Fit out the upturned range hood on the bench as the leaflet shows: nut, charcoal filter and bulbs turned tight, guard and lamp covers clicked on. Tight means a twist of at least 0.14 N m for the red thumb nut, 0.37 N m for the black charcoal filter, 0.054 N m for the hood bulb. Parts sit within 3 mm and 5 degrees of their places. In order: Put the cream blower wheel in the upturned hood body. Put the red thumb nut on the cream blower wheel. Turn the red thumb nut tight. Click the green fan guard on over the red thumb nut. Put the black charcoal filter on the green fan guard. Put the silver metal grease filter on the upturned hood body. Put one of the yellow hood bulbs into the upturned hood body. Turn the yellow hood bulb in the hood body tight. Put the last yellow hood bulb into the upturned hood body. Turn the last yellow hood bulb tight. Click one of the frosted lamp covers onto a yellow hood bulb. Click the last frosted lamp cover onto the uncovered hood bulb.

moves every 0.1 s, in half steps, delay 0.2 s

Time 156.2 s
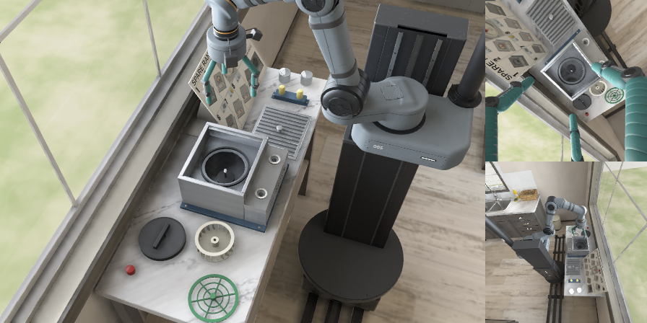C552 R486755511500600500594500467128e537661489

hold
B503500496
B511500487
B523500473
B535500460
B545501448
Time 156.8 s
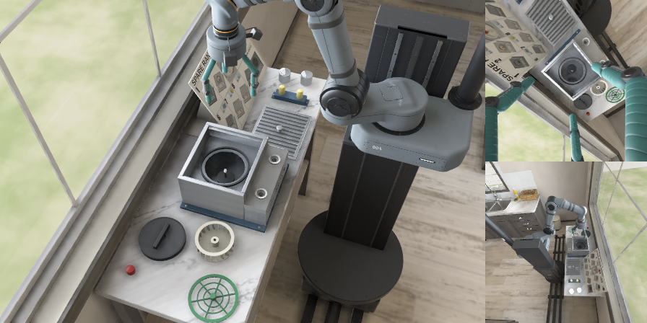C552 R486755512500600500593500464128e537661489

B553504439
B560507432
B563510428
B564513425
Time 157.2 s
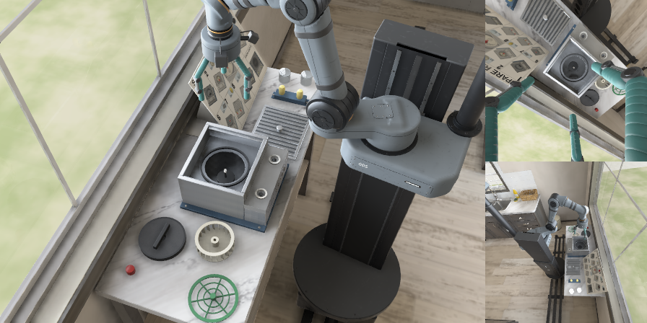C552 R482755511500600500587499450128e530661482

B563517425
B559520429
B553521435
B545521443
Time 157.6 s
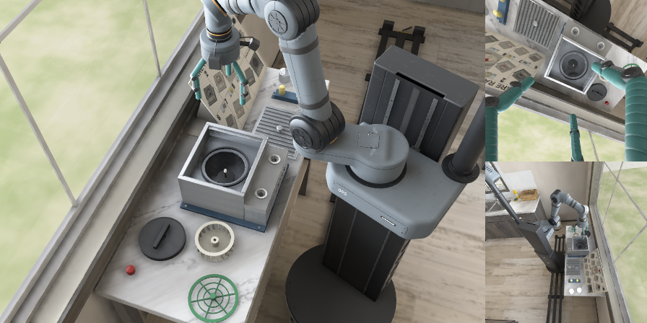C552 R483755508500600500573499432128e522661470

B536519452
B526514465
B516510478
B506505491
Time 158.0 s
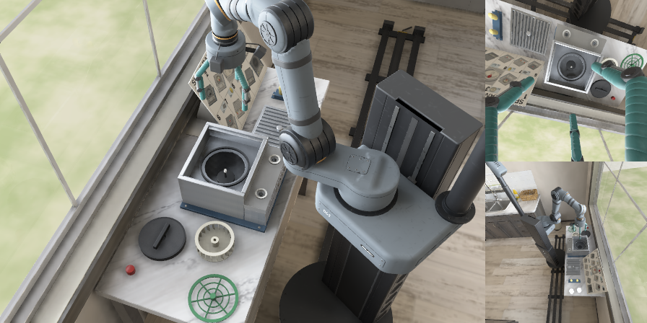C552 R486755505500600500561500421128e518661460

hold
hold
hold
hold
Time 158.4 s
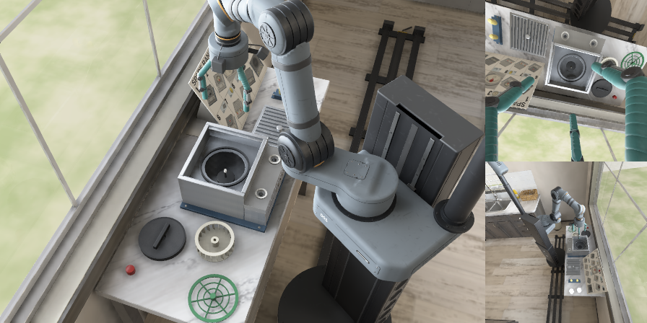C552 R488755505500600500559500419128e518661458

hold
hold
hold
R496514482500500500460
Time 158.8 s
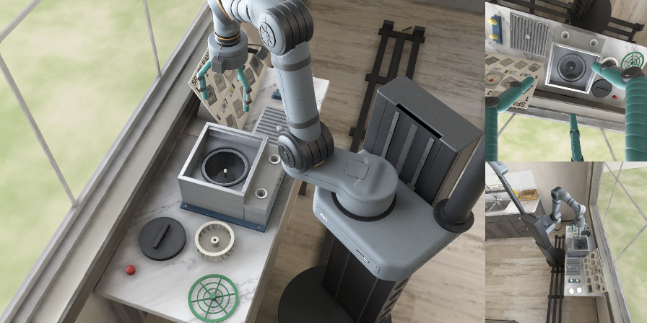C552 R487755505500600500559500419128e518661458

R491532461500500500460
R484550440500500500460
R481562424500500500460
R481568416500500500460
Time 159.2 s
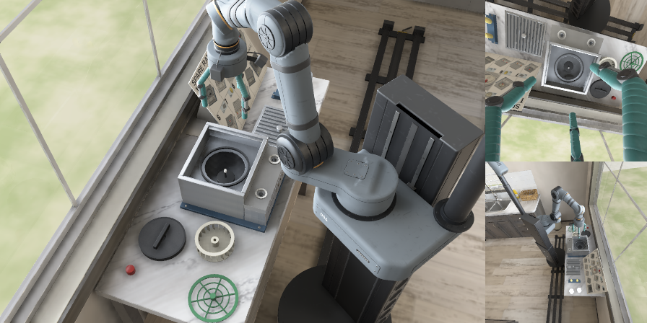C552 R486759499500600500559500419119e517661456

R482568413500500500460
R482570413500500500460
R480570414500500500460
R481570416500500500465
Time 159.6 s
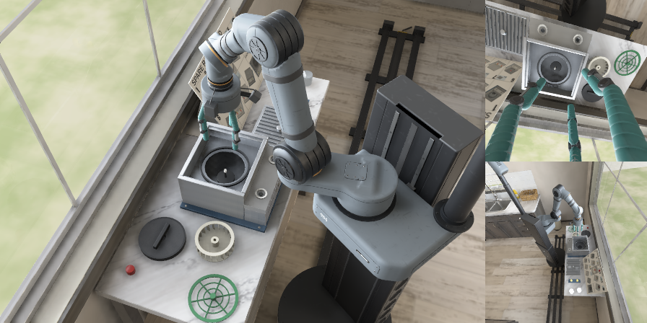C552 R482772484500600500559500419088e512661449

R481572418
R482578420
R481580424
R482584428
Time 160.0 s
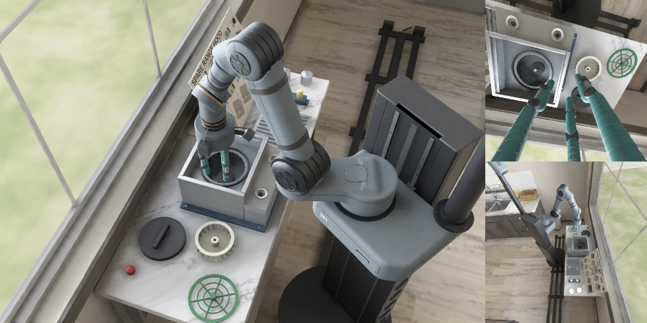C552 R478790463501600500559499419047e502665444

R485588435
R486594444
R488596451
R491596465
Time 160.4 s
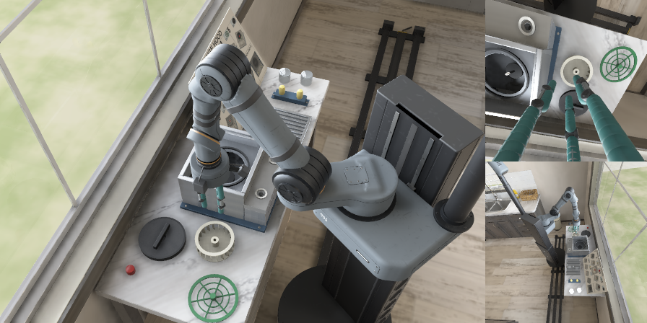C552 R474809448501600500559499419044e487675441

R492592477
R496568489
R499542496
R500518500
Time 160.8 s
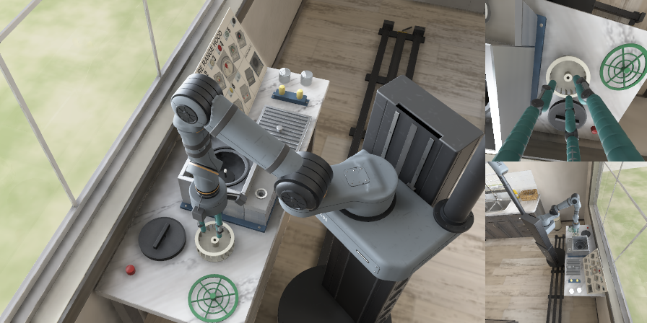C552 R472829441501600500559499419044e472694441

R502506499501500502500
hold
hold
R499514498
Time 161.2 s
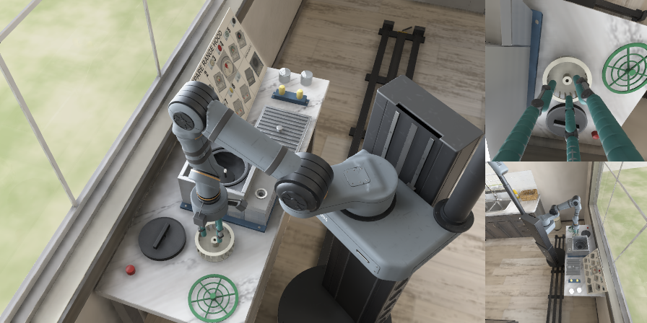C552 R472833441500600500559500419044e470700441

R501530496
R501542496
R499542498
R500536500
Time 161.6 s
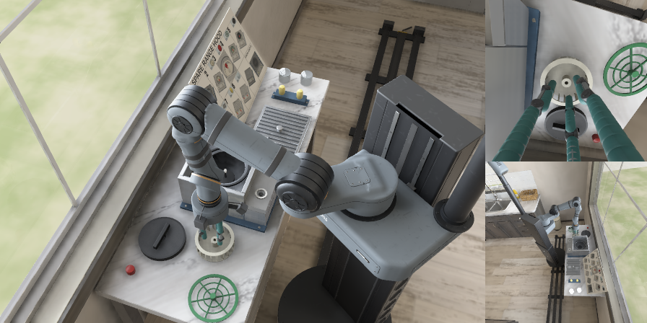C552 R473837440500600500559500419044e469703442

R500526500500500500470
R500518500
R500510500
hold
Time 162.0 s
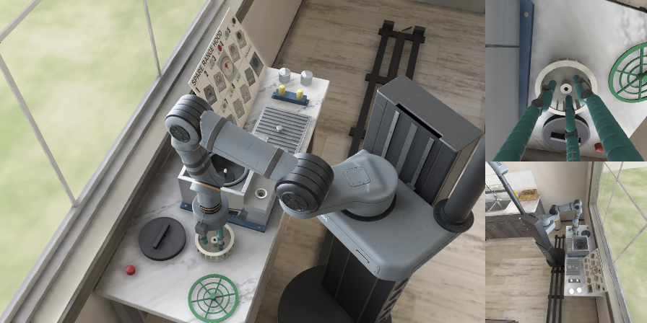C552 R473845440500600500559500419041e466711442

hold
hold
R500476500
R500450500
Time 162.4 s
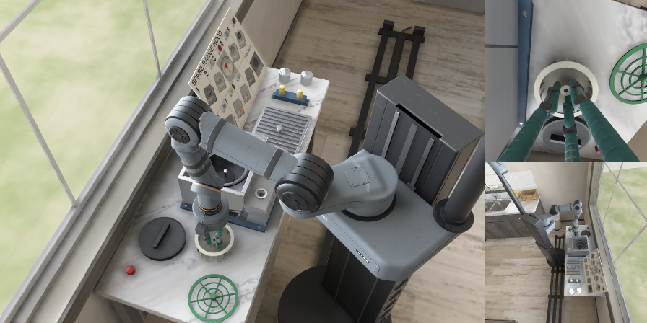C552 R473845440500600500559500419023e466713443

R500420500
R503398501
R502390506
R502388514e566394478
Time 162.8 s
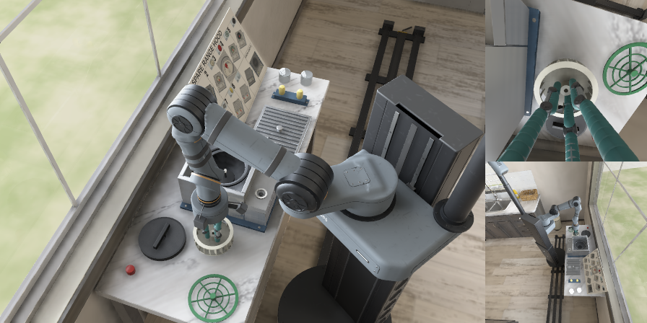C552 R472833440500600500559500419022e469702441

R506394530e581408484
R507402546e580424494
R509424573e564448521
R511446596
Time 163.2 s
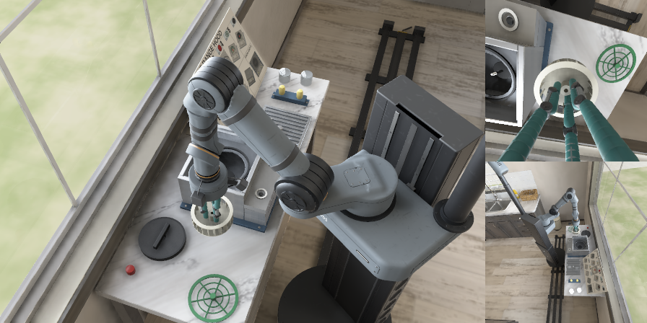C552 R473809445500600500559500419022e483680437

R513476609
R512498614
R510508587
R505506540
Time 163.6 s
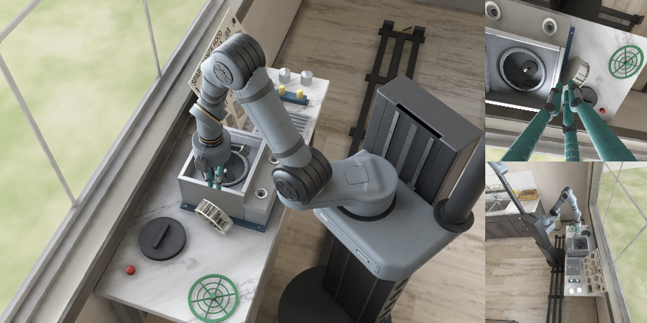C552 R476800465500600500559500419014e494672445

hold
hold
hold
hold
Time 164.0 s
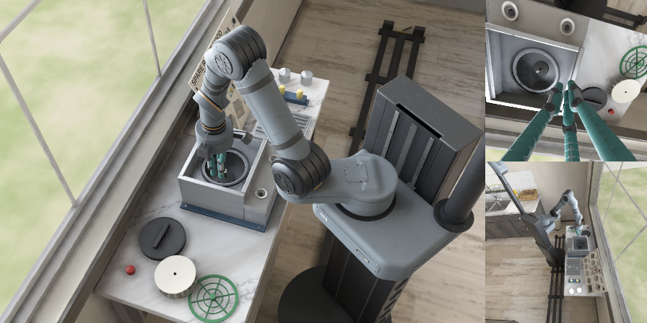C552 R477801473500600500559500419014e495674454

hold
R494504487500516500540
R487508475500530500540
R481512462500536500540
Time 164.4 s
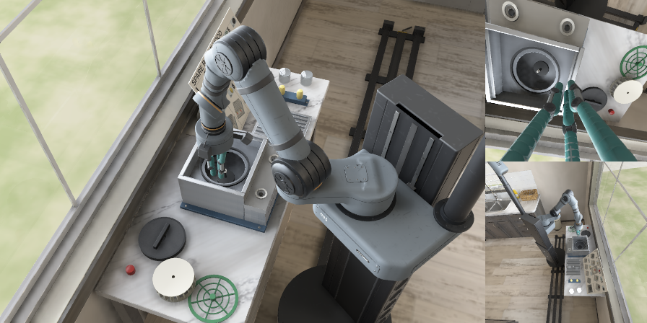C552 R477801473500600500559500419014e495674454

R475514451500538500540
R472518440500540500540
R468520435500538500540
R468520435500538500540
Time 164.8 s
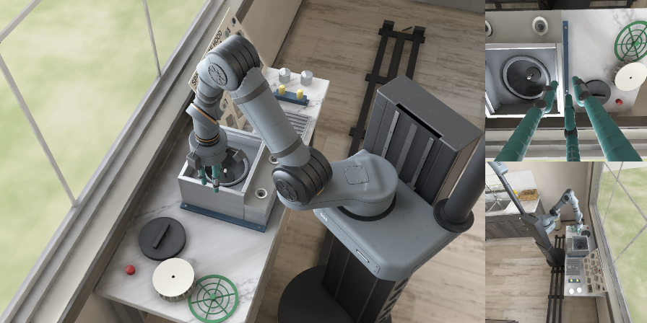C552 R472804464500600500534500406041e491676449

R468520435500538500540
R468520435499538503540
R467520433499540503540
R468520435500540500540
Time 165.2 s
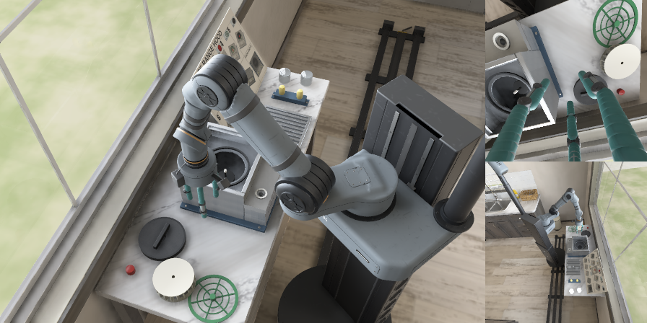C552 R465808450501600500506500400077e485679438

R467520433500538500538
R467522433499538503500
R468524435499538503500
R469526437500538500500
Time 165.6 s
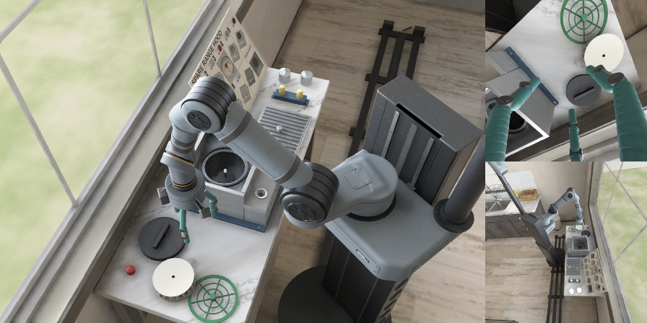C552 R458813436501600500477500403112e480684427

R469528437500540500500
R469532439498540501500
R470534440499538503500
R474540446501538502500
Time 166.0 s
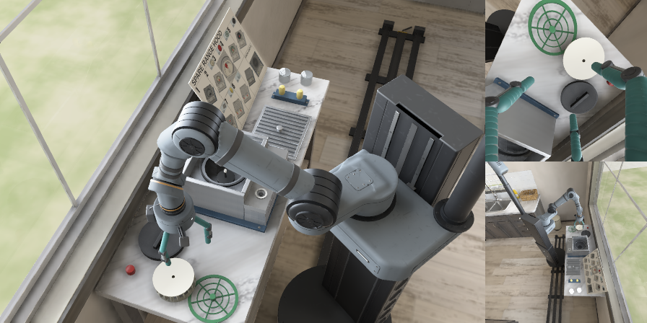C552 R451819422501600500449501414128e475690416

R475546451501536502500
R482546464499536503500
R488542477498538501500
R494530489500538500500
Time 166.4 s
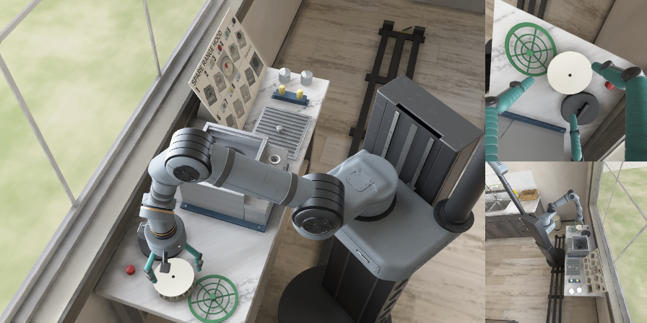C552 R446827412501600500430501429128e470699407

R497520497501534502500
R500510500499520503500
hold
R501500502500500500500
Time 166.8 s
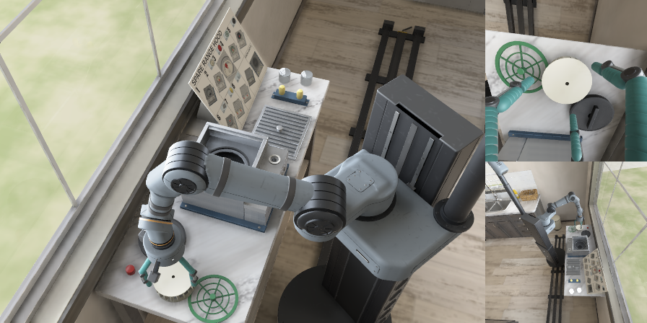C552 R444834409501600500413501451128e468706405

hold
hold
R497514499
R494530502
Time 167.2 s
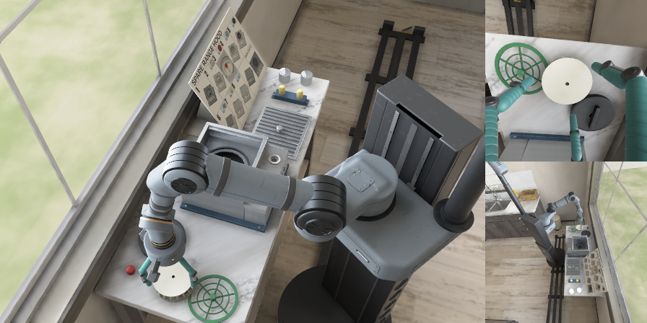C552 R444834409500600500412500453128e468706405

R496540501
R498540501
R500536500
R500530500
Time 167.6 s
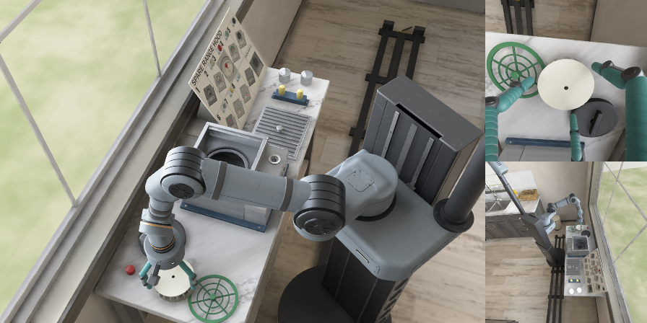C552 R444841409501600500412500453128e467711406

R498520501
R500512500
hold
hold
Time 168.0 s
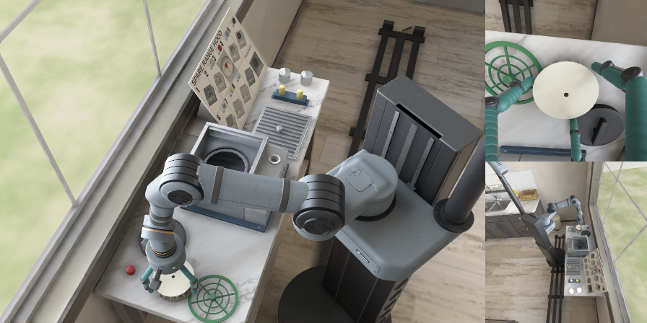C552 R444846409500600500412500453128e465717406

hold
R500500500500500500488
hold
hold
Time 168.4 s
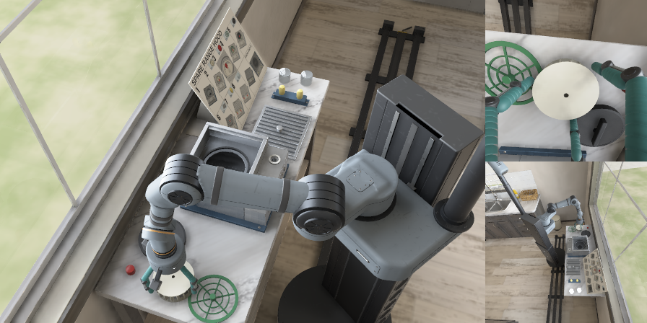C552 R444847409500600500412500453128e465717406

hold
hold
hold
R498492501501500502497
R500482500
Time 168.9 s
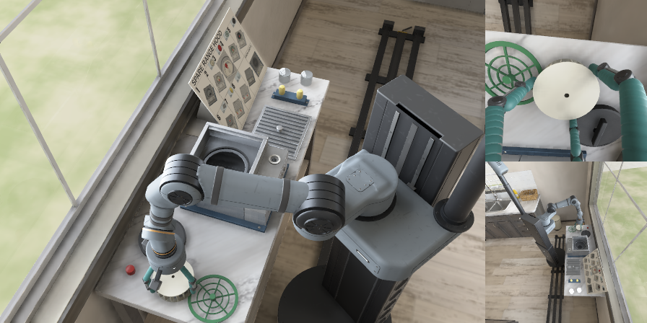C552 R444847409500600500412500453118e465717406

R500468500
R502462499
R500466500
R500476500
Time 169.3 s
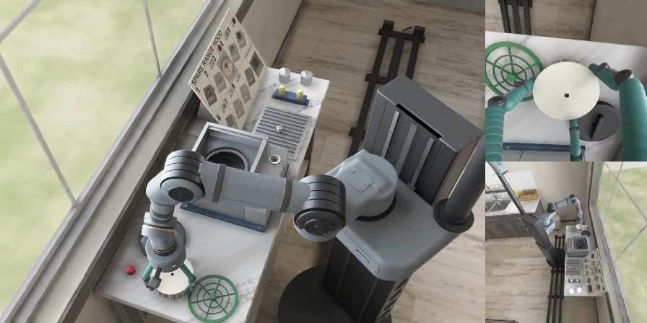C552 R444842409499600500412499453118e466714405

R502486499
hold
R500500500
hold
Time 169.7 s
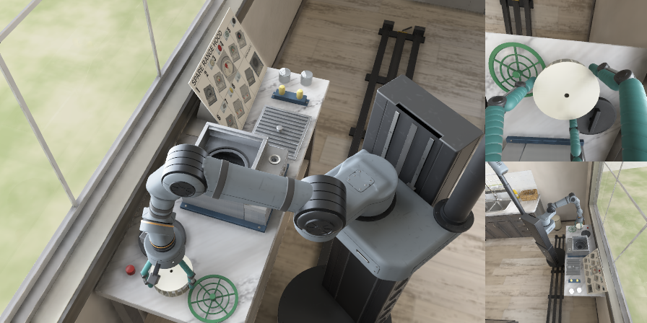C552 R444837409499600500412499453118e467709405

B500499501
B495496508
B485491522
B474483539
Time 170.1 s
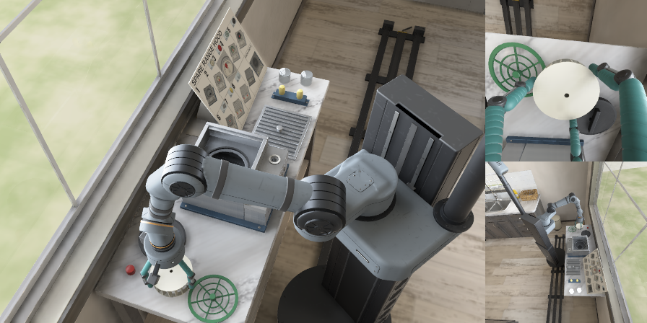C552 R444838409499600500412500453118e467709405

B465477553
B456474563
B450474569
B448475571
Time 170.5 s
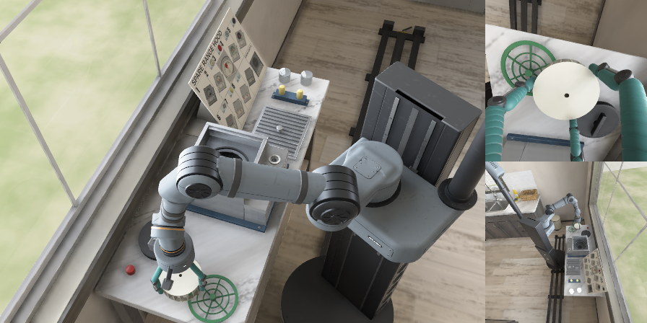C552 R452838406500600500418500442118e474709405

B448478569
B451483564
B458488554
B468493542
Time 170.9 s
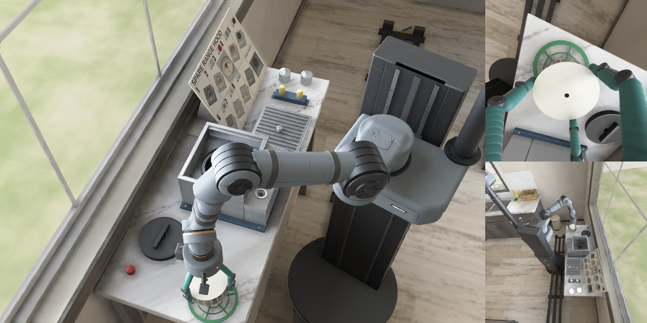C552 R471838403499600500432500427118e492709406

B479496527
B492498511
hold
hold
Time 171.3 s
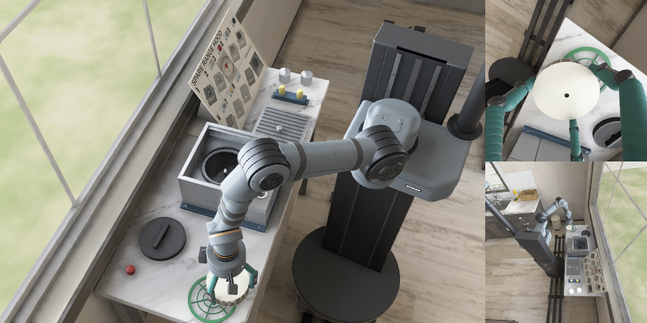C552 R484837402499600500441499419118e506709408

hold
hold
hold
hold
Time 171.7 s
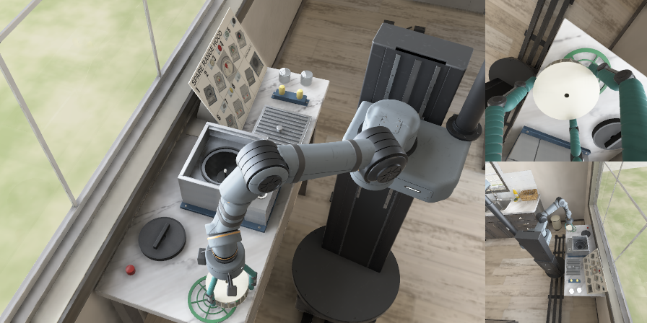C552 R483838401499600500441500420118e506709408

hold
hold
hold
R510500511500514500500
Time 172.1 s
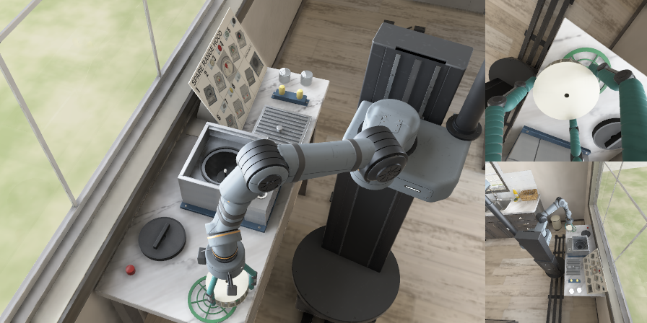C552 R483838401499600500441500420118e506709408

R522500522500528500500
R531498530500534500500
R536498532500534500500
R537500534500534500500
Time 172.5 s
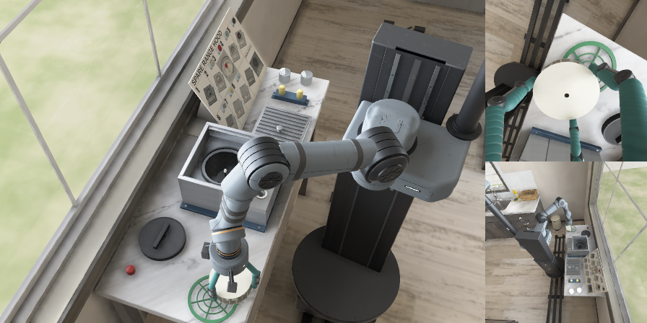C552 R486838404499600500430499428118e506708409

R537500534499532498500
R537502536501532497500e513496521
R537504536502534499500e520498521
R537506534500534500500
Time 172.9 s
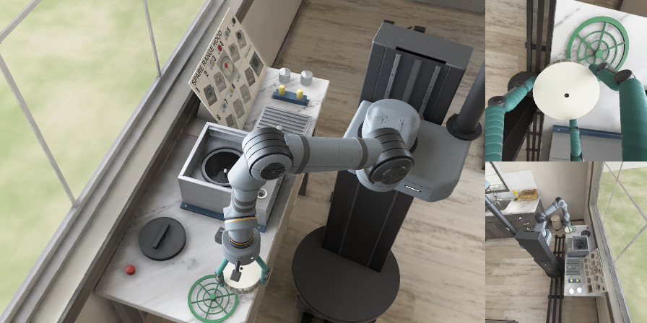C552 R493838411499600499416499445118e508706414

R534510533499532498500
R526522527499534498500
R523532520499532498500
R515532512500522500500
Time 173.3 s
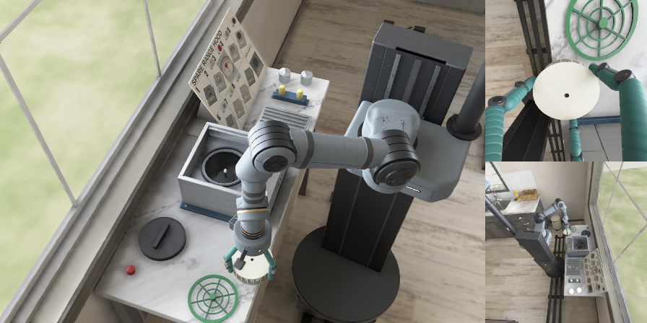C552 R501840419500600500404500471118e511707419

R506526504500514500500
R501518502
R500510500
hold
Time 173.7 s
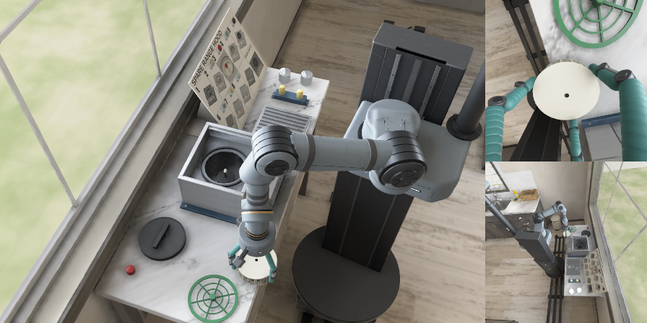C552 R504846421500600500401500487118e512713421

hold
R500502500500500500510
Re522506503
Re522504503
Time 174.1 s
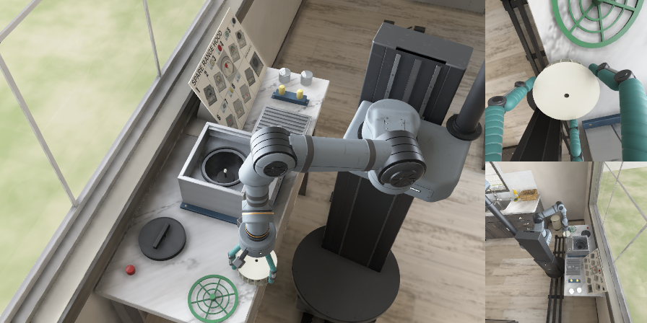C552 R504847421500600500401500487118e512714421

Re518502503
Re513500502
R500494500
R500486500
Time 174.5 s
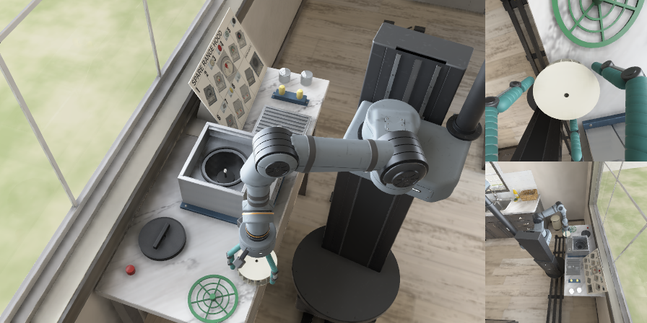C552 R504847421500600500401500487128e513714421

R502480499
R502476499
R502470499499502504500
R504466499501502510500
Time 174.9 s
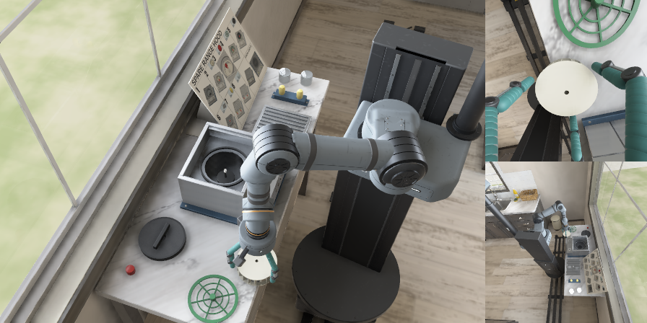C552 R504844421500600500401500487128e513712421

R508464497502504520500
R508466497502506527500
R511470494504508530500
R513472496504508532500
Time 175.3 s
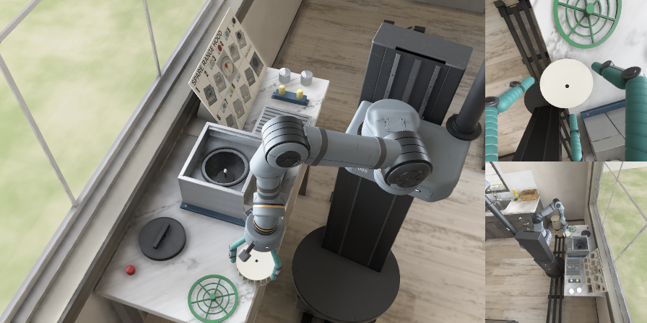C552 R505836421489599501401489489128e518705420

R517478494504508532500
R517484494504508530500
R509492497502504520500
Re489510485
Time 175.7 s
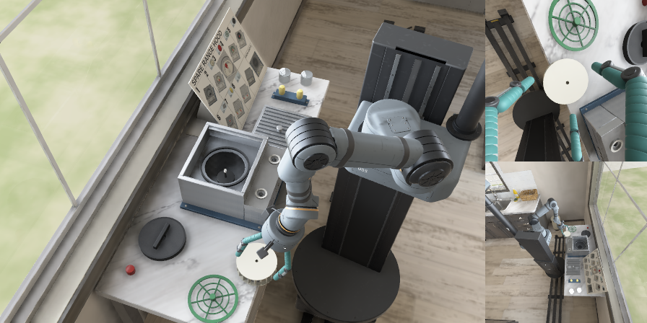C552 R508831419466594505406466494128e530702416

R498502501
Re447510486
R501500497500500500500
R502500499
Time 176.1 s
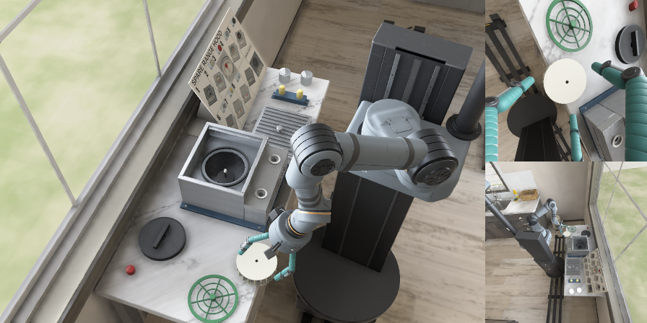C552 R508830419460592506408461495128e533704413

Re428512480
Re424512481
R505500496501502508462e391540452
R513502494502506520500
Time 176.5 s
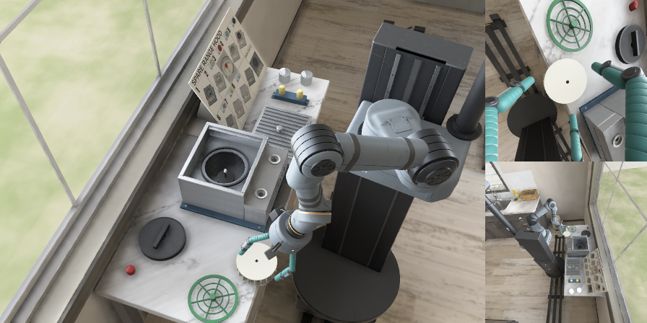C552 R509830419460591506408460495128e533704413

R525502492502508533500
R537502492502508539500
R537508492504508539500
R525518492504510539500
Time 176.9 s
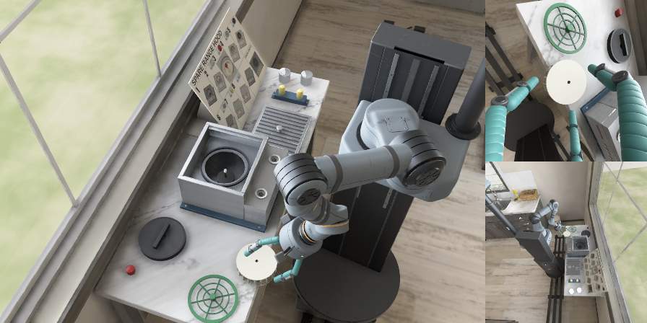C552 R512831418446584509416446498110e526714403

R522520491504510539500
R528520491504510539500
R529520492504510539500
R525524494504510537500e627584469
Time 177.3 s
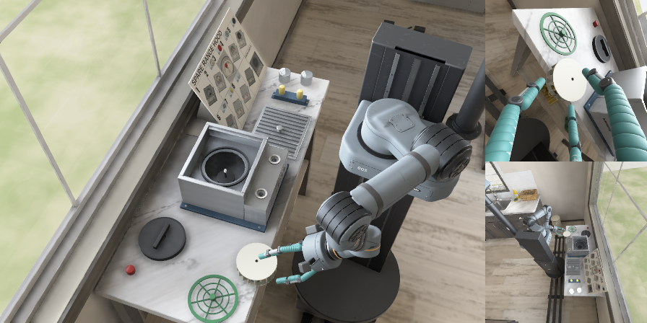C552 R517834416426565515434425501090e548731390

R521528493504510537500
R520528496504510537500
R517526494503510535500
R513528496502508533500
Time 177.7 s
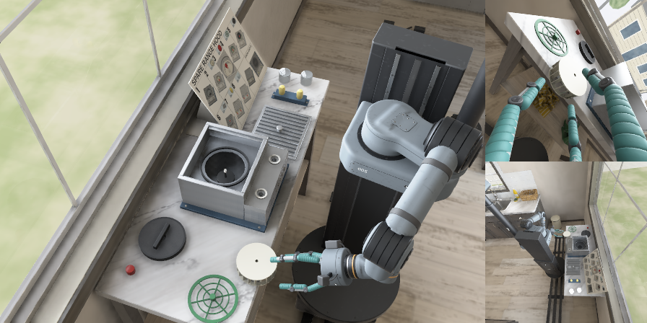C552 R522839414412542522457410502090e574750382

R510526499504508532500
R508520499504508530500
R504514499501506529500
R499510498501506529500
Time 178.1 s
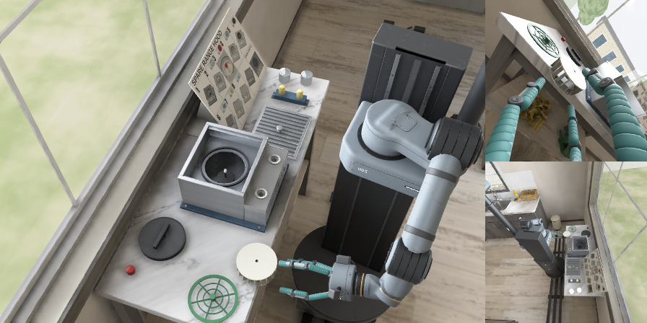C552 R525845414406518530482402501090e590770385

R500500500500500500500
hold
hold
hold
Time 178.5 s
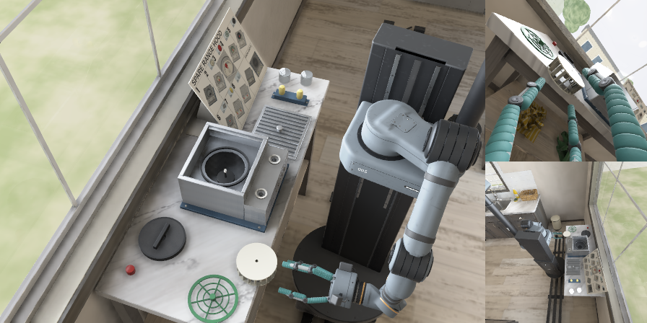C552 R525845414406508532491400500090e596783391

hold
hold
R496504501499500504500
R494508502501502508500
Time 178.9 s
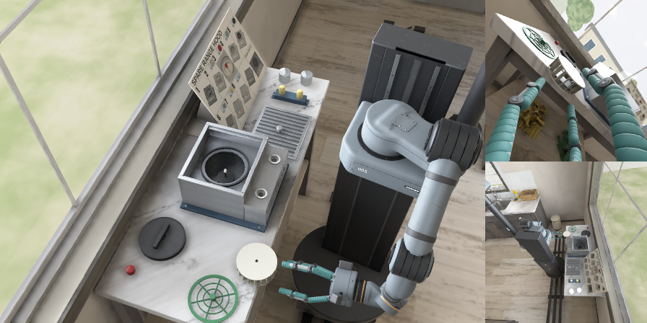C552 R525846414406509532490400500090e595780389

R491512503501502510500
R485512505501502510500e492536520
R477508508501502508500
R470508510502500506500
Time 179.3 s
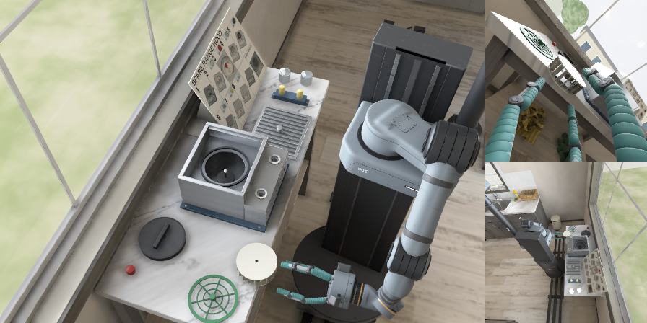C552 R523847414406503533496400500090e596785393

R466506513
R466502511
R472500509
R481500506
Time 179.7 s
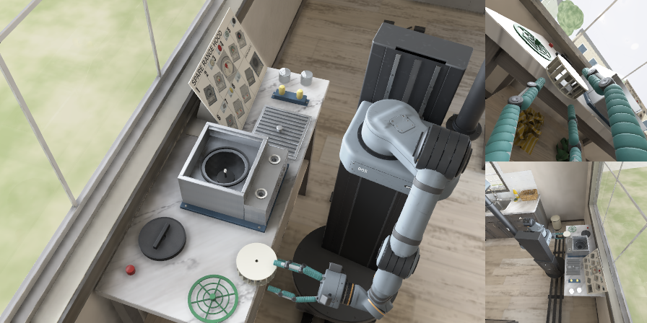C552 R517849417406499534500400499090e591790397

R491500503
hold
hold
R500500500500500500465
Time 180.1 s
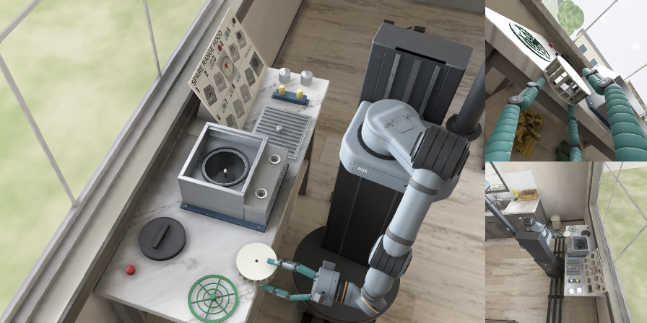C552 R513849418406500533500400499090e586790397

hold
hold
hold
hold
hold
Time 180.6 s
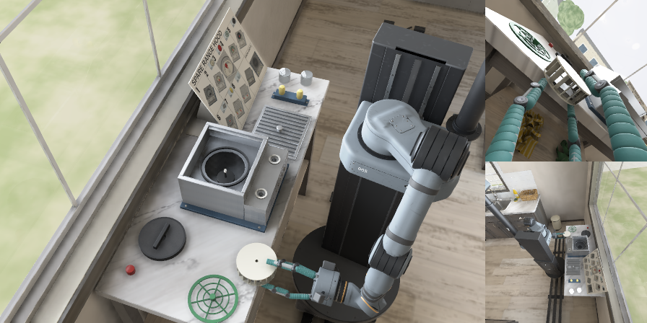C552 R513849418406500533500400499076e586790397

hold
hold
R500500500500500500494
hold
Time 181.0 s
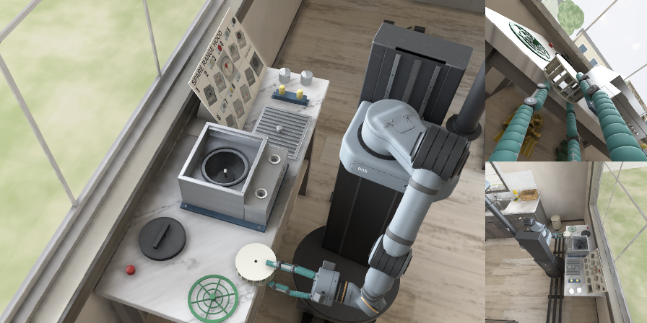C552 R513849418406500533500400499060e586790397

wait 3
R500492500
R500482500
R497466499
R494452502
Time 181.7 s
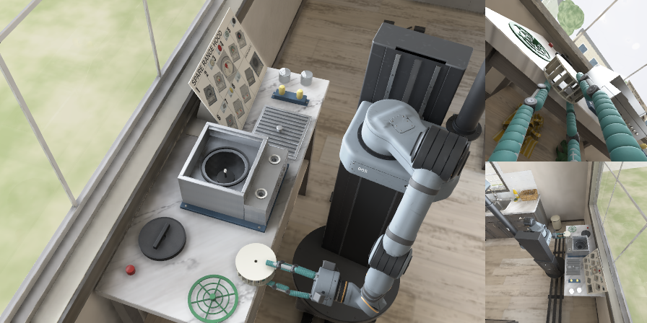C552 R513848418406500533500400499060e586789397

R487448506
R484452508
R489470506
R497488503
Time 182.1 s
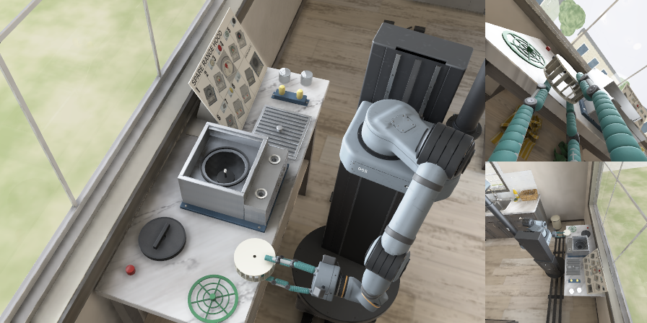C552 R512840418406501533499400499060e580780391

hold
hold
R494486502513500496500
R491472503528500491500
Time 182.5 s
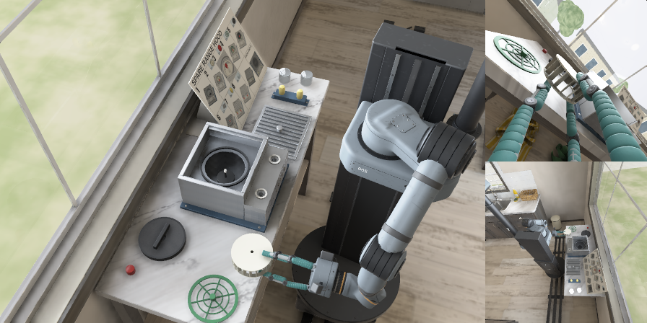C552 R511836419406500533500400499060e578777390

R491470503537500490500
R492476503541502489500
R496486501561502482500
R500496500582500473500
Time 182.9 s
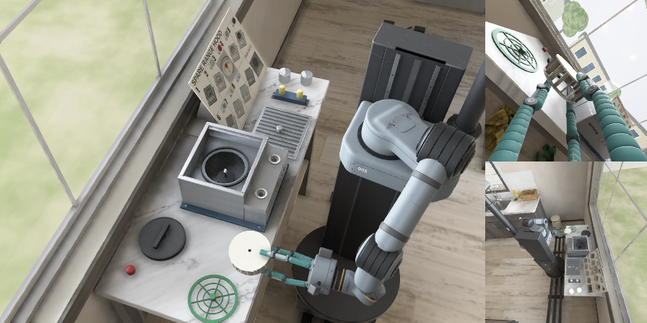C552 R509831419406500533493402482060e574773388

R500500500589500470500
R500500500591500470500
R500500500592500467500
R500500500592502467500
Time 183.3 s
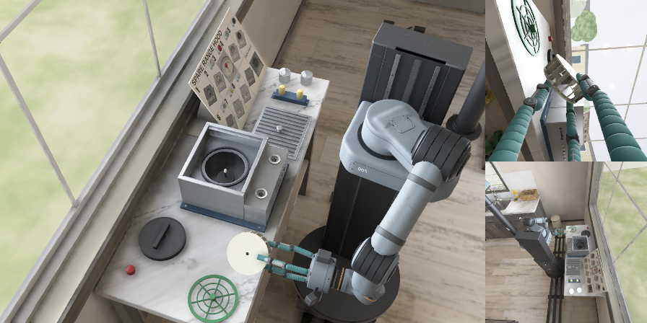C552 R509830420406499533477428434060e571772385

R500500500591502470500
R500500500591500470500
R500500500592500467500
R500500500592500467500
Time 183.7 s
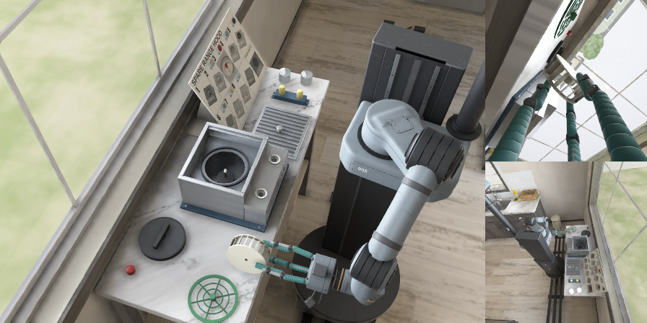C552 R509830420406499534466493406060e570773382

R500500500592500467500
R500498500593502469500
R500498500593502469500
R502502499589500469500
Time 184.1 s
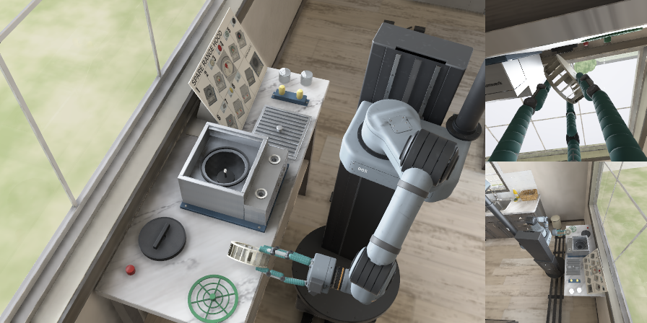C552 R509830420406500533474561426060e569774380

R510512499570500475500
R517524494547500484500
R520534491538500487500
R519540494534500487500
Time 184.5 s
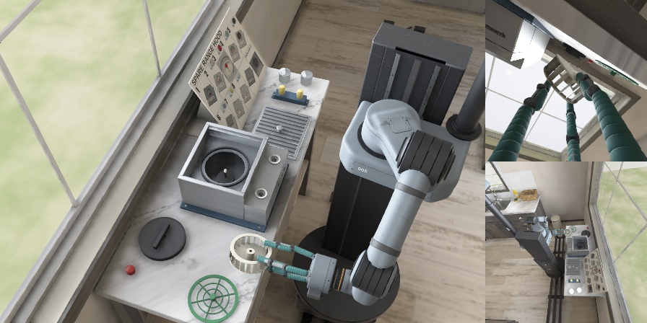C552 R509831420406500534491597477060e571775378

R513538496520498491500
R508530497
hold
R500504500
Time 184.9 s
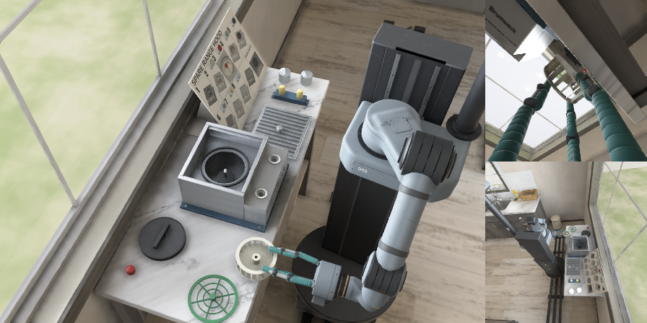C552 R513838418406499534499600500060e578781382

hold
R500500500502500499500
hold
hold
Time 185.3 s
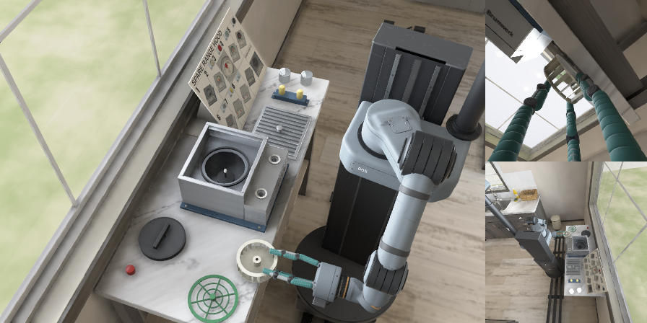C552 R513841418406500533500600500060e579783383

R500506500
R498512501499500498500
R498514501
R500512500
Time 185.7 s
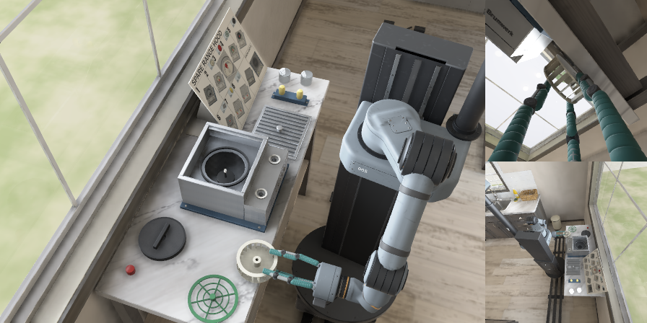C552 R514841418406500533500600501060e579783383

R500508500
R500506500
hold
hold
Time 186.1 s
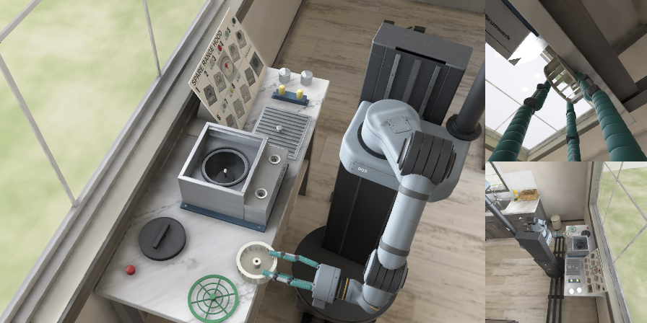C552 R513844418406501533501600500060e580785385

hold
R500500500
R500502500500500500528
hold
hold
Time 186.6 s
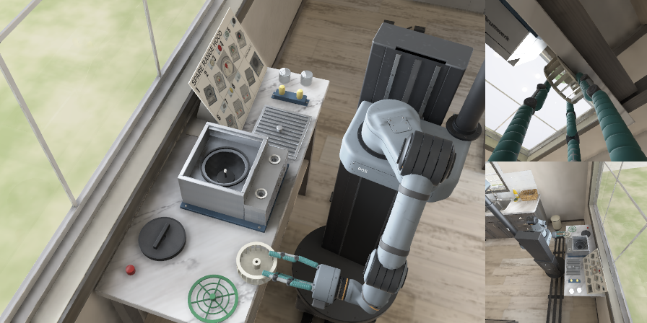C552 R513844418406501533501600500060e580785385

hold
hold
hold
R502500499
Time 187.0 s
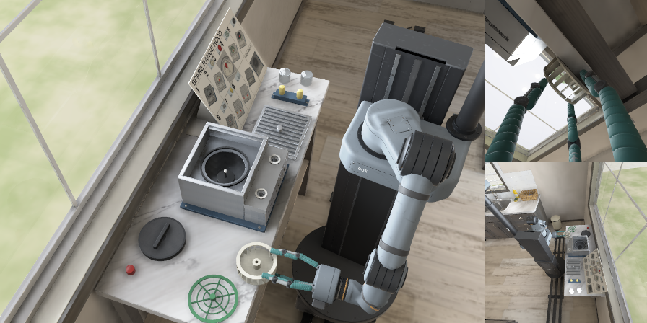C552 R513844418406501533501600500084e580785385

R508500497
R513500496
R520500491498500494500
R523500488496500489500
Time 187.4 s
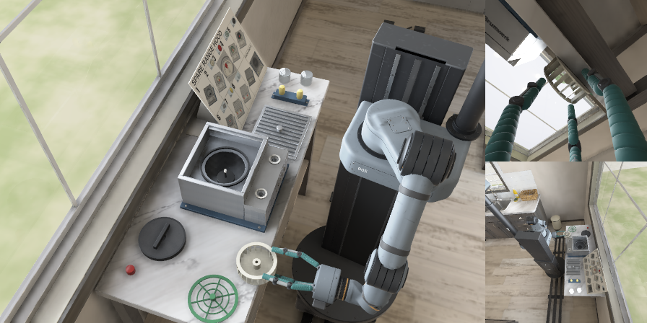C552 R514844418406501533501600500088e581785385

R527496485494500481500
R528492484492500475500
R525488486491502473500
R518486485491502472500
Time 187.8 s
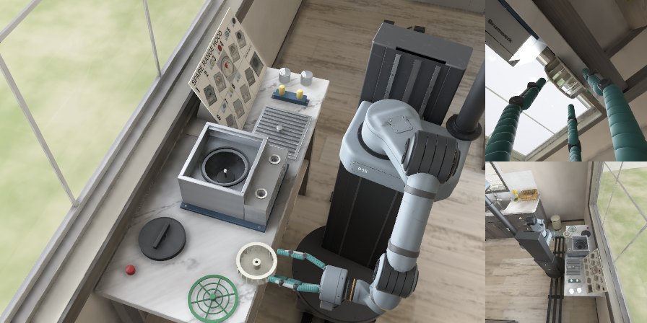C552 R519844415406510532509600498088e585779379

R510484486490502470500
R503480489489502468500e453410471
R495478491489500468500
R490476495489500468500
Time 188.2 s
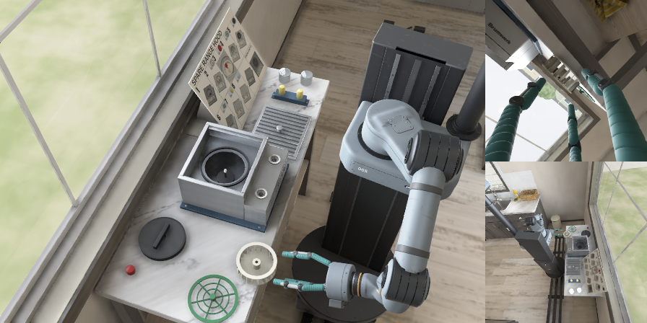C552 R523841412411532531531595490088e583763368

R483476499489500468500
R477476501489500466500
R473478507488500464500
R470480512489500466460
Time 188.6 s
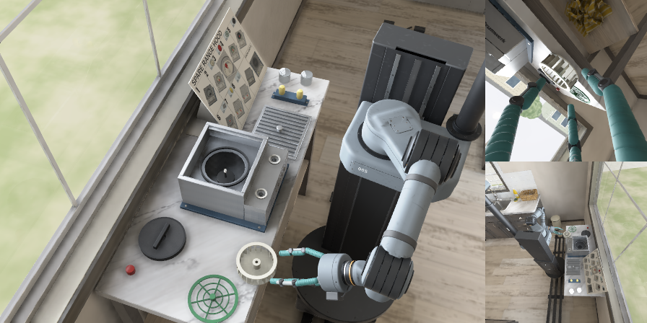C552 R521836410422556527553583482088e567743366

R469484514489500466460
R469488514488500464460e380416582
R468492517488500464461e391418597
R468496519489500466500e407426600
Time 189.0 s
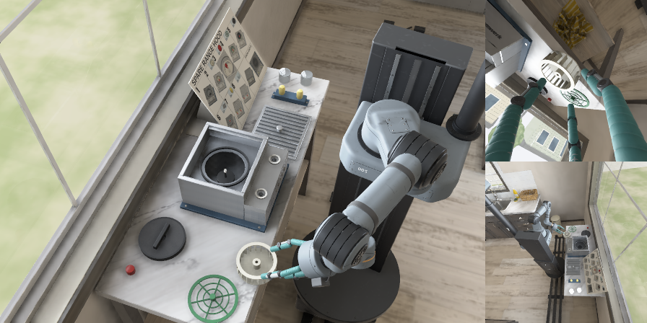C552 R516832412439577521572564475083e541724376

R469498521487500466500e416436604
R469502521487498466500e428448602
R472506524489498466500e438458594
R475504521489498468500e447468581
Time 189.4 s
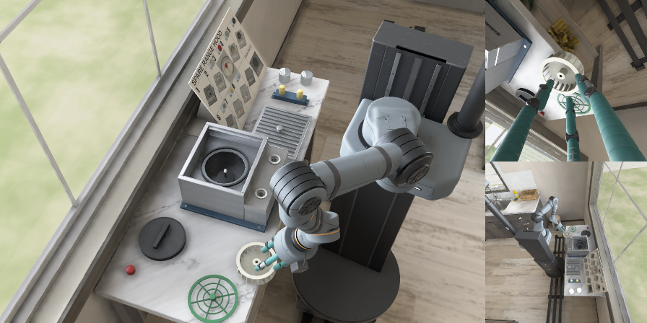C552 R511830415458590515585544470053e521708396

R480508517488500470500
R485508513489500472500
R490506509489500474500
R494504506491500478500
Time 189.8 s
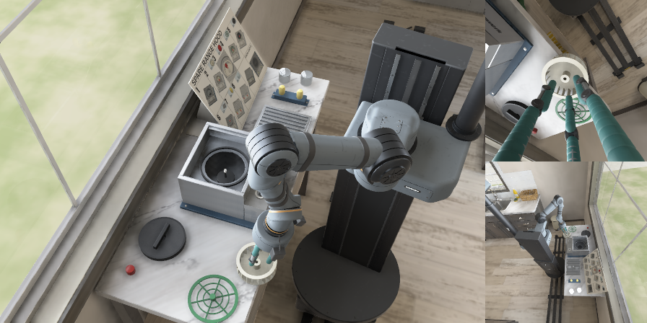C552 R506831420481598507593520468044e509700413

R497502505495500485500
hold
hold
hold
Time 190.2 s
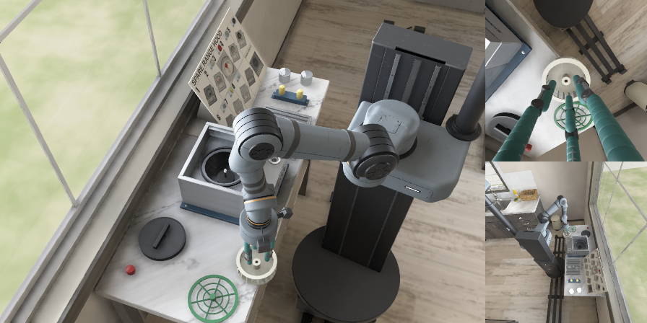C552 R504832422499600500594501467044e503699421

R498516501
R496532499
R495544497
R499546498
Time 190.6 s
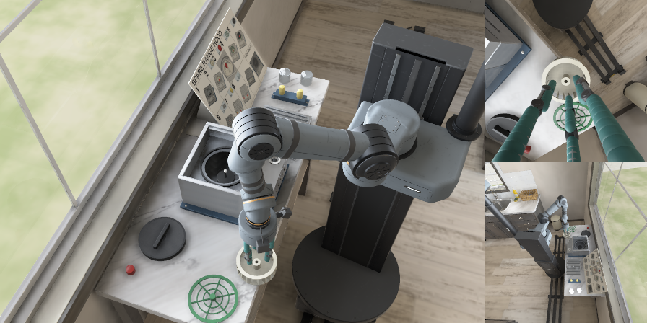C552 R504833422500600500595500467044e503701421

R500538500
R500528500499500503470
R500518500
R498510501500500500500
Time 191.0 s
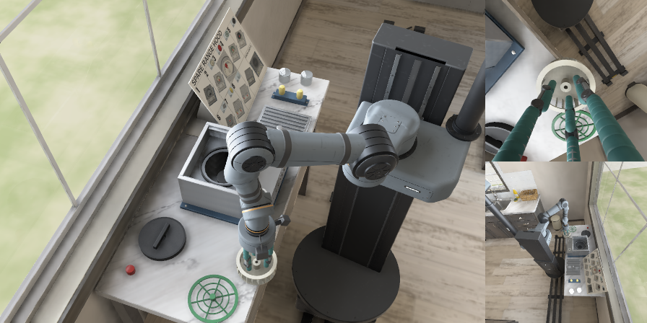C552 R504843422500600500595500467044e499710420

hold
hold
hold
hold
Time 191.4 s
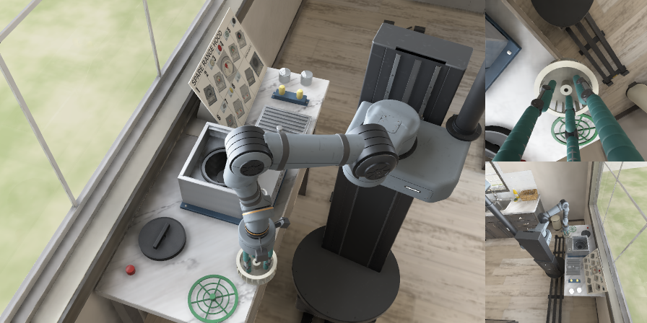C552 R504846422500600500594500467044e499713420

hold
hold
hold
R500478500
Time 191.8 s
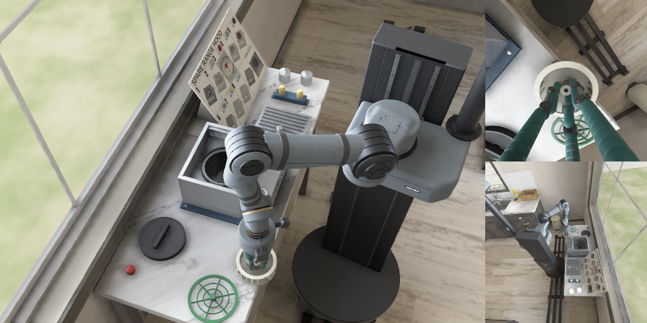C552 R504845422500600500594500467023e499712420

R501452502
R500424506
R498404513
R493394523
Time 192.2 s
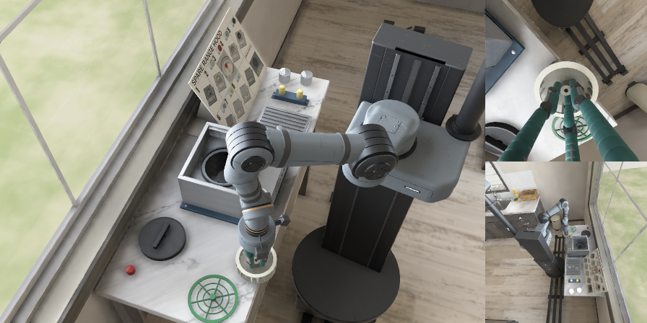C552 R503841422500600500594500467022e500707421

R490396533
R487408542
R486418547
R482426559
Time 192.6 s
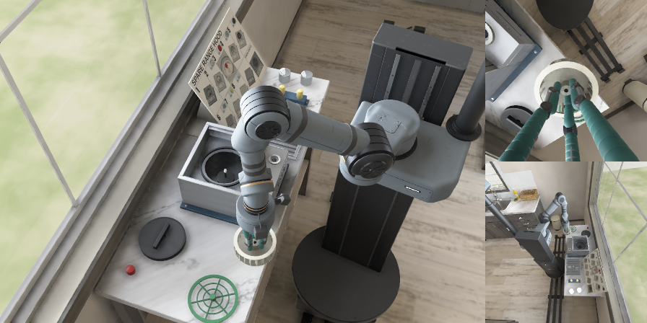C552 R502819426499600500594500467022e508686427

R476432573e541450560
R473442589e534464565
R471452596
R467466604
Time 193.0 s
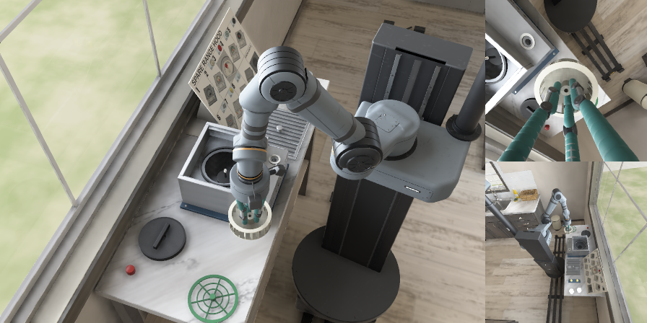C552 R498803439500600499595500467022e517672438

R463478605
R466490606
R468498606
R467508604
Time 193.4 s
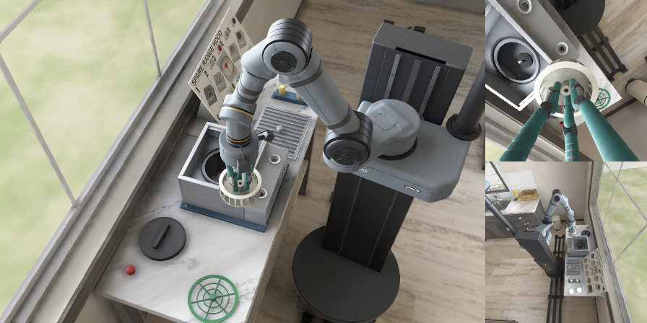C552 R493795458500600499595500467022e519668453

R466522602
R468542595
R473562583
R480578561
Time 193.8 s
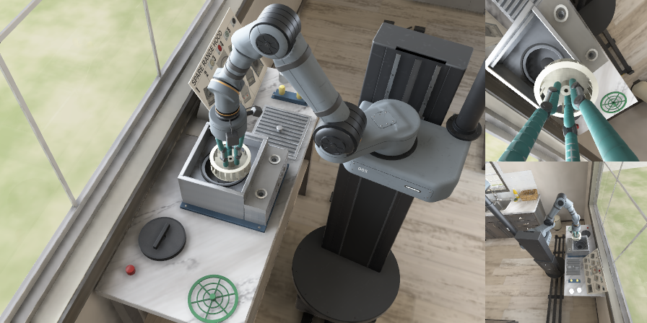C552 R485797483500600499595499467022e512672470

R487586538
R493574517
R497548505
R500524500
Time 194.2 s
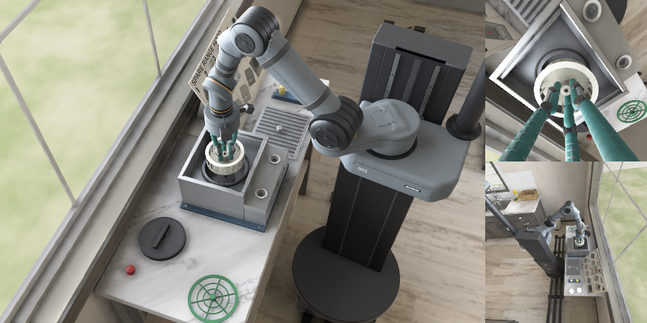C552 R481813497501600499595499467022e502685484

R500508500
hold
hold
R499500498
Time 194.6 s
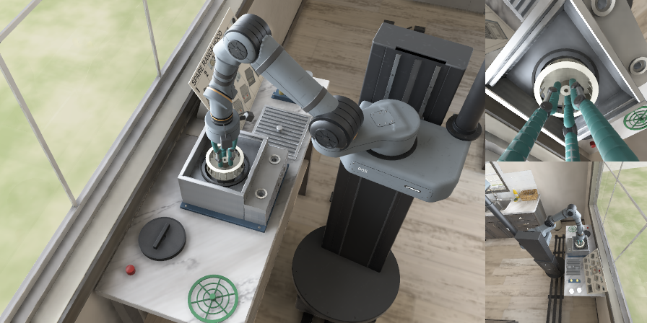C552 R480820498500600500594500467022e499691486

R499506498
R498512501
R498518501
R498520501
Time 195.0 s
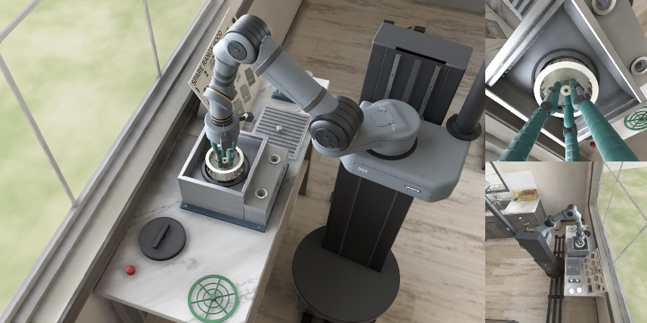C552 R480821498500600500594500467022e499691486

R500520500
R500518500
R500516500
R500516500
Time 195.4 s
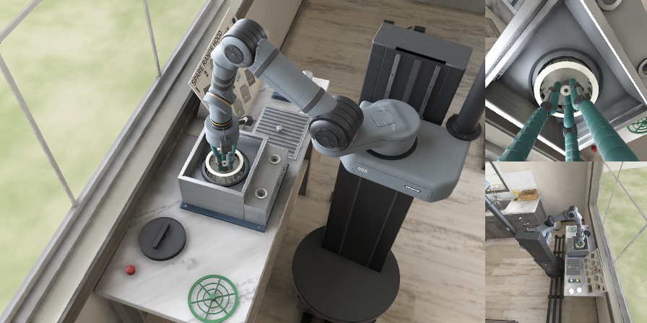C552 R480825498500600500595500467022e497695487

R500516500
R500516500
hold
R500506500
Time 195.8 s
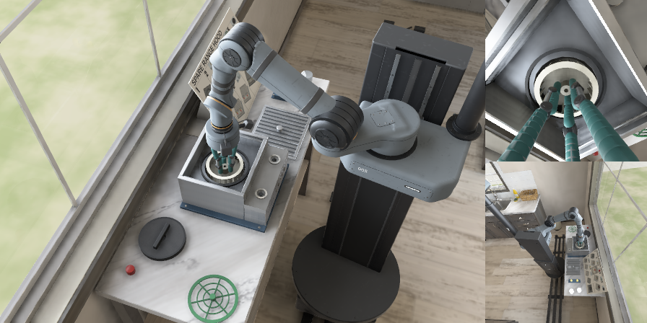C552 R480829498500600499594500467022e495698488

hold
hold
R501500502
R501496502
R501500502
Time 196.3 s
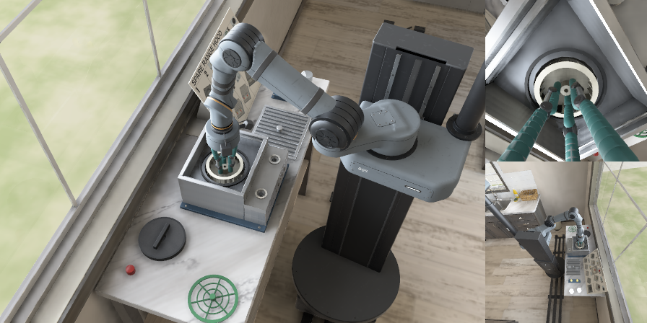C552 R480829498500600500594500467022e495698488

R500506500
R500506500
hold
hold
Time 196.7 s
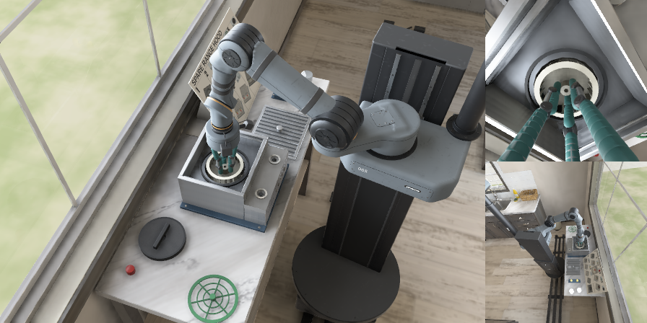C552 R480829498500600500594500467022e495699488

R500514500
R500530500
R500532500
R500524500500500500518
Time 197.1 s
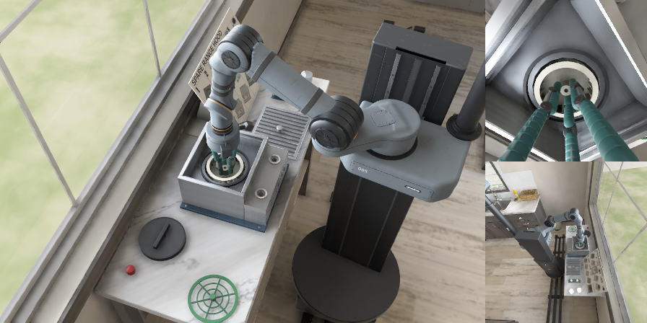C552 R480832498500600499594500467022e495700489

R500512500
hold
hold
hold
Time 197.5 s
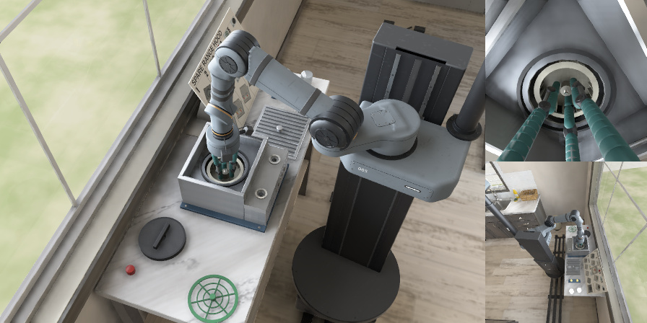C552 R480836498500600499594500467030e493705490

hold
hold
hold
R500484500
R500466500
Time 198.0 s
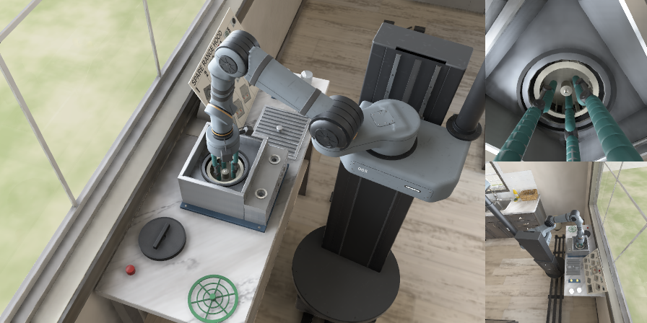C552 R480836498500600499594500467040e493705490

R502446499
R502432499
R500430500
R500438500
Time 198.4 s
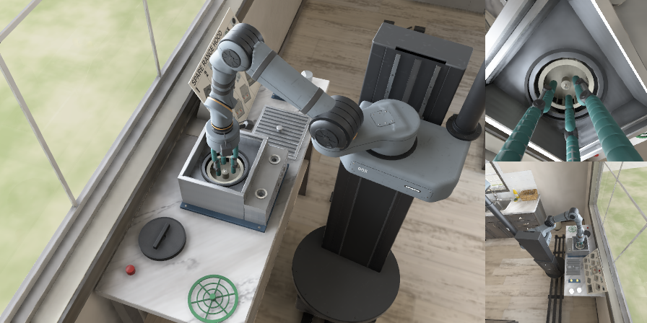C552 R480827498500600500594500467040e495699488

R500454500
R500470500
R500488500
hold
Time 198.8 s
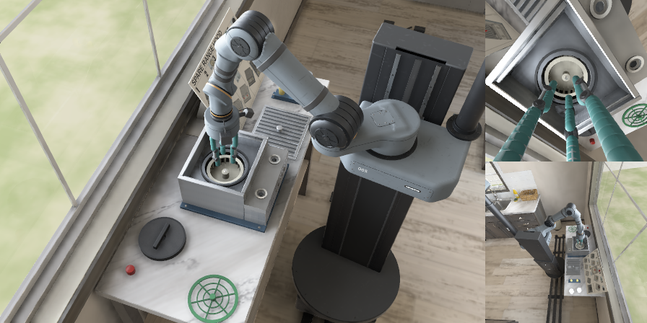C552 R480815498500600500594500467040e500688485

R500500500
hold
B501500499
B506501492
B517503478
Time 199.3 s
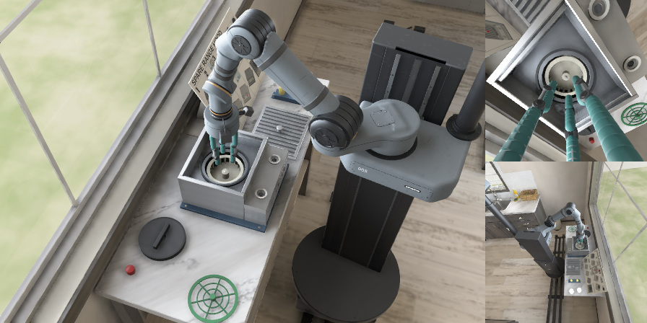C552 R480814498500600499594500467040e501686485

B530505462
B542507448
B550510438
B554514431
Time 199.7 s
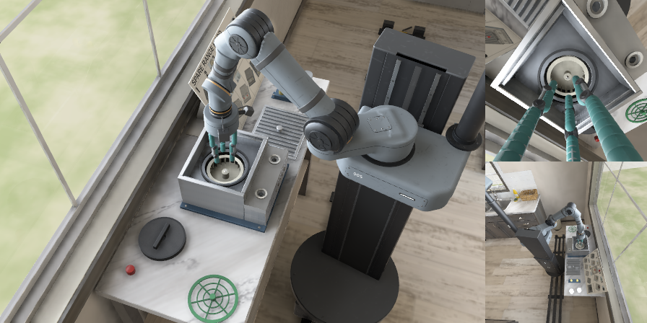C552 R480814499500600499592500460040e500686484

B555517429
B553520430
B548521435
B540519444
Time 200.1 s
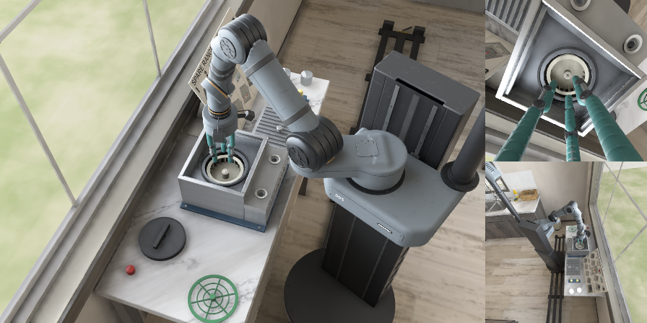C552 R480814499500600499581500442040e496686481

B529516457
B519512472
B508505487
hold
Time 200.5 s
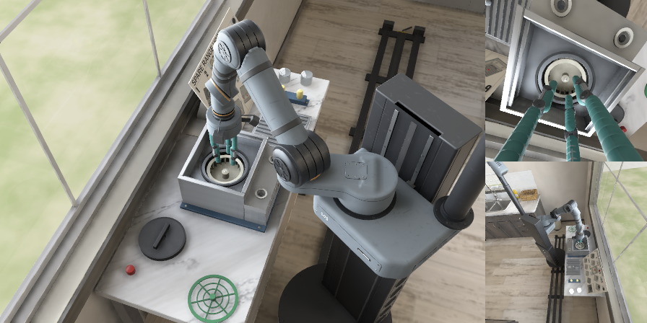C552 R483814497500600500572500430040e496686477

hold
hold
hold
hold
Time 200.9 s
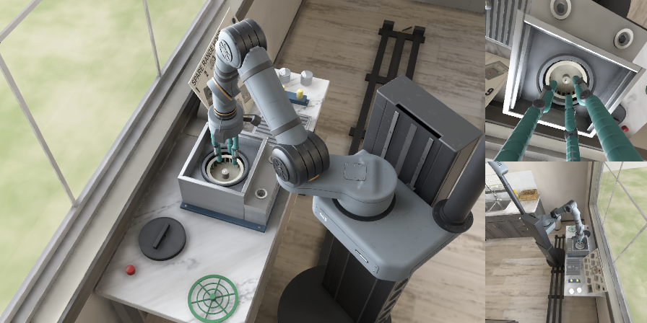C552 R483814498500600499571500429040e496686477

hold
hold
R496480495500498500506
R489458485500494500500
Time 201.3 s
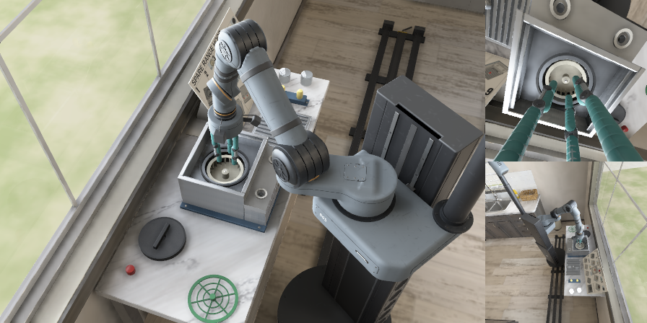C552 R483814498500600500571500429040e496686477

R469452464500490500500
R450458445500484500500
R434472429500480500500
R425488420500476500500
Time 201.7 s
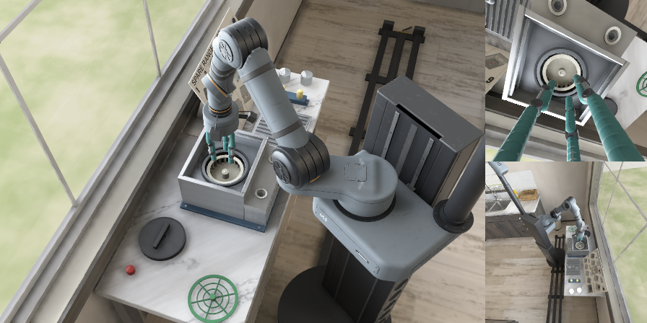C552 R479806493499600500574500433046e496681471

R424500418500472500500
R427508419500470500500
R427512419500468500500
R425516420498464501500
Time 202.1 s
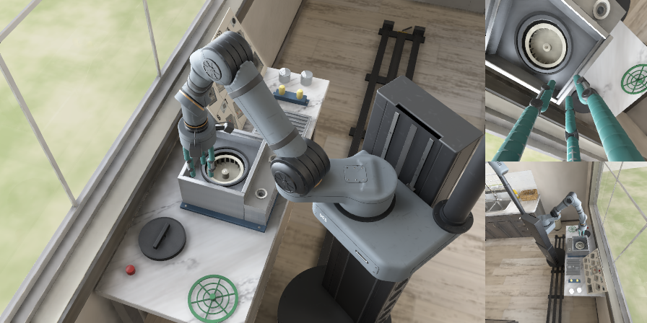C552 R465804478500600500584500446046e488679457

R425518420498462501500
R427522421501464502500
R427524419501462502500
R429526420499462503500
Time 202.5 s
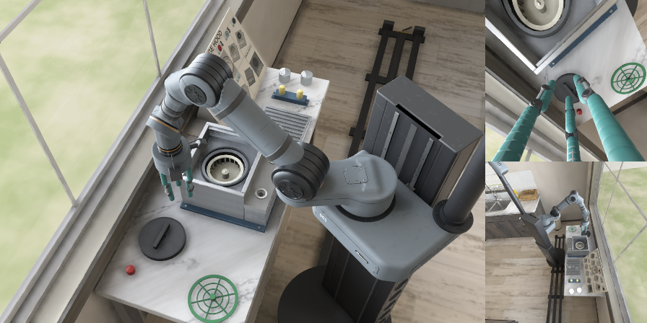C552 R447808459501600500596499473046e477684445

R428528423498464501500
R428532423498464501500
R428538423501466502500
R431544426501468502500
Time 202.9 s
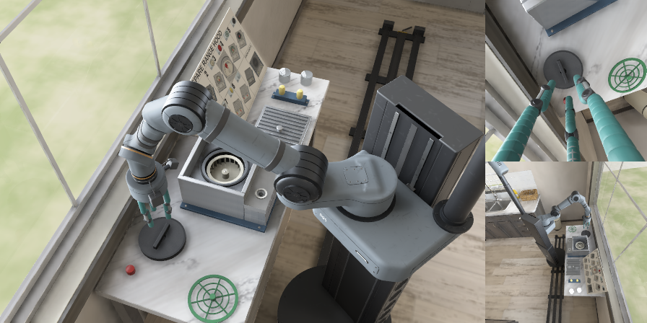C552 R433813444501600500600499497046e468692433

R434552427499470503500
R439560436499474503500
R451568449499480503500
R465570463499484503500
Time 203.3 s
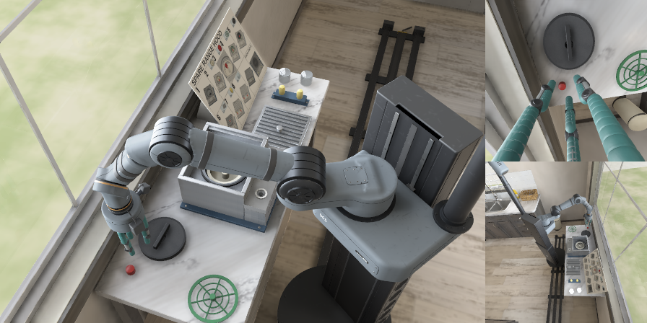C552 R417824426501600500597499524046e459707423

R479558482499488503500
R490540495499492503500
R495518504
hold
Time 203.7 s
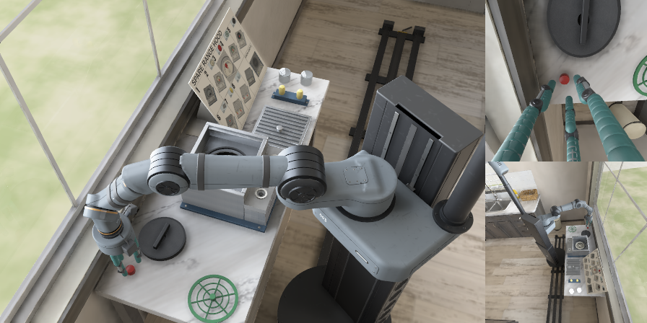C552 R410837419501600500594499535046e455725417

hold
R500500500
R500502500
R501516502501500502500
R499528504
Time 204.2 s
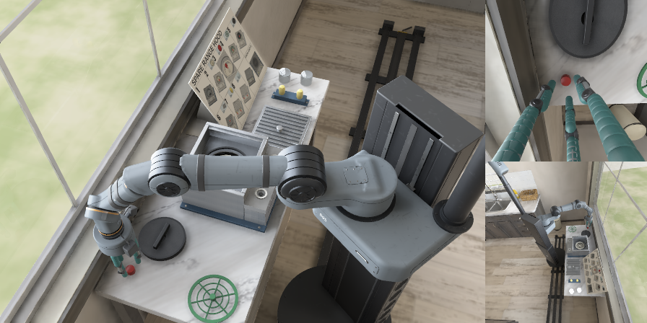C552 R410838419500600500593500536046e455727418

R499528503
R498518501
R500518500
R500520500500500500472
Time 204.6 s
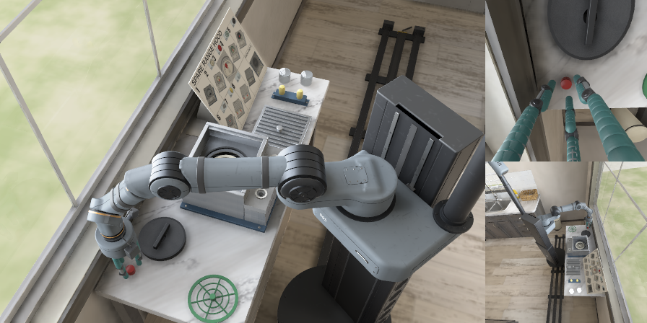C552 R410843419500600500593500536046e455731418

R500516500
R498510501
hold
hold
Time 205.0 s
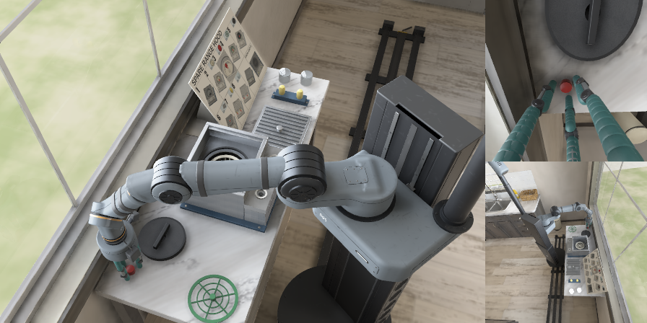C552 R410847419500600500593500536039e456735418

hold
R503480503
R506456506
R515430518
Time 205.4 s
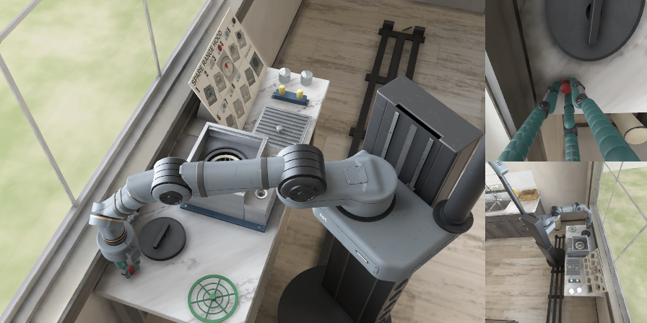C552 R410847419500600500593500536027e456736418

R529418530
R543416547
R553426558
R558436567
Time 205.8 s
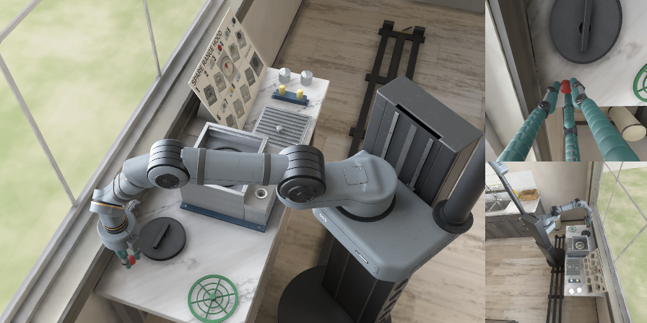C552 R413834423499600500593501536026e456719420

R564444572
R566452573
R568456577
R568460577
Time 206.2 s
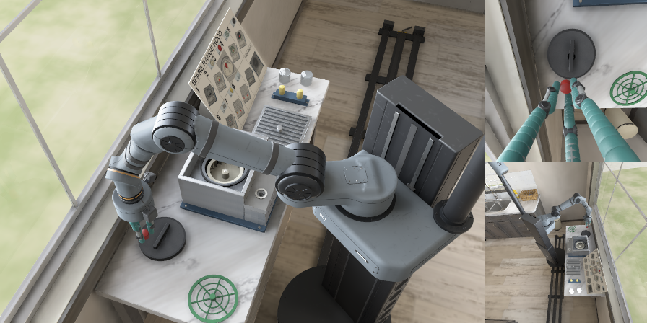C552 R425820436499600500593501536026e462699429

R568464579
R570468578
R571472580
R571476580
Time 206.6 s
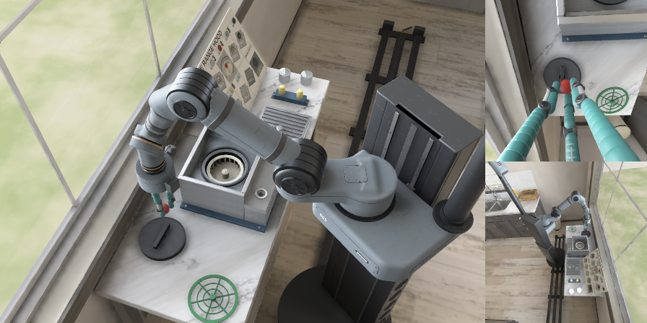C552 R439811452499600500593501536026e471687441

R571478582
R571484580
R569490582
R571500582e542496556
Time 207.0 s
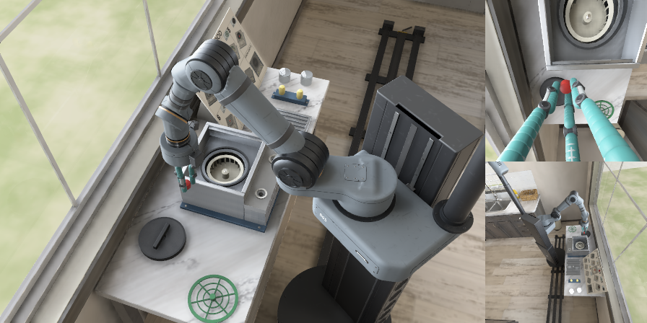C552 R455805469499600500593501536026e482680454

R571512582
R564532574
R557552565
R541568548
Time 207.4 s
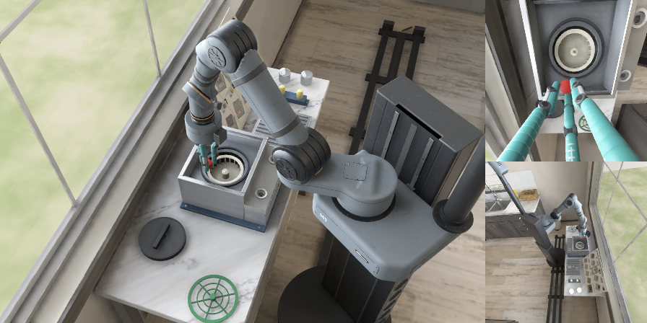C552 R468804485499600499593501536026e491679467

R525572530
R511558513
R503536503
R500516500
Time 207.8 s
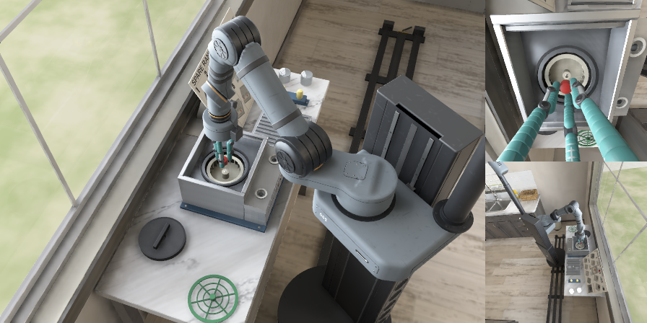C552 R480818497500600499593501536026e492689481

hold
R500500500
hold
hold
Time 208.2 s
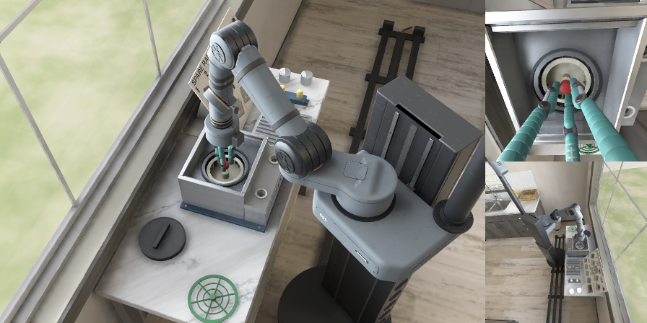C552 R480823498500600500593500536026e491693483

R500504500
R499510498
R499516498
R500516500
R500516500
R502516499
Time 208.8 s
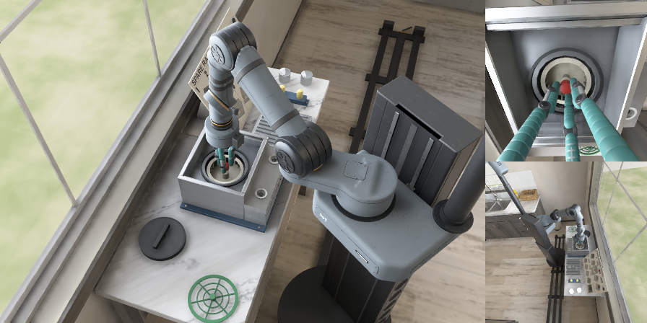C552 R480825497500600500593500536026e490694484

R500512500
R500508500
R500506500502500499500
hold
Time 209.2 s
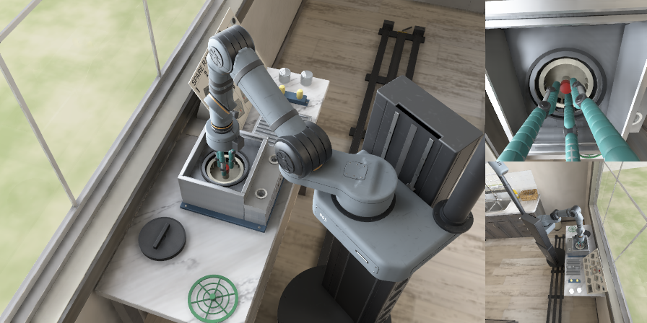C552 R480828497500600500593500536026e489697485

hold
hold
R500506500500544500500
R500506500500590500500
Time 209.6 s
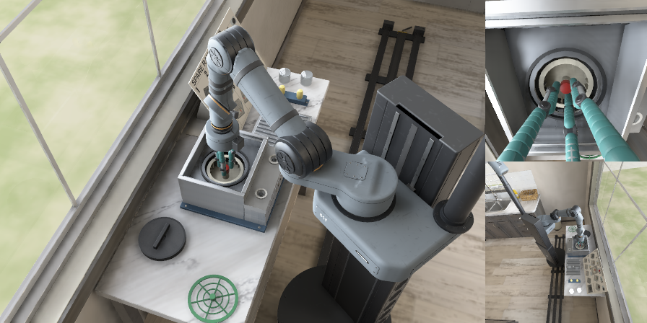C552 R480828497500600500593500536026e489697485

R500506500500608500500
R500506500500608500500
R500506500500610500500
R500506500501610502500
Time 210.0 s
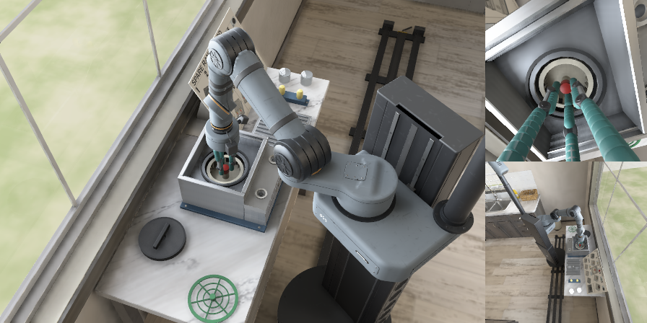C552 R480828497500600500599500486026e490697483

R500506500501610502500
R500506500498612501500
R500506500498610501500
R500504500498610501500
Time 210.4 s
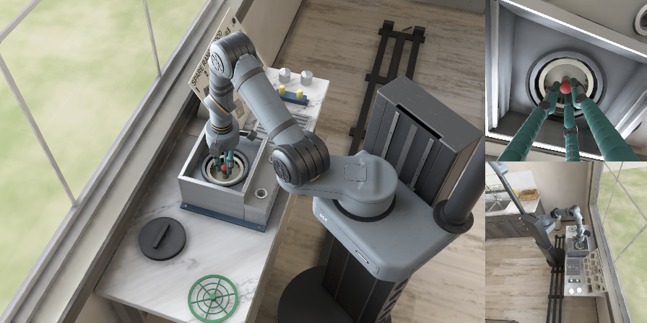C552 R480828497500600501558501419026e491698481

R500504500500610500500
R500504500500612500500
R500504500499610503500
R500504500499610503500
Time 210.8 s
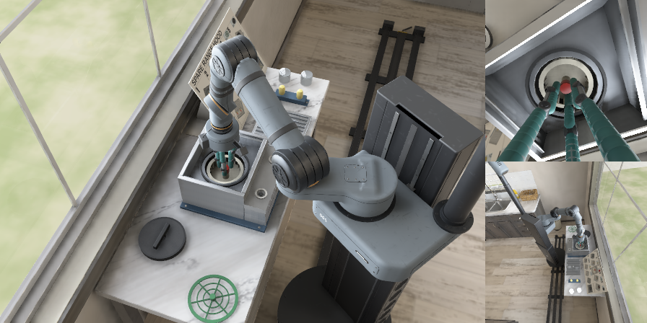C552 R480828497500600500482500402026e491699478

R500504500500610500500
R500504500498610501500
R500504500498610501500
R500504500500610500500
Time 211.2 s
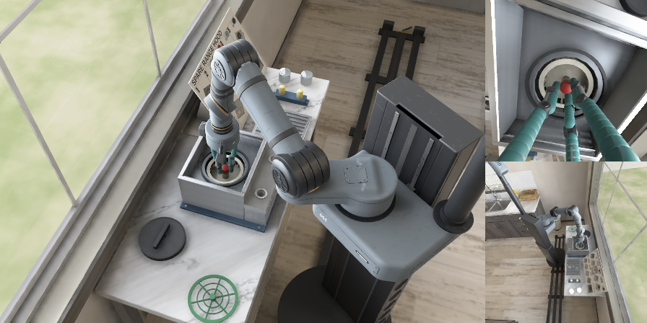C552 R480828497500600501417500445026e492700476

R500504500500610500500
R500502500499610503500
R500502500501610502500
R500502500500608500500
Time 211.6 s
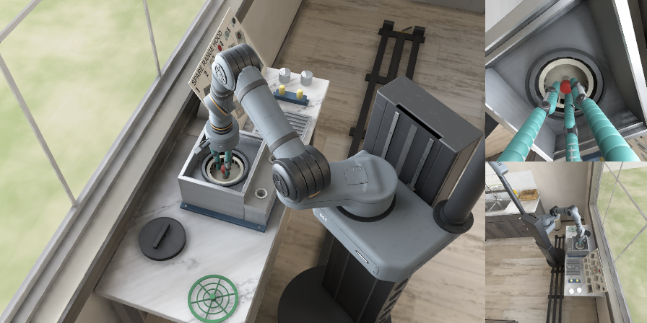C552 R480828497500600500403500522026e493701474

R500502500498610501500
R500502500499610503500
R500502500501608502500
R500502500501610502500
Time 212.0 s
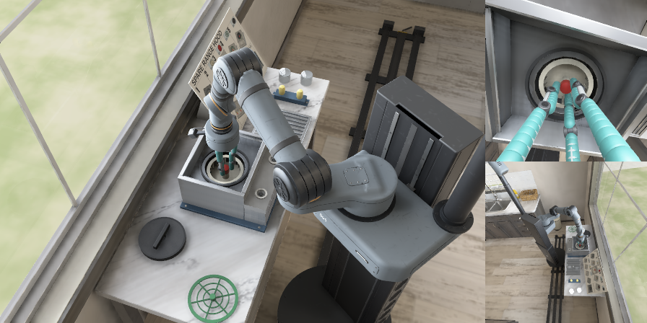C552 R480829497500600500449500586026e494703472

R500502500501610502500
R500502500501608502500
R500502500499608503500
R500502500501602502510
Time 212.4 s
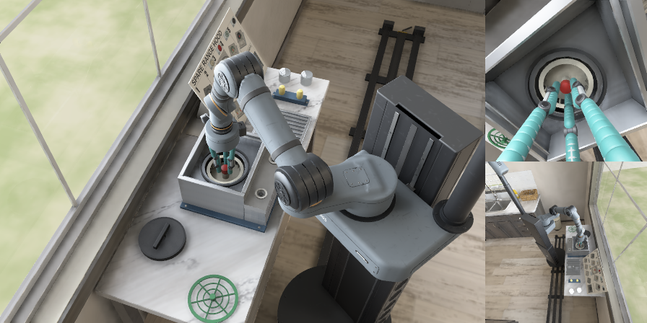C552 R480829497500600500517500599026e495704470

R500502500500566500509
R500500500500528500500
hold
hold
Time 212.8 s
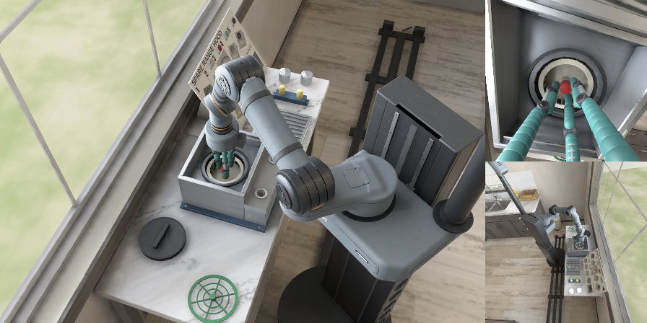C552 R480829497500600500581500558032e495705469

hold
hold
hold
R500502500500458500500
R500502500500414500500
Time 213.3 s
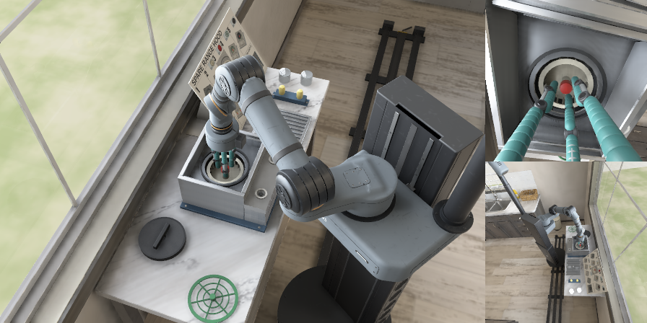C552 R480829497500600500583500556036e495705469

R500500500500396500500
R500500500500396500500
R500500500500396500500
R500500500500396500500
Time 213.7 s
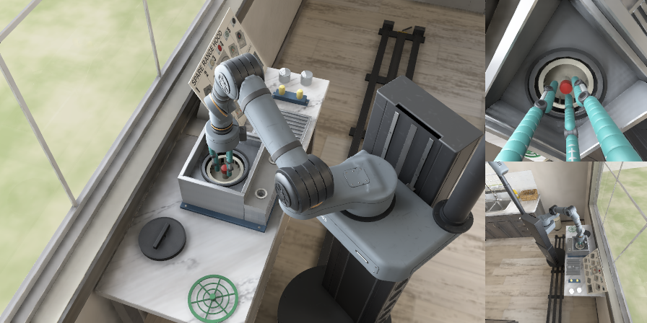C552 R480829497500600500546500589036e495704470

R499500503500396500500
R500500500500396500500
R500500500500394500500
R500500500500396500500
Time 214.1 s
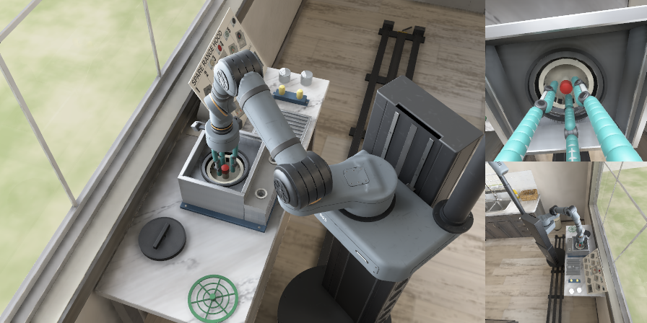C552 R480829497500600500462500592036e494703471

R500500500500398500500
R500500500500396500500
R500500500500396500500
R500500500500396500500
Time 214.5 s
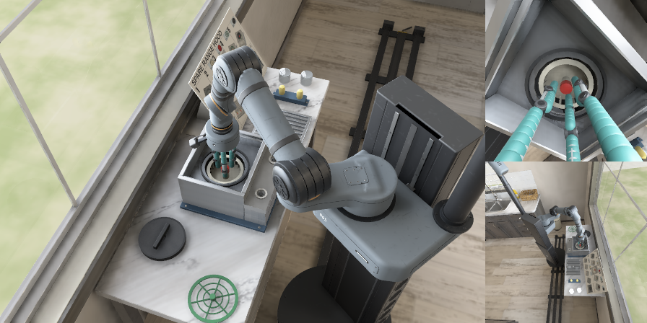C552 R480829497500600500408500539036e494702473

R500500500500398500500
R500500500500396500500
R500500500500396500500
R500500500502394499500
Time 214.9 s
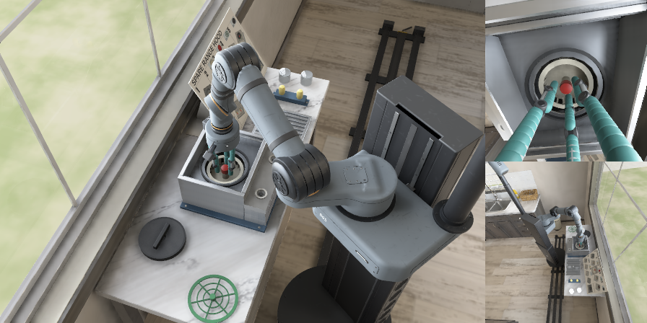C552 R480829498500600500407500464036e493701475

R500500500502396499500
R502500499499396498500
R500500500499396498500
R500500500500396500500
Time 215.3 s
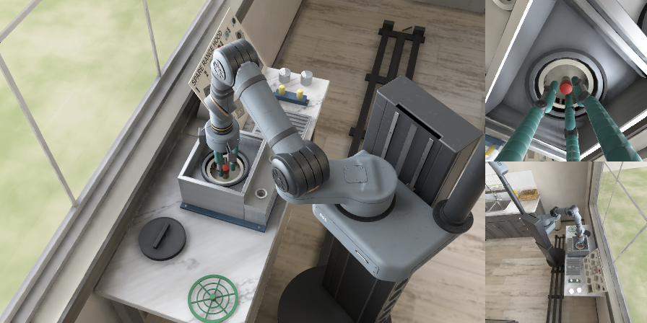C552 R480829497500600501458500409036e492700477

R500500500500394500500
R500500500500396500500
R500500500500396500500
R500500500500404500483
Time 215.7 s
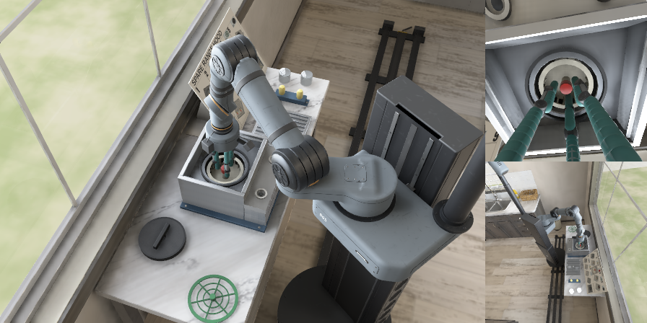C552 R480829497500600500535500406036e491699479

R500500500500438500500
R500500500500474500500
hold
hold
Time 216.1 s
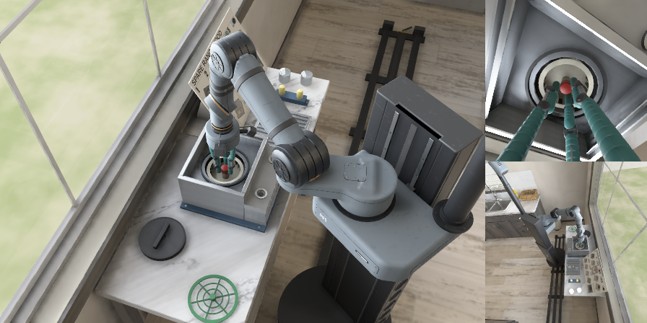C552 R480829497500600500580500440028e491698481

R500500500500544500500
R500500500500586500500
R500500500500604500500
R500500500500604500500
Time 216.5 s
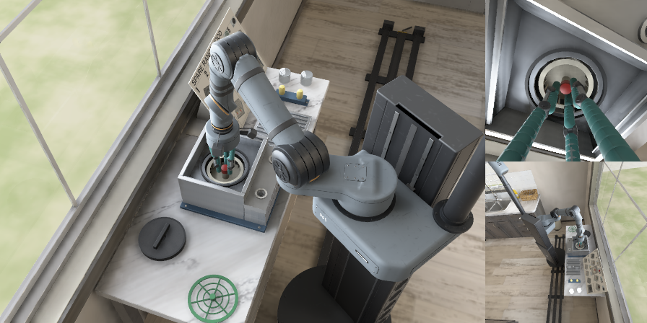C552 R480829497500600500566500425026e491699481

R500500500500604500490
R500500500500606500500
R500500500500606500500
R500500500501606502500
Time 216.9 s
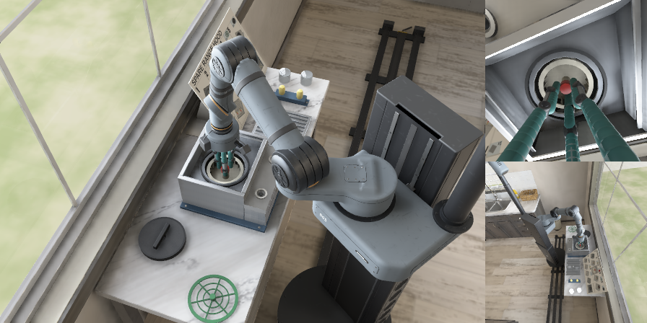C552 R480829497500600500495500400026e491699479

R500500500501604502500
R500500500500602500500
R500500500501604502500
R500500500501604502500
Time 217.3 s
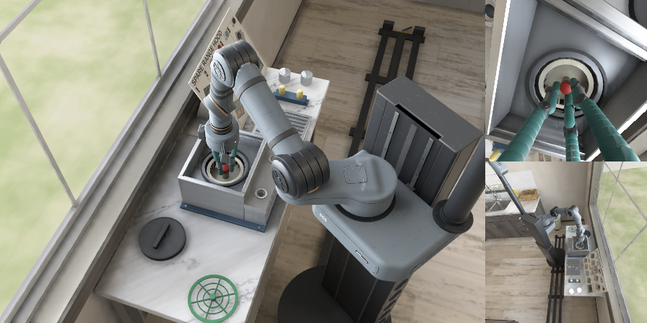C552 R480829497500600500426500432026e492701476

R500500500500606500500
R500500500501606502500
R500500500501604502500
R500500500500602500500
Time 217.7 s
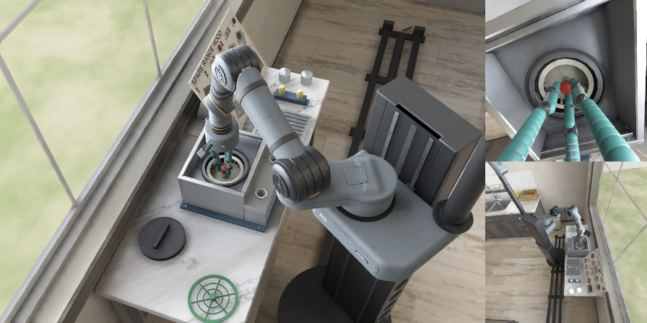C552 R480829497500600500400500504026e493702474

R500500500500604500500
R500500500501604502500
R500500500501606502500
R500500500499606503500
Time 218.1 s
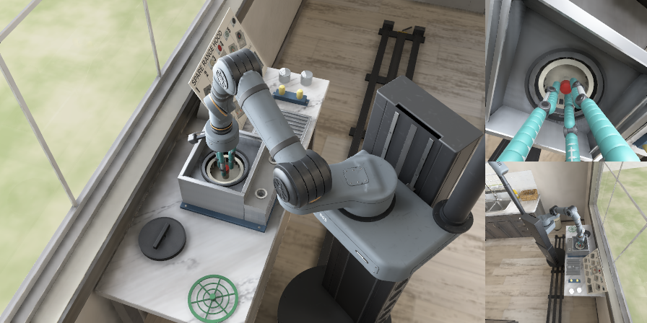C552 R480829497500600500430500572026e494703472

R500500500498604501500
R500500500500604500500
R500500500500604500500
R500500500500606500500
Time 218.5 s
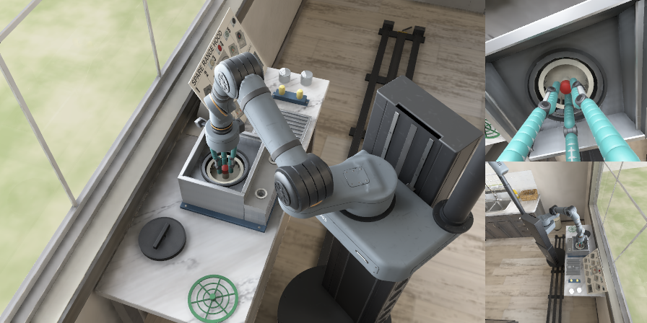C552 R480829498500600500501500600026e495704470

R500500500500604500500e501498497
R500500500501598502510
R500500500499564503509
R500500500500526500500
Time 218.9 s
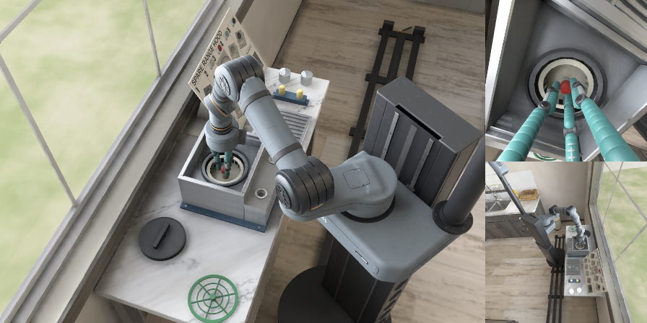C552 R480829498500600500564499577026e495705469

R500500500500506500500
hold
hold
hold
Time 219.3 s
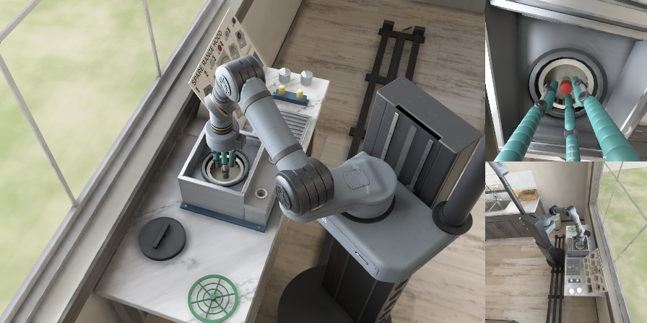C552 R480829497500600500584500555035e496705469

hold
R500500500500456500500
R500500500500414500500
R500500500500398500500
R500500500502396499500
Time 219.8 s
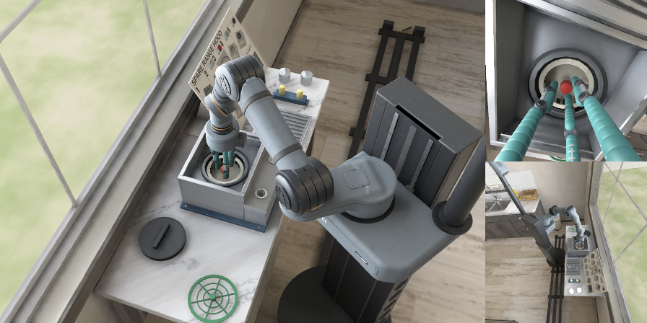C552 R480829497500600500570500572035e496705469

R502500499502396499500
R502500499499396498500
R500500500499396498500
R498500501500396500500
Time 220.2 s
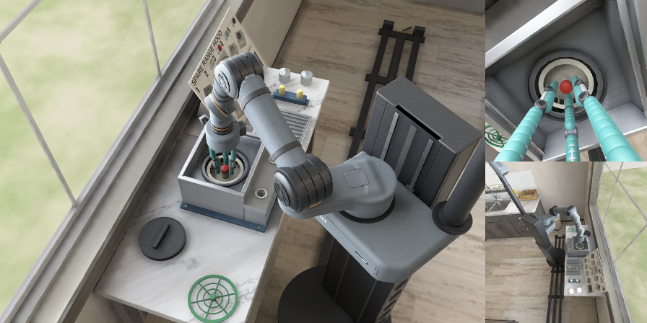C552 R480829497500600501510499599035e495704470

R500500500500396500500
R500500500500398500500
R500500500500398500500
R500502500500396500500
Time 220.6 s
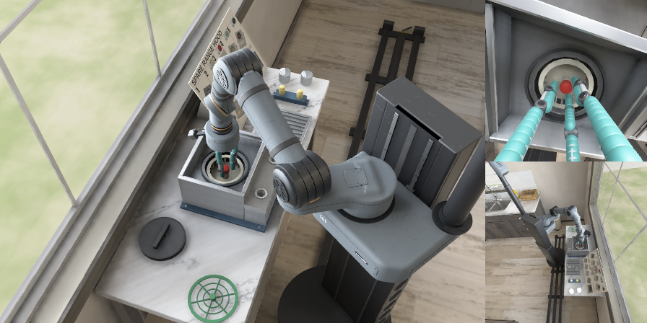C552 R480829498500600500431500572035e494703472

R500500500500396500500
R502500499500396500500
R500500500500398500500
R500500500499398498500
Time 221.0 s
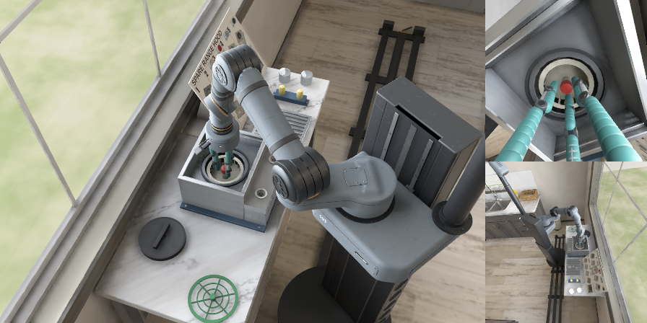C552 R480829497500600500400500503035e493702474

R498500501500396500500
R500500500500396500500
R500500500500396500500
R500500500500396500500
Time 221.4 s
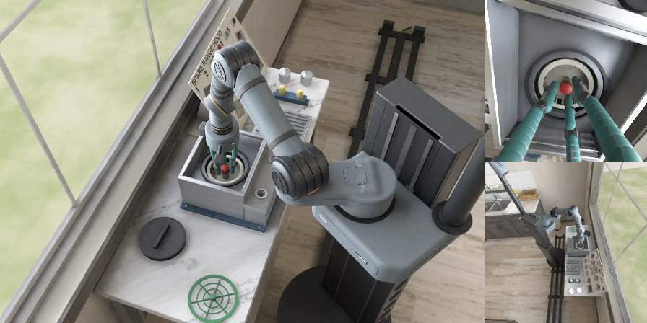C552 R480829497500600500426500433035e492701476

R500500500500396500500
R500500500499398498500
R500500500500396500500
R500500500500396500500
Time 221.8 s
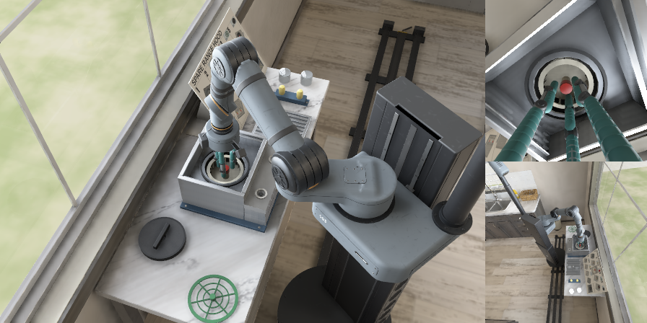C552 R480829497500600500493500400035e492700478

R502500499500396500500
R500500500502402499483
R500500500500438500500
R500500500500474500500
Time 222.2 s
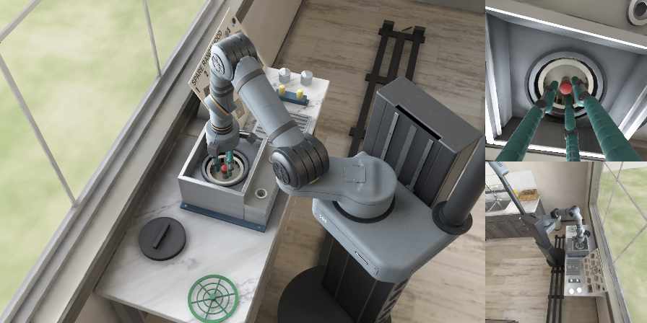C552 R480829497500600500564500423035e491699481

R500500500500494500500
hold
hold
R500500500500544500500
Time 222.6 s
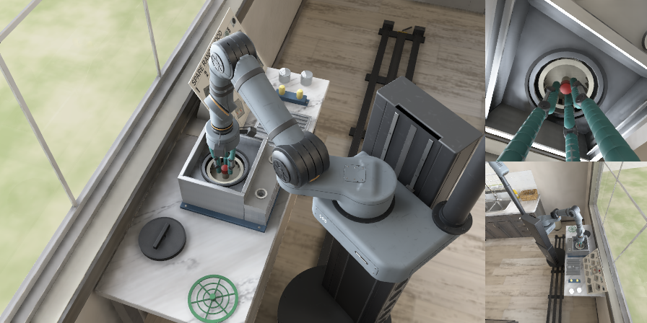C552 R480829497500600500579500438027e491699481

R500500500500586500500
R500500500500602500500
R500500500498604501500
R500500500499604503500
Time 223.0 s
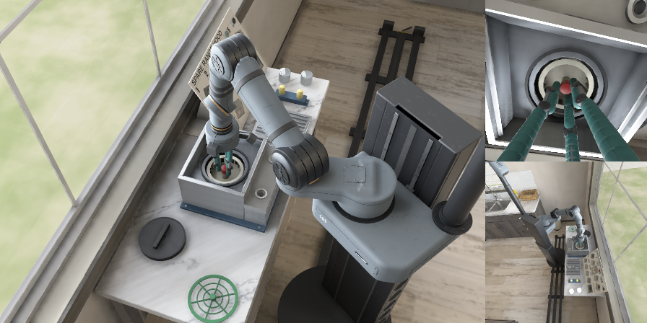C552 R480829497500600500556500417026e491699480

R500500500501604502500
R500500500500604500500
R500500500501604502500
R500500500501604502500
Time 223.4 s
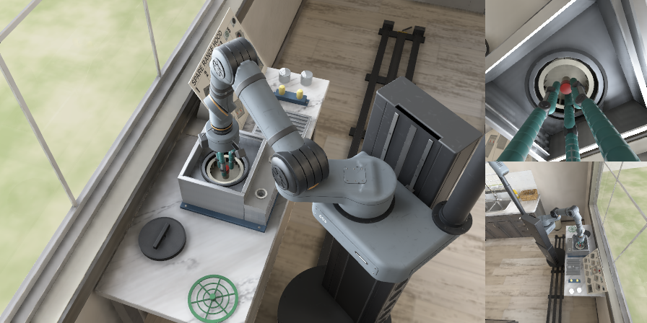C552 R480829497500600500473500404026e492700478

R500500500501604502500
R500500500501604502500
R500500500501604502500
R500500500501602502500
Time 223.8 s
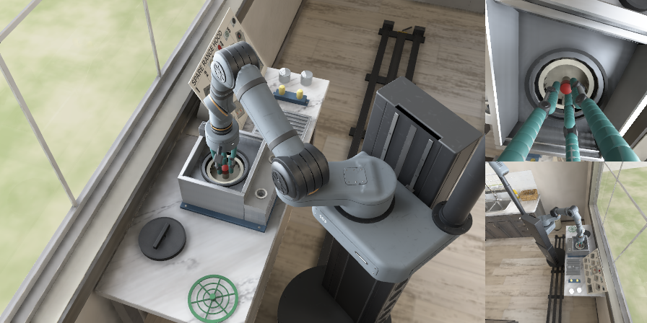C552 R480829497500600500414500450026e492701476

R500500500501602502500
R500500500501604502500
R500500500501604502500
R500500500501604502500
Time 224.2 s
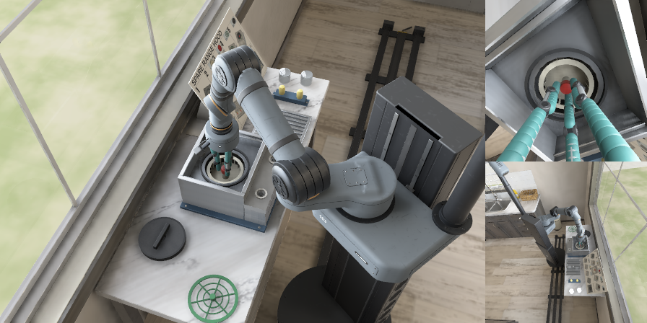C552 R480829497500600500403500524026e493702474

R500500500501604502500
R500500500500604500500
R500500500500604500500
R500500500500604500500
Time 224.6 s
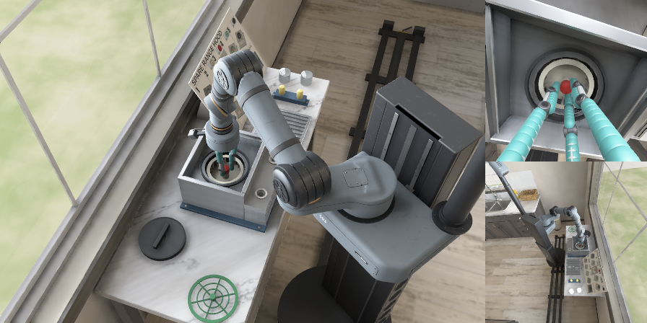C552 R480829497500600500439500579026e494703472

R500500500500604500500
R500500500500602500500
R500500500500602500500
R500500500500604500500
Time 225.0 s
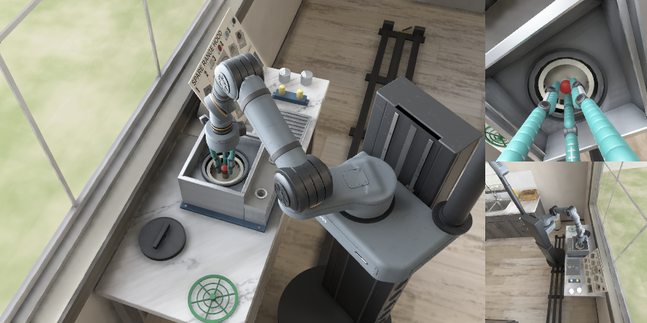C552 R480829497500600500521500598026e495705470

R500500500500598500510
R500500500500564500509
R500500500500526500500
hold
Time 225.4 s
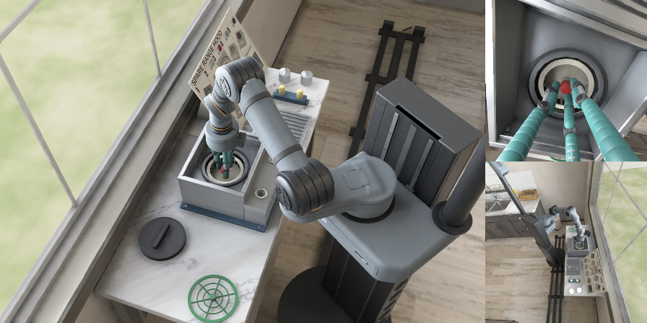C552 R480829497500600500576500565028e496706469

R500500500500500500500
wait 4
R500500500500454500500
R500500500500408500500
R500500500500390500500
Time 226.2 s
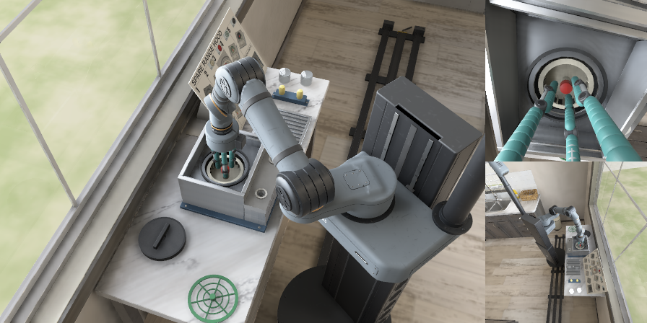C552 R480829497500600500583500556036e496706468

R500500500500388500500
R500500500500388500500
R500500500500390500500e494492515
R500500500500388500500
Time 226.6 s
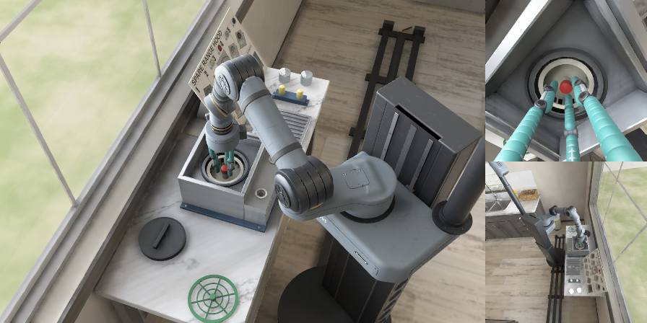C552 R480829497500600500524500597036e495705470

R500500500500388500500
R500500500500390500500
R500500500500390500500
R500500500500388500500
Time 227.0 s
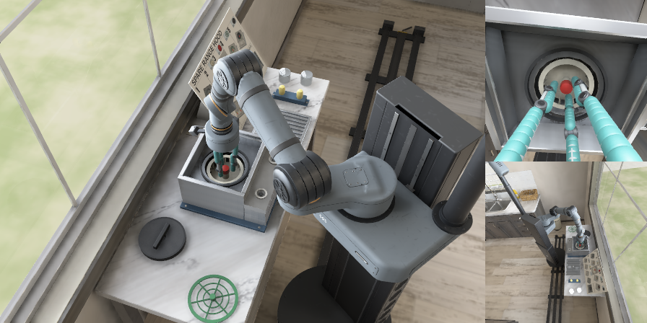C552 R480829497500600500453500588036e494703472

R501500502500388500500
R500500500500388500500
R499500498500388500500
R500500500500390500500
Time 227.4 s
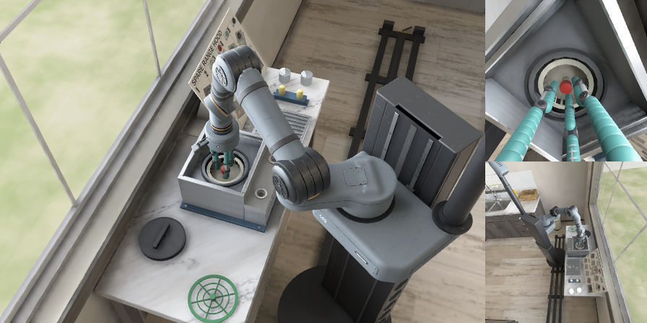C552 R480829498500600500401500515036e493702474

R500500500500390500500
R500500500500388500500
R500500500500388500500
R500500500500388500500
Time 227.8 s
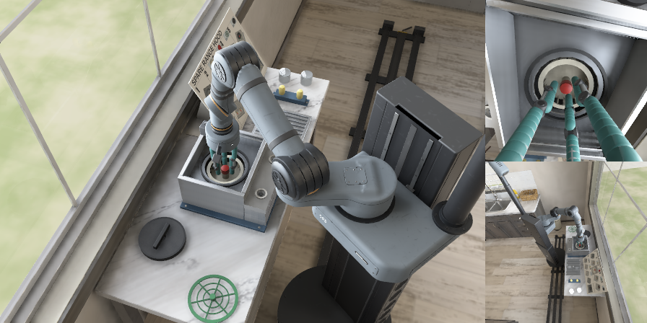C552 R480829497500600500422500438036e492701476

R500500500499390498500
R500500500501390497500
R500502500500388500500
R500500500500388500500
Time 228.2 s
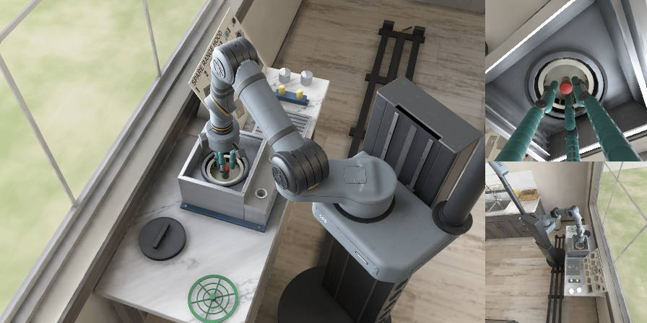C552 R480829497500600500493500400036e492700479

R503500501500396500483
R500500500500432500500
R500500500500472500500
R498500501500494500500
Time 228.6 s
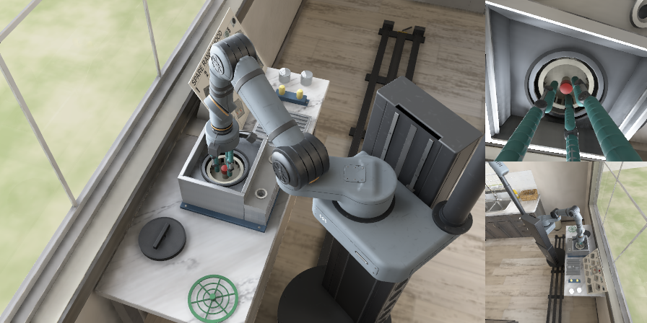C552 R480829497500600500567500426035e491699481

R500500500
hold
hold
hold
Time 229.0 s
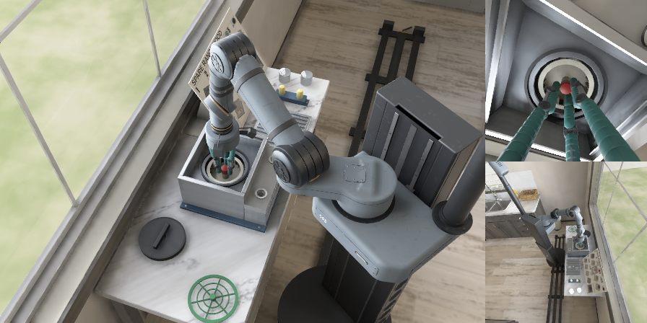C552 R480829497500600500576500435027e490699482

R500500500500500500490
hold
hold
R500500500500546500500
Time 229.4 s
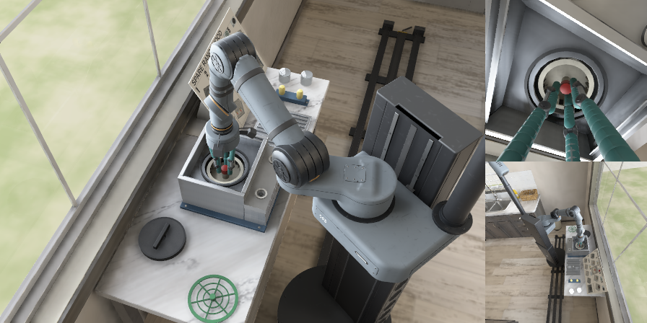C552 R480829497500600500576500435026e490699482

R500500500500592500500
R500500500500610500500
R500500500500612500500
R500500500500612500500
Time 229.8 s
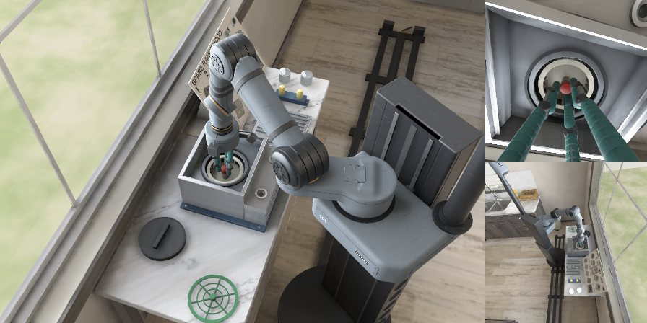C552 R480829497500600500551500414026e491699480

R500500500499612503500
R500500500501612502500
R500500500500612500500
R500500500499612503500
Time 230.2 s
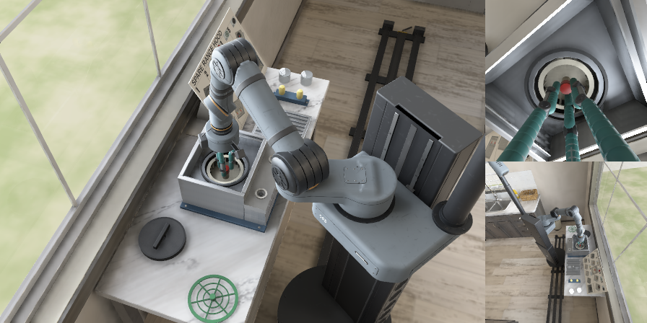C552 R480829497500600500471500404026e492701478

R500500500501610502500
R500500500501612502500
R500500500501612502500
R500500500501610502500
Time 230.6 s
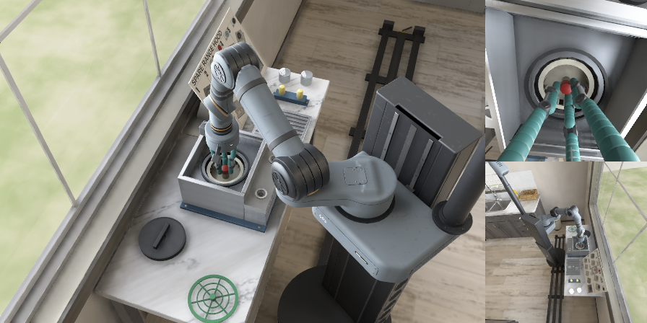C552 R480829497500600500415500447026e492702476

R500500500501610502500
R500500500501612502500
R500500500501614502500
R500500500501612502500
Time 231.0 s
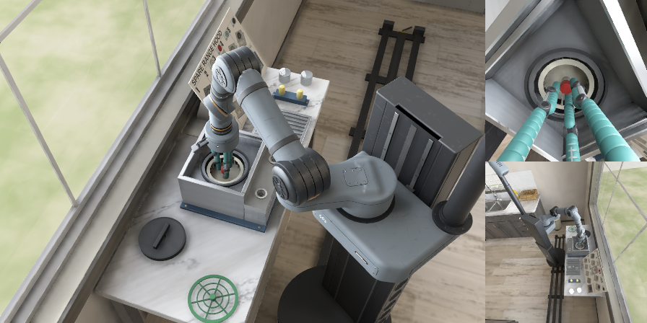C552 R480830497501600500407501536026e493703473

R500498500501612502500
R500498500501612502500
R500498500501612502500
R500498500503610501500
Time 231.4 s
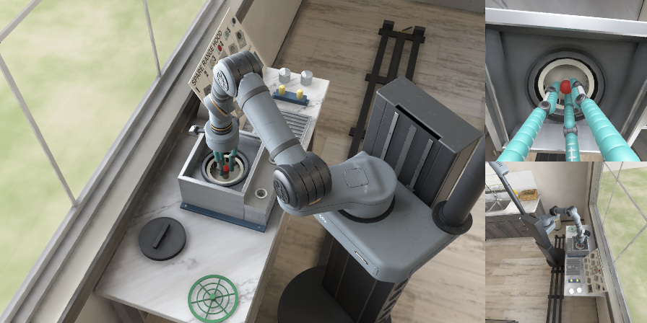C552 R480830497500600499464501593026e494704472

R500498500503610501500
R500498500501612502500
R500498500500604500510
R500498500500568500509
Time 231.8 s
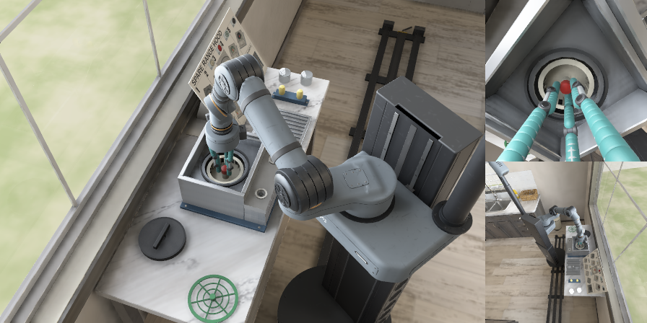C552 R480830497500600500535500594026e495705470

R500498500503528501500
R500500500503506501500
hold
hold
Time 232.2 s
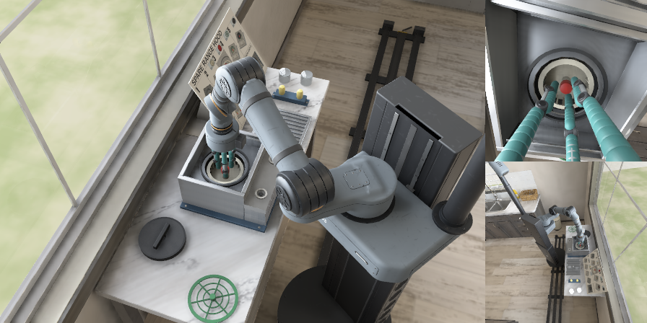C552 R480829497500600500583500556036e496706468

hold
R500500500
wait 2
R500500500500456500500
R500500500499410498500
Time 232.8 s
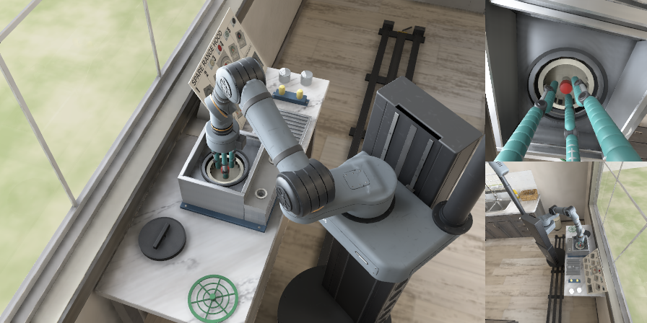C552 R480830497500600501583500556035e496706468

R500500500499392498500
R500500500500390500500
R501500502500390500500
R500500500500390500500
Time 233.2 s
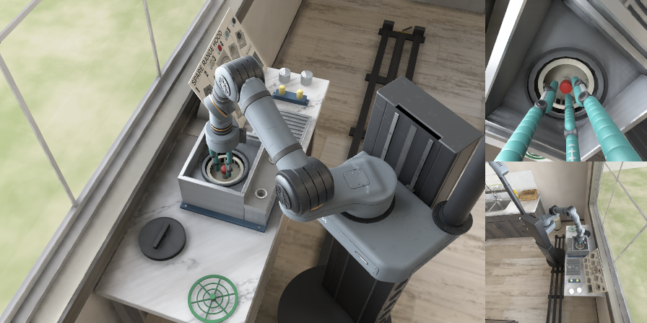C552 R480830497500600500544500590035e495705469

R498500501500390500500
R500500500500390500500
R500500500500390500500
R500500500500390500500e494490519
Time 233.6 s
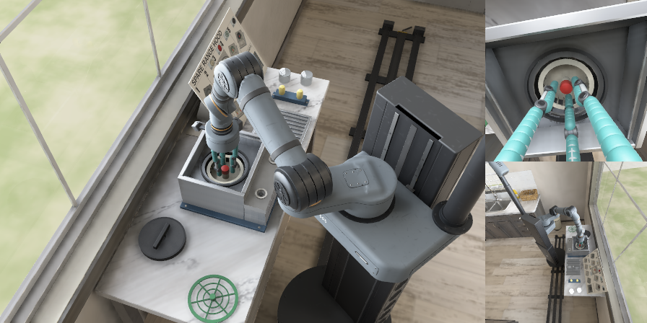C552 R480830497500600500465500594035e494704471

R500500500500392500500
R501500502500392500500
R500498500500390500500
R501500497500390500500
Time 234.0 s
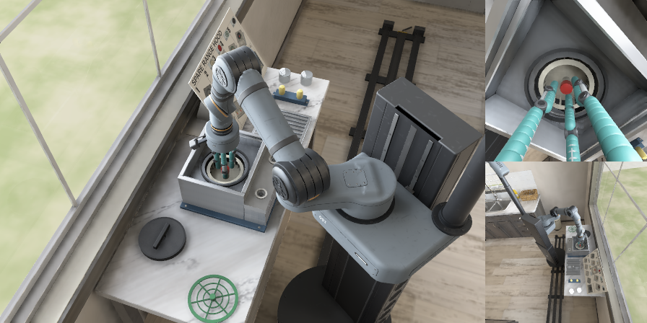C552 R480830497500600500408500539035e493702474

R500500500500390500500
R501502502499390498500
R500500500499390498500
R500500500500392500500
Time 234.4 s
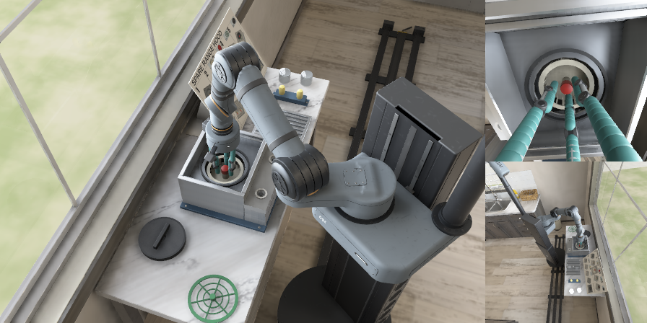C552 R480829497500600500409500459035e493701476

R500500500500390500500
R500500500500390500500
R498500501500390500500
R500500500500390500500
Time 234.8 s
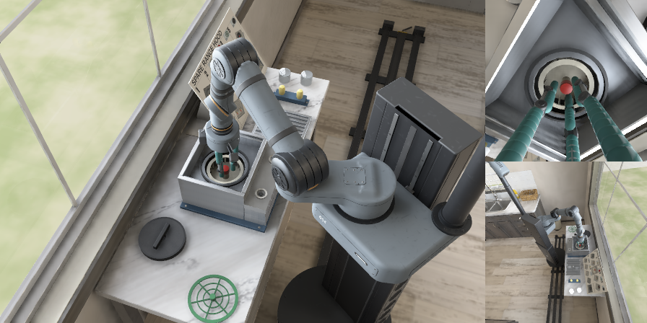C552 R480830497500600500467500406035e492700479

R500500500500392500500
R500500500500398500483
R500500500500434500500
R500500500500472500500
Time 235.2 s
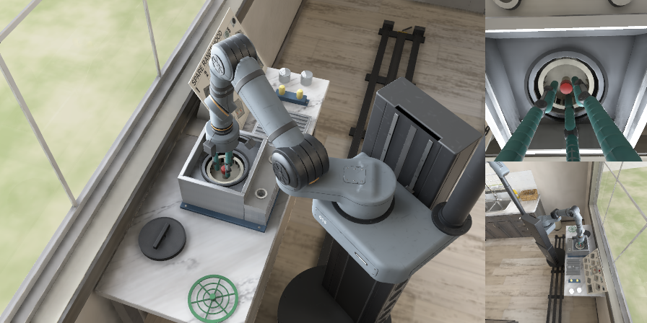C552 R480829497500600500546500411035e491699481

hold
hold
hold
hold
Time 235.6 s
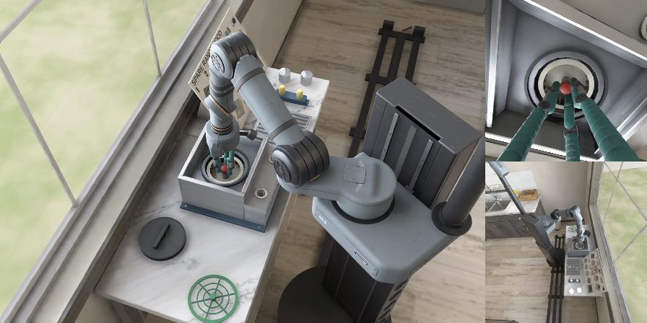C552 R480829498500600500571500429027e491699482

R500500500500544500500
R500500500500588500500
R500500500500606500500
R500500500500608500500
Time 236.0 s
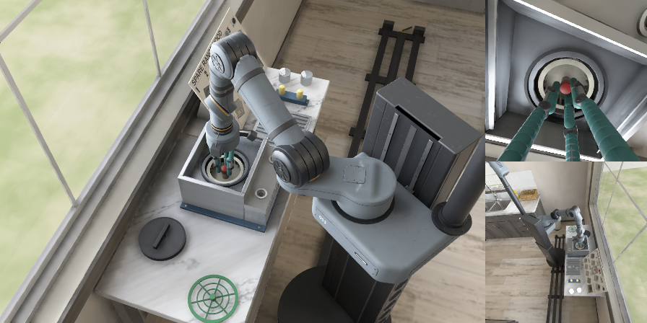C552 R480829497500600500561500421026e491699482

R500500500498608501500
R500500500498608501500
R500500500500608500500
R500500500500608500500
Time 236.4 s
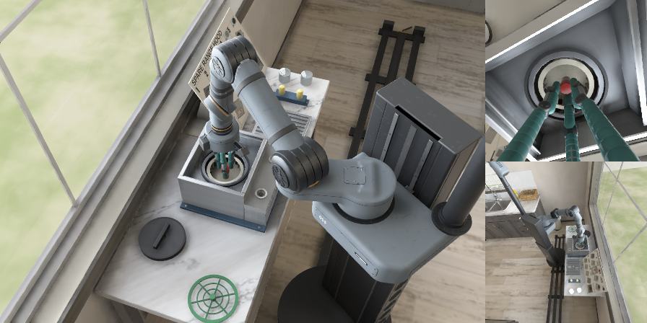C552 R480830498500600500487500401026e491700479

R500500500498608501500
R500500500499608503500
R500500500501608502500
R500500500500606500500
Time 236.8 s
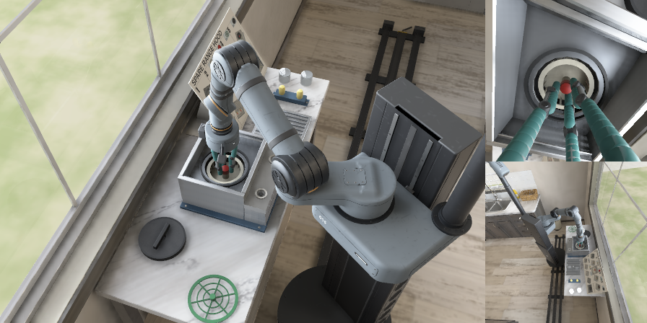C552 R480830498500600500420500440026e492701477

R500500500499608503500
R500500500501608502500
R500500500500608500500
R500500500500608500500
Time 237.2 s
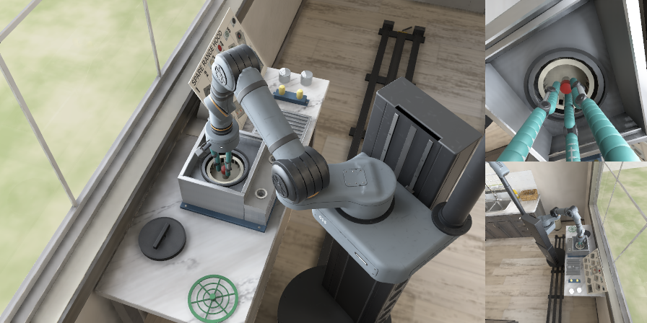C552 R480830498500600500401500516026e493702475

R500500500501608502500
R500500500501608502500
R500500500500608500500
R500500500501608502500
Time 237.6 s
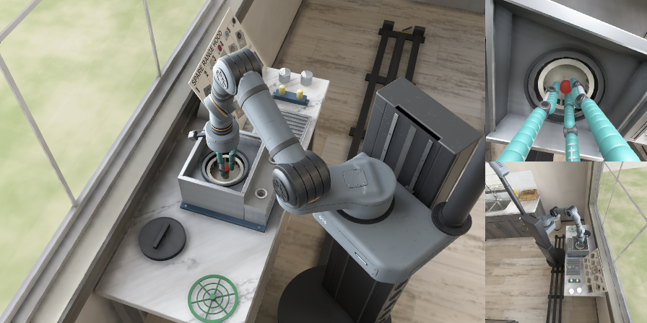C552 R480830497500600500443500582026e494704472

R500500500501608502500
R500500500500608500500
R500500500500610500500
R500500500501604502500
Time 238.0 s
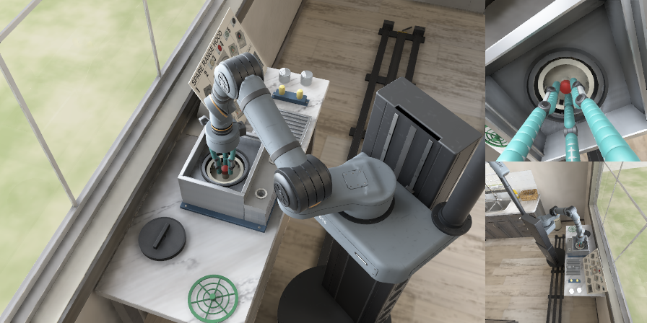C552 R480830497500600500519500598026e495705470

R500500500501568502500
R500500500500532500500
hold
hold
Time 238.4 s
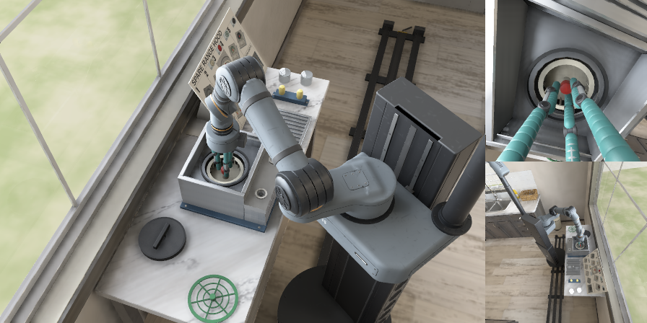C552 R480830498499600501576500566027e496706469

R500500500500502500510
hold
hold
hold
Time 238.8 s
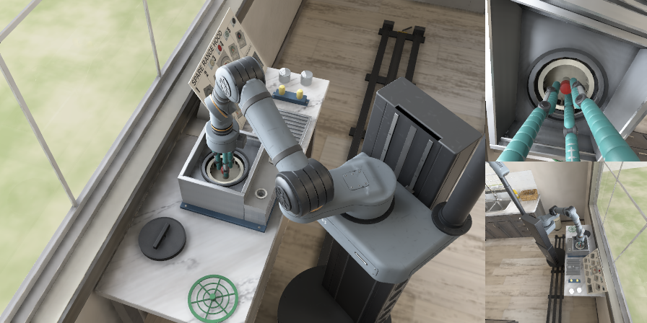C552 R480830498500600501578500563026e496706469

hold
hold
R500478500500490500500
R499454498500480500500
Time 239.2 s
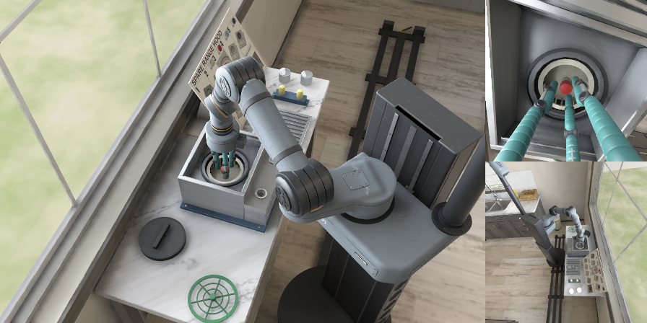C552 R480830498500600501578500562036e496706469

R500430494500472500500
R501418483499470498500
R499422458499470498500
R496438430497468499500
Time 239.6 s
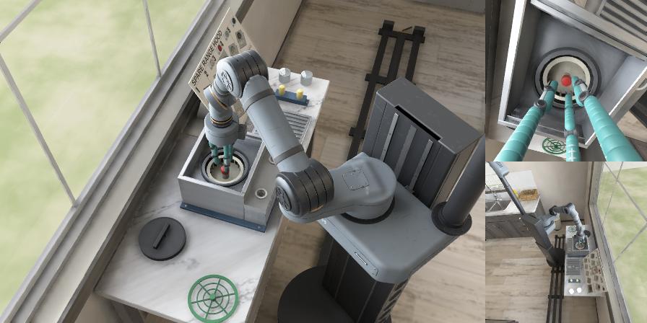C552 R480821497499600501570500572036e497699466

R495458407497466499500
R493474395499464498500
R492490393500464500500
R492498393500464500500
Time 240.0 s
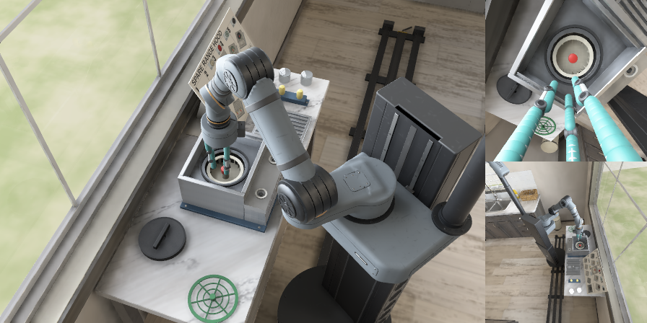C552 R479807481500600500548500588036e499686453

R494502392497462499500
R493506391497462499500
R491512391499462498500
R491514391499462498500
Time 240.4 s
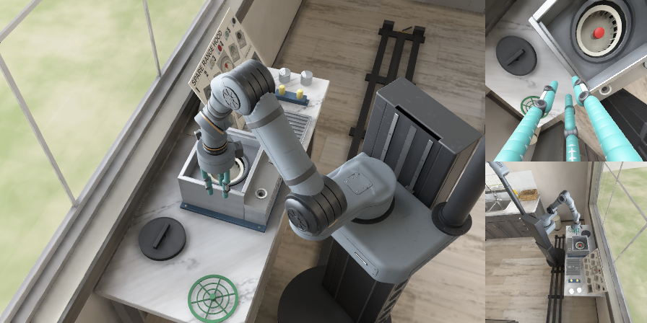C552 R477806458500600500522500598037e499681437

R493518391498460501500
R492520393498462501500
R493526395500462500500
R491530398500462500500
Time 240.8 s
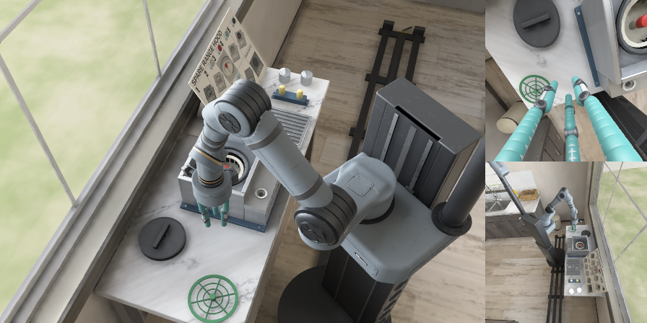C552 R475809435500600500493500600036e496681422

R494538399498464501500
R493548401498466501500
R494560411500466500500
R493570422500466500500
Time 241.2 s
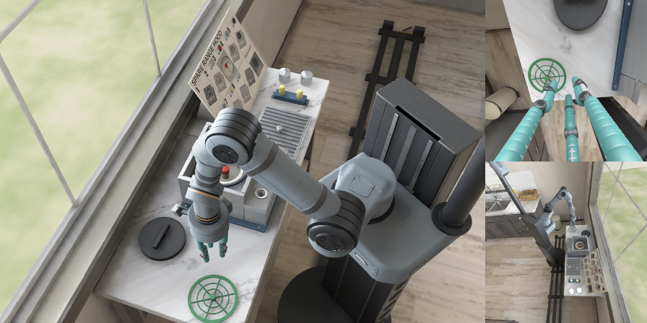C552 R474817413500600500466500594036e492685408

R496576442498470501500
R498578463498472501500
R498560482498472501500
R498536494501476502500
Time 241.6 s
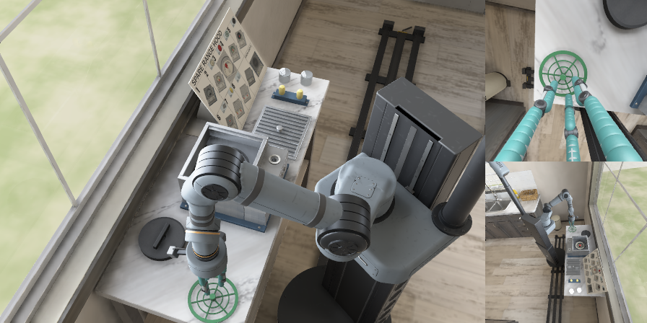C552 R472832398500600500444500583036e484698396

R500516500501486502500
hold
hold
R500500500500500500500
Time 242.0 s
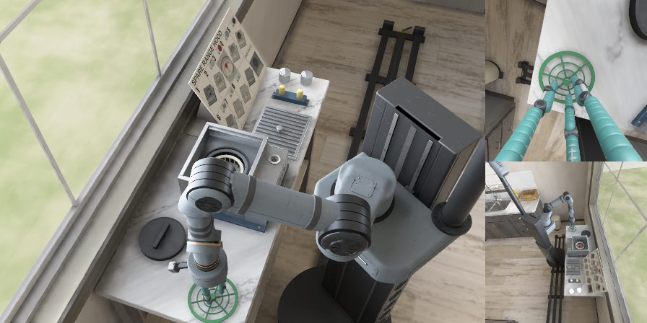C552 R472839396500600500433500574036e481707395

R500502500
R501514502
R499526504
R499522503
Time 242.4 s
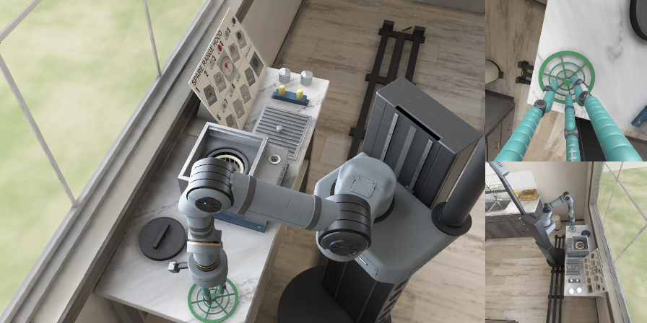C552 R472840396500600500433500574037e481707395

R498510501
R500510500
R500518500500500500473
R500518500
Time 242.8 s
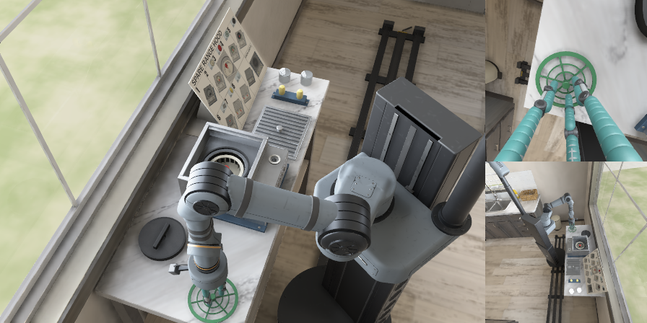C552 R472844397500600500433500574036e479711395

R500510500
R500504500
hold
R500500500
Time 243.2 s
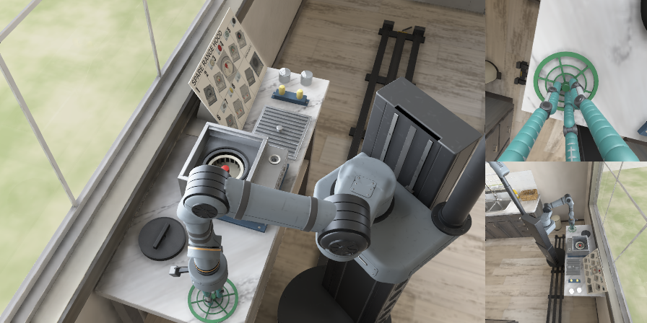C552 R472847397500600500433500574019e479714395

hold
hold
hold
R501480502
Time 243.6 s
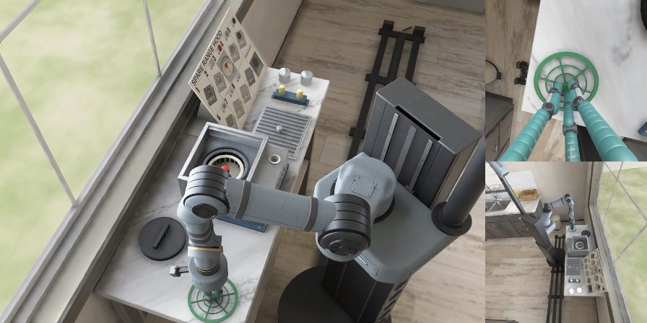C552 R472847397500600500433500574017e479714395

R501456504
R501430516
R503414528
R505412547
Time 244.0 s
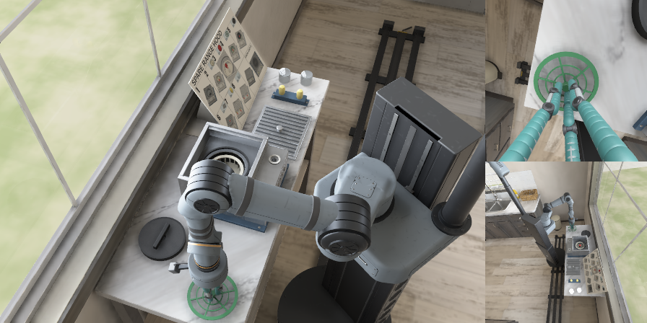C552 R472842397500600500433500574017e480709396

R504416562
R506426574
R506436582
R507446590e499448578
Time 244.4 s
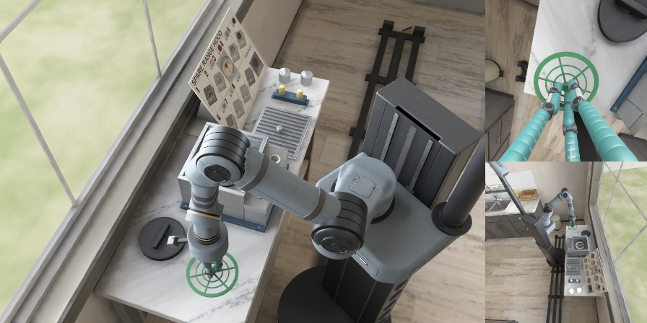C552 R473822408499600500433500574017e487692402

R507452597502502499500e495450582
R504460602e516464573
R509464602e523476570
R511468602e524480566
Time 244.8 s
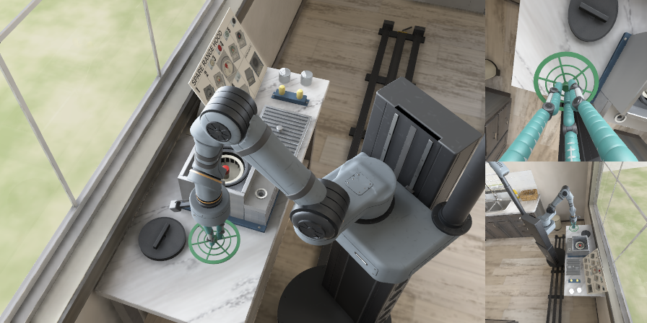C552 R474810428499600500433499575017e490680417

R509474602500502500500
R505478606
R506480608
R507484605
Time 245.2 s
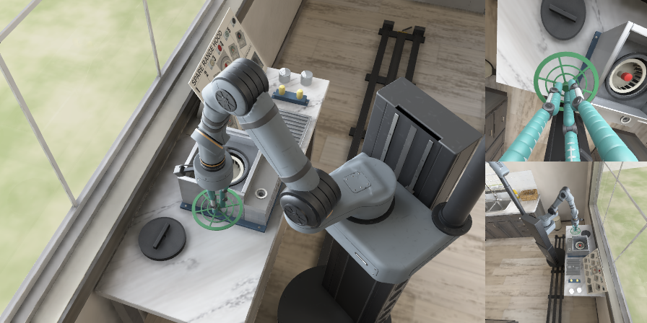C552 R476804450499600500434500575017e495676432

R507490605502502499500
R507498605
R507506605
R506522601
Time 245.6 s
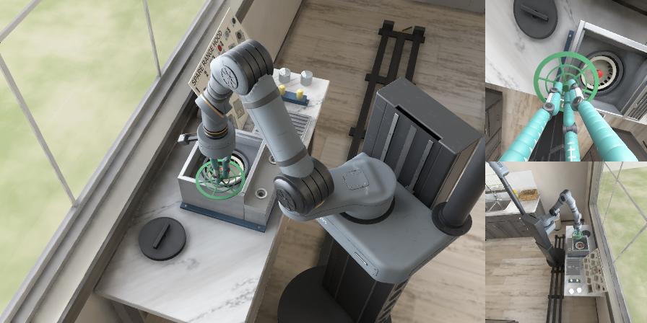C552 R478801472500600500435500576017e498676446

R505540593
R504558570
R502568546
R501558523
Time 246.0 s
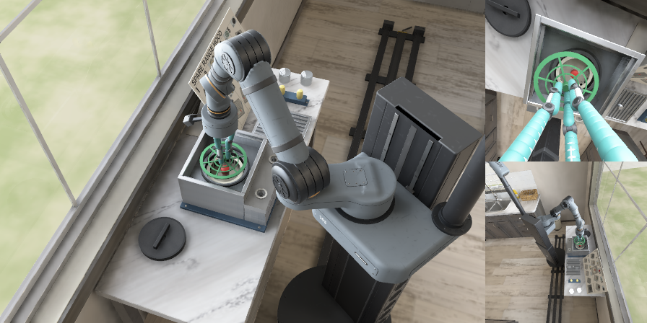C552 R480807493500600499435501576017e498683463

R498536507503502501500
R500516500
hold
hold
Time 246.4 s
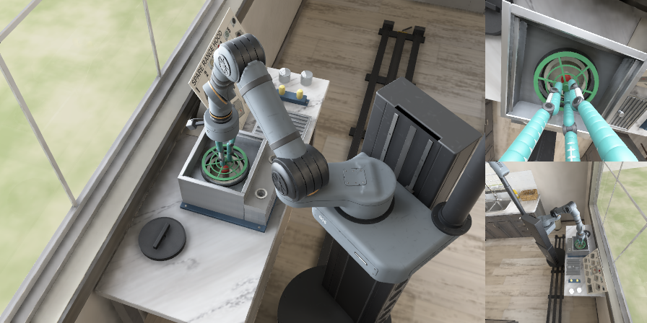C552 R480818498500600500435500576017e496692472

hold
R497506499
R497510499
R498514501
R500516500
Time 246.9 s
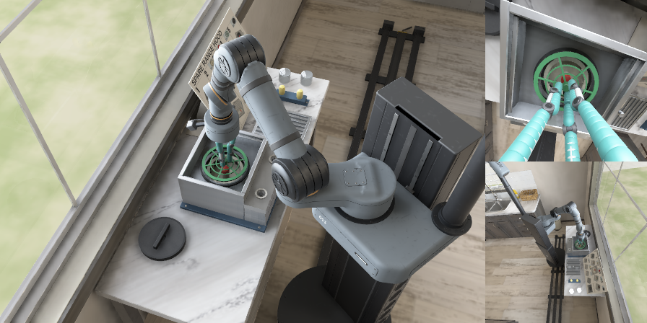C552 R480818497500600500436500576017e495693472

R500516500
R500514500
R500510500
hold
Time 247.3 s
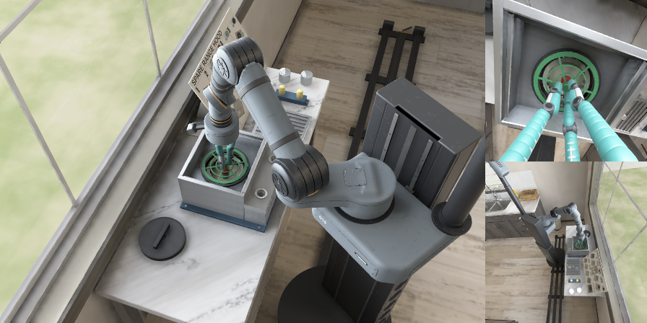C552 R480822497500600500435500576017e494695473

hold
R500512500
R500522500
R500530500
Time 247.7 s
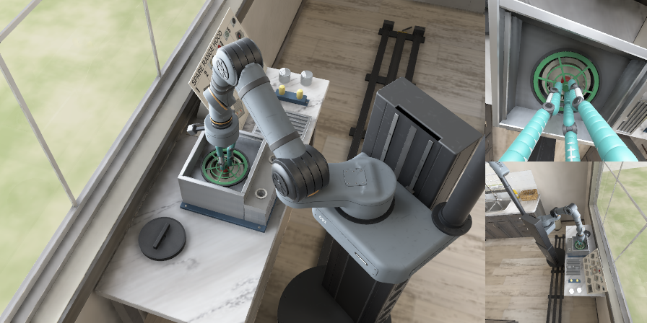C552 R480823497500600500436500576017e494696473

R500536500
R498534501
hold
hold
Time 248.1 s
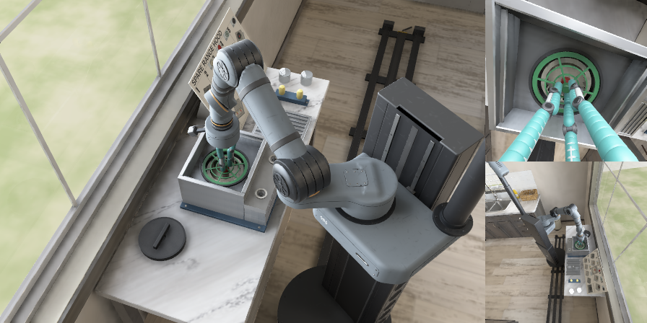C552 R480824497500600500435499576017e494698474

R500520500
R500512500
R500504500
R500498500
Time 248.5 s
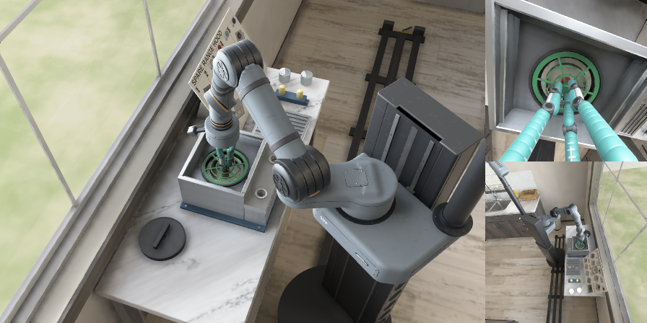C552 R480824497500600500436500576017e494698474

hold
hold
R500498500500500500515
hold
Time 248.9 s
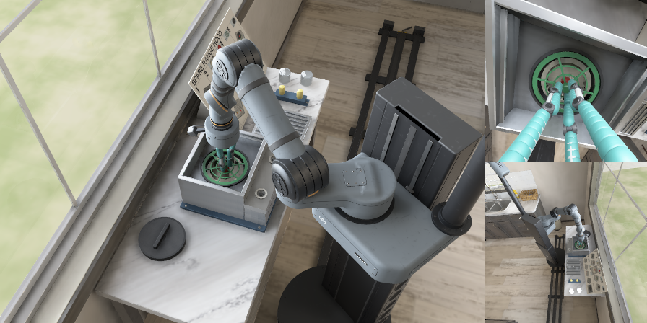C552 R480824497500600500436500576017e494698474

hold
hold
hold
hold
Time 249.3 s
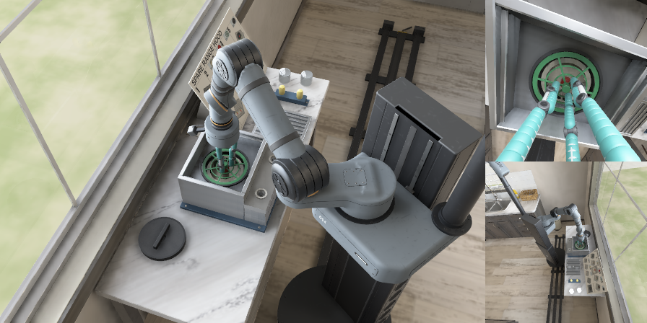C552 R480824498500600500436499576032e494697474

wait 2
R500476500500496500500
R497452497500494500500
R490434489500488500500
R479430475499484498513
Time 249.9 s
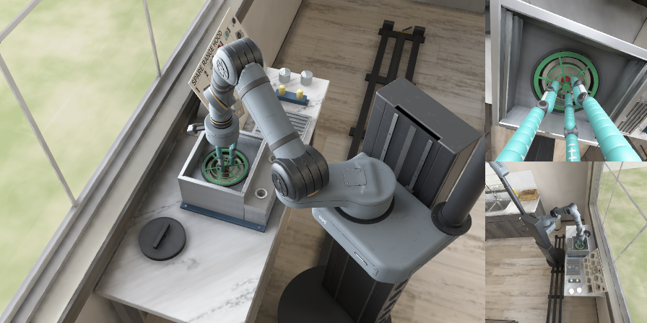C552 R480822497500600500435500576032e494696473

R458440455499478498500
R438456434500474500500
R427474421500470500500
R424486416500468500500
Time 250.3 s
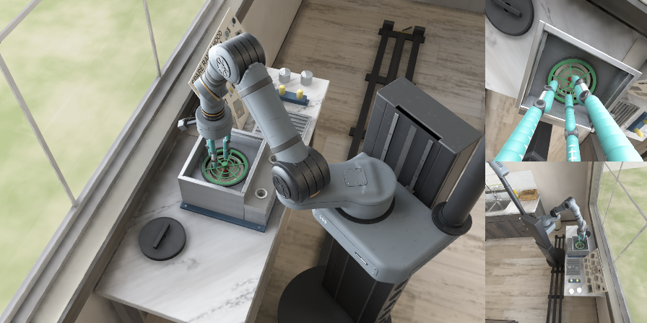C552 R474807491500600501425499566042e495686464

R424498416497468499500
R424504418498466501500
R424512418498464501500
R424518418500464500500
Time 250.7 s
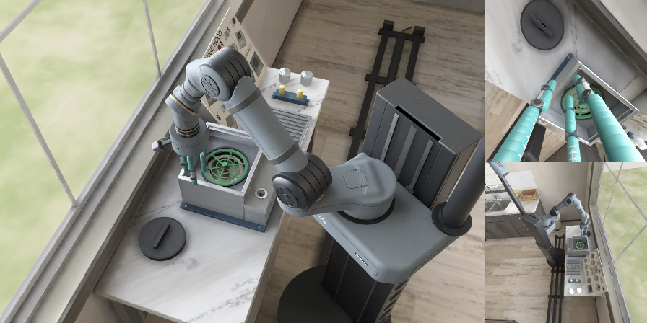C552 R457805473500600500411500546045e487684450

R427532421501468502500
R431546426499468503500
R441566435499470503500
R450580449501474502500
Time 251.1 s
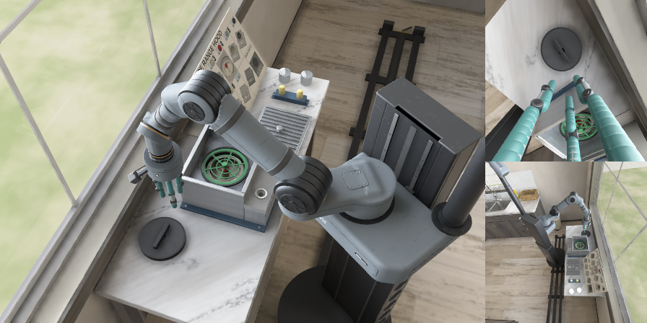C552 R441810456501600500403500522045e476690439

R465590465501478502500
R478590478499480503500
R489570491499486503500
R496544499499492503500
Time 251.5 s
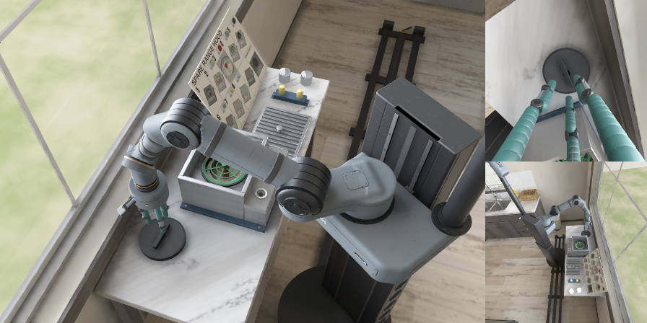C552 R432827446501600501400501503045e466704433

R501522502
hold
hold
hold
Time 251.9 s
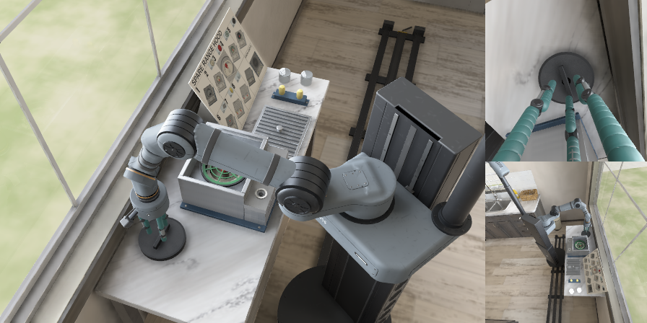C552 R431836445500600500400500497045e462713433

R503504501500514500500
R504508501500530500500
R504510501500536500500
R504510501500538500500
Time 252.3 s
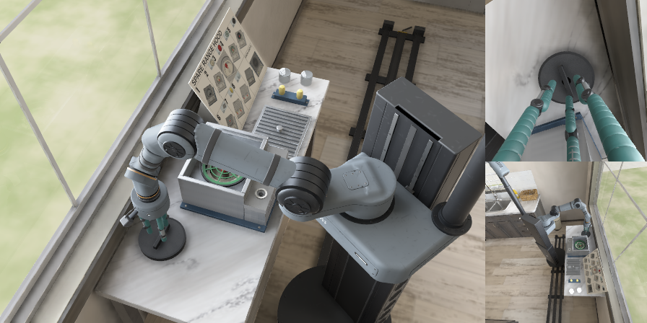C552 R431836445500600500400500505045e463713433

R504510501500538500500
R503510501500534500500
R502512499500522500500
R500514500500512500500
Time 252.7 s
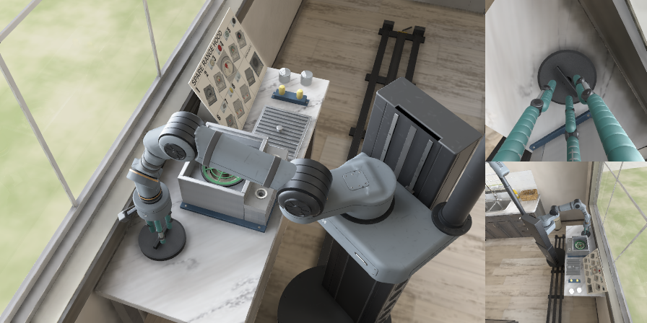C552 R432839445500600500405500532045e463715433

R500514500
R500512500
R500508500
R500506500500500500466
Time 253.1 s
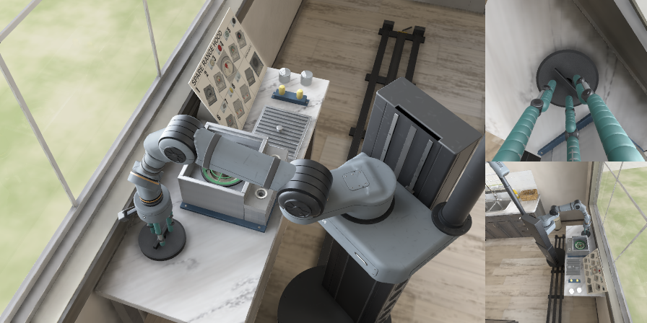C552 R432841445500600500408500540045e463717433

R501506502
R501508502
hold
hold
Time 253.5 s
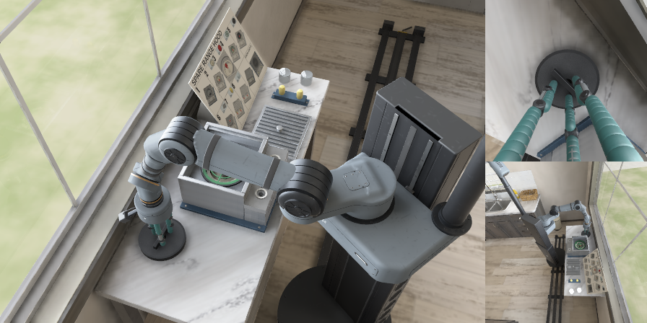C552 R432843445500600500408500540036e462719433

hold
hold
hold
hold
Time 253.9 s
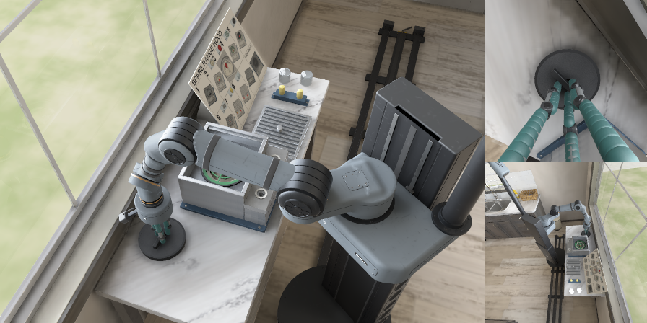C552 R432843445500600500408500540021e462720434

R500478500500492500500
R502456499500482500500
R505430503500474500500
R508410506500468500500
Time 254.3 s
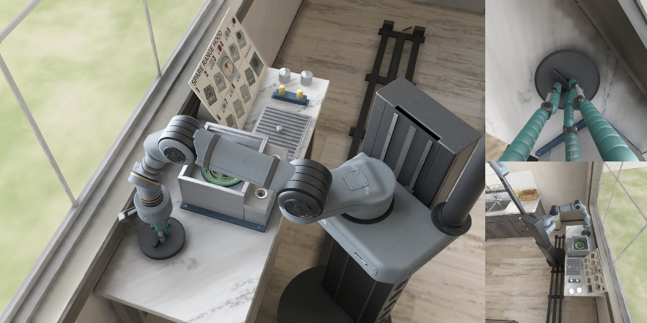C552 R432841445500600500407500536020e462718433

R510400511500464500500
R516398516501462497500
R522402522501462497500
R529406530499462498500
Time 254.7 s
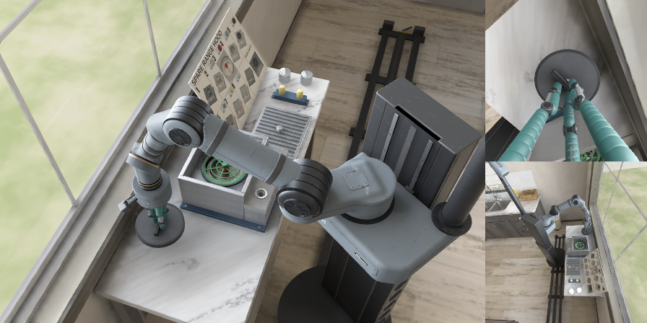C552 R434822447499600500401499512020e467703433

R539414542499462498500
R547424552499462498500
R555440564499460498500
R561456570499460498500
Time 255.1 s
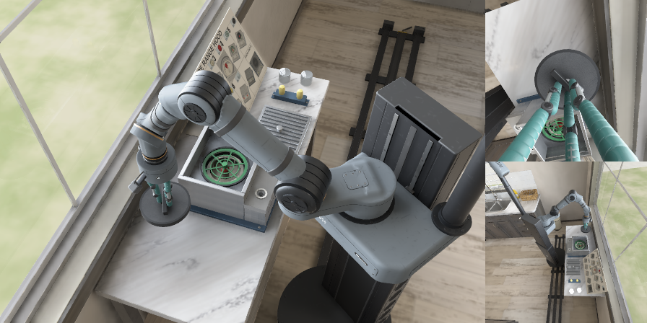C552 R441802454499600500401499484020e477687435

R566474577499462498500
R568488579502462499500
R571498580502460499500
R570502578499462498500
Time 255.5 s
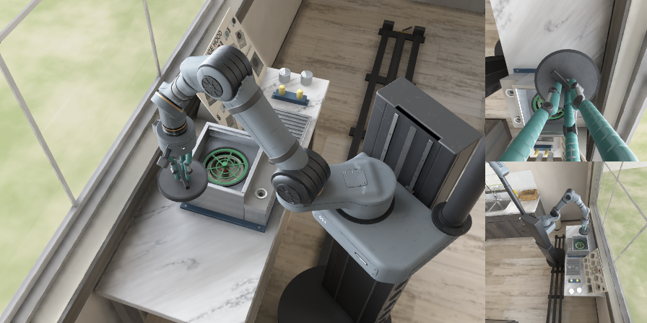C552 R454794469499600500410499456020e487678443

R568506577499462498500
R568512577502462499500
R562528572502462499500
R554544562499462498500
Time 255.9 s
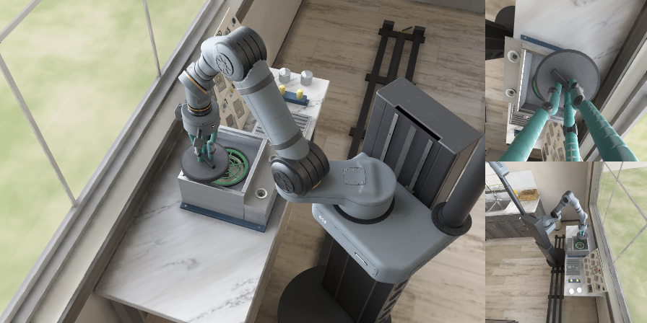C552 R469795486499600500427499432020e495676456

R538562546499462498500
R525568530502462499500e490536560
R510552511503464501500
R503532503503466501500
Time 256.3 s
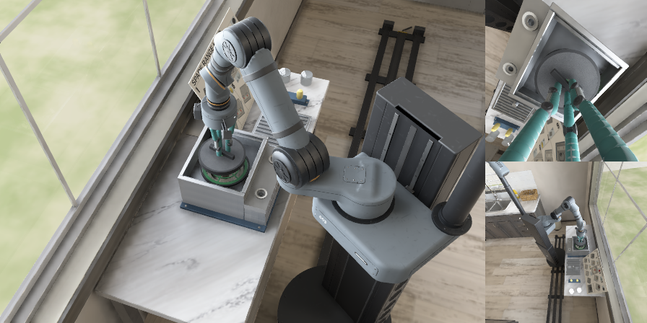C552 R480806498500600499448499414020e498681470

R500514500500478500500
R501504497
hold
hold
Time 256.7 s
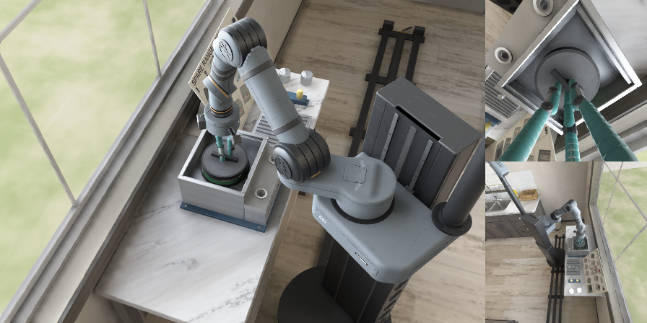C552 R481812499500600500467500406020e496685477

R498506501
R498514501
R498520501
R498522501
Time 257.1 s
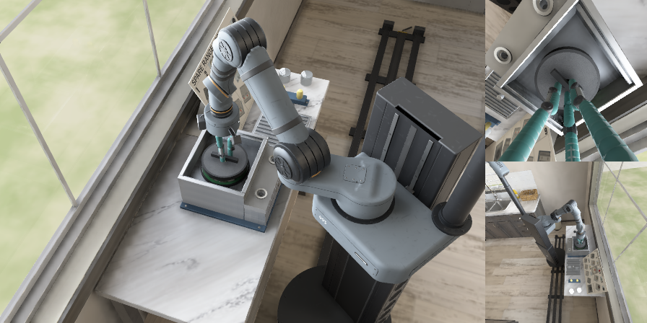C552 R481813499500600500466500406020e496686477

R500518500
R502512499500506500500
R502506499500536500500
R502502499501568502500
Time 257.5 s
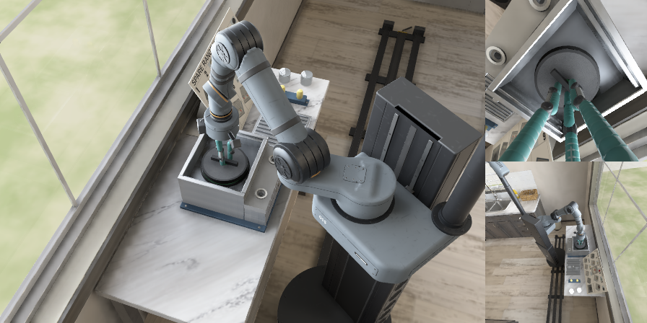C552 R480818499500600500466500406020e494689479

R503502497501582502500
R503502497501586502500
R501502497500586500500
R501502497500586500500
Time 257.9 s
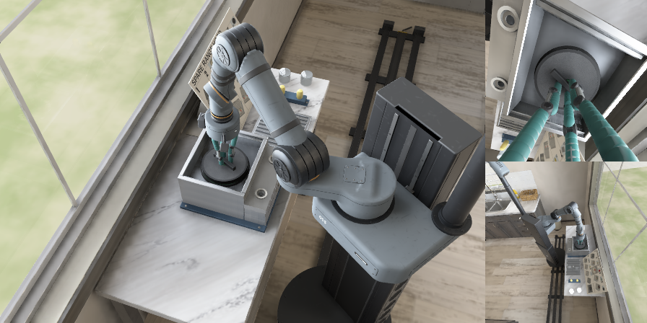C552 R481818498500600500426500433020e494690478

R501502497500586500500
R501502497500586500500
R499502496500586500500
R499502496501580502500
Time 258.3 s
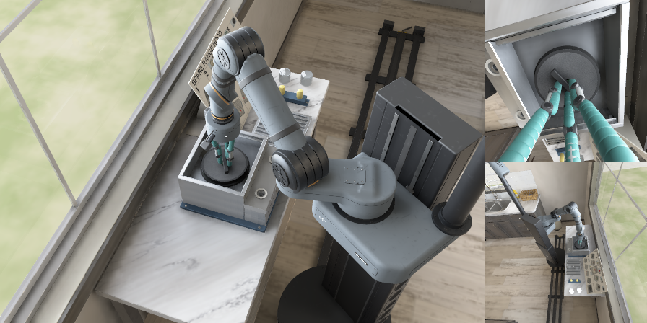C552 R481818498500600500400500491020e495691476

R499502498501554502500
R500500500500524500500
R498500501500508500500
hold
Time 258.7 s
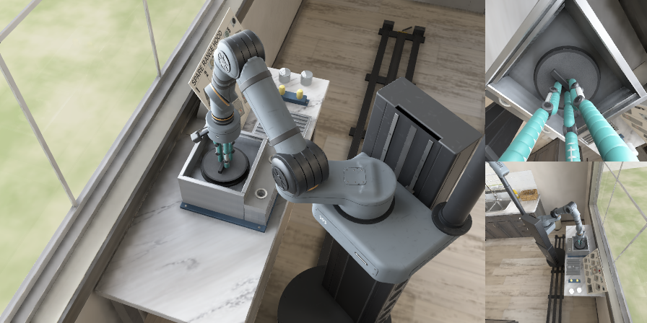C552 R481819497500600500406500535020e495692474

hold
R498502501500506500516
hold
hold
hold
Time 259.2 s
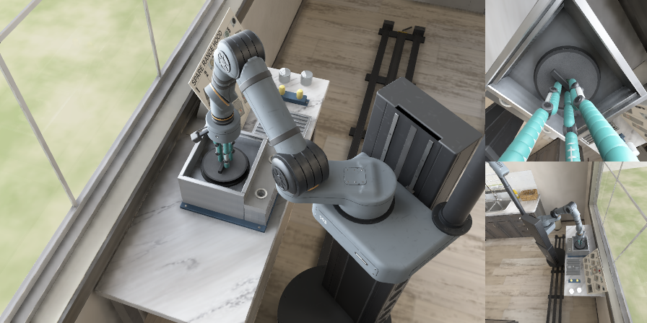C552 R481819497500600500407500536022e495692474

hold
hold
hold
hold
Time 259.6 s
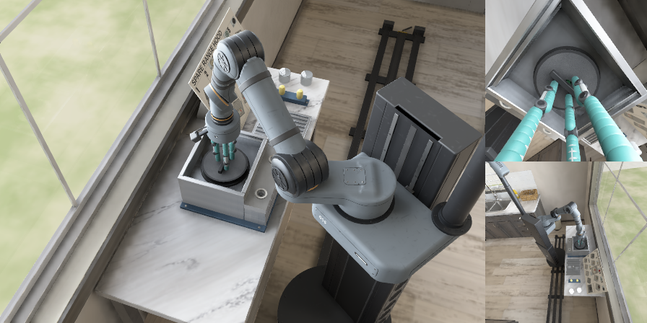C552 R481819497500600500407500538036e495692474

R502476499
R503452501
R513440515
R527442531500500500504
R546458556
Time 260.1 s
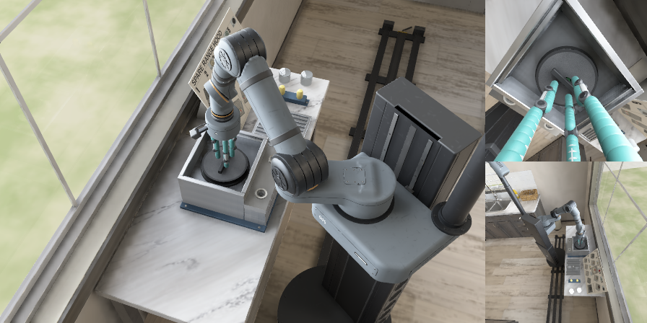C552 R481814498500600500407500538036e497688472

R561474577
R569492589
R572502590
R571506588
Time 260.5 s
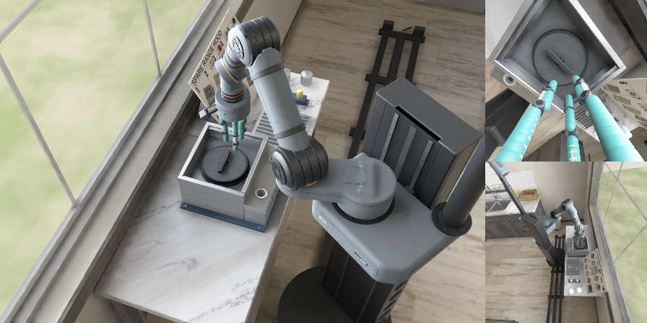C552 R490804508500600501408499538040e505683476

R571508586
R571514586
R569522587
R566534584
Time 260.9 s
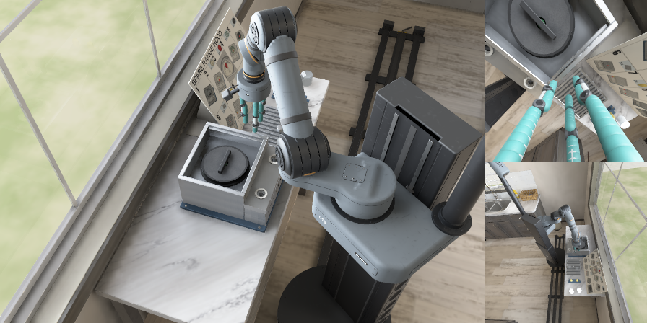C552 R506805527500600500407500538040e515686489

R562548579
R554566568
R544580555
R530590539
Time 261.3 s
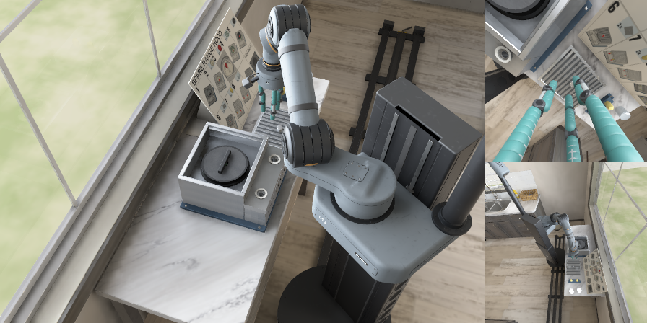C552 R520812545500600499407500538040e525696504

R516590524
R506570511
R501544504
R498520501
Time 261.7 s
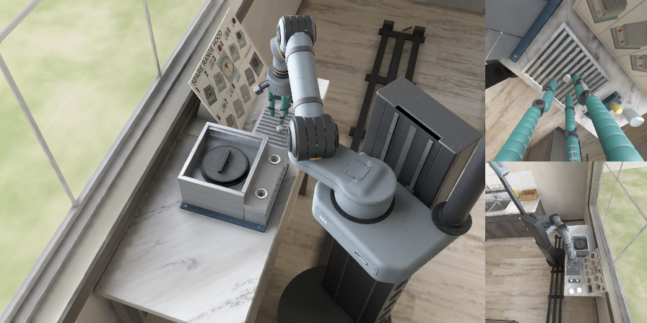C552 R528831554500600499407500538040e530712515

hold
hold
hold
R499516498
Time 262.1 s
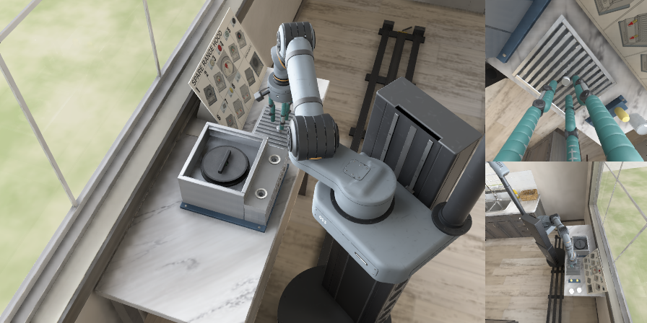C552 R528837554500600500407500538040e530717516

R499530498
R499530498
R500520500
R500518500
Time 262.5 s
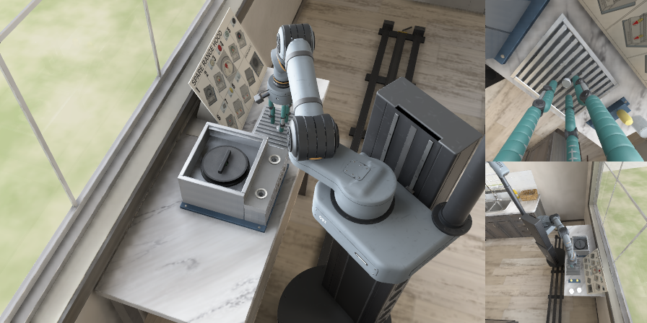C552 R528840554500600500408500538040e530719517

R500522500500500500472
R501518502
R501510502
R500504500
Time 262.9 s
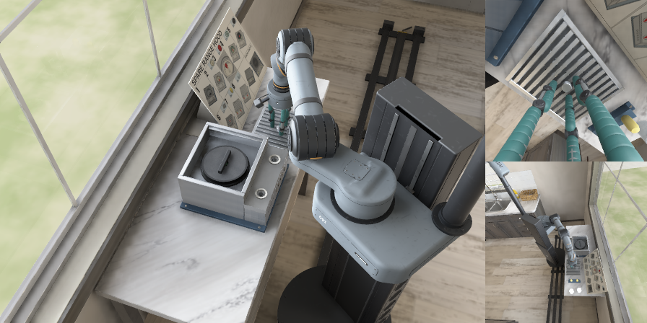C552 R528844553500600500408500538040e530723518

hold
hold
R500478500
R500452500
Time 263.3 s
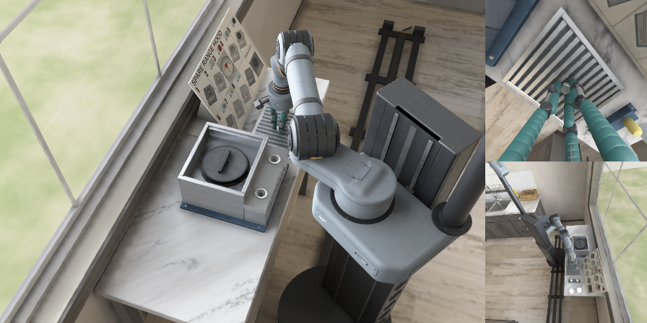C552 R528846554500600500408500538022e530724518

R500422500
R501402496
R498392494
R492392490
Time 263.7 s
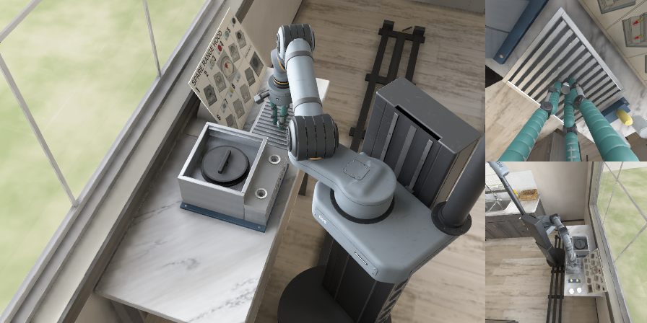C552 R528837554500600501407499538021e530716516

R482394478
R470402466
R456416449
R445434436
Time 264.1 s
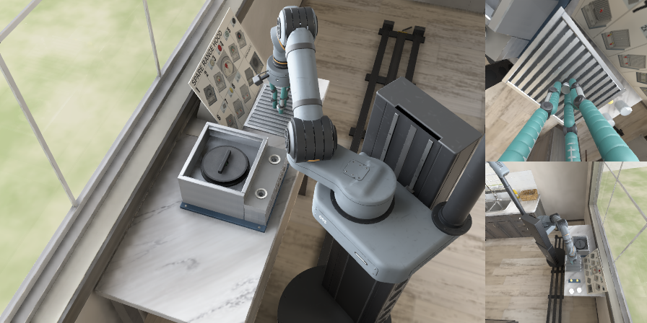C552 R526814551499600501407499538021e529699508

R438456426497498499500
R433472417e458460442
R430488416
R430500416
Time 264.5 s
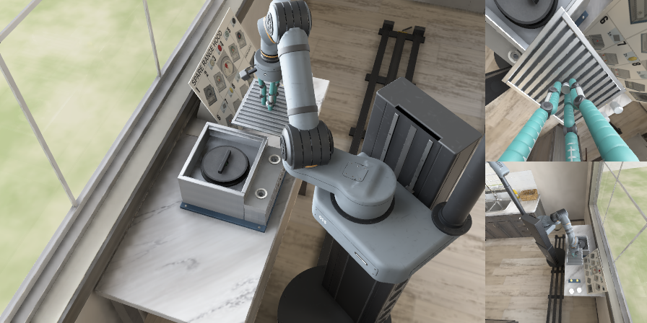C552 R515799539500600501407499538021e522686494

R429506414
R430506416
R430508416
R431510418498498501500
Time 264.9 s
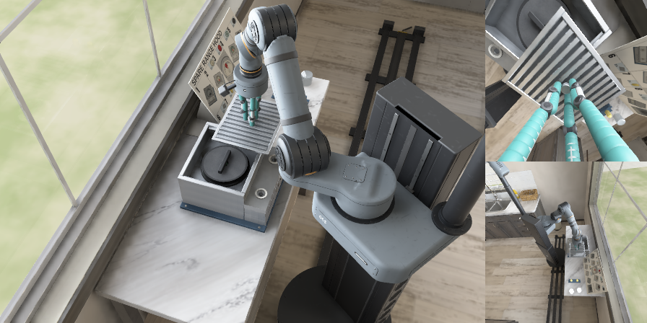C552 R500799521500600500407500537021e512681482

R437510424
R444510434
R465514457
R483518480
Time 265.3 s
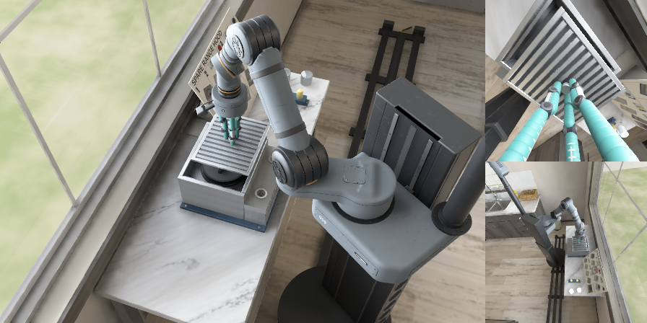C552 R485801503500600500407500537021e503680471

R497512497
R501502502
hold
hold
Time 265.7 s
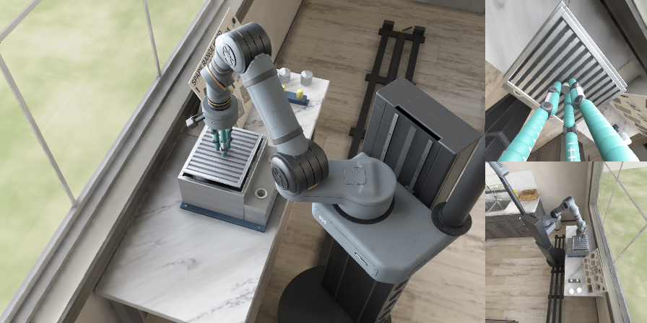C552 R480804497500600500407500537021e499682468

R500508500
R500516500502498499500
R500524500
R500526500
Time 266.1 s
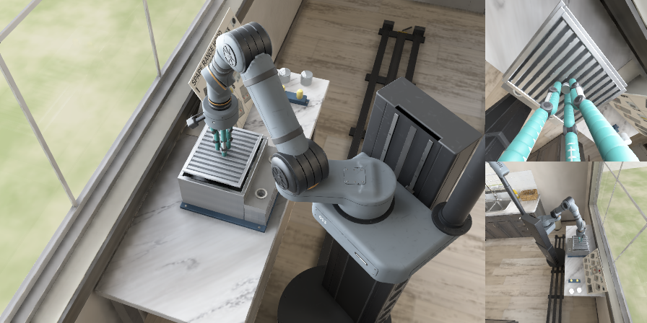C552 R480805498500600499407500537021e498682469

R500522500
R500514500501500502515
R500506500
hold
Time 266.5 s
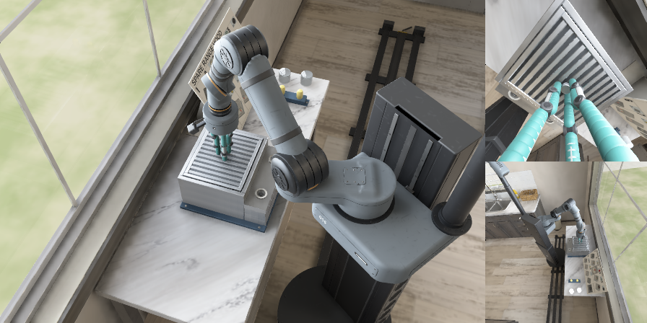C552 R480810497500600500407500536021e497686470

hold
hold
hold
R502486499
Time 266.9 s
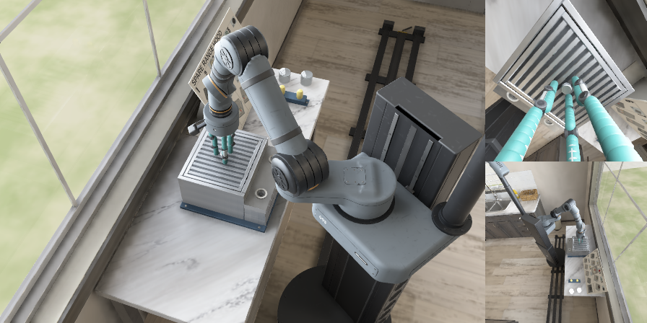C552 R480811497499600500407499536036e497686471

R502470499
R502456499
R500450500
R500458500
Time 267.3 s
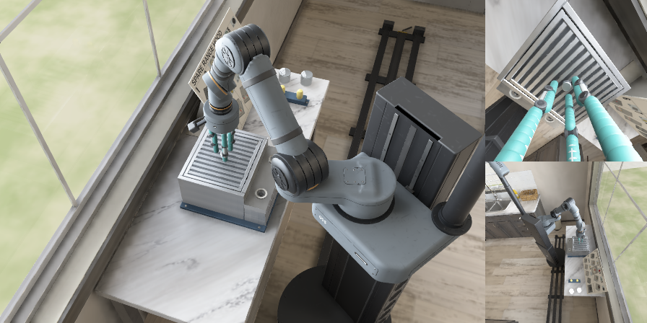C552 R480807497499600501407499536036e498684469

R500472500
R500488500
hold
R498500501
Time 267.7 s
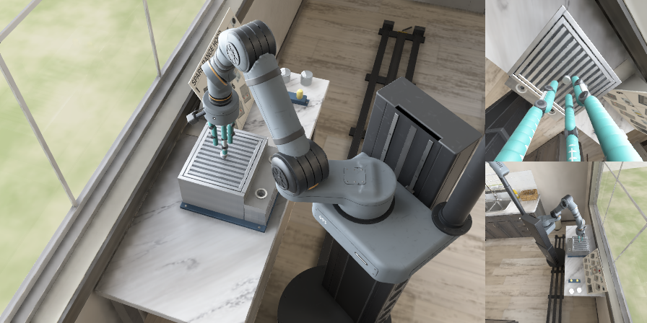C552 R480799497499600501407499536036e501679465

hold
B499500500
B496498501
B490493502
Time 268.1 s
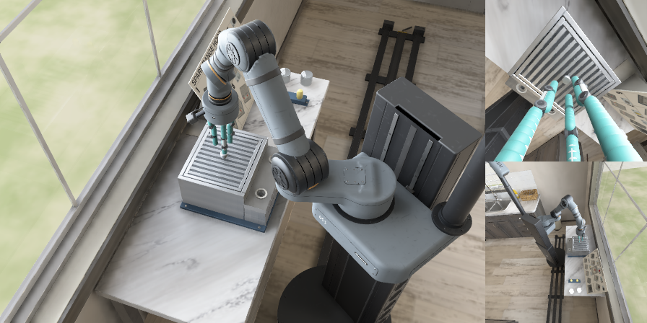C552 R480799497500600501407499536036e501679465

B483488504
B475483506
B468479507
B462475508
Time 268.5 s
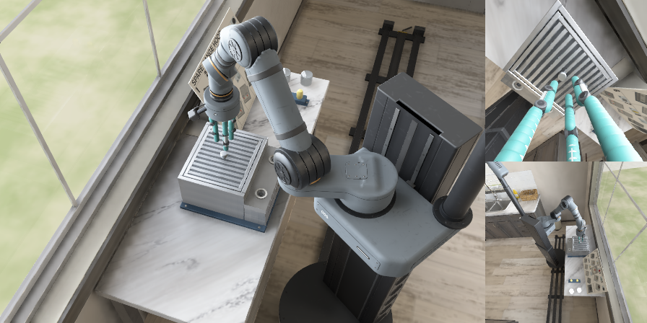C552 R482799502500600501406499535036e502679469

B457471509
B452469511
B447467512
B445465512
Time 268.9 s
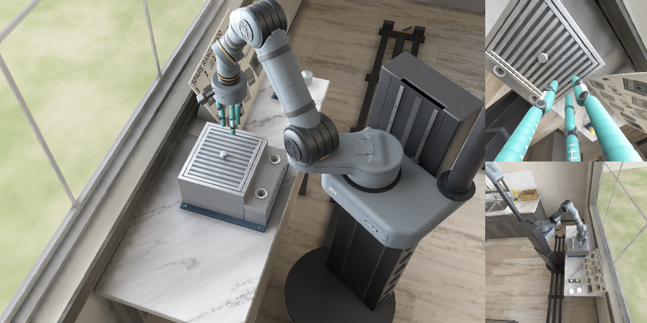C552 R487799519500600501405499533036e507679485

B442464512
B439464513
B439464513
B440465513
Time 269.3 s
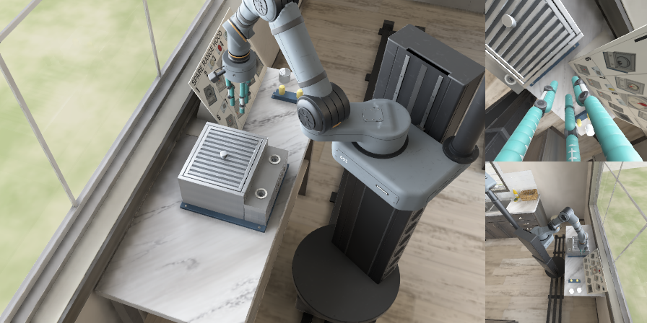C552 R494799542500600501404499529036e515679509

B441467512
B443469512
B446471511
B450474510
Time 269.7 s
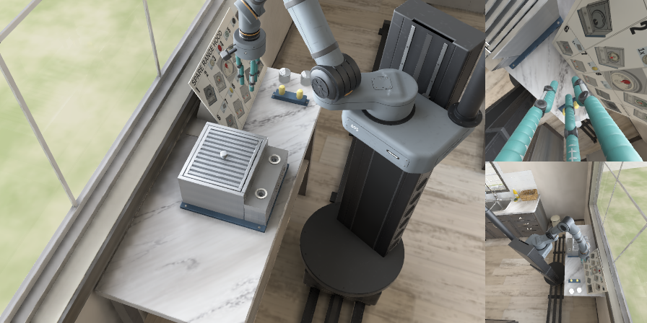C552 R502799567499600500403499525036e524679534

B455476509
B461480508
B468485507
B475488506
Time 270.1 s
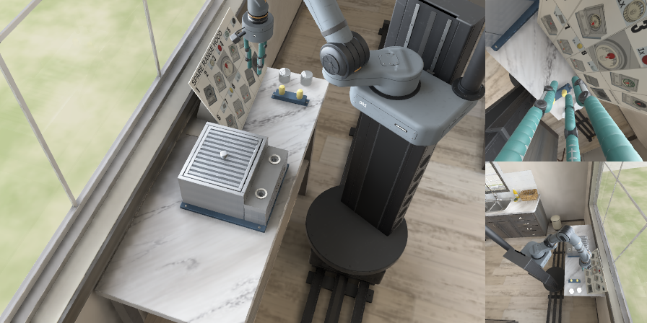C552 R508799586499600500403499523036e532679555

B483491504
B490495502
hold
hold
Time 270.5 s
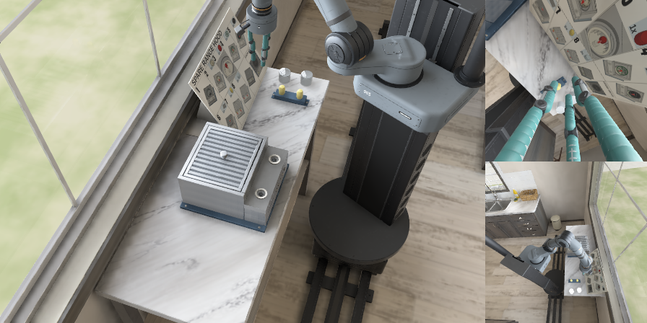C552 R511799595499600500402499521036e535679565

hold
hold
hold
hold
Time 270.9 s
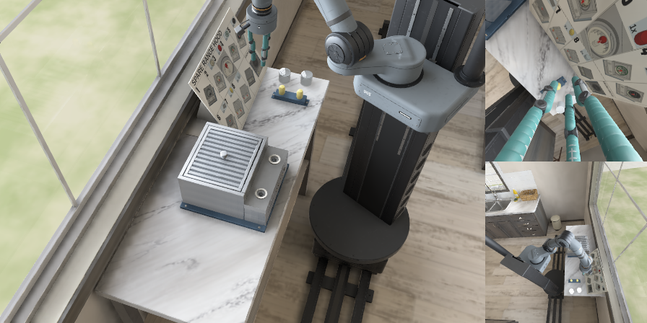C552 R511799595499600500402499521036e536679566

hold
hold
hold
R513514502500486500506
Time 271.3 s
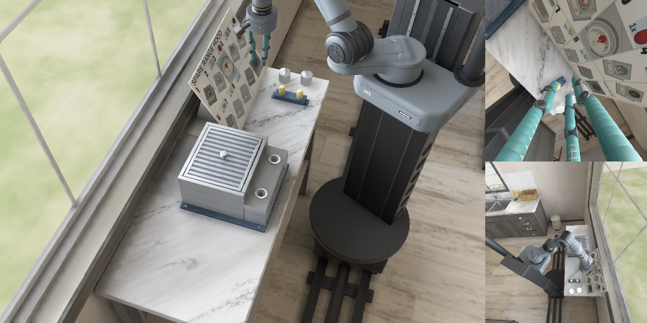C552 R511799595499600500402499521036e536679566

R529530505500470500500
R547548508500462500500
R558560510500462500500
R564566510500462500500
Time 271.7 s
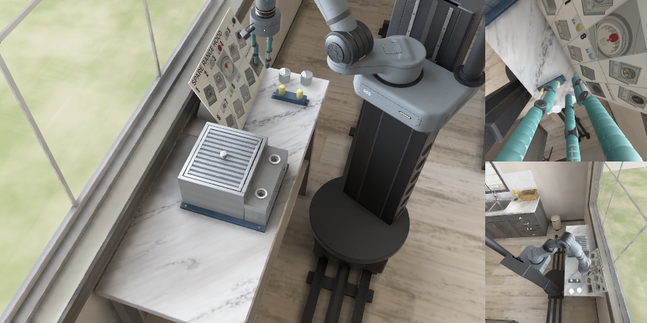C552 R515803596499600500400499507036e536680568

R562568509499462498500
R553572508499462498500
R538570506502462499500
R520556504502462499500
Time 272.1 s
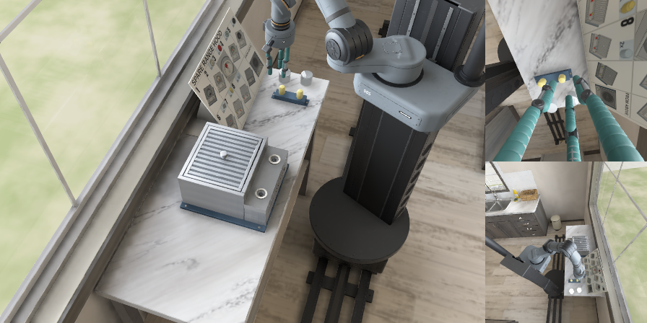C552 R528817597500600500402500478042e538686579

R506536500500466500500
R502518499500480500500
R500506500500494500500
R500500500
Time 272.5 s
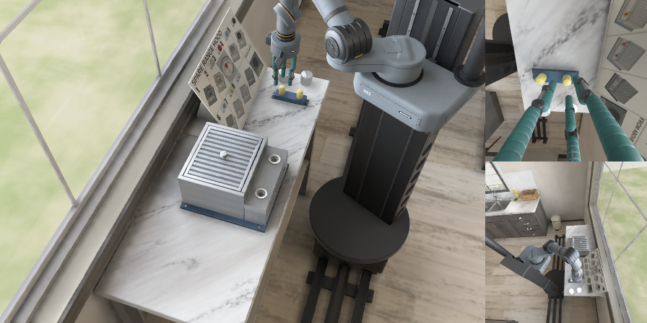C552 R532828598500600500411500454042e537696587

hold
R500502500500498500500
R497516505500488500500
R496528508500480500500
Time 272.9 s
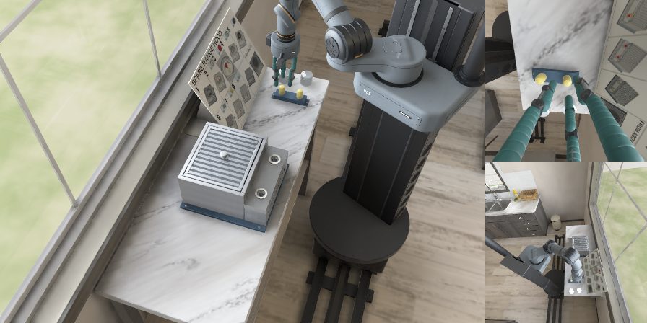C552 R532828598500600500412500453042e537696588

R497530505500486500500
R498524501
R499522498
R501522497500500500478
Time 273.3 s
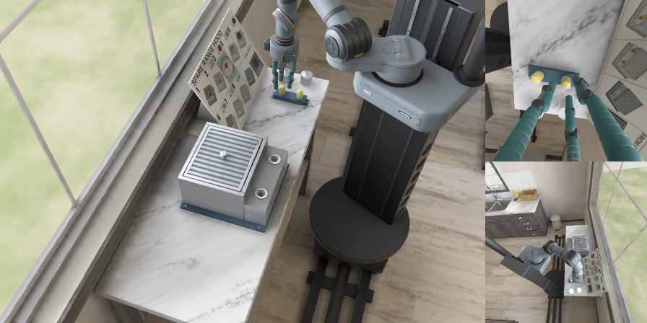C552 R531834599500600500417500445042e536701590

R500516500
R501510502
hold
hold
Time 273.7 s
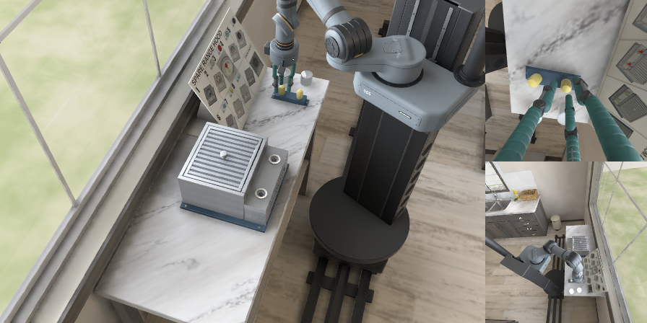C552 R531838599500600500417500445036e535705592

hold
hold
hold
R500478500
R499456496500498500500
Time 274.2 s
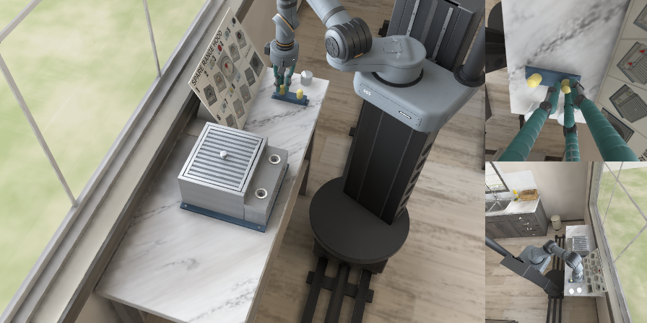C552 R532838599500600500417500445023e535705592

R497434484500486500500e510442461
R495424466500472500500e512430441
R491426440500466500500e507432426
R487436416500462500500
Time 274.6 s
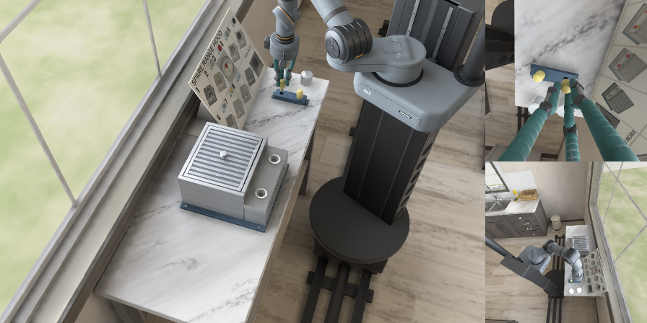C552 R531827597500600500421500439023e536697587

R485448404499462498500e494450405
R484456400497462499500e499460401
R483460398497462499500e501466401
R484462396500460500500e505470395
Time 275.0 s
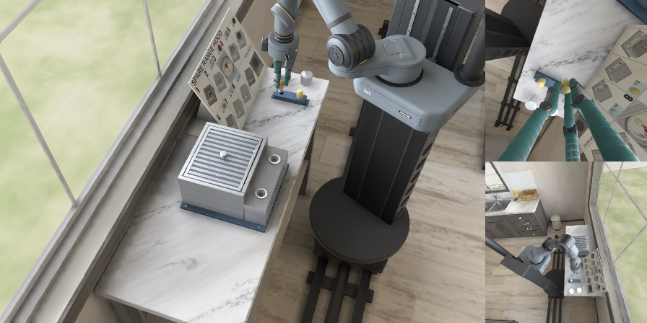C552 R528814579500600501440500420023e537684569

R485464398500462500500e512470395
R483466396499462498500e515478392
R482470394497462499500e515480400
R483472396498462501500e515480411
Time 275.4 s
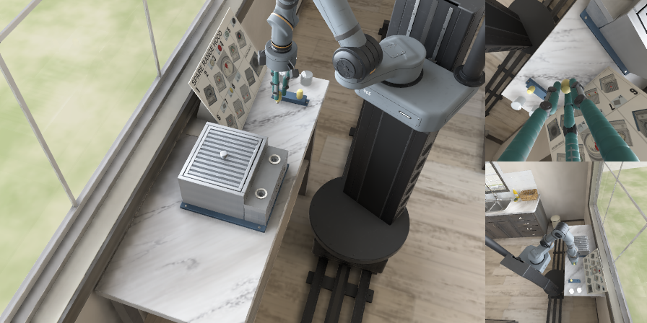C552 R524806557500600501466500406023e538677547

R482472394498460501500
R482472394500460500500
R484474394500462500500
R483476392498462501500
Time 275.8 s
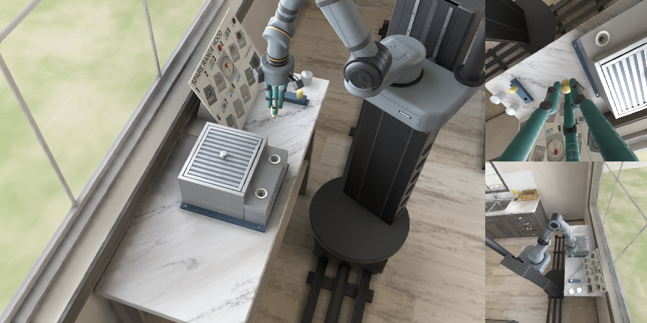C552 R520800535500600500495500400023e542672526

R482480394497462499500
R479482393497460499500
R481486391498460501500
R481490392498462501500
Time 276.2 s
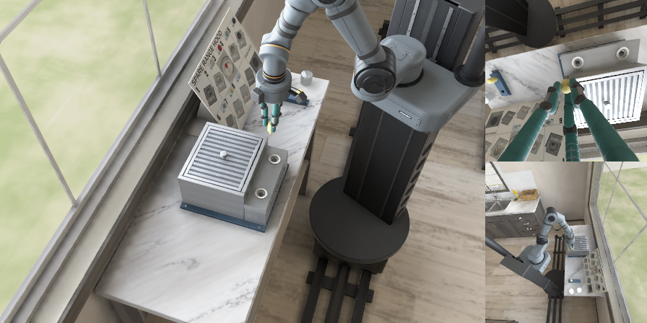C552 R516795512500600501523501403023e545670509

R481498392498462501500
R481508392498462501500
R483524396498462501500
R483540404498462501500
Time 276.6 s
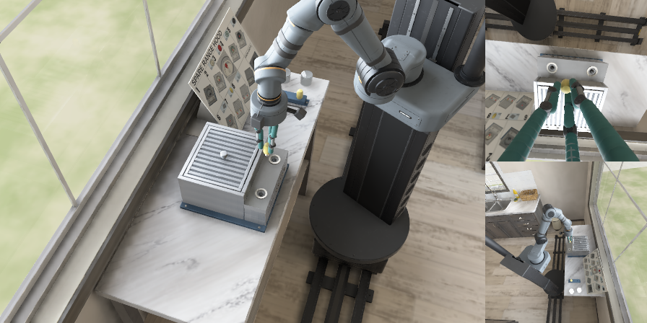C552 R512793489500600501551501414023e546671495

R487558429498462501500
R489568455496462501500
R493556479496462501500
R496534495499466503500
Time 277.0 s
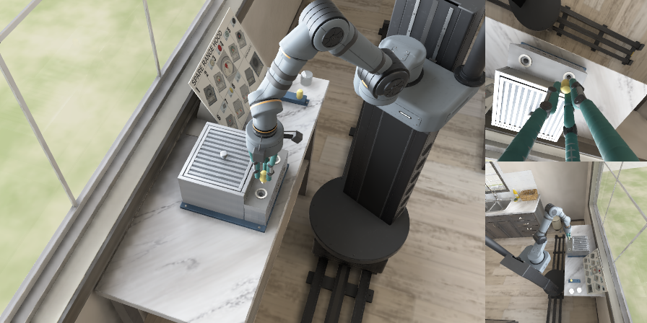C552 R509803470501600501573500432023e541679482

R499514503499480503500
hold
hold
hold
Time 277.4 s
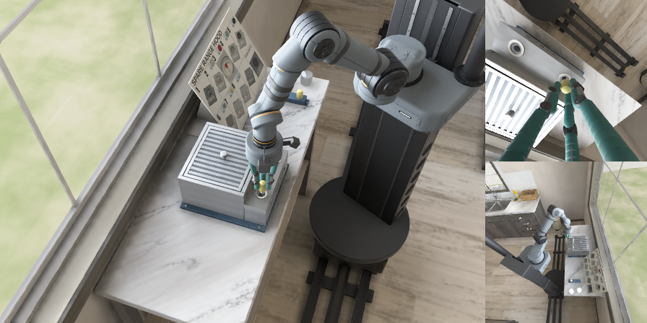C552 R509810469499600500585501447023e536684479

hold
R497508503
R493516504
R493520504
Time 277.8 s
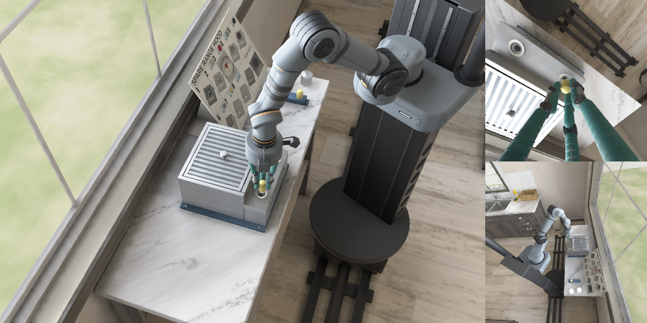C552 R509810469499600500585500447023e536684479

R496522501
R500520500500500500500
R500516500
R500512500
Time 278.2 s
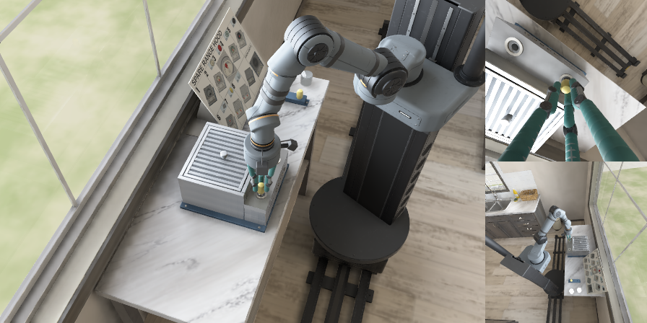C552 R508814470500600500585500447023e533687479

R500510500
hold
hold
R500506500500542500500
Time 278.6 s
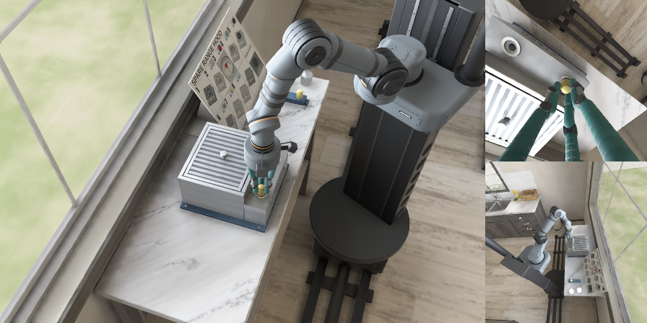C552 R508816470500600500585500447023e532689478

R500506500500584500500
R500506500499602498500
R500506500499602498500
R500506500500604500500
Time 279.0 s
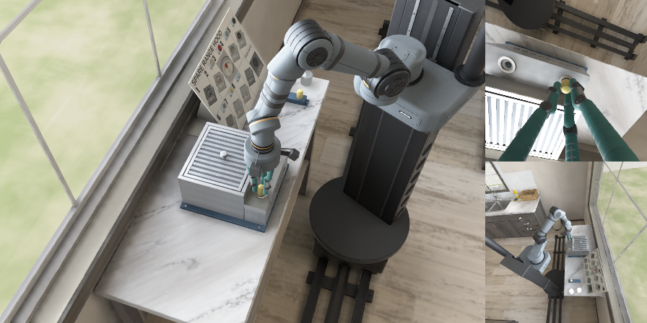C552 R508816470500600500558500419023e533689478

R500506500500604500500
R500506500500604500500
R500506500500604500500
R500504500500604500500
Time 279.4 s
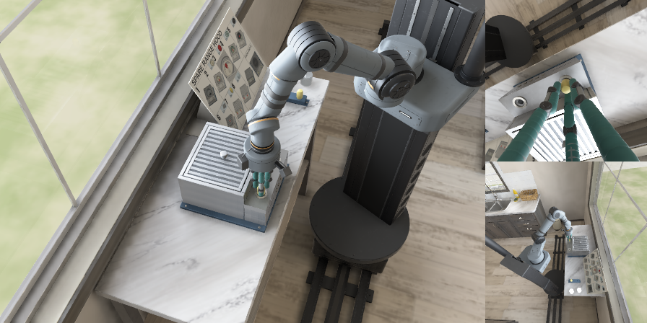C552 R508816470500600500496500400023e535690478

R500504500498604501500
R500504500500604500500
R500504500500606500500
R500504500500604500500
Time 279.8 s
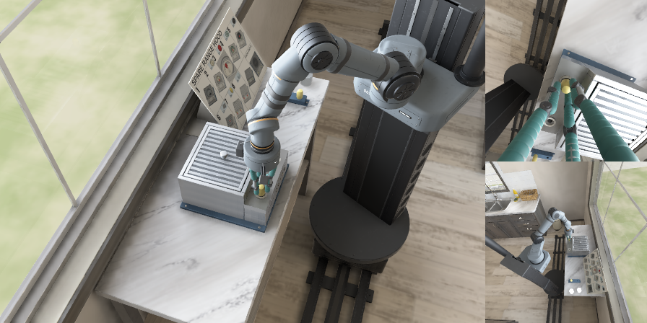C552 R508816470500600500422500438023e536691478

R500504500500604500500
R500504500500604500500
R500504500500604500500
R500504500500604500500
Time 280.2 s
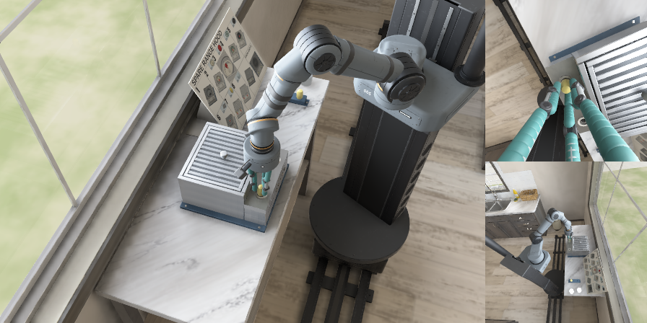C552 R508816470500600500400500510023e538692478

R500504500500604500500
R500504500500604500500
R500502500500596500508
R500502500500564500500
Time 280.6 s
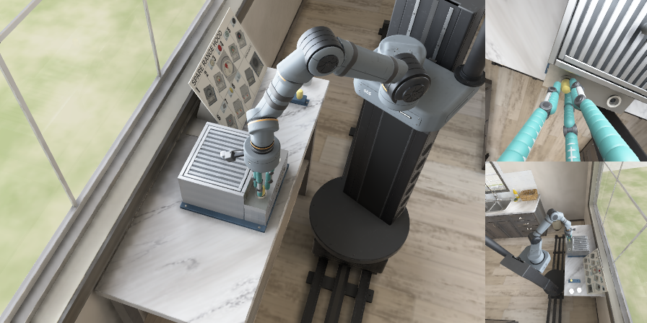C552 R508817470500600500435500576023e540694478

R500502500500528500500
hold
hold
hold
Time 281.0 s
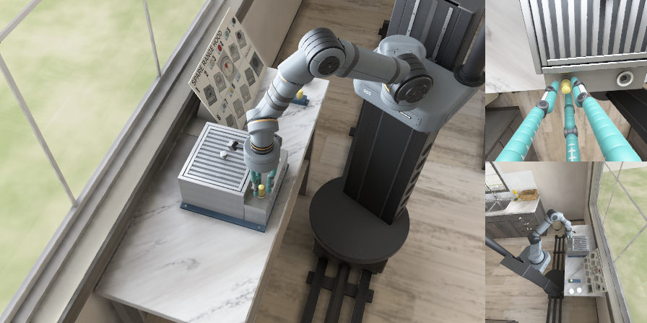C552 R508817470500600500469500595031e541695478

hold
R500500500500456500500e504500501
R500500500500412500500
R500500500500394500500
R498500501500392500500
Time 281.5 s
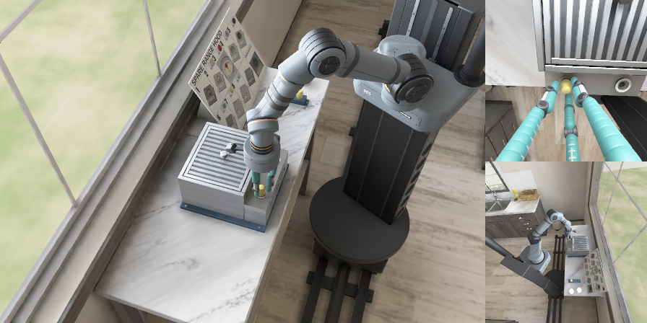C552 R508817470500600500449500586031e541695478

R498502501500390500500
R500500500500390500500
R502500499500392500500
R500500500500392500500
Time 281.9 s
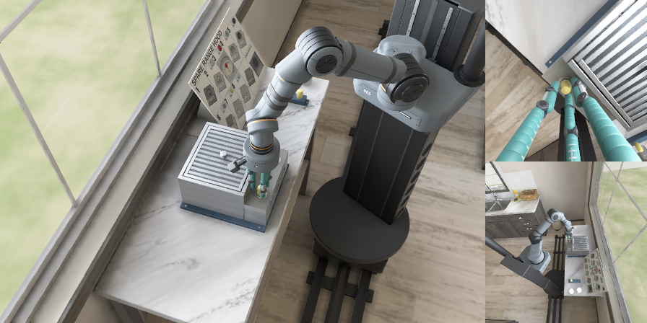C552 R507817470500600500403500523031e540694478

R500502500500392500500
R500500500500390500500
R500500500500392500500
R500500500500392500500
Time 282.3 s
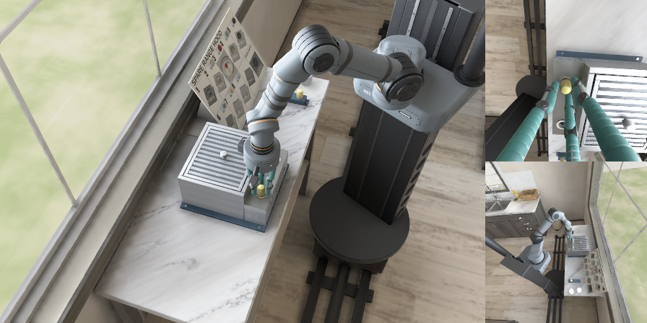C552 R508817470500600500416500446031e538692478

R500500500500392500500
R500500500500392500500
R500500500500392500500
R500500500500392500500
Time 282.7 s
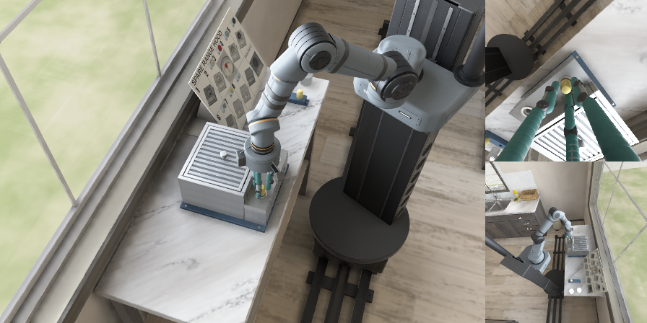C552 R507817470499600500481500402031e536691478

R500500500502392499500
R500500500502392499500
R500500500499392498500
R500500500499392498500
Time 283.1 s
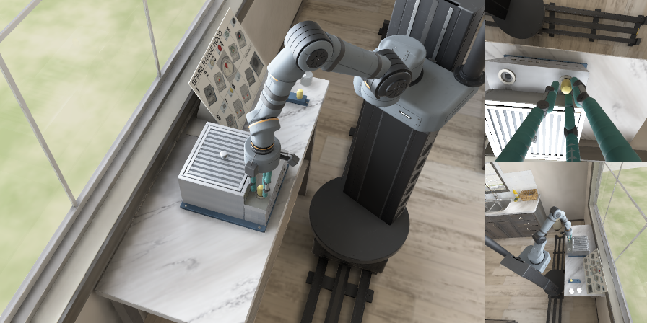C552 R508817470499600500557501418031e533690478

R500500500500392500500
R500500500500392500500
R500500500500392500500
R500502500500398500489
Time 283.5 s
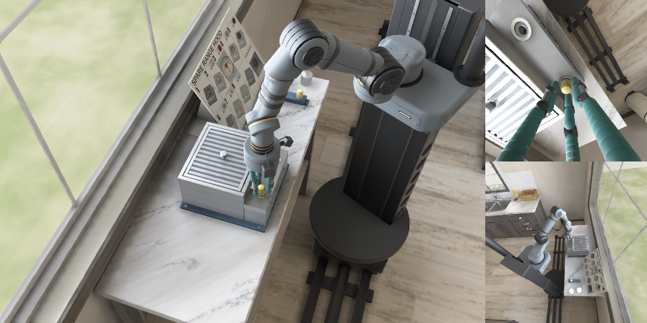C552 R508817470500600500597500475031e531689478

R500500500500434500500
R500500500500474500500
R500500500500494500500
R500500500
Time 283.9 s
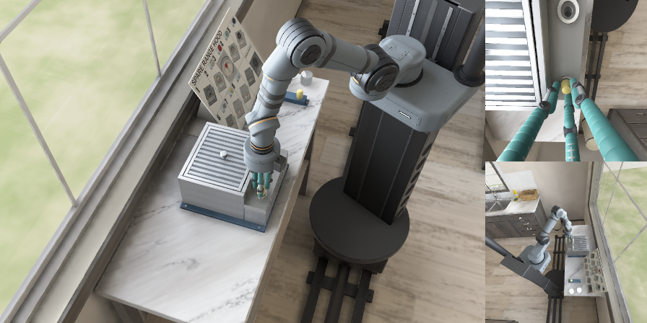C552 R508817470500600500591500543024e529688479

hold
hold
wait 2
R500500500500544500500
R500500500500590500500
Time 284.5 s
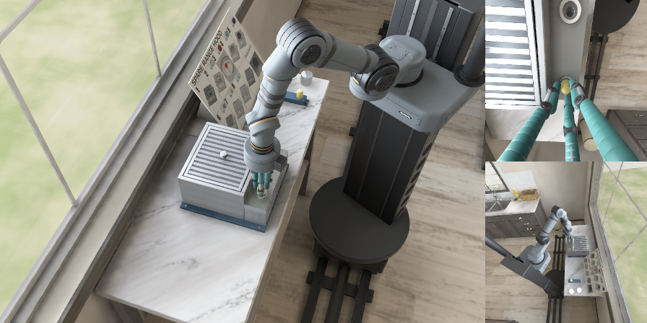C552 R508817470500600500590500543023e529688479

R500500500500608500500
R500500500500608500500
R500500500500608500500e516506497
R500500500498608501500
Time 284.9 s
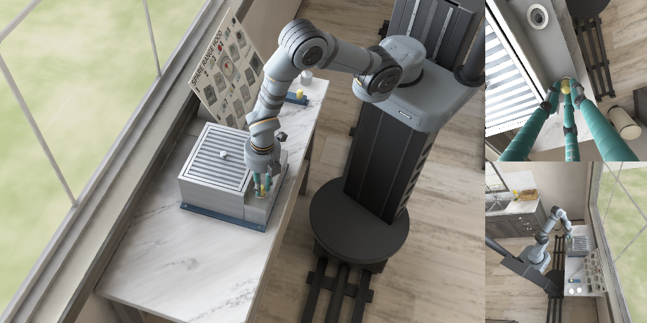C552 R508817470500600500600500493023e530689478

R500500500498608501500
R500500500498608501500
R500500500500608500500
R500500500500608500500
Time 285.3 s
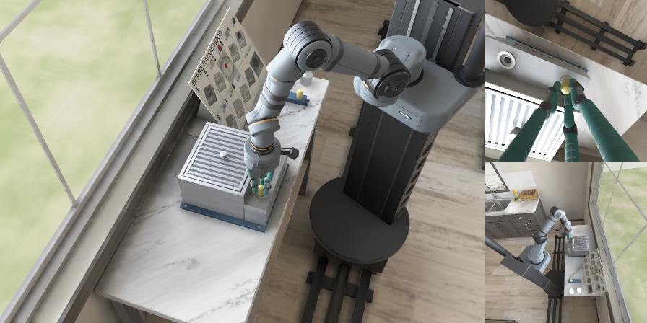C552 R508817470500600500564500423023e533690478

R500500500498608501500
R500500500498608501500
R500500500500608500500
R500500500500606500500
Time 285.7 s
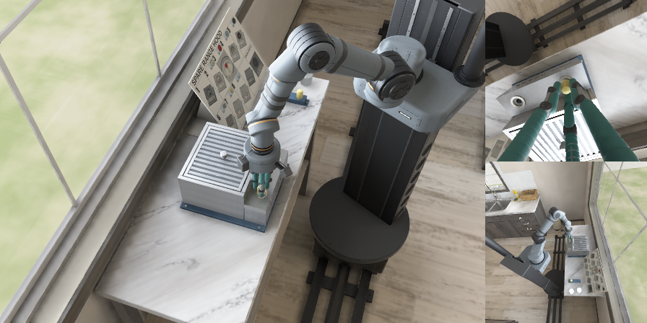C552 R508817470500600500489500401023e535691478

R500500500500608500500
R500500500500608500500
R500500500500608500500
R500500500498608501500
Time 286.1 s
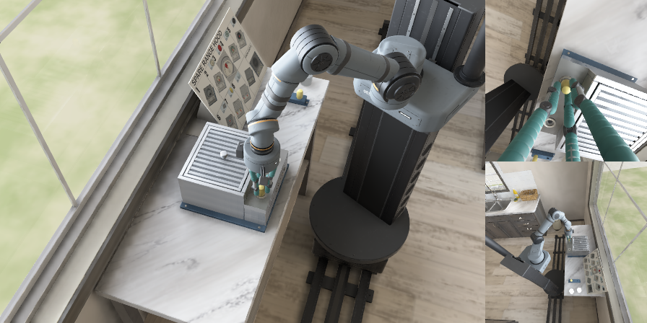C552 R508817470500600500421500438023e537692478

R500500500500608500500
R500500500500608500500
R500500500500608500500
R500500500500608500500
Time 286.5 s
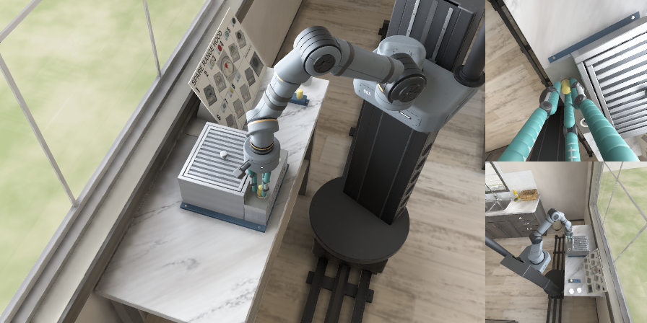C552 R508817470500600500401500515023e539694478

R500500500500608500500
R500500500500600500508
R500500500500566500500
R500500500500526500500
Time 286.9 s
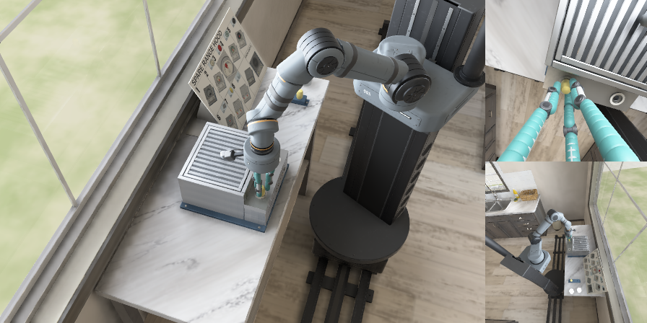C552 R508818470500600500442500581023e541695478

R498500501500506500500
hold
hold
hold
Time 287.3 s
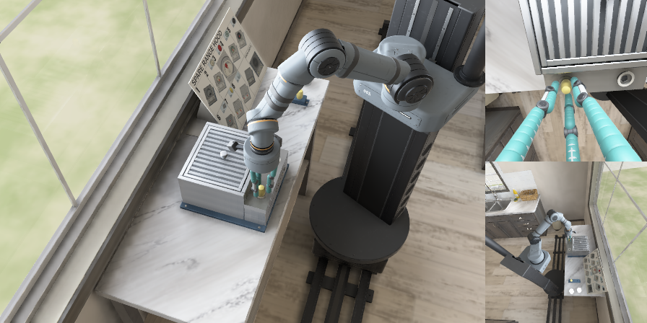C552 R508817470500600500469500595031e541695478

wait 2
R500500500500456500500
R500500500500412500500
R500500500500394500500
R500500500500394500500
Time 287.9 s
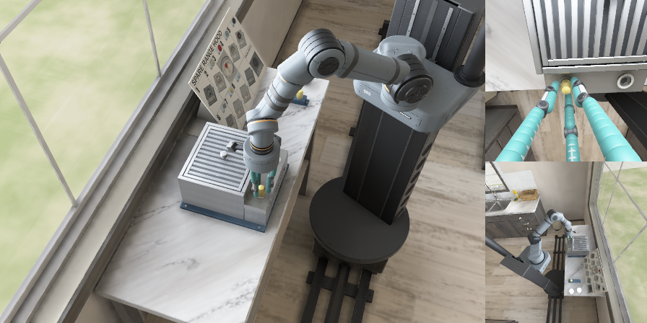C552 R508817470500600500457500590031e541695478

R500500500500392500500
R500500500500392500500
R500500500500394500500
R500500500500394500500
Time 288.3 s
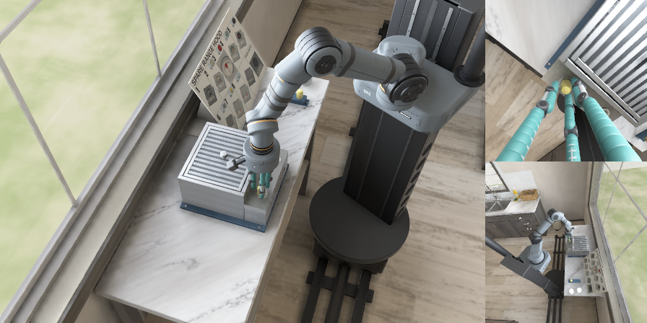C552 R508817470500600500406500534031e539694478

R500500500500394500500
R502500499500394500500
R500500500500394500500
R500500500500394500500e498498501
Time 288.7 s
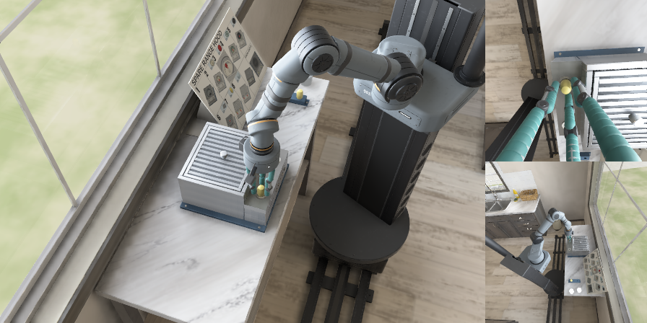C552 R508817470500600500410500457031e537693478

R500500500500392500500
R500500500500394500500
R500500500500394500500
R500500500499394498500
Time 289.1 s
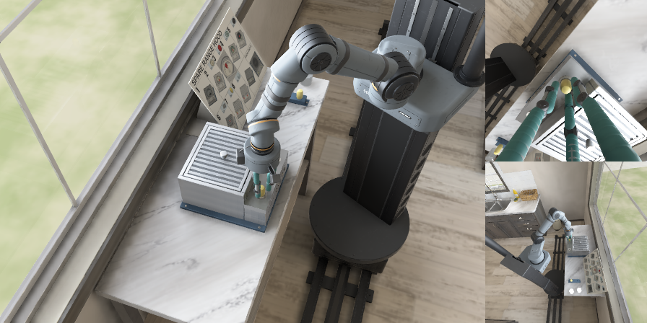C552 R508817470500600500458500409031e536692478

R500500500500394500500
R500500500500394500500
R500500500500394500500
R500500500500394500500
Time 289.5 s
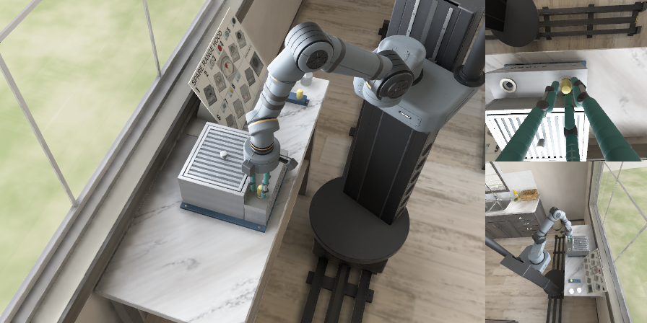C552 R508817470500600500544500410031e533691478

R500500500502394499500
R500500500502394499500
R500500500500392500500
R500500500500400500489
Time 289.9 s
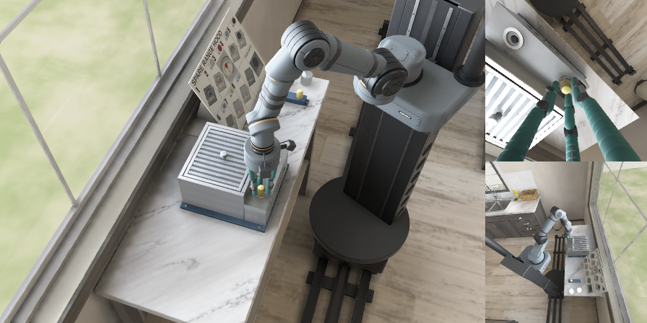C552 R508817470500600500595500468031e531690478

R501500502500436500500
R500500500500474500500
hold
hold
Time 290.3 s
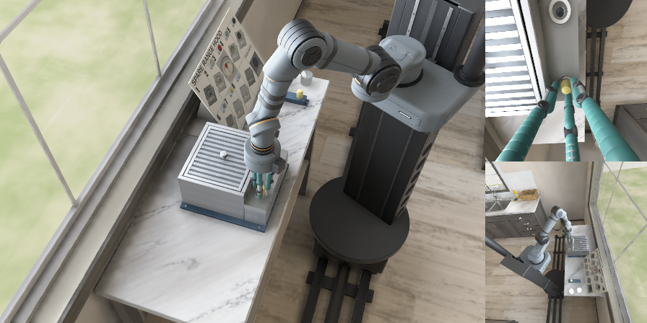C552 R508817470500600500594500534027e529689478

hold
hold
R500500500500544500500
R500500500500586500500
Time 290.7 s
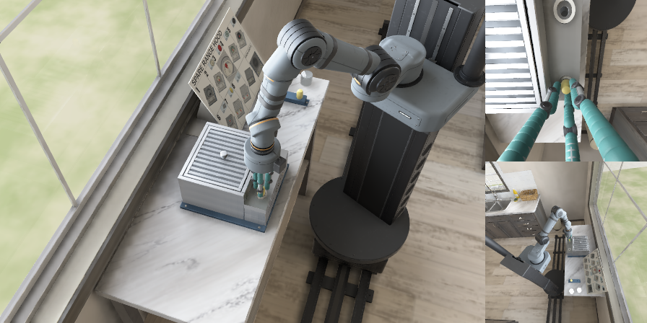C552 R508817470500600500593500537023e529689478

R500500500500602500500
R500500500499604498500
R500500500497606499500
R500500500498606501500
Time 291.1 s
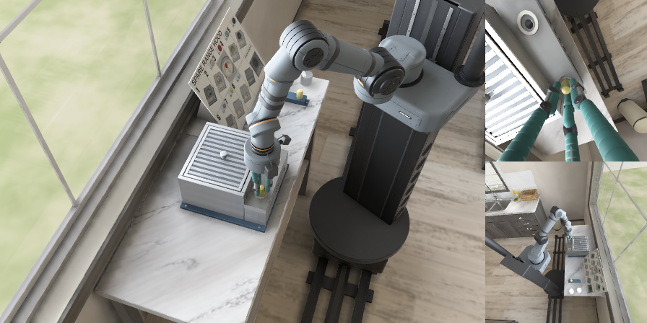C552 R508817470500600501599500487023e531689478

R500500500500604500500
R500500500500604500500
R500500500500604500500
R500500500500604500500
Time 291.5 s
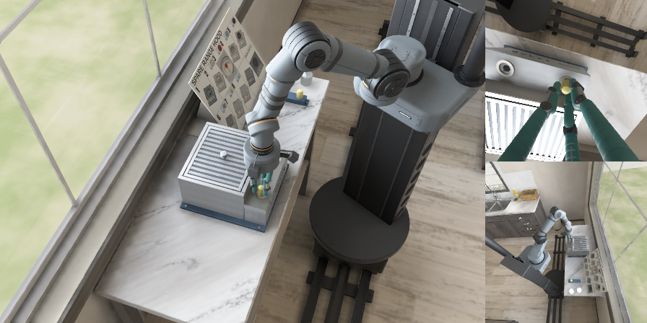C552 R508818470500600500554500416023e532690478

R500500500500606500500
R500500500500606500500
R500500500500604500500
R500500500501604502500
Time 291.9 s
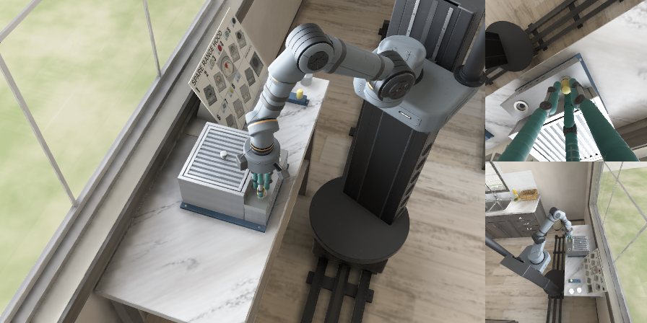C552 R508818470500600500479500402023e534691478

R500500500501604502500
R498500501498606501500
R498500501498604501500e513510502
R498500501500604500500
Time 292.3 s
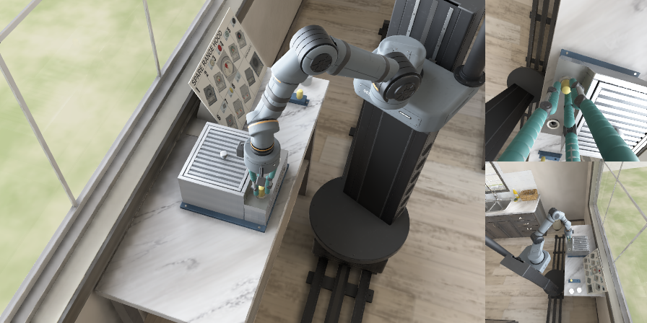C552 R508818470500600500416500445023e536692477

R500500500500604500500
R500500500500604500500
R500500500500604500500
R500500500500606500500
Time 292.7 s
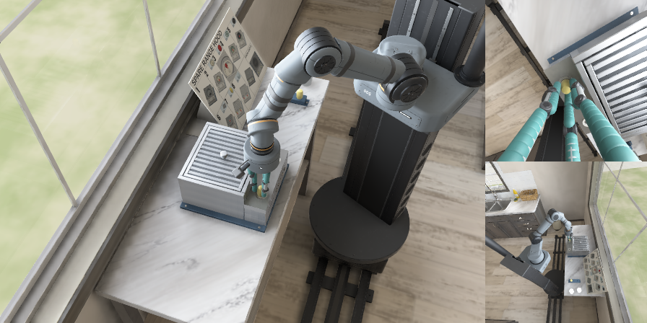C552 R508818470500600500402500519023e539694478

R500500500500606500500
R500500500500598500500
R500500500500566500500
R500500500500528500500
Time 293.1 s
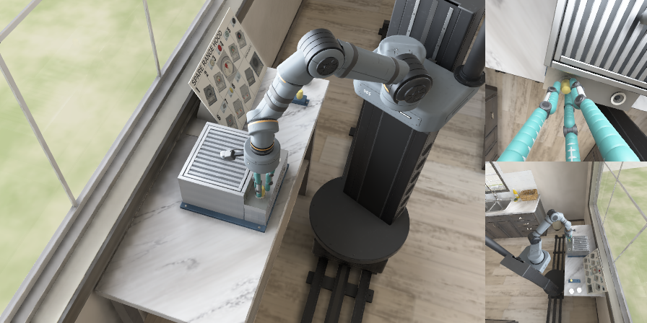C552 R508818470500600500443500582024e541695478

hold
R500500500500502500500
hold
hold
R500500500500500500509
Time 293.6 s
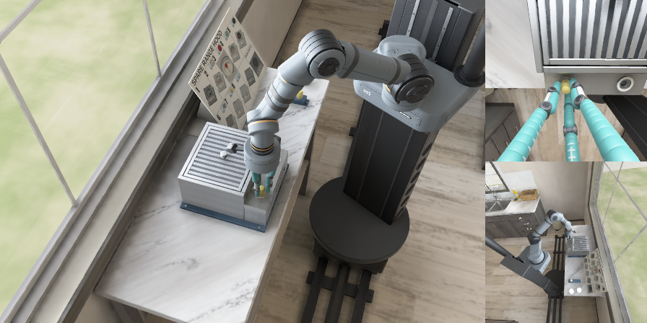C552 R508818470500600500461500592023e541696478

hold
hold
hold
hold
hold
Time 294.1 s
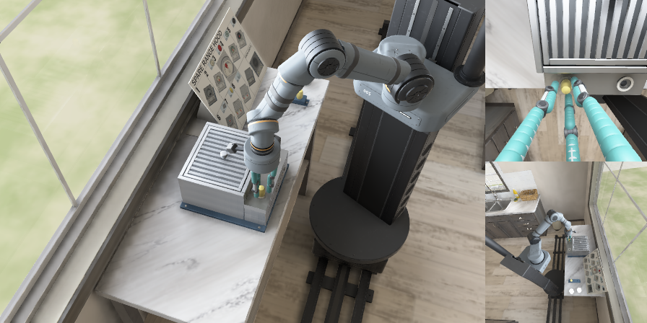C552 R508818470500600500461500592032e541696478

R500478500
R501456502
R504440511500490500500
R509436528500480500510
R517448558502472499500
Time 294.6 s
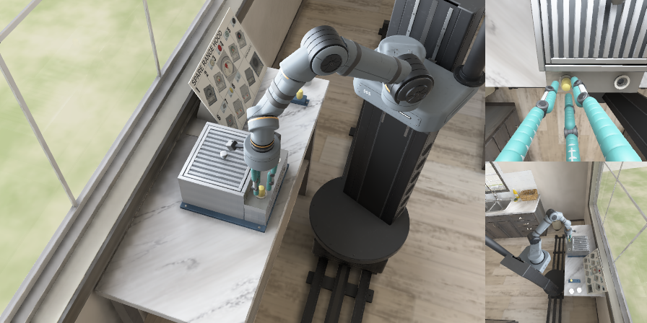C552 R508813470500600500461500592032e543692478

R526468584501466497500
R531486599499462498500
R533498605500462500500
R533506607502462499500
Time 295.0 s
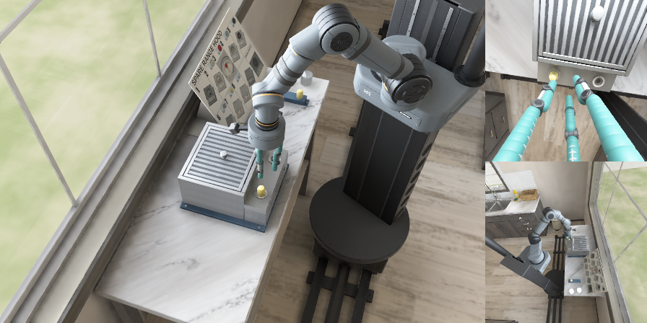C552 R511802481500600500443500582042e548682486

R533510607502462499500
R533514605501462497500
R533516605501462497500
R533518605502460499500
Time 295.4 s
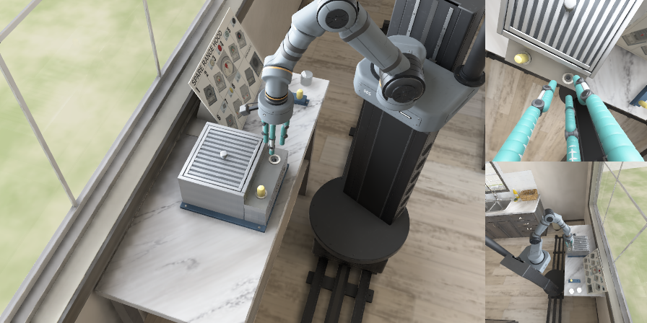C552 R518803501499600499425500566042e550678500

R533520605502460499500e501510573
R534522603502460499500
R535522604502460499500
R533522605502462499500
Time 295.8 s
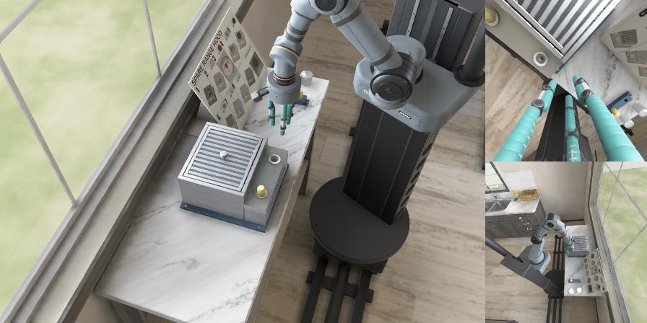C552 R526807526500600499408500539042e549679516

R530522604502462499500
R532524603502460499500
R534526603502460499500
R532526603502460499500
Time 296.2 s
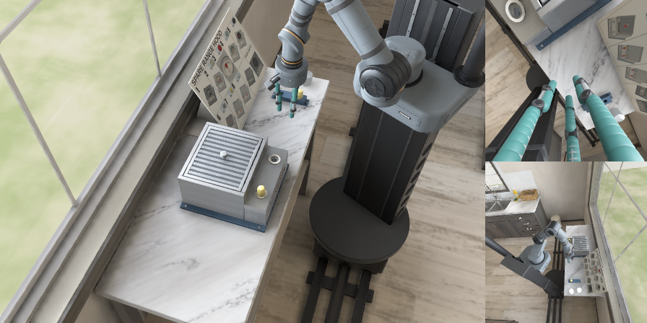C552 R533812548500600499401500511042e549682534

R532526603502462499500
R534530603502462499500
R533532599502462499500
R528536592502462499500
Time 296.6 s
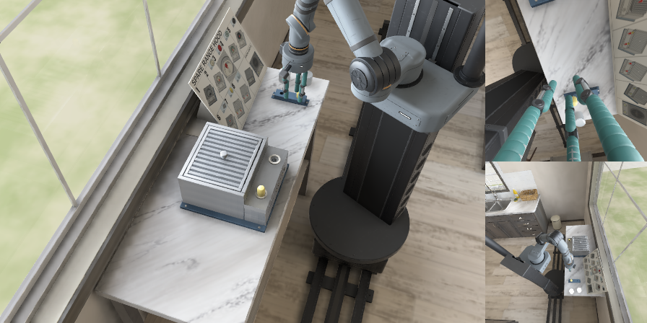C552 R540817570500600499402500482042e551688552

R524536578503462501500
R515532552503462501500
R509524527502466499500
R503512508502478499500
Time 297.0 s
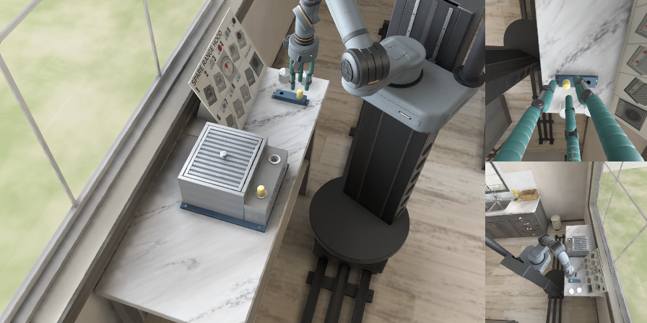C552 R547825589500600499411500455042e554696568

hold
hold
hold
R499516498500490500500
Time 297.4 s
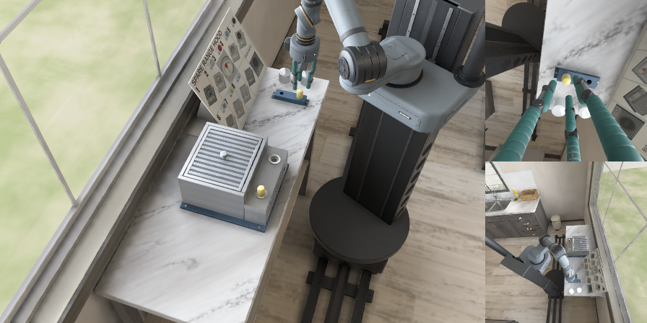C552 R548828593500600500419500441042e555699571

R499530498500480500500
R499532498500484500500
R498524501
R498522501
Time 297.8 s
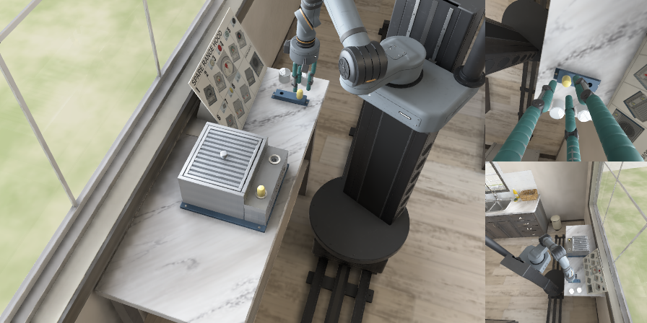C552 R548832592500600500424500435042e554702573

R500524500500500500478
R501518502
R501510502
hold
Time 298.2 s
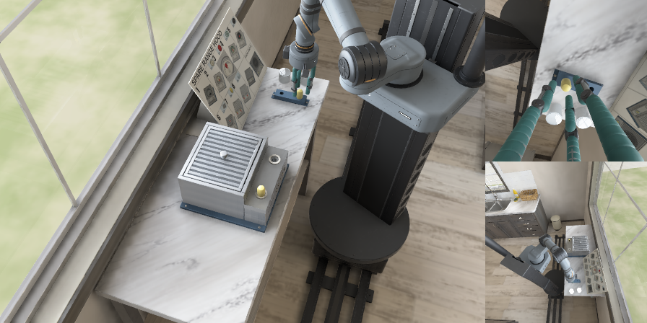C552 R548837592500600500425500433042e553707575

hold
hold
hold
hold
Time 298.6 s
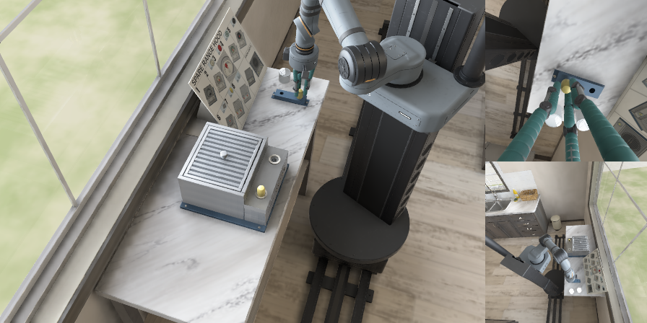C552 R548838593500600500425500433023e553708575

R499480498
R499458498500498500500
R497434492500486500500
R495424478500474500500
R487426456500468500500
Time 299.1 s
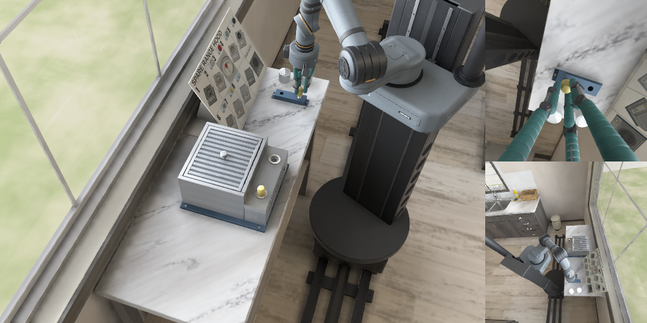C552 R548835593500600500426500433023e554704573

R479436431499464498500
R474452414499462498500
R470464404499460498500
R469472401497460499500
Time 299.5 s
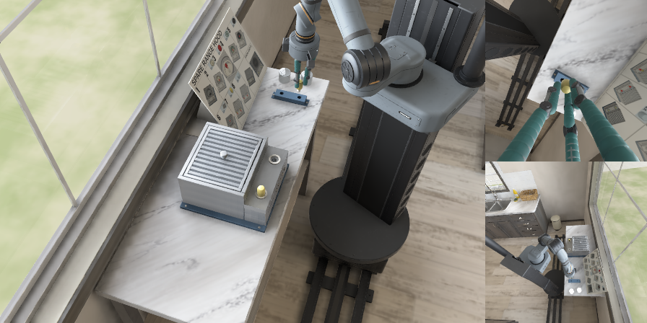C552 R545818584500600501442500418023e554690561

R470478403498462501500
R469482401498462501500
R469486401498462501500
R469488399497462499500e493492422
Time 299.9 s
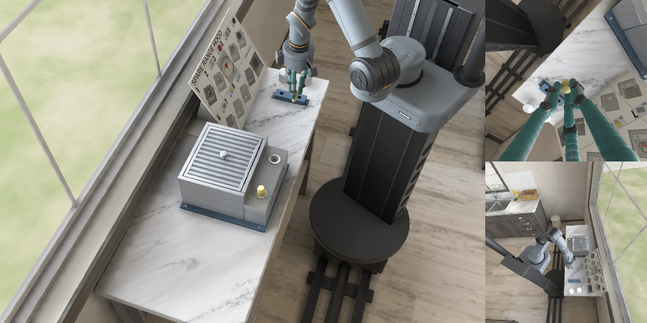C552 R539812563500600501469501405023e551683545

R469488401497462499500e492492425
R469488401500462500500e493490422
R469490399498462501500
R469492399498462501500
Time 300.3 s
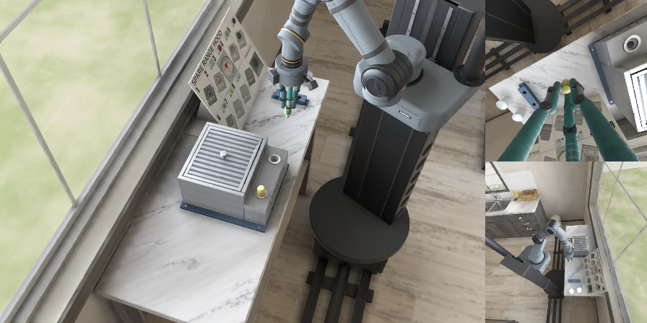C552 R532809542501600500497500400023e549680528

R469492399498460501500
R470492403498462501500
R469494405498462501500
R476502422498462501500
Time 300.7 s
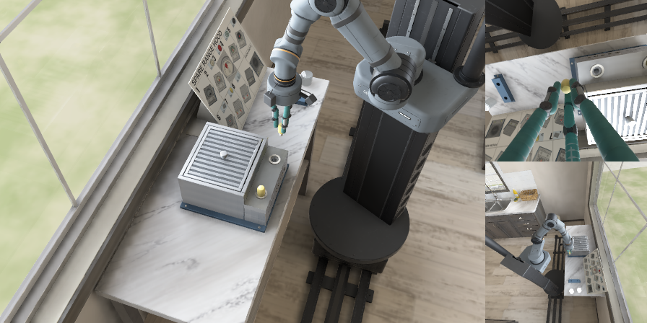C552 R525807521501600501526501403023e548679511

R483510442498462501500
R490518470498464501500
R495522491498466501500
R498516501498478501500
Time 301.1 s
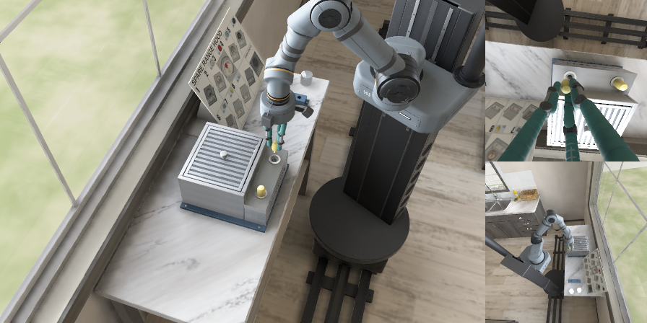C552 R520807504500600501552500415023e546680500

hold
hold
hold
R503506501
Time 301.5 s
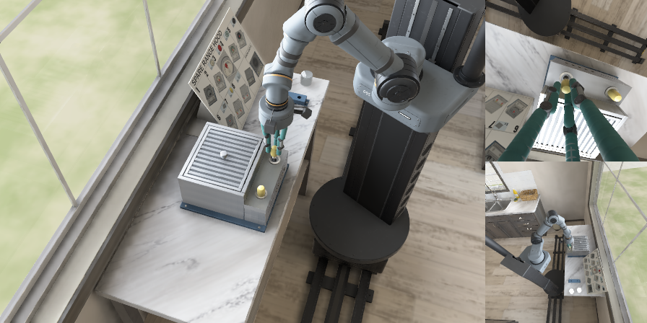C552 R519810502500600500566500424023e544682500

R503512501
R502518499
R502520499
R500518500501500502500
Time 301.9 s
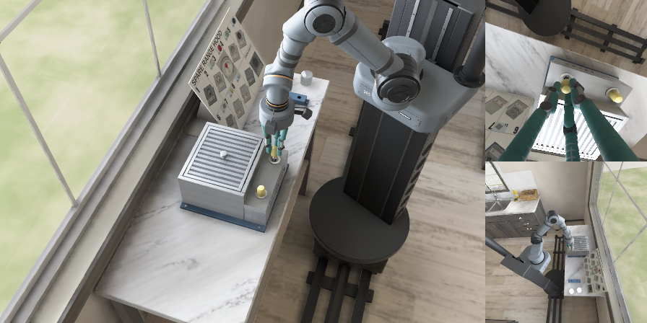C552 R519811503500600500565500424023e543683500

R500516500
R500512500
R500508500
R500504500
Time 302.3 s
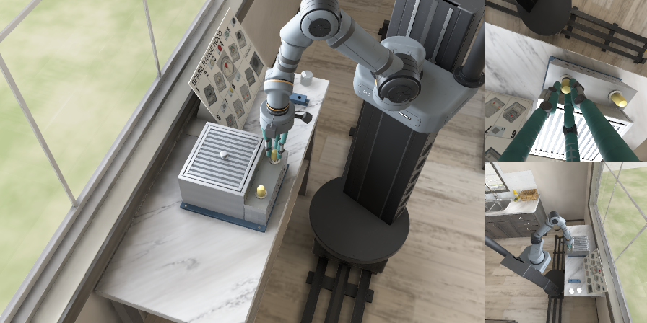C552 R520815503500600500565500424023e541686500

hold
hold
R500504500500544500500
R500504500500586500500
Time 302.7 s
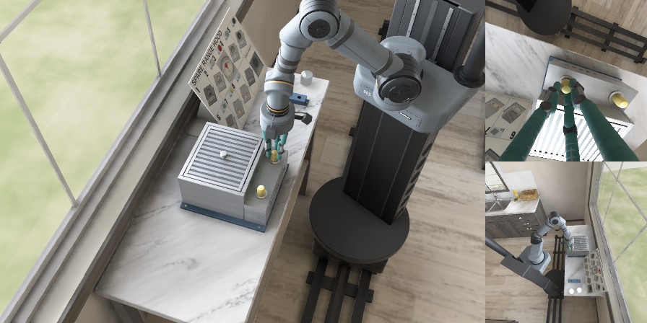C552 R520816502500600500565500424023e541687500

R500504500500602500500
R500504500498604501500
R500504500498604501500
R500504500500604500500
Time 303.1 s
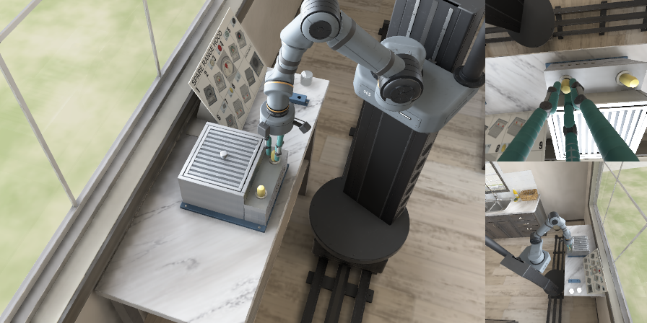C552 R520816502500600500531501405023e542687499

R500504500500604500500
R500504500498606501500
R500504500498606501500
R500504500500604500500
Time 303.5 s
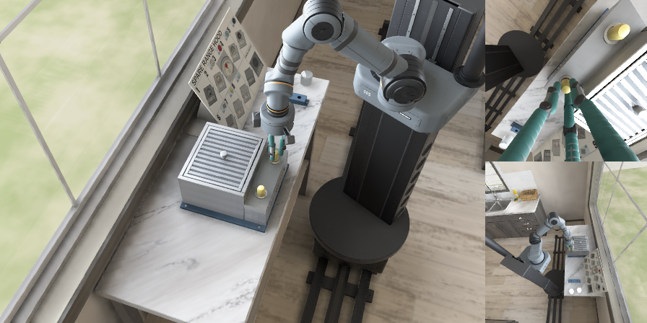C552 R520816502500600501449500414023e543688499

R500504500500604500500
R500502500498604501500
R500502500498604501500
R500502500500606500500
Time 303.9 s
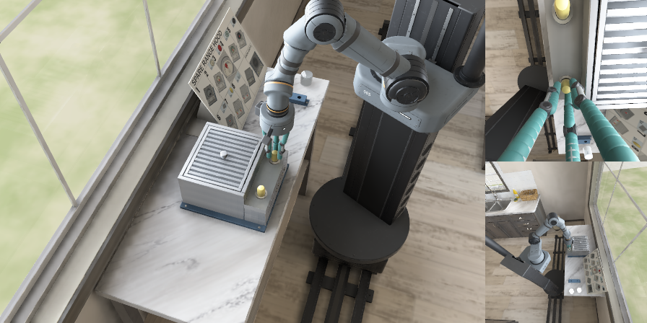C552 R520816502500600501403500474023e544688499

R500502500500604500500
R500502500498602501500
R500502500500604500500
R500502500500602500500
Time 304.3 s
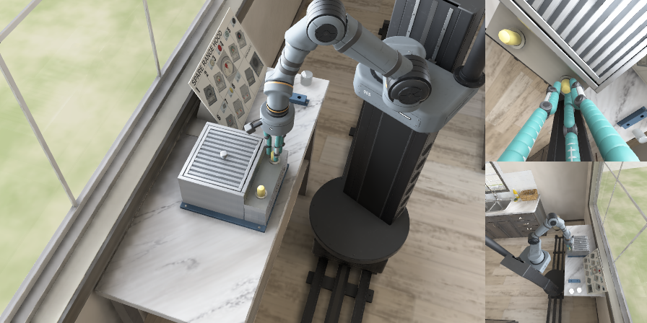C552 R520816502500600500413500549023e545689499

R500502500500604500500
R500502500498598501510
R500502500498562501508
R500500500500526500500
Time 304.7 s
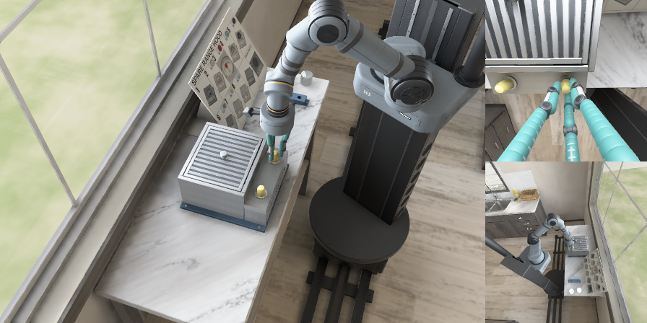C552 R520816502500600501471499596023e546689499

hold
Re507504502
hold
hold
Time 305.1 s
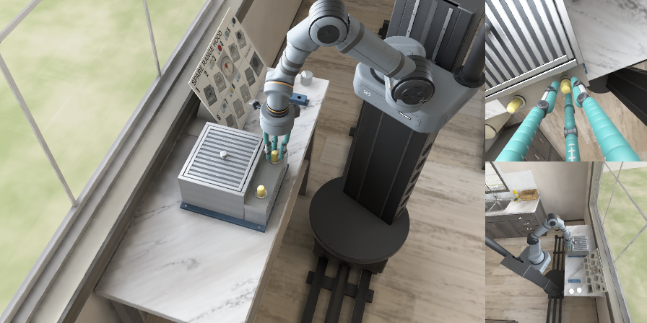C552 R520817502500600500500500600031e547690499

hold
hold
R500500500500456500500
R500500500500410500500
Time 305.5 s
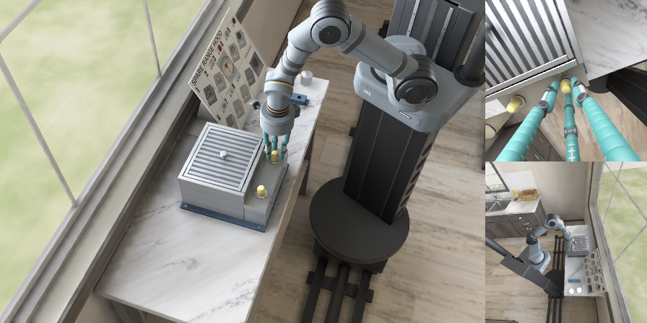C552 R520817502500600500500500600031e547690499

R500500500500392500500
R500500500502392499500
R500500500502392499500
R500500500500392500500
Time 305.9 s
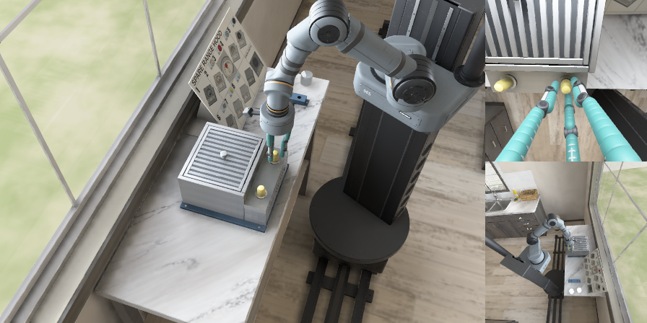C552 R520817502500600500450500587031e546690499

R500500500500392500500
R501500502500390500500e498502501
R500500500500392500500
R500500500500392500500
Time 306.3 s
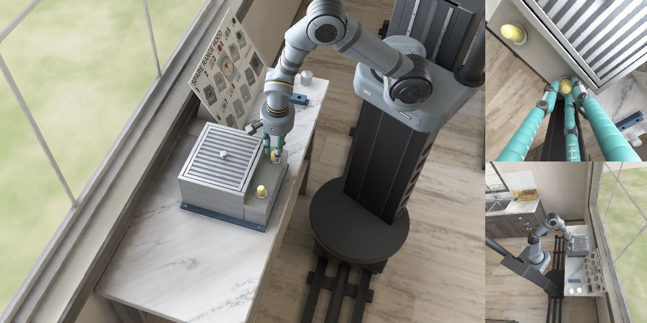C552 R520817503500600500403500524031e545689499

R500500500500394500500
R498500501502392499500
R500500500502392499500
R500500500500392500500
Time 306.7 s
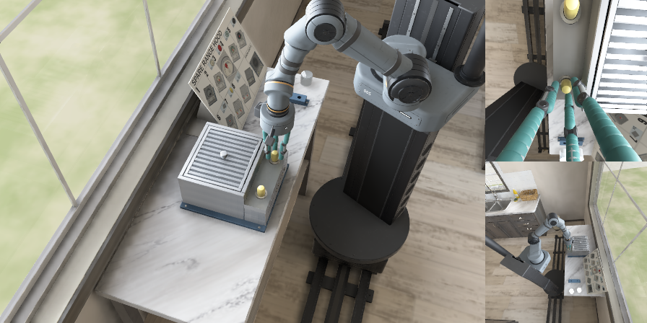C552 R520817503499600500415500447031e544688499

R500500500500392500500
R500502500499392498500
R500502500501392497500
R500500500500392500500e494502502
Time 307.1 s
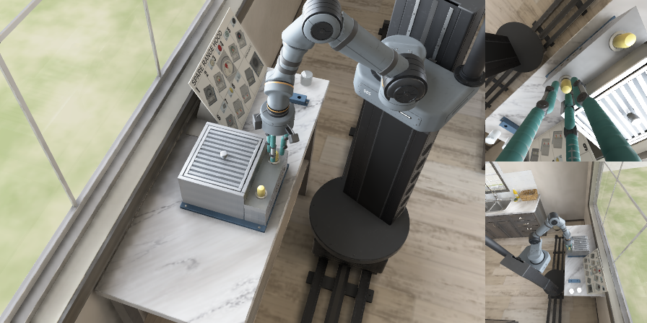C552 R520816503499600500479500402031e542688500

R500500500500392500500
R502500499500392500500
R502500499500390500500
R498500501500394500500
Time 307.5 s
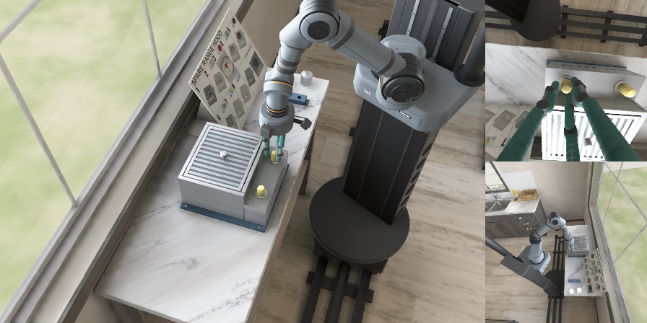C552 R519817503500600500556500417031e541687500

R498500501502392499500
R500500500502398499489
R500500500500434500500
R500500500500474500500
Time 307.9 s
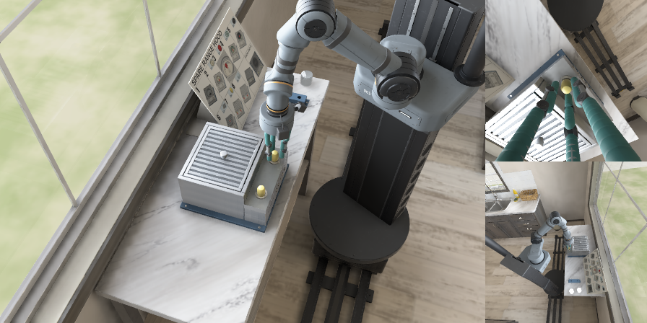C552 R519817503500600500598500482031e539687500

hold
hold
hold
hold
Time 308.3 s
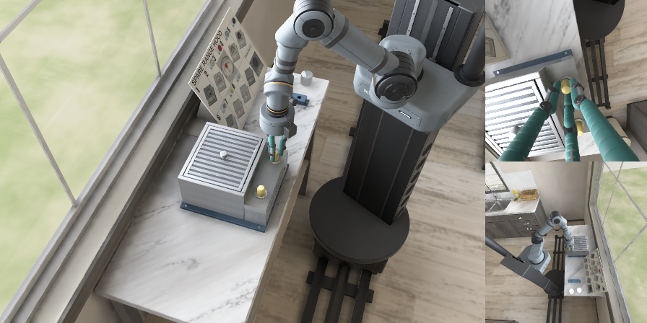C552 R520817502500600500599500513023e537686500

R500500500500544500500
R500500500500588500500
R500500500498608501500
R500500500498608501500
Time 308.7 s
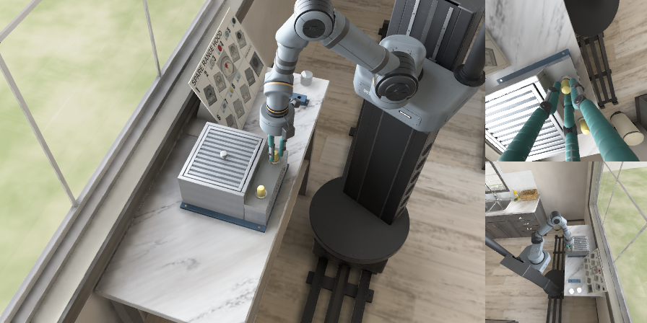C552 R520817502500600501600500491023e538686500

R500500500500608500500
R500500500500608500500
R500500500498608501500e517504501
R500500500498608501500
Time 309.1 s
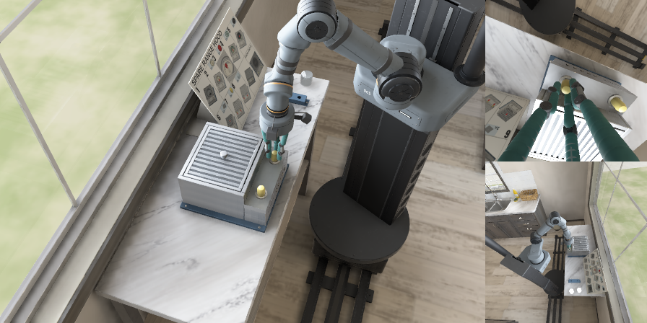C552 R520817502500600501570500429023e540687500

R500500500500608500500
R500500500500608500500
R500500500499608503500
R500500500499608503500
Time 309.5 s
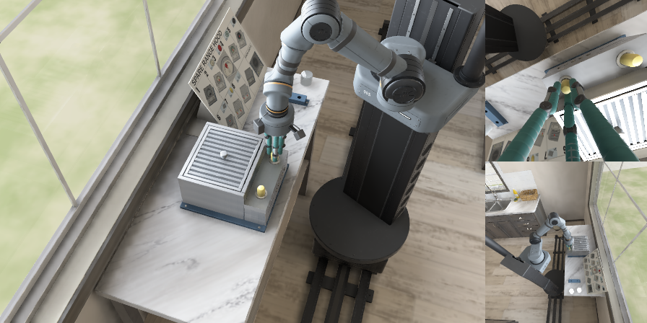C552 R520817502501600500488501401023e542688499

R500500500500608500500
R500500500500608500500
R500500500500608500500
R500500500498608501500
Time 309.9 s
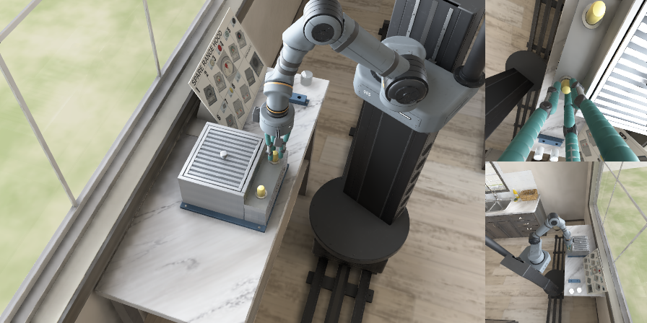C552 R520817502500600500427500432023e543689499

R501500502498608501500
R500500500500608500500
R500500500500610500500
R500500500500608500500
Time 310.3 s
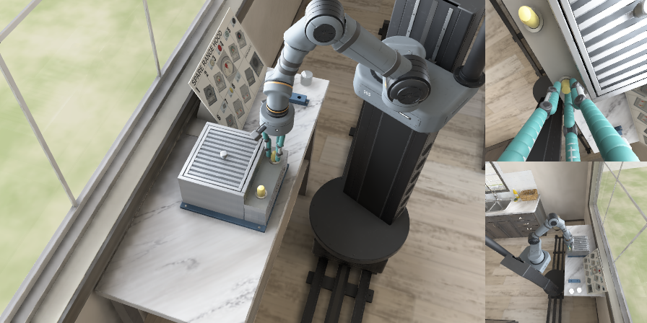C552 R520817502500600500401500516023e544689500

R500500500500608500500
R500500500500608500500
R501500502500608500500
R501500502500600500508
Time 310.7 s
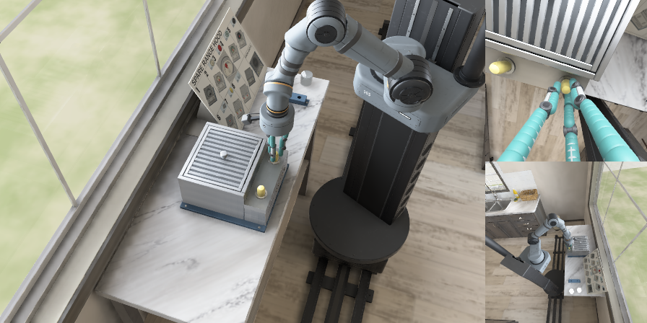C552 R520817502500600500435500576023e545690499

R500500500500566500500
R500500500500528500500
hold
R500500500
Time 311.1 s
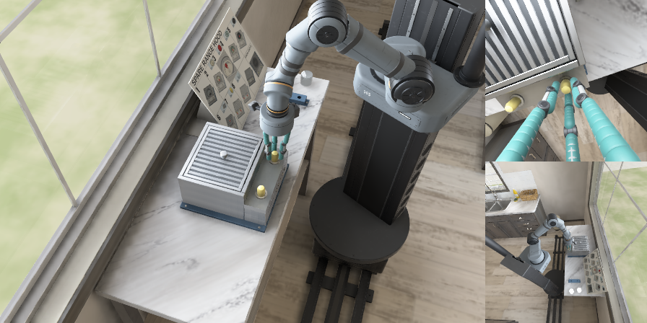C552 R520817503500600500498500600031e546690499

hold
hold
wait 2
R500500500500456500500
R500500500500412500500
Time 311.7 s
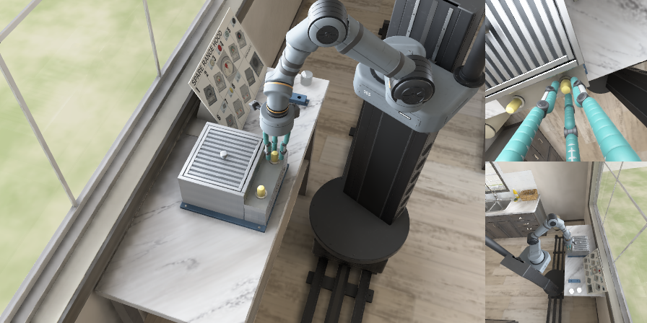C552 R520817503500600500500500600031e546690499

R500500500500394500500
R500500500500394500500
R500500500500394500500
R500500500500394500500
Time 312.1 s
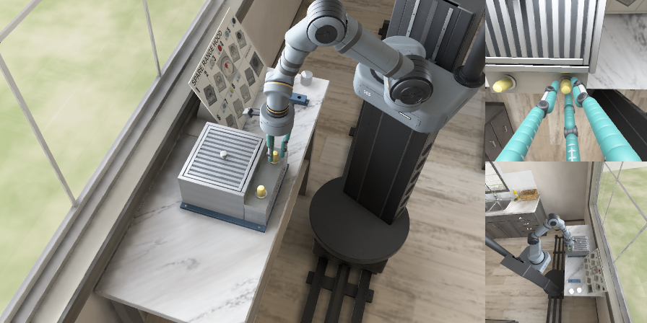C552 R520817503500600500451500587031e545690499

R500500500500394500500
R500500500500394500500e508502497
R500500500500394500500
R502498499500394500500
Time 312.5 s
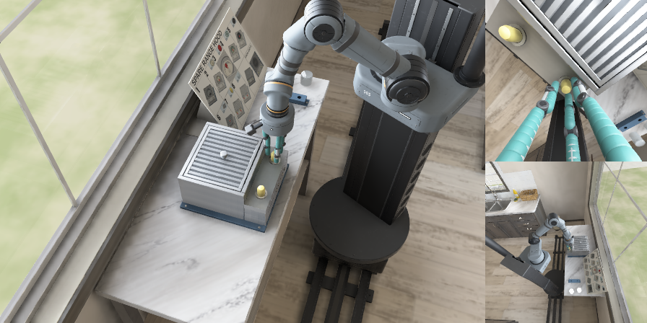C552 R520817502500600500404500526031e544689500

R498500501501394502500
R498502501500392500500
R500500500502394499500
R500498500502394499500
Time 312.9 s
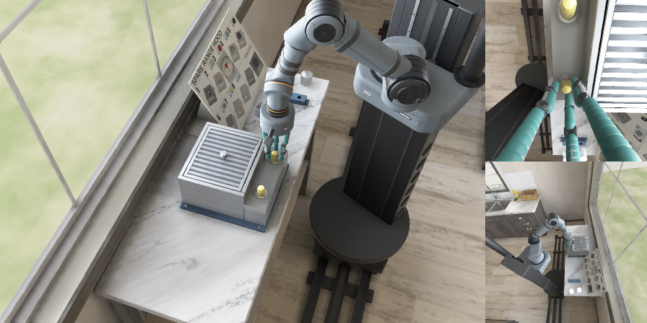C552 R520817502500600500409500459031e544689499

R500500500500394500500
R500502500500394500500
R500500500500394500500
R500500500500394500500
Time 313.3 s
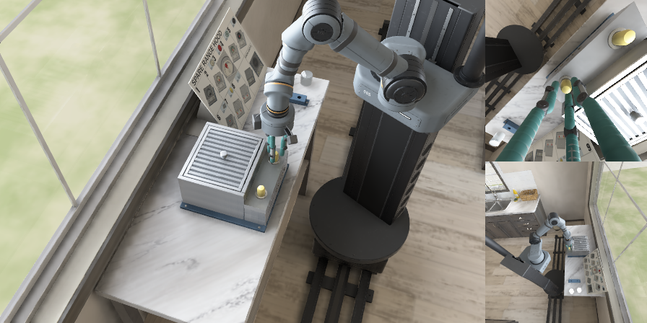C552 R519817503500600500475500403031e542688500

R500500500502394499500
R500500500502394499500e493500498
R500500500500394500500
R500500500500394500500
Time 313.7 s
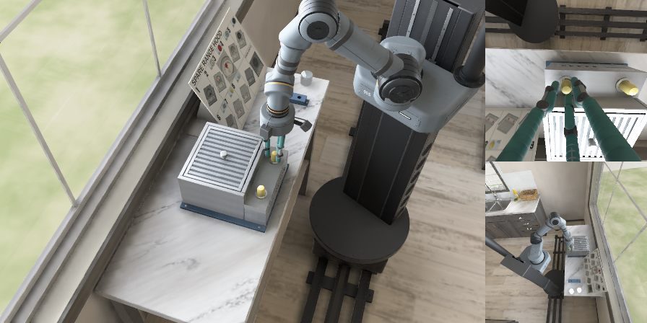C552 R520817503499600500551501414031e540688500

R501502502501394497500
R500500500502400499489e497496499
R500500500500434500500
R502498499500474500500
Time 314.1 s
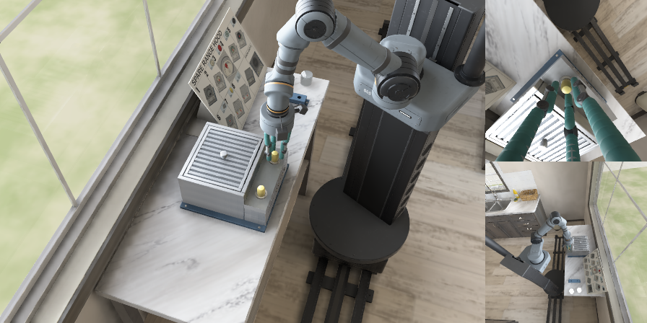C552 R520817503500600500597500475031e538687500

hold
hold
hold
R500498500500500500500
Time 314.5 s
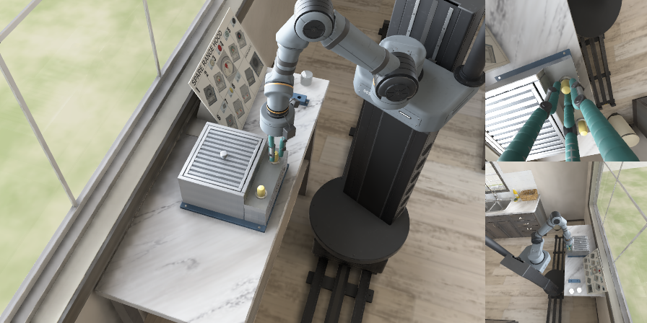C552 R520817502500600500600500505023e538687500

R500498500500522500500
R500500500500564500500
R500500500500594500500
R500500500498604501500
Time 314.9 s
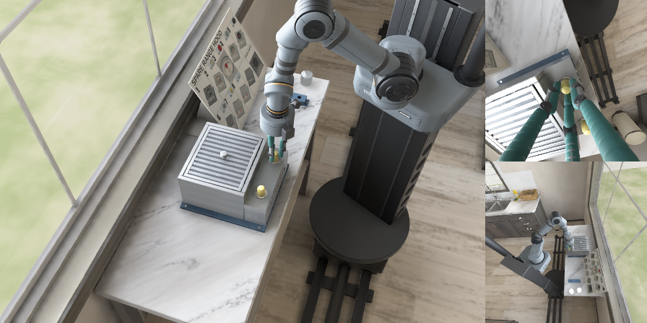C552 R520817502500600500600500499023e538687500

R501500502498604501500
R500498500498604501500
R500498500500604500500
R500498500500606500500
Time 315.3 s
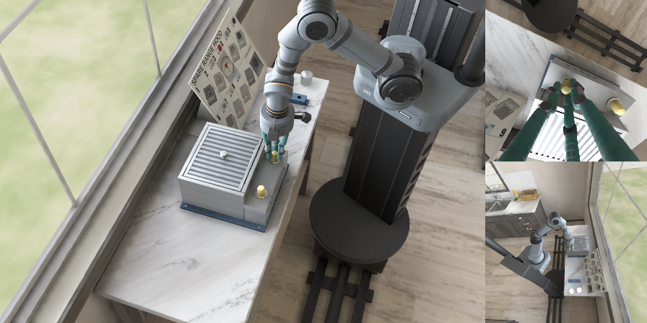C552 R520817502500600500567500426023e540688500

R501498502498604501500
R501498502498604501500
R500498500500606500500
R500498500500606500500
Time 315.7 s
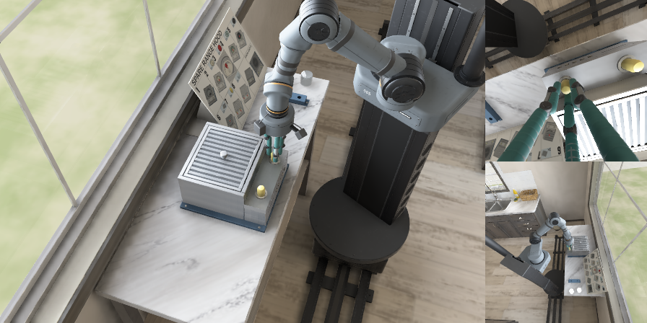C552 R520818502500600500496500400023e541688500

R501498502501604502500e516504497
R501498502501604502500
R501498502500604500500
R501498502498604501500
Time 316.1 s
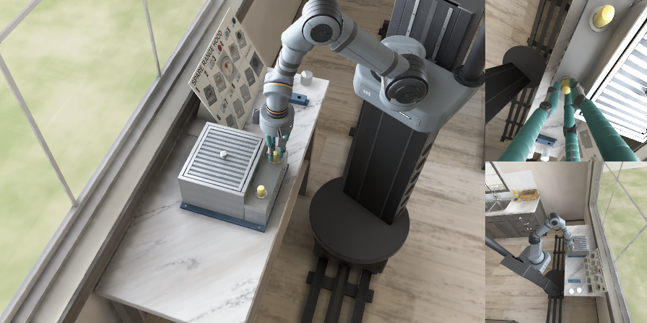C552 R520818502500600500427500432023e543689499

R500498500500606500500
R500498500500604500500
R500498500500604500500
R500498500500604500500
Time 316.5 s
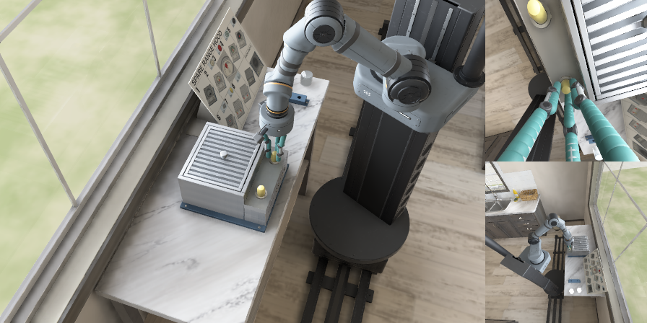C552 R520818502500600500400500503023e544690499

R500498500500604500500
R500498500500604500500
R500498500500606500500
R500498500500604500500
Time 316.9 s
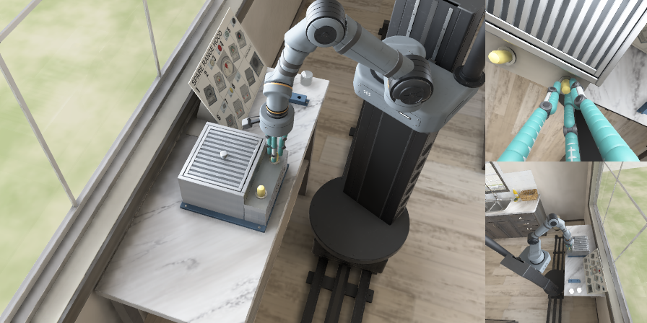C552 R520818502500600500431500572023e545690499

R500498500500584500500
R500500500500546500500
R500500500
hold
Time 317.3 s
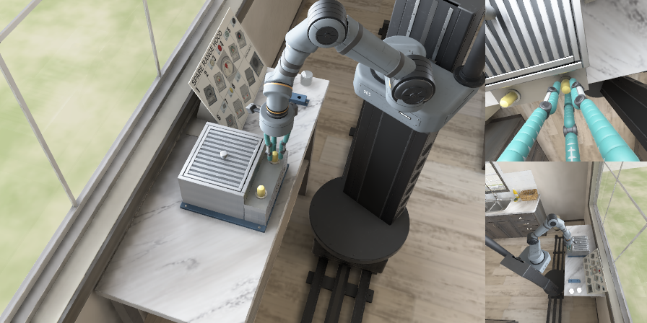C552 R520818502500600500485500599024e546691499

hold
R500500500500502500510
R500500500500502500509
hold
hold
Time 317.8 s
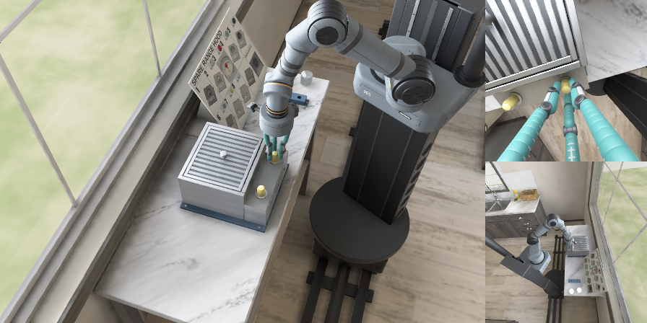C552 R520818502500600500491500600023e546691499

hold
hold
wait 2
R500478500
R501458502500498500500
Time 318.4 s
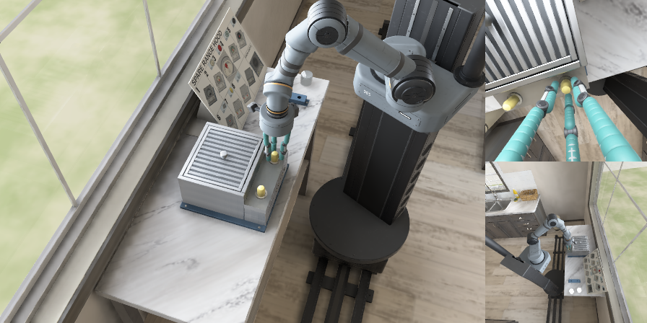C552 R520818502500600500492500600032e546691499

R503442509500490500500
R504438524500480500532
R507452553500470500500
R510472581500466500500e516480547
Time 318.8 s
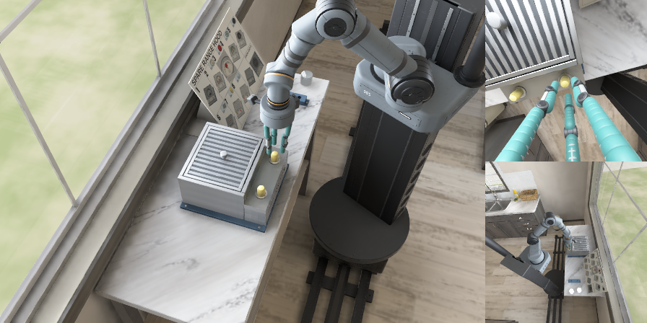C552 R520808504500600500487500599032e550685499

R512492599499464498500e509496560
R511504604501462497500e495506563
R514512605502460499500e490504564
R514518605502462499500
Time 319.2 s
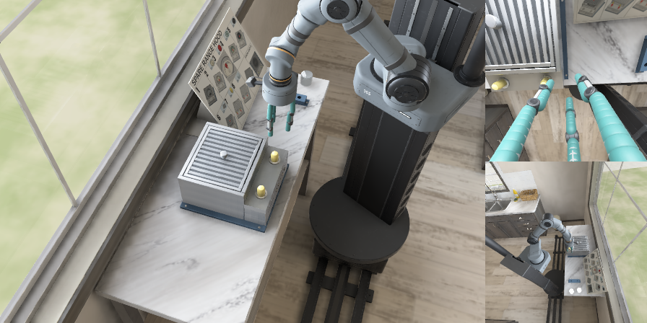C552 R522803519500600500466500594053e554680508

R511520604502462499500
R514522605502460499500
R514524605500460500500
R511526604500462500500
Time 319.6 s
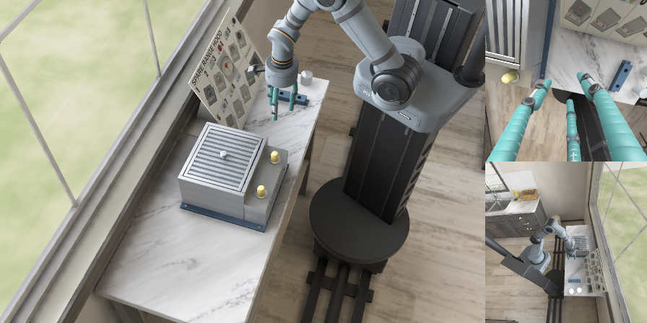C552 R525807543500600500437500578064e552682523

R511528602503462501500
R512528601503460501500
R514526601502460499500
R513528603502462499500
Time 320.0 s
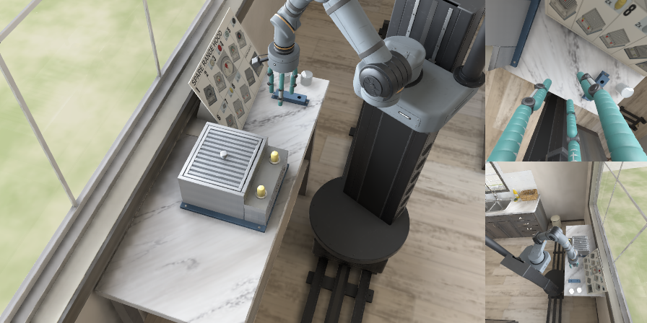C552 R528813566500600499418500557064e549688540

R511528604503462501500
R511528602503460501500
R512528601503460501500e502544569
R513530603500462500500e502548571
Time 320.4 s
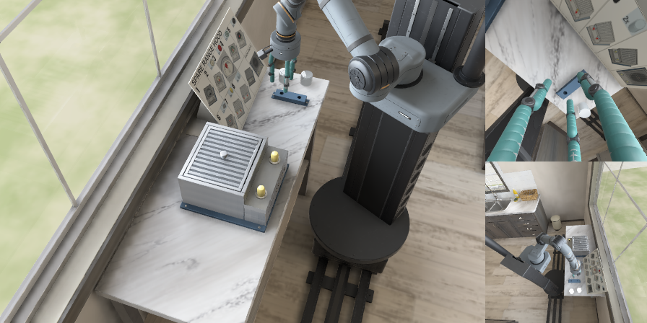C552 R531819588500600500405500531064e548696556

R512528601500462500500
R512528599503462501500
R511528591503462501500
R509526579503464501500
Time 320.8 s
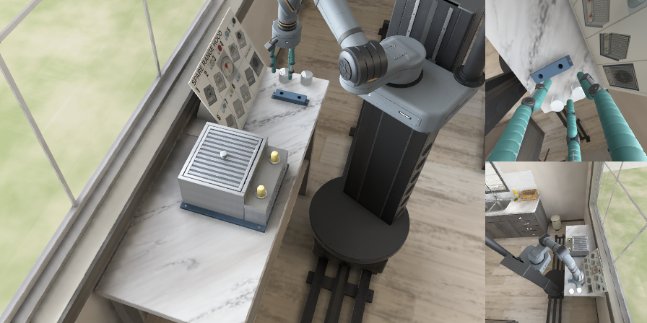C552 R534825609500600499400500502064e548705572

R504524551503464501500
R501522523503466501500
R499512504503478501500
hold
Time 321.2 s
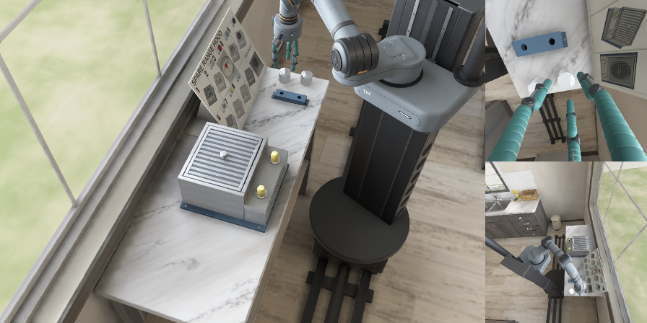C552 R536831624500600499403500475064e548713584

hold
R500500500500500500500
hold
R499502498500498500500
R501516496500490500500
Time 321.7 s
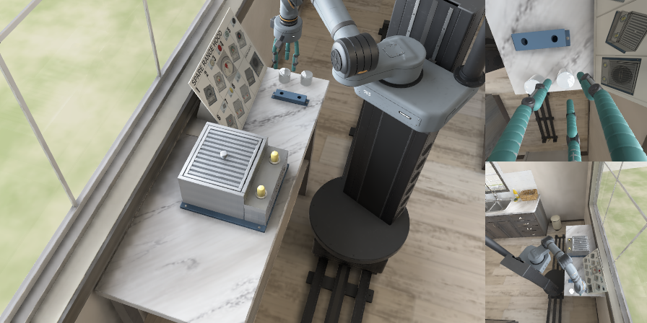C552 R536832624500600500405500469064e548715585

R500530494500482500500
R499534496500484500500
R499532498
R500528500
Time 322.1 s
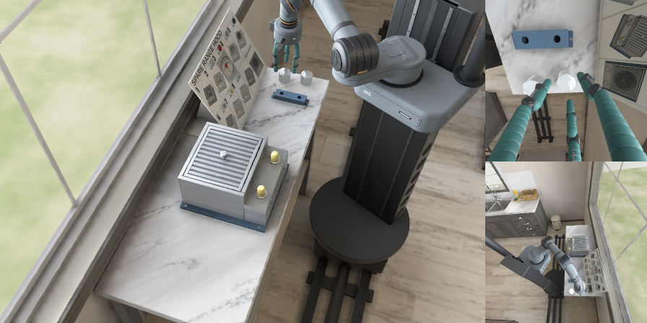C552 R536834623500600500407500464064e548717585

R500524500500502500474
R500516500
R499510498
R500504500
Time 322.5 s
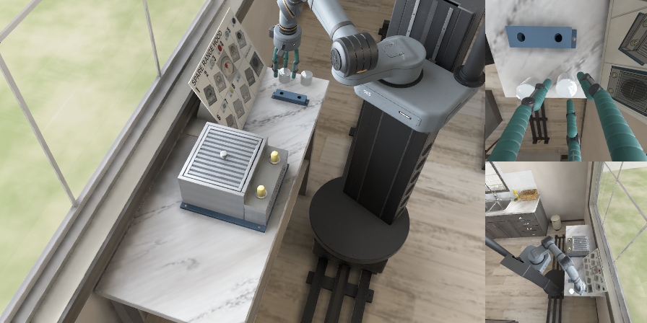C552 R536841623500600500408500460064e547722587

hold
hold
hold
R500500500500500500493
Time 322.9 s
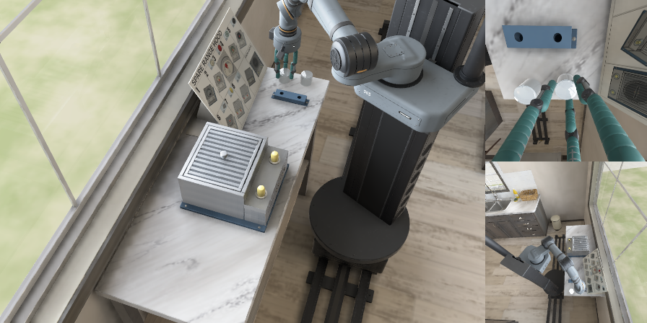C552 R536843623500600500408500460045e547723587

hold
hold
R499480498
R497456492
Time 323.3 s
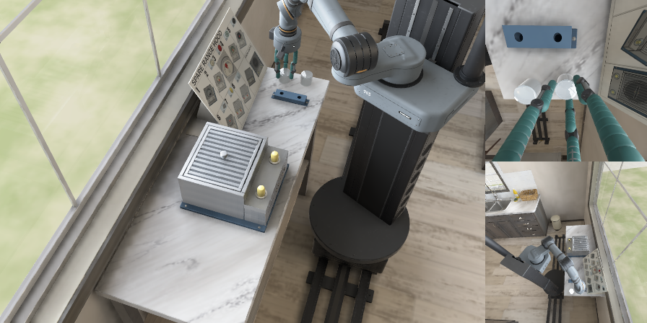C552 R536843623500600500408500460044e547723587

R497430478500498500500
R495416460
R490414438499498498500
R486426420497496499500
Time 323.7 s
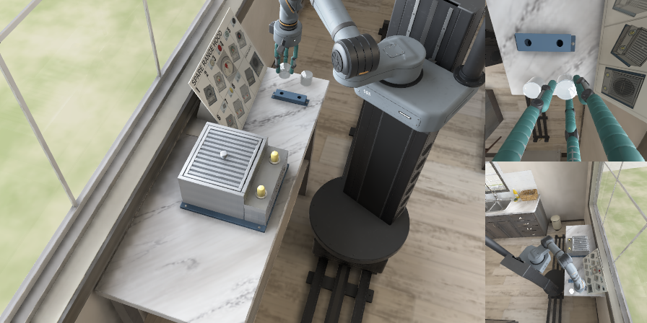C552 R535832620499600501409500459044e548715584

R484438408497496499500
R484450400497496499500
R482460394497496499500
R481468392497494499500
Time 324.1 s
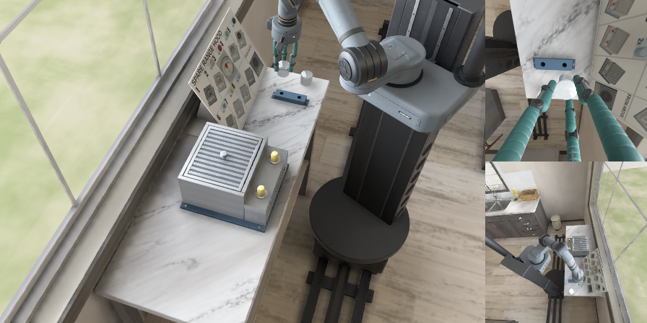C552 R532818605499600501410500457044e549699569

R481474391499494498500
R481478391499494498500
R483480390497492499500
R481482391498492501500
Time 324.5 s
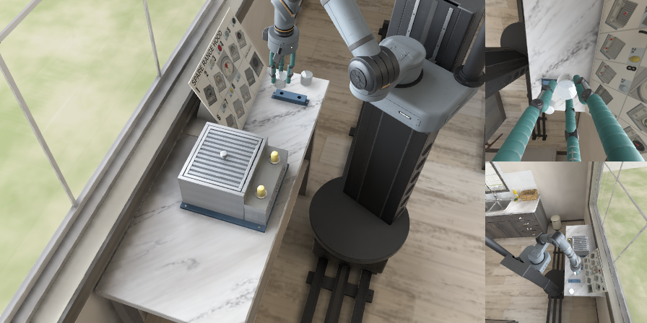C552 R528810579500600501412500453044e549689551

R481482391498492501500
R481480391498492501500
R481480391497492499500
R483482390497492499500e513486424
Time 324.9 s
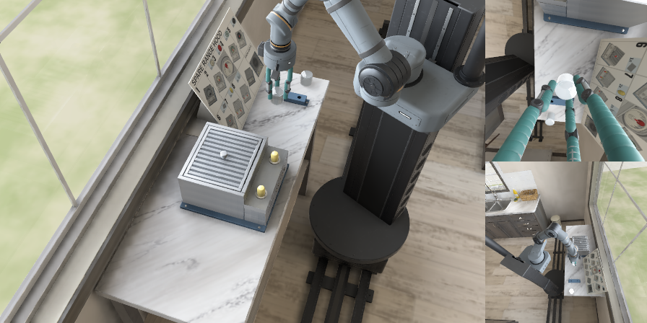C552 R524805556500600501414500448044e549683535

R483484390500492500500e513492424
R483482390500492500500
R481482391498494501500
R479486391498494501500
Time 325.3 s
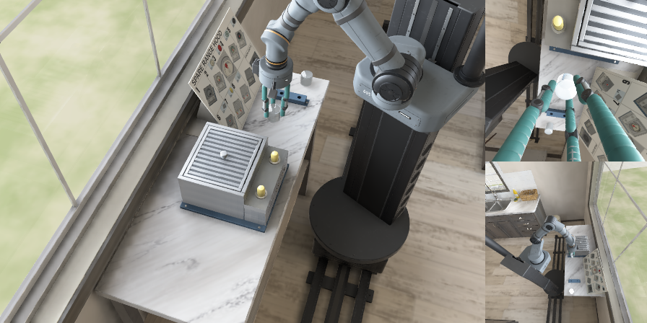C552 R520802536500600501417500444044e551680518

R479486391498494501500
R483488390498492501500
R483490390498492501500
R481492391498494501500
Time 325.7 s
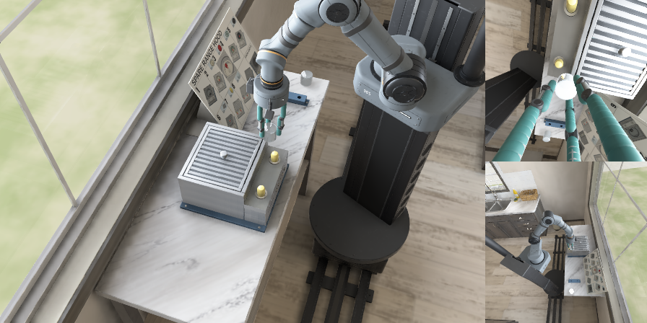C552 R515798509500600501420501440044e552678503

R480498389498496501500
R481506391498496501500
R483516398498496501500
R484528415498496501500
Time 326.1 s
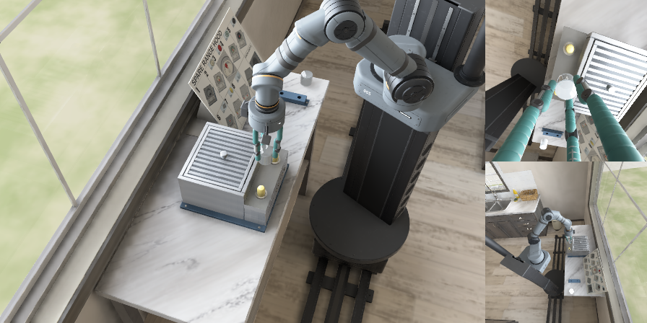C552 R511797485500600501423501436044e552680490

R490550444
R494564475
R497554492
R498532501
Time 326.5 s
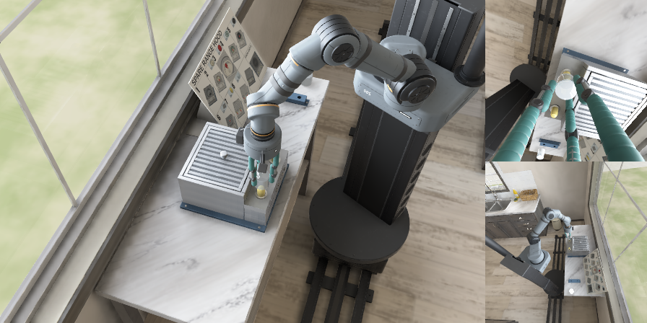C552 R508805470501600501424501435044e548687479

R501514502
hold
hold
hold
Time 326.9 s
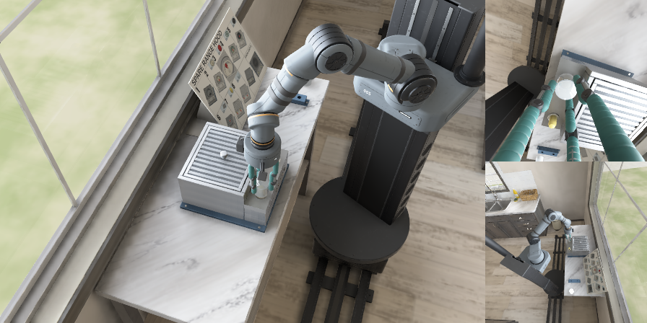C552 R508811469500600500424500435044e545692478

hold
R497506503
R497510505
R499516504
R501518502
R500516500
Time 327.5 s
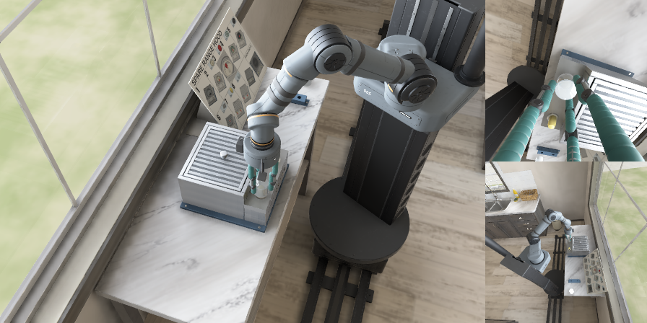C552 R508813470500600500424500435044e544693478

R499512498
hold
hold
R499502498
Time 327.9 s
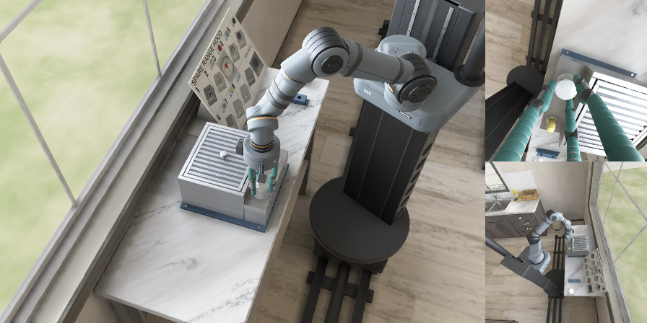C552 R508815470500600500424500435044e543695478

R501498497
R501502497
R500508500
hold
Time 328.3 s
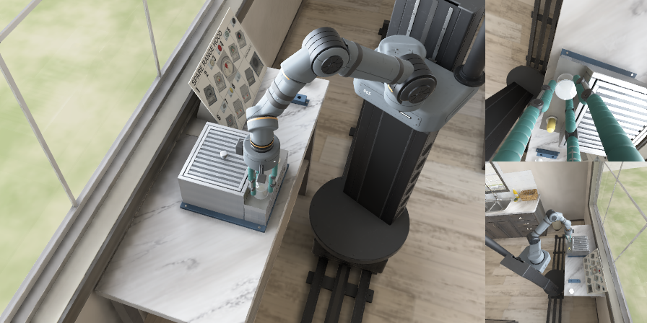C552 R508815470500600500424500435044e543694478

R500504500
R500502500
hold
hold
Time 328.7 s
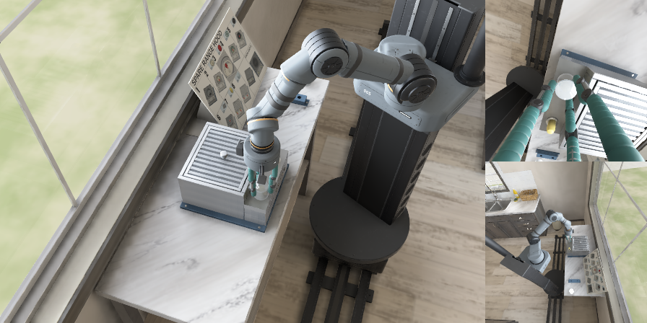C552 R508816470500600500424500435044e543695478

R500508500
R500516500
R500520500
R500524500
R500524500
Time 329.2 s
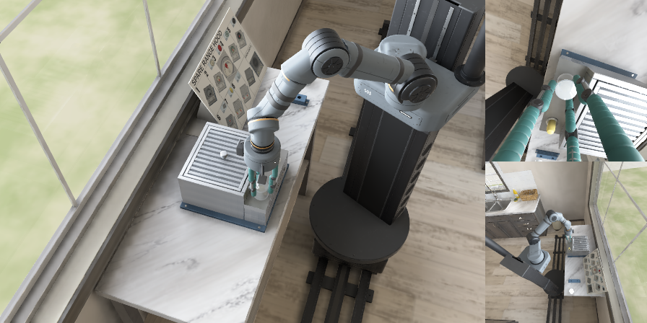C552 R508816470500600500424500435044e543695478

hold
hold
R500518500
R500510500
R500504500
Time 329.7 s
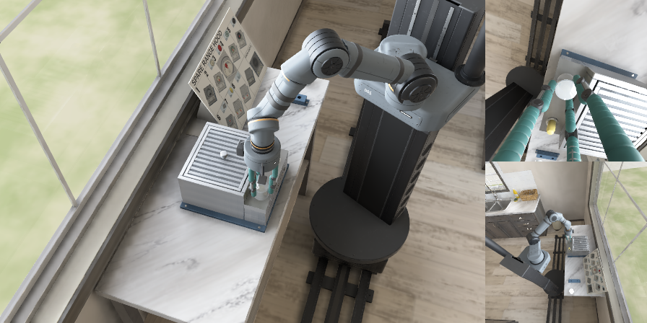C552 R508816470500600500424500435044e543696478

R500498500
hold
hold
R500498500500500500510
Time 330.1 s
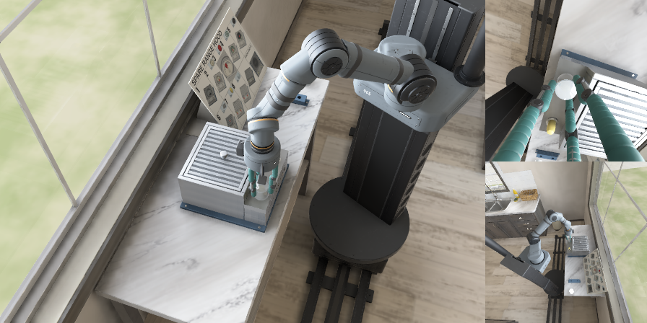C552 R508816470500600500424500435044e543695478

hold
hold
hold
hold
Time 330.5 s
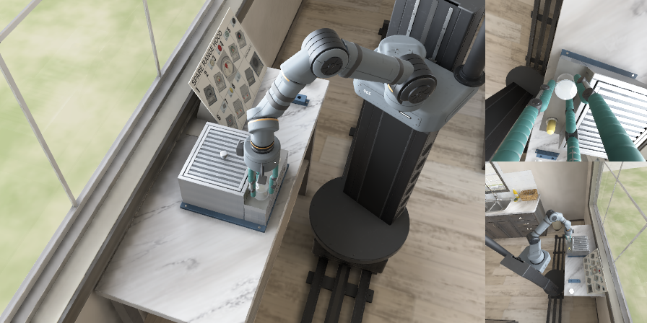C552 R508816470500600500424500435051e543695478

R500500500
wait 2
R500478500
R501456502
R504440513
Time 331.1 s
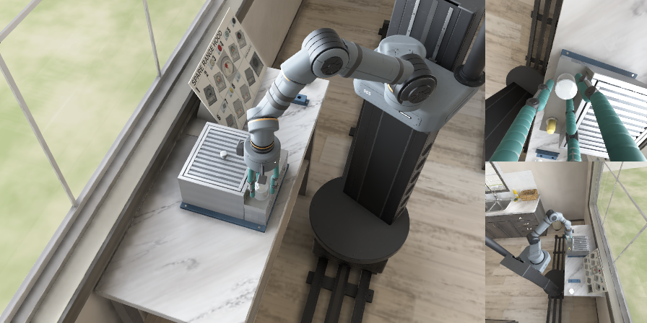C552 R508816470500600500424500435054e543695478

R511436532500500500510
R519452563e530458541
R528474590e526468553
R534492603e517478558
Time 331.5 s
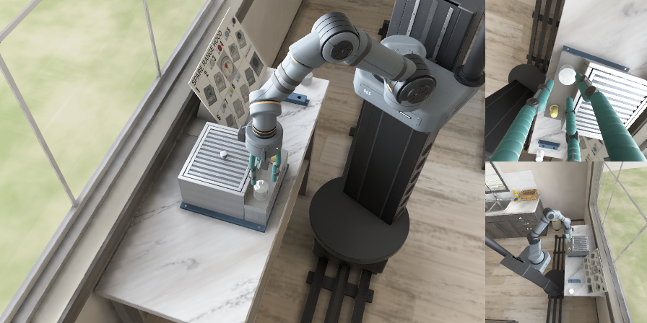C552 R509803474499600500424499435056e548686481

R533502607e509482560
R534510609e506490561
R534514609
R533516607
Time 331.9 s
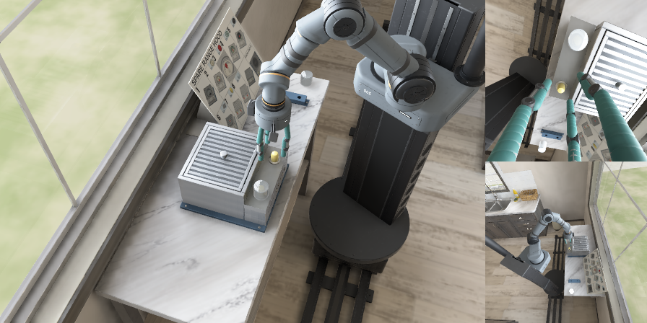C552 R516801496499600499424499435064e553681493

R533518607
R534522609
R533522607
R533524605
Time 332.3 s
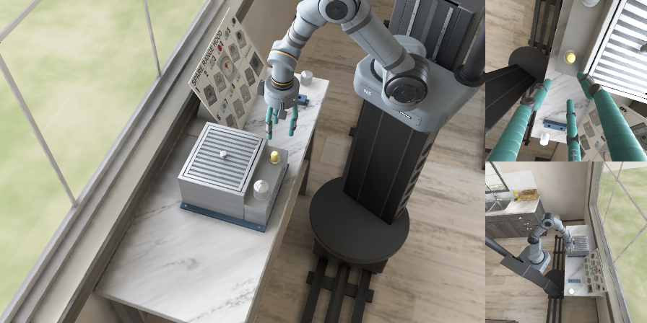C552 R524805519499600499424499435064e553680508

R535524604
R533524607
R533524607
R533526607
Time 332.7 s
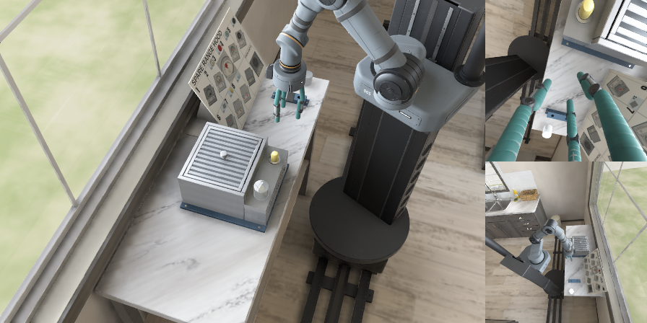C552 R530810539499600499424499435064e553683525

R533526607
R533526607
R533526607
R535526604
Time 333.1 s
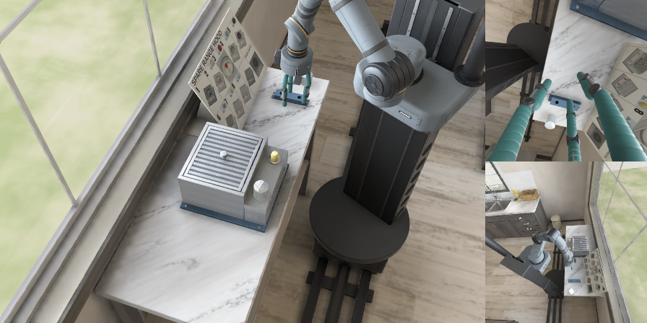C552 R539816565500600499424499435064e554688542

R532524603
R533524605e521542563
R533526607e519540563
R535526604
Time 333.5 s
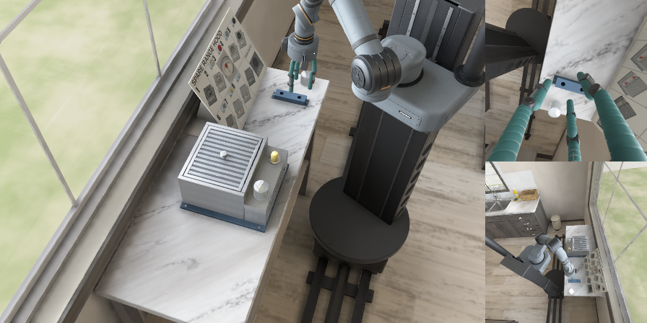C552 R545821584500600499424499435064e557695559

R532526603
R528524596
R525524582
R517522551
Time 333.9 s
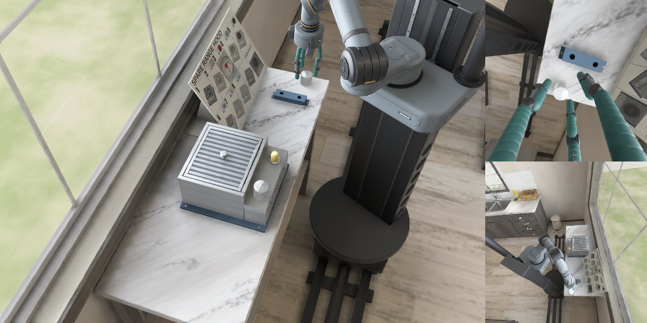C552 R553827609500600499424499435064e560704574

R507520521
R499512504
hold
R500500500502500499500
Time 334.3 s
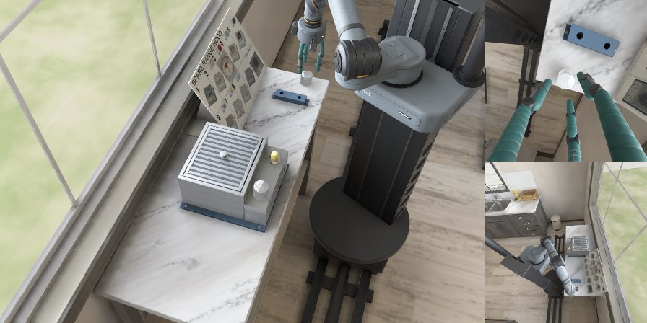C552 R557832619500600499424499435064e562711583

hold
hold
R499516498
R501530497
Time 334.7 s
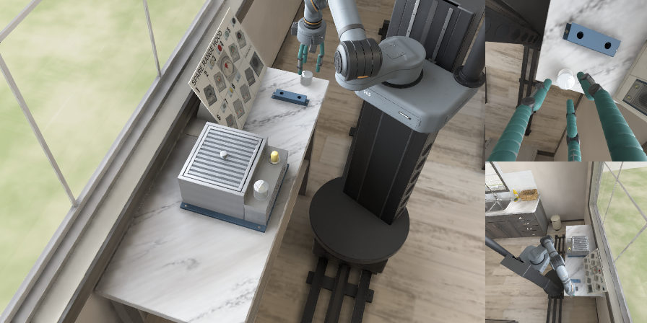C552 R557832619500600500424500435065e562711583

R501534497
R500530500
R500528500
R500526500502500499474
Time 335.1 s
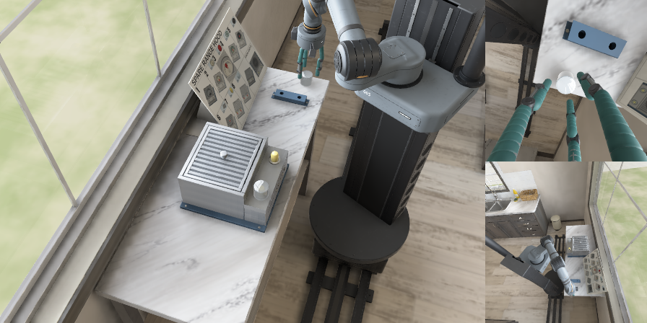C552 R557838618500600500424500435064e562715584

R500518500
R500510500
hold
hold
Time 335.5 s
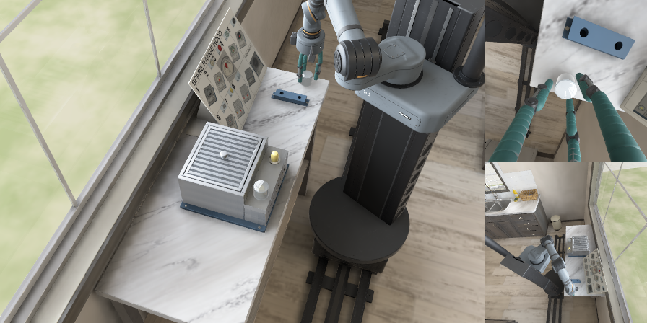C552 R557842618500600500424500435054e561719585

hold
R499478496
R497454491500500500493
R492432471500500500504
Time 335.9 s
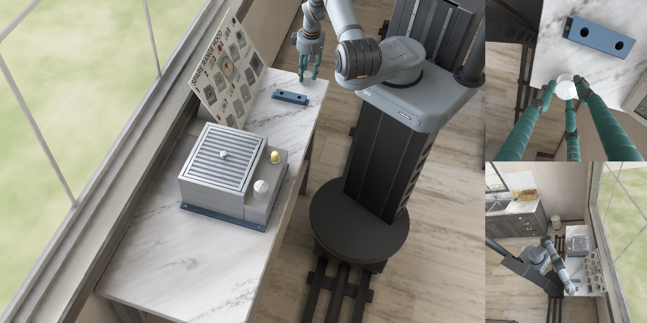C552 R557842618500600500424500435045e561719585

R486422450498500501500
R479424431
R474434416
R471446406
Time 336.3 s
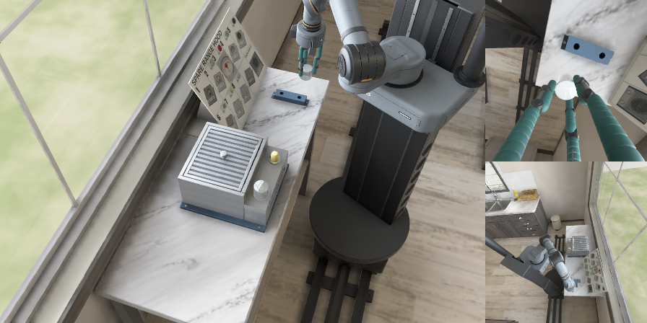C552 R554827611500600501424500435044e561707578

R469454401
R469462399
R468468397
R466472397
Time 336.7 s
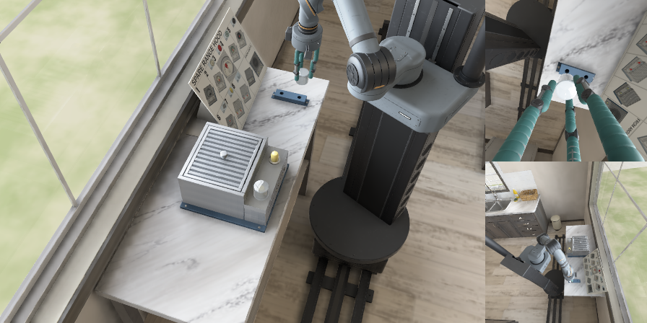C552 R548816591500600501424500435044e560694562

R467474395
R467478395
R467480395
R467482395
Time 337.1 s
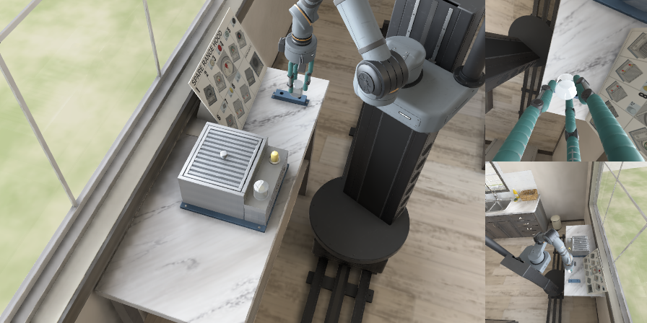C552 R542810572500600501424500435044e557685546

R467484395
R467484393
R467484395
R467484393
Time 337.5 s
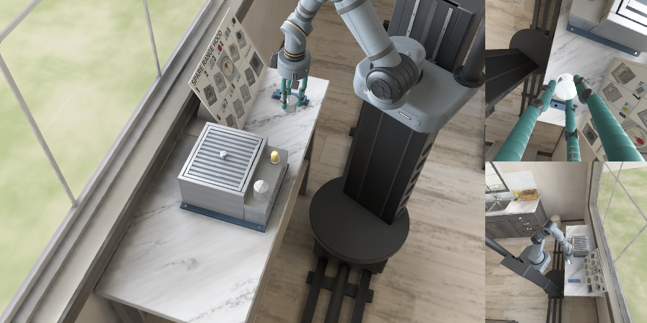C552 R534806547500600501424501435044e555680529

R467486393
R467488395
R468490397
R468494403
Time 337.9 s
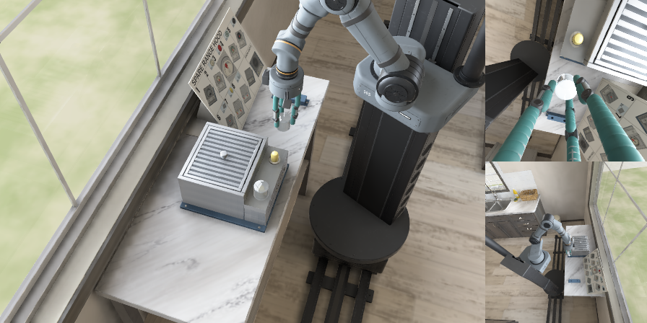C552 R526803524501600501424501435044e554678513

R472502415
R482526445
R489548474
R496548493
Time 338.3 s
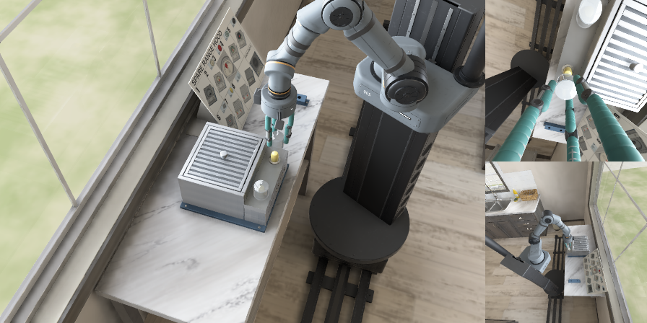C552 R520802504500600501424501435044e553679500

R498534501
R501516502
hold
hold
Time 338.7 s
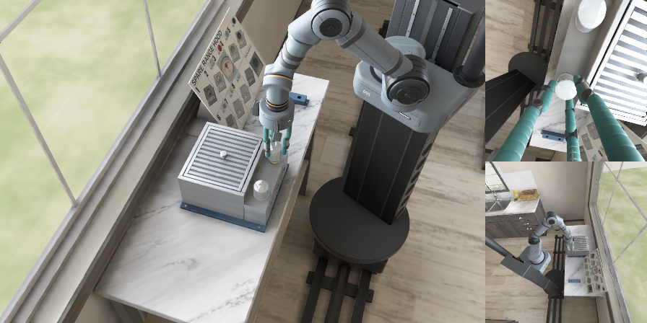C552 R519811503500600500424500435044e548685499

hold
R500504500
R502510499
R500514500
R500516500
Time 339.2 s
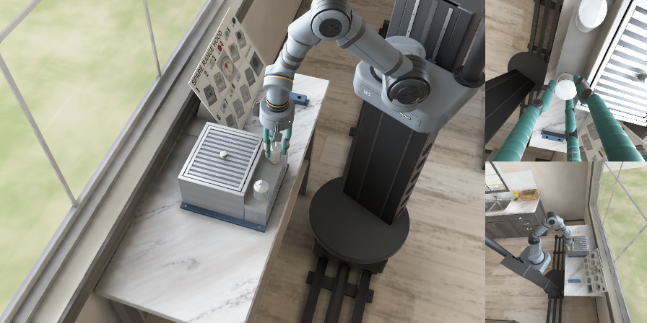C552 R519812503500600500424500435044e547685499

R500516500
R500514500
hold
R500502500
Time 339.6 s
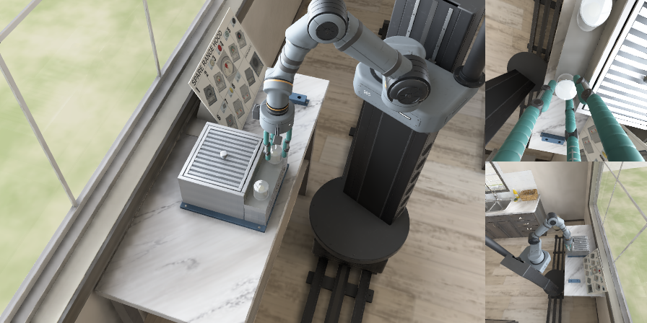C552 R520815503500600500424500435044e545688499

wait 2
R500508500
R500514500
R500520500
R500524500500500500500
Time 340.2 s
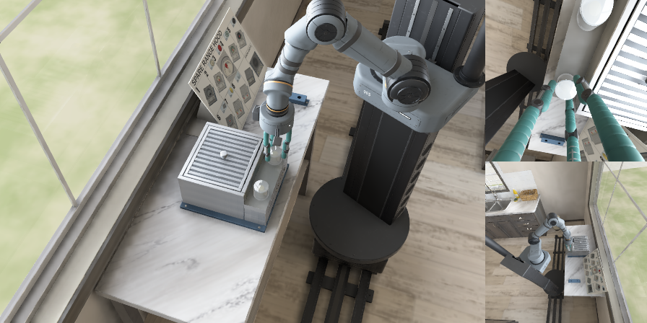C552 R520816502500600500424500435044e545689499

R500524500
hold
hold
hold
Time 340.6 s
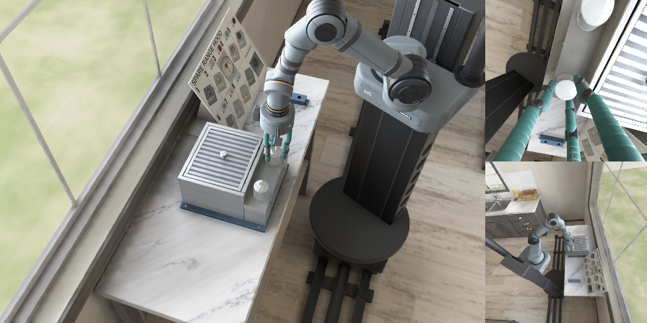C552 R520817502500600500425499434045e544689499

R500514500
R500508500
R500502500
R500498500
R500496500
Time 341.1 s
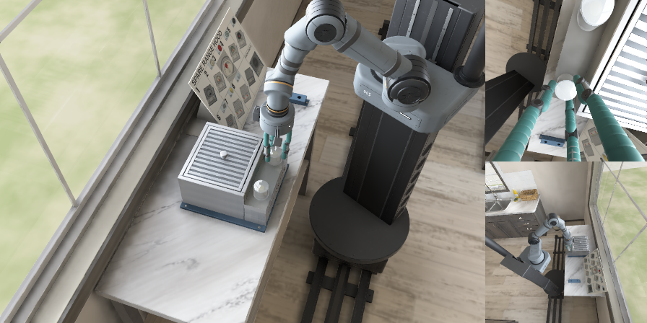C552 R520817502500600500424500434044e544689499

hold
hold
R500496500500500500510
hold
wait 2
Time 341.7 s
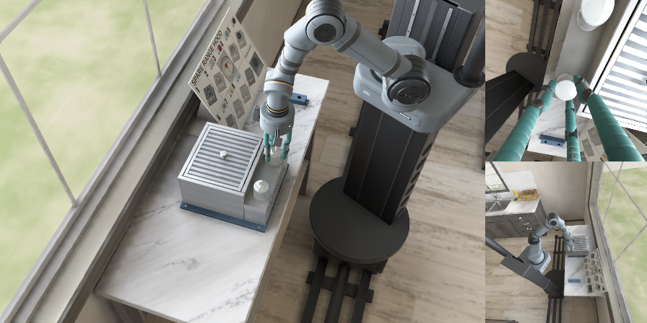C552 R520817502500600500424500434044e545689499

hold
hold
hold
hold
R500482500
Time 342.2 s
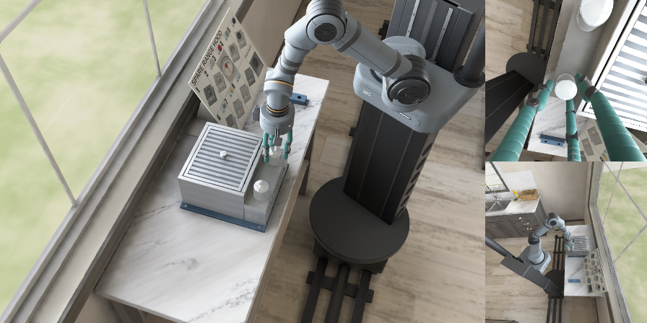C552 R519816502500600500424500434055e545688499

R502462499
R504440501e542462494
R508426499500500500540e554454493
R517416494500500500540
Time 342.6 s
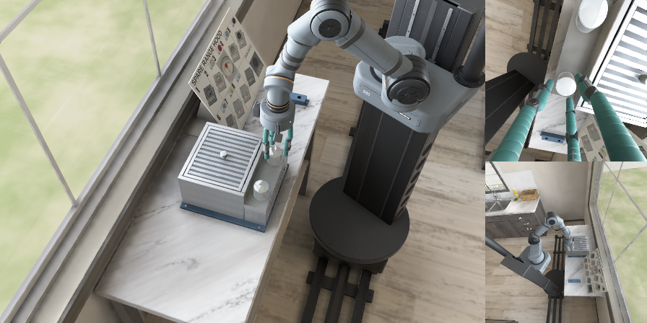C552 R520811502500600500424499435055e547685499

R527416491501500497540
R534426487501500497540
R535436486500500500535
R528454491
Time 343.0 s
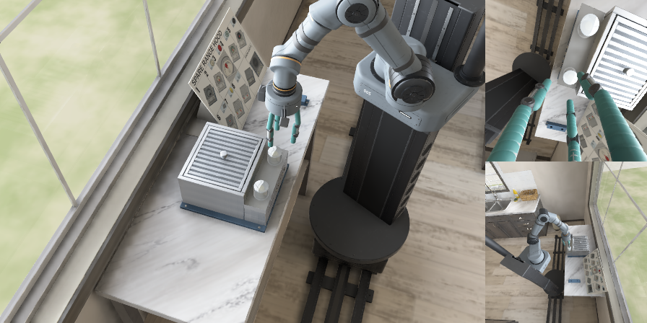C552 R524793501499600500424500435069e560675497

R520470496
R508486497
hold
hold
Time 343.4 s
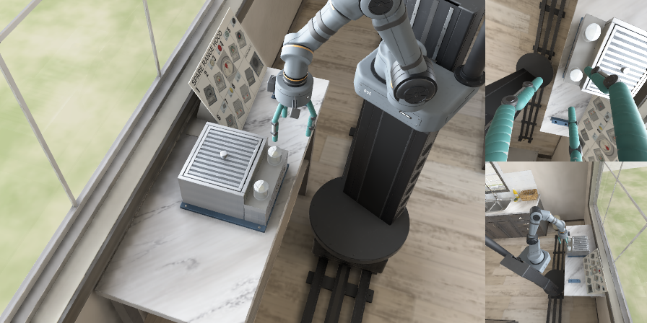C552 R529784499499600500424499435100e571668496

hold
hold
R500500500
hold
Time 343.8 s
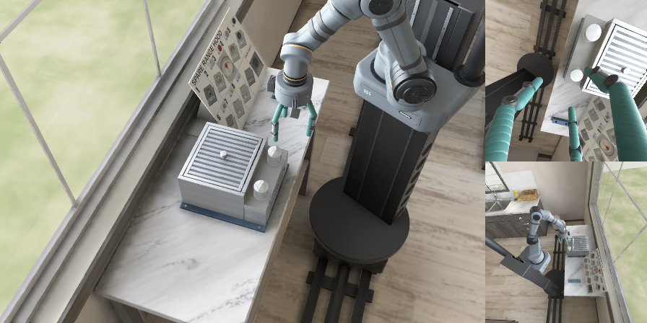C552 R529784499499600500424499435100e571668496

hold
hold
hold
hold
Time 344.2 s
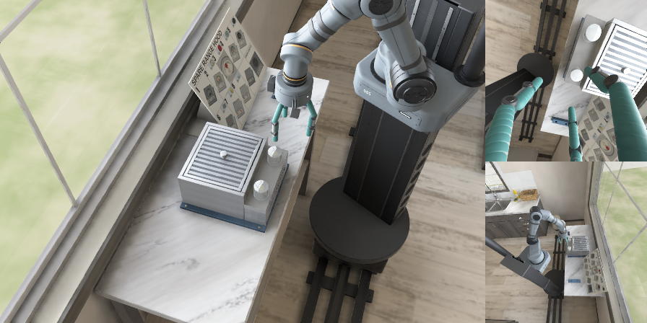C552 R529784499499600500424499435100e571668496

done
